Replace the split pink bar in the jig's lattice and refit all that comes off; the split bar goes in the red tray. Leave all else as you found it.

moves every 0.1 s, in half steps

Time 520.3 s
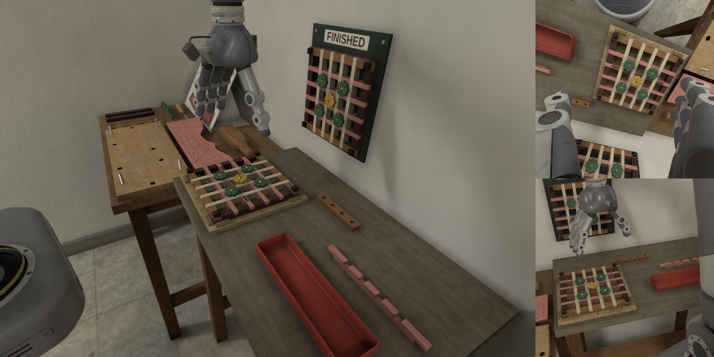C533 R485552404500600500430500571152t500408676i530590678m500590678r470590678e423459332

hold
Ri500503499r500503499
Ri500513494r500513494
Ri500520490r500520490
Ri500528482r500528482
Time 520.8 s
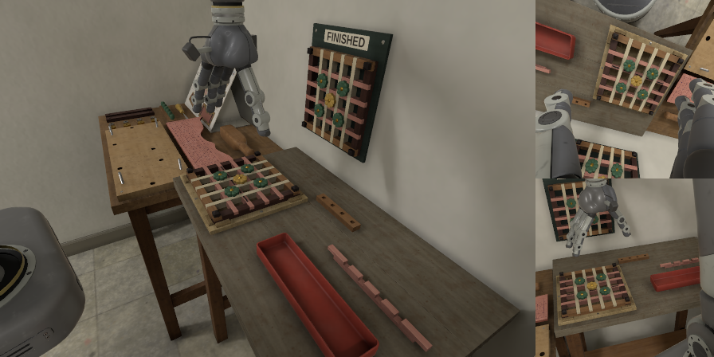C533 R485552404500600500430500571152t500408676i530605671m500590678r470605671e423459332

Ri500522485r500522485
Ri500515489r500515489
Ri500507494r500507494
hold
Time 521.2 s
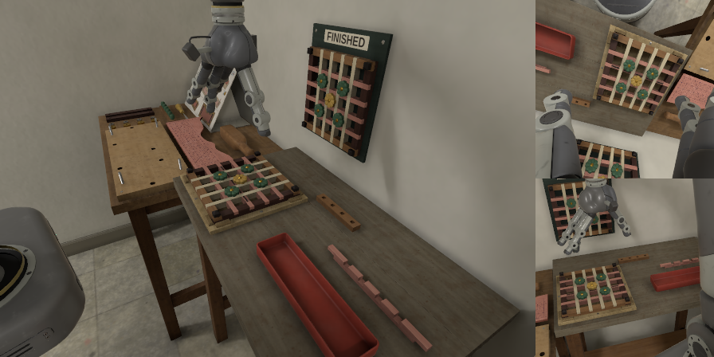C533 R485552404500600500430500571152t500407676i530623659m500590678r470623659e423459332

Rt500501500i500501499m500499500r500501499
R497502503t500509500m500491500
R494506507500502500500t500512500m500488500
R491510510t500511500m500489500
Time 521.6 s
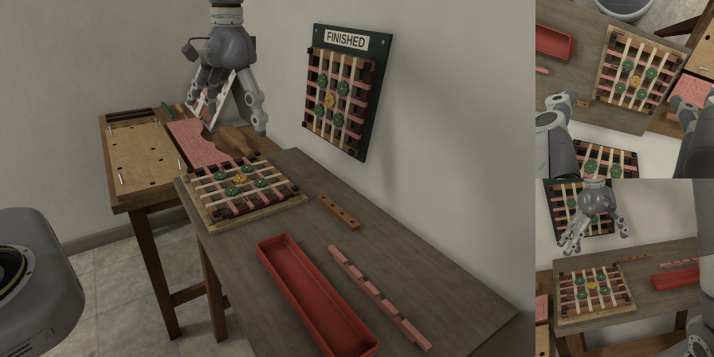C533 R485553405500600500430500572140t500417677i530622659m500580679r470622659e423459332

R491512512500502500500t500509499m500490499
R491512512500502500500t500508499m500489499
R491512510500504500500t500507500m500489500
R491512510502504500500t500506500m500488500
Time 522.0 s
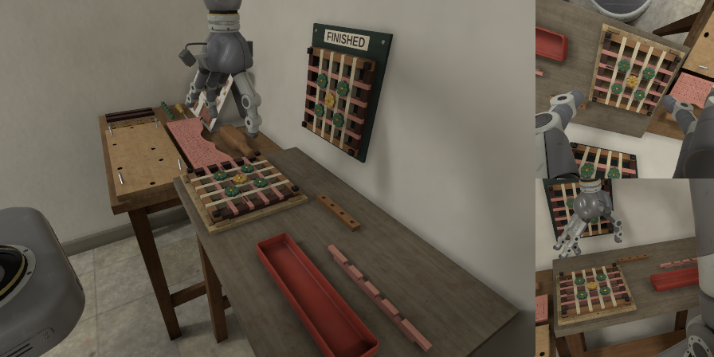C533 R483556408500600500432500573118t500426676i530623659m500567678r470623659e423460333

R491510512t500507500m500488500
R491510512500502500500t500508500m500488500
R491512512500504500500t500508500m500488500
R491512510500504500500t500509500m500488499
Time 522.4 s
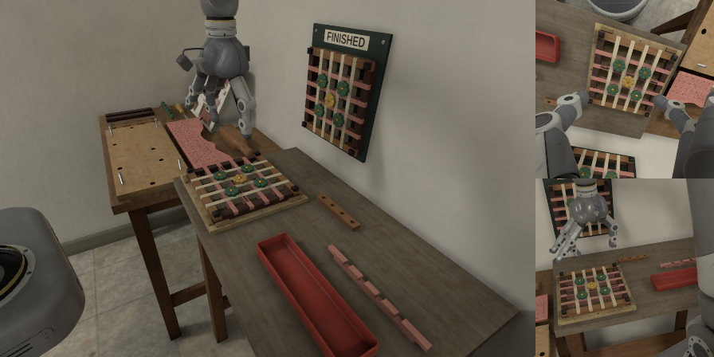C533 R480559410500600500434499575096t500433676i530623659m500553678r470623659e424460335

R491512510500504500500t500509500m500488494
R491512510502504500500t500509499m500488488
R491514512502504500500t500510500m500487484
R491512512500504500500t500510500m500490488
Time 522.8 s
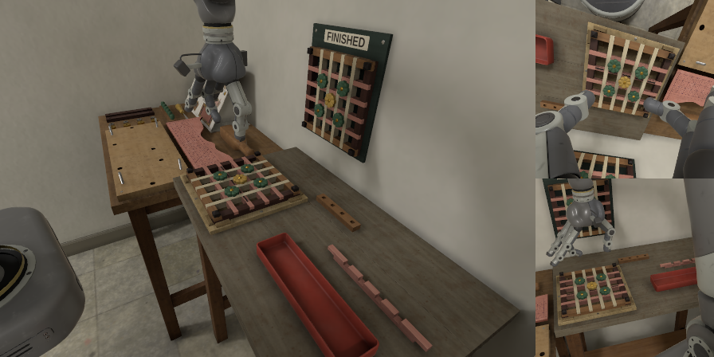C533 R479562413499600501436499577069t500443676i530623659m500536664r470623659e424461336

R491512510500504500500t500510499m500496493
R491512510502504500500t500511493m500498498
R491514510502504500500t500512487
R493514511500504500500t500512484m500499500
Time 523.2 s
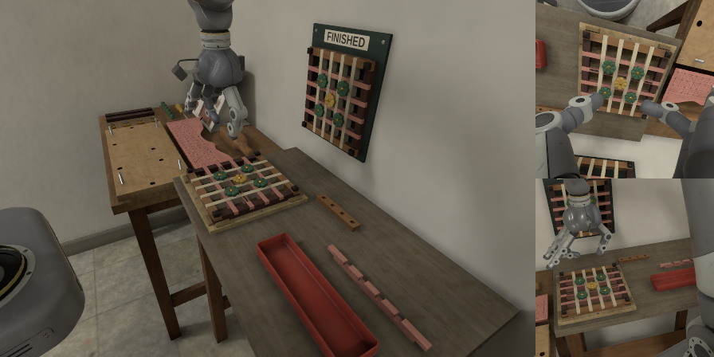C533 R477564415499600501439498579051t500458668i530623659m500532660r470623659e425461338

R491514510500504500500t500510489
R491514510500504500500t500509499i500500499m500488496r500500499
R492514508502504500500t500496504i500502498m500499500r500502498
R494514509502504500500t500499499
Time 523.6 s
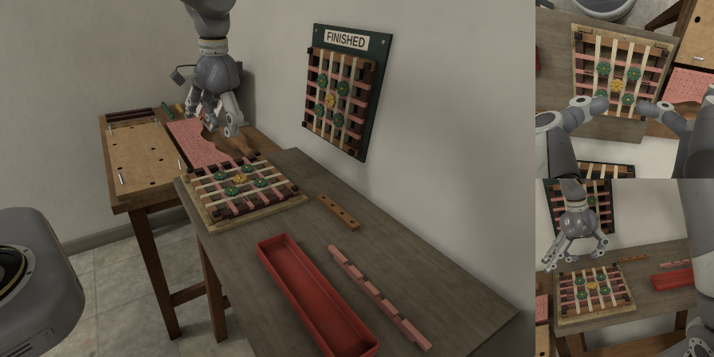C533 R475568417499600502442498581039t500464663i530620661m500527659r470620661e426462339

R494514509500504500500t500500496
R493514511500504500500t500503496m500500499
R494516509502504500500t500508498i500501499m500485494r500501499
R492516506502506500500t500501499i500503497m500501500r500503497
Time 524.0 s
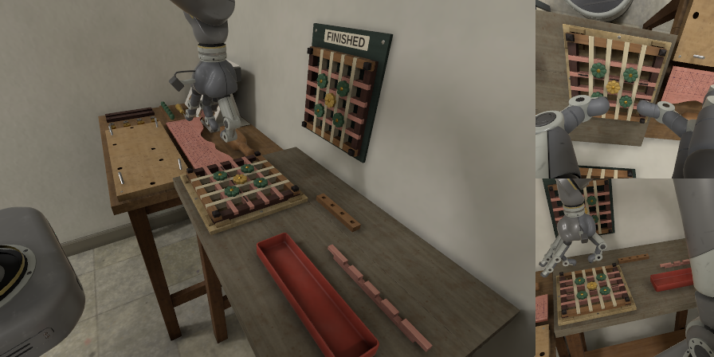C533 R474571419499600502444498583032t500468659i530621661m500523657r470621661e426462341

R494516509i500505496r500505496
R494516509500504500500i500505496r500505496
R494516507500504500500
R495516505500504500500i500501499r500501499
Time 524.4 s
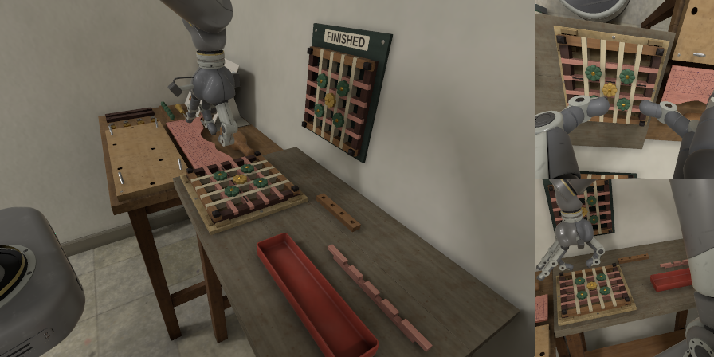C533 R472575421499600502447498585041t500466658i530624658m500531660r470624658e427463343

R495516505
R497518505502504500500
R497518505502504500500
R497518505
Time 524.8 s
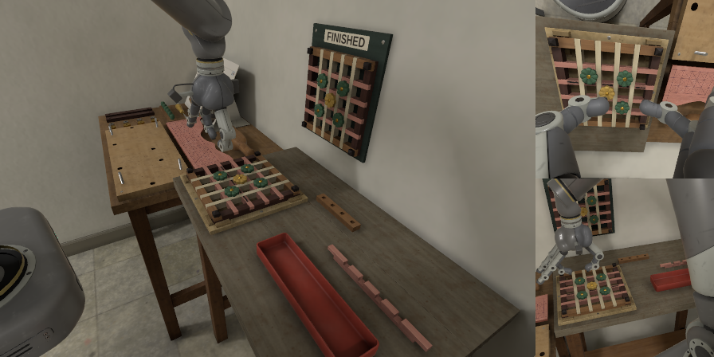C533 R471579422499600503449497586041t500466658i530623658m500531660r470623658e428464344

R497518505500502500500
R497518503500504500500
R498518501
R498518501502502500500
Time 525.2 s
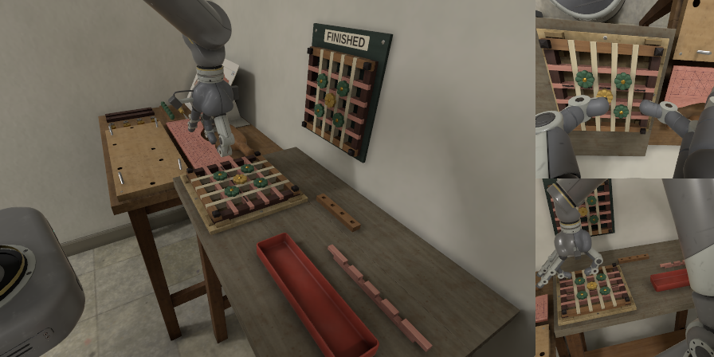C533 R471583423499600503451497587041t500466658i530623658m500531660r470623658e429465346

R498518501
R500512500500502500500
hold
R500500500
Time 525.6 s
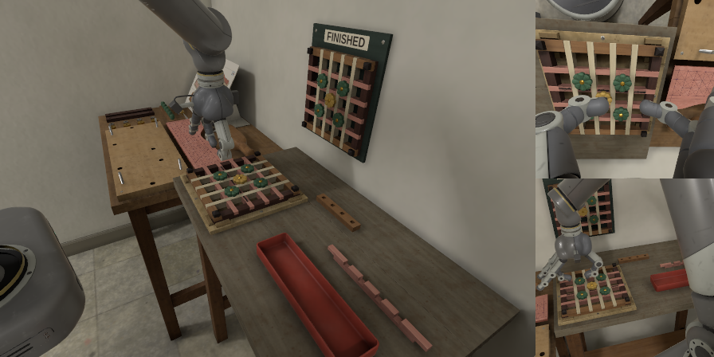C533 R471585423499600503452497588041t500466658i530623658m500531660r470623658e430465347

hold
hold
R500508500
R500518498
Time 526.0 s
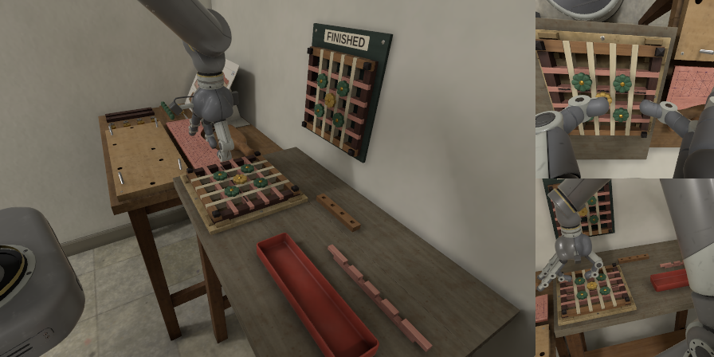C533 R470586423499600503452497588041t500466658i530623658m500531660r470623658e430466347

R500536498
R502554500
R500560500
R500556500
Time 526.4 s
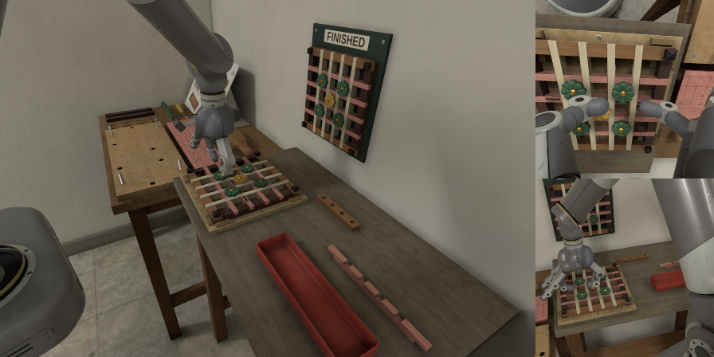C533 R471598423498600503452497588041t500466658i530623658m500531660r470623658e434468352

R500544498
R500530498
R500516500
hold
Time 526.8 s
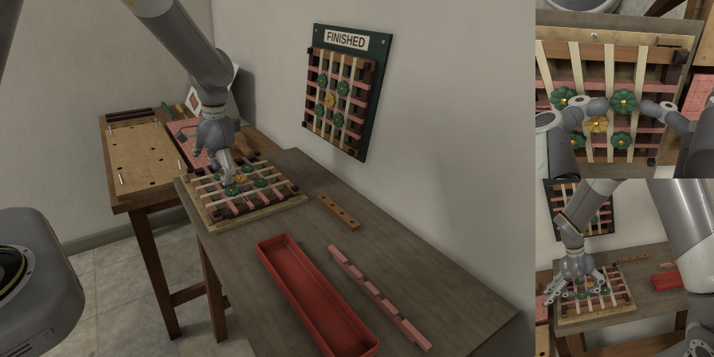C533 R471604423499600503452497588041t500466658i530623658m500531660r470623658e436471355

hold
R500500498t500502500
Rt500506500m500495500
Rt500506500
Rt500505500
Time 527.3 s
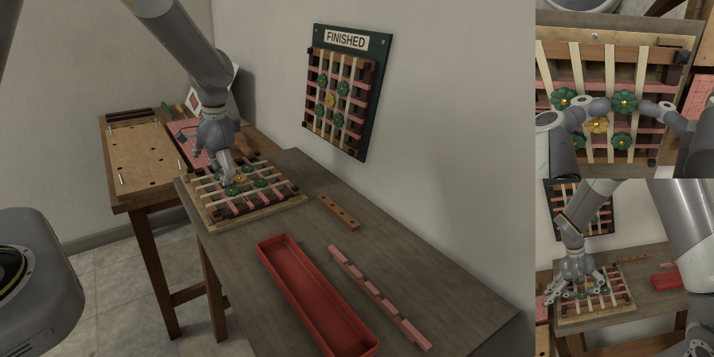C533 R471604423499600503452497588034t500470658i530623658m500528660r470623658e436471355

Rt500503500m500495500
Rt500499500m500499500
Rt500500499i500499501m500496499r500499501
Rt500501498i500494505m500496498r500494505
Rt500503499i500492507m500495498r500492507
R500494500t500503499i500491507r500491507
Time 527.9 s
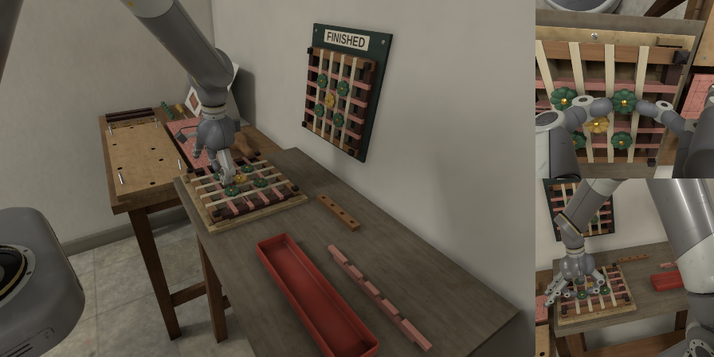C533 R471604423499600503452497588031t500471657i530619662m500525659r470619662e436471355

R500482500i500493505r500493505
R507468506t500503499i500495504r500495504
R517458514i500494504r500494504
R536462529
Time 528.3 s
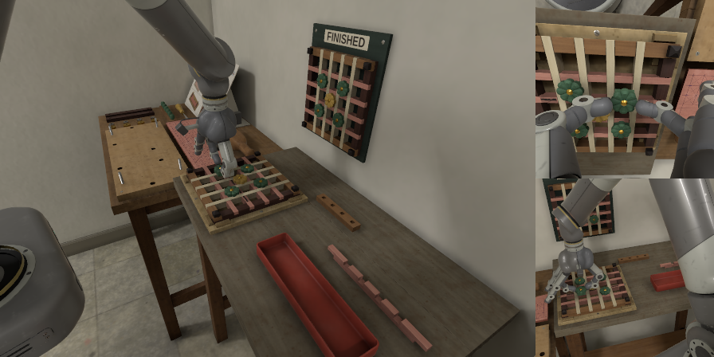C533 R472597425499600503452497588031t500471658i530611668m500525659r470611668e435469353

R559476547501500502500i500498501m500495499r500498501
R575490559503502503500i500498501r500498501
R581498564i500497502r500497502
R580498564504500501500
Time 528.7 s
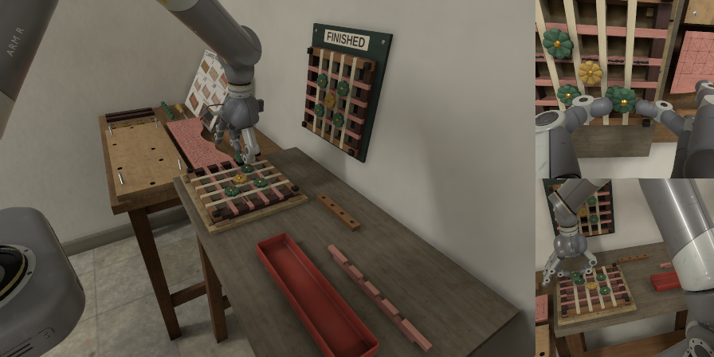C533 R488594437497600504453495588031t500471658i530607670m500525660r470607670e444477360

R580500564506500501500
R581504564
R582506562504500501500
R569516555
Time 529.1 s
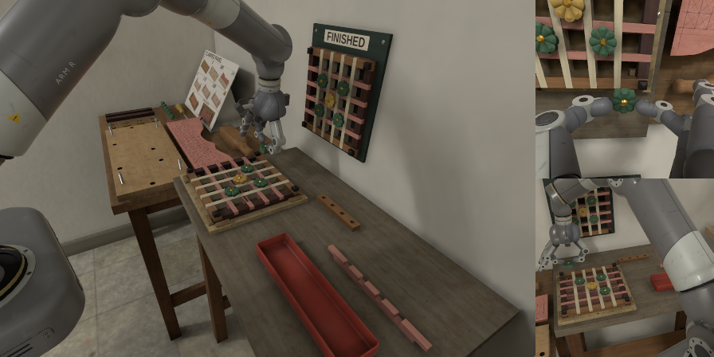C533 R505594451495600507453492588031t500471658i530605672m500525660r470605672e455492370

R552530541504500499500
R531544526
R512550509
R501546502
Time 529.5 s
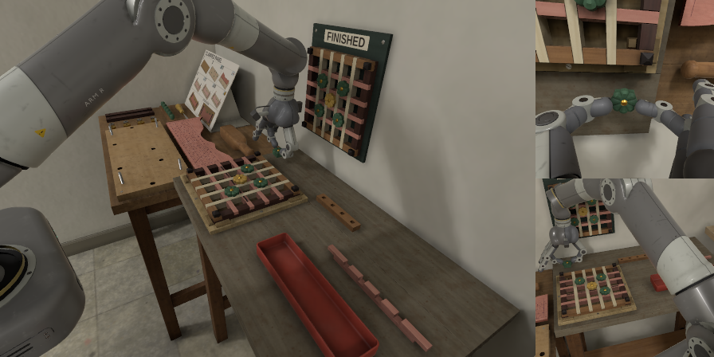C533 R513603457495600508453491588031t500471658i530605672m500525660r470605672e461504376

R498534500
R498518500
hold
R500500500
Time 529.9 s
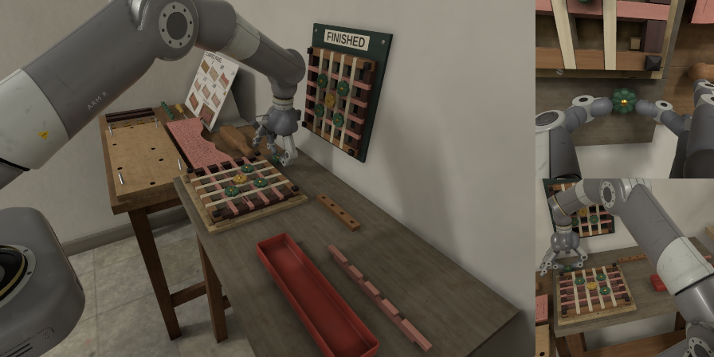C533 R513608457496600508453491588031t500471658i530605672m500525660r470605672e461505376

hold
hold
Rt500502499m500498499
Rt500499500m500501500
Rt500498500m500502500
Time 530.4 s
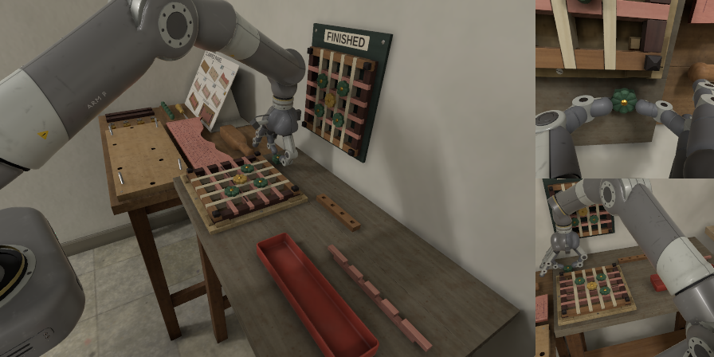C533 R513608457496600508453491588031t500471658i530605672m500525660r470605672e461505376

Rt500496500m500503500
Rt500495500i500505496m500506500r500505496
Ri500512492r500512492
Rt500498500i500513491r500513491
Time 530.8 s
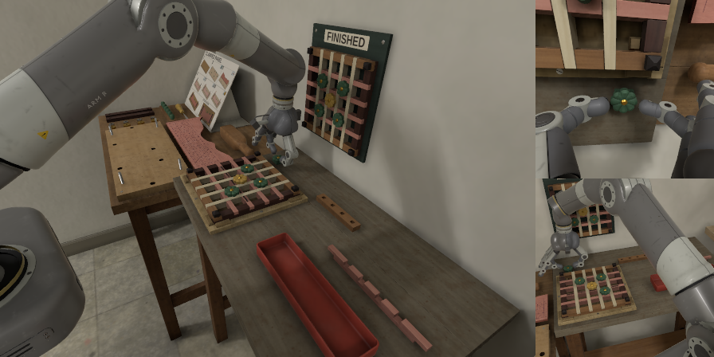C533 R513608457496600508453491588041t500466658i530613667m500531660r470613667e461505376

Ri500513490r500513490
hold
Ri500505496r500505496
R500492500i500505496r500505496
R500480500
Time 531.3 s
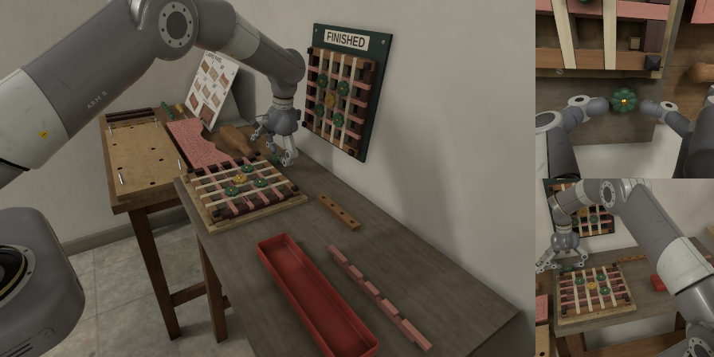C533 R513608457496600508453491588042t500466658i530622660m500531660r470622660e461505376

R500464498i500503497r500503497
R499448498
R485446484i500503497r500503497
R465456465498502500500
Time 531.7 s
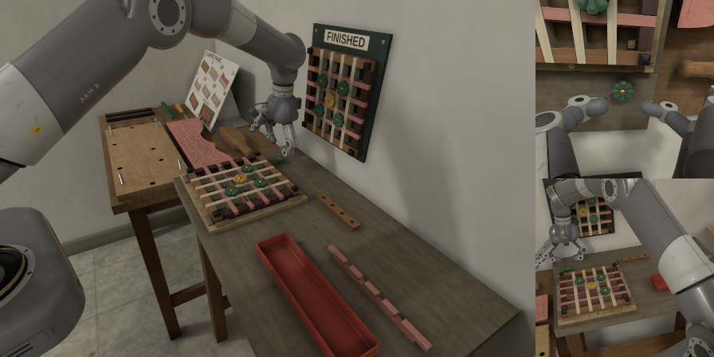C533 R511598456496600509453491588042t500466658i530622660m500531660r470622660e459499374

R447470446496500499500i500504496r500504496
R433486435494498499500
R429500428492500498500
R429510428494500499500i500503497r500503497
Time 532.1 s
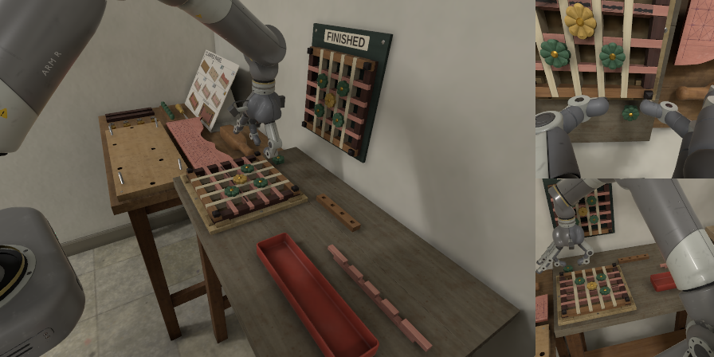C533 R498594442498600505453494588042t500466658i530622660m500531660r470622660e450483364

R443522444496500499500
R465536465496500499500i500503497r500503497
R483540484
R495534495
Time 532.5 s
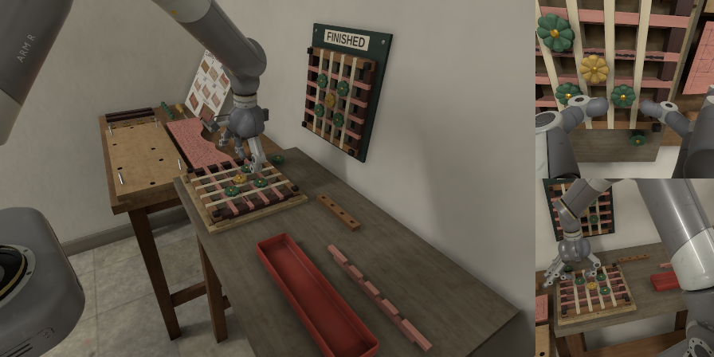C533 R489601433499600503453497588042t500466658i530621660m500531660r470621660e445478361

R500520498i500503497r500503497
hold
hold
Rt500502500i500505496m500499500r500505496
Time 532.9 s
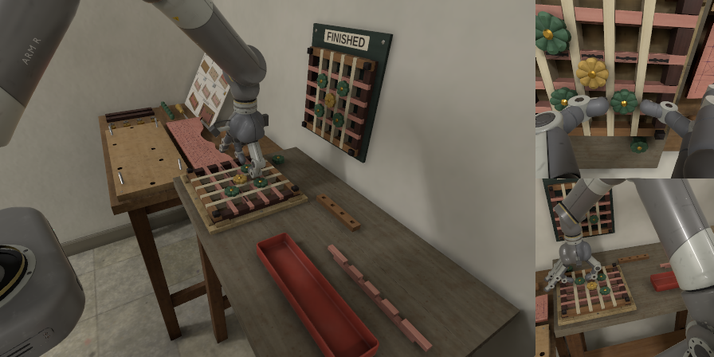C533 R489604433499600503453497588042t500466658i530620661m500531660r470620661e446479361

Rt500506500m500495500
hold
Rt500505500m500495500
Rt500503500m500495500
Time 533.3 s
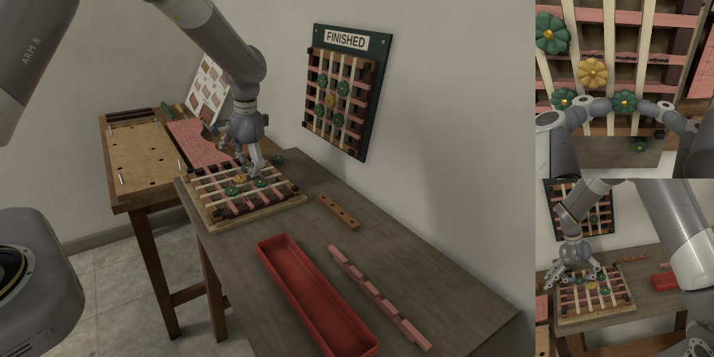C533 R489604433499600503453497588032t500471658i530625657m500527660r470625657e446479361

Rt500498500m500499500
Rt500499499i500498501m500497498r500498501
Rt500501499i500494505m500495498r500494505
Ri500493506r500493506
R500492500t500503499i500492506m500496499r500492506
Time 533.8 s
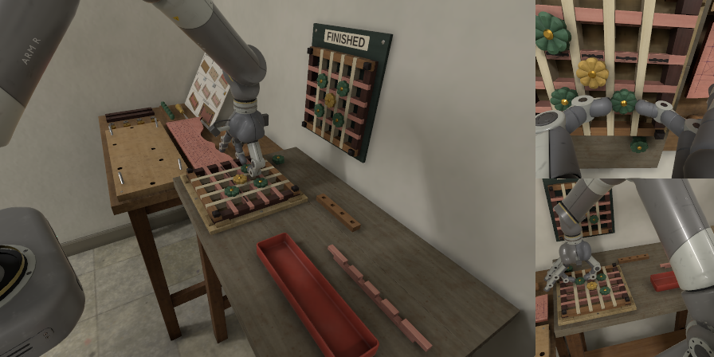C533 R489603433499600503453497588031t500470658i530619662m500525660r470619662e446479361

R500482500i500492506m500495499r500492506
R511468498t500504499i500492506r500492506
R524458495i500492505r500492505
R549462491501500502500i500492505r500492505
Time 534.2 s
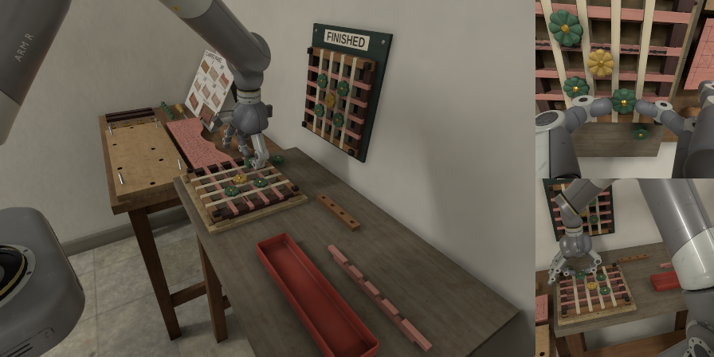C533 R493596432499600503453496588031t500471658i530609669m500525660r470609669e446478359

R579476488i500493504r500493504
R598490484503500503500i500492504r500492504
R605498483
R605500483504500501500
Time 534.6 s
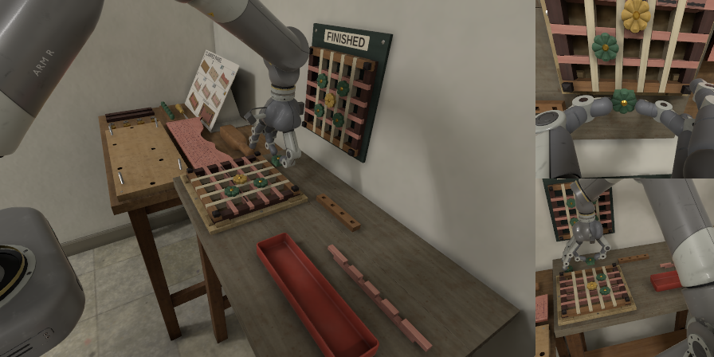C533 R514594429497600505452494588031t500471658i530601673m500525660r470601673e455483358

R605504483506500501500
R590516484
R571530488502500500500
R542544495
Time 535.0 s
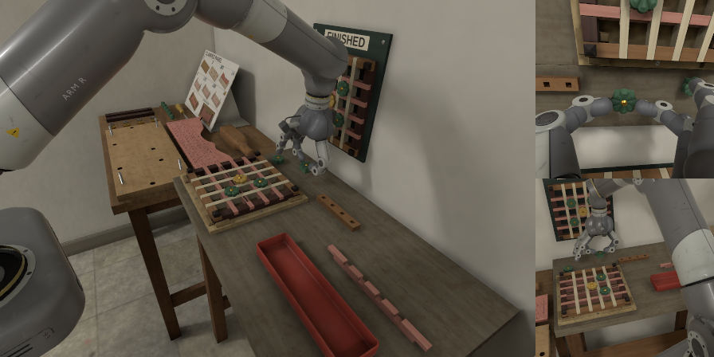C533 R532599427495600508452491587031t500471658i530600673m500525660r470600673e467493359

R517552498e514526511
R502548500e506516512
R498534501e505508505
R500520500e502504500
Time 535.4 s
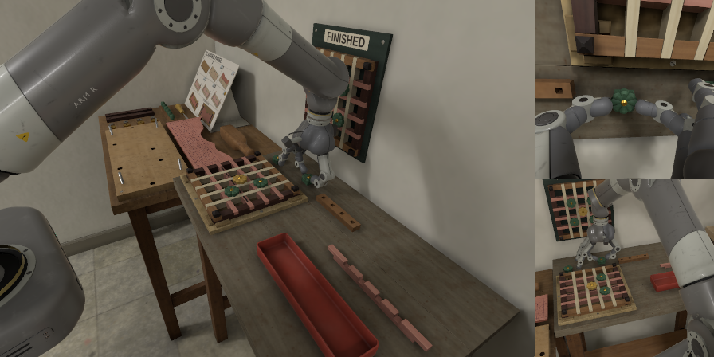C533 R533608426495600508452491587031t500471658i530600673m500525660r470600673e470498361

hold
hold
hold
hold
Rt500501500m500497499
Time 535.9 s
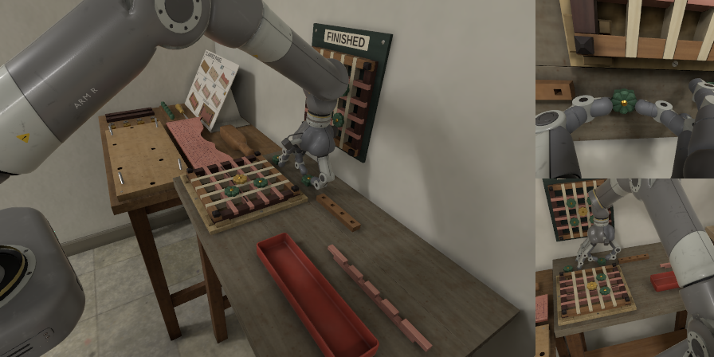C533 R533608426496600508452491587031t500471658i530600673m500525660r470600673e470498361

Rt500499500m500501500
Rt500498500m500502500
Rt500497500m500504500
Rt500495500i500506497m500507500r500506497
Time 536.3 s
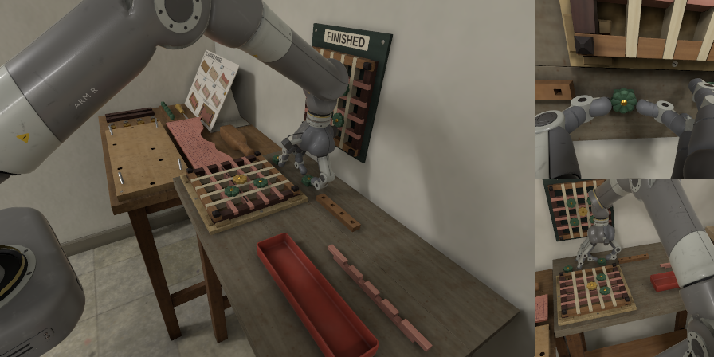C533 R533608426496600508452491587035t500469658i530600673m500527660r470600673e470498361

Rt500496500i500513492m500505500r500513492
Rt500498500i500515491r500515491
Ri500514491r500514491
Ri500511493r500511493
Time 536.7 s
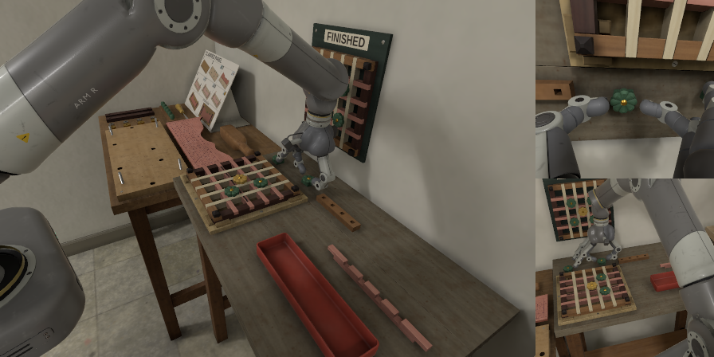C533 R533608426496600508452491587042t500466658i530617663m500531660r470617663e470498361

Ri500509493r500509493
R500494500i500506495r500506495
R500482500
R500466500i500502498r500502498
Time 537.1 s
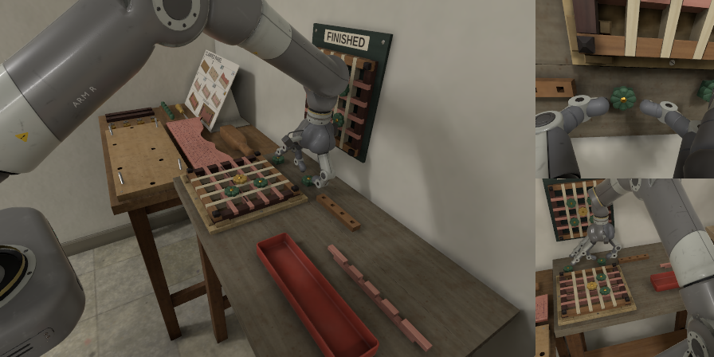C533 R533606426496600508452491587042t500466658i530624658m500531660r470624658e469498360

R498452500
R486450497
R468456495
R442468493
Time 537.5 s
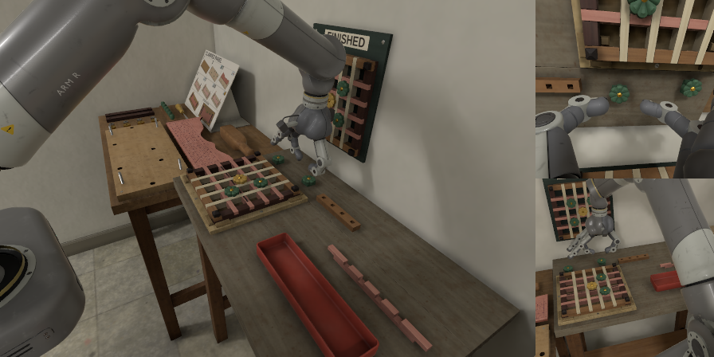C533 R529596426496600508452491587042t500466658i530624657m500531660r470624657e465491358

R420480490498500500500
R407492486496500499500
R403498485496500499500
R403500485494500499500
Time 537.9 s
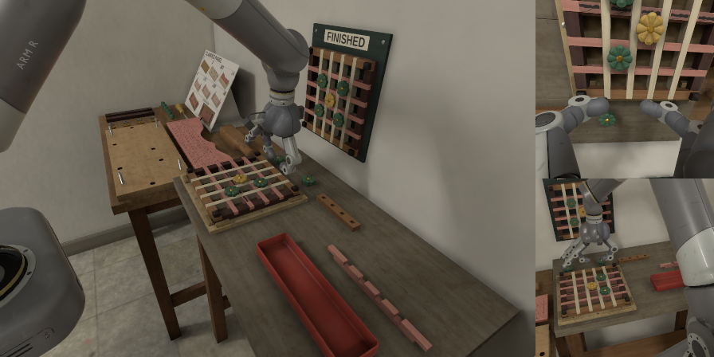C533 R508594423497600506452493588042t500466658i530625657m500531660r470625657e453479354

R403500485
R407506486496500499500
R415514486496500499500
R434524491
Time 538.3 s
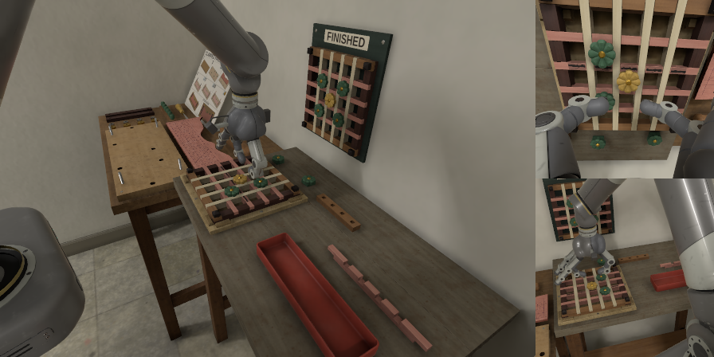C533 R488596419499600504452496588042t500466658i530625657m500531660r470625657e442472351

R462536495
R484538498
R496530499
R498516500
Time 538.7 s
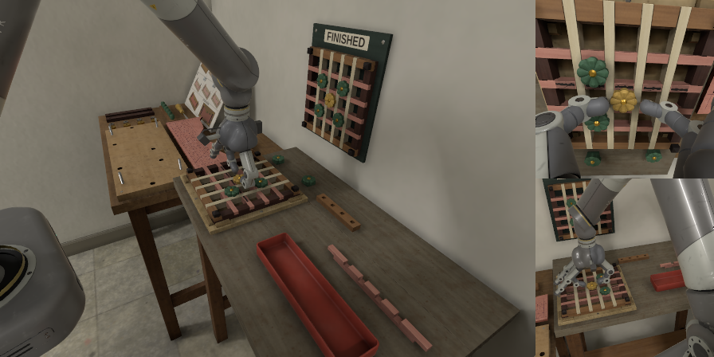C533 R485603419498600503452496588042t500466658i530625657m500531660r470625657e442472353

R500506500
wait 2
Rt500502500m500499500
Rt500506500m500495500
hold
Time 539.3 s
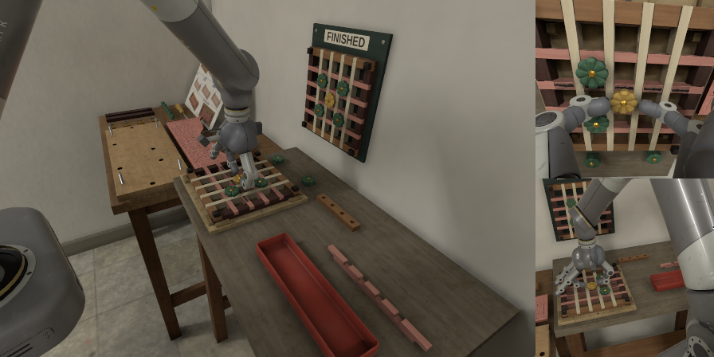C533 R485604419498600503452496588037t500469658i530625657m500529660r470625657e442473353

Rt500505500m500495500
Rt500501500m500495500
Rt500498500m500495500
Rt500500499i500499501m500497498r500499501
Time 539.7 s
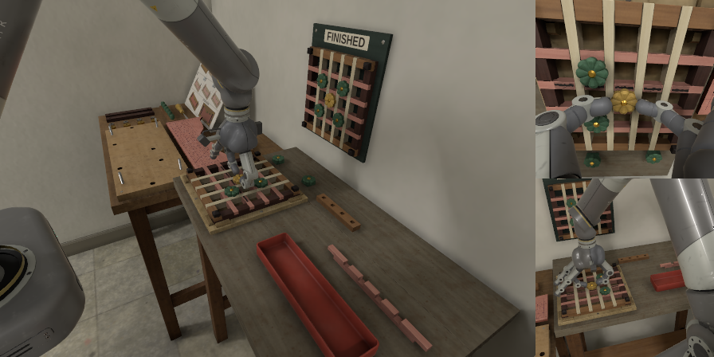C533 R485603419498600503452496588032t500470658i530625657m500525661r470625657e442473353

Rt500502498i500493506m500496497r500493506
Rm500497498
R500494500t500504499i500492506m500496499r500492506
R500484500i500492506r500492506
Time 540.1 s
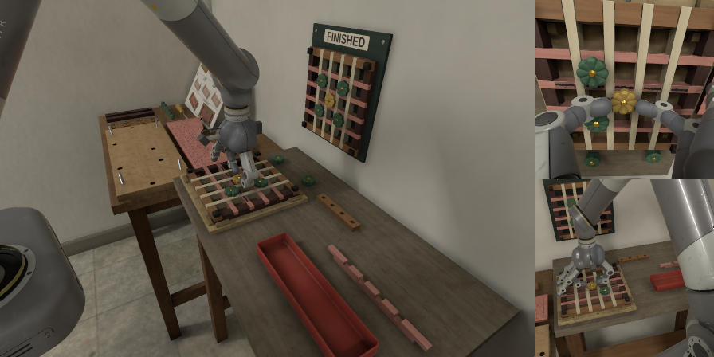C533 R485603419498600503452496588031t500471658i530617663m500525660r470617663e442473353

R505470503i500492506r500492506
R514460509i500492505m500495498r500492505
R533462524500504500500i500492505r500492505
R554474541502510500500i500492505r500492505
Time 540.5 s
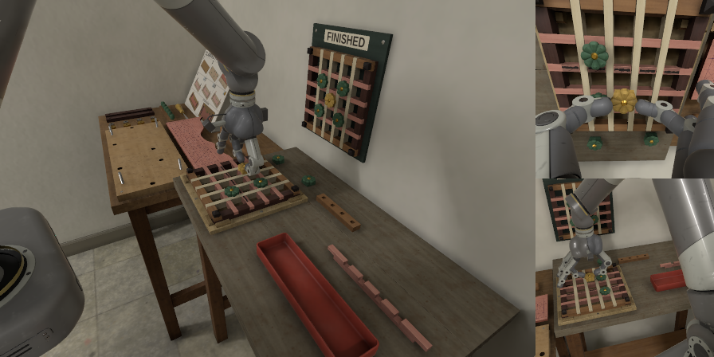C533 R490595423499600504454496589031t500471658i530607670m500525660r470607670e442472352

R570488551503514503500i500492504r500492504
R579496556503518503500
R581500558504520501500
R579500559504518499500
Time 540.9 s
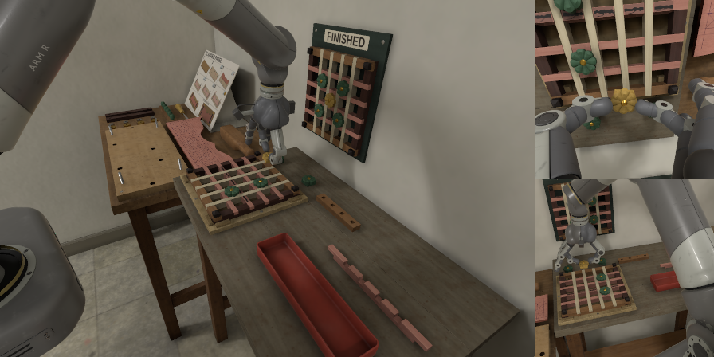C533 R507594436497600506467493594031t500471658i530600673m500525660r470600673e451482360

R577504559504516499500
R577508555504516499500
R565520546504512499500
R543534535504506499500
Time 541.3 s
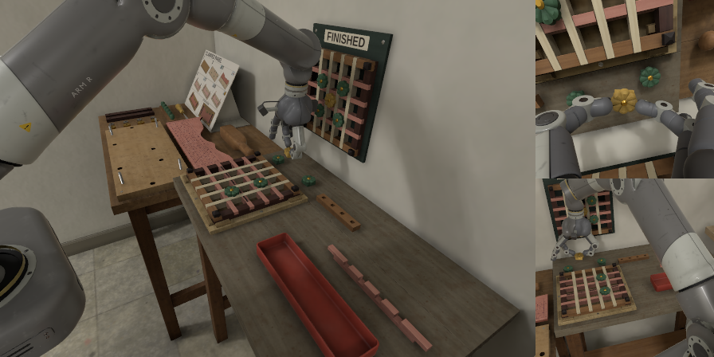C533 R522597447498600508477491597031t500471658i530600673m500525660r470600673e461497370

R524544520502504499500
R511548507
R502544500
R498532500
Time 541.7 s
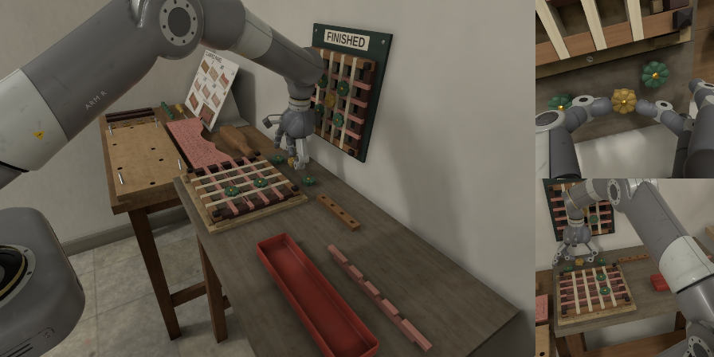C533 R524607449498600509478491597031t500471658i530600673m500525660r470600673e464504373

R498518500
hold
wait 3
Rt500502499m500496498
Rt500501500m500499500
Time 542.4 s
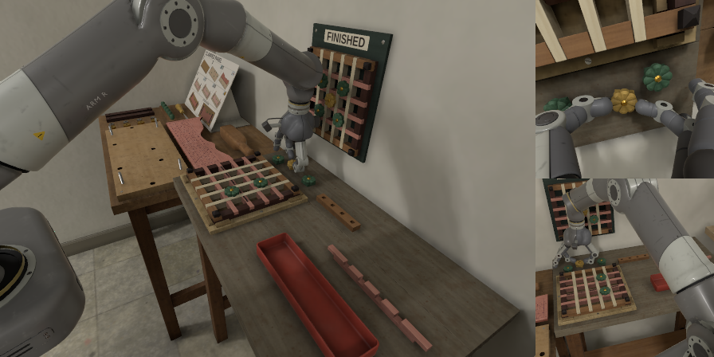C533 R524608449498600509478491597031t500471658i530600673m500525660r470600673e464504373

Rt500499500m500501500
Rt500497500m500503500
Rt500496500m500504500
Rt500495500i500508496m500506500r500508496
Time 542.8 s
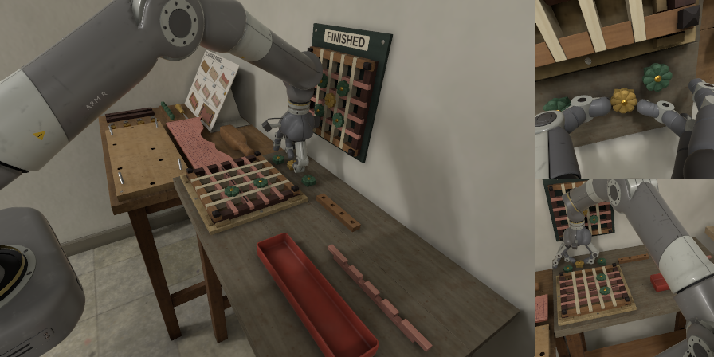C533 R524608449498600509478491597036t500468658i530600673m500528660r470600673e464504373

Rt500497500i500516491r500516491
Ri500518488r500518488
Ri500514490r500514490
Ri500510492r500510492
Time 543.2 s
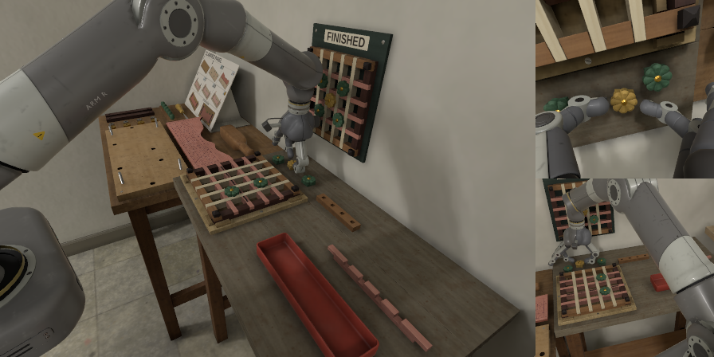C533 R524608449498600509478491597042t500466658i530619662m500532660r470619662e464504373

R500498500i500507495r500507495
R500488500
R500474500i500502498r500502498
R500458498
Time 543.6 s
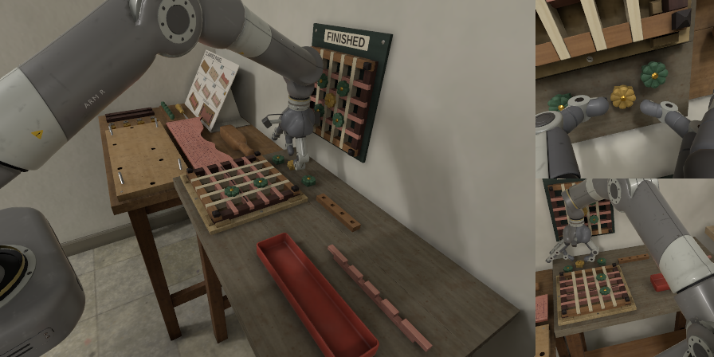C533 R524604449498600509478491597042t500466658i530624658m500532660r470624658e464503372

R495448495
R482452481500498502500
R467462466500494502500
R448476449498492500500
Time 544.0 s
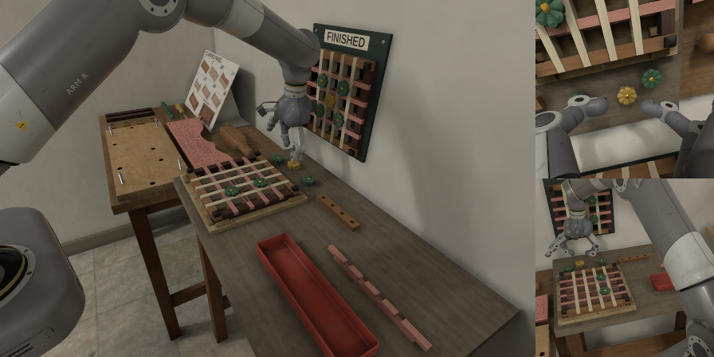C533 R519595443498600509475491596042t500466658i530625657m500532660r470624657e460495368

R435486437496490499500
R428494432496486499500e452432458
R429500428496486501500e452440458
R429500428496486501500
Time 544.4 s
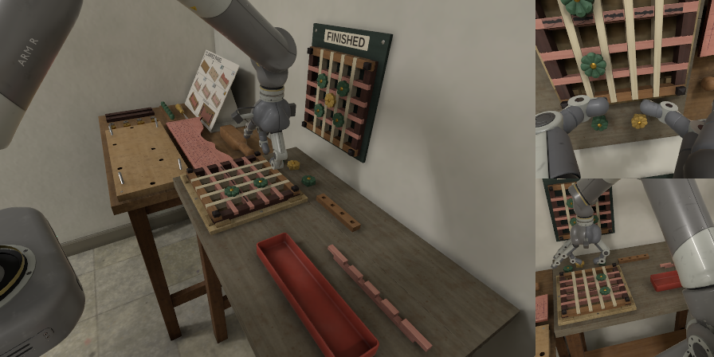C533 R504594428498600507466493594042t500466658i530625657m500532660r470625657e450479358

R430500430496484499500
R430500430496484499500
R430502430496486501500
R434508433496490501500
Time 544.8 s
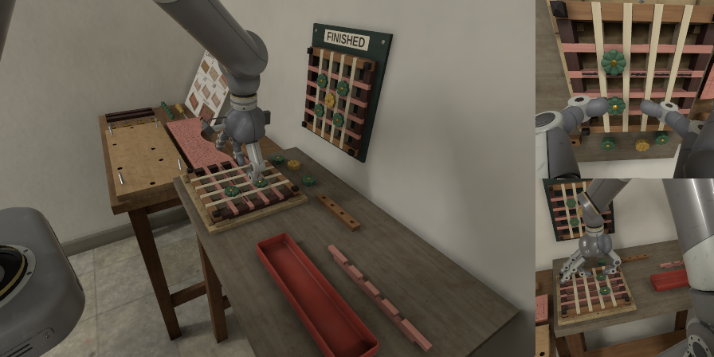C533 R488594412499600505455495589042t500466658i530625657m500532660r470625657e440469347

R441518443496492501500
R462532462
R482540481498498501500
R494536492
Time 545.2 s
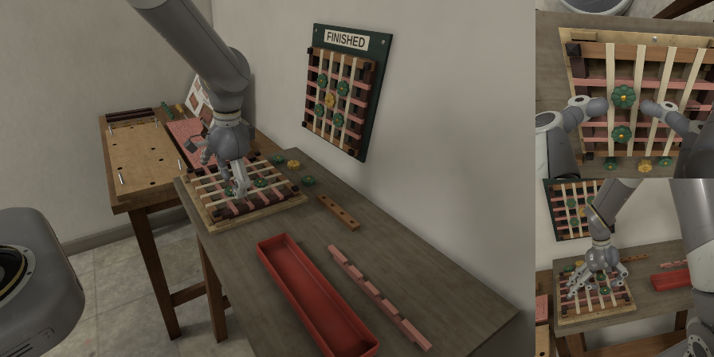C533 R481601405498600503452496588042t500466658i530625657m500532660r470625657e436466344

R499524498
R500510500
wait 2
Rt500502500m500499500
Rt500506500m500495500
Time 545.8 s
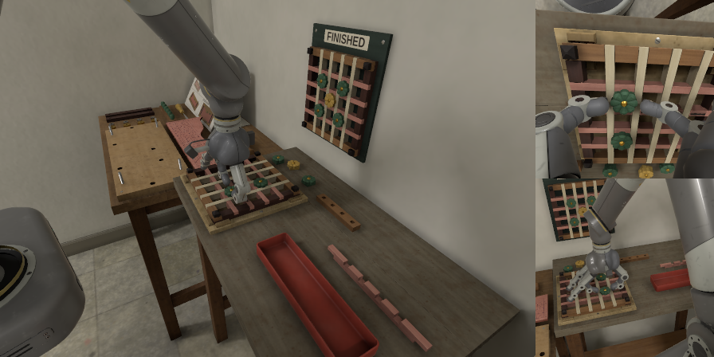C533 R481604405498600503452497588041t500467658i530625657m500531660r470625657e438467345

hold
Rt500505500m500495500
Rt500503500m500495500
Rt500498500m500495500
Rt500499500i500499501m500497499r500499501
Rt500501498i500495504m500495497r500495504
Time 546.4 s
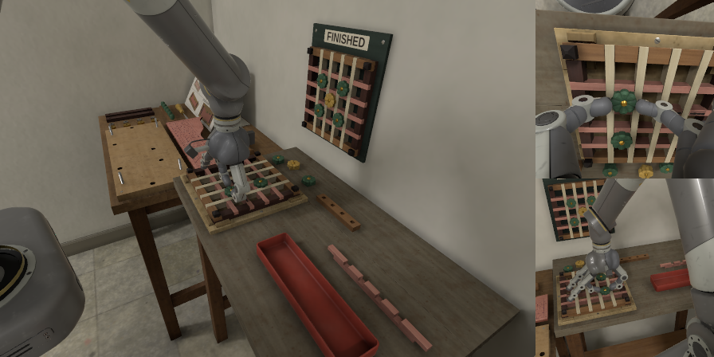C533 R481603405498600503452496588032t500470658i530624657m500525661r470624657e438467345

R500502500i500493506m500497498r500493506
R500494500t500504499i500492506m500496499r500492506
R500482500i500492506m500496499r500492506
R509468496i500492506r500492506
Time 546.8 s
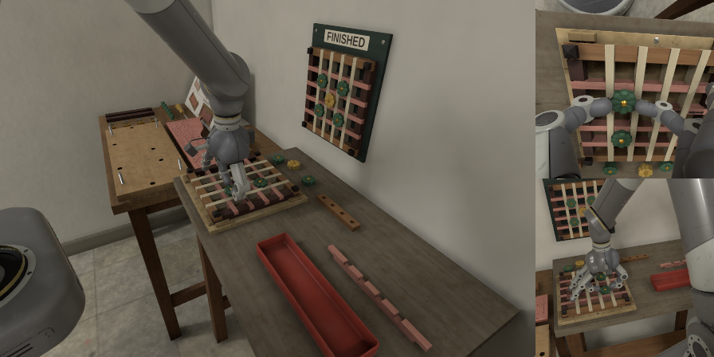C533 R481602405498600503452496588031t500471658i530616663m500525660r470616663e437467344

R525458491t500504499i500492505m500495498r500492505
R549462485500502500500i500492505r500492505
R576476475500506500500i500492505r500492505
R596490469502508500500
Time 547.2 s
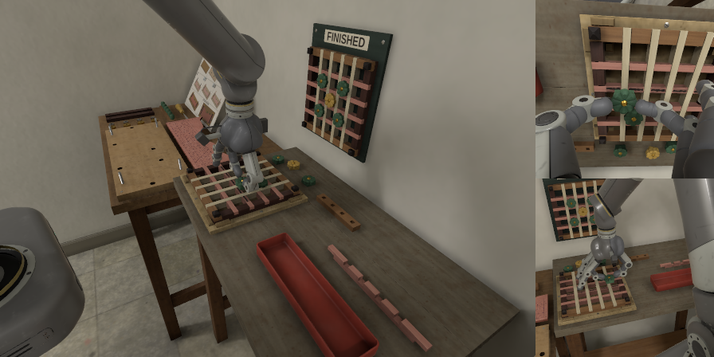C533 R491594401498600503454496589031t500471658i530607670m500525660r470607670e438466341

R602498466502508500500i500494503r500494503
R602500466502510500500i500495503r500495503
R602500466502510500500
R602500466502510500500
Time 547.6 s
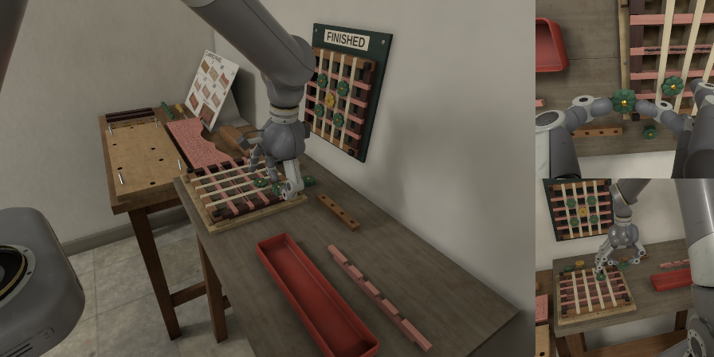C533 R514594394498600505461494592031t500471658i530601673m500525660r470601673e449471341

R600500466502510500500
R600500466502510499500
R602500466502510499500
R602500466502510500500
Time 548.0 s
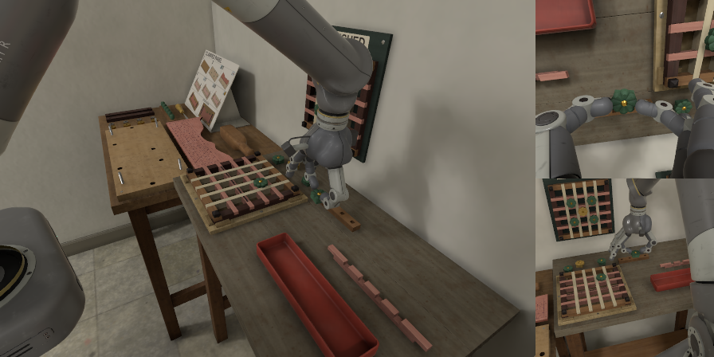C533 R536594387497600507468493594031t500471658i530600674m500525660r470600674e461479340

R602500466502510500500
R600502466502510499500
R600504466502508499500
R587514471502506499500
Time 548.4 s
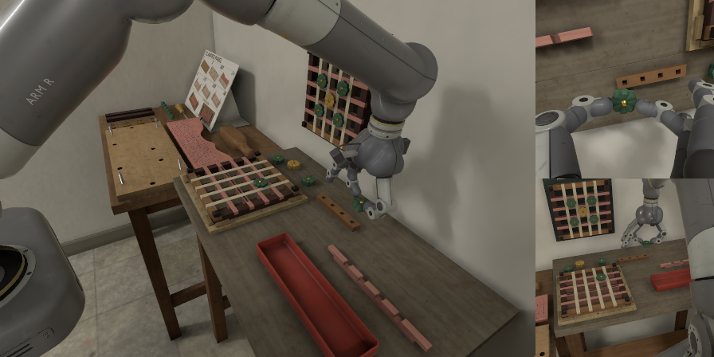C533 R559594379497600508474491596031t500471658i530600674m500525660r470600674e475492339

R569530479502504499500
R542542489
R517552496
R502548500
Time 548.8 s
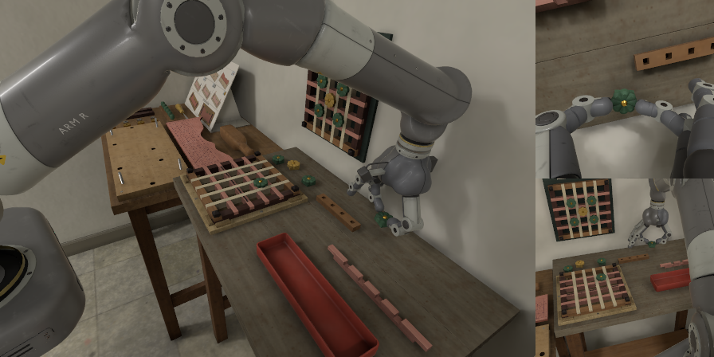C533 R570603376497600509476490597030t500471658i530600674m500525660r470600674e483502339

R498536501
R498520500
hold
R500500500
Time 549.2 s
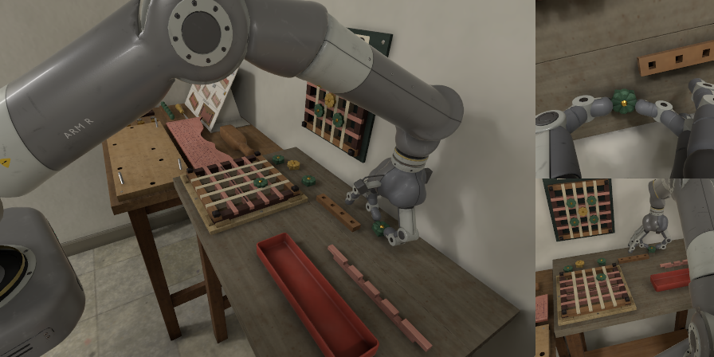C533 R569608376498600509476490597030t500471658i530600674m500525660r470600674e484504339

hold
hold
Rt500502499m500498499
Rt500499500m500501500
Rt500498500m500502500
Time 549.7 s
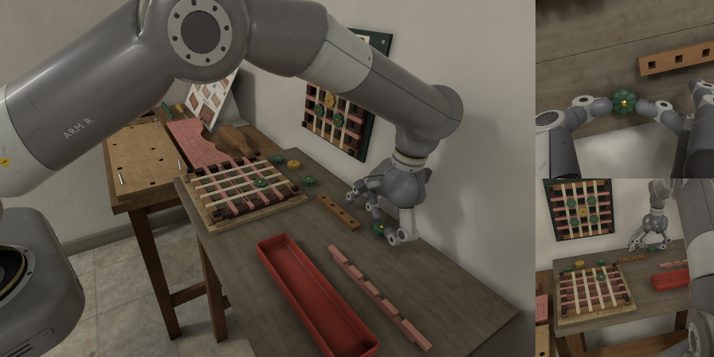C533 R569608376498600509476490597031t500471658i530600674m500525660r470600674e484504339

Rt500496500m500503500
Rt500495500i500508495m500506500r500508495
Ri500515491r500515491
Rt500498500i500516490r500519488
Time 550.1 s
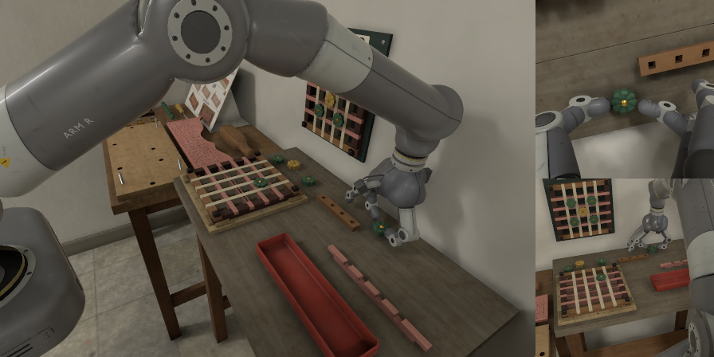C533 R569608376498600509476490597040t500467658i530606670m500530660r470606670e484504339

Ri500514490r500516489
Ri500511491r500510492
Ri500508493r500506495
R500492500i500505496
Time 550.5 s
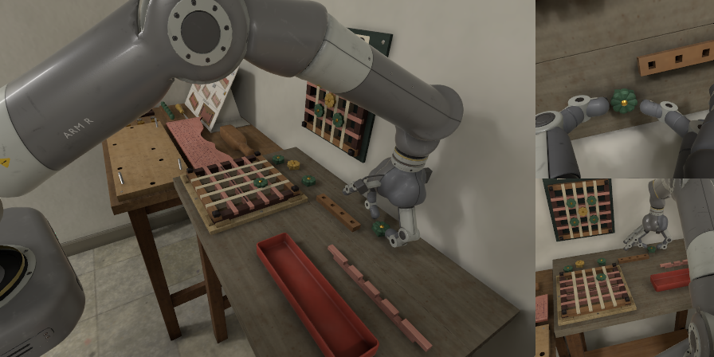C533 R569608376498600509476490597042t500466658i530622659m500532660r470622659e484504339

R500480500i500503498r500502498
R500464500
R498448500
R487444493r500503497
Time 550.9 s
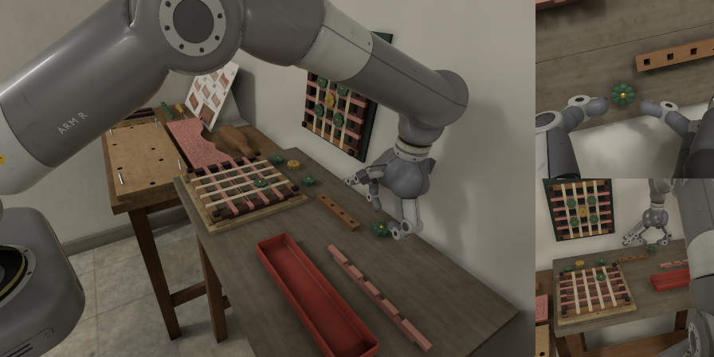C533 R569601376498600509476490597042t500466658i530625657m500532660r470621660e482501338

R471452485
R450470484498496500500
R432488494498494500500
R421498514498494501500
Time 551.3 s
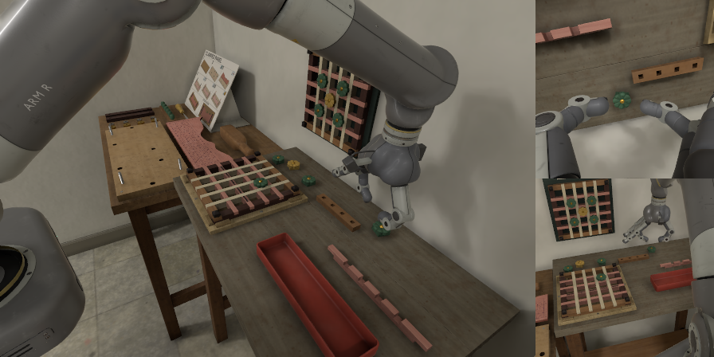C533 R559594374499600509474491596042t500466658i530625657m500532660r470622660e474489336

R415500538498492501500r500504496e449456517
R413500554498490500500
R416498560496490499500
R417498563496488501500r500503497
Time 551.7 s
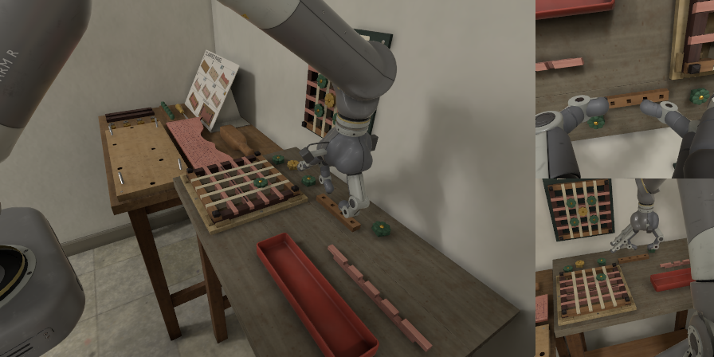C533 R540594384499600507467493594042t500466658i530625657m500532660r470622660e462480340

R417500563498488501500
R417500563498490500500
R417500563498490500500
R419500563498490500500r500503497
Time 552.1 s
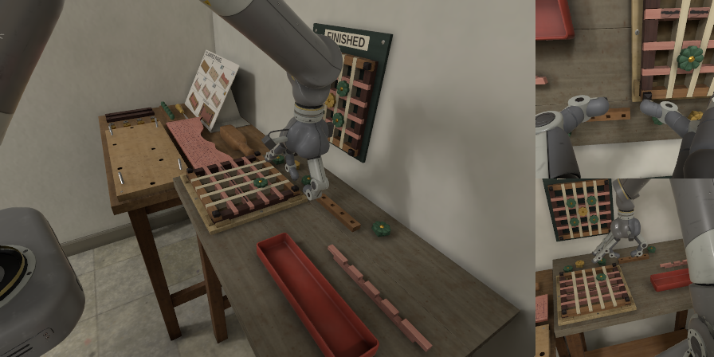C533 R522594398499600505459495591042t500466658i530625657m500532660r470621660e454475344

R419500563498490501500
R420504559498492501500
R425514556498492500500r500503497
R442524544
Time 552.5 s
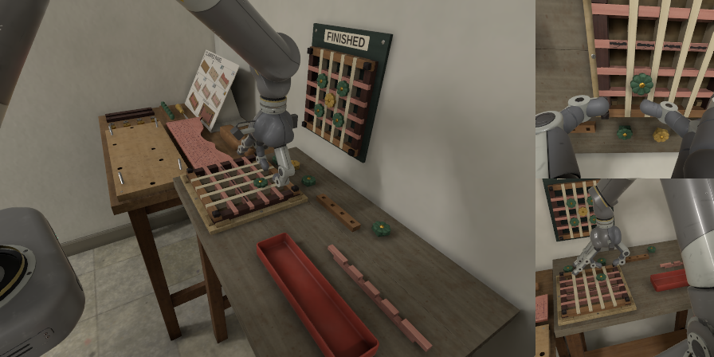C533 R504595411499600503453497588042t500466658i530625657m500532660r470620661e447473349

R465536527
R485538511r500503497
R495532503
R500518500r500503497
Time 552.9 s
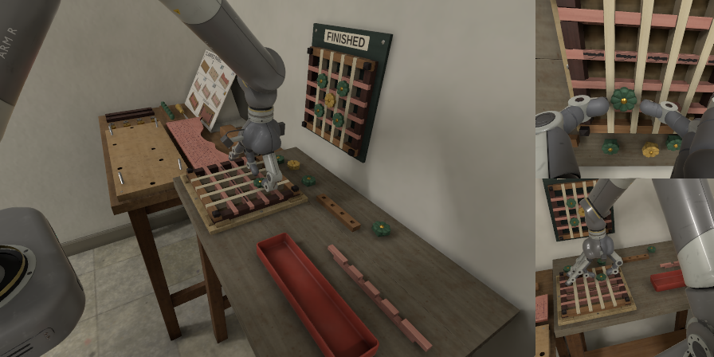C533 R499603415499600503453497588042t500466658i530625657m500532660r470618663e448475353

R500506500r500503497
Rr500503497
R500500500500498500500
Rr500505496
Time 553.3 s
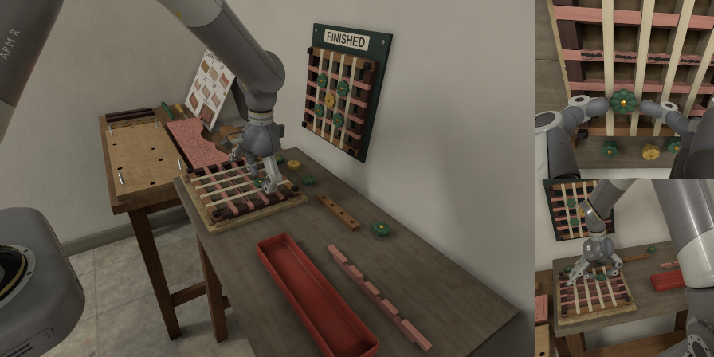C533 R499604415499600503452497588042t500466658i530625657m500532660r470615665e448476353

Rt500502500m500499499r500509492
Rt500506500m500495499
Rm500495500
Rm500495500
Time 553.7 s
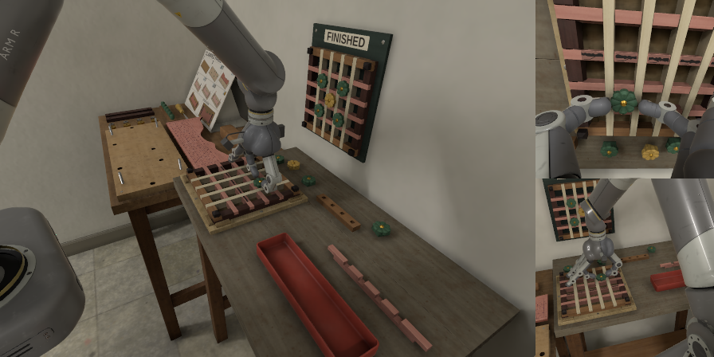C533 R499604415499600503452497588035t500470658i530625657m500528660r470619662e448476353

Rt500500501m500495500
Rt500498500m500495500
Rt500499499m500498499r500505496
Rt500502498i500496504m500497498r500501499
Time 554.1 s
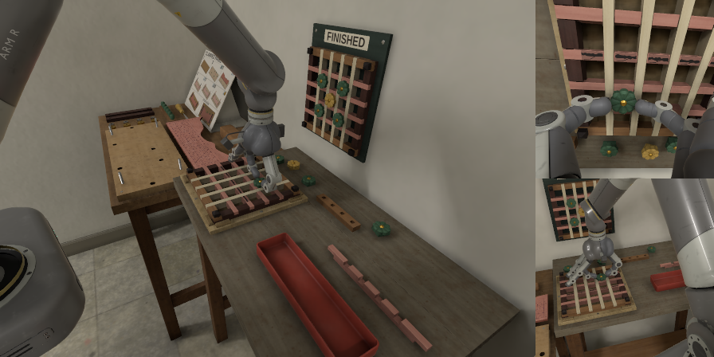C533 R499604415499600503452497588032t500469658i530625657m500524660r470620661e448476353

Ri500492507r500497502
R500494498t500504499i500491507m500497499r500494505
R500482498i500492507m500496499r500495504
R506470499i500494505r500498502
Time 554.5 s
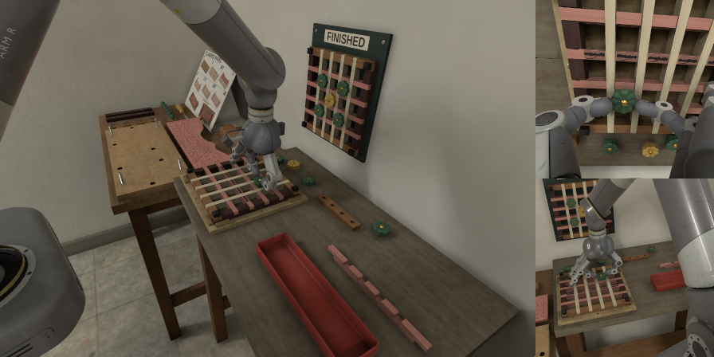C533 R499601415499600503452497588031t500471657i530615665m500525660r470613667e448475352

R515460497i500492505r500498501
R539462491502496500500i500495503
R567474485502492500500i500498501r500498501
R585488481501490502500r500495503
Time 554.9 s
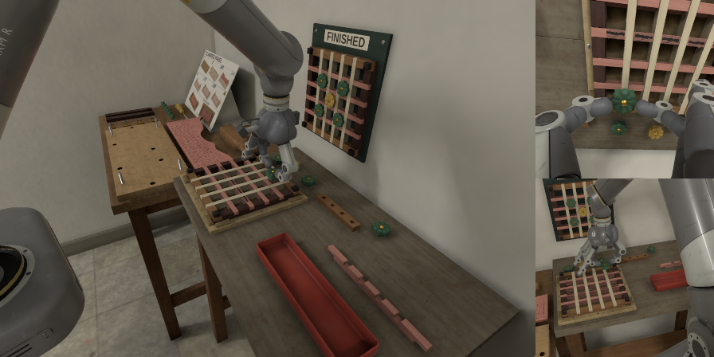C533 R510594412498600504449496586031t500471657i530605672m500525660r470610668e450475349

R593496481501488502500
R598498478502486500500r500495503
R598500478504486501500r500496502
R596500477503486503500
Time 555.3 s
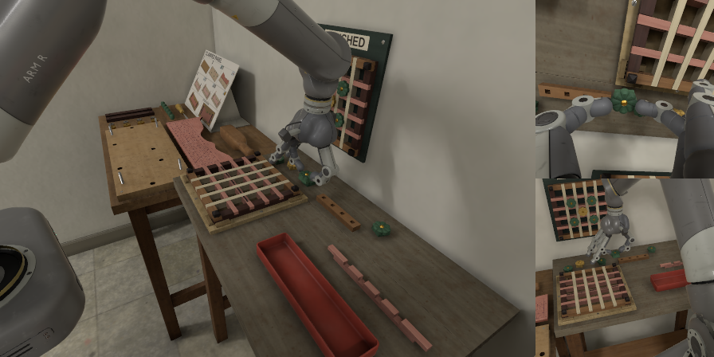C533 R531594408496600506440493579031t500471657i530605672m500525660r470604672e462483348

R596500477502486500500r500496502
R595504479502488500500
R593508481502490500500r500497502
R576520483502492500500
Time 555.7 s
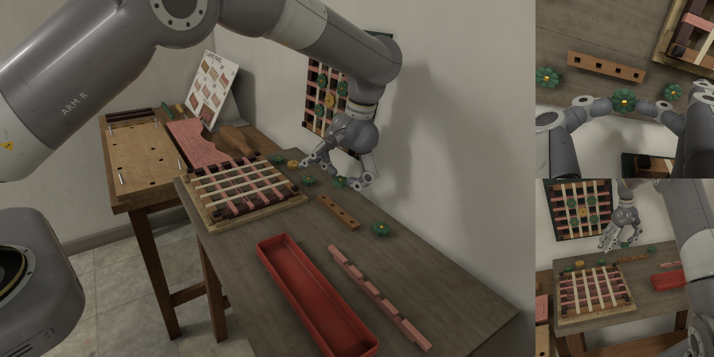C533 R552595403493600506433491574031t500471657i530605672m500525660r470601673e475496348

R554534488
R528544494500498498500
R511550498
R502542500
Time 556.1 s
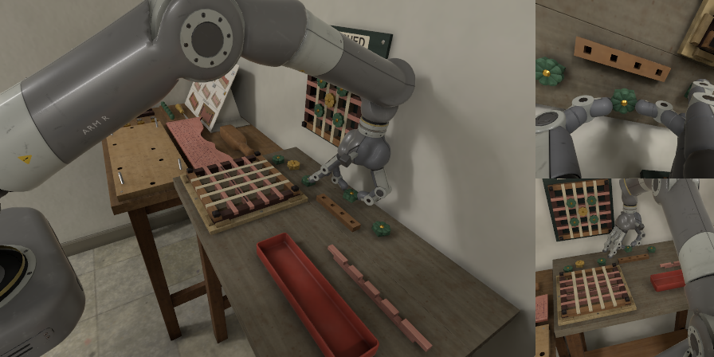C533 R558605402493600506432491572031t500471657i530605672m500525660r470600674e481505349

R500530500
R500518500
hold
hold
hold
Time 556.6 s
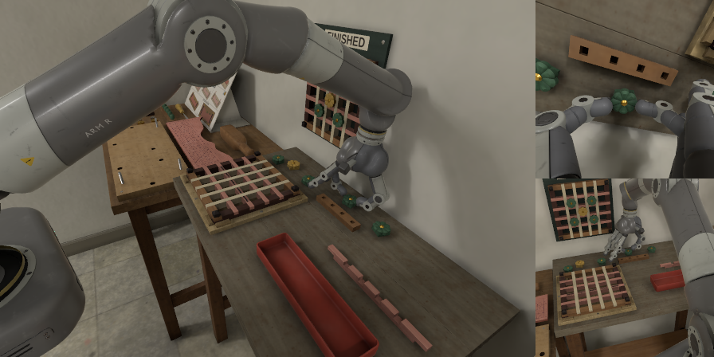C533 R558608402494600507432491572031t500471657i530605672m500525660r470600674e482507349

hold
Ri500504497m500496499
Rt500501500i500501499m500499500
Rt500499500i500501500m500501500
Rt500497500m500503500
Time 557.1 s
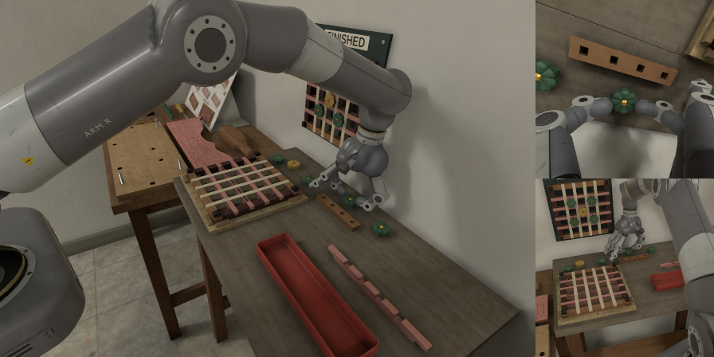C533 R558608402494600507432491572031t500471658i530602674m500525660r470600674e482507349

Rt500496500m500504500
Rt500496500i500508495m500505500r500508495
Ri500513491m500504500r500515490
Rr500516489
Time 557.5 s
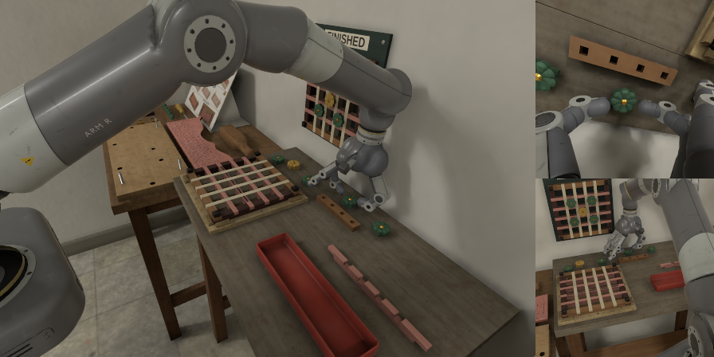C533 R558608402494600507432491572039t500467657i530610669m500530660r470606670e482507349

Ri500509493r500515489
Ri500506495r500511492
R500498500i500505496r500508494
R500490500i500505496
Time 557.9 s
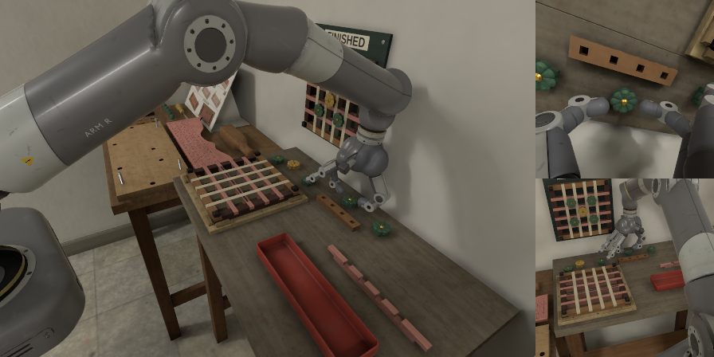C533 R558608402494600507432491572041t500466657i530618663m500531660r470623658e482507349

R500480500i500505496
R498466500i500505496
R498454500r500500499
R500448500
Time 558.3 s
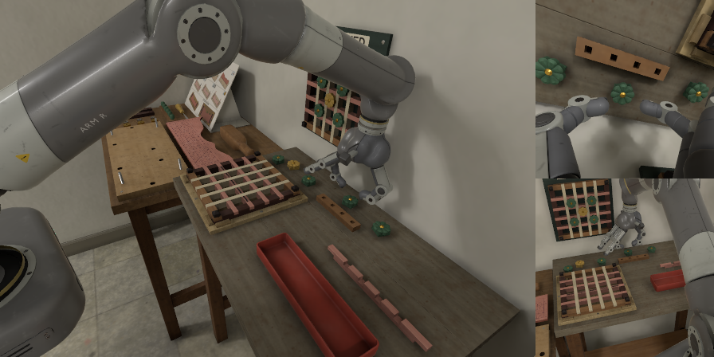C533 R557601402494600507432491572042t500466657i530623658m500531660r470624658e480504349

R500450500r500501499
R500462500i500502498r500505496
R500474500r500505496
R500486500r500503497
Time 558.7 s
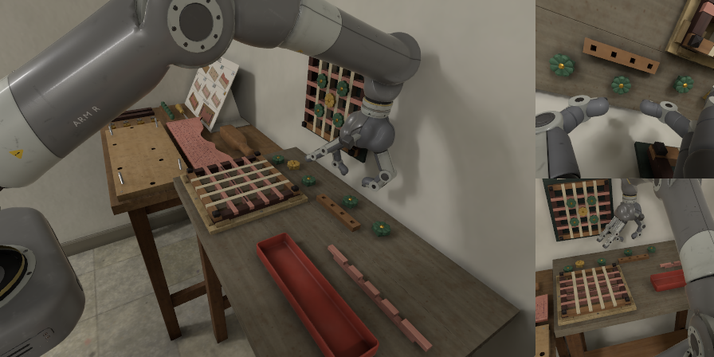C533 R557592402494600507432491572042t500466657i530623659m500531660r470625657e479501348

Ri500503497
hold
Rr500503497
Rt500500501m500501500
Rt500492509m500509508
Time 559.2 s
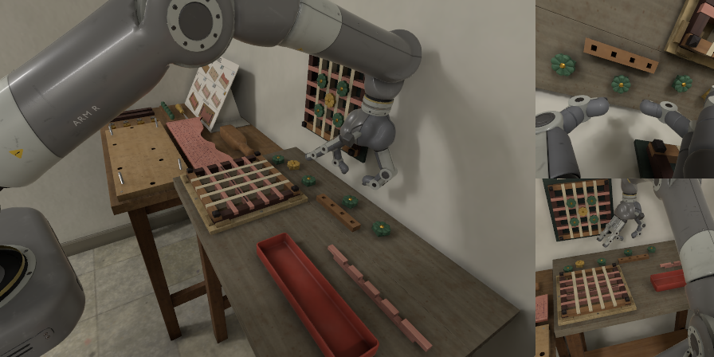C533 R557592402494600507432491572042t500466658i530623659m500531660r470622659e479501348

Rt500475518m500528517
Rt500454519m500541518
Rt500453511m500544510
Rt500467503
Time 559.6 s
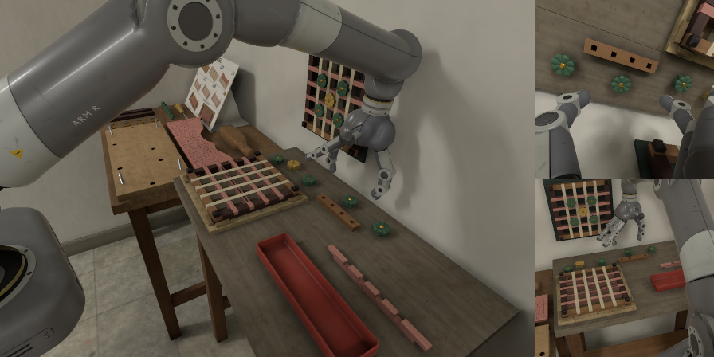C533 R557592402494600507432491572121t500427679i530623659m500572679r470623659e479501348

Rt500480497m500519498
hold
Rm500505499
Rt500504500m500497500
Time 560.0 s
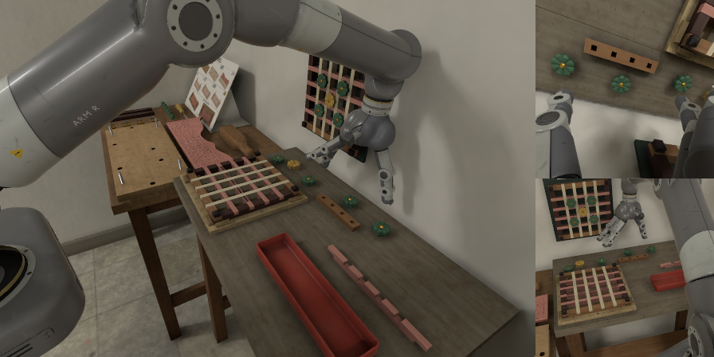C533 R557592402494600507432491572152t500408676i530623659m500590678r470623659e479501348

Rt500508502m500485504
Rt500532509m500475507
Rt500539509m500475506
Rt500537507m500475504
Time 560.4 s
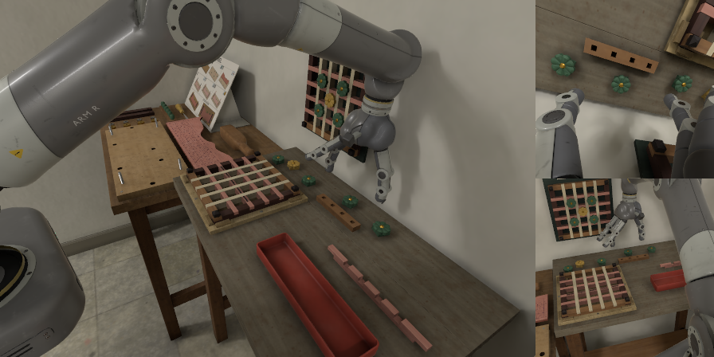C533 R557592402494600507432491572115t500431683i530623659m500569684r470623659e479501348

Rt500525502m500475502
Rt500516499m500475500
Rt500513498m500476499
Rt500514497m500482498
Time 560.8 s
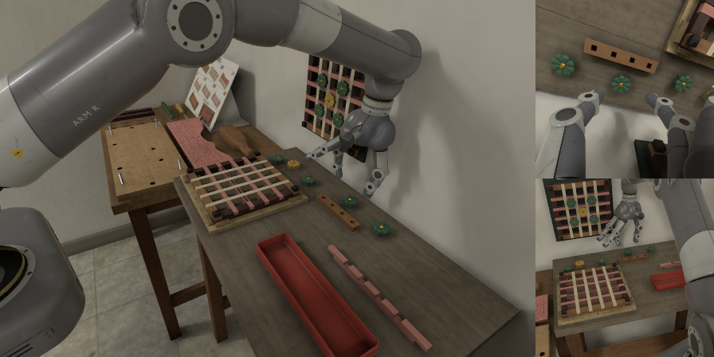C533 R557592402494600507432491572060t500456685i530623659m500540685r470623659e479501348

Rt500516495m500487497
Rt500516494m500491497
Rt500514493m500493496
Rm500493496
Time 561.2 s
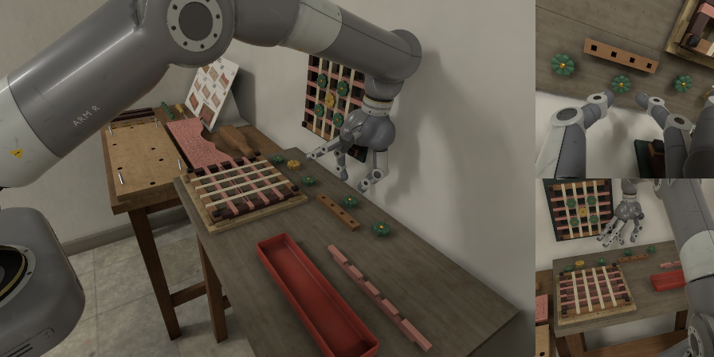C533 R557592402494600507432491572028t500474679i530623659m500525681r470623659e479501348

R499500498m500494497r500503497
R491496494t500501499
R478494489500502500500
R457494484
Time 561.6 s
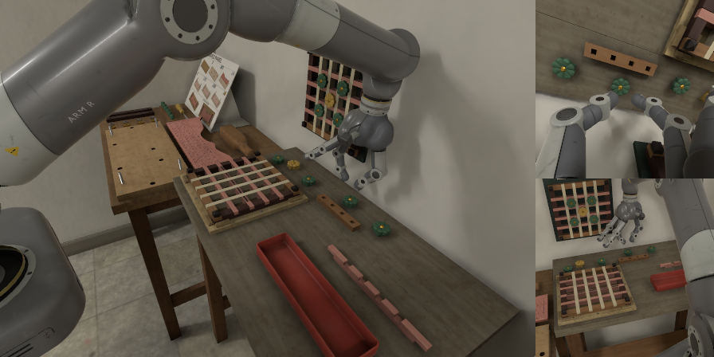C533 R555591401494600507432491573018t500478676i530623659m500520678r470622659e477498347

R440496484500504500500
R419498502500506500500
R407500521500508500500
R403500539500508502500
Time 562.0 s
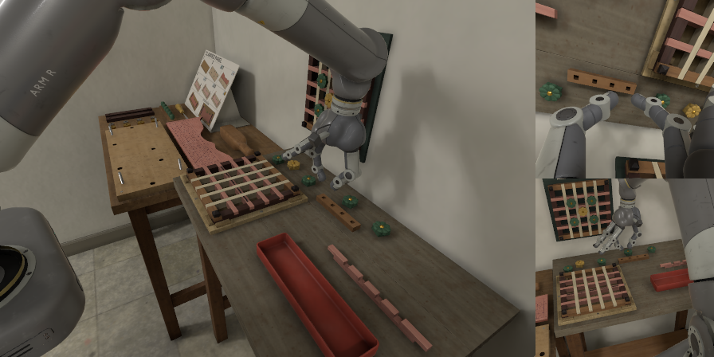C533 R538591401495600507435491576018t500478676i530623659m500520678r470622659e467485344

R405498546500510502500e446462518
R406500550500510502500
R406500550500510500500
R407500548500510500500
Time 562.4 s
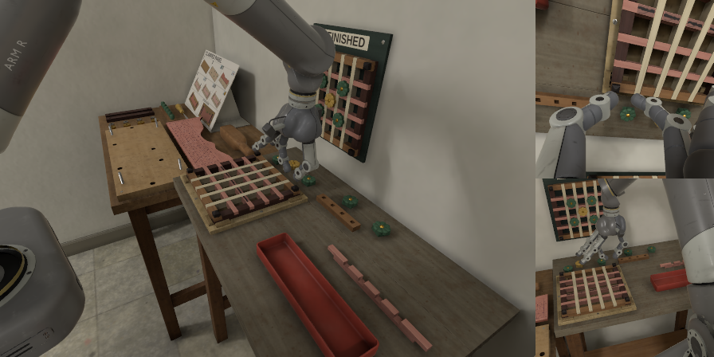C533 R517591412495600508442491581018t500478676i530623659m500520678r470622659e455477347

R406498550500510502500
R408500550500510502500
R408500550500510500500
R406500550500508500500
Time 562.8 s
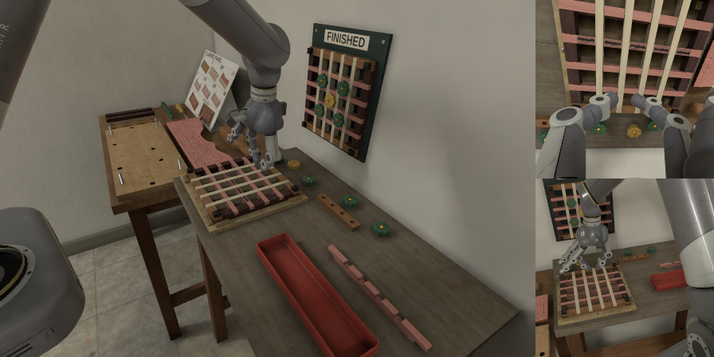C533 R497591422496600508448491585018t500478676i530623659m500520678r470622659e445473351

R409504548500506500500
R420516543500506502500
R439530533
R465544518502502500500
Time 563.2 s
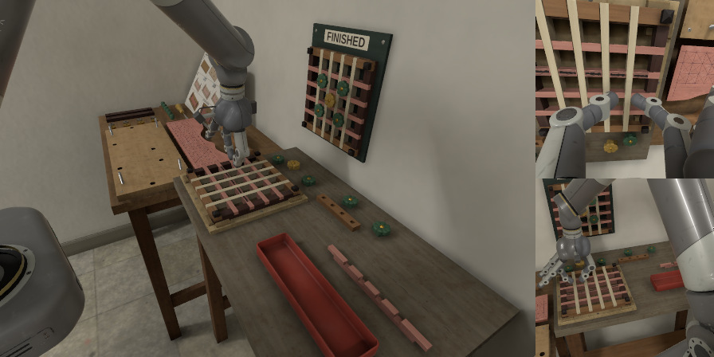C533 R479595432496600507452492587018t500478676i530623659m500520678r470622659e440472355

R486548507
R498540500
R502526499
R502512499500500500500
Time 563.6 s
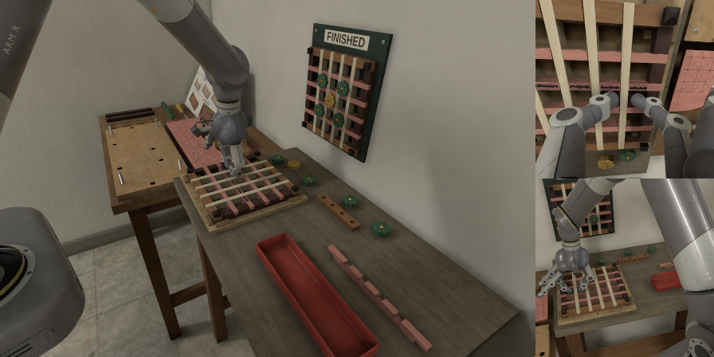C533 R477603433496600508453491588018t500478676i530623659m500520678r470622659e442475358

R500502500
hold
hold
Rt500505500i500502498m500495500r500502498
hold
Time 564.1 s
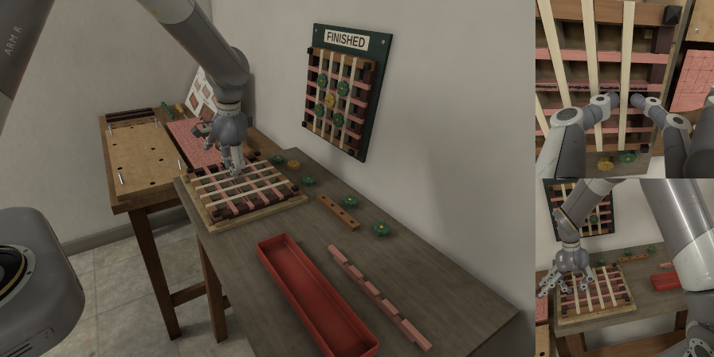C533 R477604433496600508453491588014t500480676i530622659m500518678r470622660e442475358

Rt500506500m500495500
Rt500501500m500494500r500503497
Rm500494500
Rt500504498m500496498r500503497
Rt500507497i500499501m500493496r500499500
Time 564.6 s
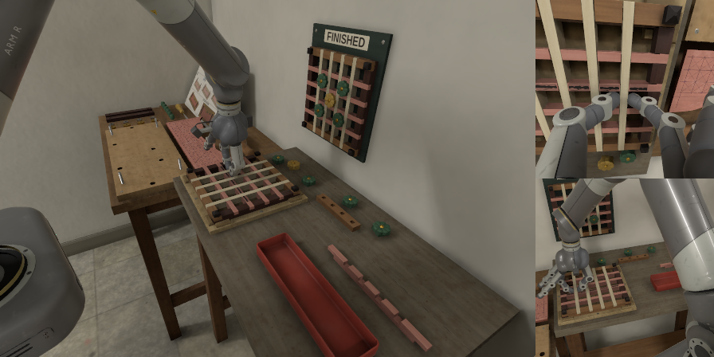C533 R477604433496600508453491588008t500482676i530622660m500514679r470620661e442475358

Ri500495504r500496503
R500498500t500507498i500493505m500493497r500495504
R500488500i500493505r500497503
R500474500i500492505r500498501
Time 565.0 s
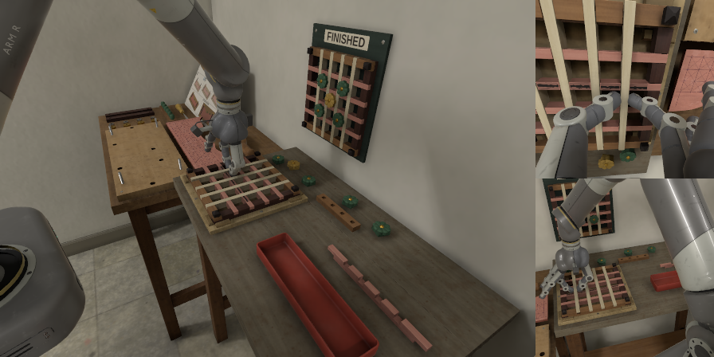C533 R477602433496600508453491588007t500483676i530614666m500514678r470612667e441475358

R500458498i500492505m500492497
R508452492i500492505r500497502
R527456473500506500500i500492505r500494504
R546468453501514502500i500493504
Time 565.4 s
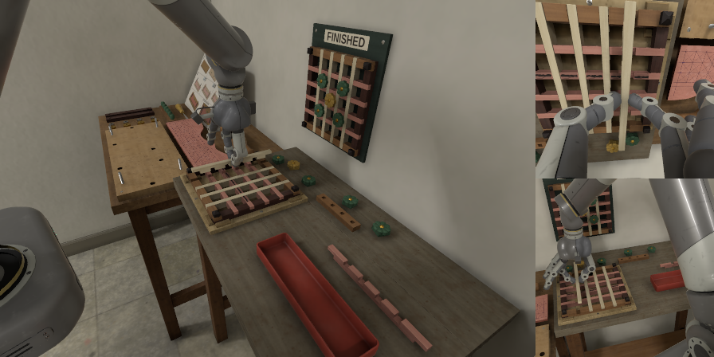C533 R481592429496600508456491589007t500483676i530605671m500514678r470608670e439471353

R560482436503522503500
R568494428503526503500
R569498426504530501500
R571500424504532501500
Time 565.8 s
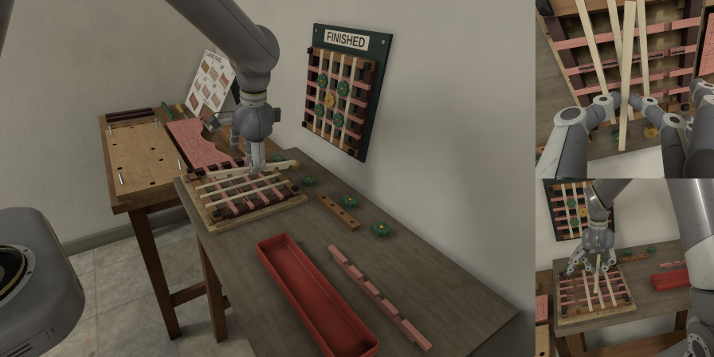C533 R496591413497599512475487596007t500483676i530601673m500514678r470606671e441469345

R569500424504534501500
R571500424504536501500
R571500426504534501500
R571500426504534499500
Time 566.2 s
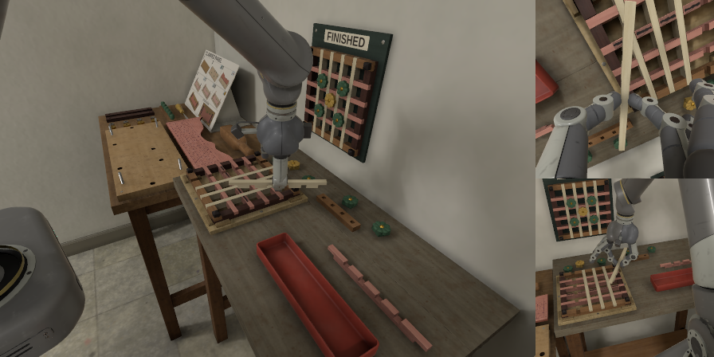C533 R512591397500599516501484599007t500483676i530601673m500514678r470606671e444468339

R569500426504532499500
R569500426502530499500
R568506428502526499500
R563514435502522499500
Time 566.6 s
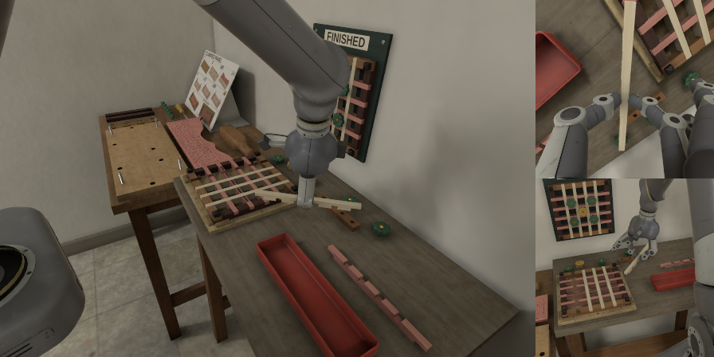C533 R528592380504598518523481595007t500483676i530601673m500514678r470606671e448469335

R544530453502514499500
R527542471500508498500
R513552487
R503552497
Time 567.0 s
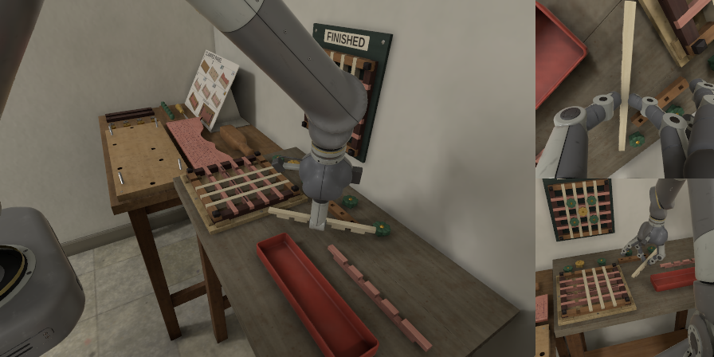C533 R533602375506598519528480594007t500483676i530601673m500514678r470606671e455473334

R498540500
R498524501
R498512500
hold
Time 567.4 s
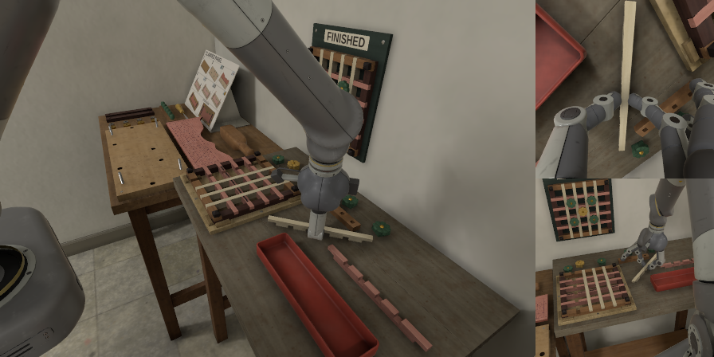C533 R533606375506598519528480594007t500484676i530601673m500514678r470606671e458475335

hold
Rt500505498i500499500
Rt500502499m500496498
Rt500499500i500501500m500501500
Rt500498500i500501500m500502500
Rt500497500m500502500
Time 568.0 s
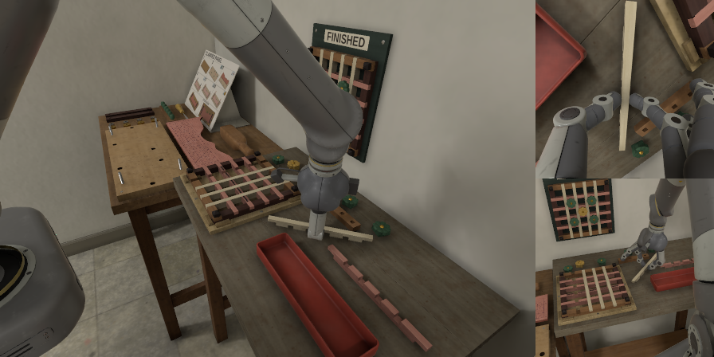C533 R533606375506598519528480594010t500483676i530601673m500517678r470606671e458475335

Rt500495500m500503500
hold
hold
Rt500496501
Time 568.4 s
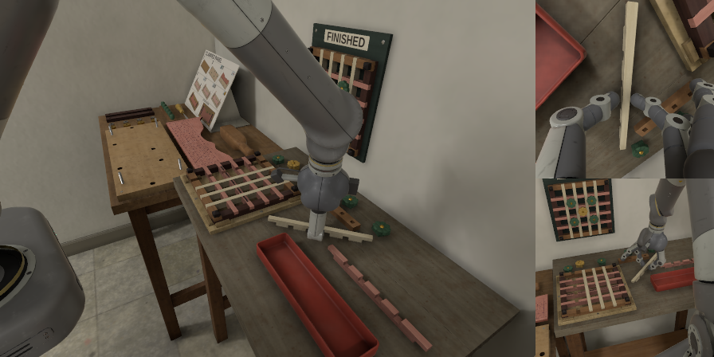C533 R533606375506598519528480594016t500480675i530601673m500519679r470606671e458475335

R500494500
R500482500
R500462500t500499500i500507496r500506496
R500446500t500501500i500515490r500512491
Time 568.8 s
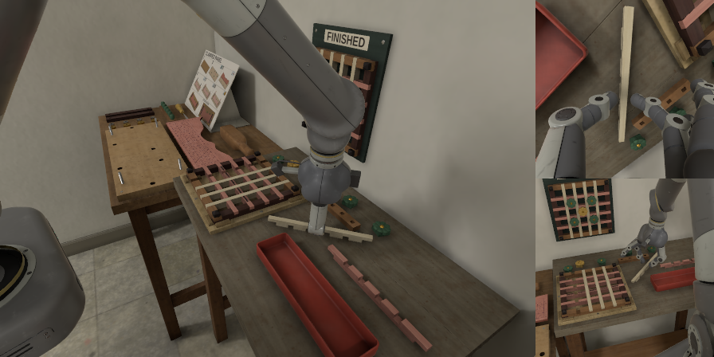C533 R533600375506598519528480594018t500477676i530604672m500519679r470608670e456473334

R489444510500496500500i500516489r500513491
R474452525500492502500i500515489r500513490
R455468545498486501500i500510492
R438484562496476501500i500507494r500505496
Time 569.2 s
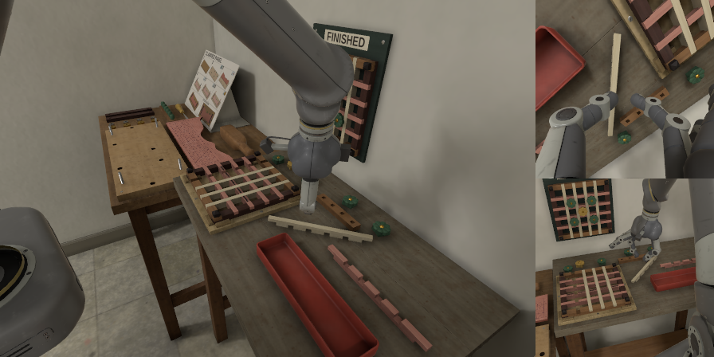C533 R525591382504598518520481596017t500478676i530621660m500519678r470622660e449469334

R430492572496468501500r500503497
R428496571496464501500
R429500568494464501500i500501499
R433502566494464501500
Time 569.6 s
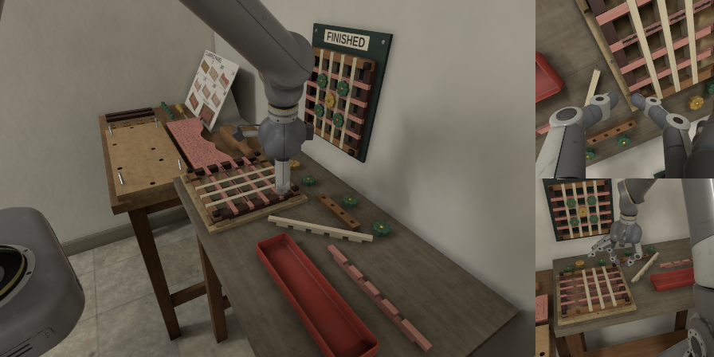C533 R509591397500599515493485599017t500478676i530624657m500519679r470624657e444467338

R433500566496464501500i500501500e485502527
R433500566496464501500
R430500570496464499500
R426502571496466499500
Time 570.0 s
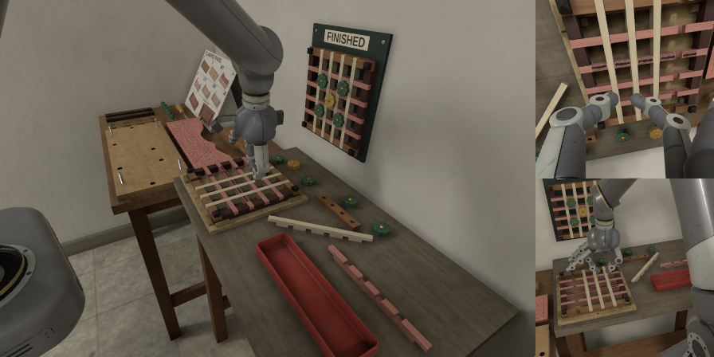C533 R494591412497599511466489593017t500478676i530625657m500519679r470624657e441468343

R431510566496470499500
R441522558496478499500
R462536540498488500500
R481548518
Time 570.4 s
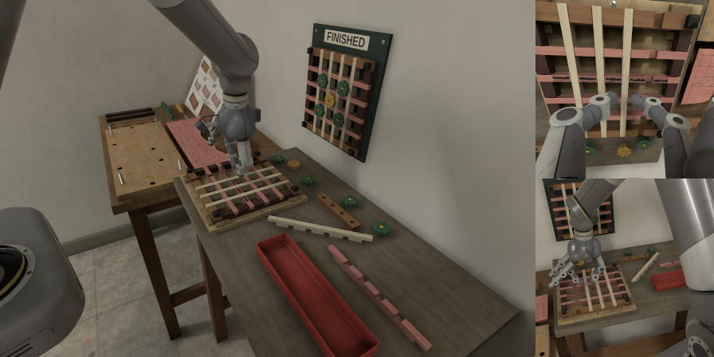C533 R483597423496600507453492588017t500478676i530625657m500519679r470625657e440470351

R493546503502498500500
R500534500
R500518500
R500508500
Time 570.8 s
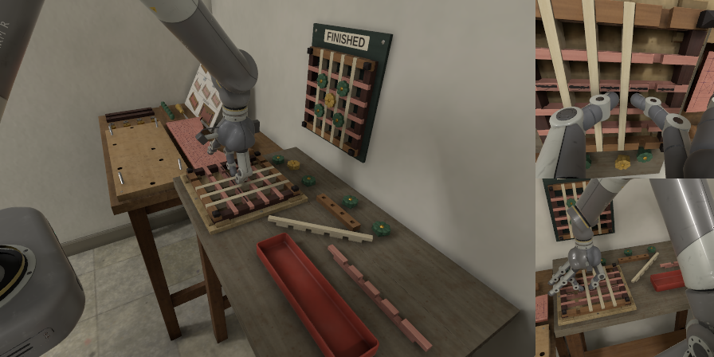C533 R482604423496600508452491587017t500479676i530625657m500519679r470625657e443473353

hold
R500500498
Rt500499500
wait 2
Rt500505500m500494500
hold
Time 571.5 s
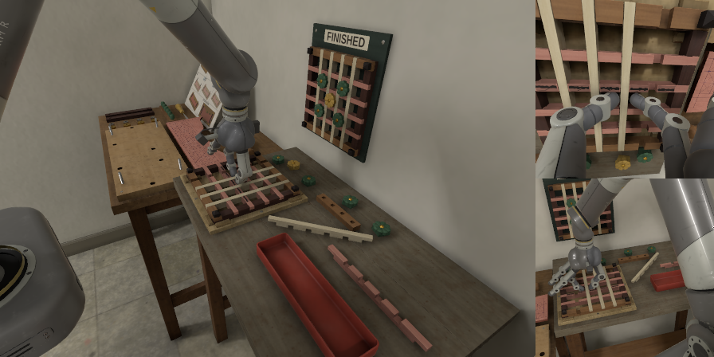C533 R482604423496600508452491587013t500480676i530625657m500517679r470625657e443473353

Rm500494500
Rt500501500m500494499
Rt500502499i500499501m500495498r500499501
Rt500505498i500495504m500492496r500493506
R500498500i500492507
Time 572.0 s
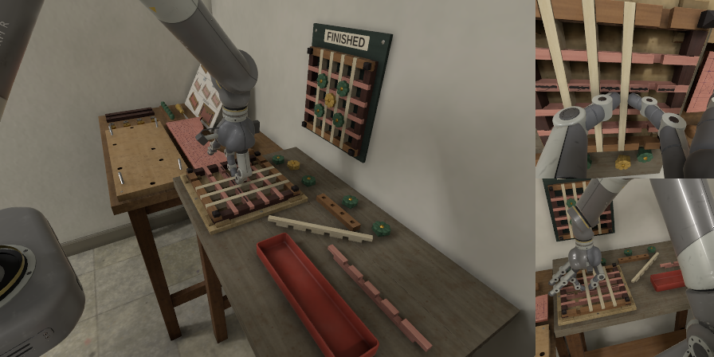C533 R482604423496600508452491587008t500482676i530623658m500514678r470623658e443473353

R500488500t500506498i500492507m500492497r500492506
R502474500i500492506r500492506
R502458499t500506498i500494505r500492506
R510450492500502500500i500495504r500492505
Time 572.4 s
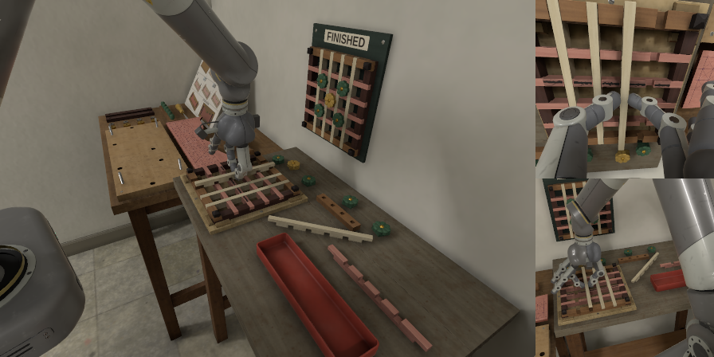C533 R483598423496600508452491587007t500483676i530614666m500514678r470613666e441471351

R530456476500506500500i500494504r500492505
R551468458500510502500i500497502r500492505
R568484446501516502500i500499500r500492504
R578494438504518501500
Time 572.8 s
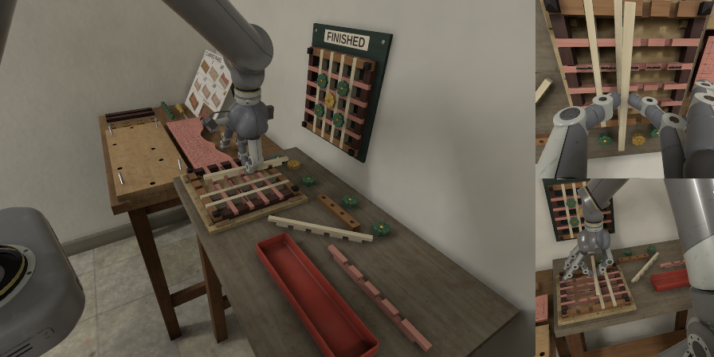C533 R493591415496600509459490591007t500483676i530606672m500514678r470604672e441469346

R581498435504520501500
R581500435501524502500
R581502437502526500500
R581500437502526499500
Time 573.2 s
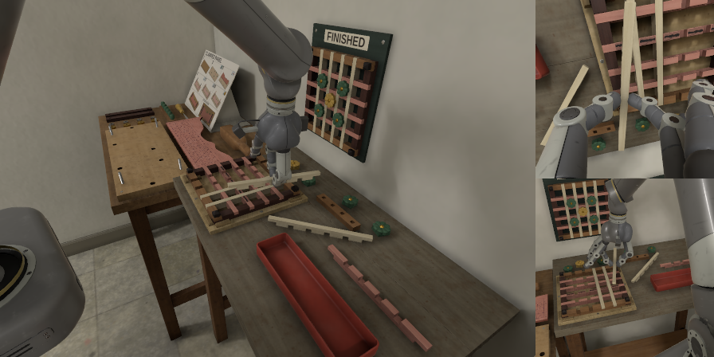C533 R511591401497599512476488596007t500483676i530605672m500514678r470600673e447470341

R581498435504526499500
R581500437504526501500
R581500437504528501500
R581500437504526499500
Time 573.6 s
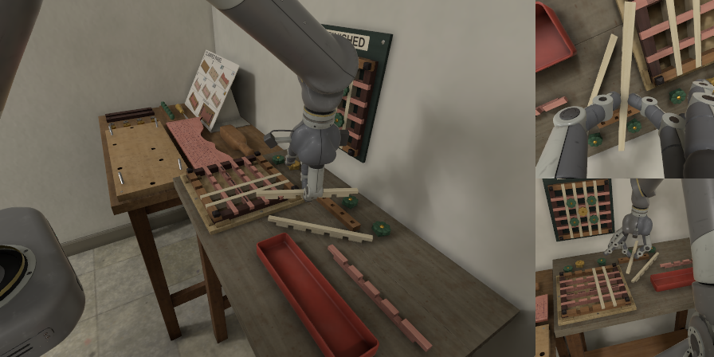C533 R529591387499599515496485599007t500483676i530605672m500514678r470600673e454473337

R579500434502526499500
R581500435502526499500
R581500437502524499500
R579500436504520499500
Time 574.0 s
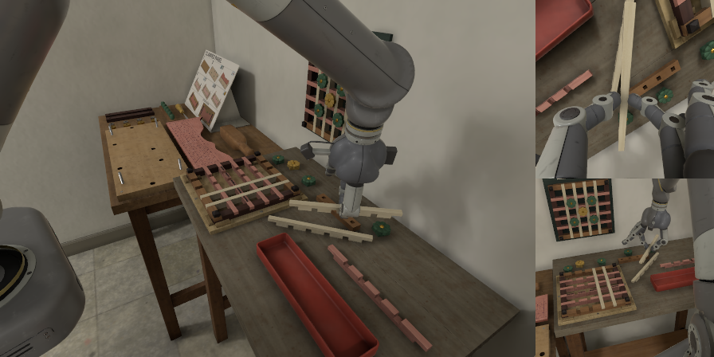C533 R547591373503598517516482597007t500483676i530605672m500514678r470600673e462477333

R576506438502518499500
R571514443502516499500
R553528459502510499500
R531542474500506498500e529528501
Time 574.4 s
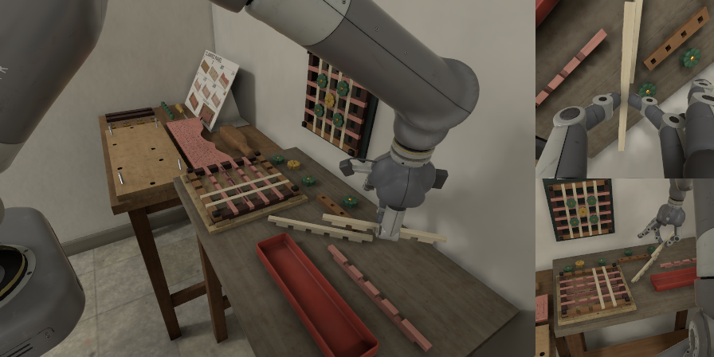C533 R563594361505598519526480594007t500483676i530605672m500514678r470600673e471485329

R512552491e521522507
R504552501e517518506
R500540500
R498528500
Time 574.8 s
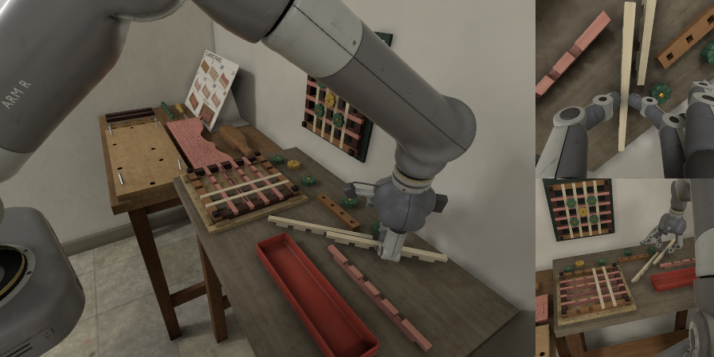C533 R564605359505598519528480594007t500483676i530605672m500514678r470600673e476489330

hold
R500502500
hold
R500500500
Rt500504499i500504497m500494498
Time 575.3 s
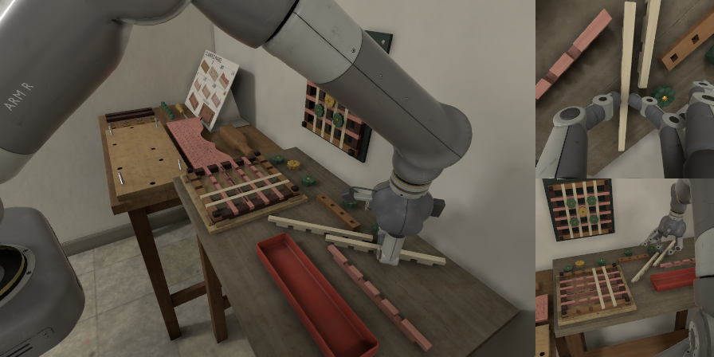C533 R564606359506598519527480594007t500483676i530605672m500514678r470600673e476490331

Rt500501500i500502499m500498500
Rt500499500i500501500m500501500
Rt500497500m500502500
Rt500496500m500503499
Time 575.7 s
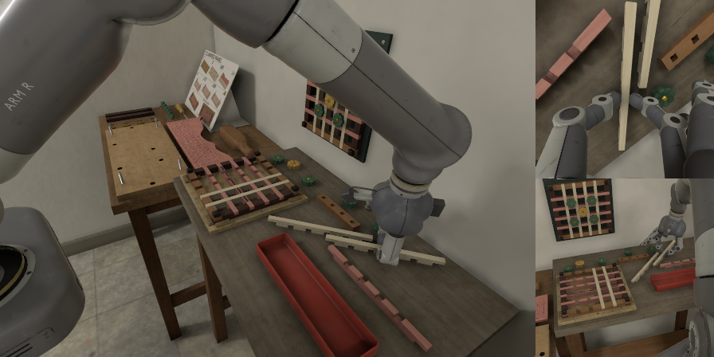C533 R564606359506598519527480594011t500482676i530604672m500516679r470600673e476490331

Rt500495500i500499500m500503499
Rt500495500i500502499m500504499r500503498
Ri500503498m500503500
R500498500t500496500r500503499
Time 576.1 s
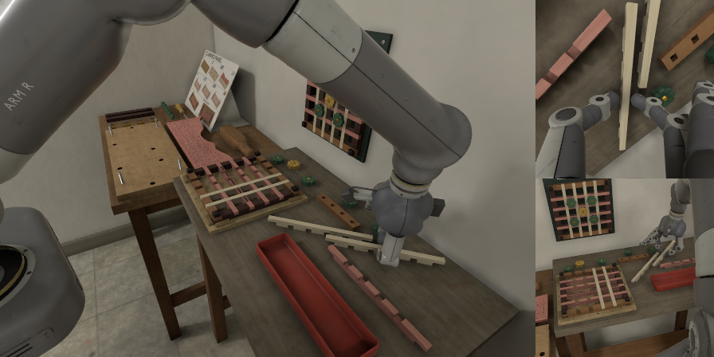C533 R564606359506598519527480594018t500479675i530607671m500520678r470602672e476490331

R500488500t500496501
R500474500t500498500i500503498r500502499
R500454500t500501500i500512492r500511493
R495444503t500502500i500517488r500514491
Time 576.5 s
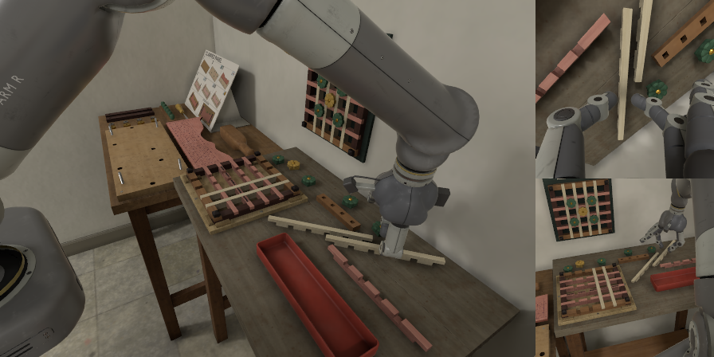C533 R564599359506598519527480594020t500477676i530609670m500520678r470609668e474487330

R480448514500498500500i500514490m500499500r500514491
R463458526500492502500i500506495r500511492
R442472544498486501500i500505495r500508494
R426486554498482501500i500506494
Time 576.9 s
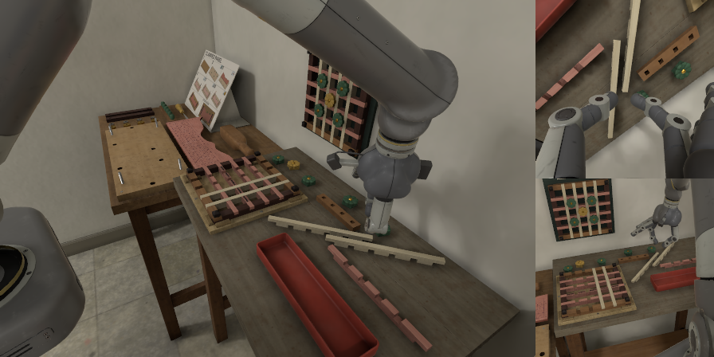C533 R554591367504598519520481596018t500478676i530619662m500519678r470623658e467480331

R416496560496478501500i500507494
R416498560496474501500r500501499
R416500562496472501500
R416500562496472501500
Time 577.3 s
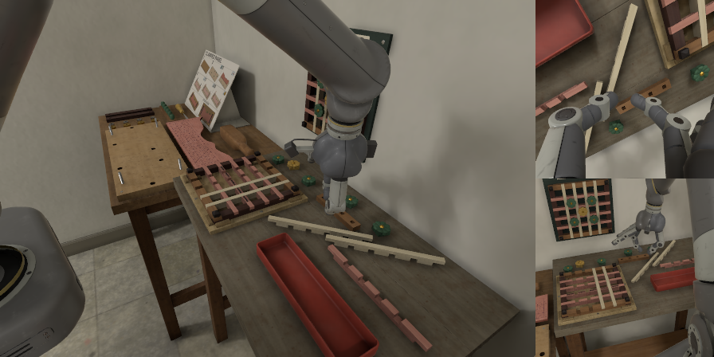C533 R535591380501599516501484599018t500478676i530625657m500519678r470623658e457474334

R416500562496470501500r500502498
R416500560496470501500
R416500560496470501500
R416500560496470501500
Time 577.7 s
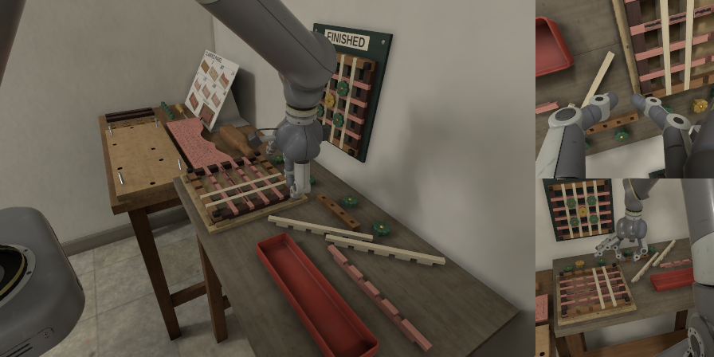C533 R516591393498599512478487597018t500478676i530625657m500519678r470623659e449470338

R416500562496472501500r500503497
R416500562496474499500
R416502562498476500500
R419506557498478500500
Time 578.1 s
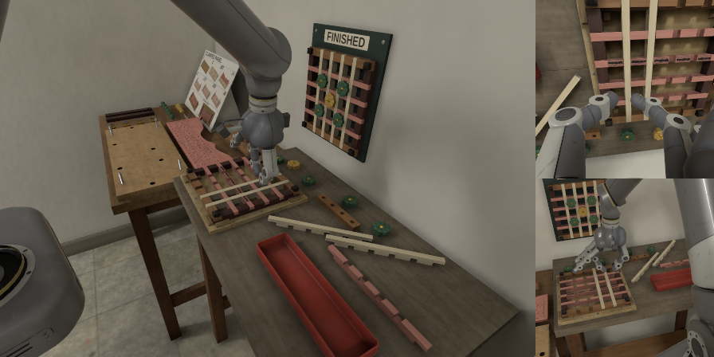C533 R497591407496600509459490591018t500478676i530625657m500519678r470623659e443468341

R431516550498484500500
R445530541498488500500
R470542524
R490548508
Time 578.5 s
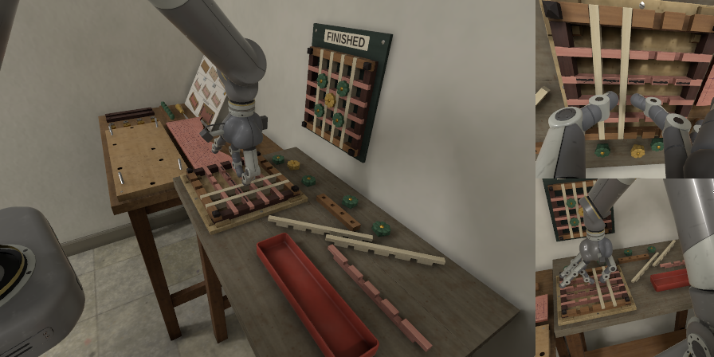C533 R488599414496600507452492588018t500478676i530625657m500519678r470623659e441469346

R498540500
R500526498
R500512498
hold
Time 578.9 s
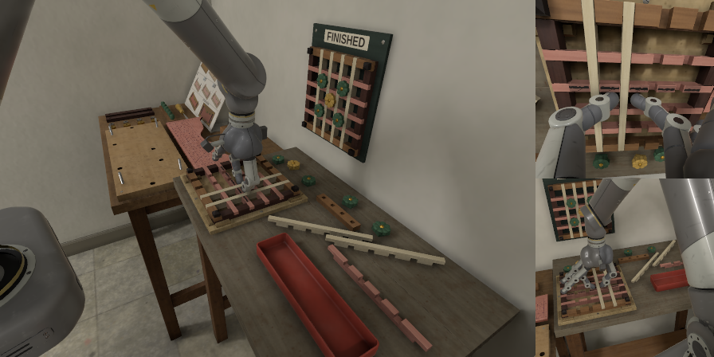C533 R487604414496600508453491588017t500479675i530625657m500519678r470622659e444471349

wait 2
Rt500504501m500495500r500502498
hold
Rt500504500m500495500
Rt500506500m500495500
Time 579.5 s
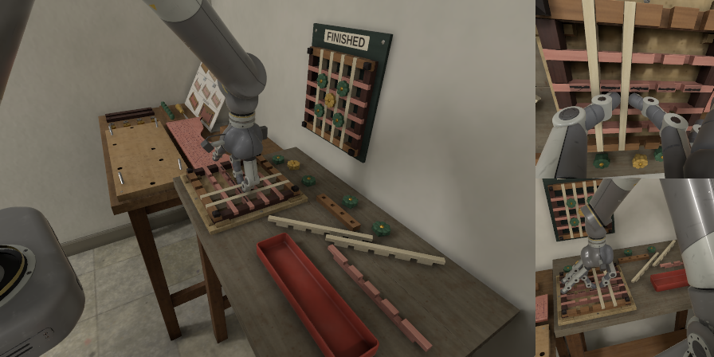C533 R488604414496600508453491588010t500482676i530625657m500515678r470622660e444471348

Rt500502499m500498499
Rt500504498i500497503m500494497r500501499
R500498500t500505497i500493506m500492496r500497502
R500486500i500493506r500494505
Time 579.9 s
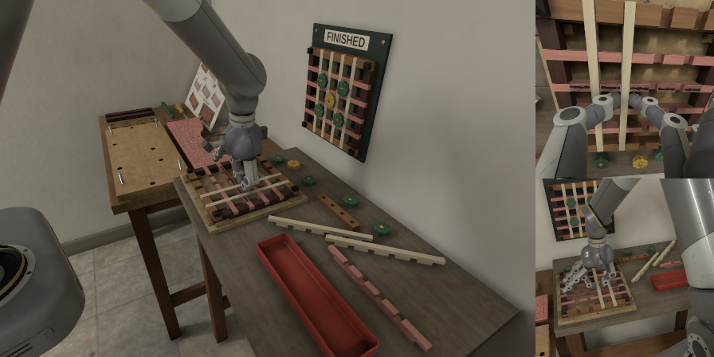C533 R488604414496600508453491588008t500483676i530623659m500514678r470619662e444471348

R502472500t500505498i500492506r500494505
R503458497i500492506r500497502
R511450490500502502500i500492506r500497502
R532456470500508502500i500492505
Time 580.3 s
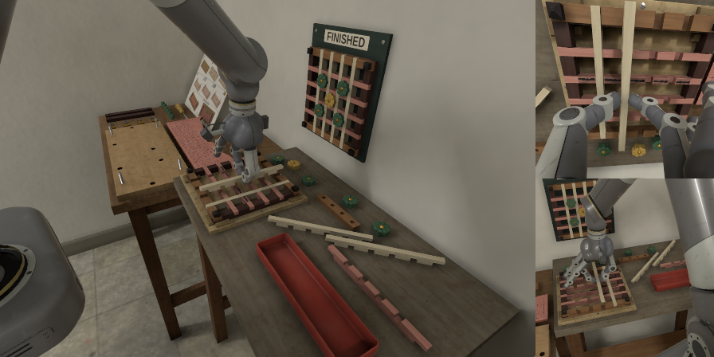C533 R489595413496600508453491588008t500483675i530613666m500514678r470612667e441468345

R555472451501516502500i500492505r500496502
R570486438502522500500
R578494430502526500500i500494504r500496503
R580498428504530501500i500495503r500494504
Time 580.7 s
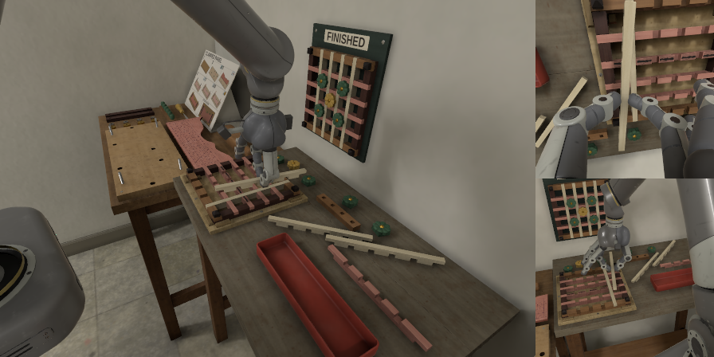C533 R503591400497599510467490594008t500483675i530605671m500514678r470609669e443467339

R581500427504532501500
R578500428502534500500r500499500
R580500428502536500500r500501499
R578500430504536499500i500499500r500500499e523510491
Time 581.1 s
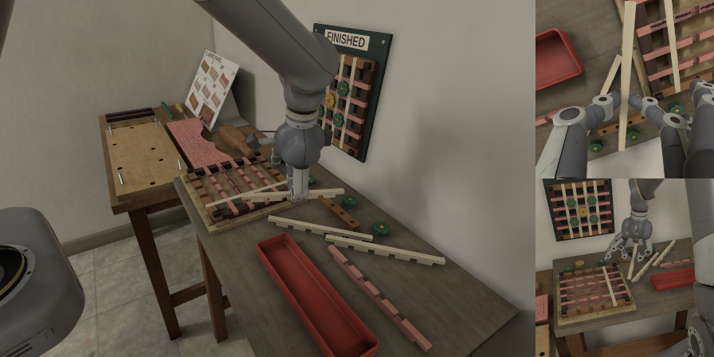C533 R521591385499599513493487599008t500483675i530602673m500514678r470605672e449469335

R578500428504536499500r500497501e523512491
R578500430502538499500e528514486
R578500428502538499500i500499500r500497502e532516485
R580500428502536499500
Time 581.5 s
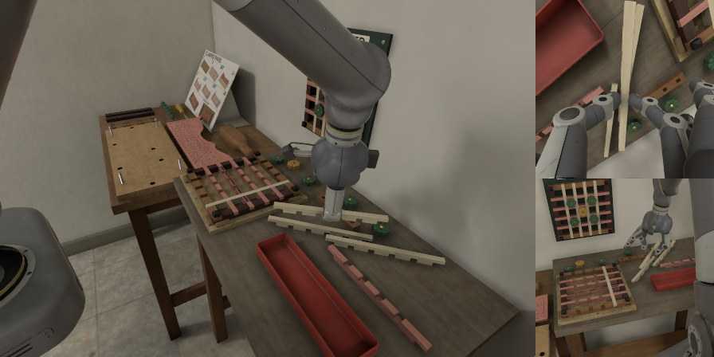C533 R539591369503599515522484596008t500483675i530600674m500514678r470602673e455472332

R578500430503534497500
R578500430503532497500
R578500428502530499500
R578504430502526499500
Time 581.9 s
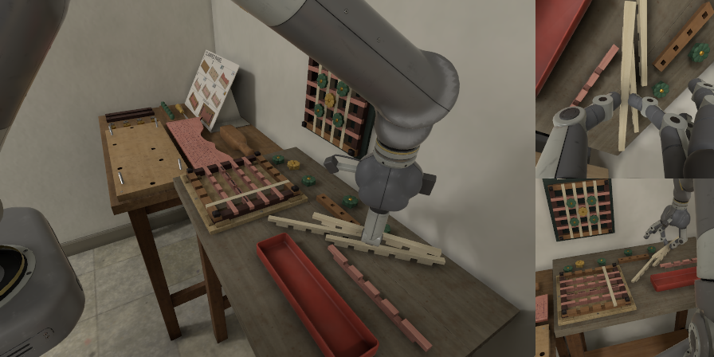C533 R557591353508598516545482588007t500483675i530599674m500514678r470601674e464478329

R572512437503522497500
R555526451501516496500
R534540467500510498500
R515552487
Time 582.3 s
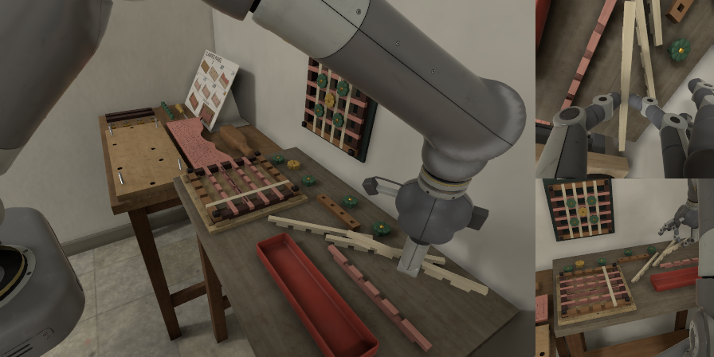C533 R569596342511598516556481581007t500483675i530599674m500514678r470600674e473485326

R505554497
R500544500
R500528502
R498514501
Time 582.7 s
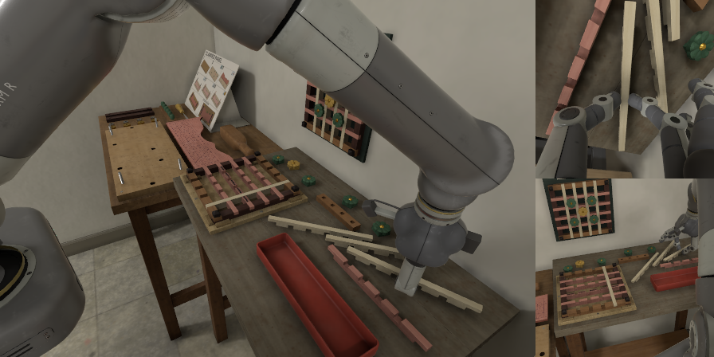C533 R570606342511598516556480581007t500483675i530599674m500514678r470600674e477489326

hold
hold
Rt500504499
Rt500502500m500496499
Rt500499500m500501500
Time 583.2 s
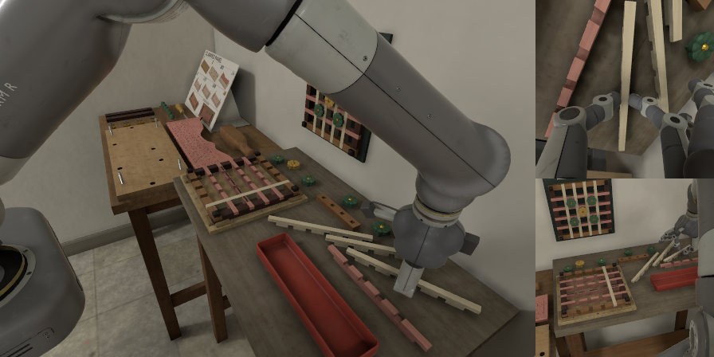C533 R570606342511598516556480581008t500483676i530599674m500514678r470600674e476489326

Rt500498500m500502500
Rt500497500m500503500
Rt500496500
hold
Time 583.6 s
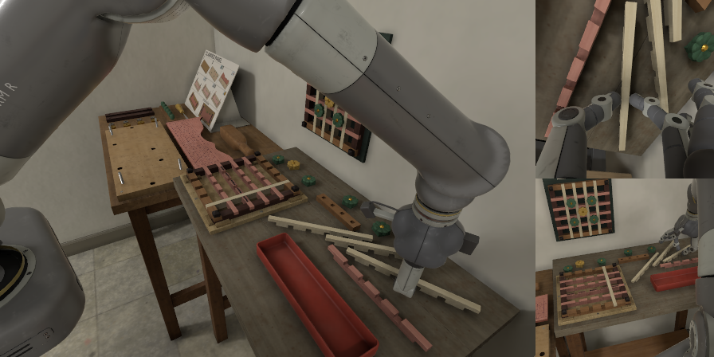C533 R570607342511598516556480581012t500482675i530599674m500517678r470600674e476489326

hold
Rt500497500
R500494500
R500482500t500497501
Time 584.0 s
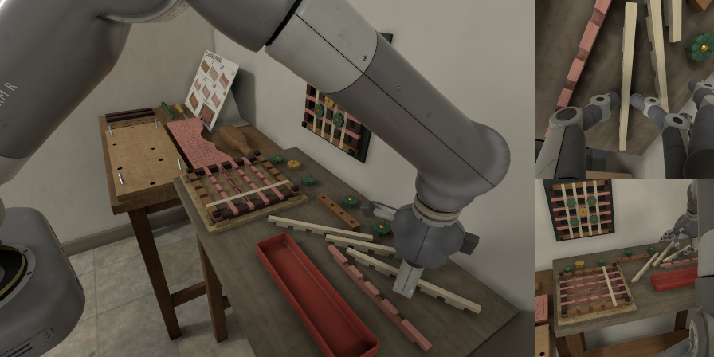C533 R570606342511598516556480581015t500479675i530599674m500518678r470600674e476489326

R500464500t500499501
R500448500i500508496m500501500r500508495
R492444506500498500500i500514492r500516490
R479450518500494500500i500516490r500516490
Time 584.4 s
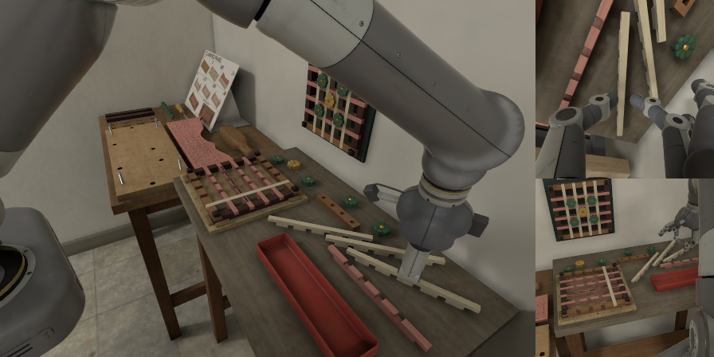C533 R569596342512598516555480581017t500478676i530606670m500518678r470607670e472485326

R457464535500488502500i500515490m500501500r500515489
R436480553498480501500i500512491r500510492
R426490563498474501500i500508493r500507494
R423496564497470503500
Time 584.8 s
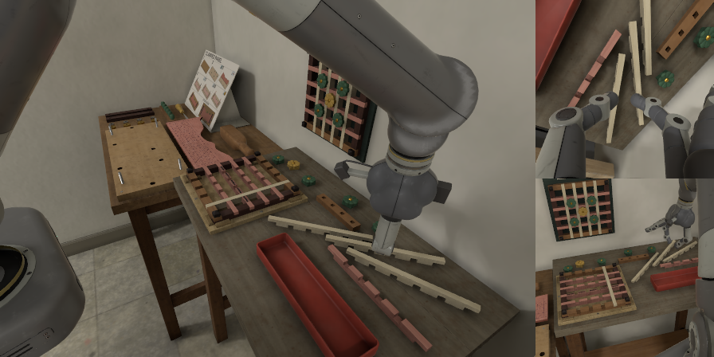C533 R556591353509598517543481588018t500478676i530621660m500519678r470622659e463477328

R423500564495466503500i500505496r500502498
R423500564496466501500i500505496
R426500563498466501500
R428500561497464503500
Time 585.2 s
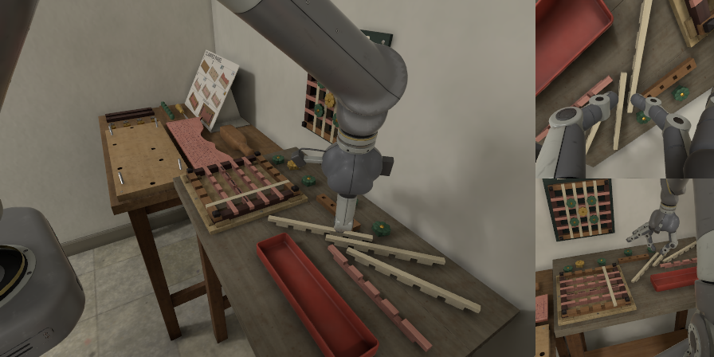C533 R539591367504599516519484597018t500478676i530624658m500519678r470624657e455472331

R431500560495464503500
R429500559496464501500
R427500559496466501500
R428500561498466501500
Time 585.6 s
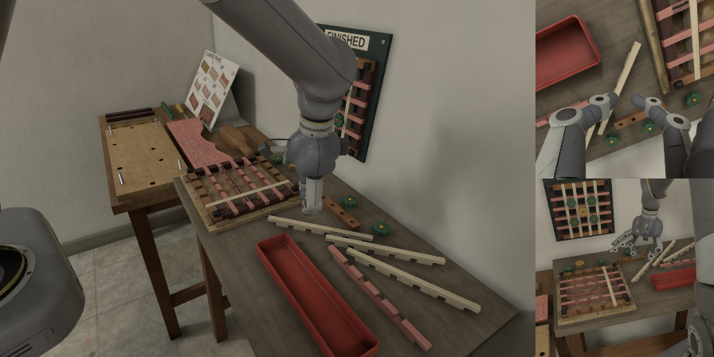C533 R523591380500599513492487599018t500478676i530625657m500519678r470624657e449469334

R428500563498464501500
R423500564496466499500
R421500566496468499500
R421504566498470500500
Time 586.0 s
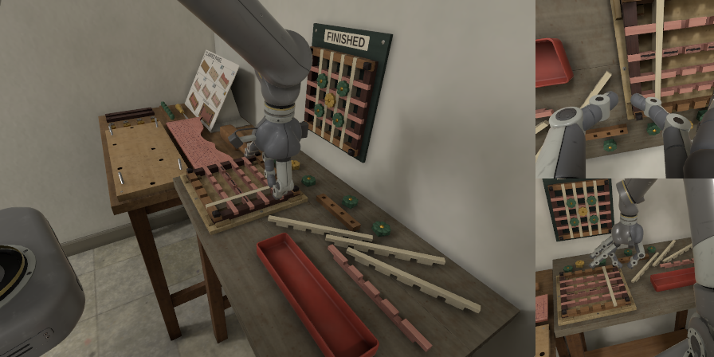C533 R506591394497600509466490593018t500478676i530625657m500519678r470624657e443467337

R431512558498476500500
R442524548498484500500
R462536532500490502500
R484546515e513514524
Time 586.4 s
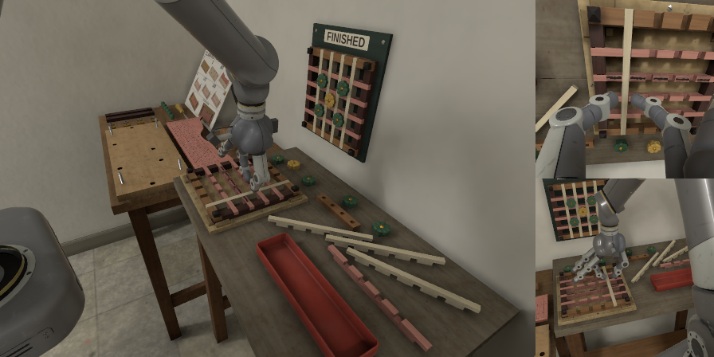C533 R493596404496600507453492588018t500478676i530625657m500519678r470624657e442468341

R498544501
R500534500
R500518500
R500506500
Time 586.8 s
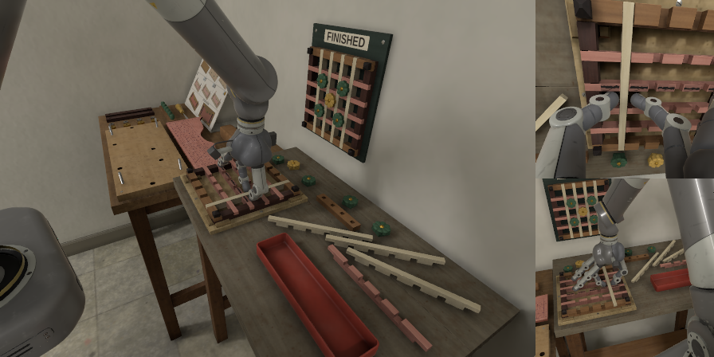C533 R493603405496600508453491588017t500479676i530625657m500519678r470624657e444470345

hold
hold
Rt500505500m500495500
hold
Rt500505500m500495500
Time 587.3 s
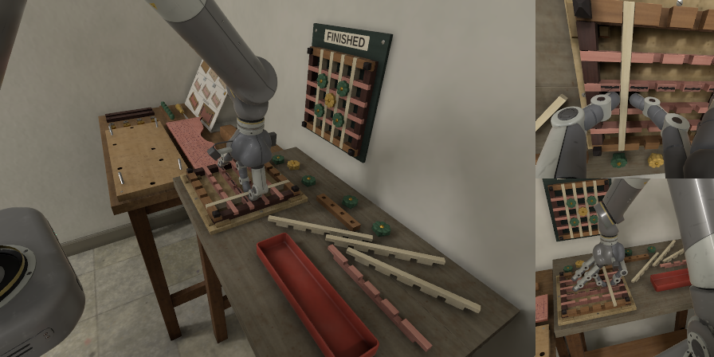C533 R493604405496600508453491588012t500481676i530625657m500516678r470624657e444470345

Rt500501500m500494500
Rt500501499m500498499
R500500500t500504498i500498501m500494497r500497503
R500498500t500506498i500494505m500493497r500493506
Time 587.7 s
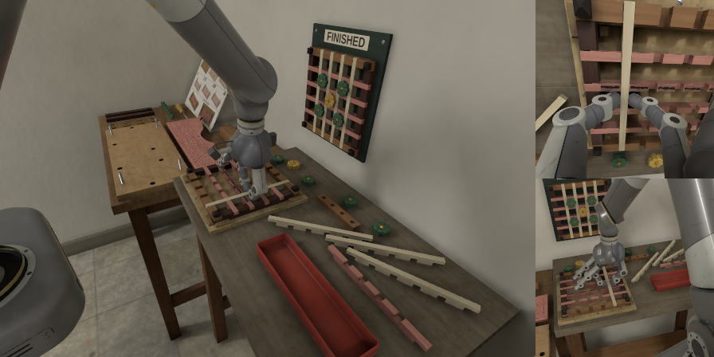C533 R493604405496600508453491588008t500482676i530623658m500514678r470623658e444470345

R500486500i500493506m500493497r500493506
R500472498i500492506r500492506
R501458496i500492506r500492506
R501450488500502500500i500492506r500492506
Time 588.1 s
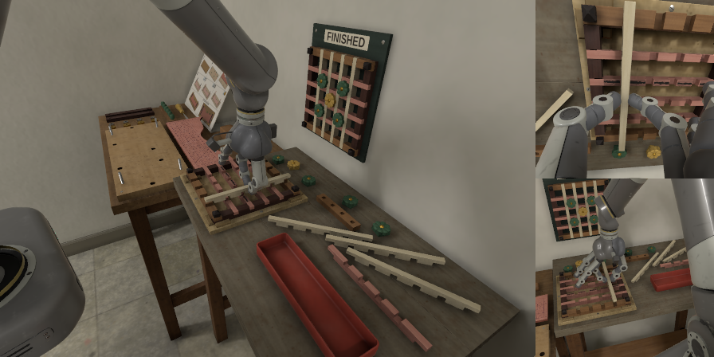C533 R493597404496600508453491588008t500483676i530614665m500514678r470614666e442468343

R502458466500512500500i500492505r500492505
R503472443502524500500i500492505r500493505
R505484433502532500500
R506492432501536502500i500493504r500495503
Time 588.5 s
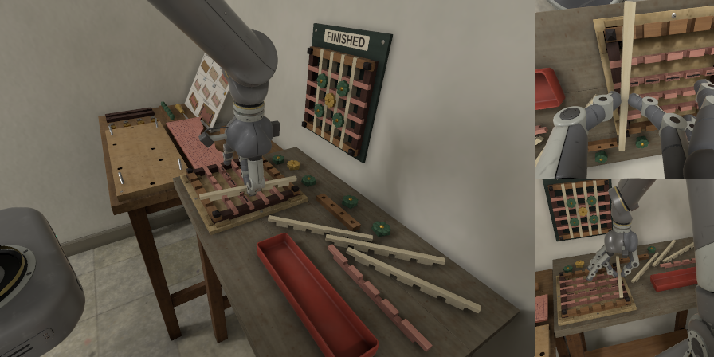C533 R494591392498599510471490595008t500483676i530606671m500514678r470606671e435463335

R505498435501536502500i500494503r500498501
R504500439502536500500
R503500443502538500500r500499500
R503500445502536500500
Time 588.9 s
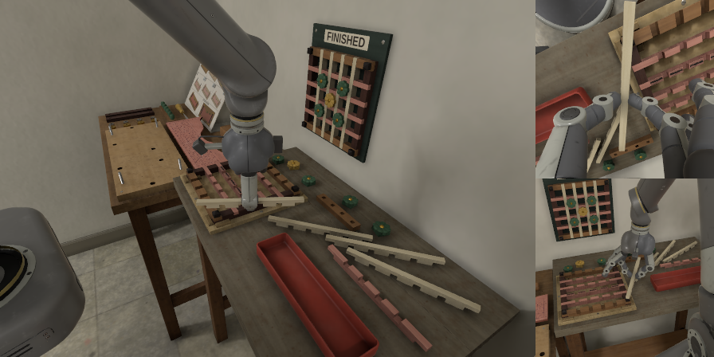C533 R495591379500599513499487599008t500483676i530600674m500514678r470604672e430461329

R504500448502536500500
R502500447502536500500r500497501
R502500447502536499500
R502500449500536498500
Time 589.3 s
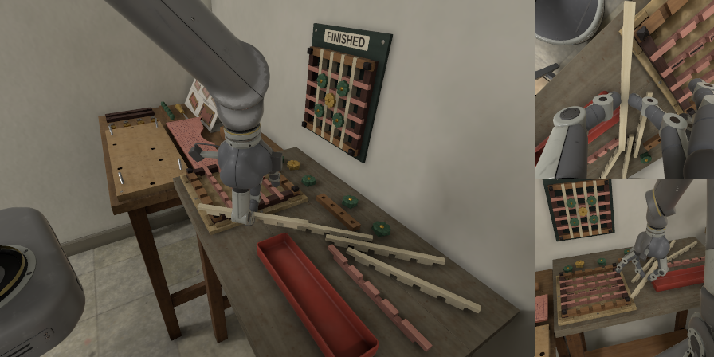C533 R495591367504599514527485595008t500483676i530600674m500514678r470600673e425459325

R504498449500536500500
R504500449502536500500
R504500448502536499500
R502500447500536498500
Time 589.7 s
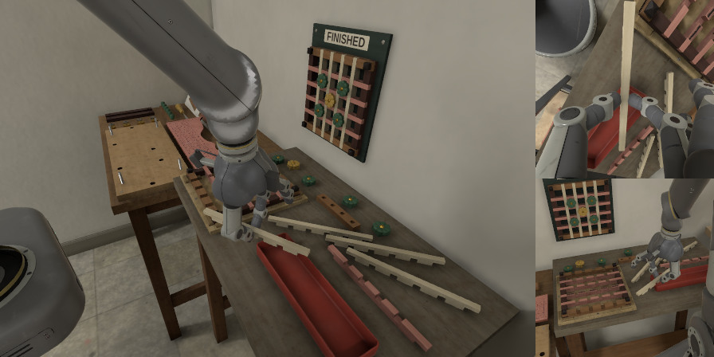C533 R496591355509599514552484584008t500483676i530600674m500514678r470600673e421458321

R503498445500536498500
R503500445502536499500
R503500441502536499500
R504502437500536498500
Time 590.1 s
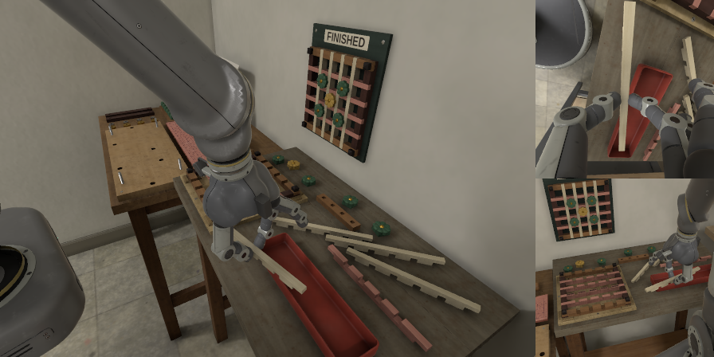C533 R497591343514598512573482565008t500483676i530600674m500514678r470600673e417457318

R503506433500536498500
R503512433500534498500
R503526445500524498500
R503540462499514498500
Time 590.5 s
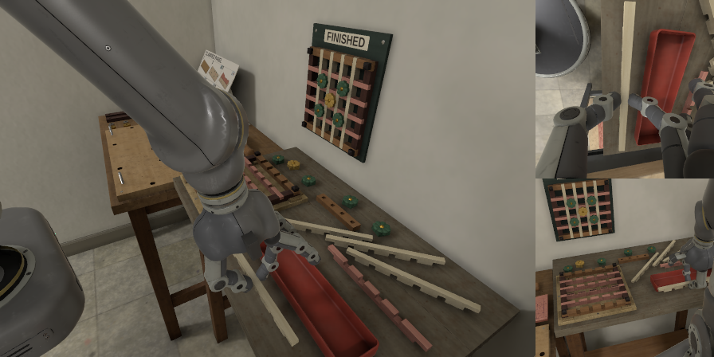C533 R498595329518598510586480548008t500483676i530600674m500514678r470600673e416457316

R501552480
R501554494
R500542500500500500500
R498528500
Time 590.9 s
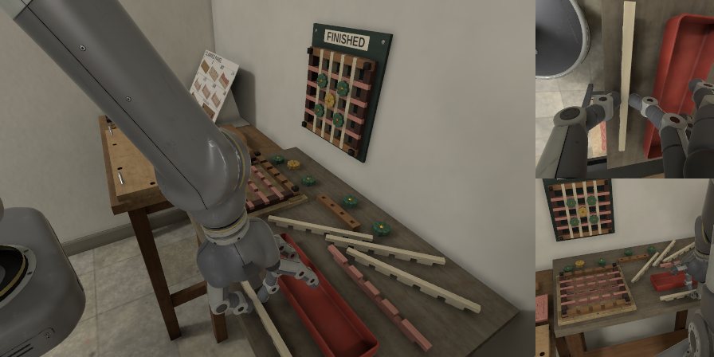C533 R498606328518598509586480546008t500483676i530600674m500514678r470600673e426459319

R498512500
hold
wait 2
Rt500502499m500497499
Rt500499500m500501500
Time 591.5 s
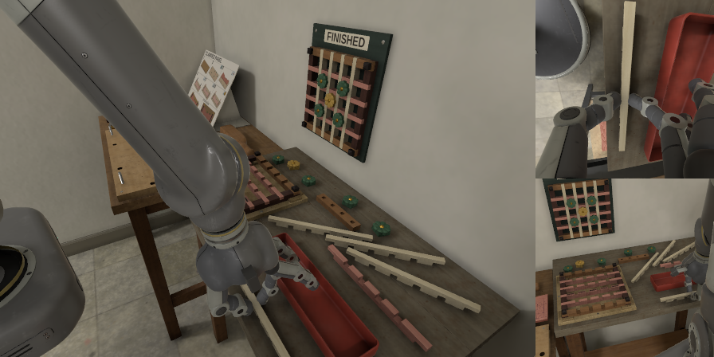C533 R498606328518598509586480547008t500483676i530600674m500514678r470600673e428459319

Rt500498500m500502500
Rt500497500m500503500
Rt500496500m500503500
hold
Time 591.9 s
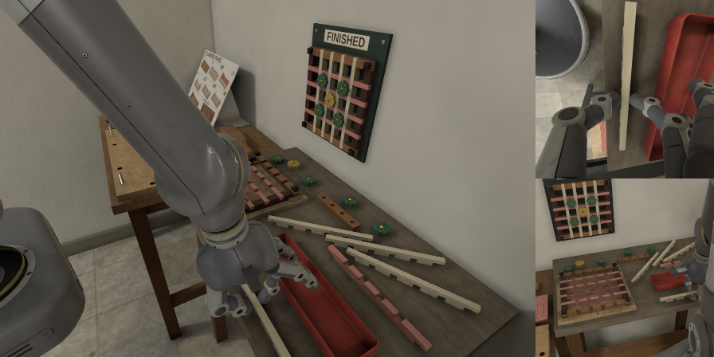C533 R498606328518598509586480547013t500481675i530600674m500518678r470600673e428459319

Rt500496501
hold
R500494500
R500484500t500497501
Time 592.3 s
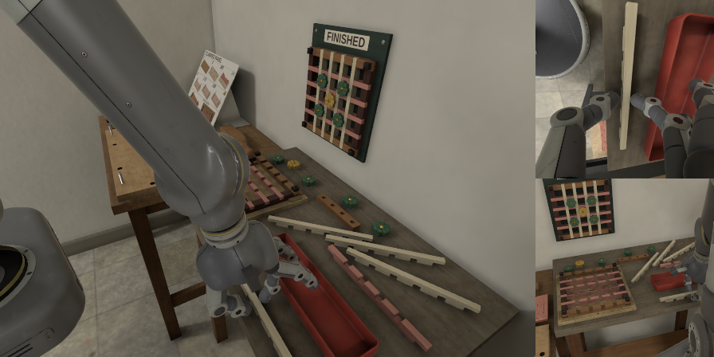C533 R498606328518598509586480547017t500479676i530600674m500519678r470600673e427459319

R500466500t500499500i500508496r500508496
R500450500i500515491r500516490
R497446512i500518488r500519488
R496452528i500515489r500514490
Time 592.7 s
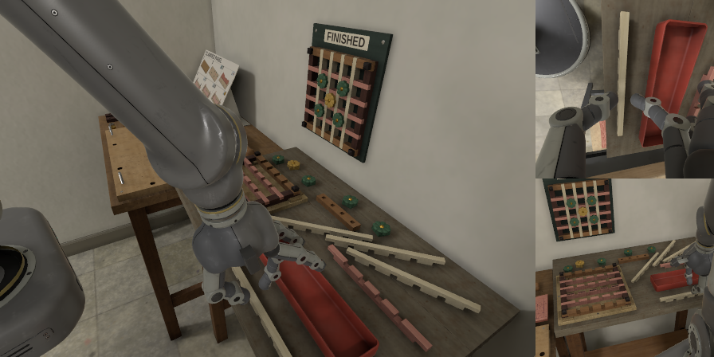C533 R498596329518598509586480547018t500478676i530613666m500519678r470613666e418457316

R492464553500500502500i500511492r500510492
R486480577499500504500i500507495r500506495
R482492594
R481498600499500504500i500501499r500502498
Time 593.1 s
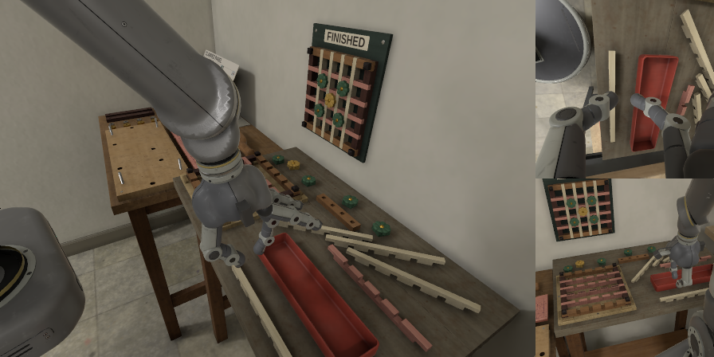C533 R495591344516598508587482547018t500478676i530624658m500519678r470624658e414456317

R481498600499500504500i500501499
R481500600499500504500
R481500600499498504500
R481500600499498504500
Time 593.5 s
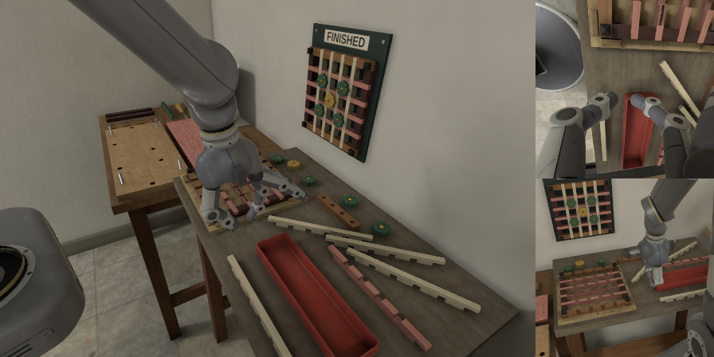C533 R490591367514599507587485547018t500478676i530623659m500519678r470624657e418457323

R481500600499500504500
R481500598499500504500
R481500598
R481500598499500504500
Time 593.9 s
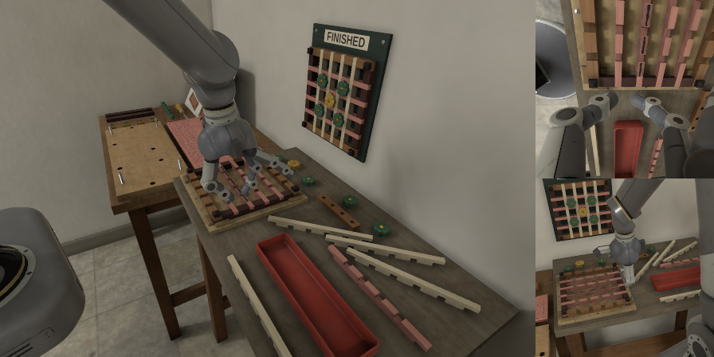C533 R486591389511599505587488547018t500478676i530623659m500519678r470624657e424460332

R481502600
R483504601501498502500
R483512589501498502500
R486524571500500502500
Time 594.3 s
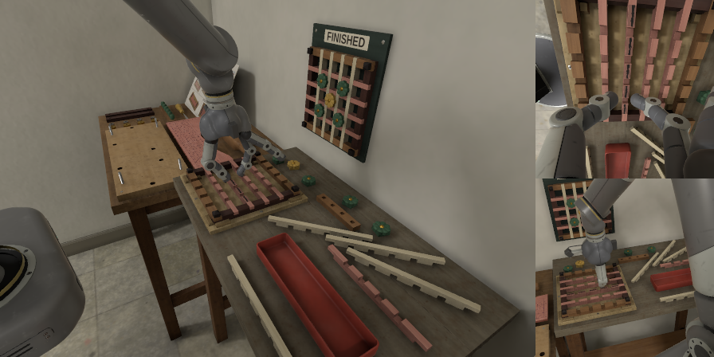C533 R482592410509600504587491548018t500478676i530623659m500519678r470624657e429464343

R491538545
R497546520
R499542504
R500532498
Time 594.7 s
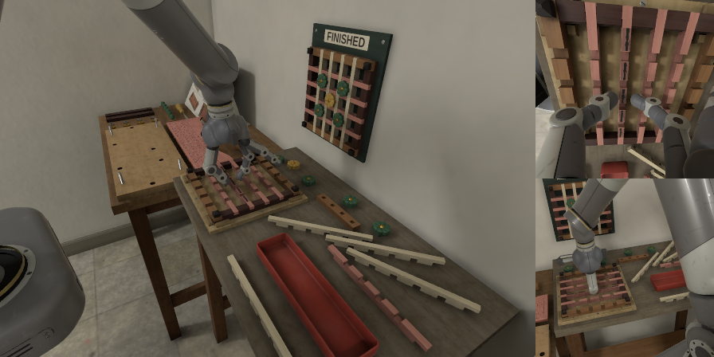C533 R481601416508600503587491548018t500478676i530623659m500519678r470624657e434468351

R500518498
R500506498
hold
hold
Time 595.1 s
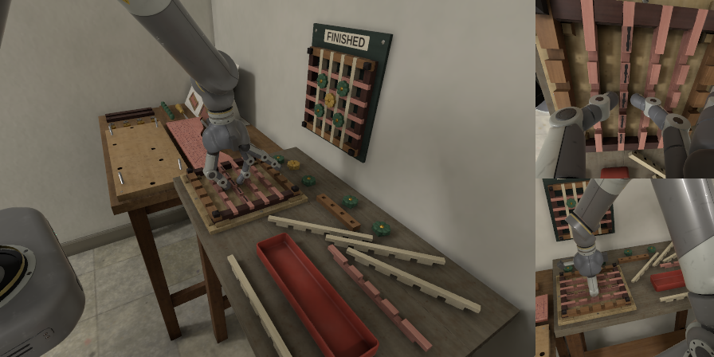C533 R481604416508600504587491548017t500478676i530623659m500519678r470624657e434469352

Rt500501500m500498500
Rt500505500m500494500
hold
Rt500505500m500494500
Rt500501500m500494500
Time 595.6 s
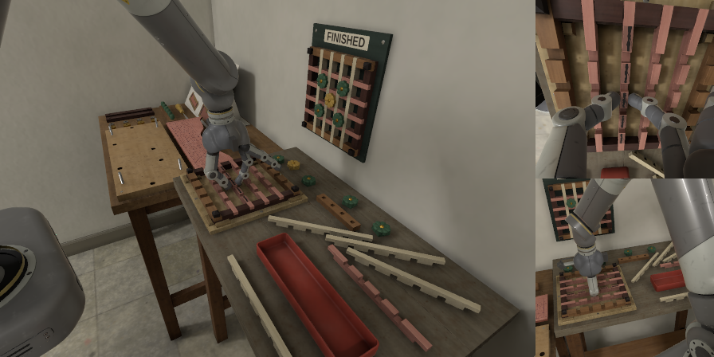C533 R481604416508600504587491548009t500482676i530623659m500514679r470624657e434469352

Rt500502499i500501499m500495498r500500501
Rt500505498i500498502m500492496r500496504
R500494500i500494505r500493506
R500482500t500507498i500492506m500492497r500493506
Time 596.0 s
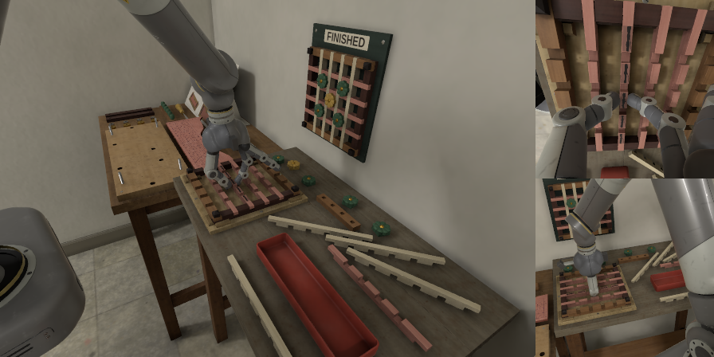C533 R481603416508600504587491548008t500482676i530618662m500513678r470620661e434469352

R500464498i500493506r500492506
R503450495i500496503r500492506
R512452474i500499500r500492506
R526462449r500492505
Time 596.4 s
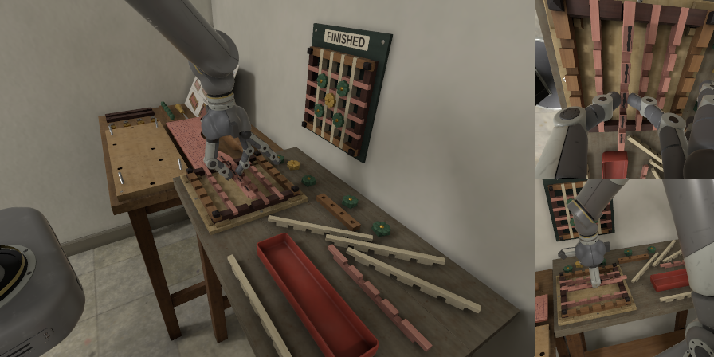C533 R482593412508600504587491548007t500483676i530611668m500513679r470611668e431465346

R538476427i500497502r500493505
R545490412i500494504r500495503
R547498406i500493504r500495503
R549500407i500496502r500498501
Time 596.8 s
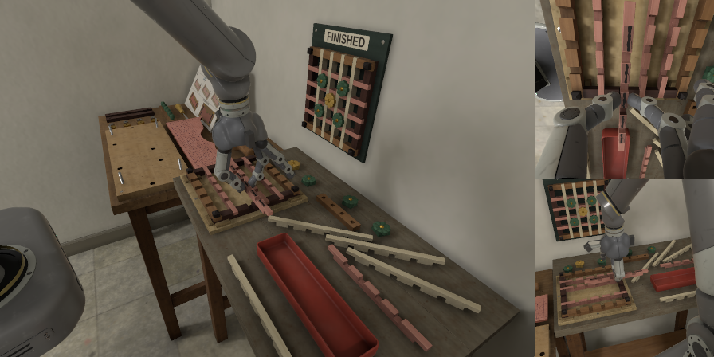C533 R492591393508600504587491548007t500483676i530605672m500513679r470604672e430462337

R549500407i500498501r500498501
R547500406i500496502r500498501
R547500406
R549500405
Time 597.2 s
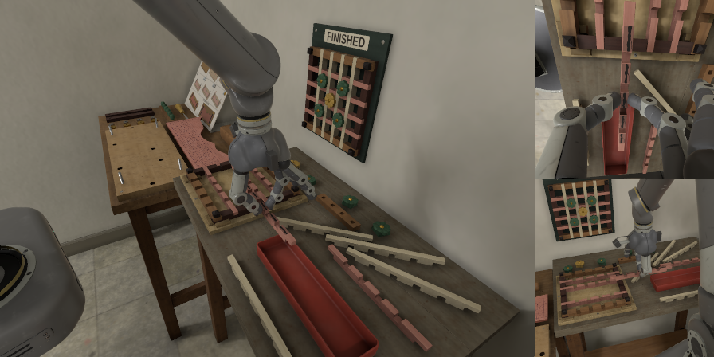C533 R503591372508600505587491548007t500483676i530601673m500513679r470602673e430461330

R549500405
R547500406
R547498406
R549498407
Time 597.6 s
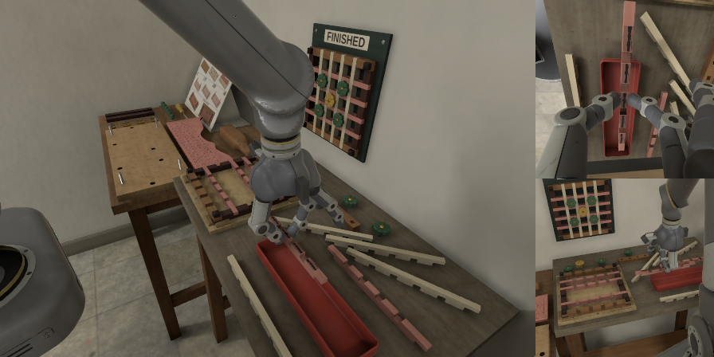C533 R514591351508600505587491548007t500483676i530601674m500513679r470602673e433461325

R545502414
R538506425
R528508443
R517510461
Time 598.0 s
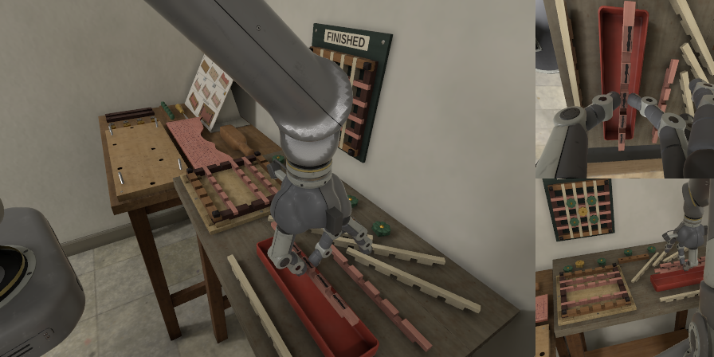C533 R522592336508600505587491548007t500483676i530601674m500513679r470602673e438463322

R511510480
hold
hold
hold
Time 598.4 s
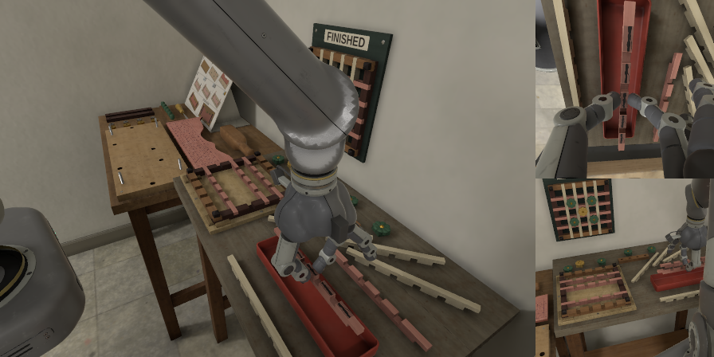C533 R523593334508600504587491548007t500483676i530601674m500513679r470602673e440463322

R498500500
R498512501498498500500
R497524503497498497500
R499536504493500496500
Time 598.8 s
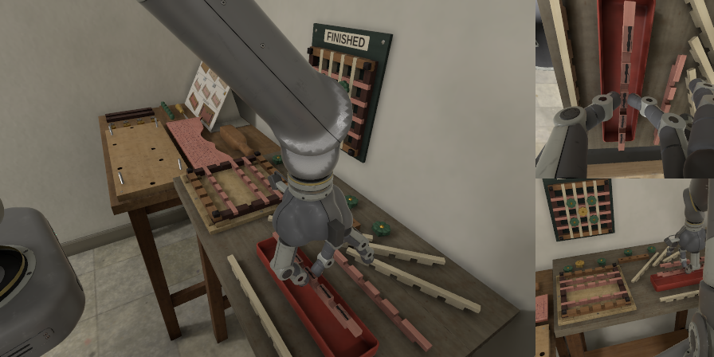C533 R522597335509600502587491548007t500483676i530601674m500513679r470602673e441464323

R498540501491502496500
R498536501493502496500
R500524500497500497500
R500512500
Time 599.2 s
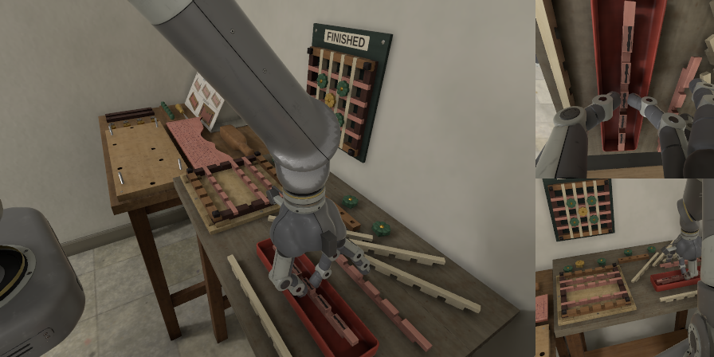C533 R522604335511599498587491548007t500483676i530601674m500513679r470602673e444466326

hold
hold
Rt500504498m500493497r500499500
Rt500501499m500498499
Rt500499500m500501500r500501500
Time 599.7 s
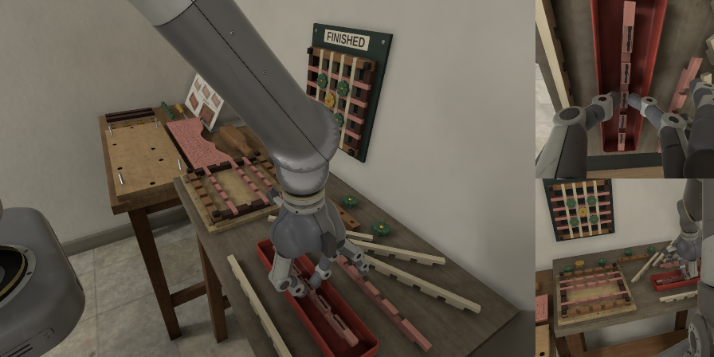C533 R522604335511599498587491548008t500482676i530601674m500514679r470601673e445466326

Rt500498500m500502500r500501500
Rt500497500m500503500
Rt500495500m500504500
Ri500512493m500505500r500511493
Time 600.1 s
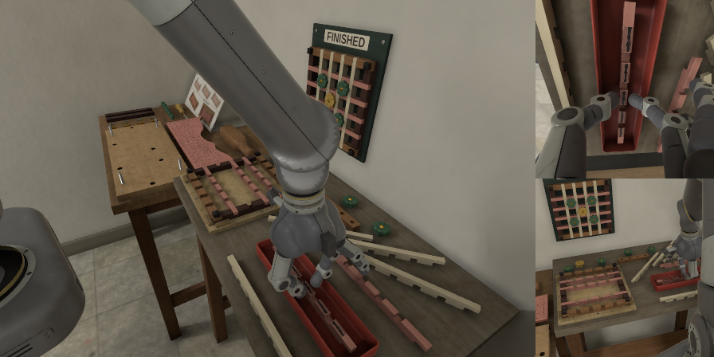C533 R522604335512599498587491548013t500480676i530601673m500516678r470603673e445466326

Rt500496500i500516490m500505500r500514491
Rt500496500i500516489m500505500r500517487
Ri500513490r500512491
R500500500t500496501i500509492m500505501r500509493
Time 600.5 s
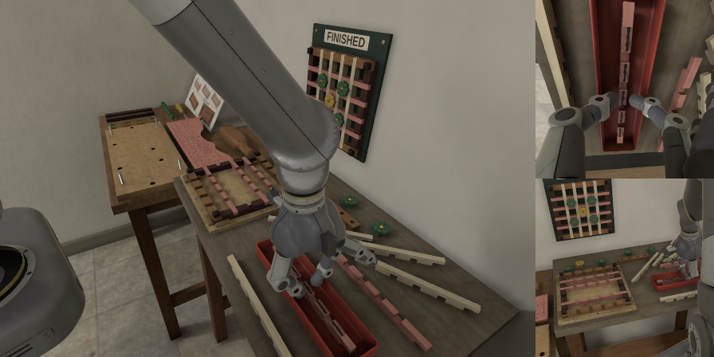C533 R522604335512599498587491548015t500478675i530619661m500517677r470621660e444466326

R500490500t500496501i500507495m500506501
R500478500t500496501r500502498
R502462500t500499500m500499500
R508450502t500505499i500496503m500492498r500499500
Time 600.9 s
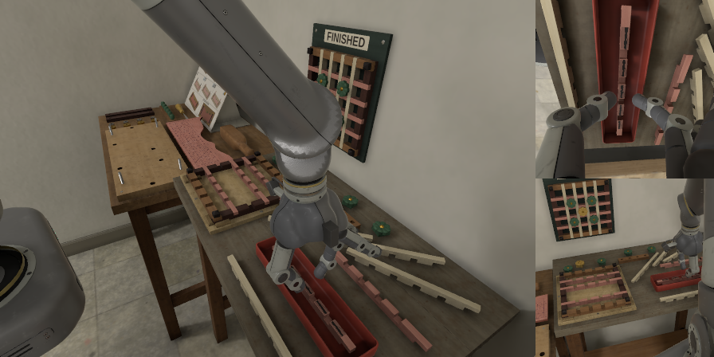C533 R522597335512599498587491548022t500475676i530624657m500521678r470622660e441464325

R528454511502500500500t500503500i500500499m500498500r500503497
R550466522503500503500t500503499i500499500m500498499r500503497
R573484529505500505500t500500501i500503498m500503501r500503497
R584498534507500504500i500501499r500503497
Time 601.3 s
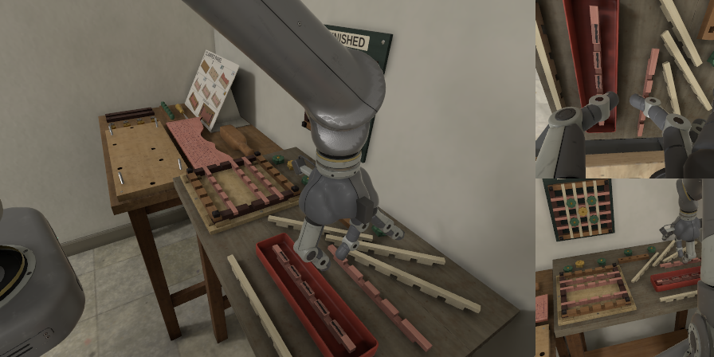C533 R535591340509600501587491548017t500478676i530625657m500518677r470619662e446466326

R579512533507500504500i500501499r500503497
R562520527506500501500r500503497
R538526515r500503497
R515524506r500503497
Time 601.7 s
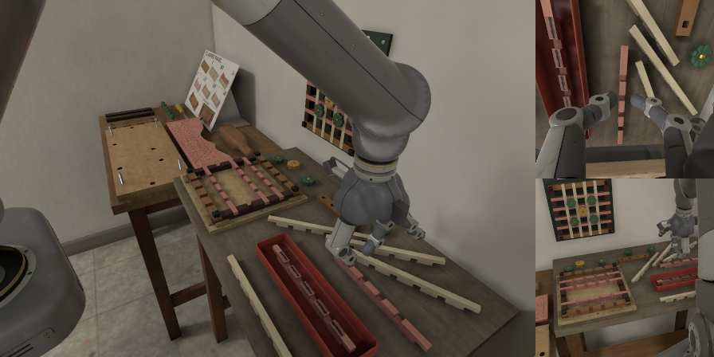C533 R546596345507600504587492548018t500478676i530624657m500519678r470617664e458474328

R504514501
Rr500505496
hold
hold
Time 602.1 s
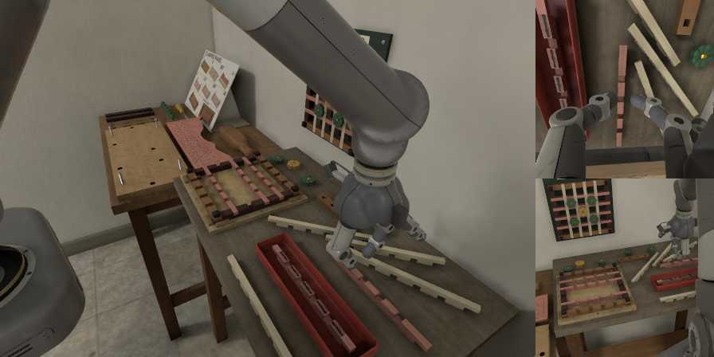C533 R547597345508600504587491548018t500478676i530624656m500519678r470620662e459474329

R504504491r500505496
R509510479r500505496
R516516465
R520520457
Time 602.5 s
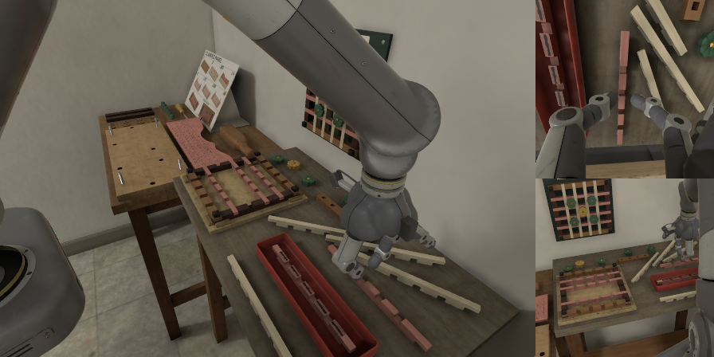C533 R549599340508600504587491548018t500478676i530625656m500519678r470624658e461476327

R516528465
R511532478
R506528493
R500522498
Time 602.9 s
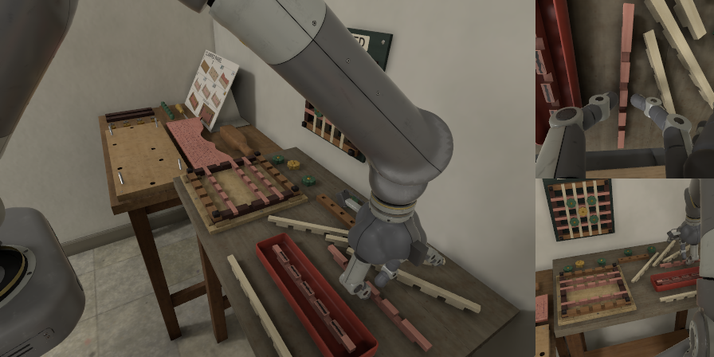C533 R551606336508600504587491548018t500478676i530625656m500519678r470625657e466479325

hold
R498502500
hold
hold
Rt500505499m500496500
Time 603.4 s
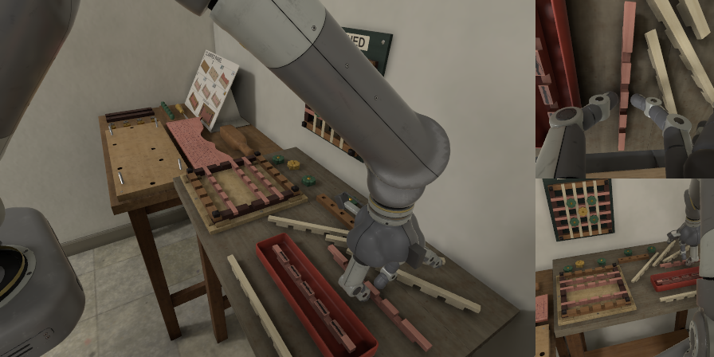C533 R551607336508600504587491548018t500478676i530625656m500519678r470625657e466479326

Rt500506499
Rt500506500m500495500
Rt500505500m500495500
Rt500499500m500499500
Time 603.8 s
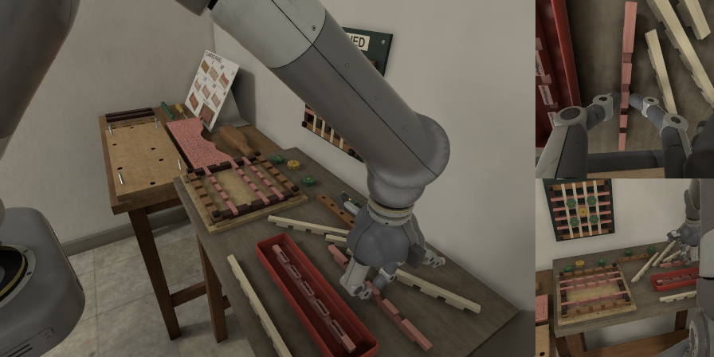C533 R551607336508600504587491548009t500483676i530625656m500516679r470625657e466479326

Rt500502499i500499501m500496498r500498501
R500498500t500504498i500496504m500493497r500494505
R500488500i500494505r500493506
R500474500t500505498i500492506r500492506
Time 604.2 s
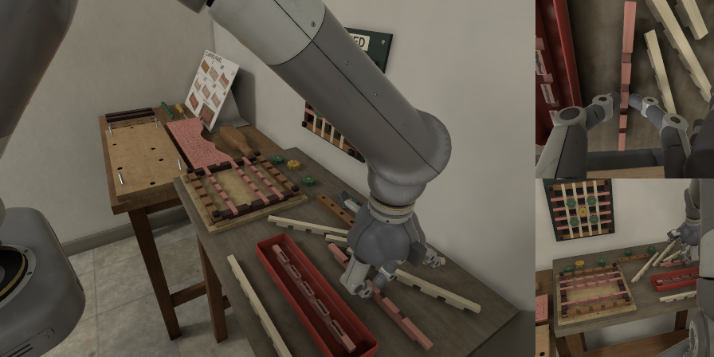C533 R551605336508600504587491548008t500483676i530620660m500514678r470619662e466479325

R500456500i500492506r500492506
R499444504i500492506r500492506
R486446515i500493505r500492505
R472454532i500492505r500492505
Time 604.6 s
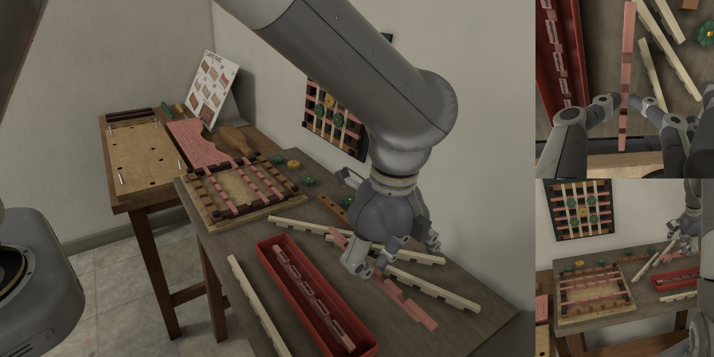C533 R549594338509600504587490548008t500483676i530611667m500515678r470609669e460475325

R454470555i500492505r500492505
R438486570i500493504r500492504
R433496577i500494503r500494503
R430500578i500495503
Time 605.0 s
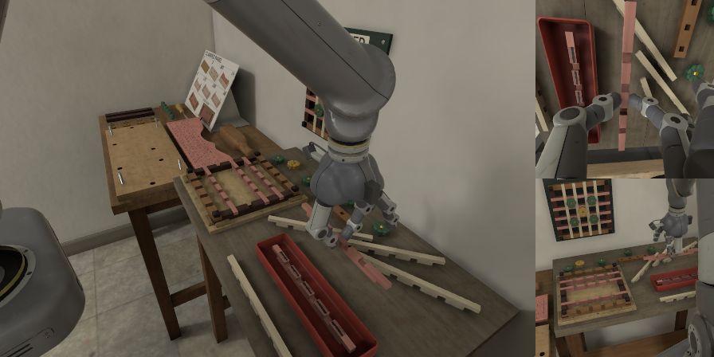C533 R536591353509600504587490548008t500483676i530603672m500515678r470600673e450469329

R430500578
R432500581
R432500581
R430500580
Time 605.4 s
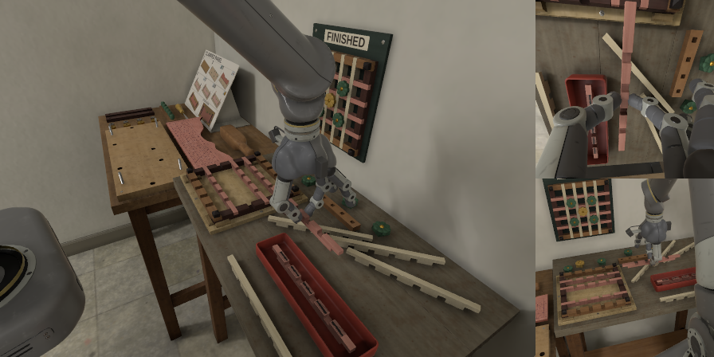C533 R520591371509600504587491548008t500483676i530601673m500515678r470600673e442466334

R430500580
R432498581
R430500578
R430500578
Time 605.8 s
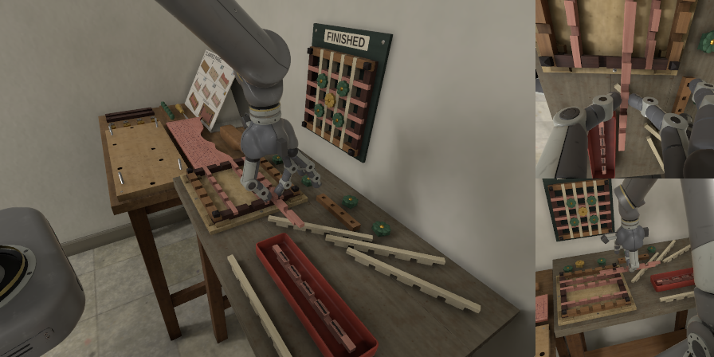C533 R505591388509600504587491548008t500483676i530601673m500515678r470600673e435464338

R430500580501498502500
R432500581
R432502579
R433504577
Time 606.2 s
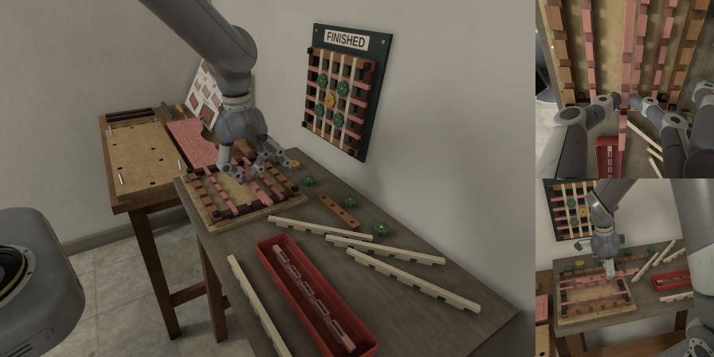C533 R489591406508600504587491548008t500483676i530601673m500515678r470600673e431464343

R441514566
R453524553
R472530532
R489526514
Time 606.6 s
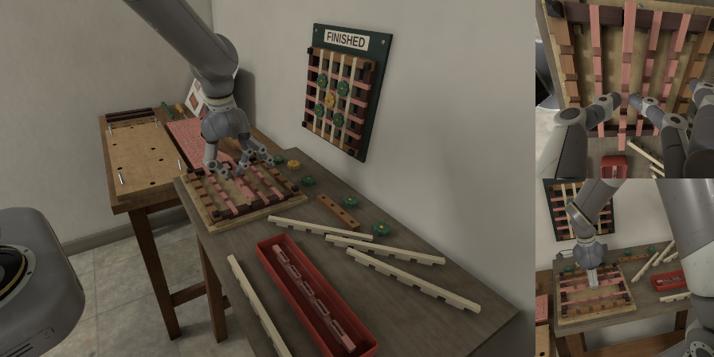C533 R481597416508600504587491548008t500483676i530601673m500515678r470600673e430466349

R499516504
hold
hold
hold
R499502498
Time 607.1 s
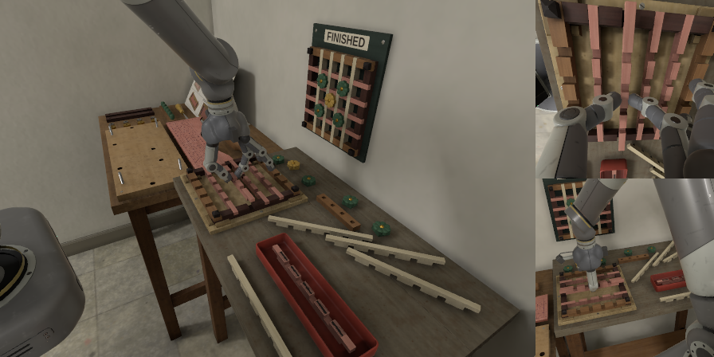C533 R481598416508600504587491548008t500483676i530601673m500515678r470600673e431467350

R499504498500502500500
R500508500
R500510500
R500512500
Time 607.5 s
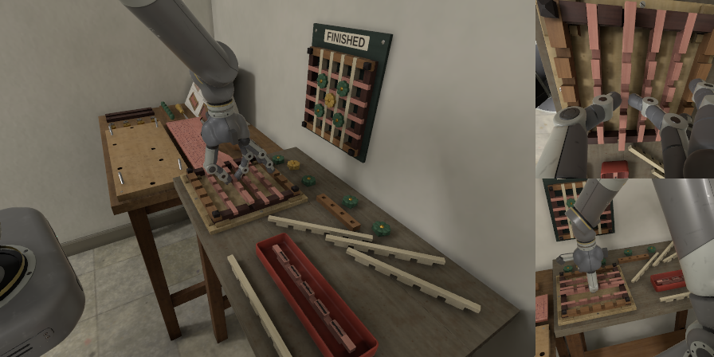C533 R480599416508600504588491547008t500483676i530601673m500515678r470600673e431467351

R498516500
R500516500
R500514500
R500510498
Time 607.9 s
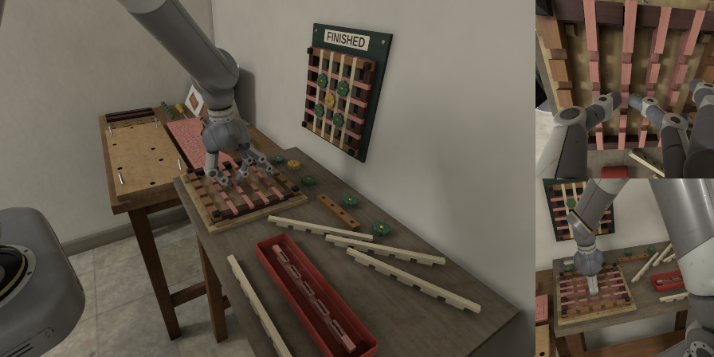C533 R480603416508600504588491547008t500483676i530601673m500514678r470600673e432468353

R500508498
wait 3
Rt500504499m500495499
Rt500501500m500498500
Rt500499500m500501500
Rt500498500m500502500
Rt500496500m500503500
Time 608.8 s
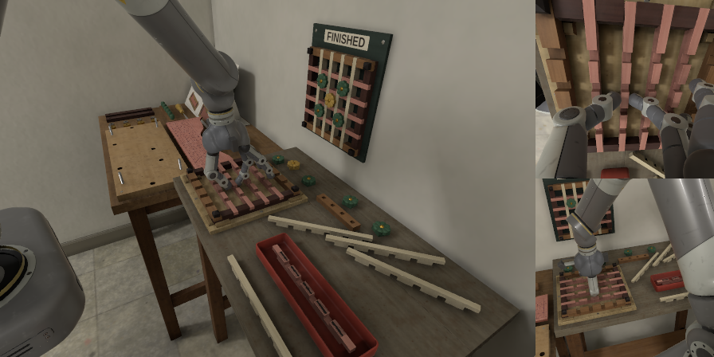C533 R480604416508600504588491547011t500482676i530601673m500516678r470600673e433469353

Rt500497500
Ri500503498r500503498
Ri500504498r500504498
R500498500i500504498r500504498
R500488500
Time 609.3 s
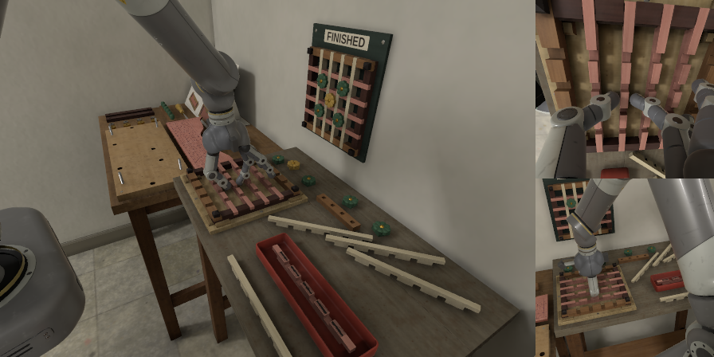C533 R480604416508600504588491547015t500480676i530604671m500518678r470604672e433469353

R500474500t500499500
R499458496i500510494m500501500r500510494
R501448488t500499500i500514491r500514491
R507454461i500515490r500516489
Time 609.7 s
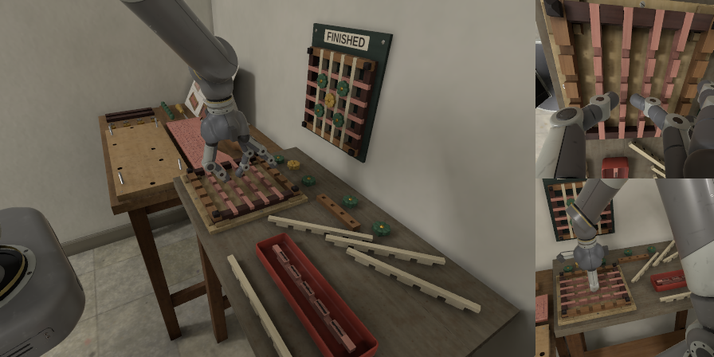C533 R481595415508600505588491548016t500479676i530613667m500519678r470612667e429466348

R512470433i500511492r500511491
R515484411i500506494r500507494
R517494399i500504497
R519498393r500503498
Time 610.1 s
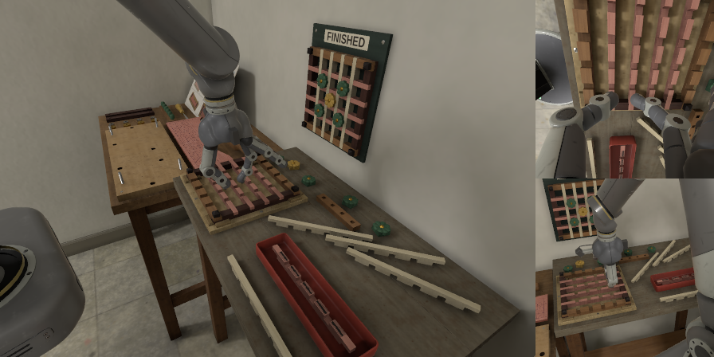C533 R484591397508600505588491547017t500479676i530623659m500519678r470623658e425461337

R519500393498500500500
R519500393
R519500393
R518500395
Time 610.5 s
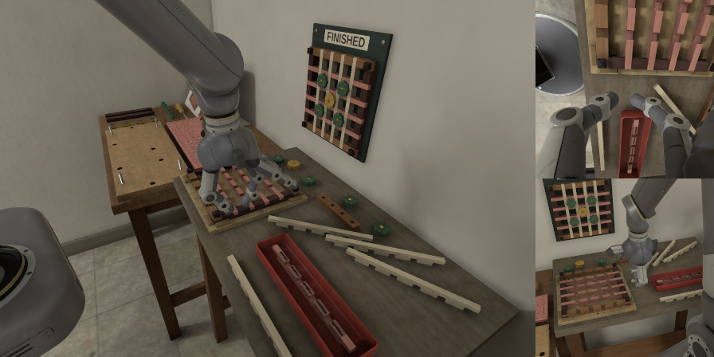C533 R488591373508600505587491548017t500479676i530624657m500519678r470625657e420458326

R516500395
R516500395
R518504397
R517512410
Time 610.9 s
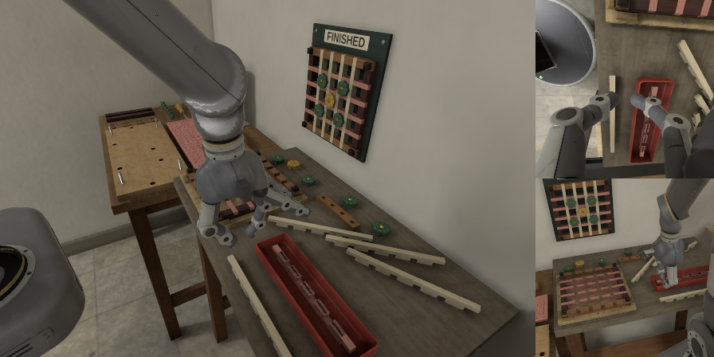C533 R492591350508600505587491548017t500479676i530624657m500519678r470625657e417457320

R513520425
R507526452
R503528478
R501518494
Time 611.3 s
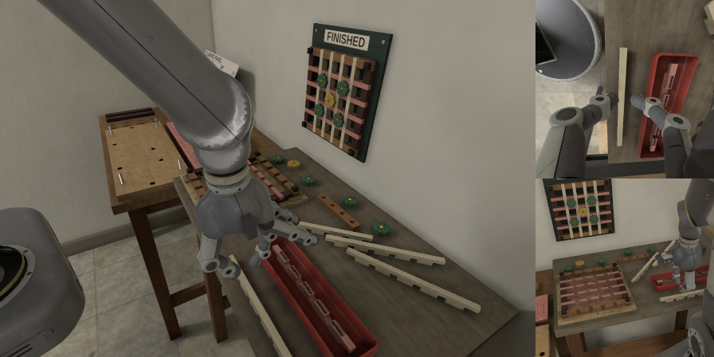C533 R494596338508600505587491548017t500479676i530624657m500519678r470625657e420458320

hold
hold
R506502491
R513508480
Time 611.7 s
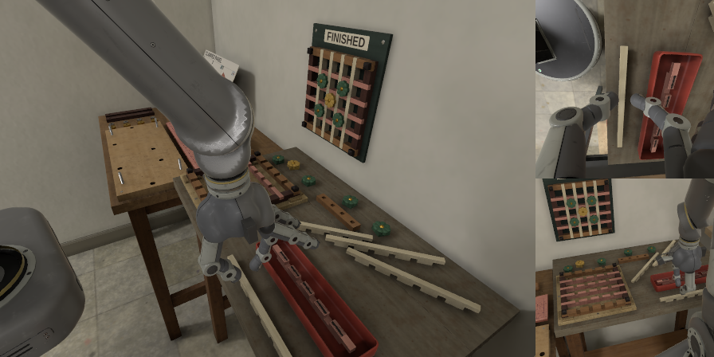C533 R494597337508600504587491548017t500479676i530624657m500519678r470625657e421458320

R518514465
R522520458
R518526465
R511530478
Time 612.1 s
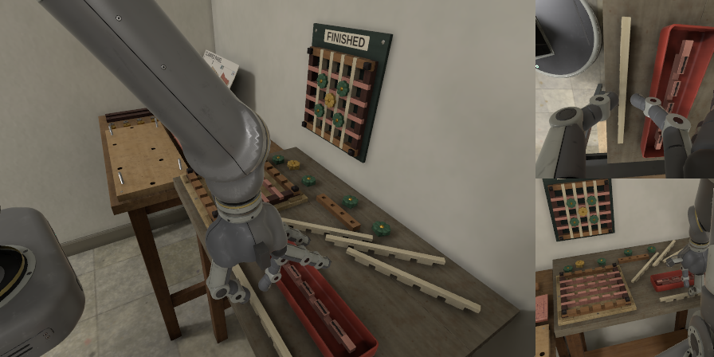C533 R499602330508600504588491548017t500479676i530624657m500519678r470625657e428459321

R504528491
R500522498
R500510500
hold
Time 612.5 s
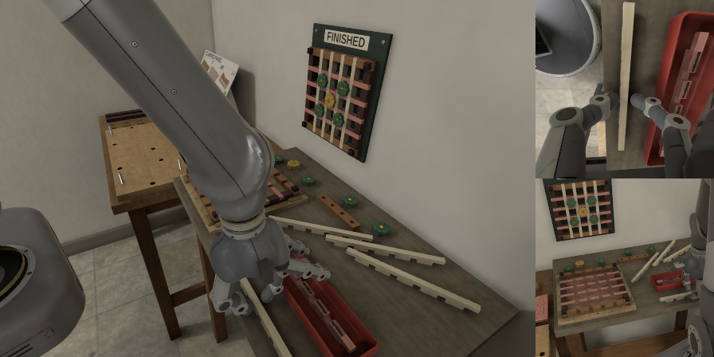C533 R499606328508600504587491548017t500479676i530624657m500519678r470625657e432460322

R500500500
hold
Rt500504500m500495500
Rt500505500m500494500
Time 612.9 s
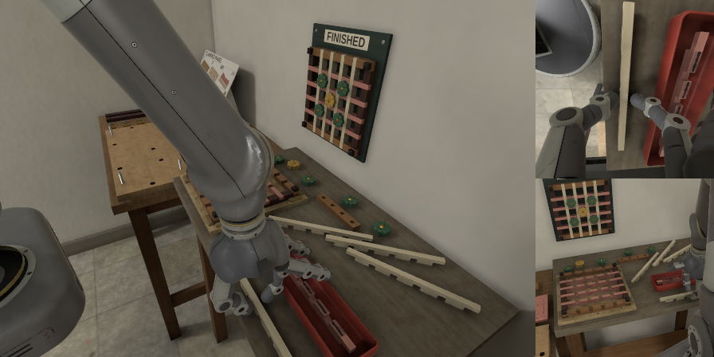C533 R499607328508600504587491548016t500479676i530624657m500518678r470625657e432460322

hold
Rt500505500m500494500
Rt500501499m500496498
Rt500504498i500495504m500492496r500497503
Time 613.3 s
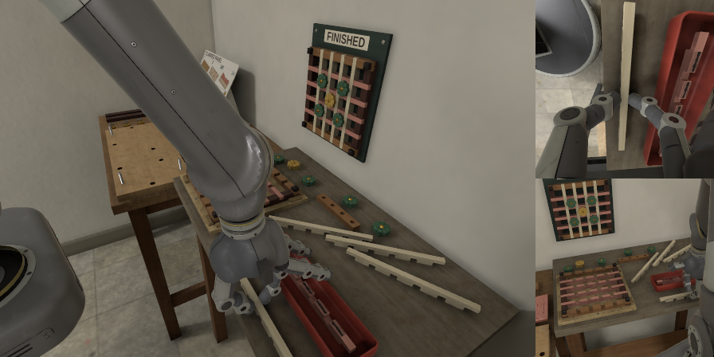C533 R499606328508600504587491548008t500482676i530624657m500514679r470625657e432460322

R500498500i500493506m500492496r500493506
R500488500t500506498i500492506m500492497r500492507
R500474500i500492506r500492506
R500456500i500492506r500492506
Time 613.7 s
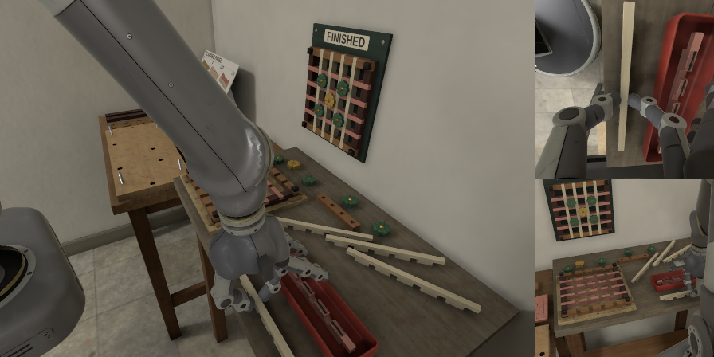C533 R499604328508600504587491548007t500483676i530616664m500513678r470617664e429460321

R500444502i500492505
R498448518500494500500i500492505r500493505
R497458538500486500500i500492505r500494504
R497474557500476502500i500493504
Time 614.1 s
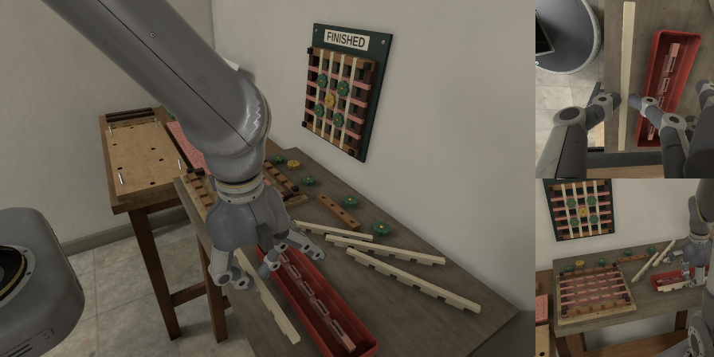C533 R499593333508600505585490552007t500483676i530607670m500514678r470609669e421457319

R495486567500468502500i500494504
R495494567500464500500r500498501
R496498563500464500500
R495500558500464500500i500498501r500498501
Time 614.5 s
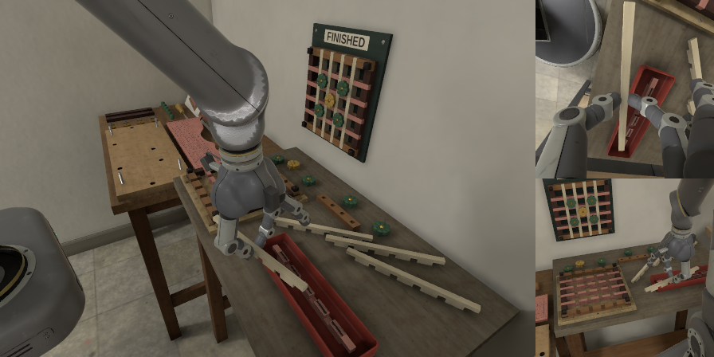C533 R498591347506600506569491572007t500483676i530601674m500514678r470606671e421458321

R495500556502462500500i500499500r500497501
R496500552502462500500
R496500551500464500500r500497501
R496500551500464500500r500497502
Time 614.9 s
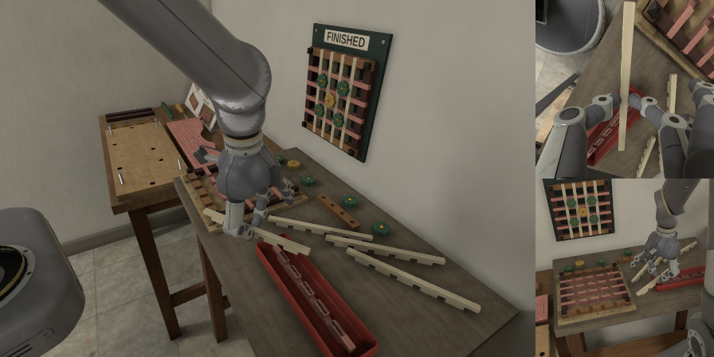C533 R496591359504600507545491589007t500483676i530600674m500514678r470602672e424459324

R496500552502464500500
R496500551502464500500
R496500551500464500500
R496500551500464500500
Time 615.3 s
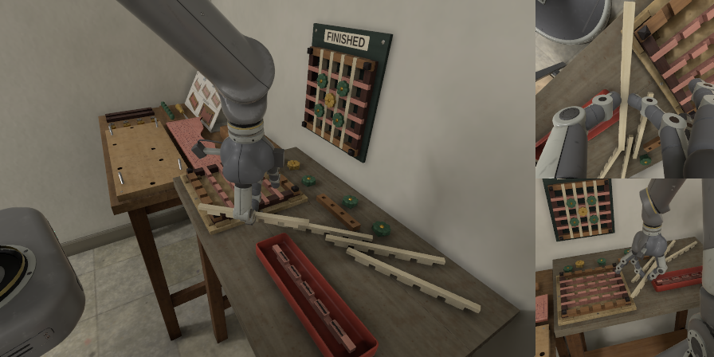C533 R495591370502600508518491598007t500483676i530600674m500514678r470600674e427460328

R496500551502464500500
R496500551502464500500
R495500554500464500500
R497500557500464498500
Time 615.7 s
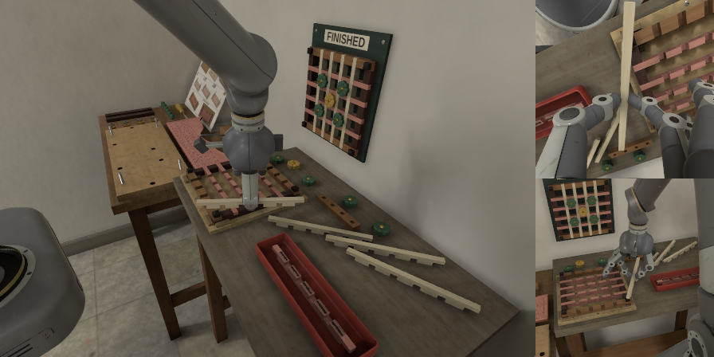C533 R494591382499600509490491599007t500483676i530600674m500514678r470600674e431461332

R497500559500464498500
R494500562500464500500
R495504567502466500500
R495514565502470500500
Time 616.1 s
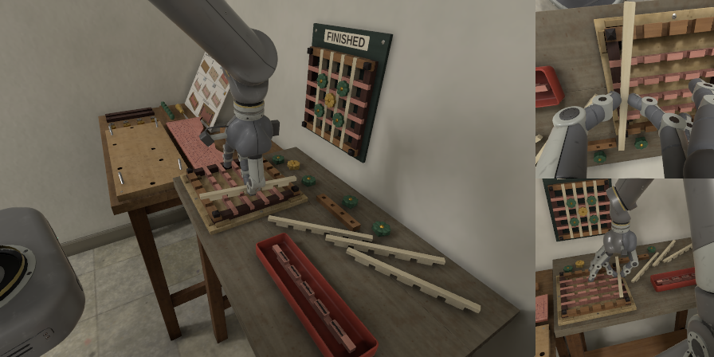C533 R493591396497600508463491593007t500483676i530600674m500514678r470600674e436464337

R495522554500476500500
R498528536500486500500
R500528516
R501516504
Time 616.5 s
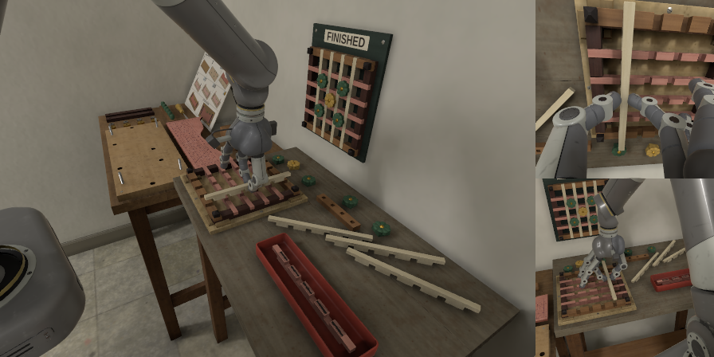C533 R493597405496600507453491588007t500483676i530600674m500514678r470600674e441468343

hold
hold
hold
R498502500
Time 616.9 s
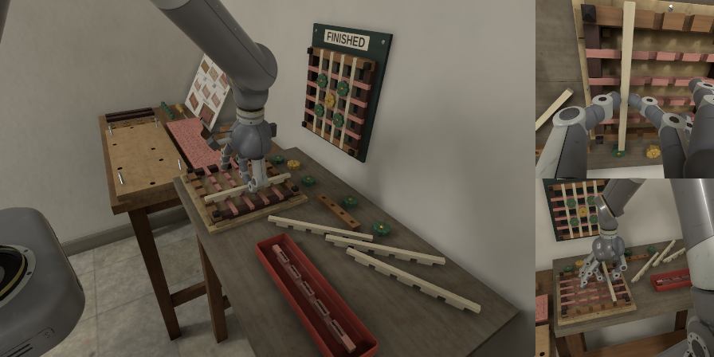C533 R493598405496600508453491588007t500483676i530600674m500514678r470600674e441468343

R498504500500498500500
R500506500
R500510500
R500514500
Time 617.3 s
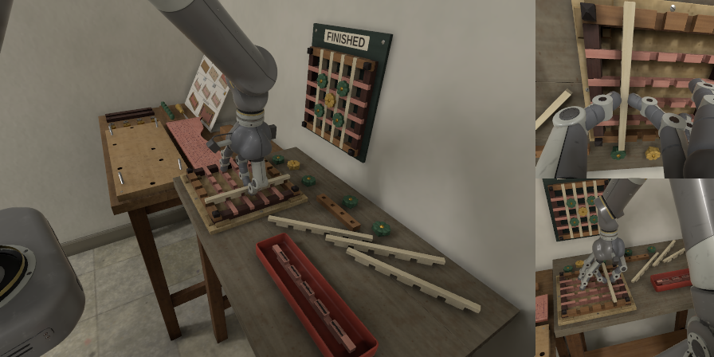C533 R493599405496600508452491587007t500483676i530600674m500514678r470600674e442469344

R500516500
R500514500
R500514500
R500510500
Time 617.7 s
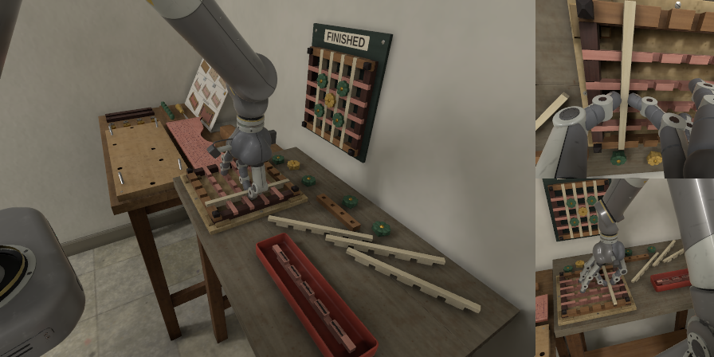C533 R493603405496600508452491587007t500483676i530600674m500514678r470600674e443470345

R500508500
hold
hold
hold
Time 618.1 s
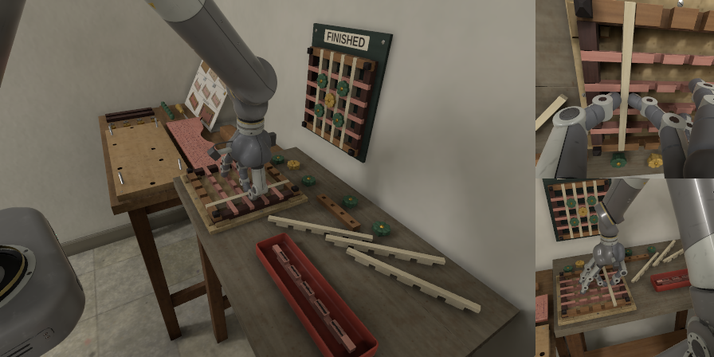C533 R493604405496600508452491587007t500483676i530600674m500514678r470600674e444470345

Rt500504499m500494498
Rt500501500m500498500
Rt500499500m500501500
Rt500498500m500502500
Rt500496500m500503500
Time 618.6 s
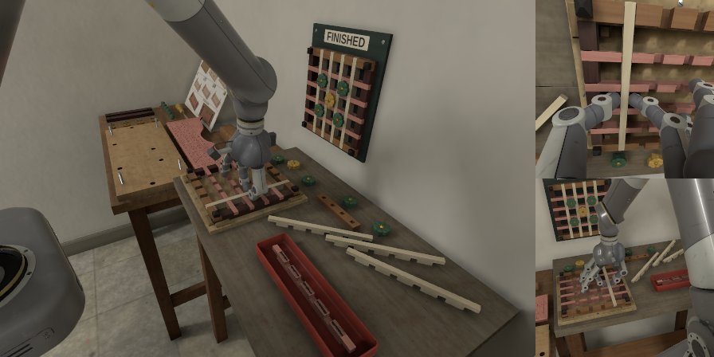C533 R493604405496600508452491587011t500481676i530600674m500516679r470600674e444470345

Rm500503500
Ri500502499m500503500r500502499
Rt500499500
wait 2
R500498498
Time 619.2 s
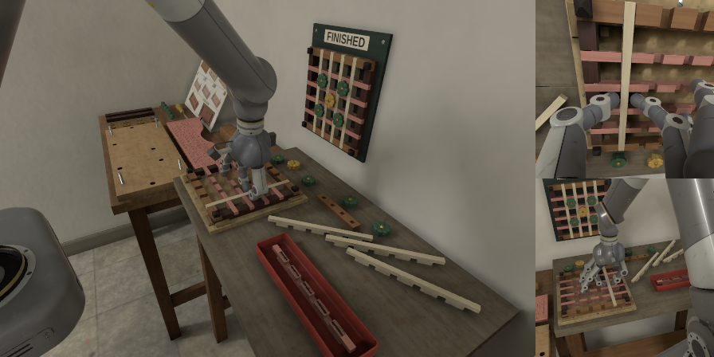C533 R492604405496600508452491587016t500479676i530602673m500519679r470602673e444470345

R500488498t500499500
R500476498
R502460499i500508496r500508495
R508452494500502500500i500514491r500515490
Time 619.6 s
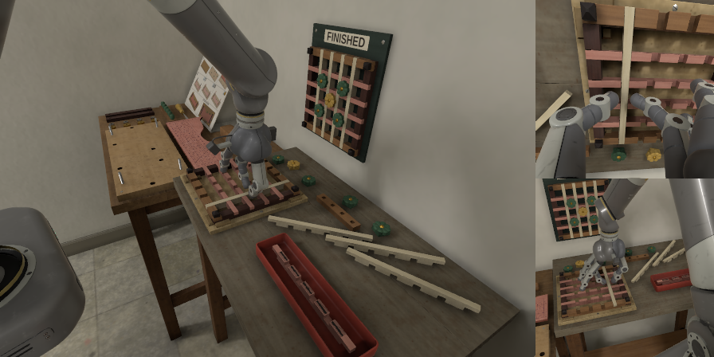C533 R493599404496600508452491587017t500479676i530603672m500519679r470603673e441468343

R528456478500508500500i500516489r500515490
R548468460500516500500i500514490r500514489
R566482446500526500500i500510492r500510492
R576492440500532502500i500506495
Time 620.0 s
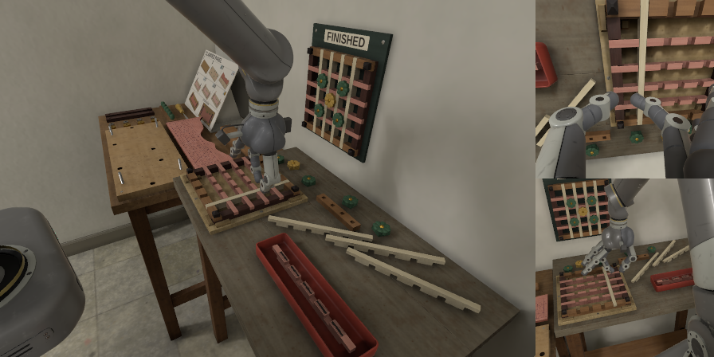C533 R502591396497600509463491593017t500479676i530622659m500519679r470620660e441467339

R576498440500534502500i500502498r500504497
R571500441500536500500
R567500444500536498500i500505496
R566500446499536498500
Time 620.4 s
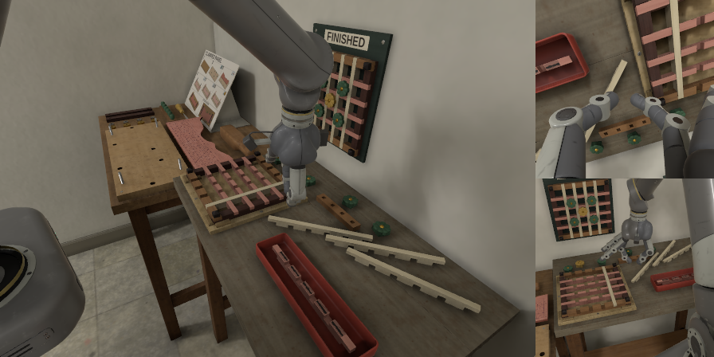C533 R519591383499600509490490599017t500479676i530622660m500519679r470625657e446469337

R564500447498536500500i500503497
R564500447500536500500
R564500447500536498500
R564500445500536498500
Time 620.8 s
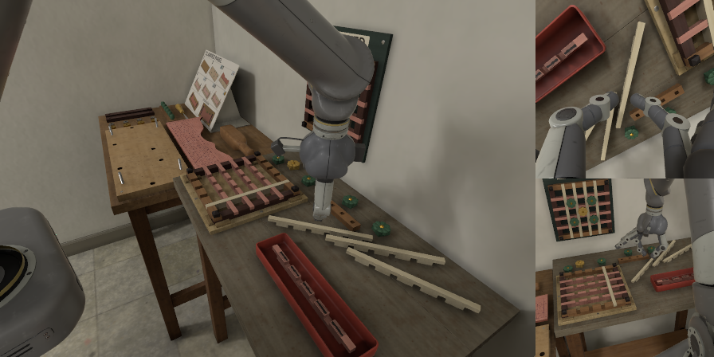C533 R533591372502600509518491598017t500479676i530624657m500519679r470624657e452472336

R568500446500534500500
R570500445500534500500
R574502439500534500500
R574504439500532498500
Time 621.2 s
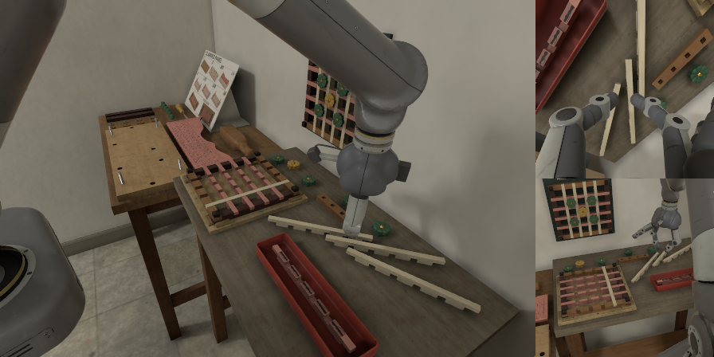C533 R549591359503600508543491590017t500479676i530625657m500519679r470624657e461477335

R567512444499528498500
R554522455498520500500
R533526473500510500500
R515526489
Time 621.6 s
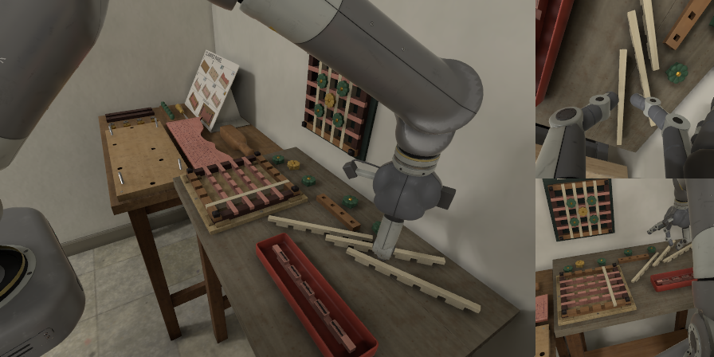C533 R561595349504600507557492582017t500479676i530625657m500519679r470624657e469484333

R505514497
R500504500
hold
hold
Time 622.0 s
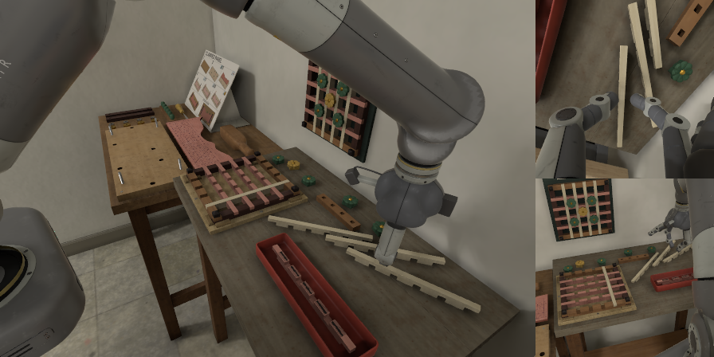C533 R562597349505600507557491582017t500479676i530625657m500519679r470624657e470484333

R507504496
R519510488
R532516477
R539522472
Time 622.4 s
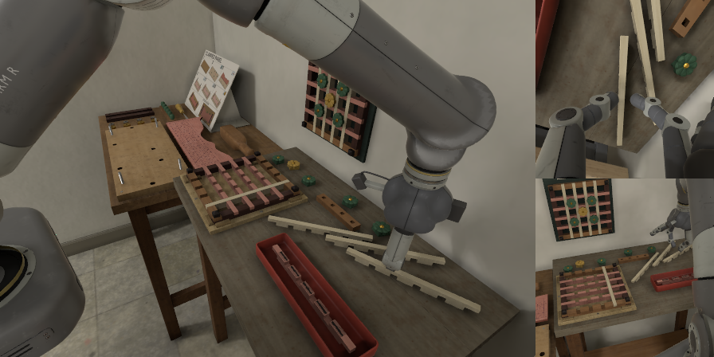C533 R565599346505600507556491582017t500479676i530625657m500519679r470624657e473488332

R532528477
R517530488
R508526494
R502520499
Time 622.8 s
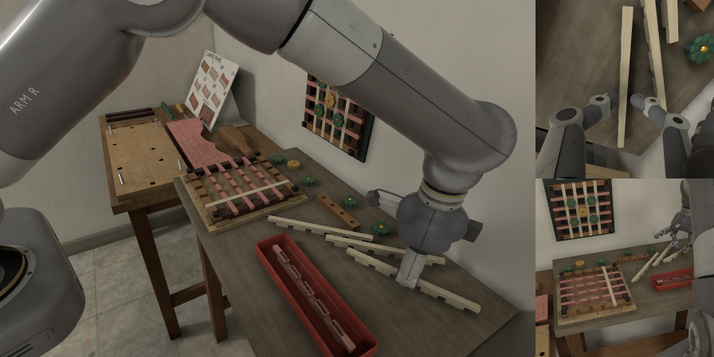C533 R570605343504600507556491582017t500479676i530625657m500519679r470624657e479493331

R500512500
hold
hold
hold
Rt500504500m500495499
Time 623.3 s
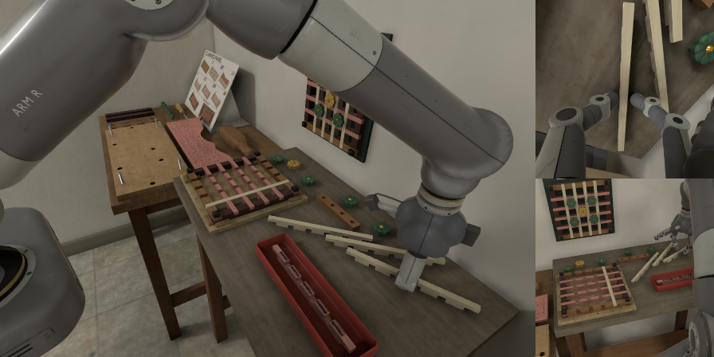C533 R570607343505600507556491582017t500479676i530625657m500519679r470624657e479493331

Rt500505500m500494499
hold
Rt500505500m500495500
Rt500501499i500499501m500497499
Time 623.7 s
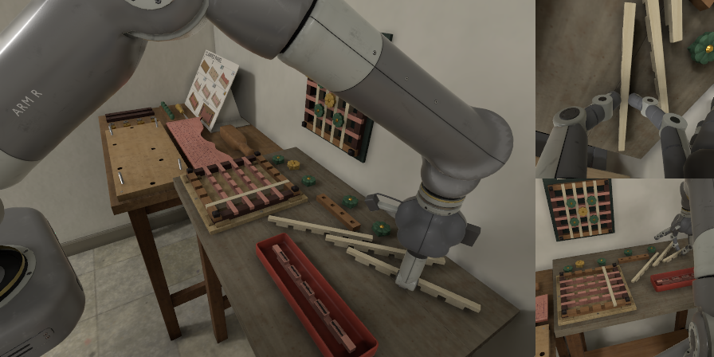C533 R570606343505600507556491582009t500483676i530625657m500515679r470624657e479493331

Rt500504498i500494505m500493497r500497503
R500498500i500493506r500493506
R500488500t500506498i500492506m500492497r500491507
R500474500i500492506r500492507
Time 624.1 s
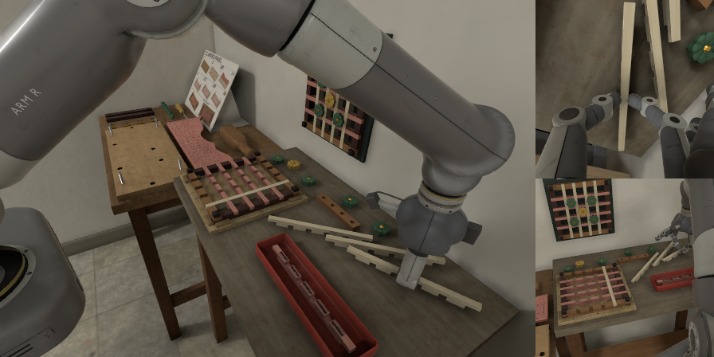C533 R570605343505600507556491582008t500483676i530617663m500514678r470615665e479493331

R500456500i500492506r500495504
R498442501i500492505
R482444514500496500500i500492505r500499501
R462456530500492500500i500492505
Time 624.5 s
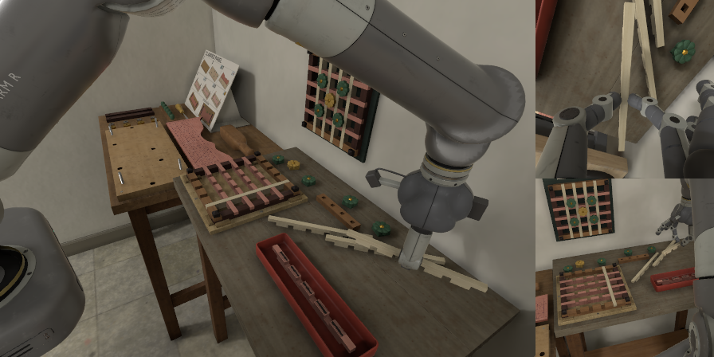C533 R568594345505600508555491583007t500483676i530607669m500514678r470612668e474488331

R443472550500484500500i500493504r500499501
R428486563500478500500i500494504
R420496568500472502500
R420498570500470502500
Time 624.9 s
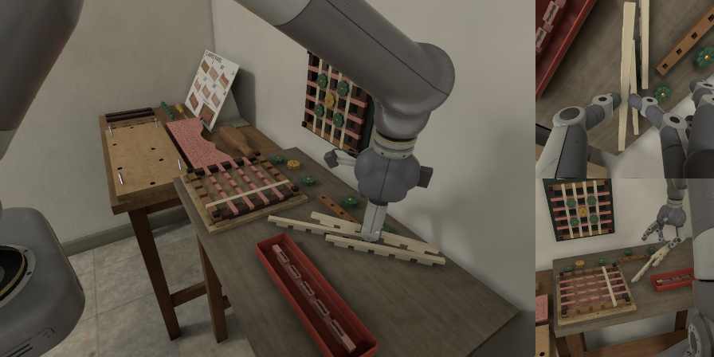C533 R552591358504600508539491592007t500483676i530601674m500514678r470610669e464479333

R420500570500468500500
R420500572500466500500
R420500570500464502500
R420500570500462502500
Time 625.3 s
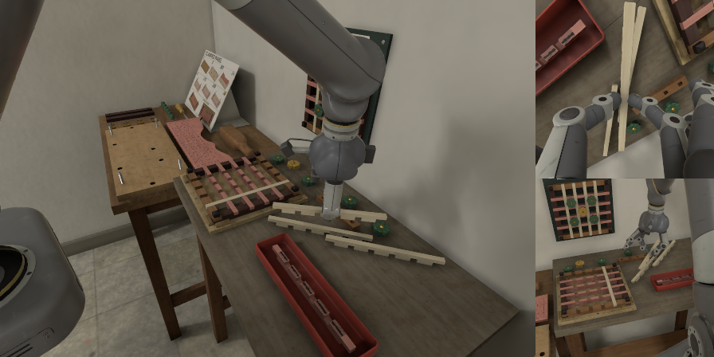C533 R534591374502600509513491599007t500483676i530601674m500514678r470610669e454473336

R420500570500462502500
R420500570500464500500
R420500570500464500500
R420498570500464502500
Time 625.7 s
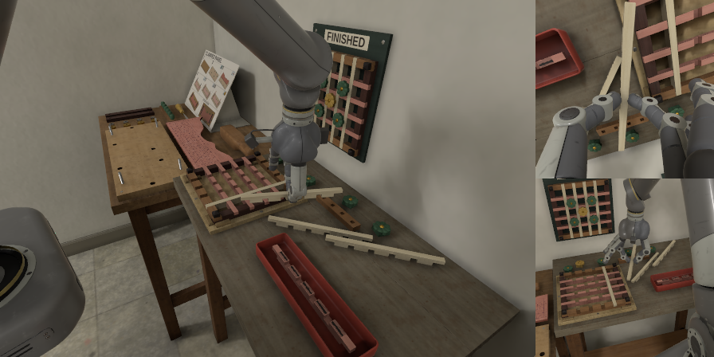C533 R516591389499600509484491598007t500483676i530601674m500514678r470610669e447469338

R420500570500466502500
R420500570500468502500
R420500570502470500500
R420504568502474500500
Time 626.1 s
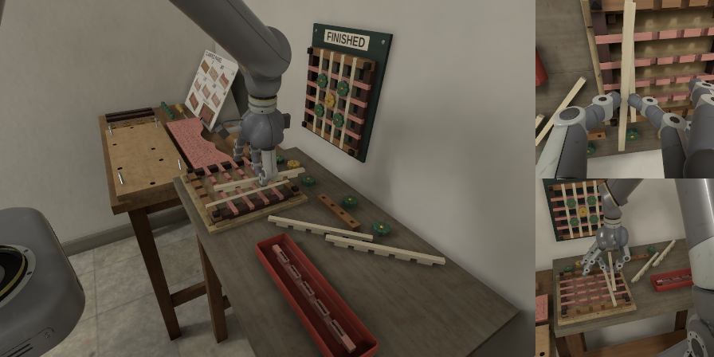C533 R498591405497600508461491592007t500483676i530601674m500514678r470610669e442468341

R431514560500480502500
R445524549500484502500
R468530530
R487528511
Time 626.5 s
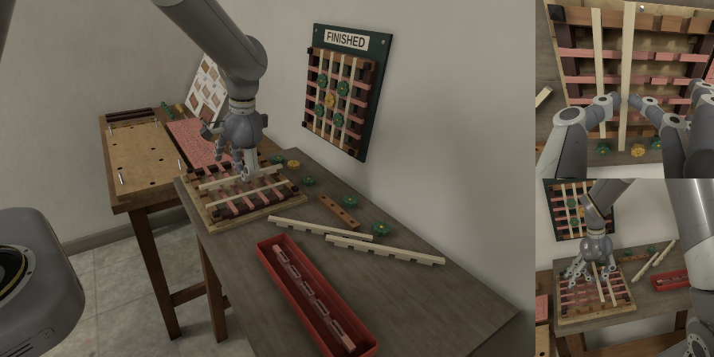C533 R487596414496600507453492588007t500483676i530601674m500514678r470610669e441469346

R498516501
hold
R500500498
hold
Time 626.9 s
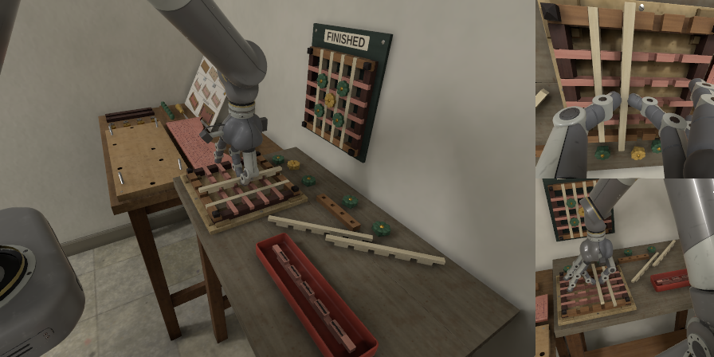C533 R487598414495600508453491588007t500483676i530601674m500514678r470610669e442469346

hold
hold
R500502500500498498500
R502504500
R502506500
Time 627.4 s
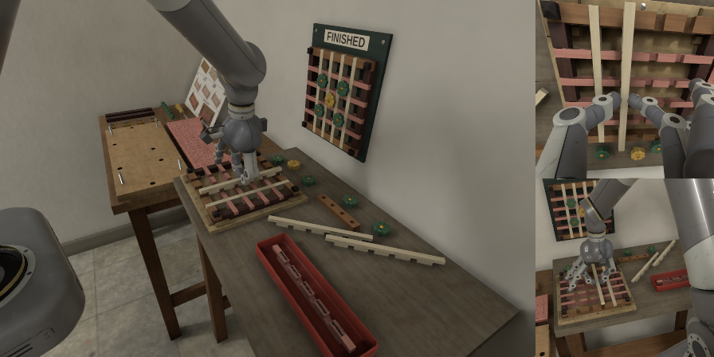C533 R487598414496600508452491587007t500483676i530601674m500514678r470610669e442470346

R500508500
R500512500
R500516500
R500516500
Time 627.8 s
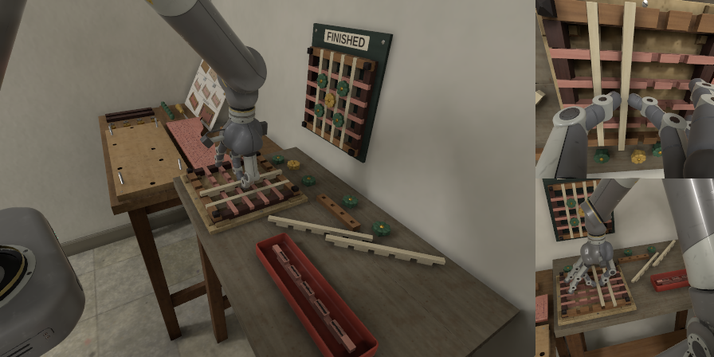C533 R488601414496600508452491587007t500483676i530601674m500514678r470610669e443470347

R500514500
R500510500
R500508500
hold
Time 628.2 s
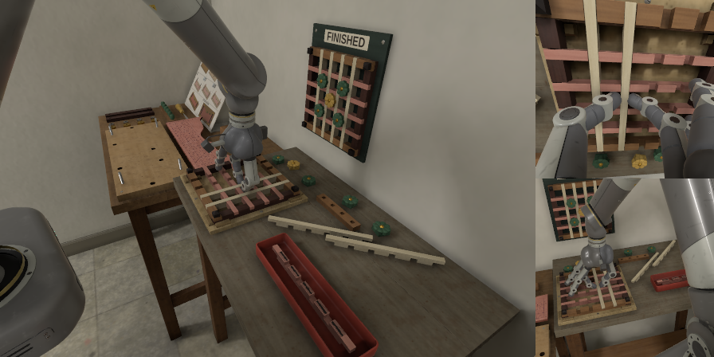C533 R488604414496600508452491587007t500483676i530601674m500514678r470610669e444471348

hold
Rt500503499m500494498r500501499
Rt500501500m500498500r500501500
Rt500499500m500501500
Rt500498500m500502500r500501499
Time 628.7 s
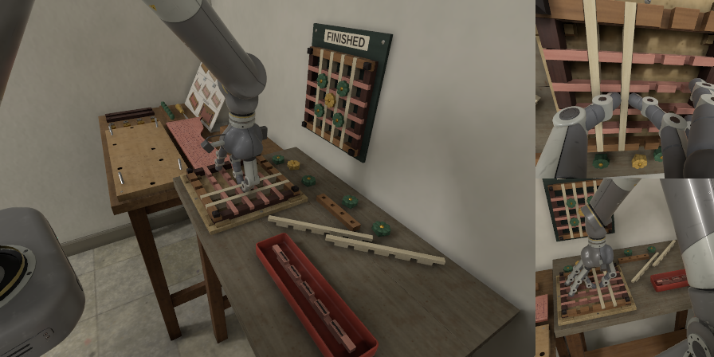C533 R487604414496600508452491587010t500482676i530601674m500515678r470609669e444471348

Rt500496500m500503500
Rm500503500r500498501
Rt500497500
Rr500498502
R500498498t500498500r500499501
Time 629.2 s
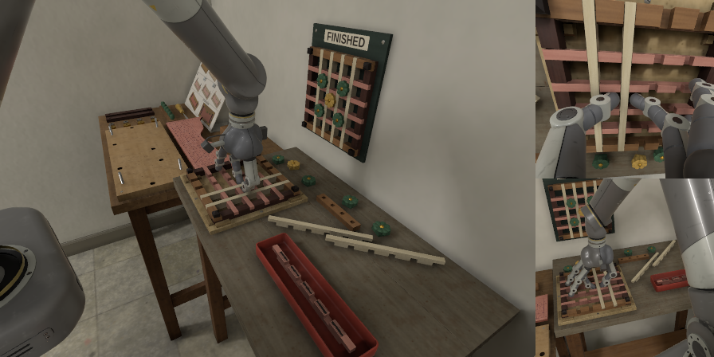C533 R487604414496600508452491587015t500480676i530601674m500518678r470608670e444471348

R500488498t500498500
R500476500t500498500r500502499
R502462500t500499500i500507496m500501500r500507495
R505452495i500515491r500511492
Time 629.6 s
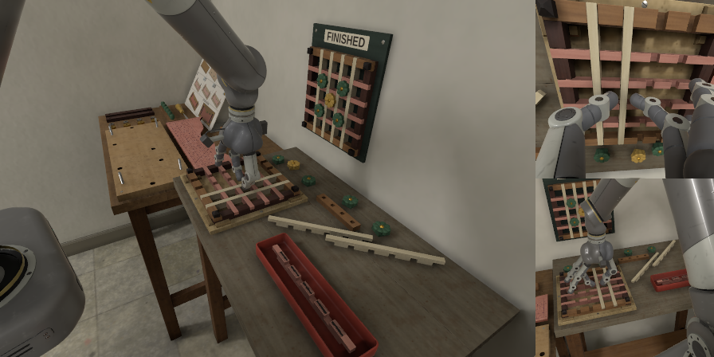C533 R488599414496600508452491587017t500478676i530602674m500518678r470610669e442470346

R525454481500506500500t500501500i500518487
R546466463500512502500i500513491r500509492
R565482450500518502500i500509492r500507494
R575492444500522500500i500508493r500506495
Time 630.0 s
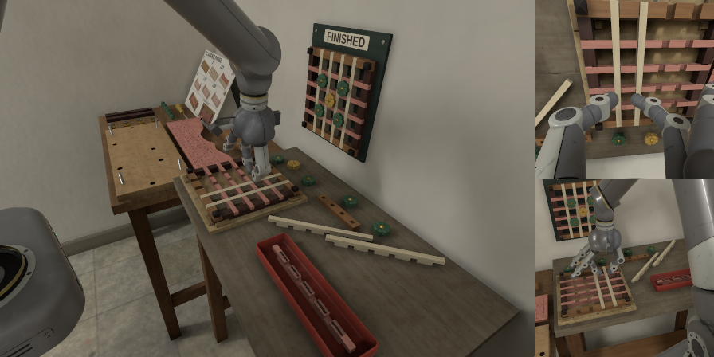C533 R497591407497600508460491591017t500479676i530617664m500519678r470620661e442468342

R578498440500526500500i500508493
R580500439500530500500i500506494r500501499
R582500439500532500500
R581500437500534500500i500504496r500501499
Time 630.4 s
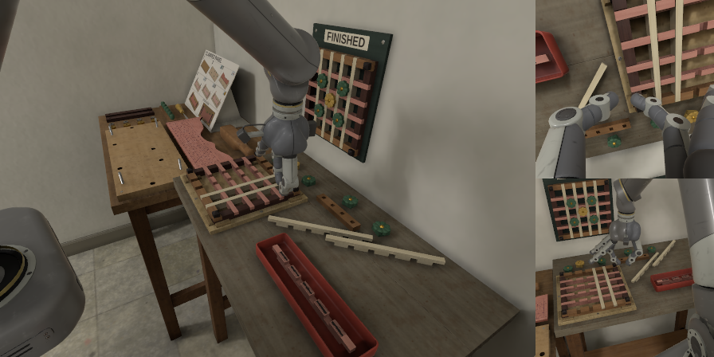C533 R515591393498600509481491598017t500479675i530620661m500519678r470623659e447470339

R580500439498534500500
R580500439498532500500i500505496r500503497
R580502439500532498500i500505496
R580500439500530498500
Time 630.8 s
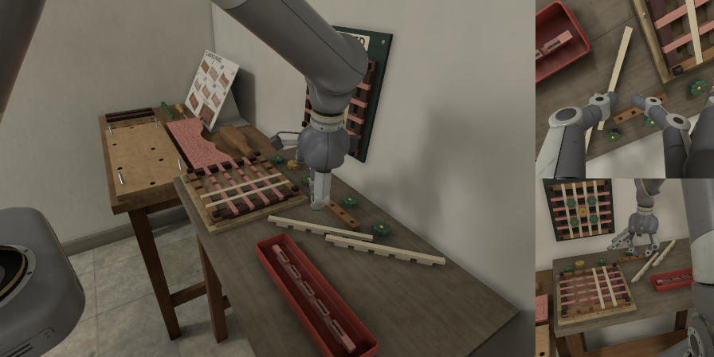C533 R533591380500600509506491599017t500479675i530623658m500519678r470623659e455473337

R578500440500528498500r500503497e535522498
R577504442500524500500
R567512450500520500500
R553522457499514498500
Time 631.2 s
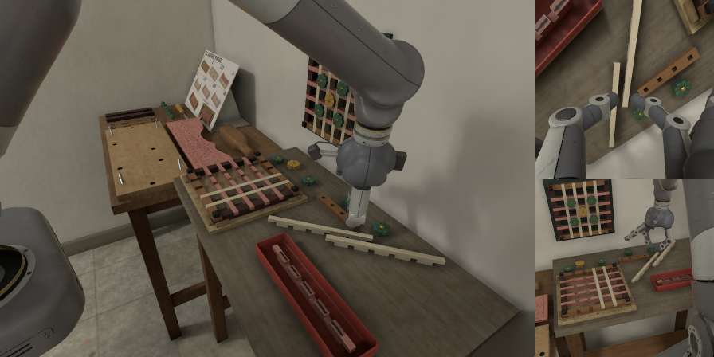C533 R549592367501600509525491596017t500479675i530624658m500519678r470622659e463479336

R533526475499508498500
R512524491
R505514497
hold
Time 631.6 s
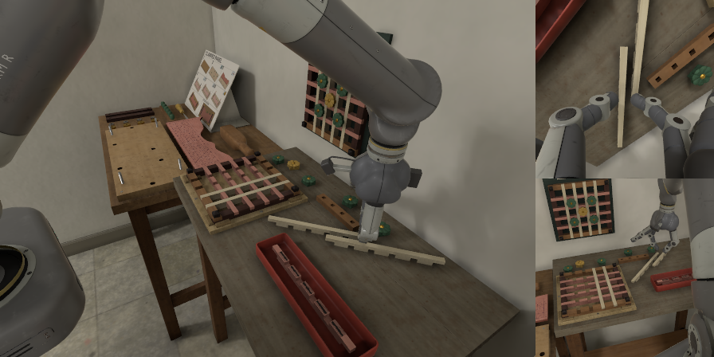C533 R554597363502600508528491595017t500479675i530624658m500519678r470622659e467483336

R500500500
hold
hold
R509502498
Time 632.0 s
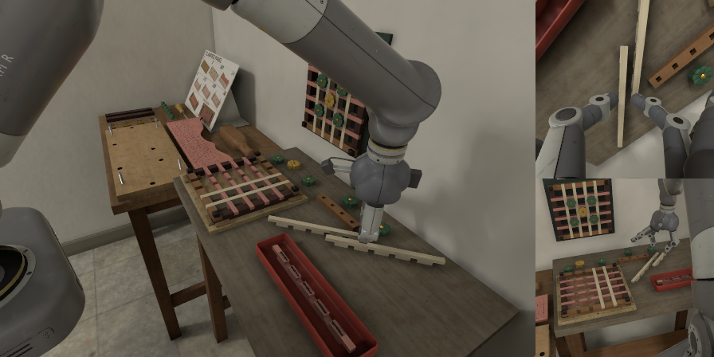C533 R554597363503600508528491596017t500479676i530624658m500519678r470622659e467482336

R522508495
R537516490
R544522486
R538528488
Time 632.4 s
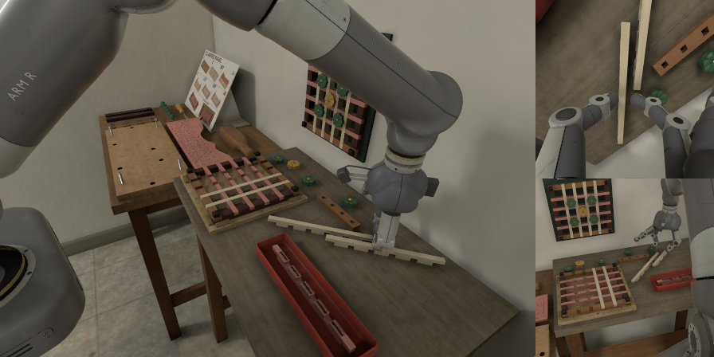C533 R563601361502600508528492596017t500479676i530624658m500519678r470622659e473488336

R524532493
R511528498
R502520500
R500510500
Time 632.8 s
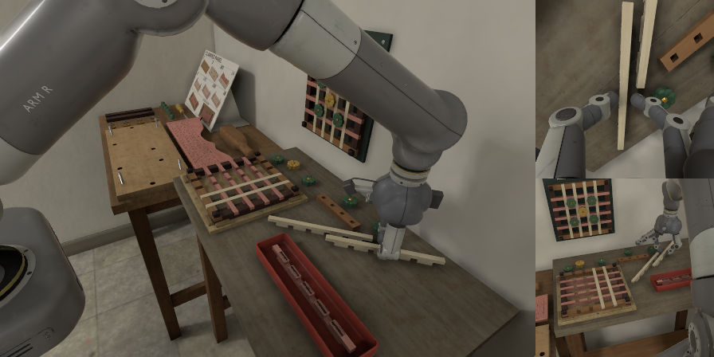C533 R565606361503600508528491596017t500479676i530624658m500519678r470622659e477492336

hold
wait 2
Rt500504501m500494500r500502498
hold
Rt500505500
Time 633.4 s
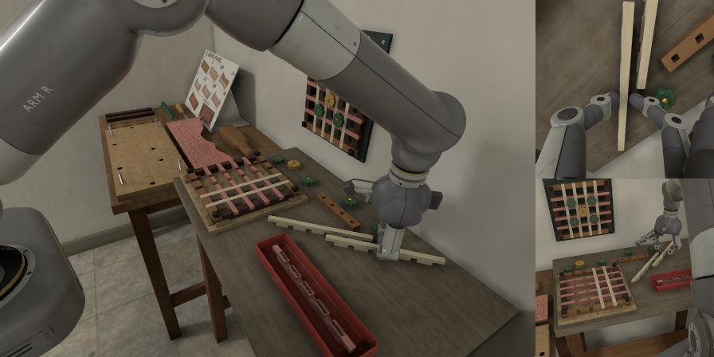C533 R565607361503600508528491596012t500481676i530624658m500516679r470622660e477492336

Rt500506500m500494500r500503497
Rt500503499i500501499m500496498
Rt500504498i500498501m500491496r500500499
R500494500t500505498i500494505r500496503
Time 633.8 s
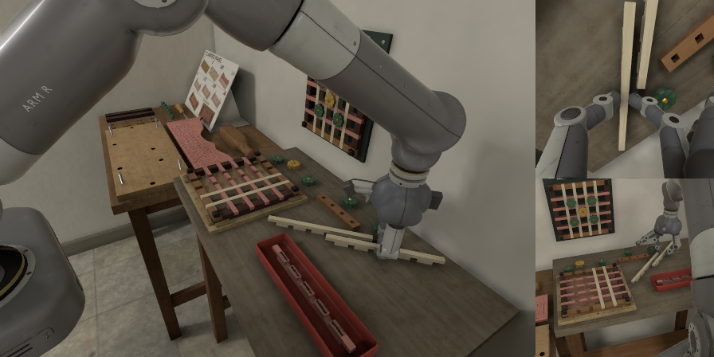C533 R565607361503600508528491596008t500483676i530622659m500514679r470620661e477492336

R500482500t500506498i500493506m500490497r500495504
R500466500i500495504m500491497r500496503
R498450500t500506498i500496503r500498501
R492444506500498500500
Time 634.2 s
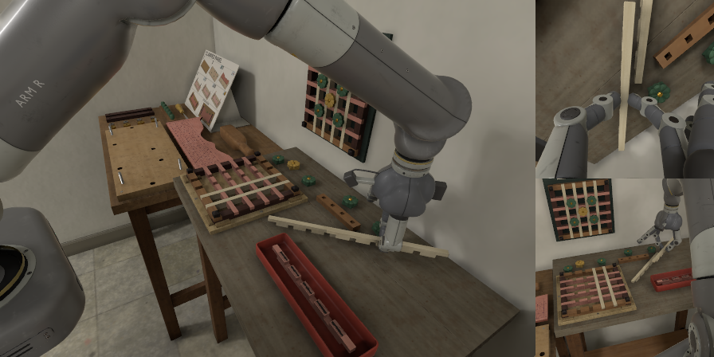C533 R565600361503600508528491596007t500483676i530614666m500514679r470610669e475490335

R479448518500496500500r500501499
R459462534500492500500
R438478547500488500500
R425490556500482502500
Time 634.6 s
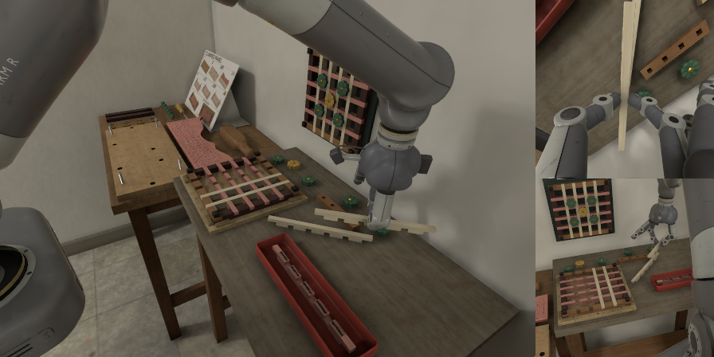C533 R556591367503600509522491597007t500483676i530612667m500514679r470607671e467482336

R420496561500480502500
R419500563500478500500
R417500563500476500500
R417498563500474502500
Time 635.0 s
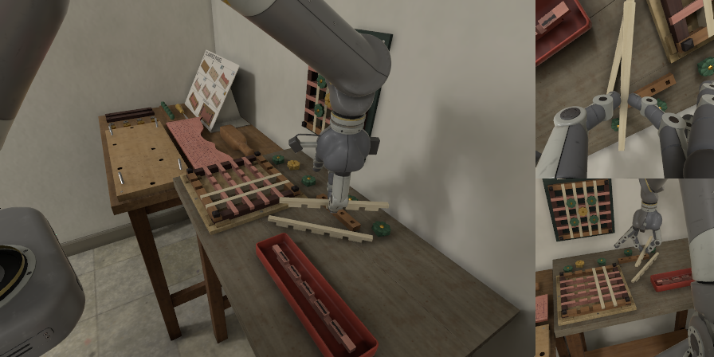C533 R538591381502600509506491599007t500483676i530612667m500514679r470607671e457476339

R419500563500474502500
R419500563500474502500
R418500561500472502500
R419498563500472500500
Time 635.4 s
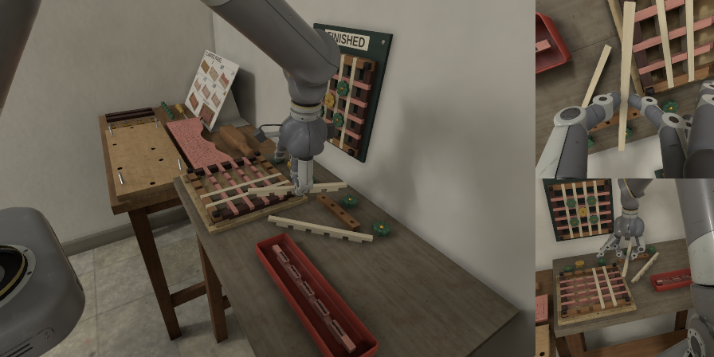C533 R519591395499600508485491598007t500483676i530612667m500514679r470607671e450472341

R420500561500474500500
R419500563501476502500
R419500563501476502500
R419500563500478500500
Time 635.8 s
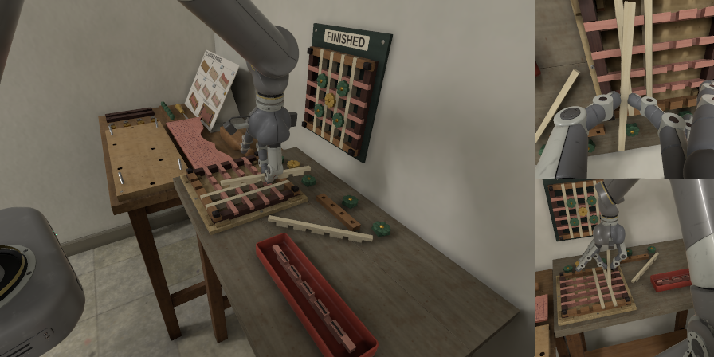C533 R502591409497600509466491594007t500483676i530612667m500514679r470607671e444470344

R418502561500480500500
R427510557500484500500
R440522547500486502500
R460530532
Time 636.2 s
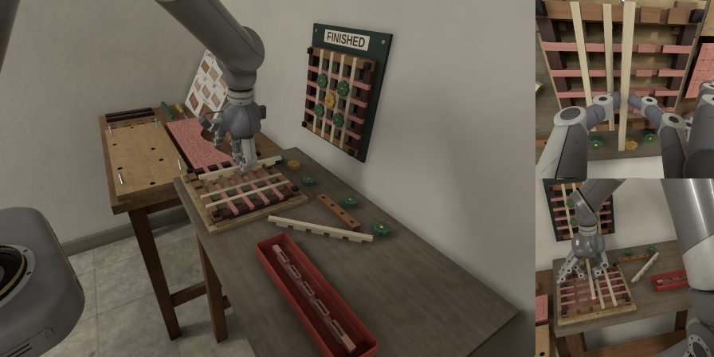C533 R485593421496600507454492588007t500483676i530612667m500514679r470607671e440470349

R480528516502498500500
R493522504
R498510500
hold
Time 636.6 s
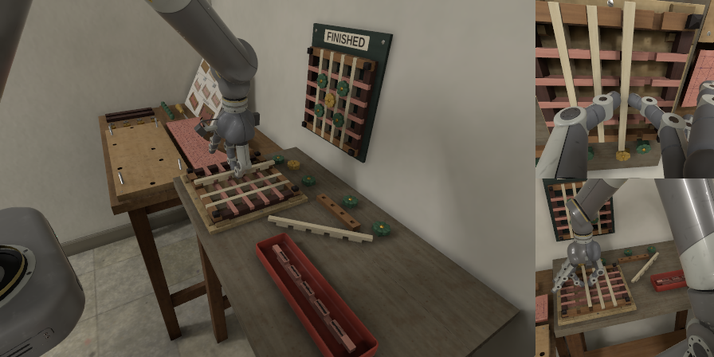C533 R482598423496600508453491588007t500483676i530612667m500514679r470607671e441471351

hold
hold
R502502500500498500500
R502504499
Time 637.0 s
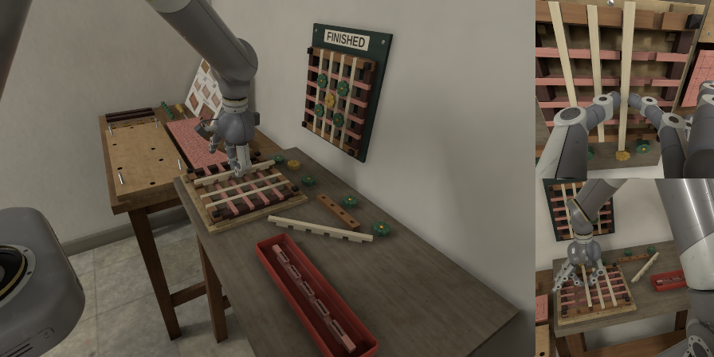C533 R483598423496600508452491588007t500483676i530612667m500514679r470607671e442471351

R502508499
R500510498
R500512500
R500514500
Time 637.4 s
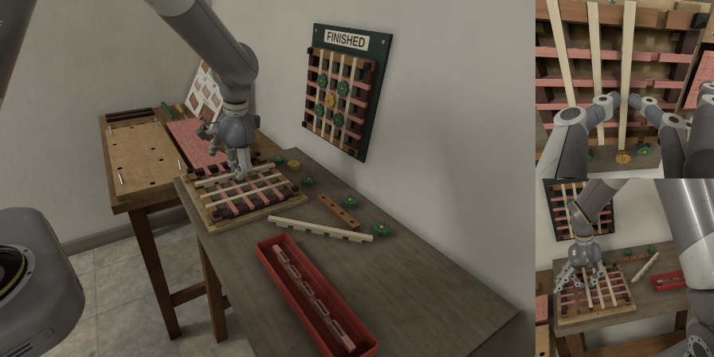C533 R483600423496600508452491587007t500483676i530612667m500514679r470607671e442472352

R500514500
R500514500e498504510
R500512500
R500508500
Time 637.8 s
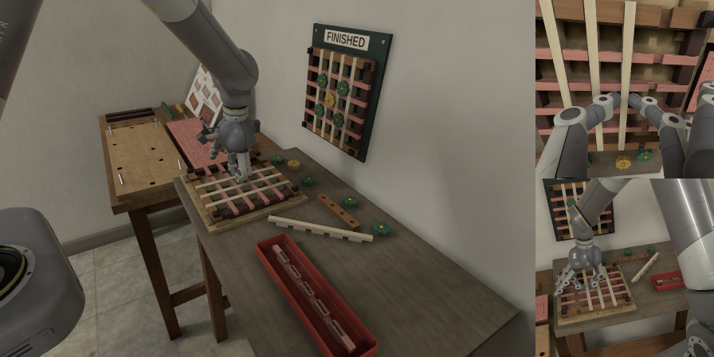C533 R483604423496600508452491587007t500483676i530612667m500514679r470607671e443473353

hold
hold
hold
Rt500503499m500495498r500502499
Rt500501500m500499500r500501500
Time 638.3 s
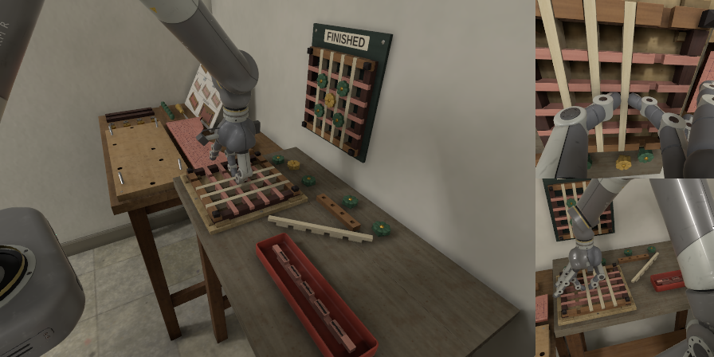C533 R483604423496600508452491587008t500483676i530612667m500514679r470607671e443473353

Rt500498500m500502500
Rt500497500m500503500
Rt500495500m500504500
Rt500495500i500503497m500505500r500506496
Rt500495500i500508494m500503500r500508494
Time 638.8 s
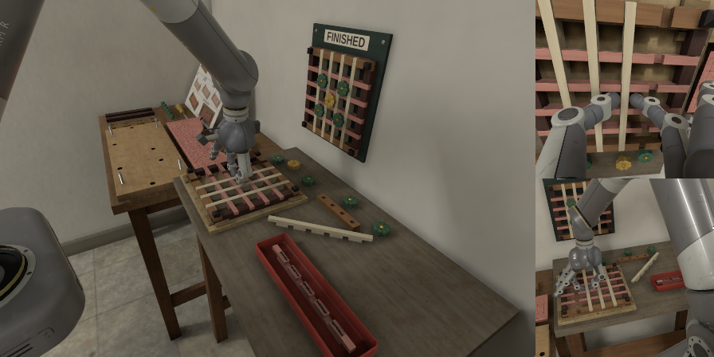C533 R483604423496600508452491587015t500480676i530612667m500518679r470607671e443473353

Rt500495500i500509492m500501499r500514490
Ri500509493r500510492
Ri500506495r500508494
R500494498t500496501r500505496
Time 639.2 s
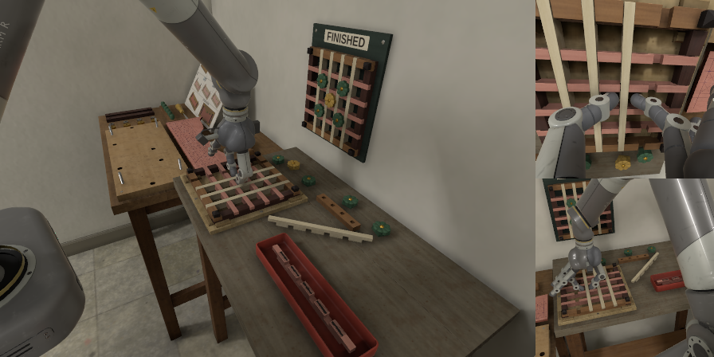C533 R483604423496600508452491587017t500478675i530623659m500519678r470616664e443473353

R500484498t500496501i500502498r500505496
R503470497t500496501r500505496
R502456499t500500501r500505495
R511454488500504500500t500502500i500502498
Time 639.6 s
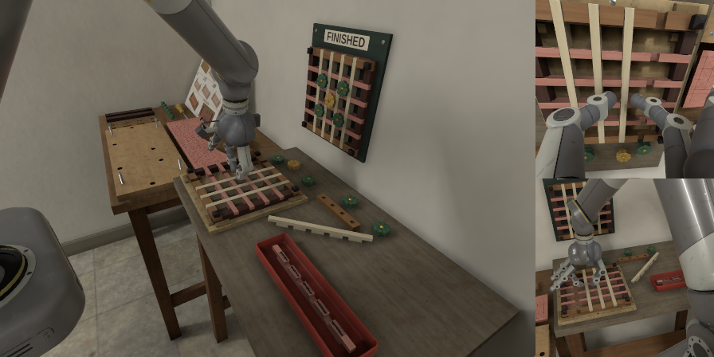C533 R483598423496600508452491587021t500475676i530623659m500519678r470621660e440471351

R527460471500510500500t500503500i500503497r500504496
R542472452500518500500r500503497
R553486441500528500500r500503497
R556494437500534500500
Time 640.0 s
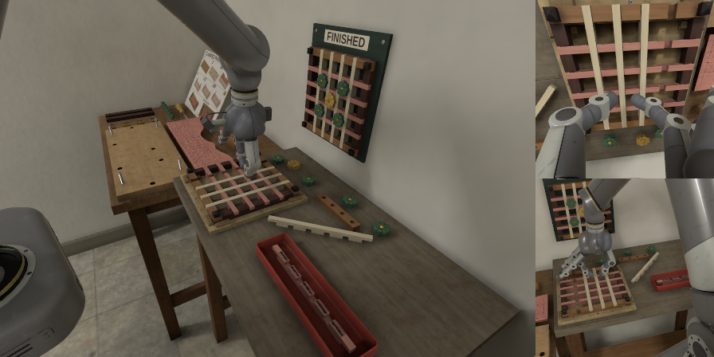C533 R491591413497600509465491593018t500478676i530622659m500519678r470619662e439468345

R553498441500534502500r500503497
R550500444498534501500r500506495
R550500446498534500500
R548500445500534498500r500504497
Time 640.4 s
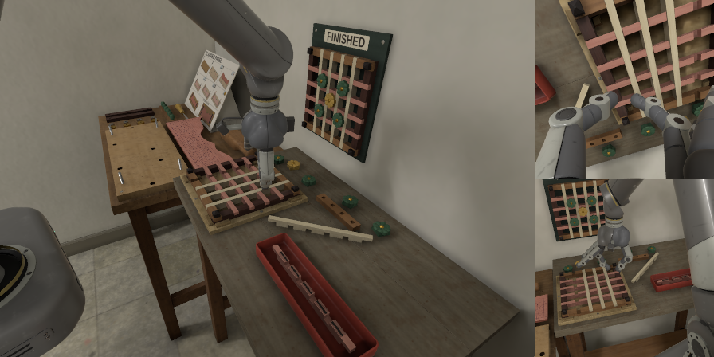C533 R503591401499600509491491599018t500478676i530622659m500519678r470622660e441467341

R548500443500534500500r500503497
R551500442500532500500
R555502439500532500500
R553510441500530500500
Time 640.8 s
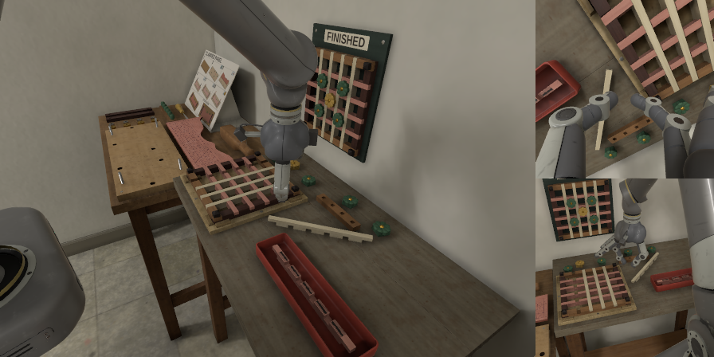C533 R514591388501600509516491598018t500478676i530622659m500519678r470624657e443468339

R547518447498524500500
R533524465498514500500
R519526482500506498500
R506520491
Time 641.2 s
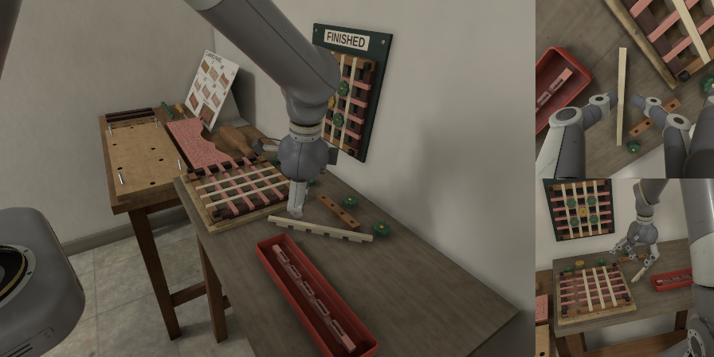C533 R522596379502600509528491595018t500478676i530622659m500519678r470624657e448470338

R500508498
hold
hold
hold
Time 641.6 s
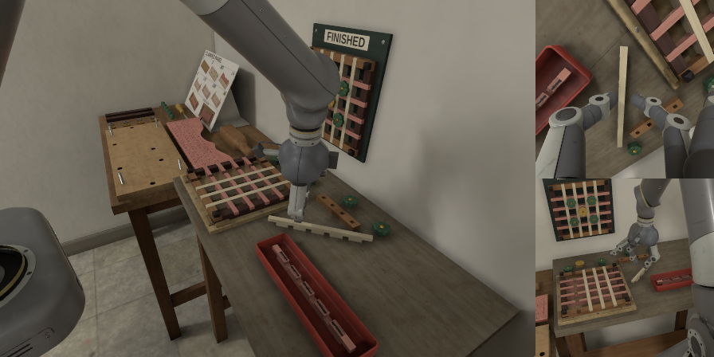C533 R522597379503600509528491595018t500478676i530622659m500519678r470624657e448470338

R509504496
R522508493
R540516489
R546522486
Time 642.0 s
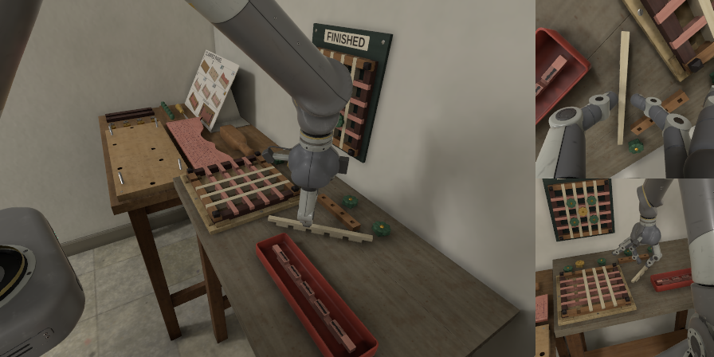C533 R529600377503600509528491595018t500478676i530622659m500519678r470625657e452472339

R538528488
R524530493
R511526498
R502522500
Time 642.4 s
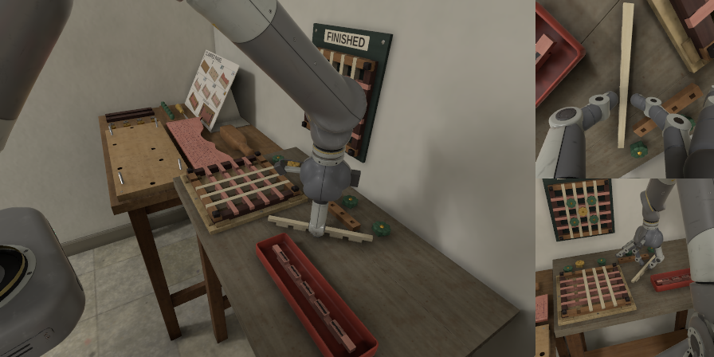C533 R533606376503600509528491595018t500478676i530622659m500519678r470625657e458477340

hold
R500502500
hold
hold
Rt500506500i500502498m500495500
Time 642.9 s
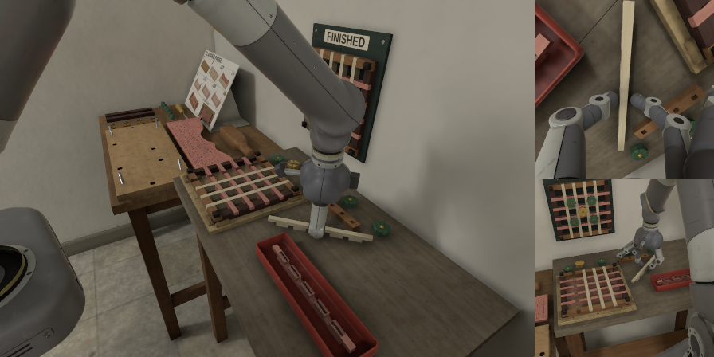C533 R533607376503600509528491595018t500478676i530622659m500519678r470625657e459477340

hold
Rt500506500m500495500
Rt500506500i500503497m500495500
Rt500502499m500498499
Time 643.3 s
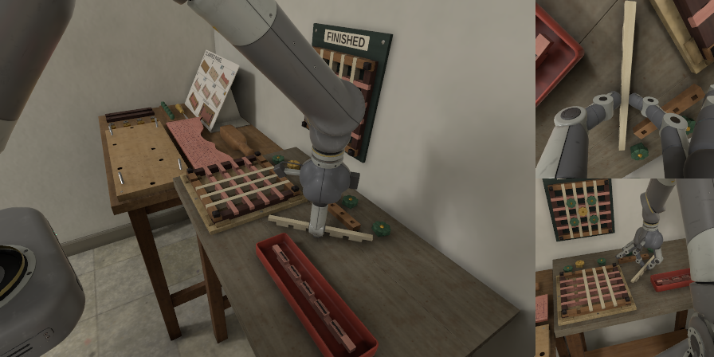C533 R533607376503600509528491595009t500483677i530621660m500515679r470625657e459477340

Rt500504498i500501499m500493497r500496504
R500494500t500504497i500497502m500492496r500493506
R500484500t500506498i500495504m500491497r500493506
R500468500i500495504r500492506
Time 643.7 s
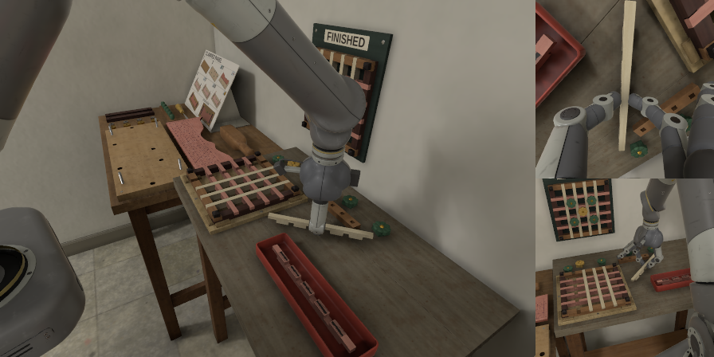C533 R533604376503600509528491595008t500483676i530614666m500514678r470618662e458477340

R500450500i500497502r500492506
R492444506500498500500r500492506
R481448518500496500500i500499500r500492505
R465462535500490502500r500494504
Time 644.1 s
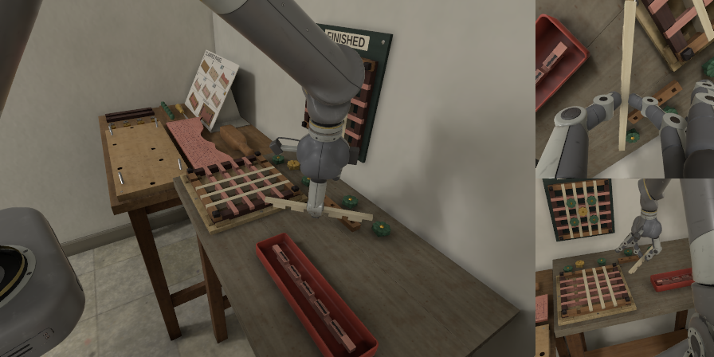C533 R530593379503600509526490596007t500484676i530607671m500514678r470608669e453472338

R448478554498482501500
R437490567498476500500r500495503
R430496572500472500500
R428500571500468502500
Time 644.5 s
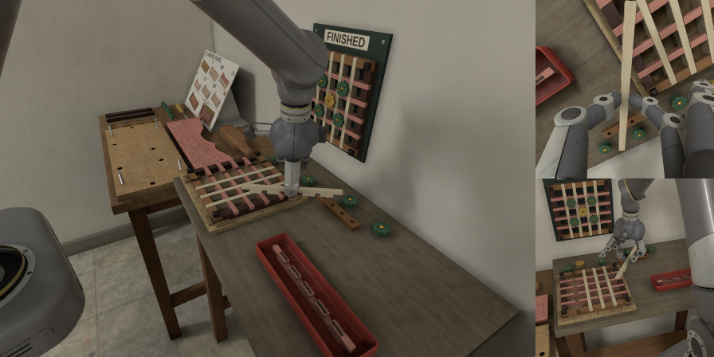C533 R516591393501600509507491599007t500484676i530605672m500515678r470604672e446470340

R430500572500466502500
R430500572500466500500
R429500574502466500500i500506496r500498501
R429500574502466500500
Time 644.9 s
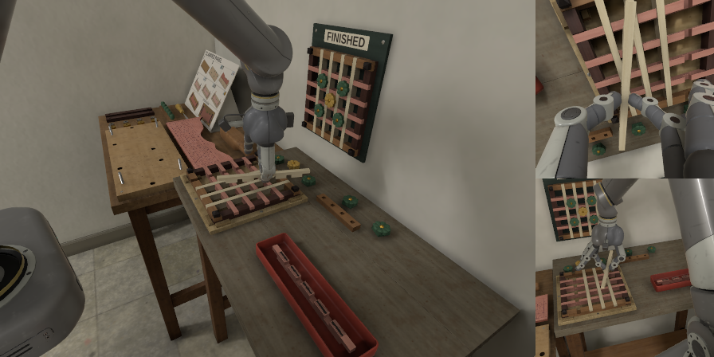C533 R500591410499600509481491598007t500484676i530606672m500515678r470602673e442469344

R430500572500466500500
R430502572500468500500
R430502572501472502500
R437510565501478502500
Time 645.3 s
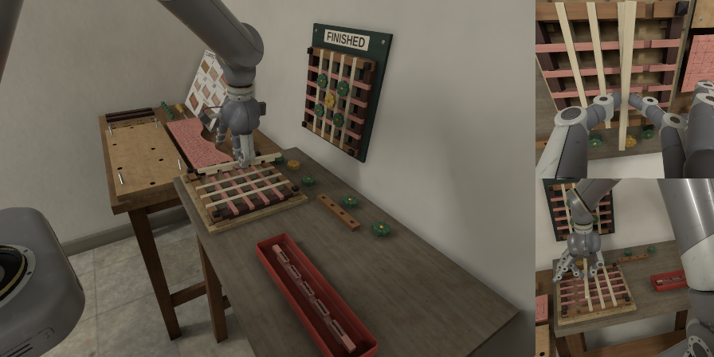C533 R484591425496600508458491590007t500484676i530608670m500515678r470602673e440470349

R448520554500484500500
R465528537500490500500
R481528520
R495522505502498500500
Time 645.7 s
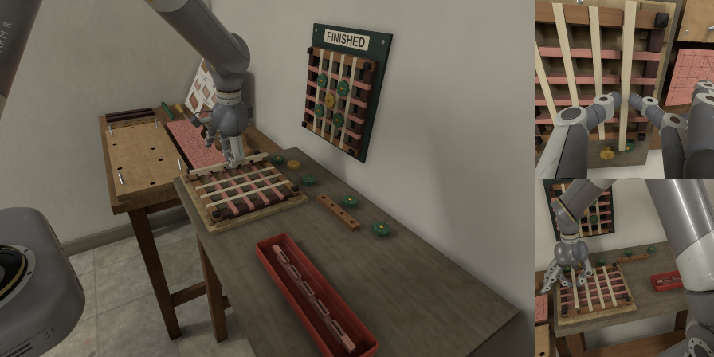C533 R478597432496600507453491588007t500484676i530608670m500515678r470602673e440473355

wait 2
R500498500
hold
R500500500
R500502498
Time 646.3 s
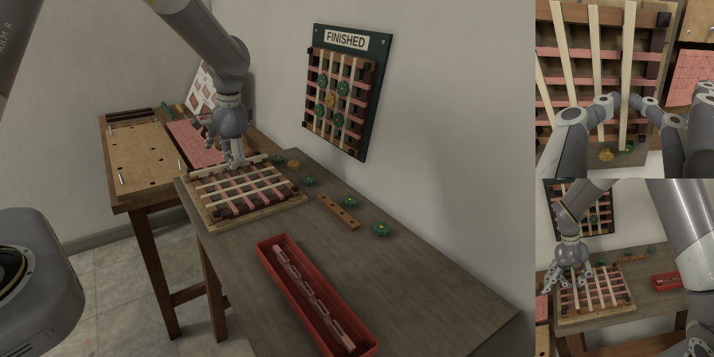C533 R478598432496600508452491587007t500484676i530608670m500515678r470601673e441473355

R503506497
R502510499
R500512500
R500514500
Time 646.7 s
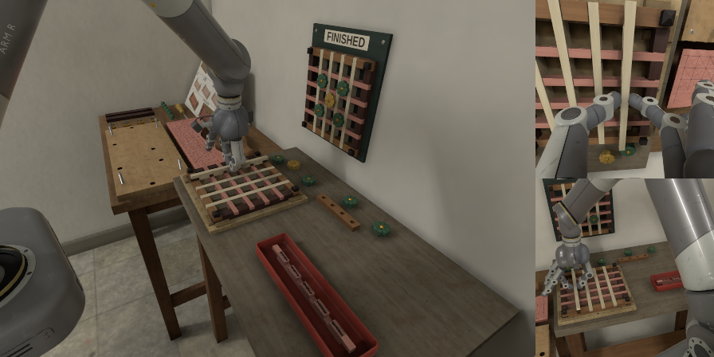C533 R478600432496600508452491587007t500484676i530608670m500515678r470601673e442474356

R500514500
R500514500
R500512500
R500510500
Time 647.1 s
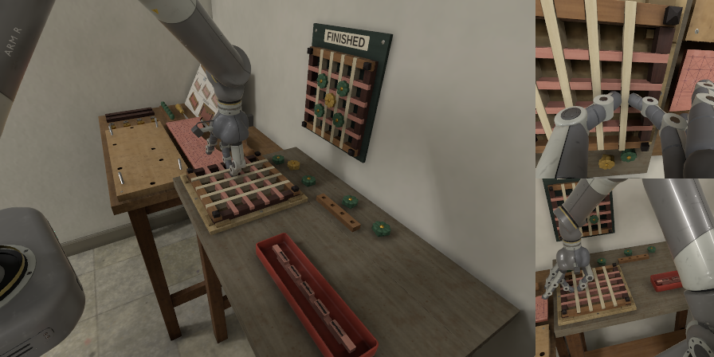C533 R478603432496600508452491587007t500484676i530608670m500515678r470601673e443475357

hold
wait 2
Rt500503499i500501499m500496499
Rt500500499i500501500m500499500
Rt500498500i500501500m500501500
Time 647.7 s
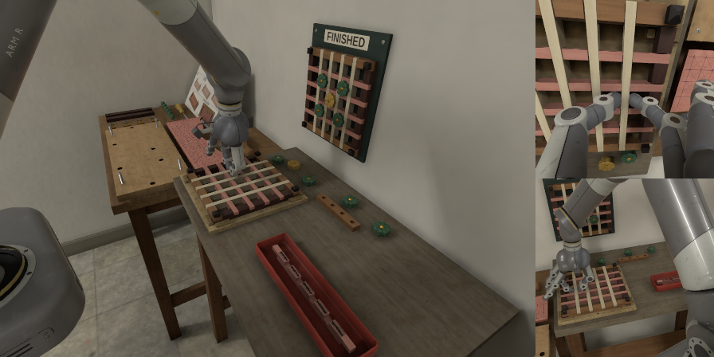C533 R478604432496600508452491587008t500483676i530607671m500515678r470601673e443475357

Rt500497500m500503500
Rt500496500m500504500
Rm500504500
Rt500497500
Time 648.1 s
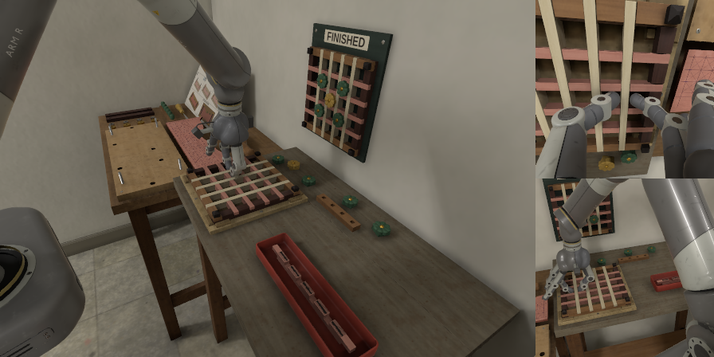C533 R478604432496600508452491587015t500480676i530608671m500519679r470601673e443475357

Rt500497500
R500502498
hold
R500494498t500497501
R500484498t500496501
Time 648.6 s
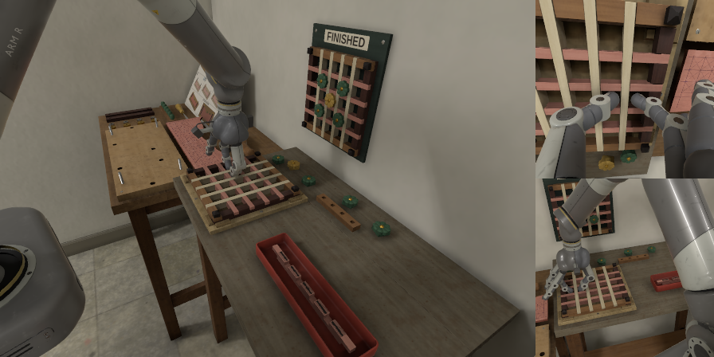C533 R478603432496600508452491587018t500479676i530607671m500520679r470601673e443475357

R500468500t500496501
R500452500t500499500i500506496r500507496
R500448500t500501500i500511492r500515491
R500458500r500516489
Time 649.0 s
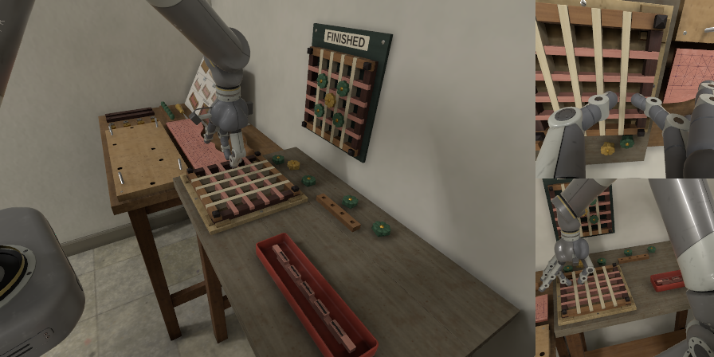C533 R478593432496600509452491587019t500477676i530614666m500520679r470612668e440472354

R500476500i500506495r500512491
R500490500i500506495
Ri500507494
Ri500507494
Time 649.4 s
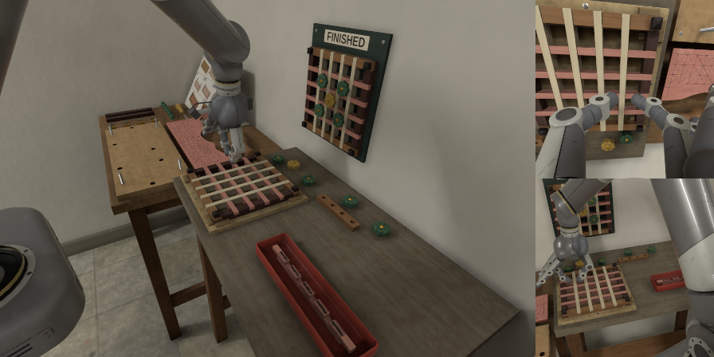C533 R478591432496600508452491587019t500478676i530622660m500520679r470615665e439471353

hold
R507500497t500492500m500507500
R518500494t500486500m500514500
R536500488498498500500
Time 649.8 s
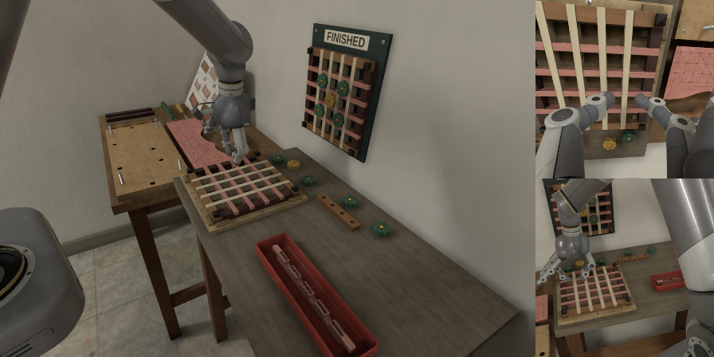C533 R480591431496600508452491587035t500470676i530624658m500528679r470615665e440471353

R554500480498496500500e516508502
R570500473500496500500
R581500470498494500500
R592500466499492498500
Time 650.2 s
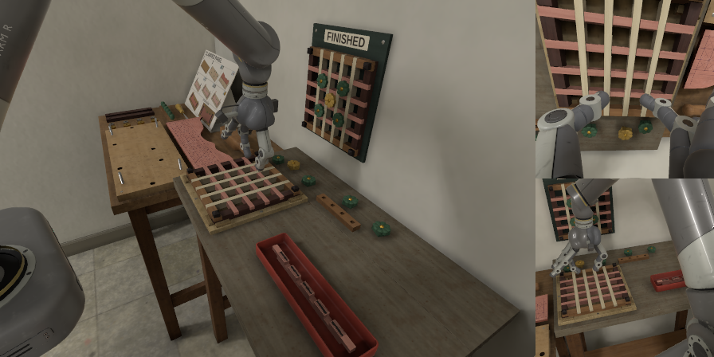C533 R497591425496600506448492585046t500464676i530624658m500534679r470615665e445474353

R595502465499490498500
R593502464499490498500
R593500464499490498500
R595500465499490498500
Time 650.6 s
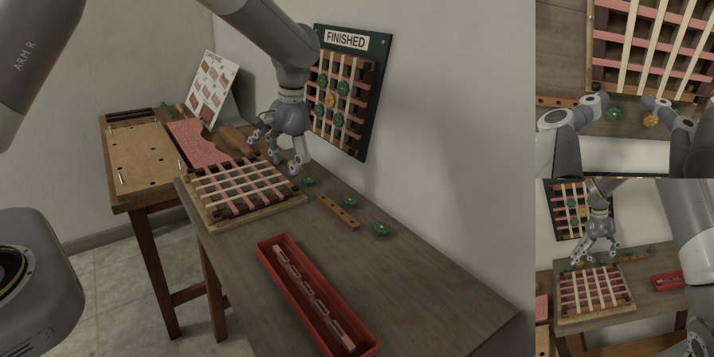C533 R518591417497600505441494581046t500464676i530624658m500534679r470615665e455479351

R595500465499490498500
R595500465499492498500
R595500465499492498500
R593502464499492498500
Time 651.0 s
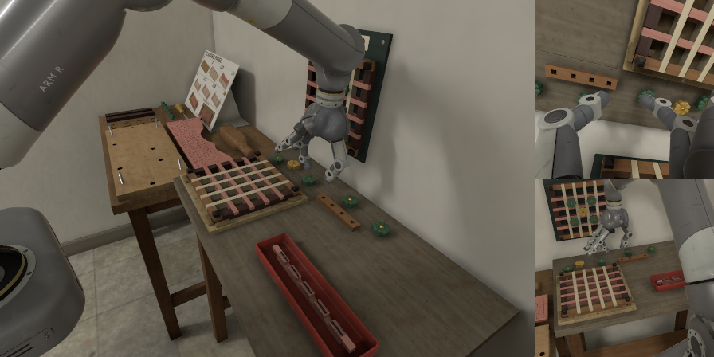C533 R539591409497600504436495576046t500464676i530624658m500534679r470615665e466487350

R592506466499492498500
R583512470499494498500
R568522475499496498500
R545528482
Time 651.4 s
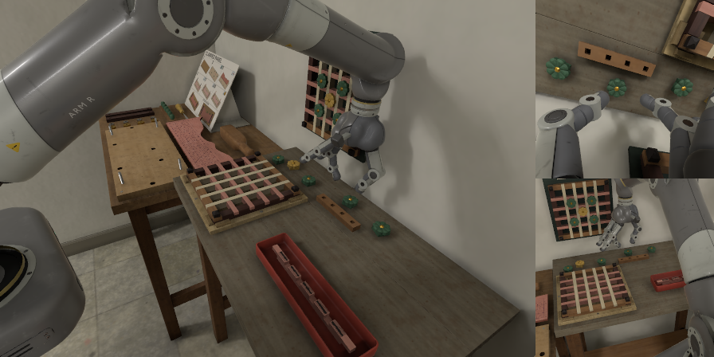C533 R556595403497600503433496574046t500464676i530624658m500534679r470615665e476499350

R523530491500498500500
R507522497
hold
hold
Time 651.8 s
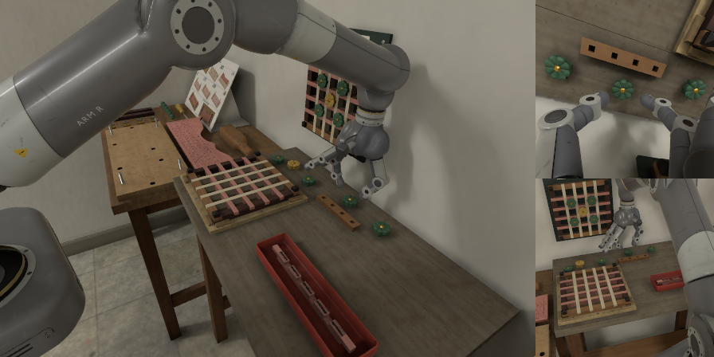C533 R557598402497600503432496573046t500464676i530624658m500534679r470615665e479502351

hold
hold
R500510500
R499520498500502500500
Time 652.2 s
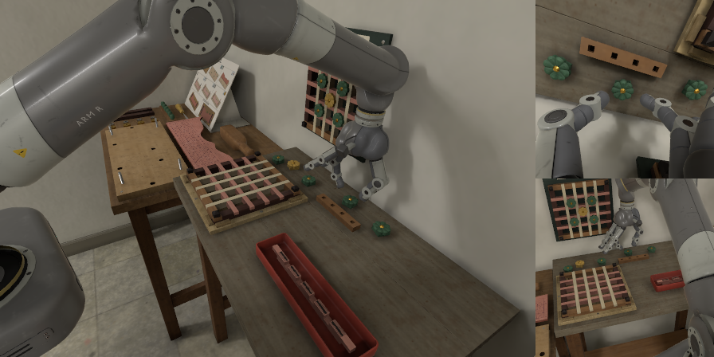C533 R557600402497600503432496573046t500464676i530624658m500534679r470615665e479502351

R499528498
R500528498500502498500
R500524500500502498500
R500518500500502500500
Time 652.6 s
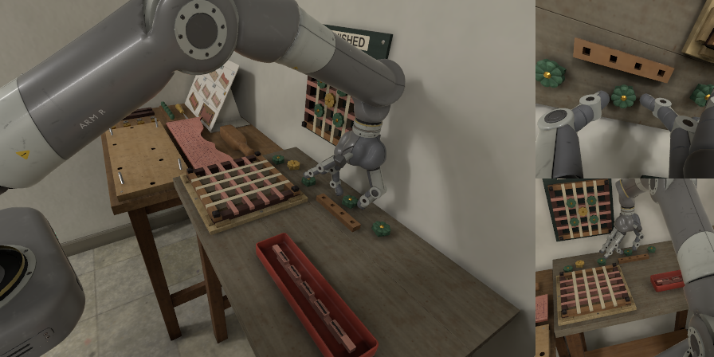C533 R557606402498600503433497575046t500464676i530624658m500534679r470615665e479504351

R500510500
hold
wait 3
Rt500506500m500494500r500509492
hold
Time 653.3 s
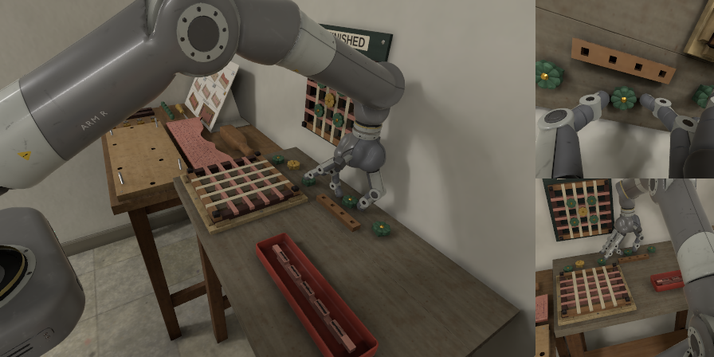C533 R557606402498600503434497575045t500465676i530624658m500533679r470616665e480505351

Rm500494500
Rt500506500m500494500r500507494
Rt500502499m500497499
Rt500504498i500499501m500493497r500503497
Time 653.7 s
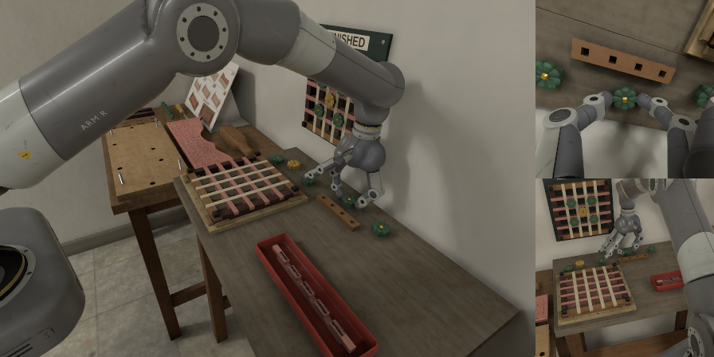C533 R557606402498600503434497575036t500470676i530624658m500529679r470622659e480504351

Rt500505498i500494505m500491497r500496503
Ri500492507r500492507
R500494500t500506499i500491507r500492506
R500482500i500492506r500492506
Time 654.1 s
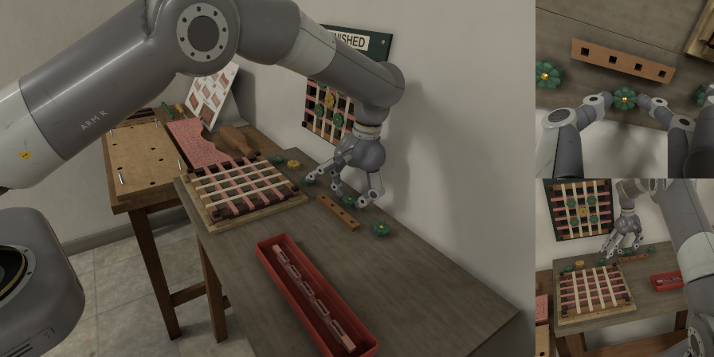C533 R557606402498600503434497575035t500470676i530617664m500528678r470617664e480504351

R500462500r500492505
R498444500i500494504r500492505
R487440495500502500500i500495503r500492505
R471450485500504500500i500495503r500492505
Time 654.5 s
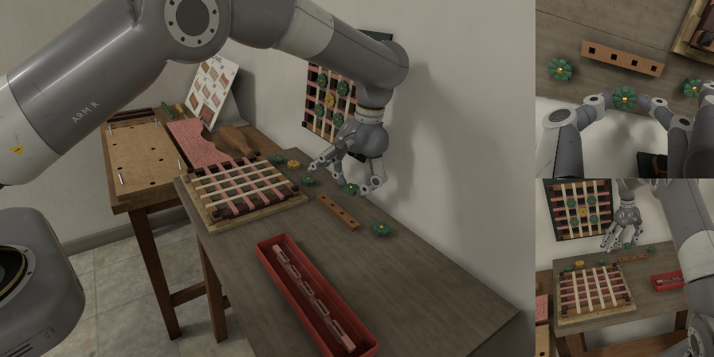C533 R556595402498600503434497575034t500470676i530609669m500528678r470607670e477499350

R447468481500506500500i500496503r500493504
R423486486500508502500i500495503
R407498503500510502500i500497502
R401500520500512500500i500500499
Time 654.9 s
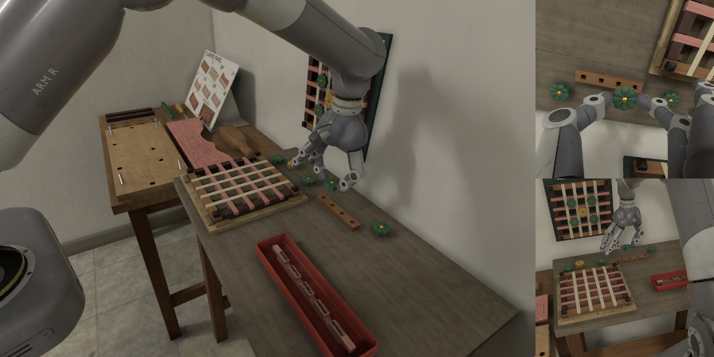C533 R541591399498600503439496579034t500470676i530604672m500528678r470601674e466485346

R401500530498512500500i500500499
R399500536500512502500
R401500538500512502500i500496502r500499500
R403500539500512502500
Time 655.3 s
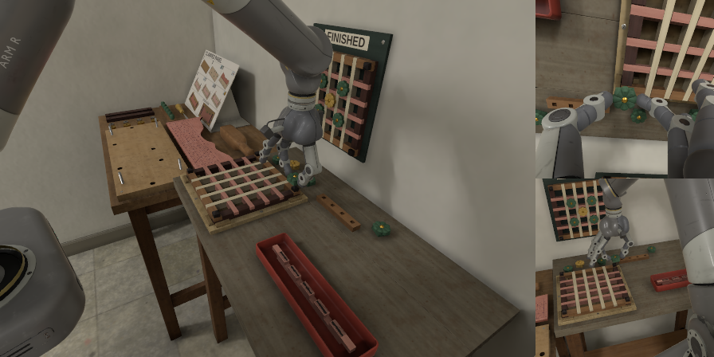C533 R518591407499600503447497585034t500470676i530603672m500528678r470600674e454476347

R409506536500510502500
R421516531500508502500
R442522521
R468526513500502500500
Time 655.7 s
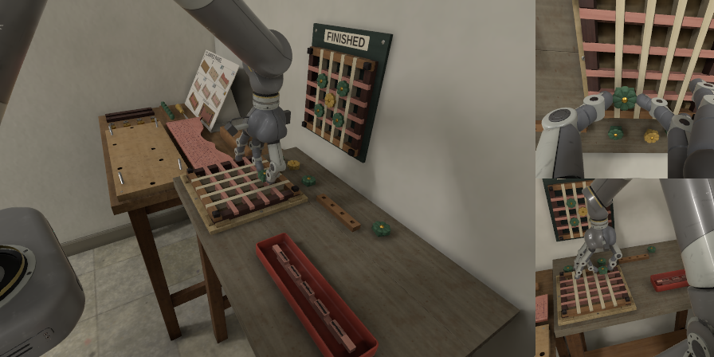C533 R501594413499600503452497588034t500470676i530601673m500528678r470600674e447473349

R486522505
hold
hold
hold
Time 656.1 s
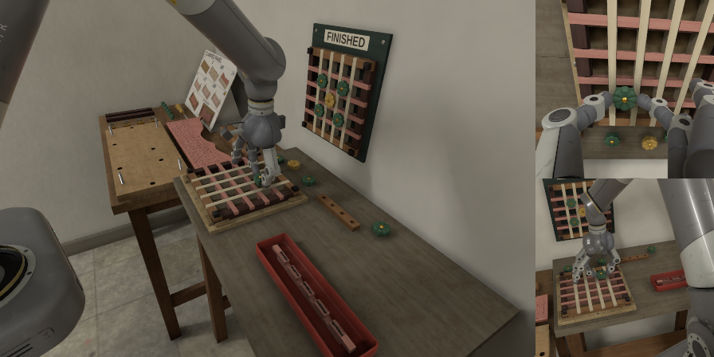C533 R499597414499600503452497588034t500470676i530601673m500528678r470600674e447473350

R500502500
R500506500
R500508500
R500510500500502500500
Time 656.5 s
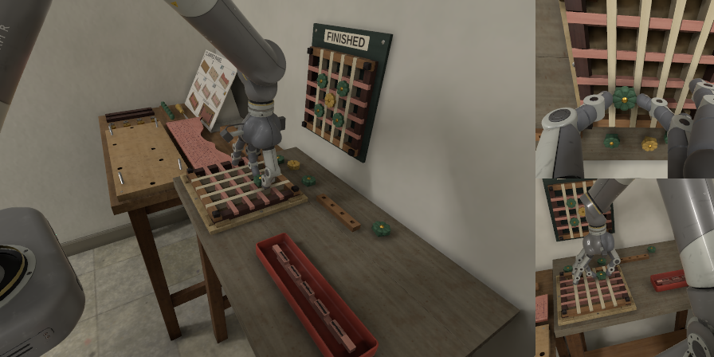C533 R499599414499600503453497588034t500470676i530601673m500528678r470600674e447474350

R500512500
R500510500
R500508500
R500506498
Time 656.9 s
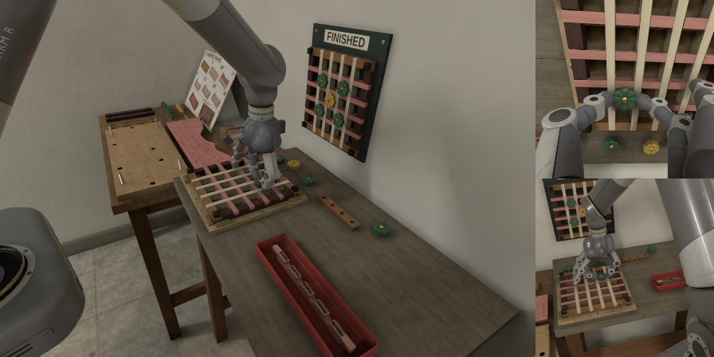C533 R499601414499600503453497588034t500470676i530601673m500528678r470600674e448474351

hold
hold
Rt500504499m500494498
Rt500501500m500498500
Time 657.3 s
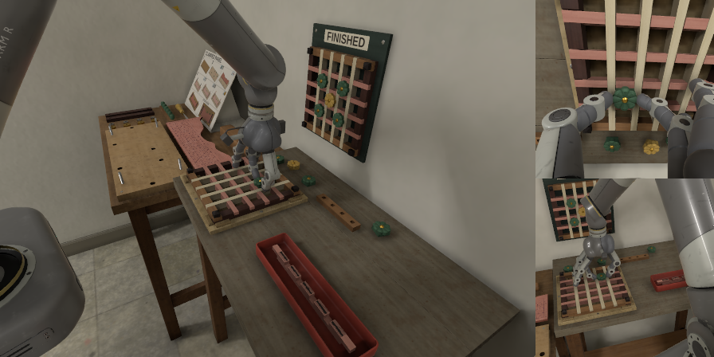C533 R499601414499600503453497588035t500470676i530601673m500528678r470600674e448474351

Rt500499500m500501500
Rt500497500m500502500
Rt500496500m500503500
Rt500495500m500504500
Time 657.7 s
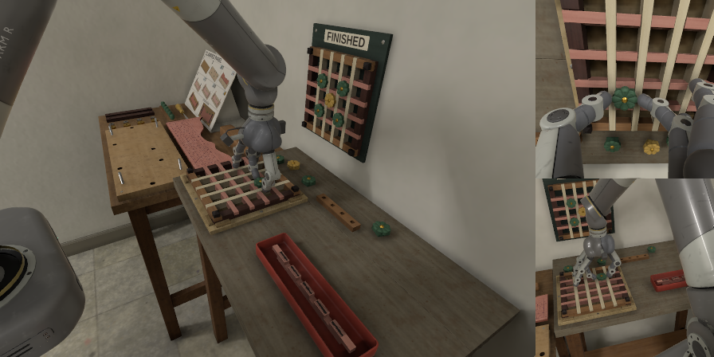C533 R500601414499600503453497588039t500467676i530601673m500530678r470600674e448474351

Rm500505500
Rt500497500m500505500
R500498500t500499500m500502500
R500488500i500503498r500503498
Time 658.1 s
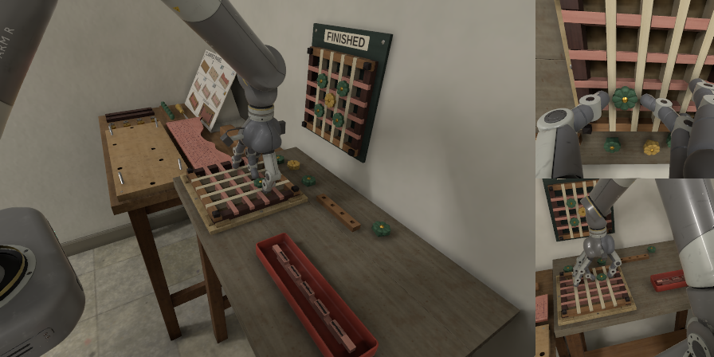C533 R499601414499600503453497588047t500464676i530601673m500535678r470600674e448475351

R502476500i500513492m500499500r500513492
R512464493i500516490r500519488
R528460484i500515490r500517489
R554468472500504500500i500512491r500513491
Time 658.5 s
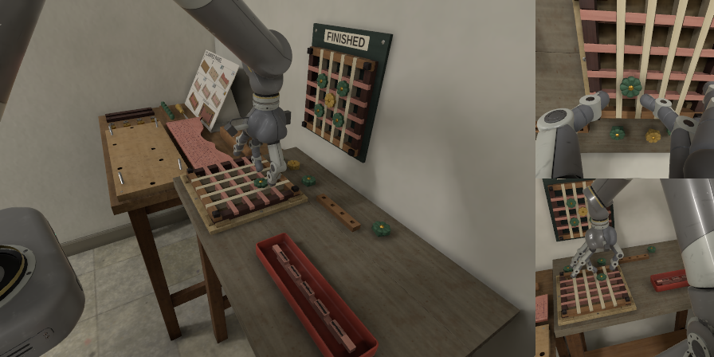C533 R504593412499600503453497588046t500464676i530617663m500534678r470618662e447473348

R575482460500508500500i500509493r500508494
R587492453500510502500
R590498451500510502500i500503497
R590500451500510500500
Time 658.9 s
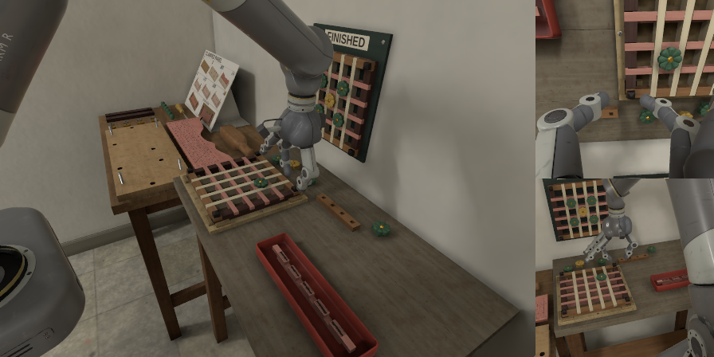C533 R523591402498600503460497592046t500464676i530624658m500534678r470624657e454476346

R591500452500512498500
R591500452500512498500
R591502452500512500500r500500499e542532497
R592500450500512500500
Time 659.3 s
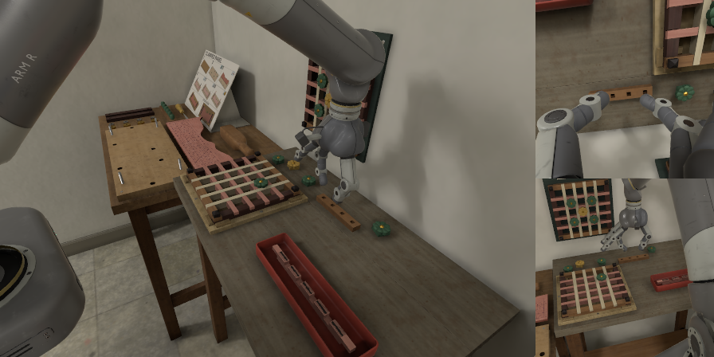C533 R544591391498600503469496595046t500464676i530624657m500534678r470623658e464483344

R590500451500510498500r500501499
R590502451500510498500
R587506453500508498500
R576516458500506498500
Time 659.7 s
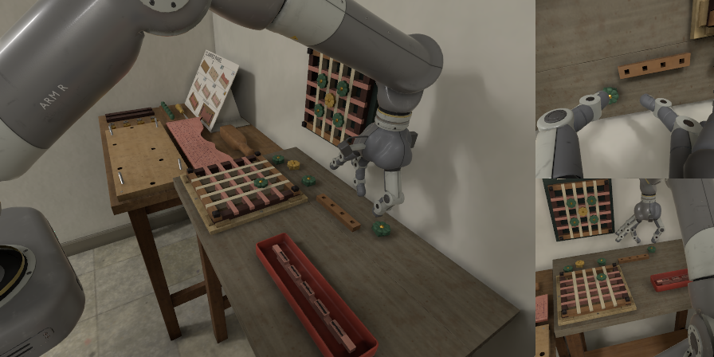C533 R563592380499600504475496597046t500464676i530624657m500534678r470625656e475493342

R559526467500506498500
R535530483
R514528493
R502516500
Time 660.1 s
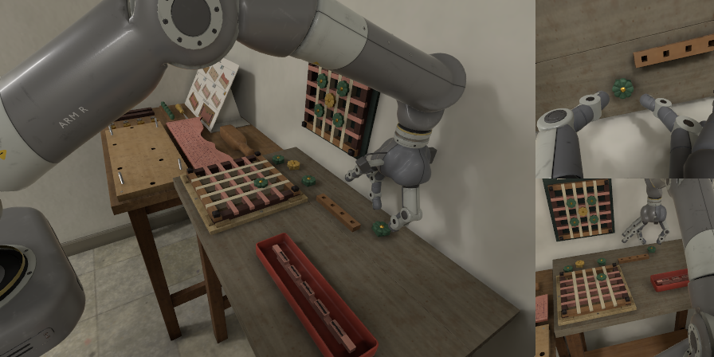C533 R570598377499600504477496597046t500464676i530624657m500534678r470625657e481500341

hold
hold
hold
R498508500
R497518497
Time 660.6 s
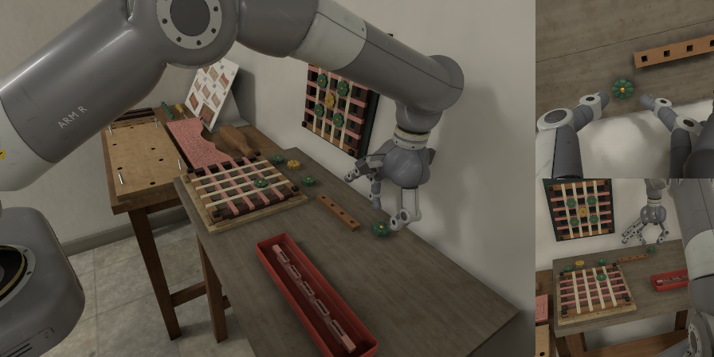C533 R570599377500600504477496597046t500464676i530624657m500534678r470625657e481501341

R499526498
R500528500
R500524500
R500518500
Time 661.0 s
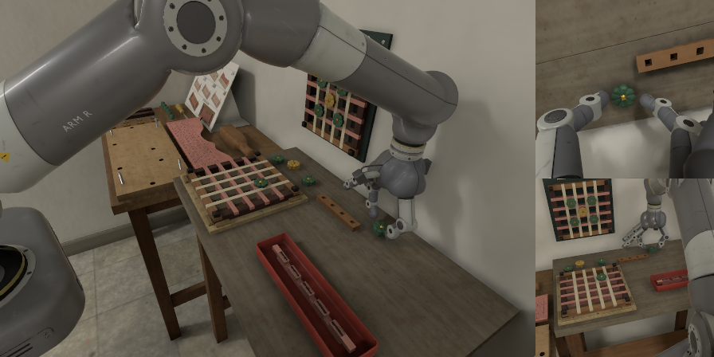C533 R569605377500600504477496597046t500464676i530624657m500534678r470625657e482502341

hold
hold
hold
Rt500504500m500496500
Rt500505500m500495500
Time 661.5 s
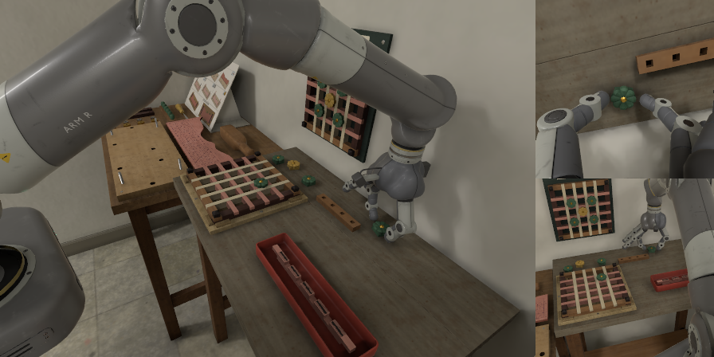C533 R569606377500600504477496597045t500465676i530624657m500533678r470625657e483503341

Rt500505500m500495500
Rt500505500m500495500
Rt500505500m500495500
Rt500501499m500498499
Rt500504499i500497503m500494498r500496504
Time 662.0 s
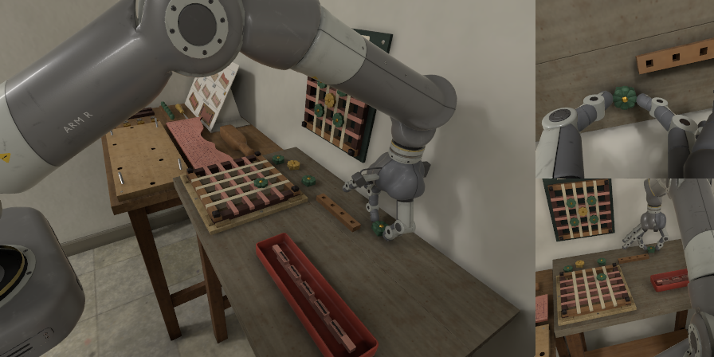C533 R569606377500600504477496597036t500470676i530624657m500529678r470625657e483503341

Ri500494505m500492497r500493506
Rt500505499i500492506m500492498r500493506
R500488500i500492506r500492506
R500474500i500492506r500492506
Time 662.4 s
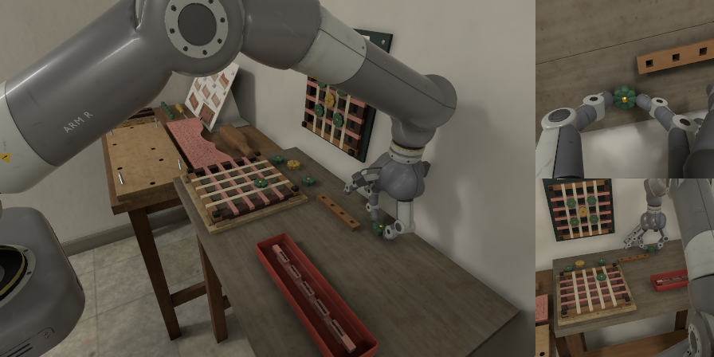C533 R569605377500600504477496597035t500470676i530617663m500528678r470618663e482502341

R498454500i500493505r500492506
R497442497i500492505r500492505
R482444490498498500500i500492505r500493504
R461458483
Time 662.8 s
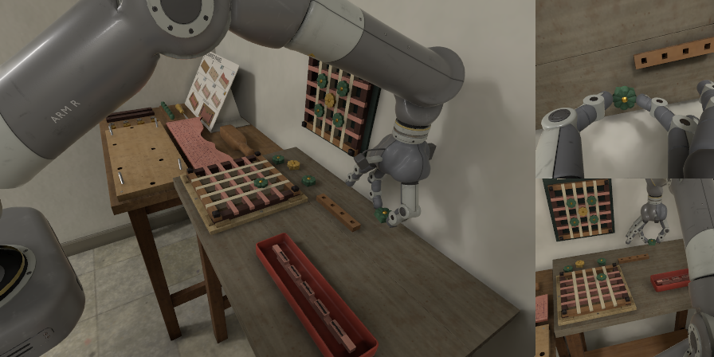C533 R568594375500600503477497597035t500470676i530608669m500528678r470607670e479496340

R436476485500496502500i500495503r500494503
R417492493500494502500i500495503r500494503
R407500511500492502500
R402500531500492502500
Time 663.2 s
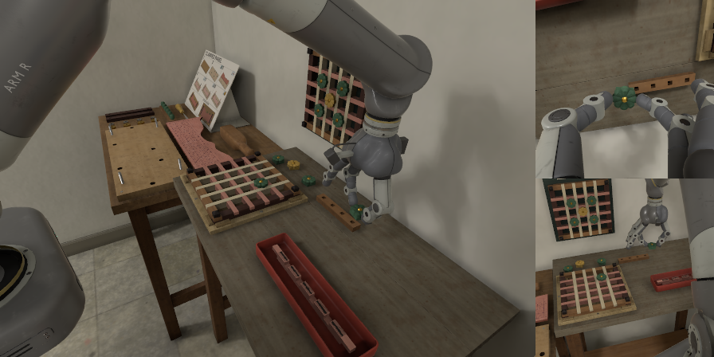C533 R551591374500600503473497596035t500470676i530602672m500528678r470601673e467483337

R402500541500492500500
R404500541500492500500
R404500541500490502500
R404500543500490502500
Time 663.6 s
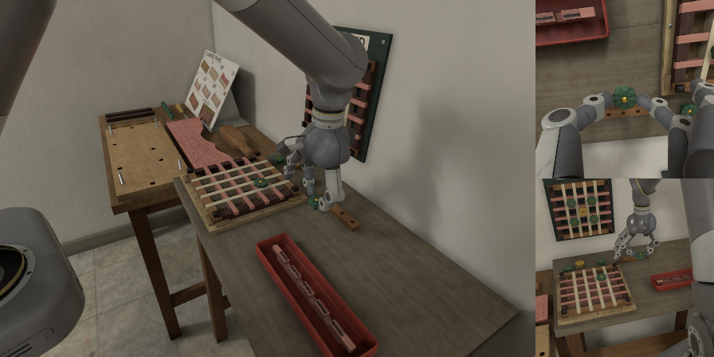C533 R529591383500600503466497594035t500470676i530601673m500528678r470600673e455473338

R404500543500490502500
R404498541500490502500
R404500543500492502500
R404500543500492502500
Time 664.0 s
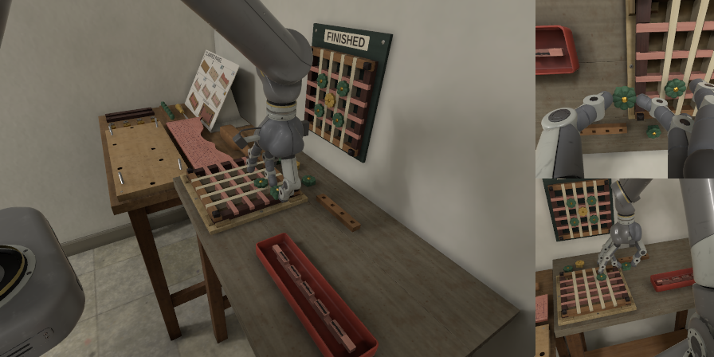C533 R507591393499600503460497591035t500470676i530601673m500528678r470600673e444468339

R404500543500492500500
R406502540500492500500
R418510536500494502500
R433518530500496502500
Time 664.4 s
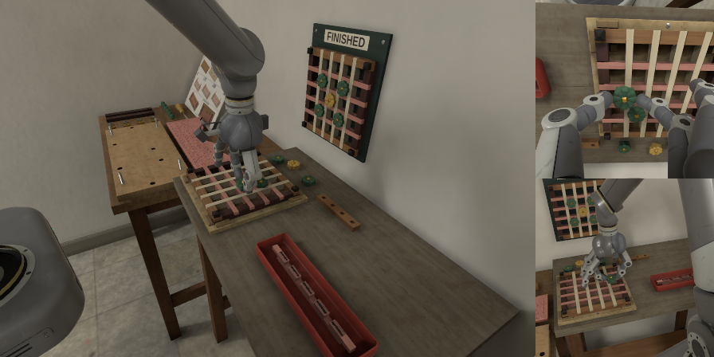C533 R487592401499600503455497589035t500470676i530601673m500528678r470600673e435465340

R459524519
R479524510
R493516503
hold
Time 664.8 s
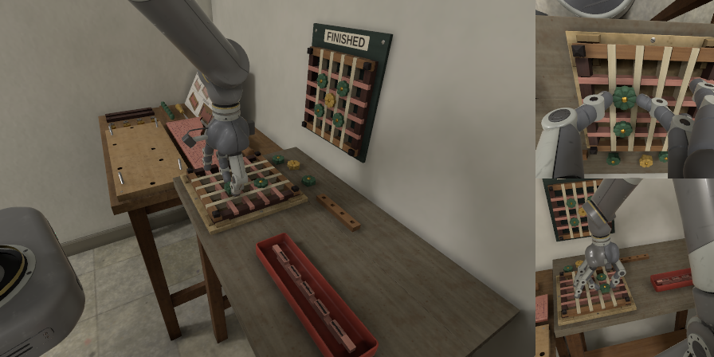C533 R481597404499600502454497589035t500470676i530601673m500528678r470600673e435465342

hold
hold
hold
R500502500502498500500
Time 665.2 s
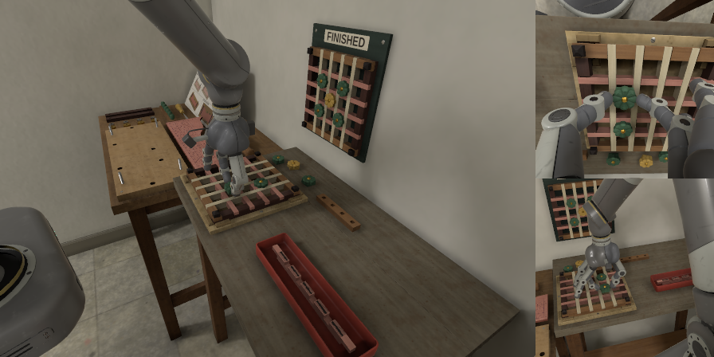C533 R481597404499600503454497589035t500470676i530601673m500528678r470600673e435465342

R500504500
R502508500
R500510500
R500510500
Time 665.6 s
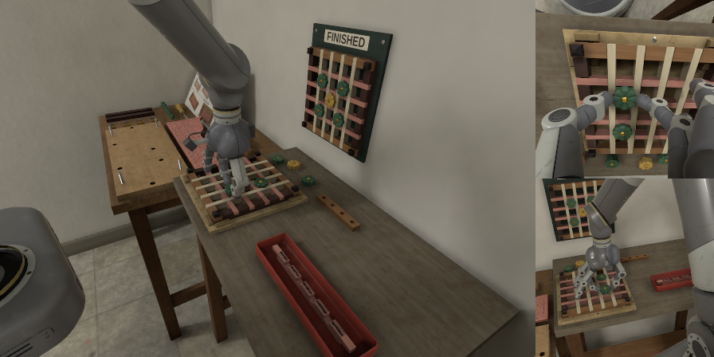C533 R481599404498600503453496588035t500470676i530601673m500528678r470600673e436466342

R500510500
R500508500
R500506500
hold
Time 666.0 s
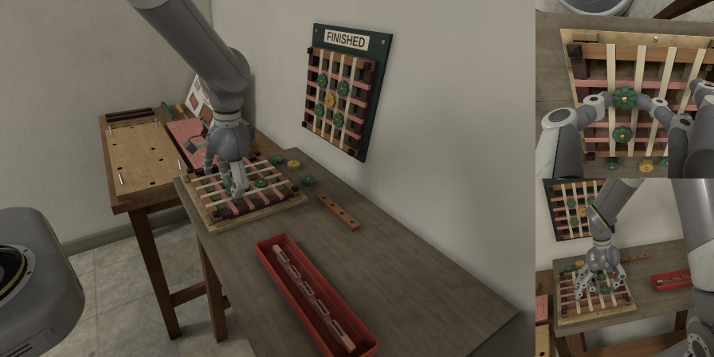C533 R481600404499600503453496588035t500470676i530601673m500528678r470600673e437466343

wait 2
Rt500503499m500497499
Rt500499500m500499500
Rt500498500m500502500
Rt500497500m500503500
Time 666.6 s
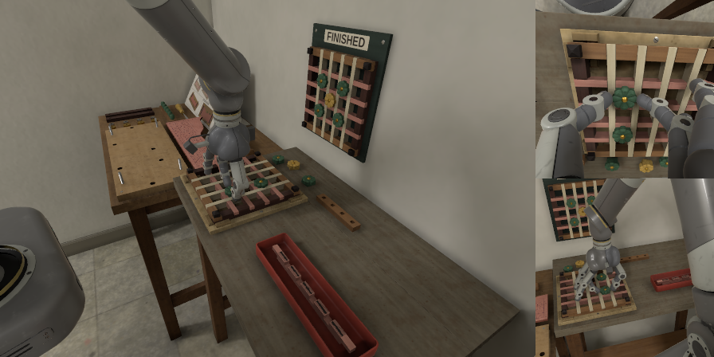C533 R481600404499600503453496588037t500469676i530601673m500529678r470600673e437466343

Rt500496500m500504500
hold
Rt500497500
Ri500508496r500508496
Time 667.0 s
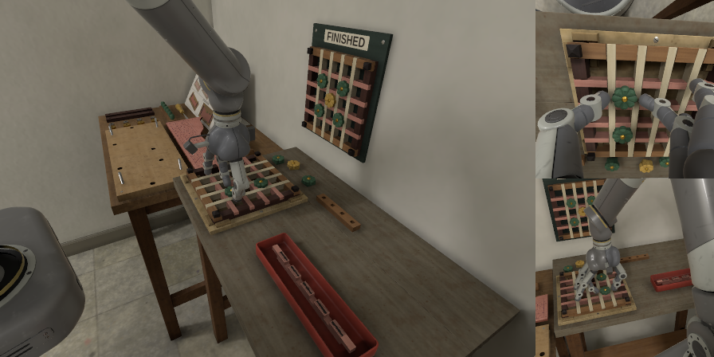C533 R481601404499600503453496588044t500465676i530601673m500533678r470600673e437466343

R500494500i500514491m500501500r500514491
R500484500i500518488r500518488
R505474505i500515489r500515489
R513464513i500510492r500510493
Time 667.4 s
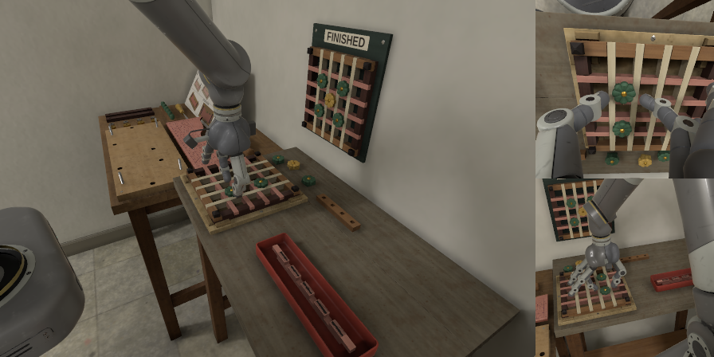C533 R482596405499600504453496588045t500464676i530620661m500533678r470619661e436465342

R529464527498504500500i500506495r500507495
R545474545498508500500
R560488561500510500500
R566496569500512500500
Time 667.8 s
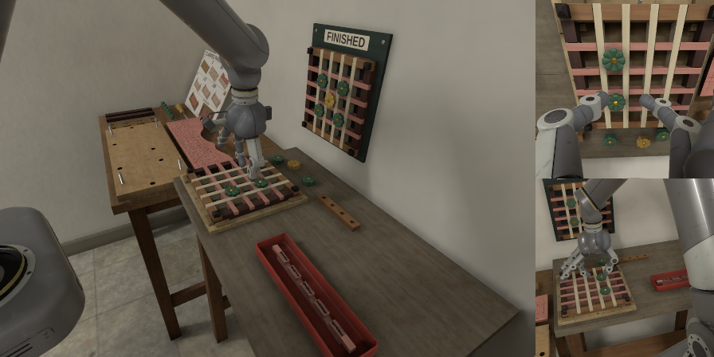C533 R493591416499600503459497591046t500464676i530624657m500533678r470624658e440469347

R568500569500514500500r500501499
R568500569502514500500
R568500569502514499500
R568500567500516498500
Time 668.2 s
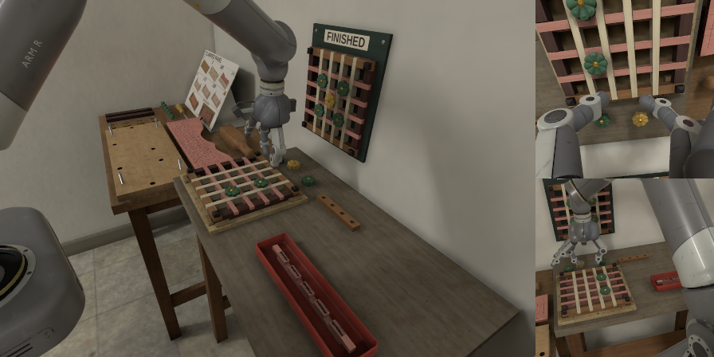C533 R508591432499600503469497595046t500464676i530624657m500533678r470623658e451480358

R566502569500514498500
R566506569502512499500
R562512560502510499500
R550522549502508499500
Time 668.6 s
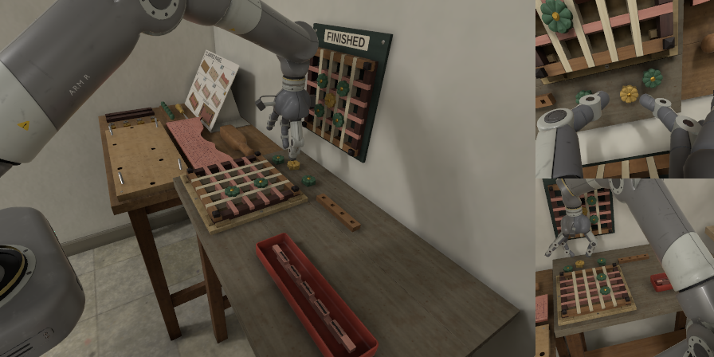C533 R521593446499600503478497597046t500464676i530624657m500533678r470623658e460496370

R531528534
R515528516
R505520503
hold
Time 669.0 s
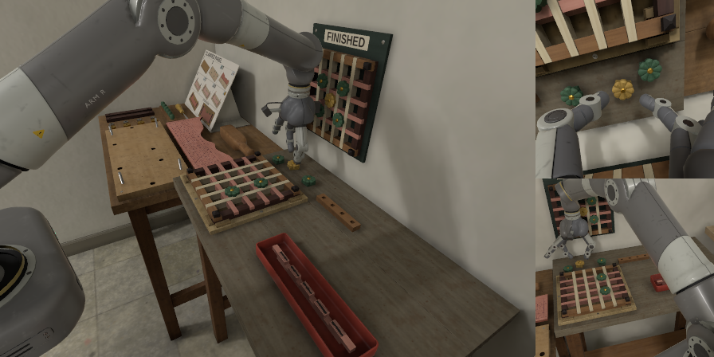C533 R524599449499600503479497598046t500464676i530624657m500533678r470623658e463504374

hold
R500498500500500500500
R500500500
hold
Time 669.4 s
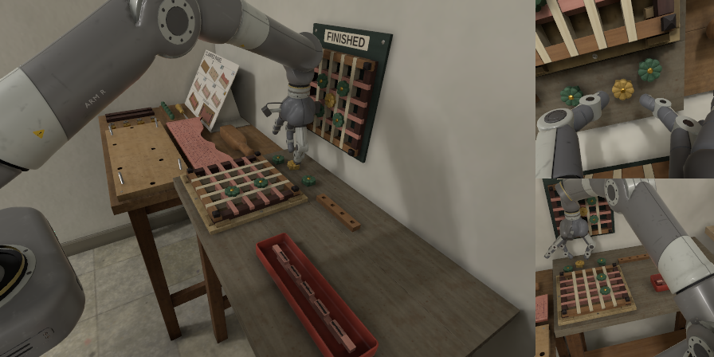C533 R524599449499600503479497598046t500464676i530624657m500533678r470623658e463504374

R498504500
R498512500
R500522500
R500528498
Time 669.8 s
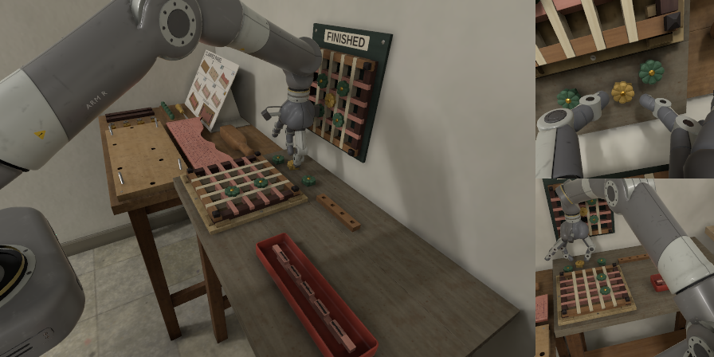C533 R524602449499600503479497598046t500464676i530624657m500533678r470623658e463505374

R500526498500502500500
R498522500
R498514500
R500506500
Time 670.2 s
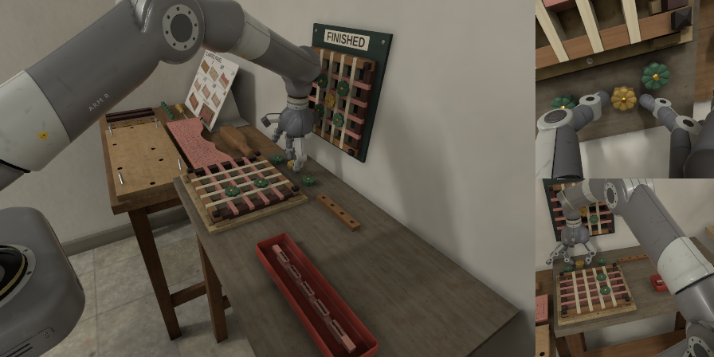C533 R524606449499600503480497598046t500464676i530624657m500533678r470623658e464506375

hold
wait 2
Rt500505500m500495500
hold
Rt500505500m500495500
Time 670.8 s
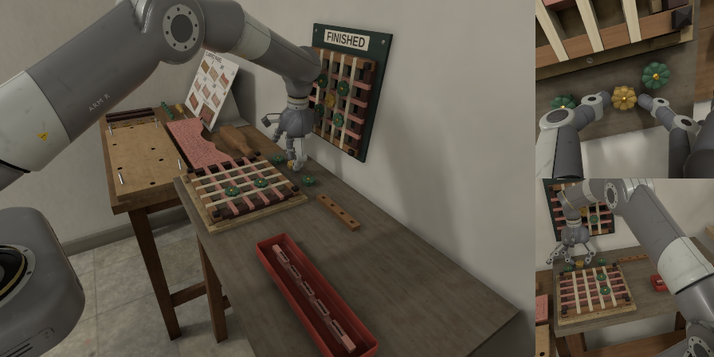C533 R524606449499600503480497598038t500468676i530624657m500529678r470623658e464506375

Rt500505500m500495500
Rt500502500m500499500
Rt500503499i500499501m500496499r500500499
Rt500504499i500493506m500492498r500496503
Rr500493505
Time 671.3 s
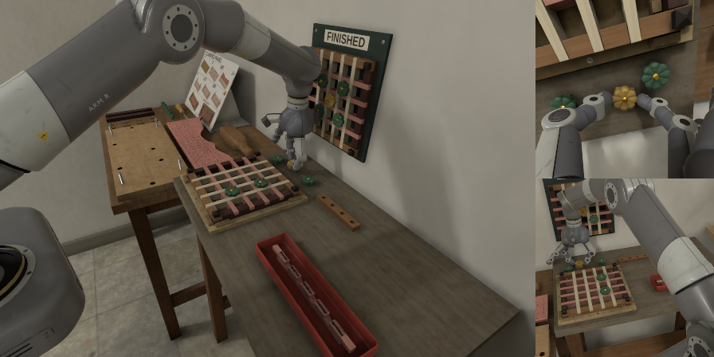C533 R524606449499600503480497598035t500469676i530621660m500528678r470618663e464506375

R500494500t500505499i500492506m500491498r500494505
R500482500i500492506m500492498r500497502
R500466500i500492506r500499500
R498450500i500492505r500499500
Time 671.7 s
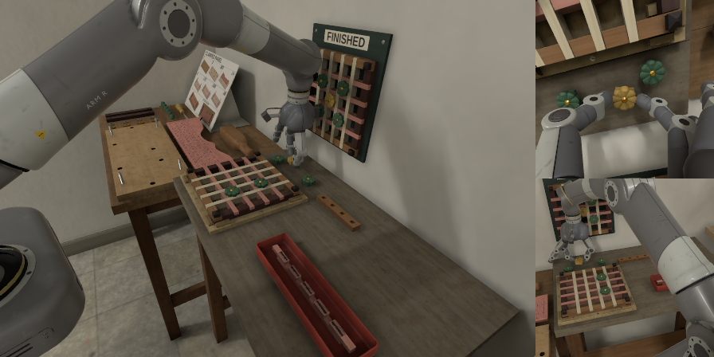C533 R524601449499600503480496598035t500469676i530612667m500527678r470611668e463505374

R490446491500498500500i500492505r500496503
R472452477500496500500i500493504r500493505
R451466462500492500500i500492504r500493504
R432480449500488500500r500499500
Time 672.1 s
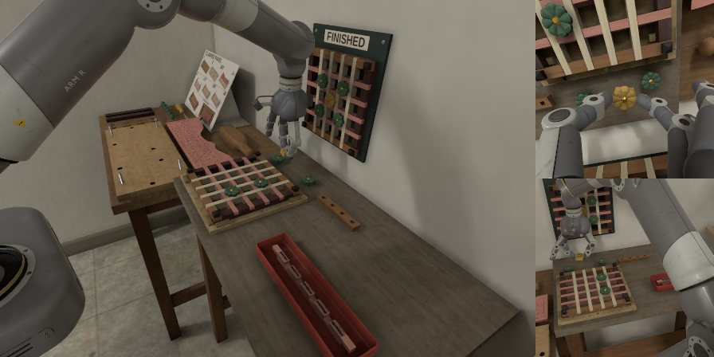C533 R516592443500600504475496597035t500469676i530602672m500528678r470605672e458494369

R421492441498484501500r500500499
R419498436498480501500r500497501
R419500436500480502500
R419502436500482500500r500495503
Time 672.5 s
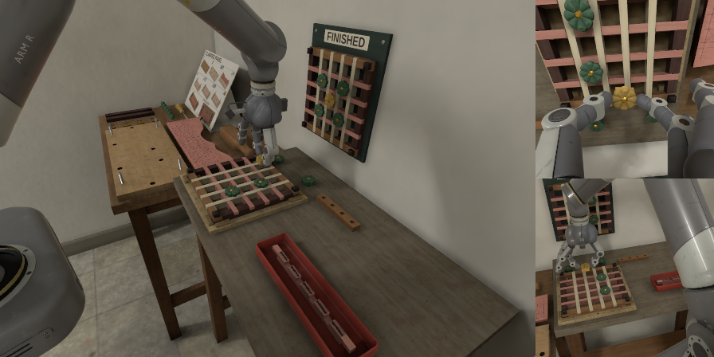C533 R499591429499600504462496592035t500469676i530600673m500527678r470603672e448478357

R425506441498484500500
R435516452498486501500
R455524465
R474526480500496502500e490496500
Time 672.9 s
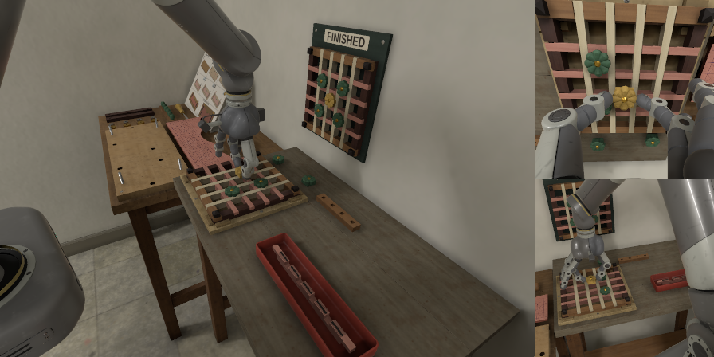C533 R486595419499600504454496589035t500469676i530600673m500528678r470600674e441470349

R490520491
R496510499498500501500
R500502500
hold
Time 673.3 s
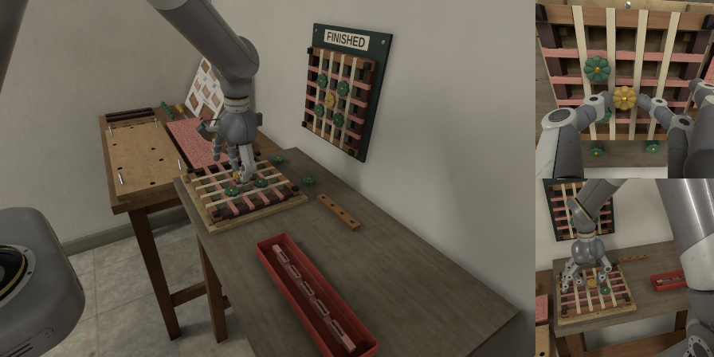C533 R485597418498600503454497588035t500469676i530600673m500528678r470600674e440471350

hold
R502502500
R502506500
R502508500
R500508500
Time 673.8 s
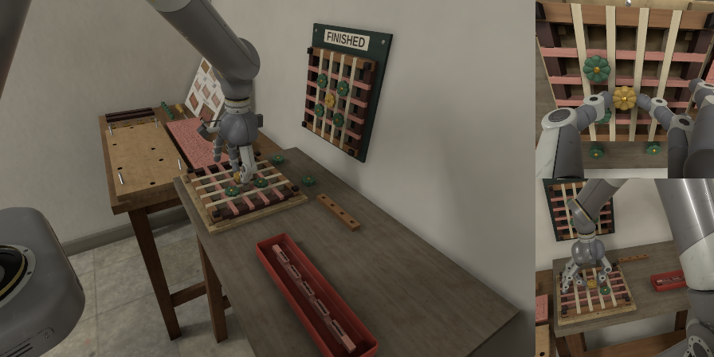C533 R485599419498600503454497589035t500469676i530600673m500528678r470600674e441471351

R500510500
R500510500
R500508500
hold
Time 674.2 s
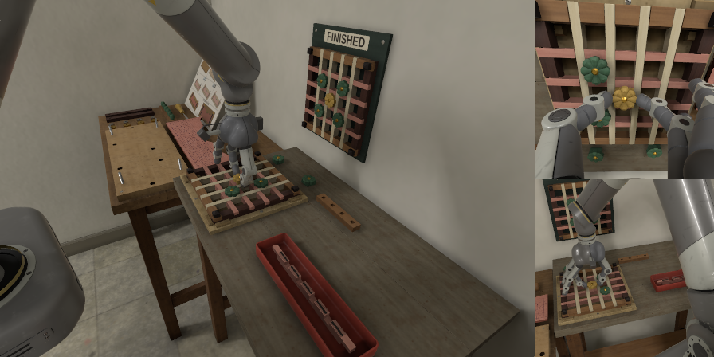C533 R485600419498600503454497589034t500469676i530600673m500527678r470600674e442472352

R500504498500502500500
hold
R500502500
hold
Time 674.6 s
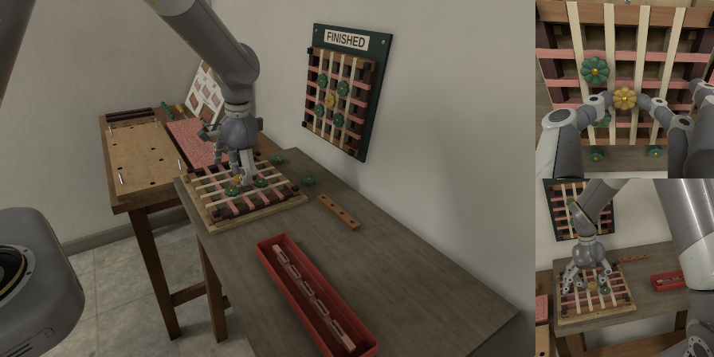C533 R485601418498600503454497589035t500470676i530600673m500528678r470600674e442472352

Rt500504499m500494498
Rt500501500m500498500
Rt500499500m500501500
Rt500498500m500502500
Rt500496500m500503500
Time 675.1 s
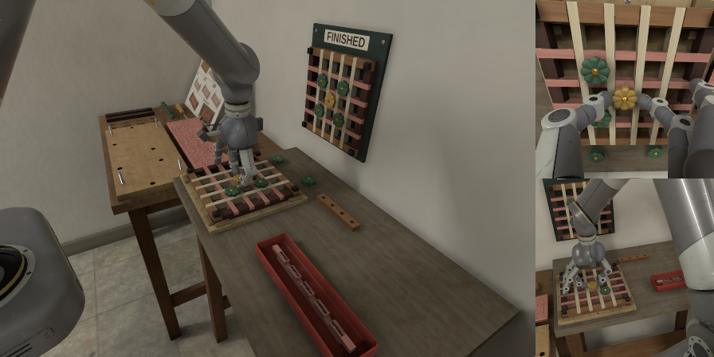C533 R485601418498600503454497589037t500469676i530600673m500529678r470600674e442472352

Rt500495500m500504500
Rt500495500m500504500
Rt500496500
R500498500
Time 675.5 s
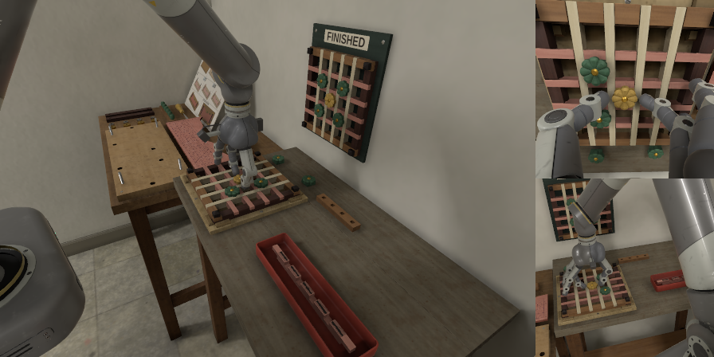C533 R485601419498600503454497589046t500464676i530600673m500533678r470600674e442472352

R500488500t500499500i500503498r500503498
R504474501t500501500i500512493r500513492
R518462502i500515491r500516490
R538460505i500514491r500518488
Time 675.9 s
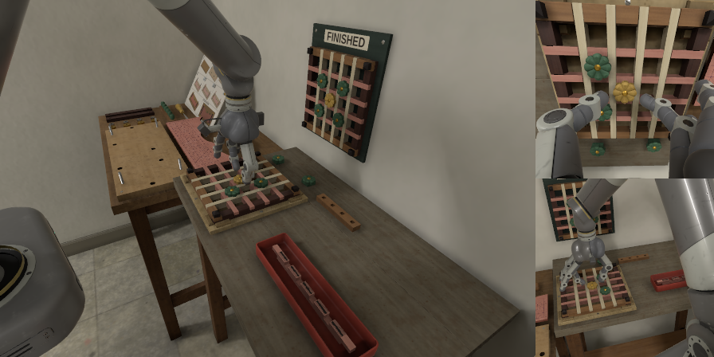C533 R487596419499600503454497589047t500464676i530610668m500534678r470610668e441471350

R568472510500498500500i500511492r500513490
R591486515i500509493r500508493
R603494518i500507495r500504496
R607498519500498500500i500505496r500503497
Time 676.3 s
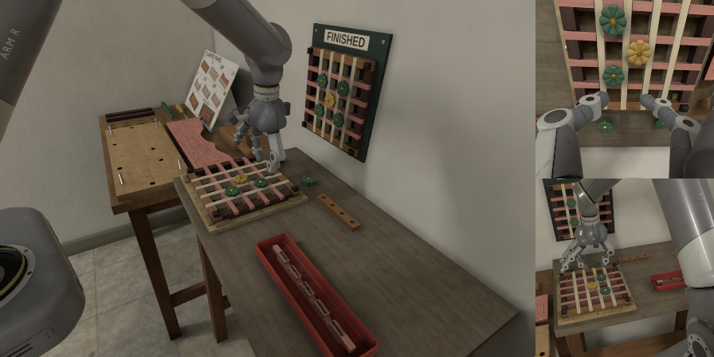C533 R505591422498600503453497588046t500464676i530622659m500534678r470623658e450477353

R607502517
R603506516500498498500i500501499
R591516515
R573524513
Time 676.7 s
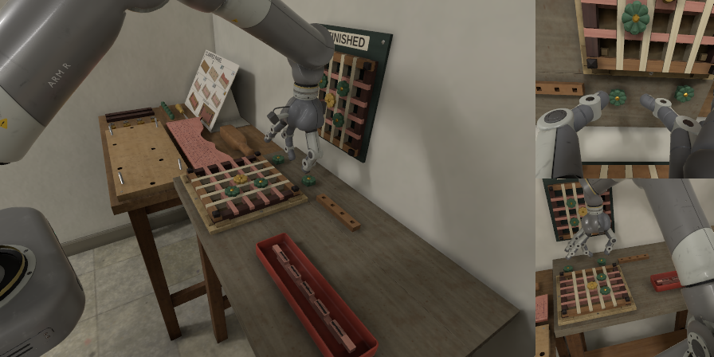C533 R528593426498600502452497588046t500464676i530624657m500534678r470624657e463490359

R543530508
R518530502
R502516500
hold
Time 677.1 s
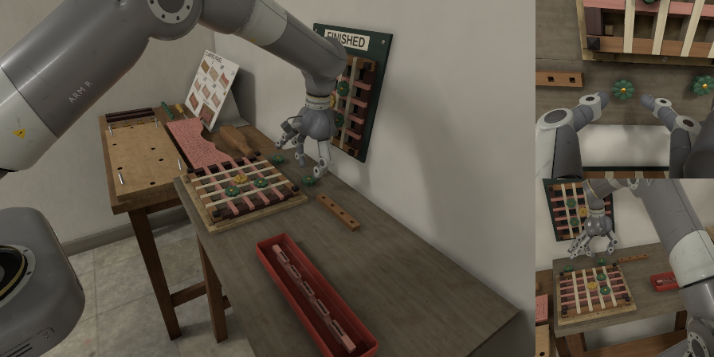C533 R534599427498600503452497588046t500464676i530625657m500534678r470624657e467496361

hold
R500500500
R500502500
R498510500
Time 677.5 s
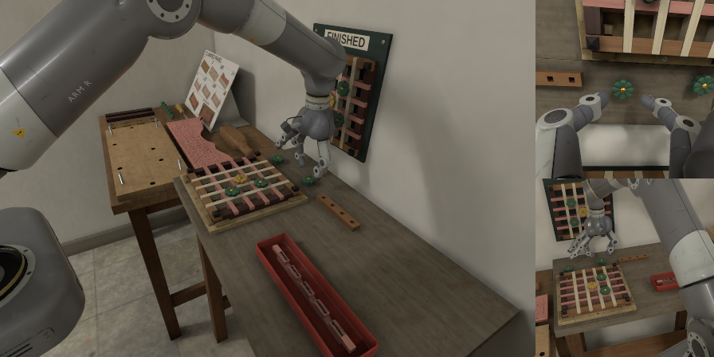C533 R534599427499600503452497588046t500464676i530625657m500534678r470624657e467496361

R499518498
R499526498500498500500
R500528500
R500524500
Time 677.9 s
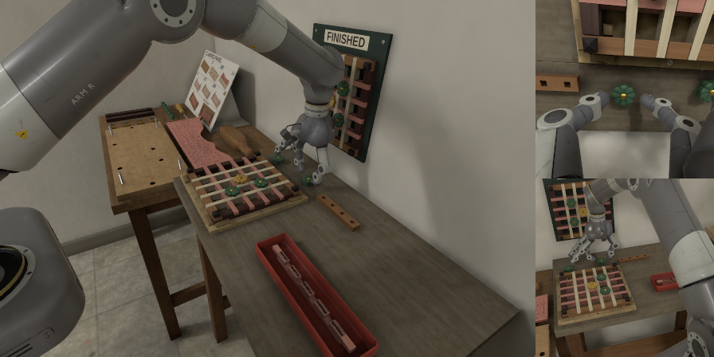C533 R533604426498600503451497587046t500464676i530625657m500534678r470624657e468497362

R500518500
hold
R500502500
hold
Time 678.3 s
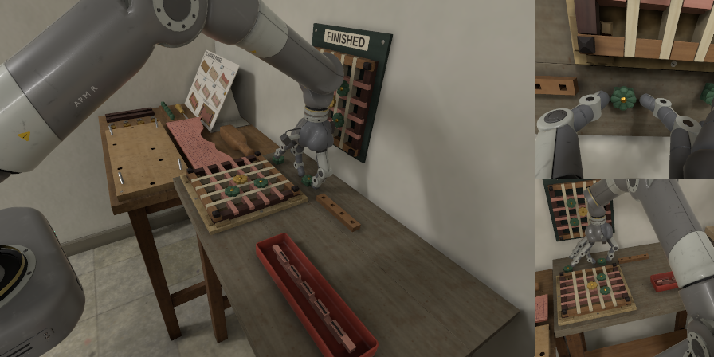C533 R533606427499600503451497587046t500464676i530625657m500534678r470624657e468498362

R500500500500498500500
hold
hold
Rt500505500m500495500
hold
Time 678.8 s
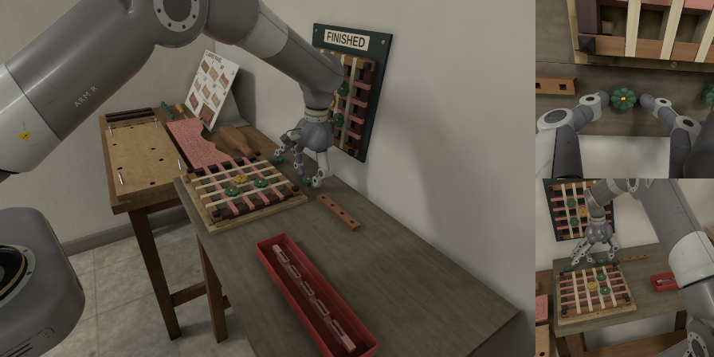C533 R533606427499600503451497587045t500465676i530625657m500533678r470624657e468498362

Rt500505500m500494500
Rt500505500m500494500
Rt500505500m500494500
Rt500502499i500499501m500496499r500499501
Rt500505498i500494505m500492497r500496504
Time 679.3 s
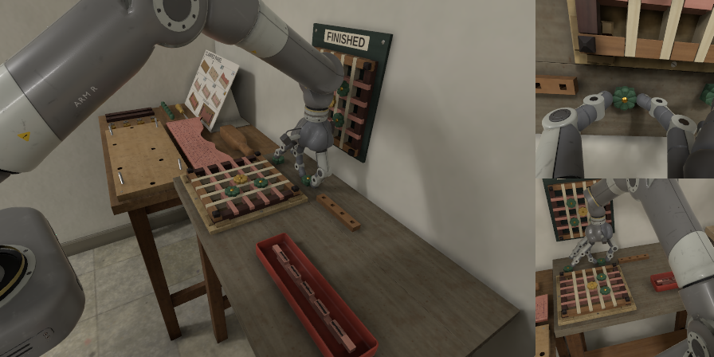C533 R533606427499600503451497587035t500469676i530624657m500528679r470624657e468498362

Ri500493506r500493506
R500498500t500507498i500492506m500491497r500492506
R500488500i500492506r500492506
R500476500t500506499i500492506r500492506
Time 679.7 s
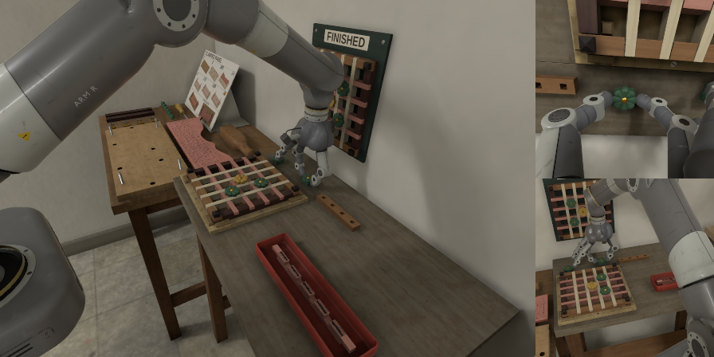C533 R533605427499600503451497587034t500470676i530616664m500527678r470616663e468498362

R500462500i500492505r500492505
R496450501i500492505r500492505
R483448502i500492505r500492505
R464458504i500493504r500494504
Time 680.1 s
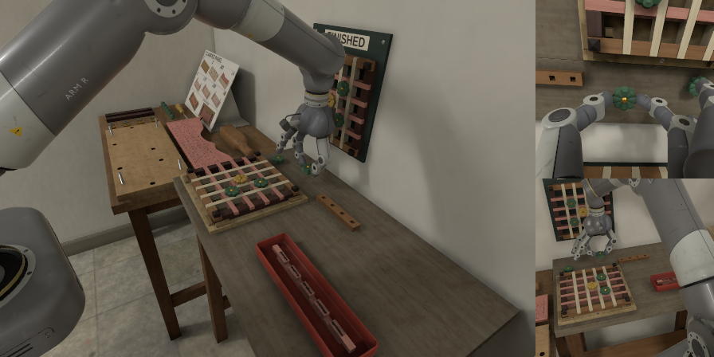C533 R532596427499600503451497587034t500470676i530606670m500527678r470607670e465493360

R439472508i500494504r500494504
R417484511500502500500
R406492515
R402498514
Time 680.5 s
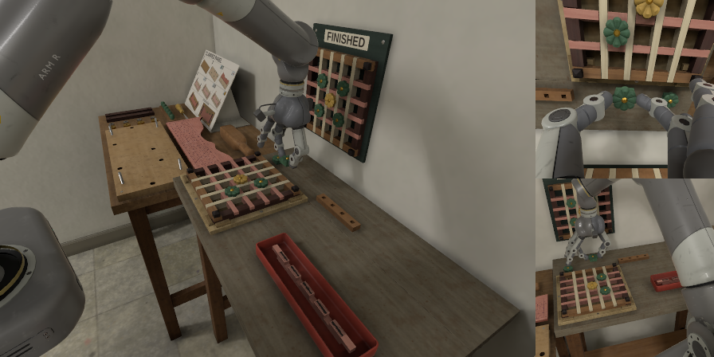C533 R515591429499600503451497587034t500470676i530601674m500527678r470601673e456484358

R404502515
R409504513500502502500
R419512512
R437520508
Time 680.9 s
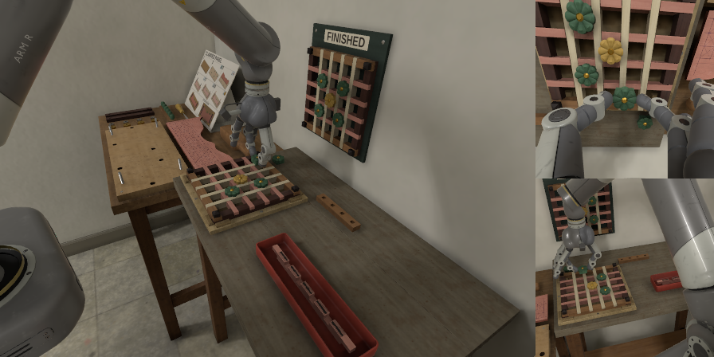C533 R495593432499600503452497588034t500470676i530601674m500527678r470601674e447477358

R462526503
R483524502
R494514501
hold
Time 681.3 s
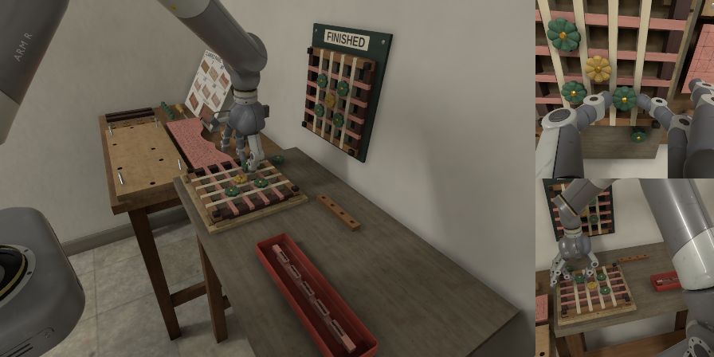C533 R489597433499600503452497588034t500470676i530601674m500527678r470601674e445477359

hold
hold
R502502500
R500504500
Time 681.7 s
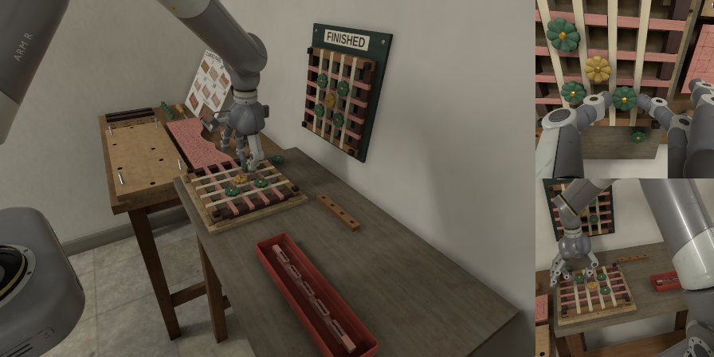C533 R489597433498600503452497588034t500470676i530601674m500527678r470601674e445477359

R500508500
R500510500
R500510500
R500510500
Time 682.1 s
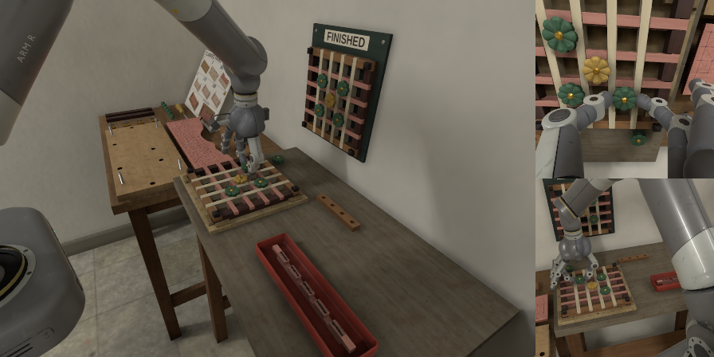C533 R489600433498600503452497588034t500470676i530601674m500527678r470601674e446478359

R500508500
R500504500
R500504498
hold
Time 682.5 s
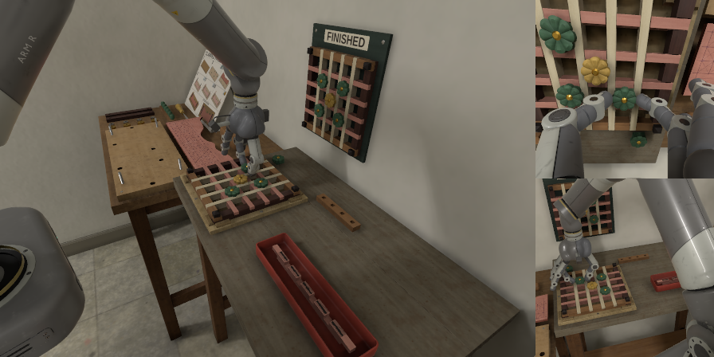C533 R489600433498600503452496588034t500470676i530601674m500527678r470601674e446478360

hold
Rt500503499m500496499
Rt500499500m500499500
Rt500498500m500501500
Rt500497500m500503500
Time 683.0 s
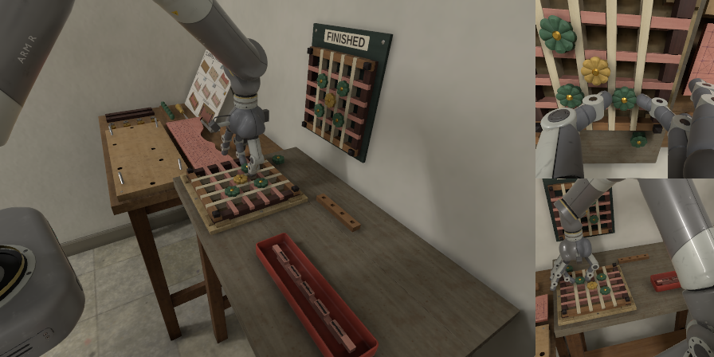C533 R489600433498600503452496588036t500468676i530601674m500528678r470601674e446478360

Rt500496500m500505500
hold
Rm500505501
Ri500507496r500507496
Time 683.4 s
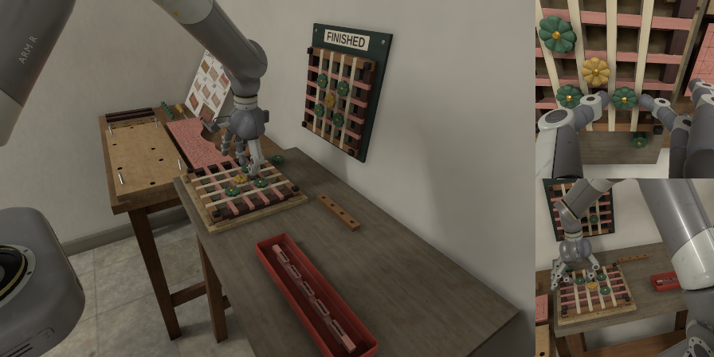C533 R489601433498600503452496588044t500465676i530601674m500532677r470601674e446478360

R500492500
R500482500i500508495r500508495
R506470508i500512492r500511492
R516462518i500514490r500513490
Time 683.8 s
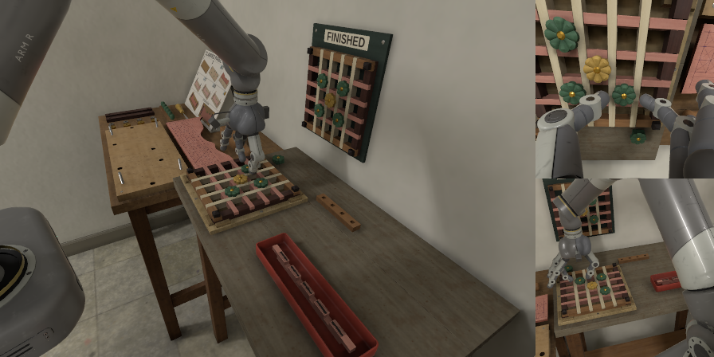C533 R490597433499600503452496588046t500464676i530610669m500533678r470610668e446478359

R531466534i500513490r500513491
R551478555i500508493
R566490569i500505496r500505496
R569500574i500503497r500502498
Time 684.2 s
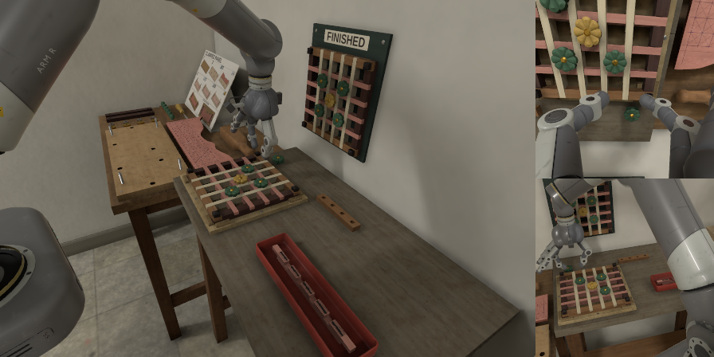C533 R500591444498600503452497588046t500464676i530623659m500533678r470623659e451485366

R562510570r500502498
R552522559
R538530540i500505496
R518530519i500505496
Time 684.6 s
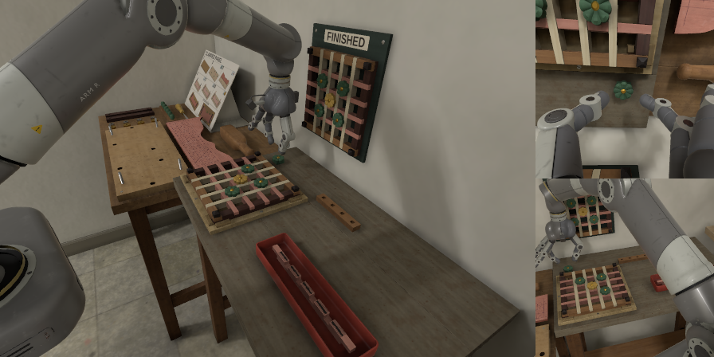C533 R512596457498600502452497588046t500464676i530620661m500533678r470624657e458502377

R505522505
hold
hold
hold
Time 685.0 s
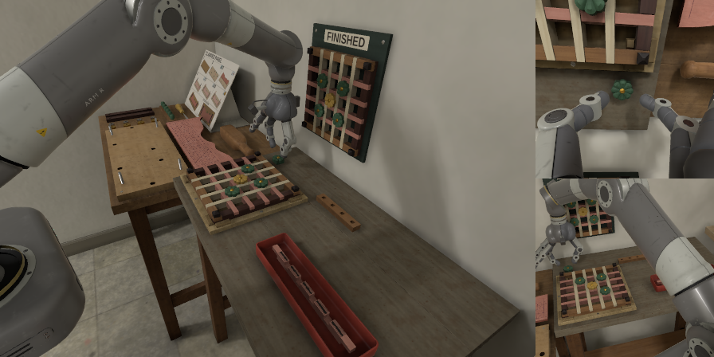C533 R512599458498600503452497588046t500464676i530625657m500533678r470624657e459504377

hold
R500510498
R501518496500502500500
R500526498
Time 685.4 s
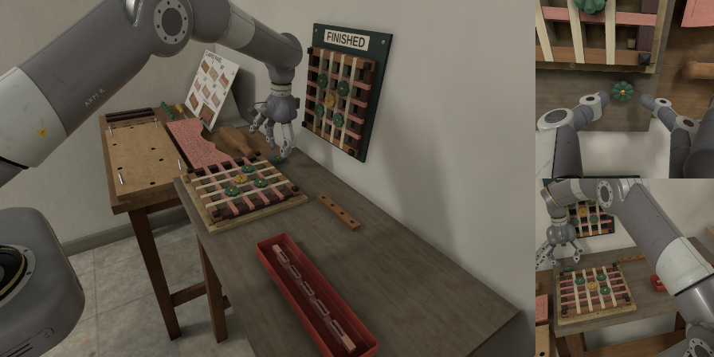C533 R512601457498600503453497588046t500464676i530625657m500533678r470624657e459504377

R500526500500502500500
R500524500500504500500
R500518498
R500510498
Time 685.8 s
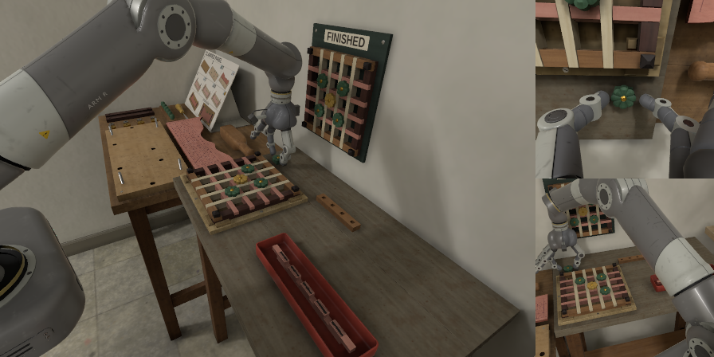C533 R512606457498600503454497589046t500464676i530625657m500533678r470624657e460506378

hold
hold
Rt500505500m500496500
Rt500506500m500495500
hold
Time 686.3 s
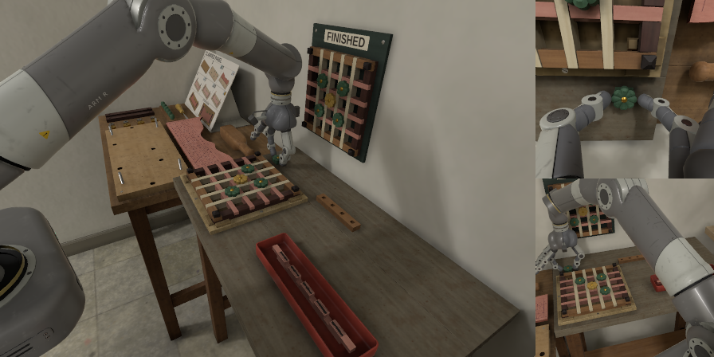C533 R512606457498600503454497589038t500468676i530625657m500530678r470624657e460506378

Rt500506500m500495500
Rt500501500m500499500
Rt500503499i500499501m500495499r500498502
R500498500t500505498i500495505m500492498r500493506
R500490500i500492507
R500478500t500506499i500492507m500492498r500492506
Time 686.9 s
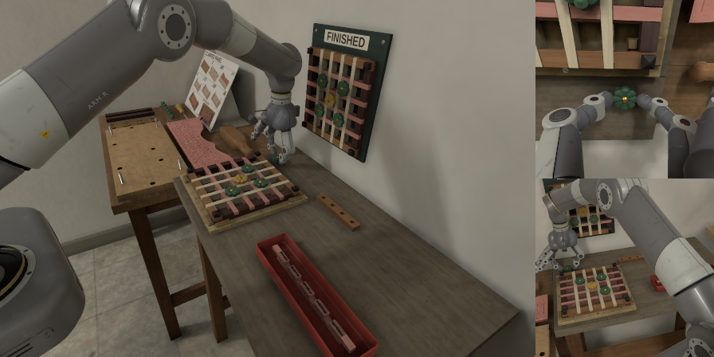C533 R512605457498600503454497589035t500470676i530621661m500529678r470620661e460506378

R500462500t500505499i500492506r500492506
R498450500i500494505r500492506
R488450489r500492505
R472458477i500495503r500492505
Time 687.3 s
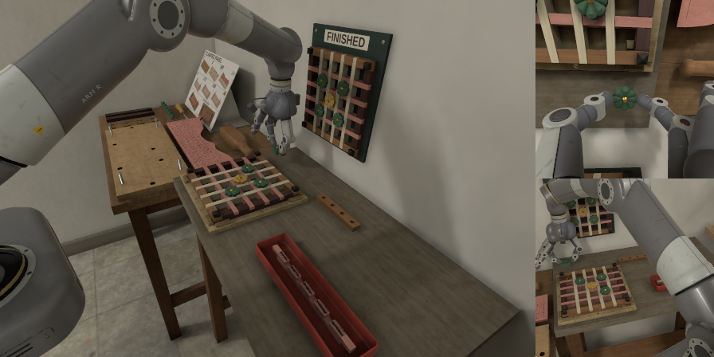C533 R511596456499600503454497589035t500471676i530613667m500529678r470611668e458501376

R453470462i500497502r500493504
R438482449i500497502r500492504
R428492440500498500500i500496502
R424496437
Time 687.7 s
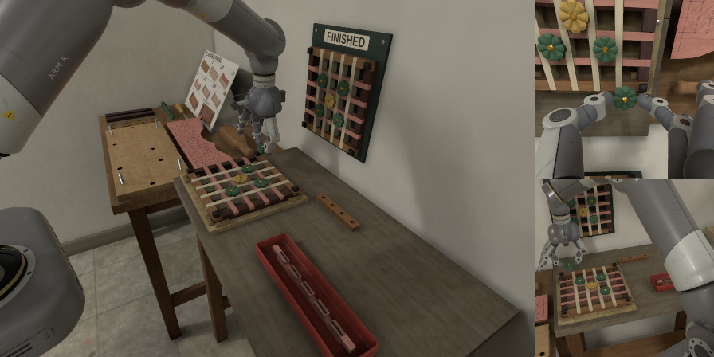C533 R499592446499600504454496589035t500471676i530609670m500529678r470601673e450485366

R426500438
R428500438i500496502
R428502440i500495502
R427504442498498501500
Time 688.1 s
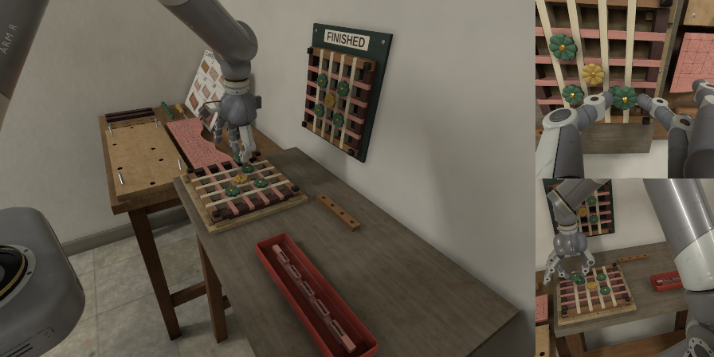C533 R482592432499600504454496589035t500471676i530603672m500529678r470600673e440473355

R438512450
R454520460
R473524475
R486522489
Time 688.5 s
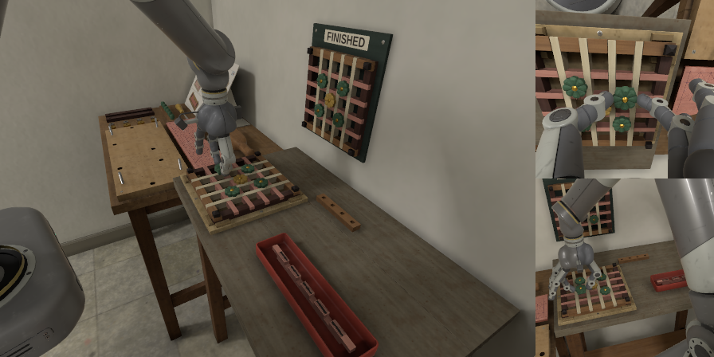C533 R472596423499600503453497588035t500471676i530600673m500529678r470600673e435468350

R495514497
hold
hold
hold
R502502499
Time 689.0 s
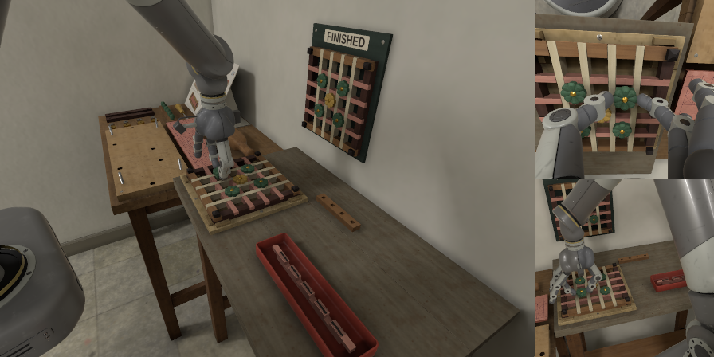C533 R471597423499600503453497588035t500471676i530600673m500529678r470600673e435469351

R502504499
R500508498
R500510500
R500510500
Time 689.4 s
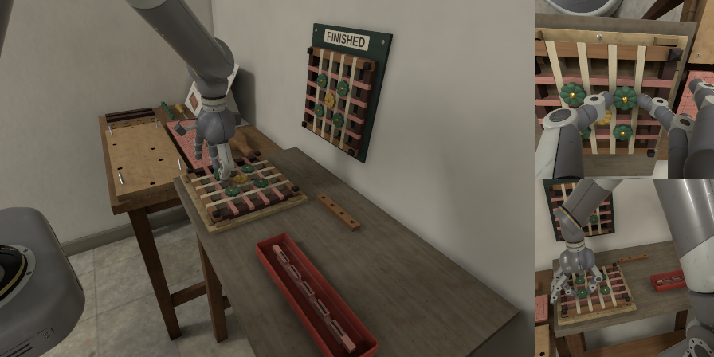C533 R471599422498600503453497588035t500471676i530600673m500529678r470600673e436469351

R500510500
R500508500
R500504500
R500502500
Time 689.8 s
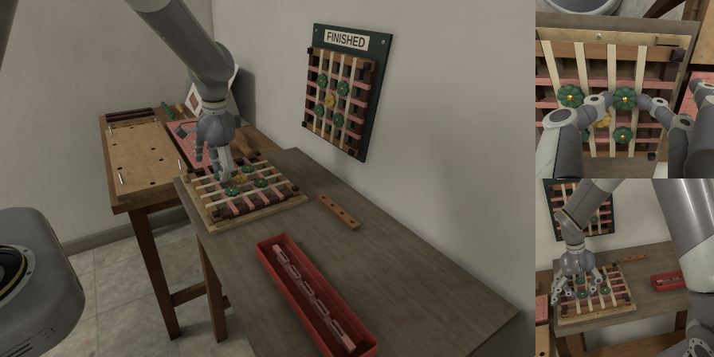C533 R471600423499600503453497588035t500471676i530600673m500529678r470600673e436470352

hold
hold
Rt500504499m500494498
Rt500501500m500498500
Rt500499500m500501500
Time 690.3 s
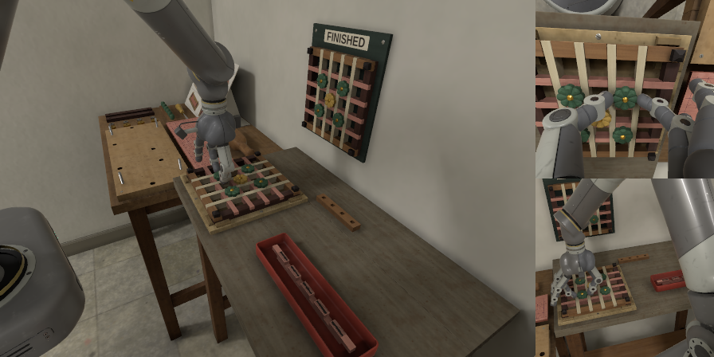C533 R471601423499600503453497588035t500470676i530600673m500529678r470600673e436470352

Rt500498500m500502500
Rt500496500m500503500
Rt500495500m500504500
Rt500485500i500512493m500511500r500512493
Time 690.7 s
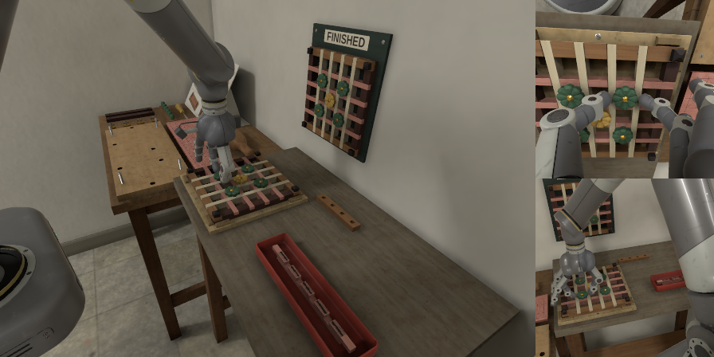C533 R471601423499600503453497588043t500467676i530601673m500533678r470600673e437470352

Rt500477499i500515491m500516500r500515491
Rt500482500i500515491r500515490
Rt500491500i500512492r500512492
Rt500498500i500510492r500509493
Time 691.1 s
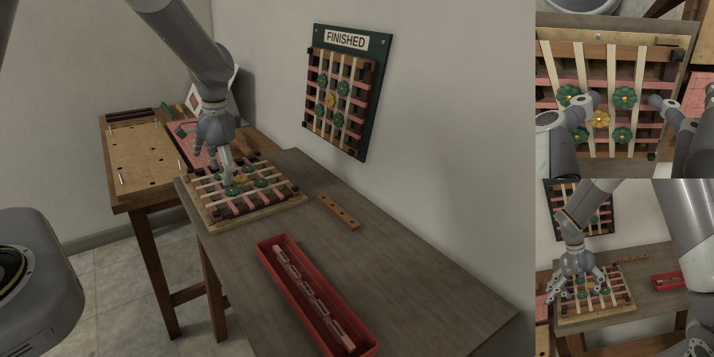C533 R471601423499600503453497588073t500450676i530619662m500547678r470619662e437470352

Ri500507494r500507495
Rr500505496
R500500498
R500498498t500498500
R500490498
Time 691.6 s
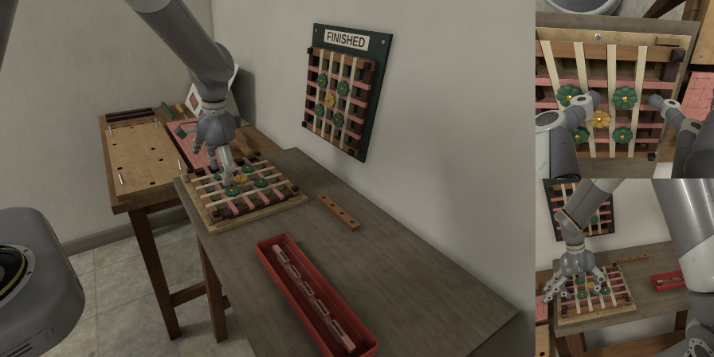C533 R471601423499600503453497588073t500451676i530624657m500548678r470625657e436470352

R500478500
R500460500
R500444498t500500501
R500428492t500501500
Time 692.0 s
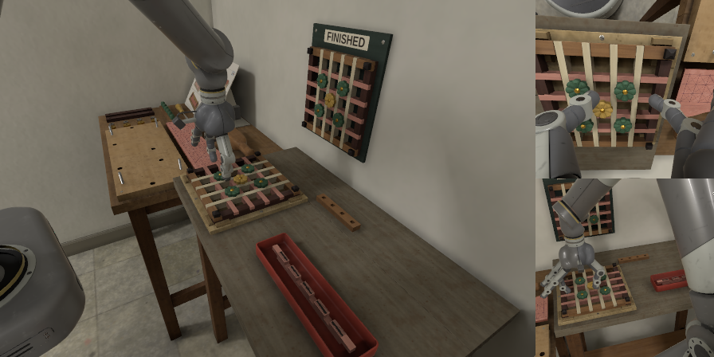C533 R471592422499600503453497588075t500449676i530624657m500548678r470625657e434467348

R498420483t500501500
R495424478
R495436478
R498456483
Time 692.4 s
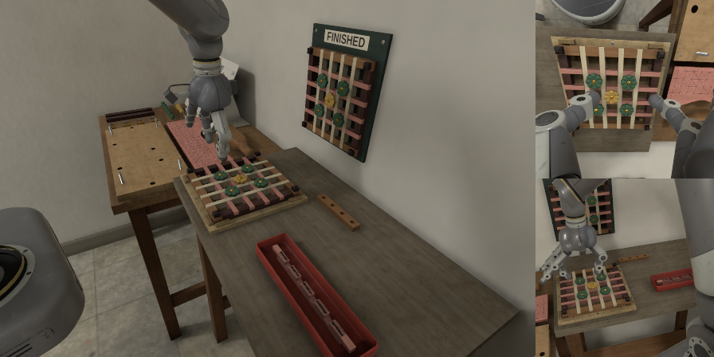C533 R470576418499600503453496588074t500450676i530624657m500548678r470625657e427462340

R499472487
R499486494
hold
hold
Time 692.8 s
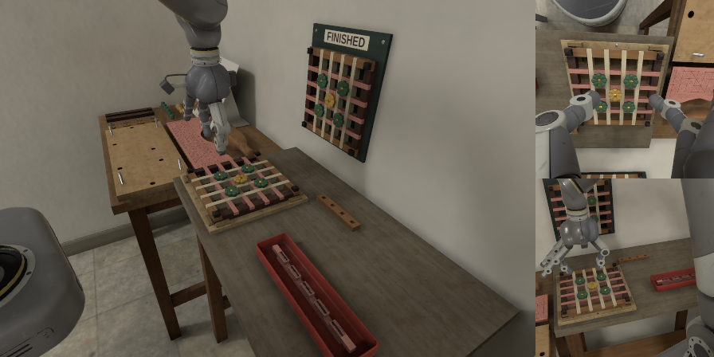C533 R470572416499600503453497588074t500450676i530624657m500548678r470625657e425461338

hold
hold
hold
hold
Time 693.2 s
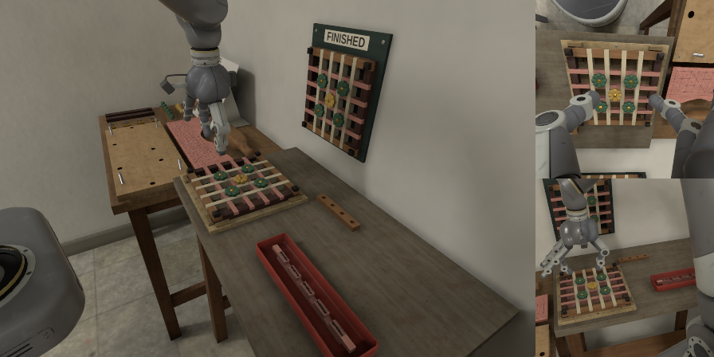C533 R470572416498600503453497588074t500450676i530624657m500548678r470625657e425461338

hold
hold
hold
hold
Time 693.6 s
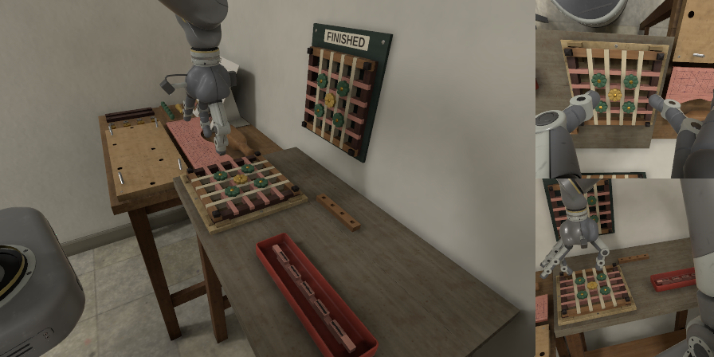C533 R470572416498600503453497588074t500450676i530624657m500548678r470625657e425461338

done
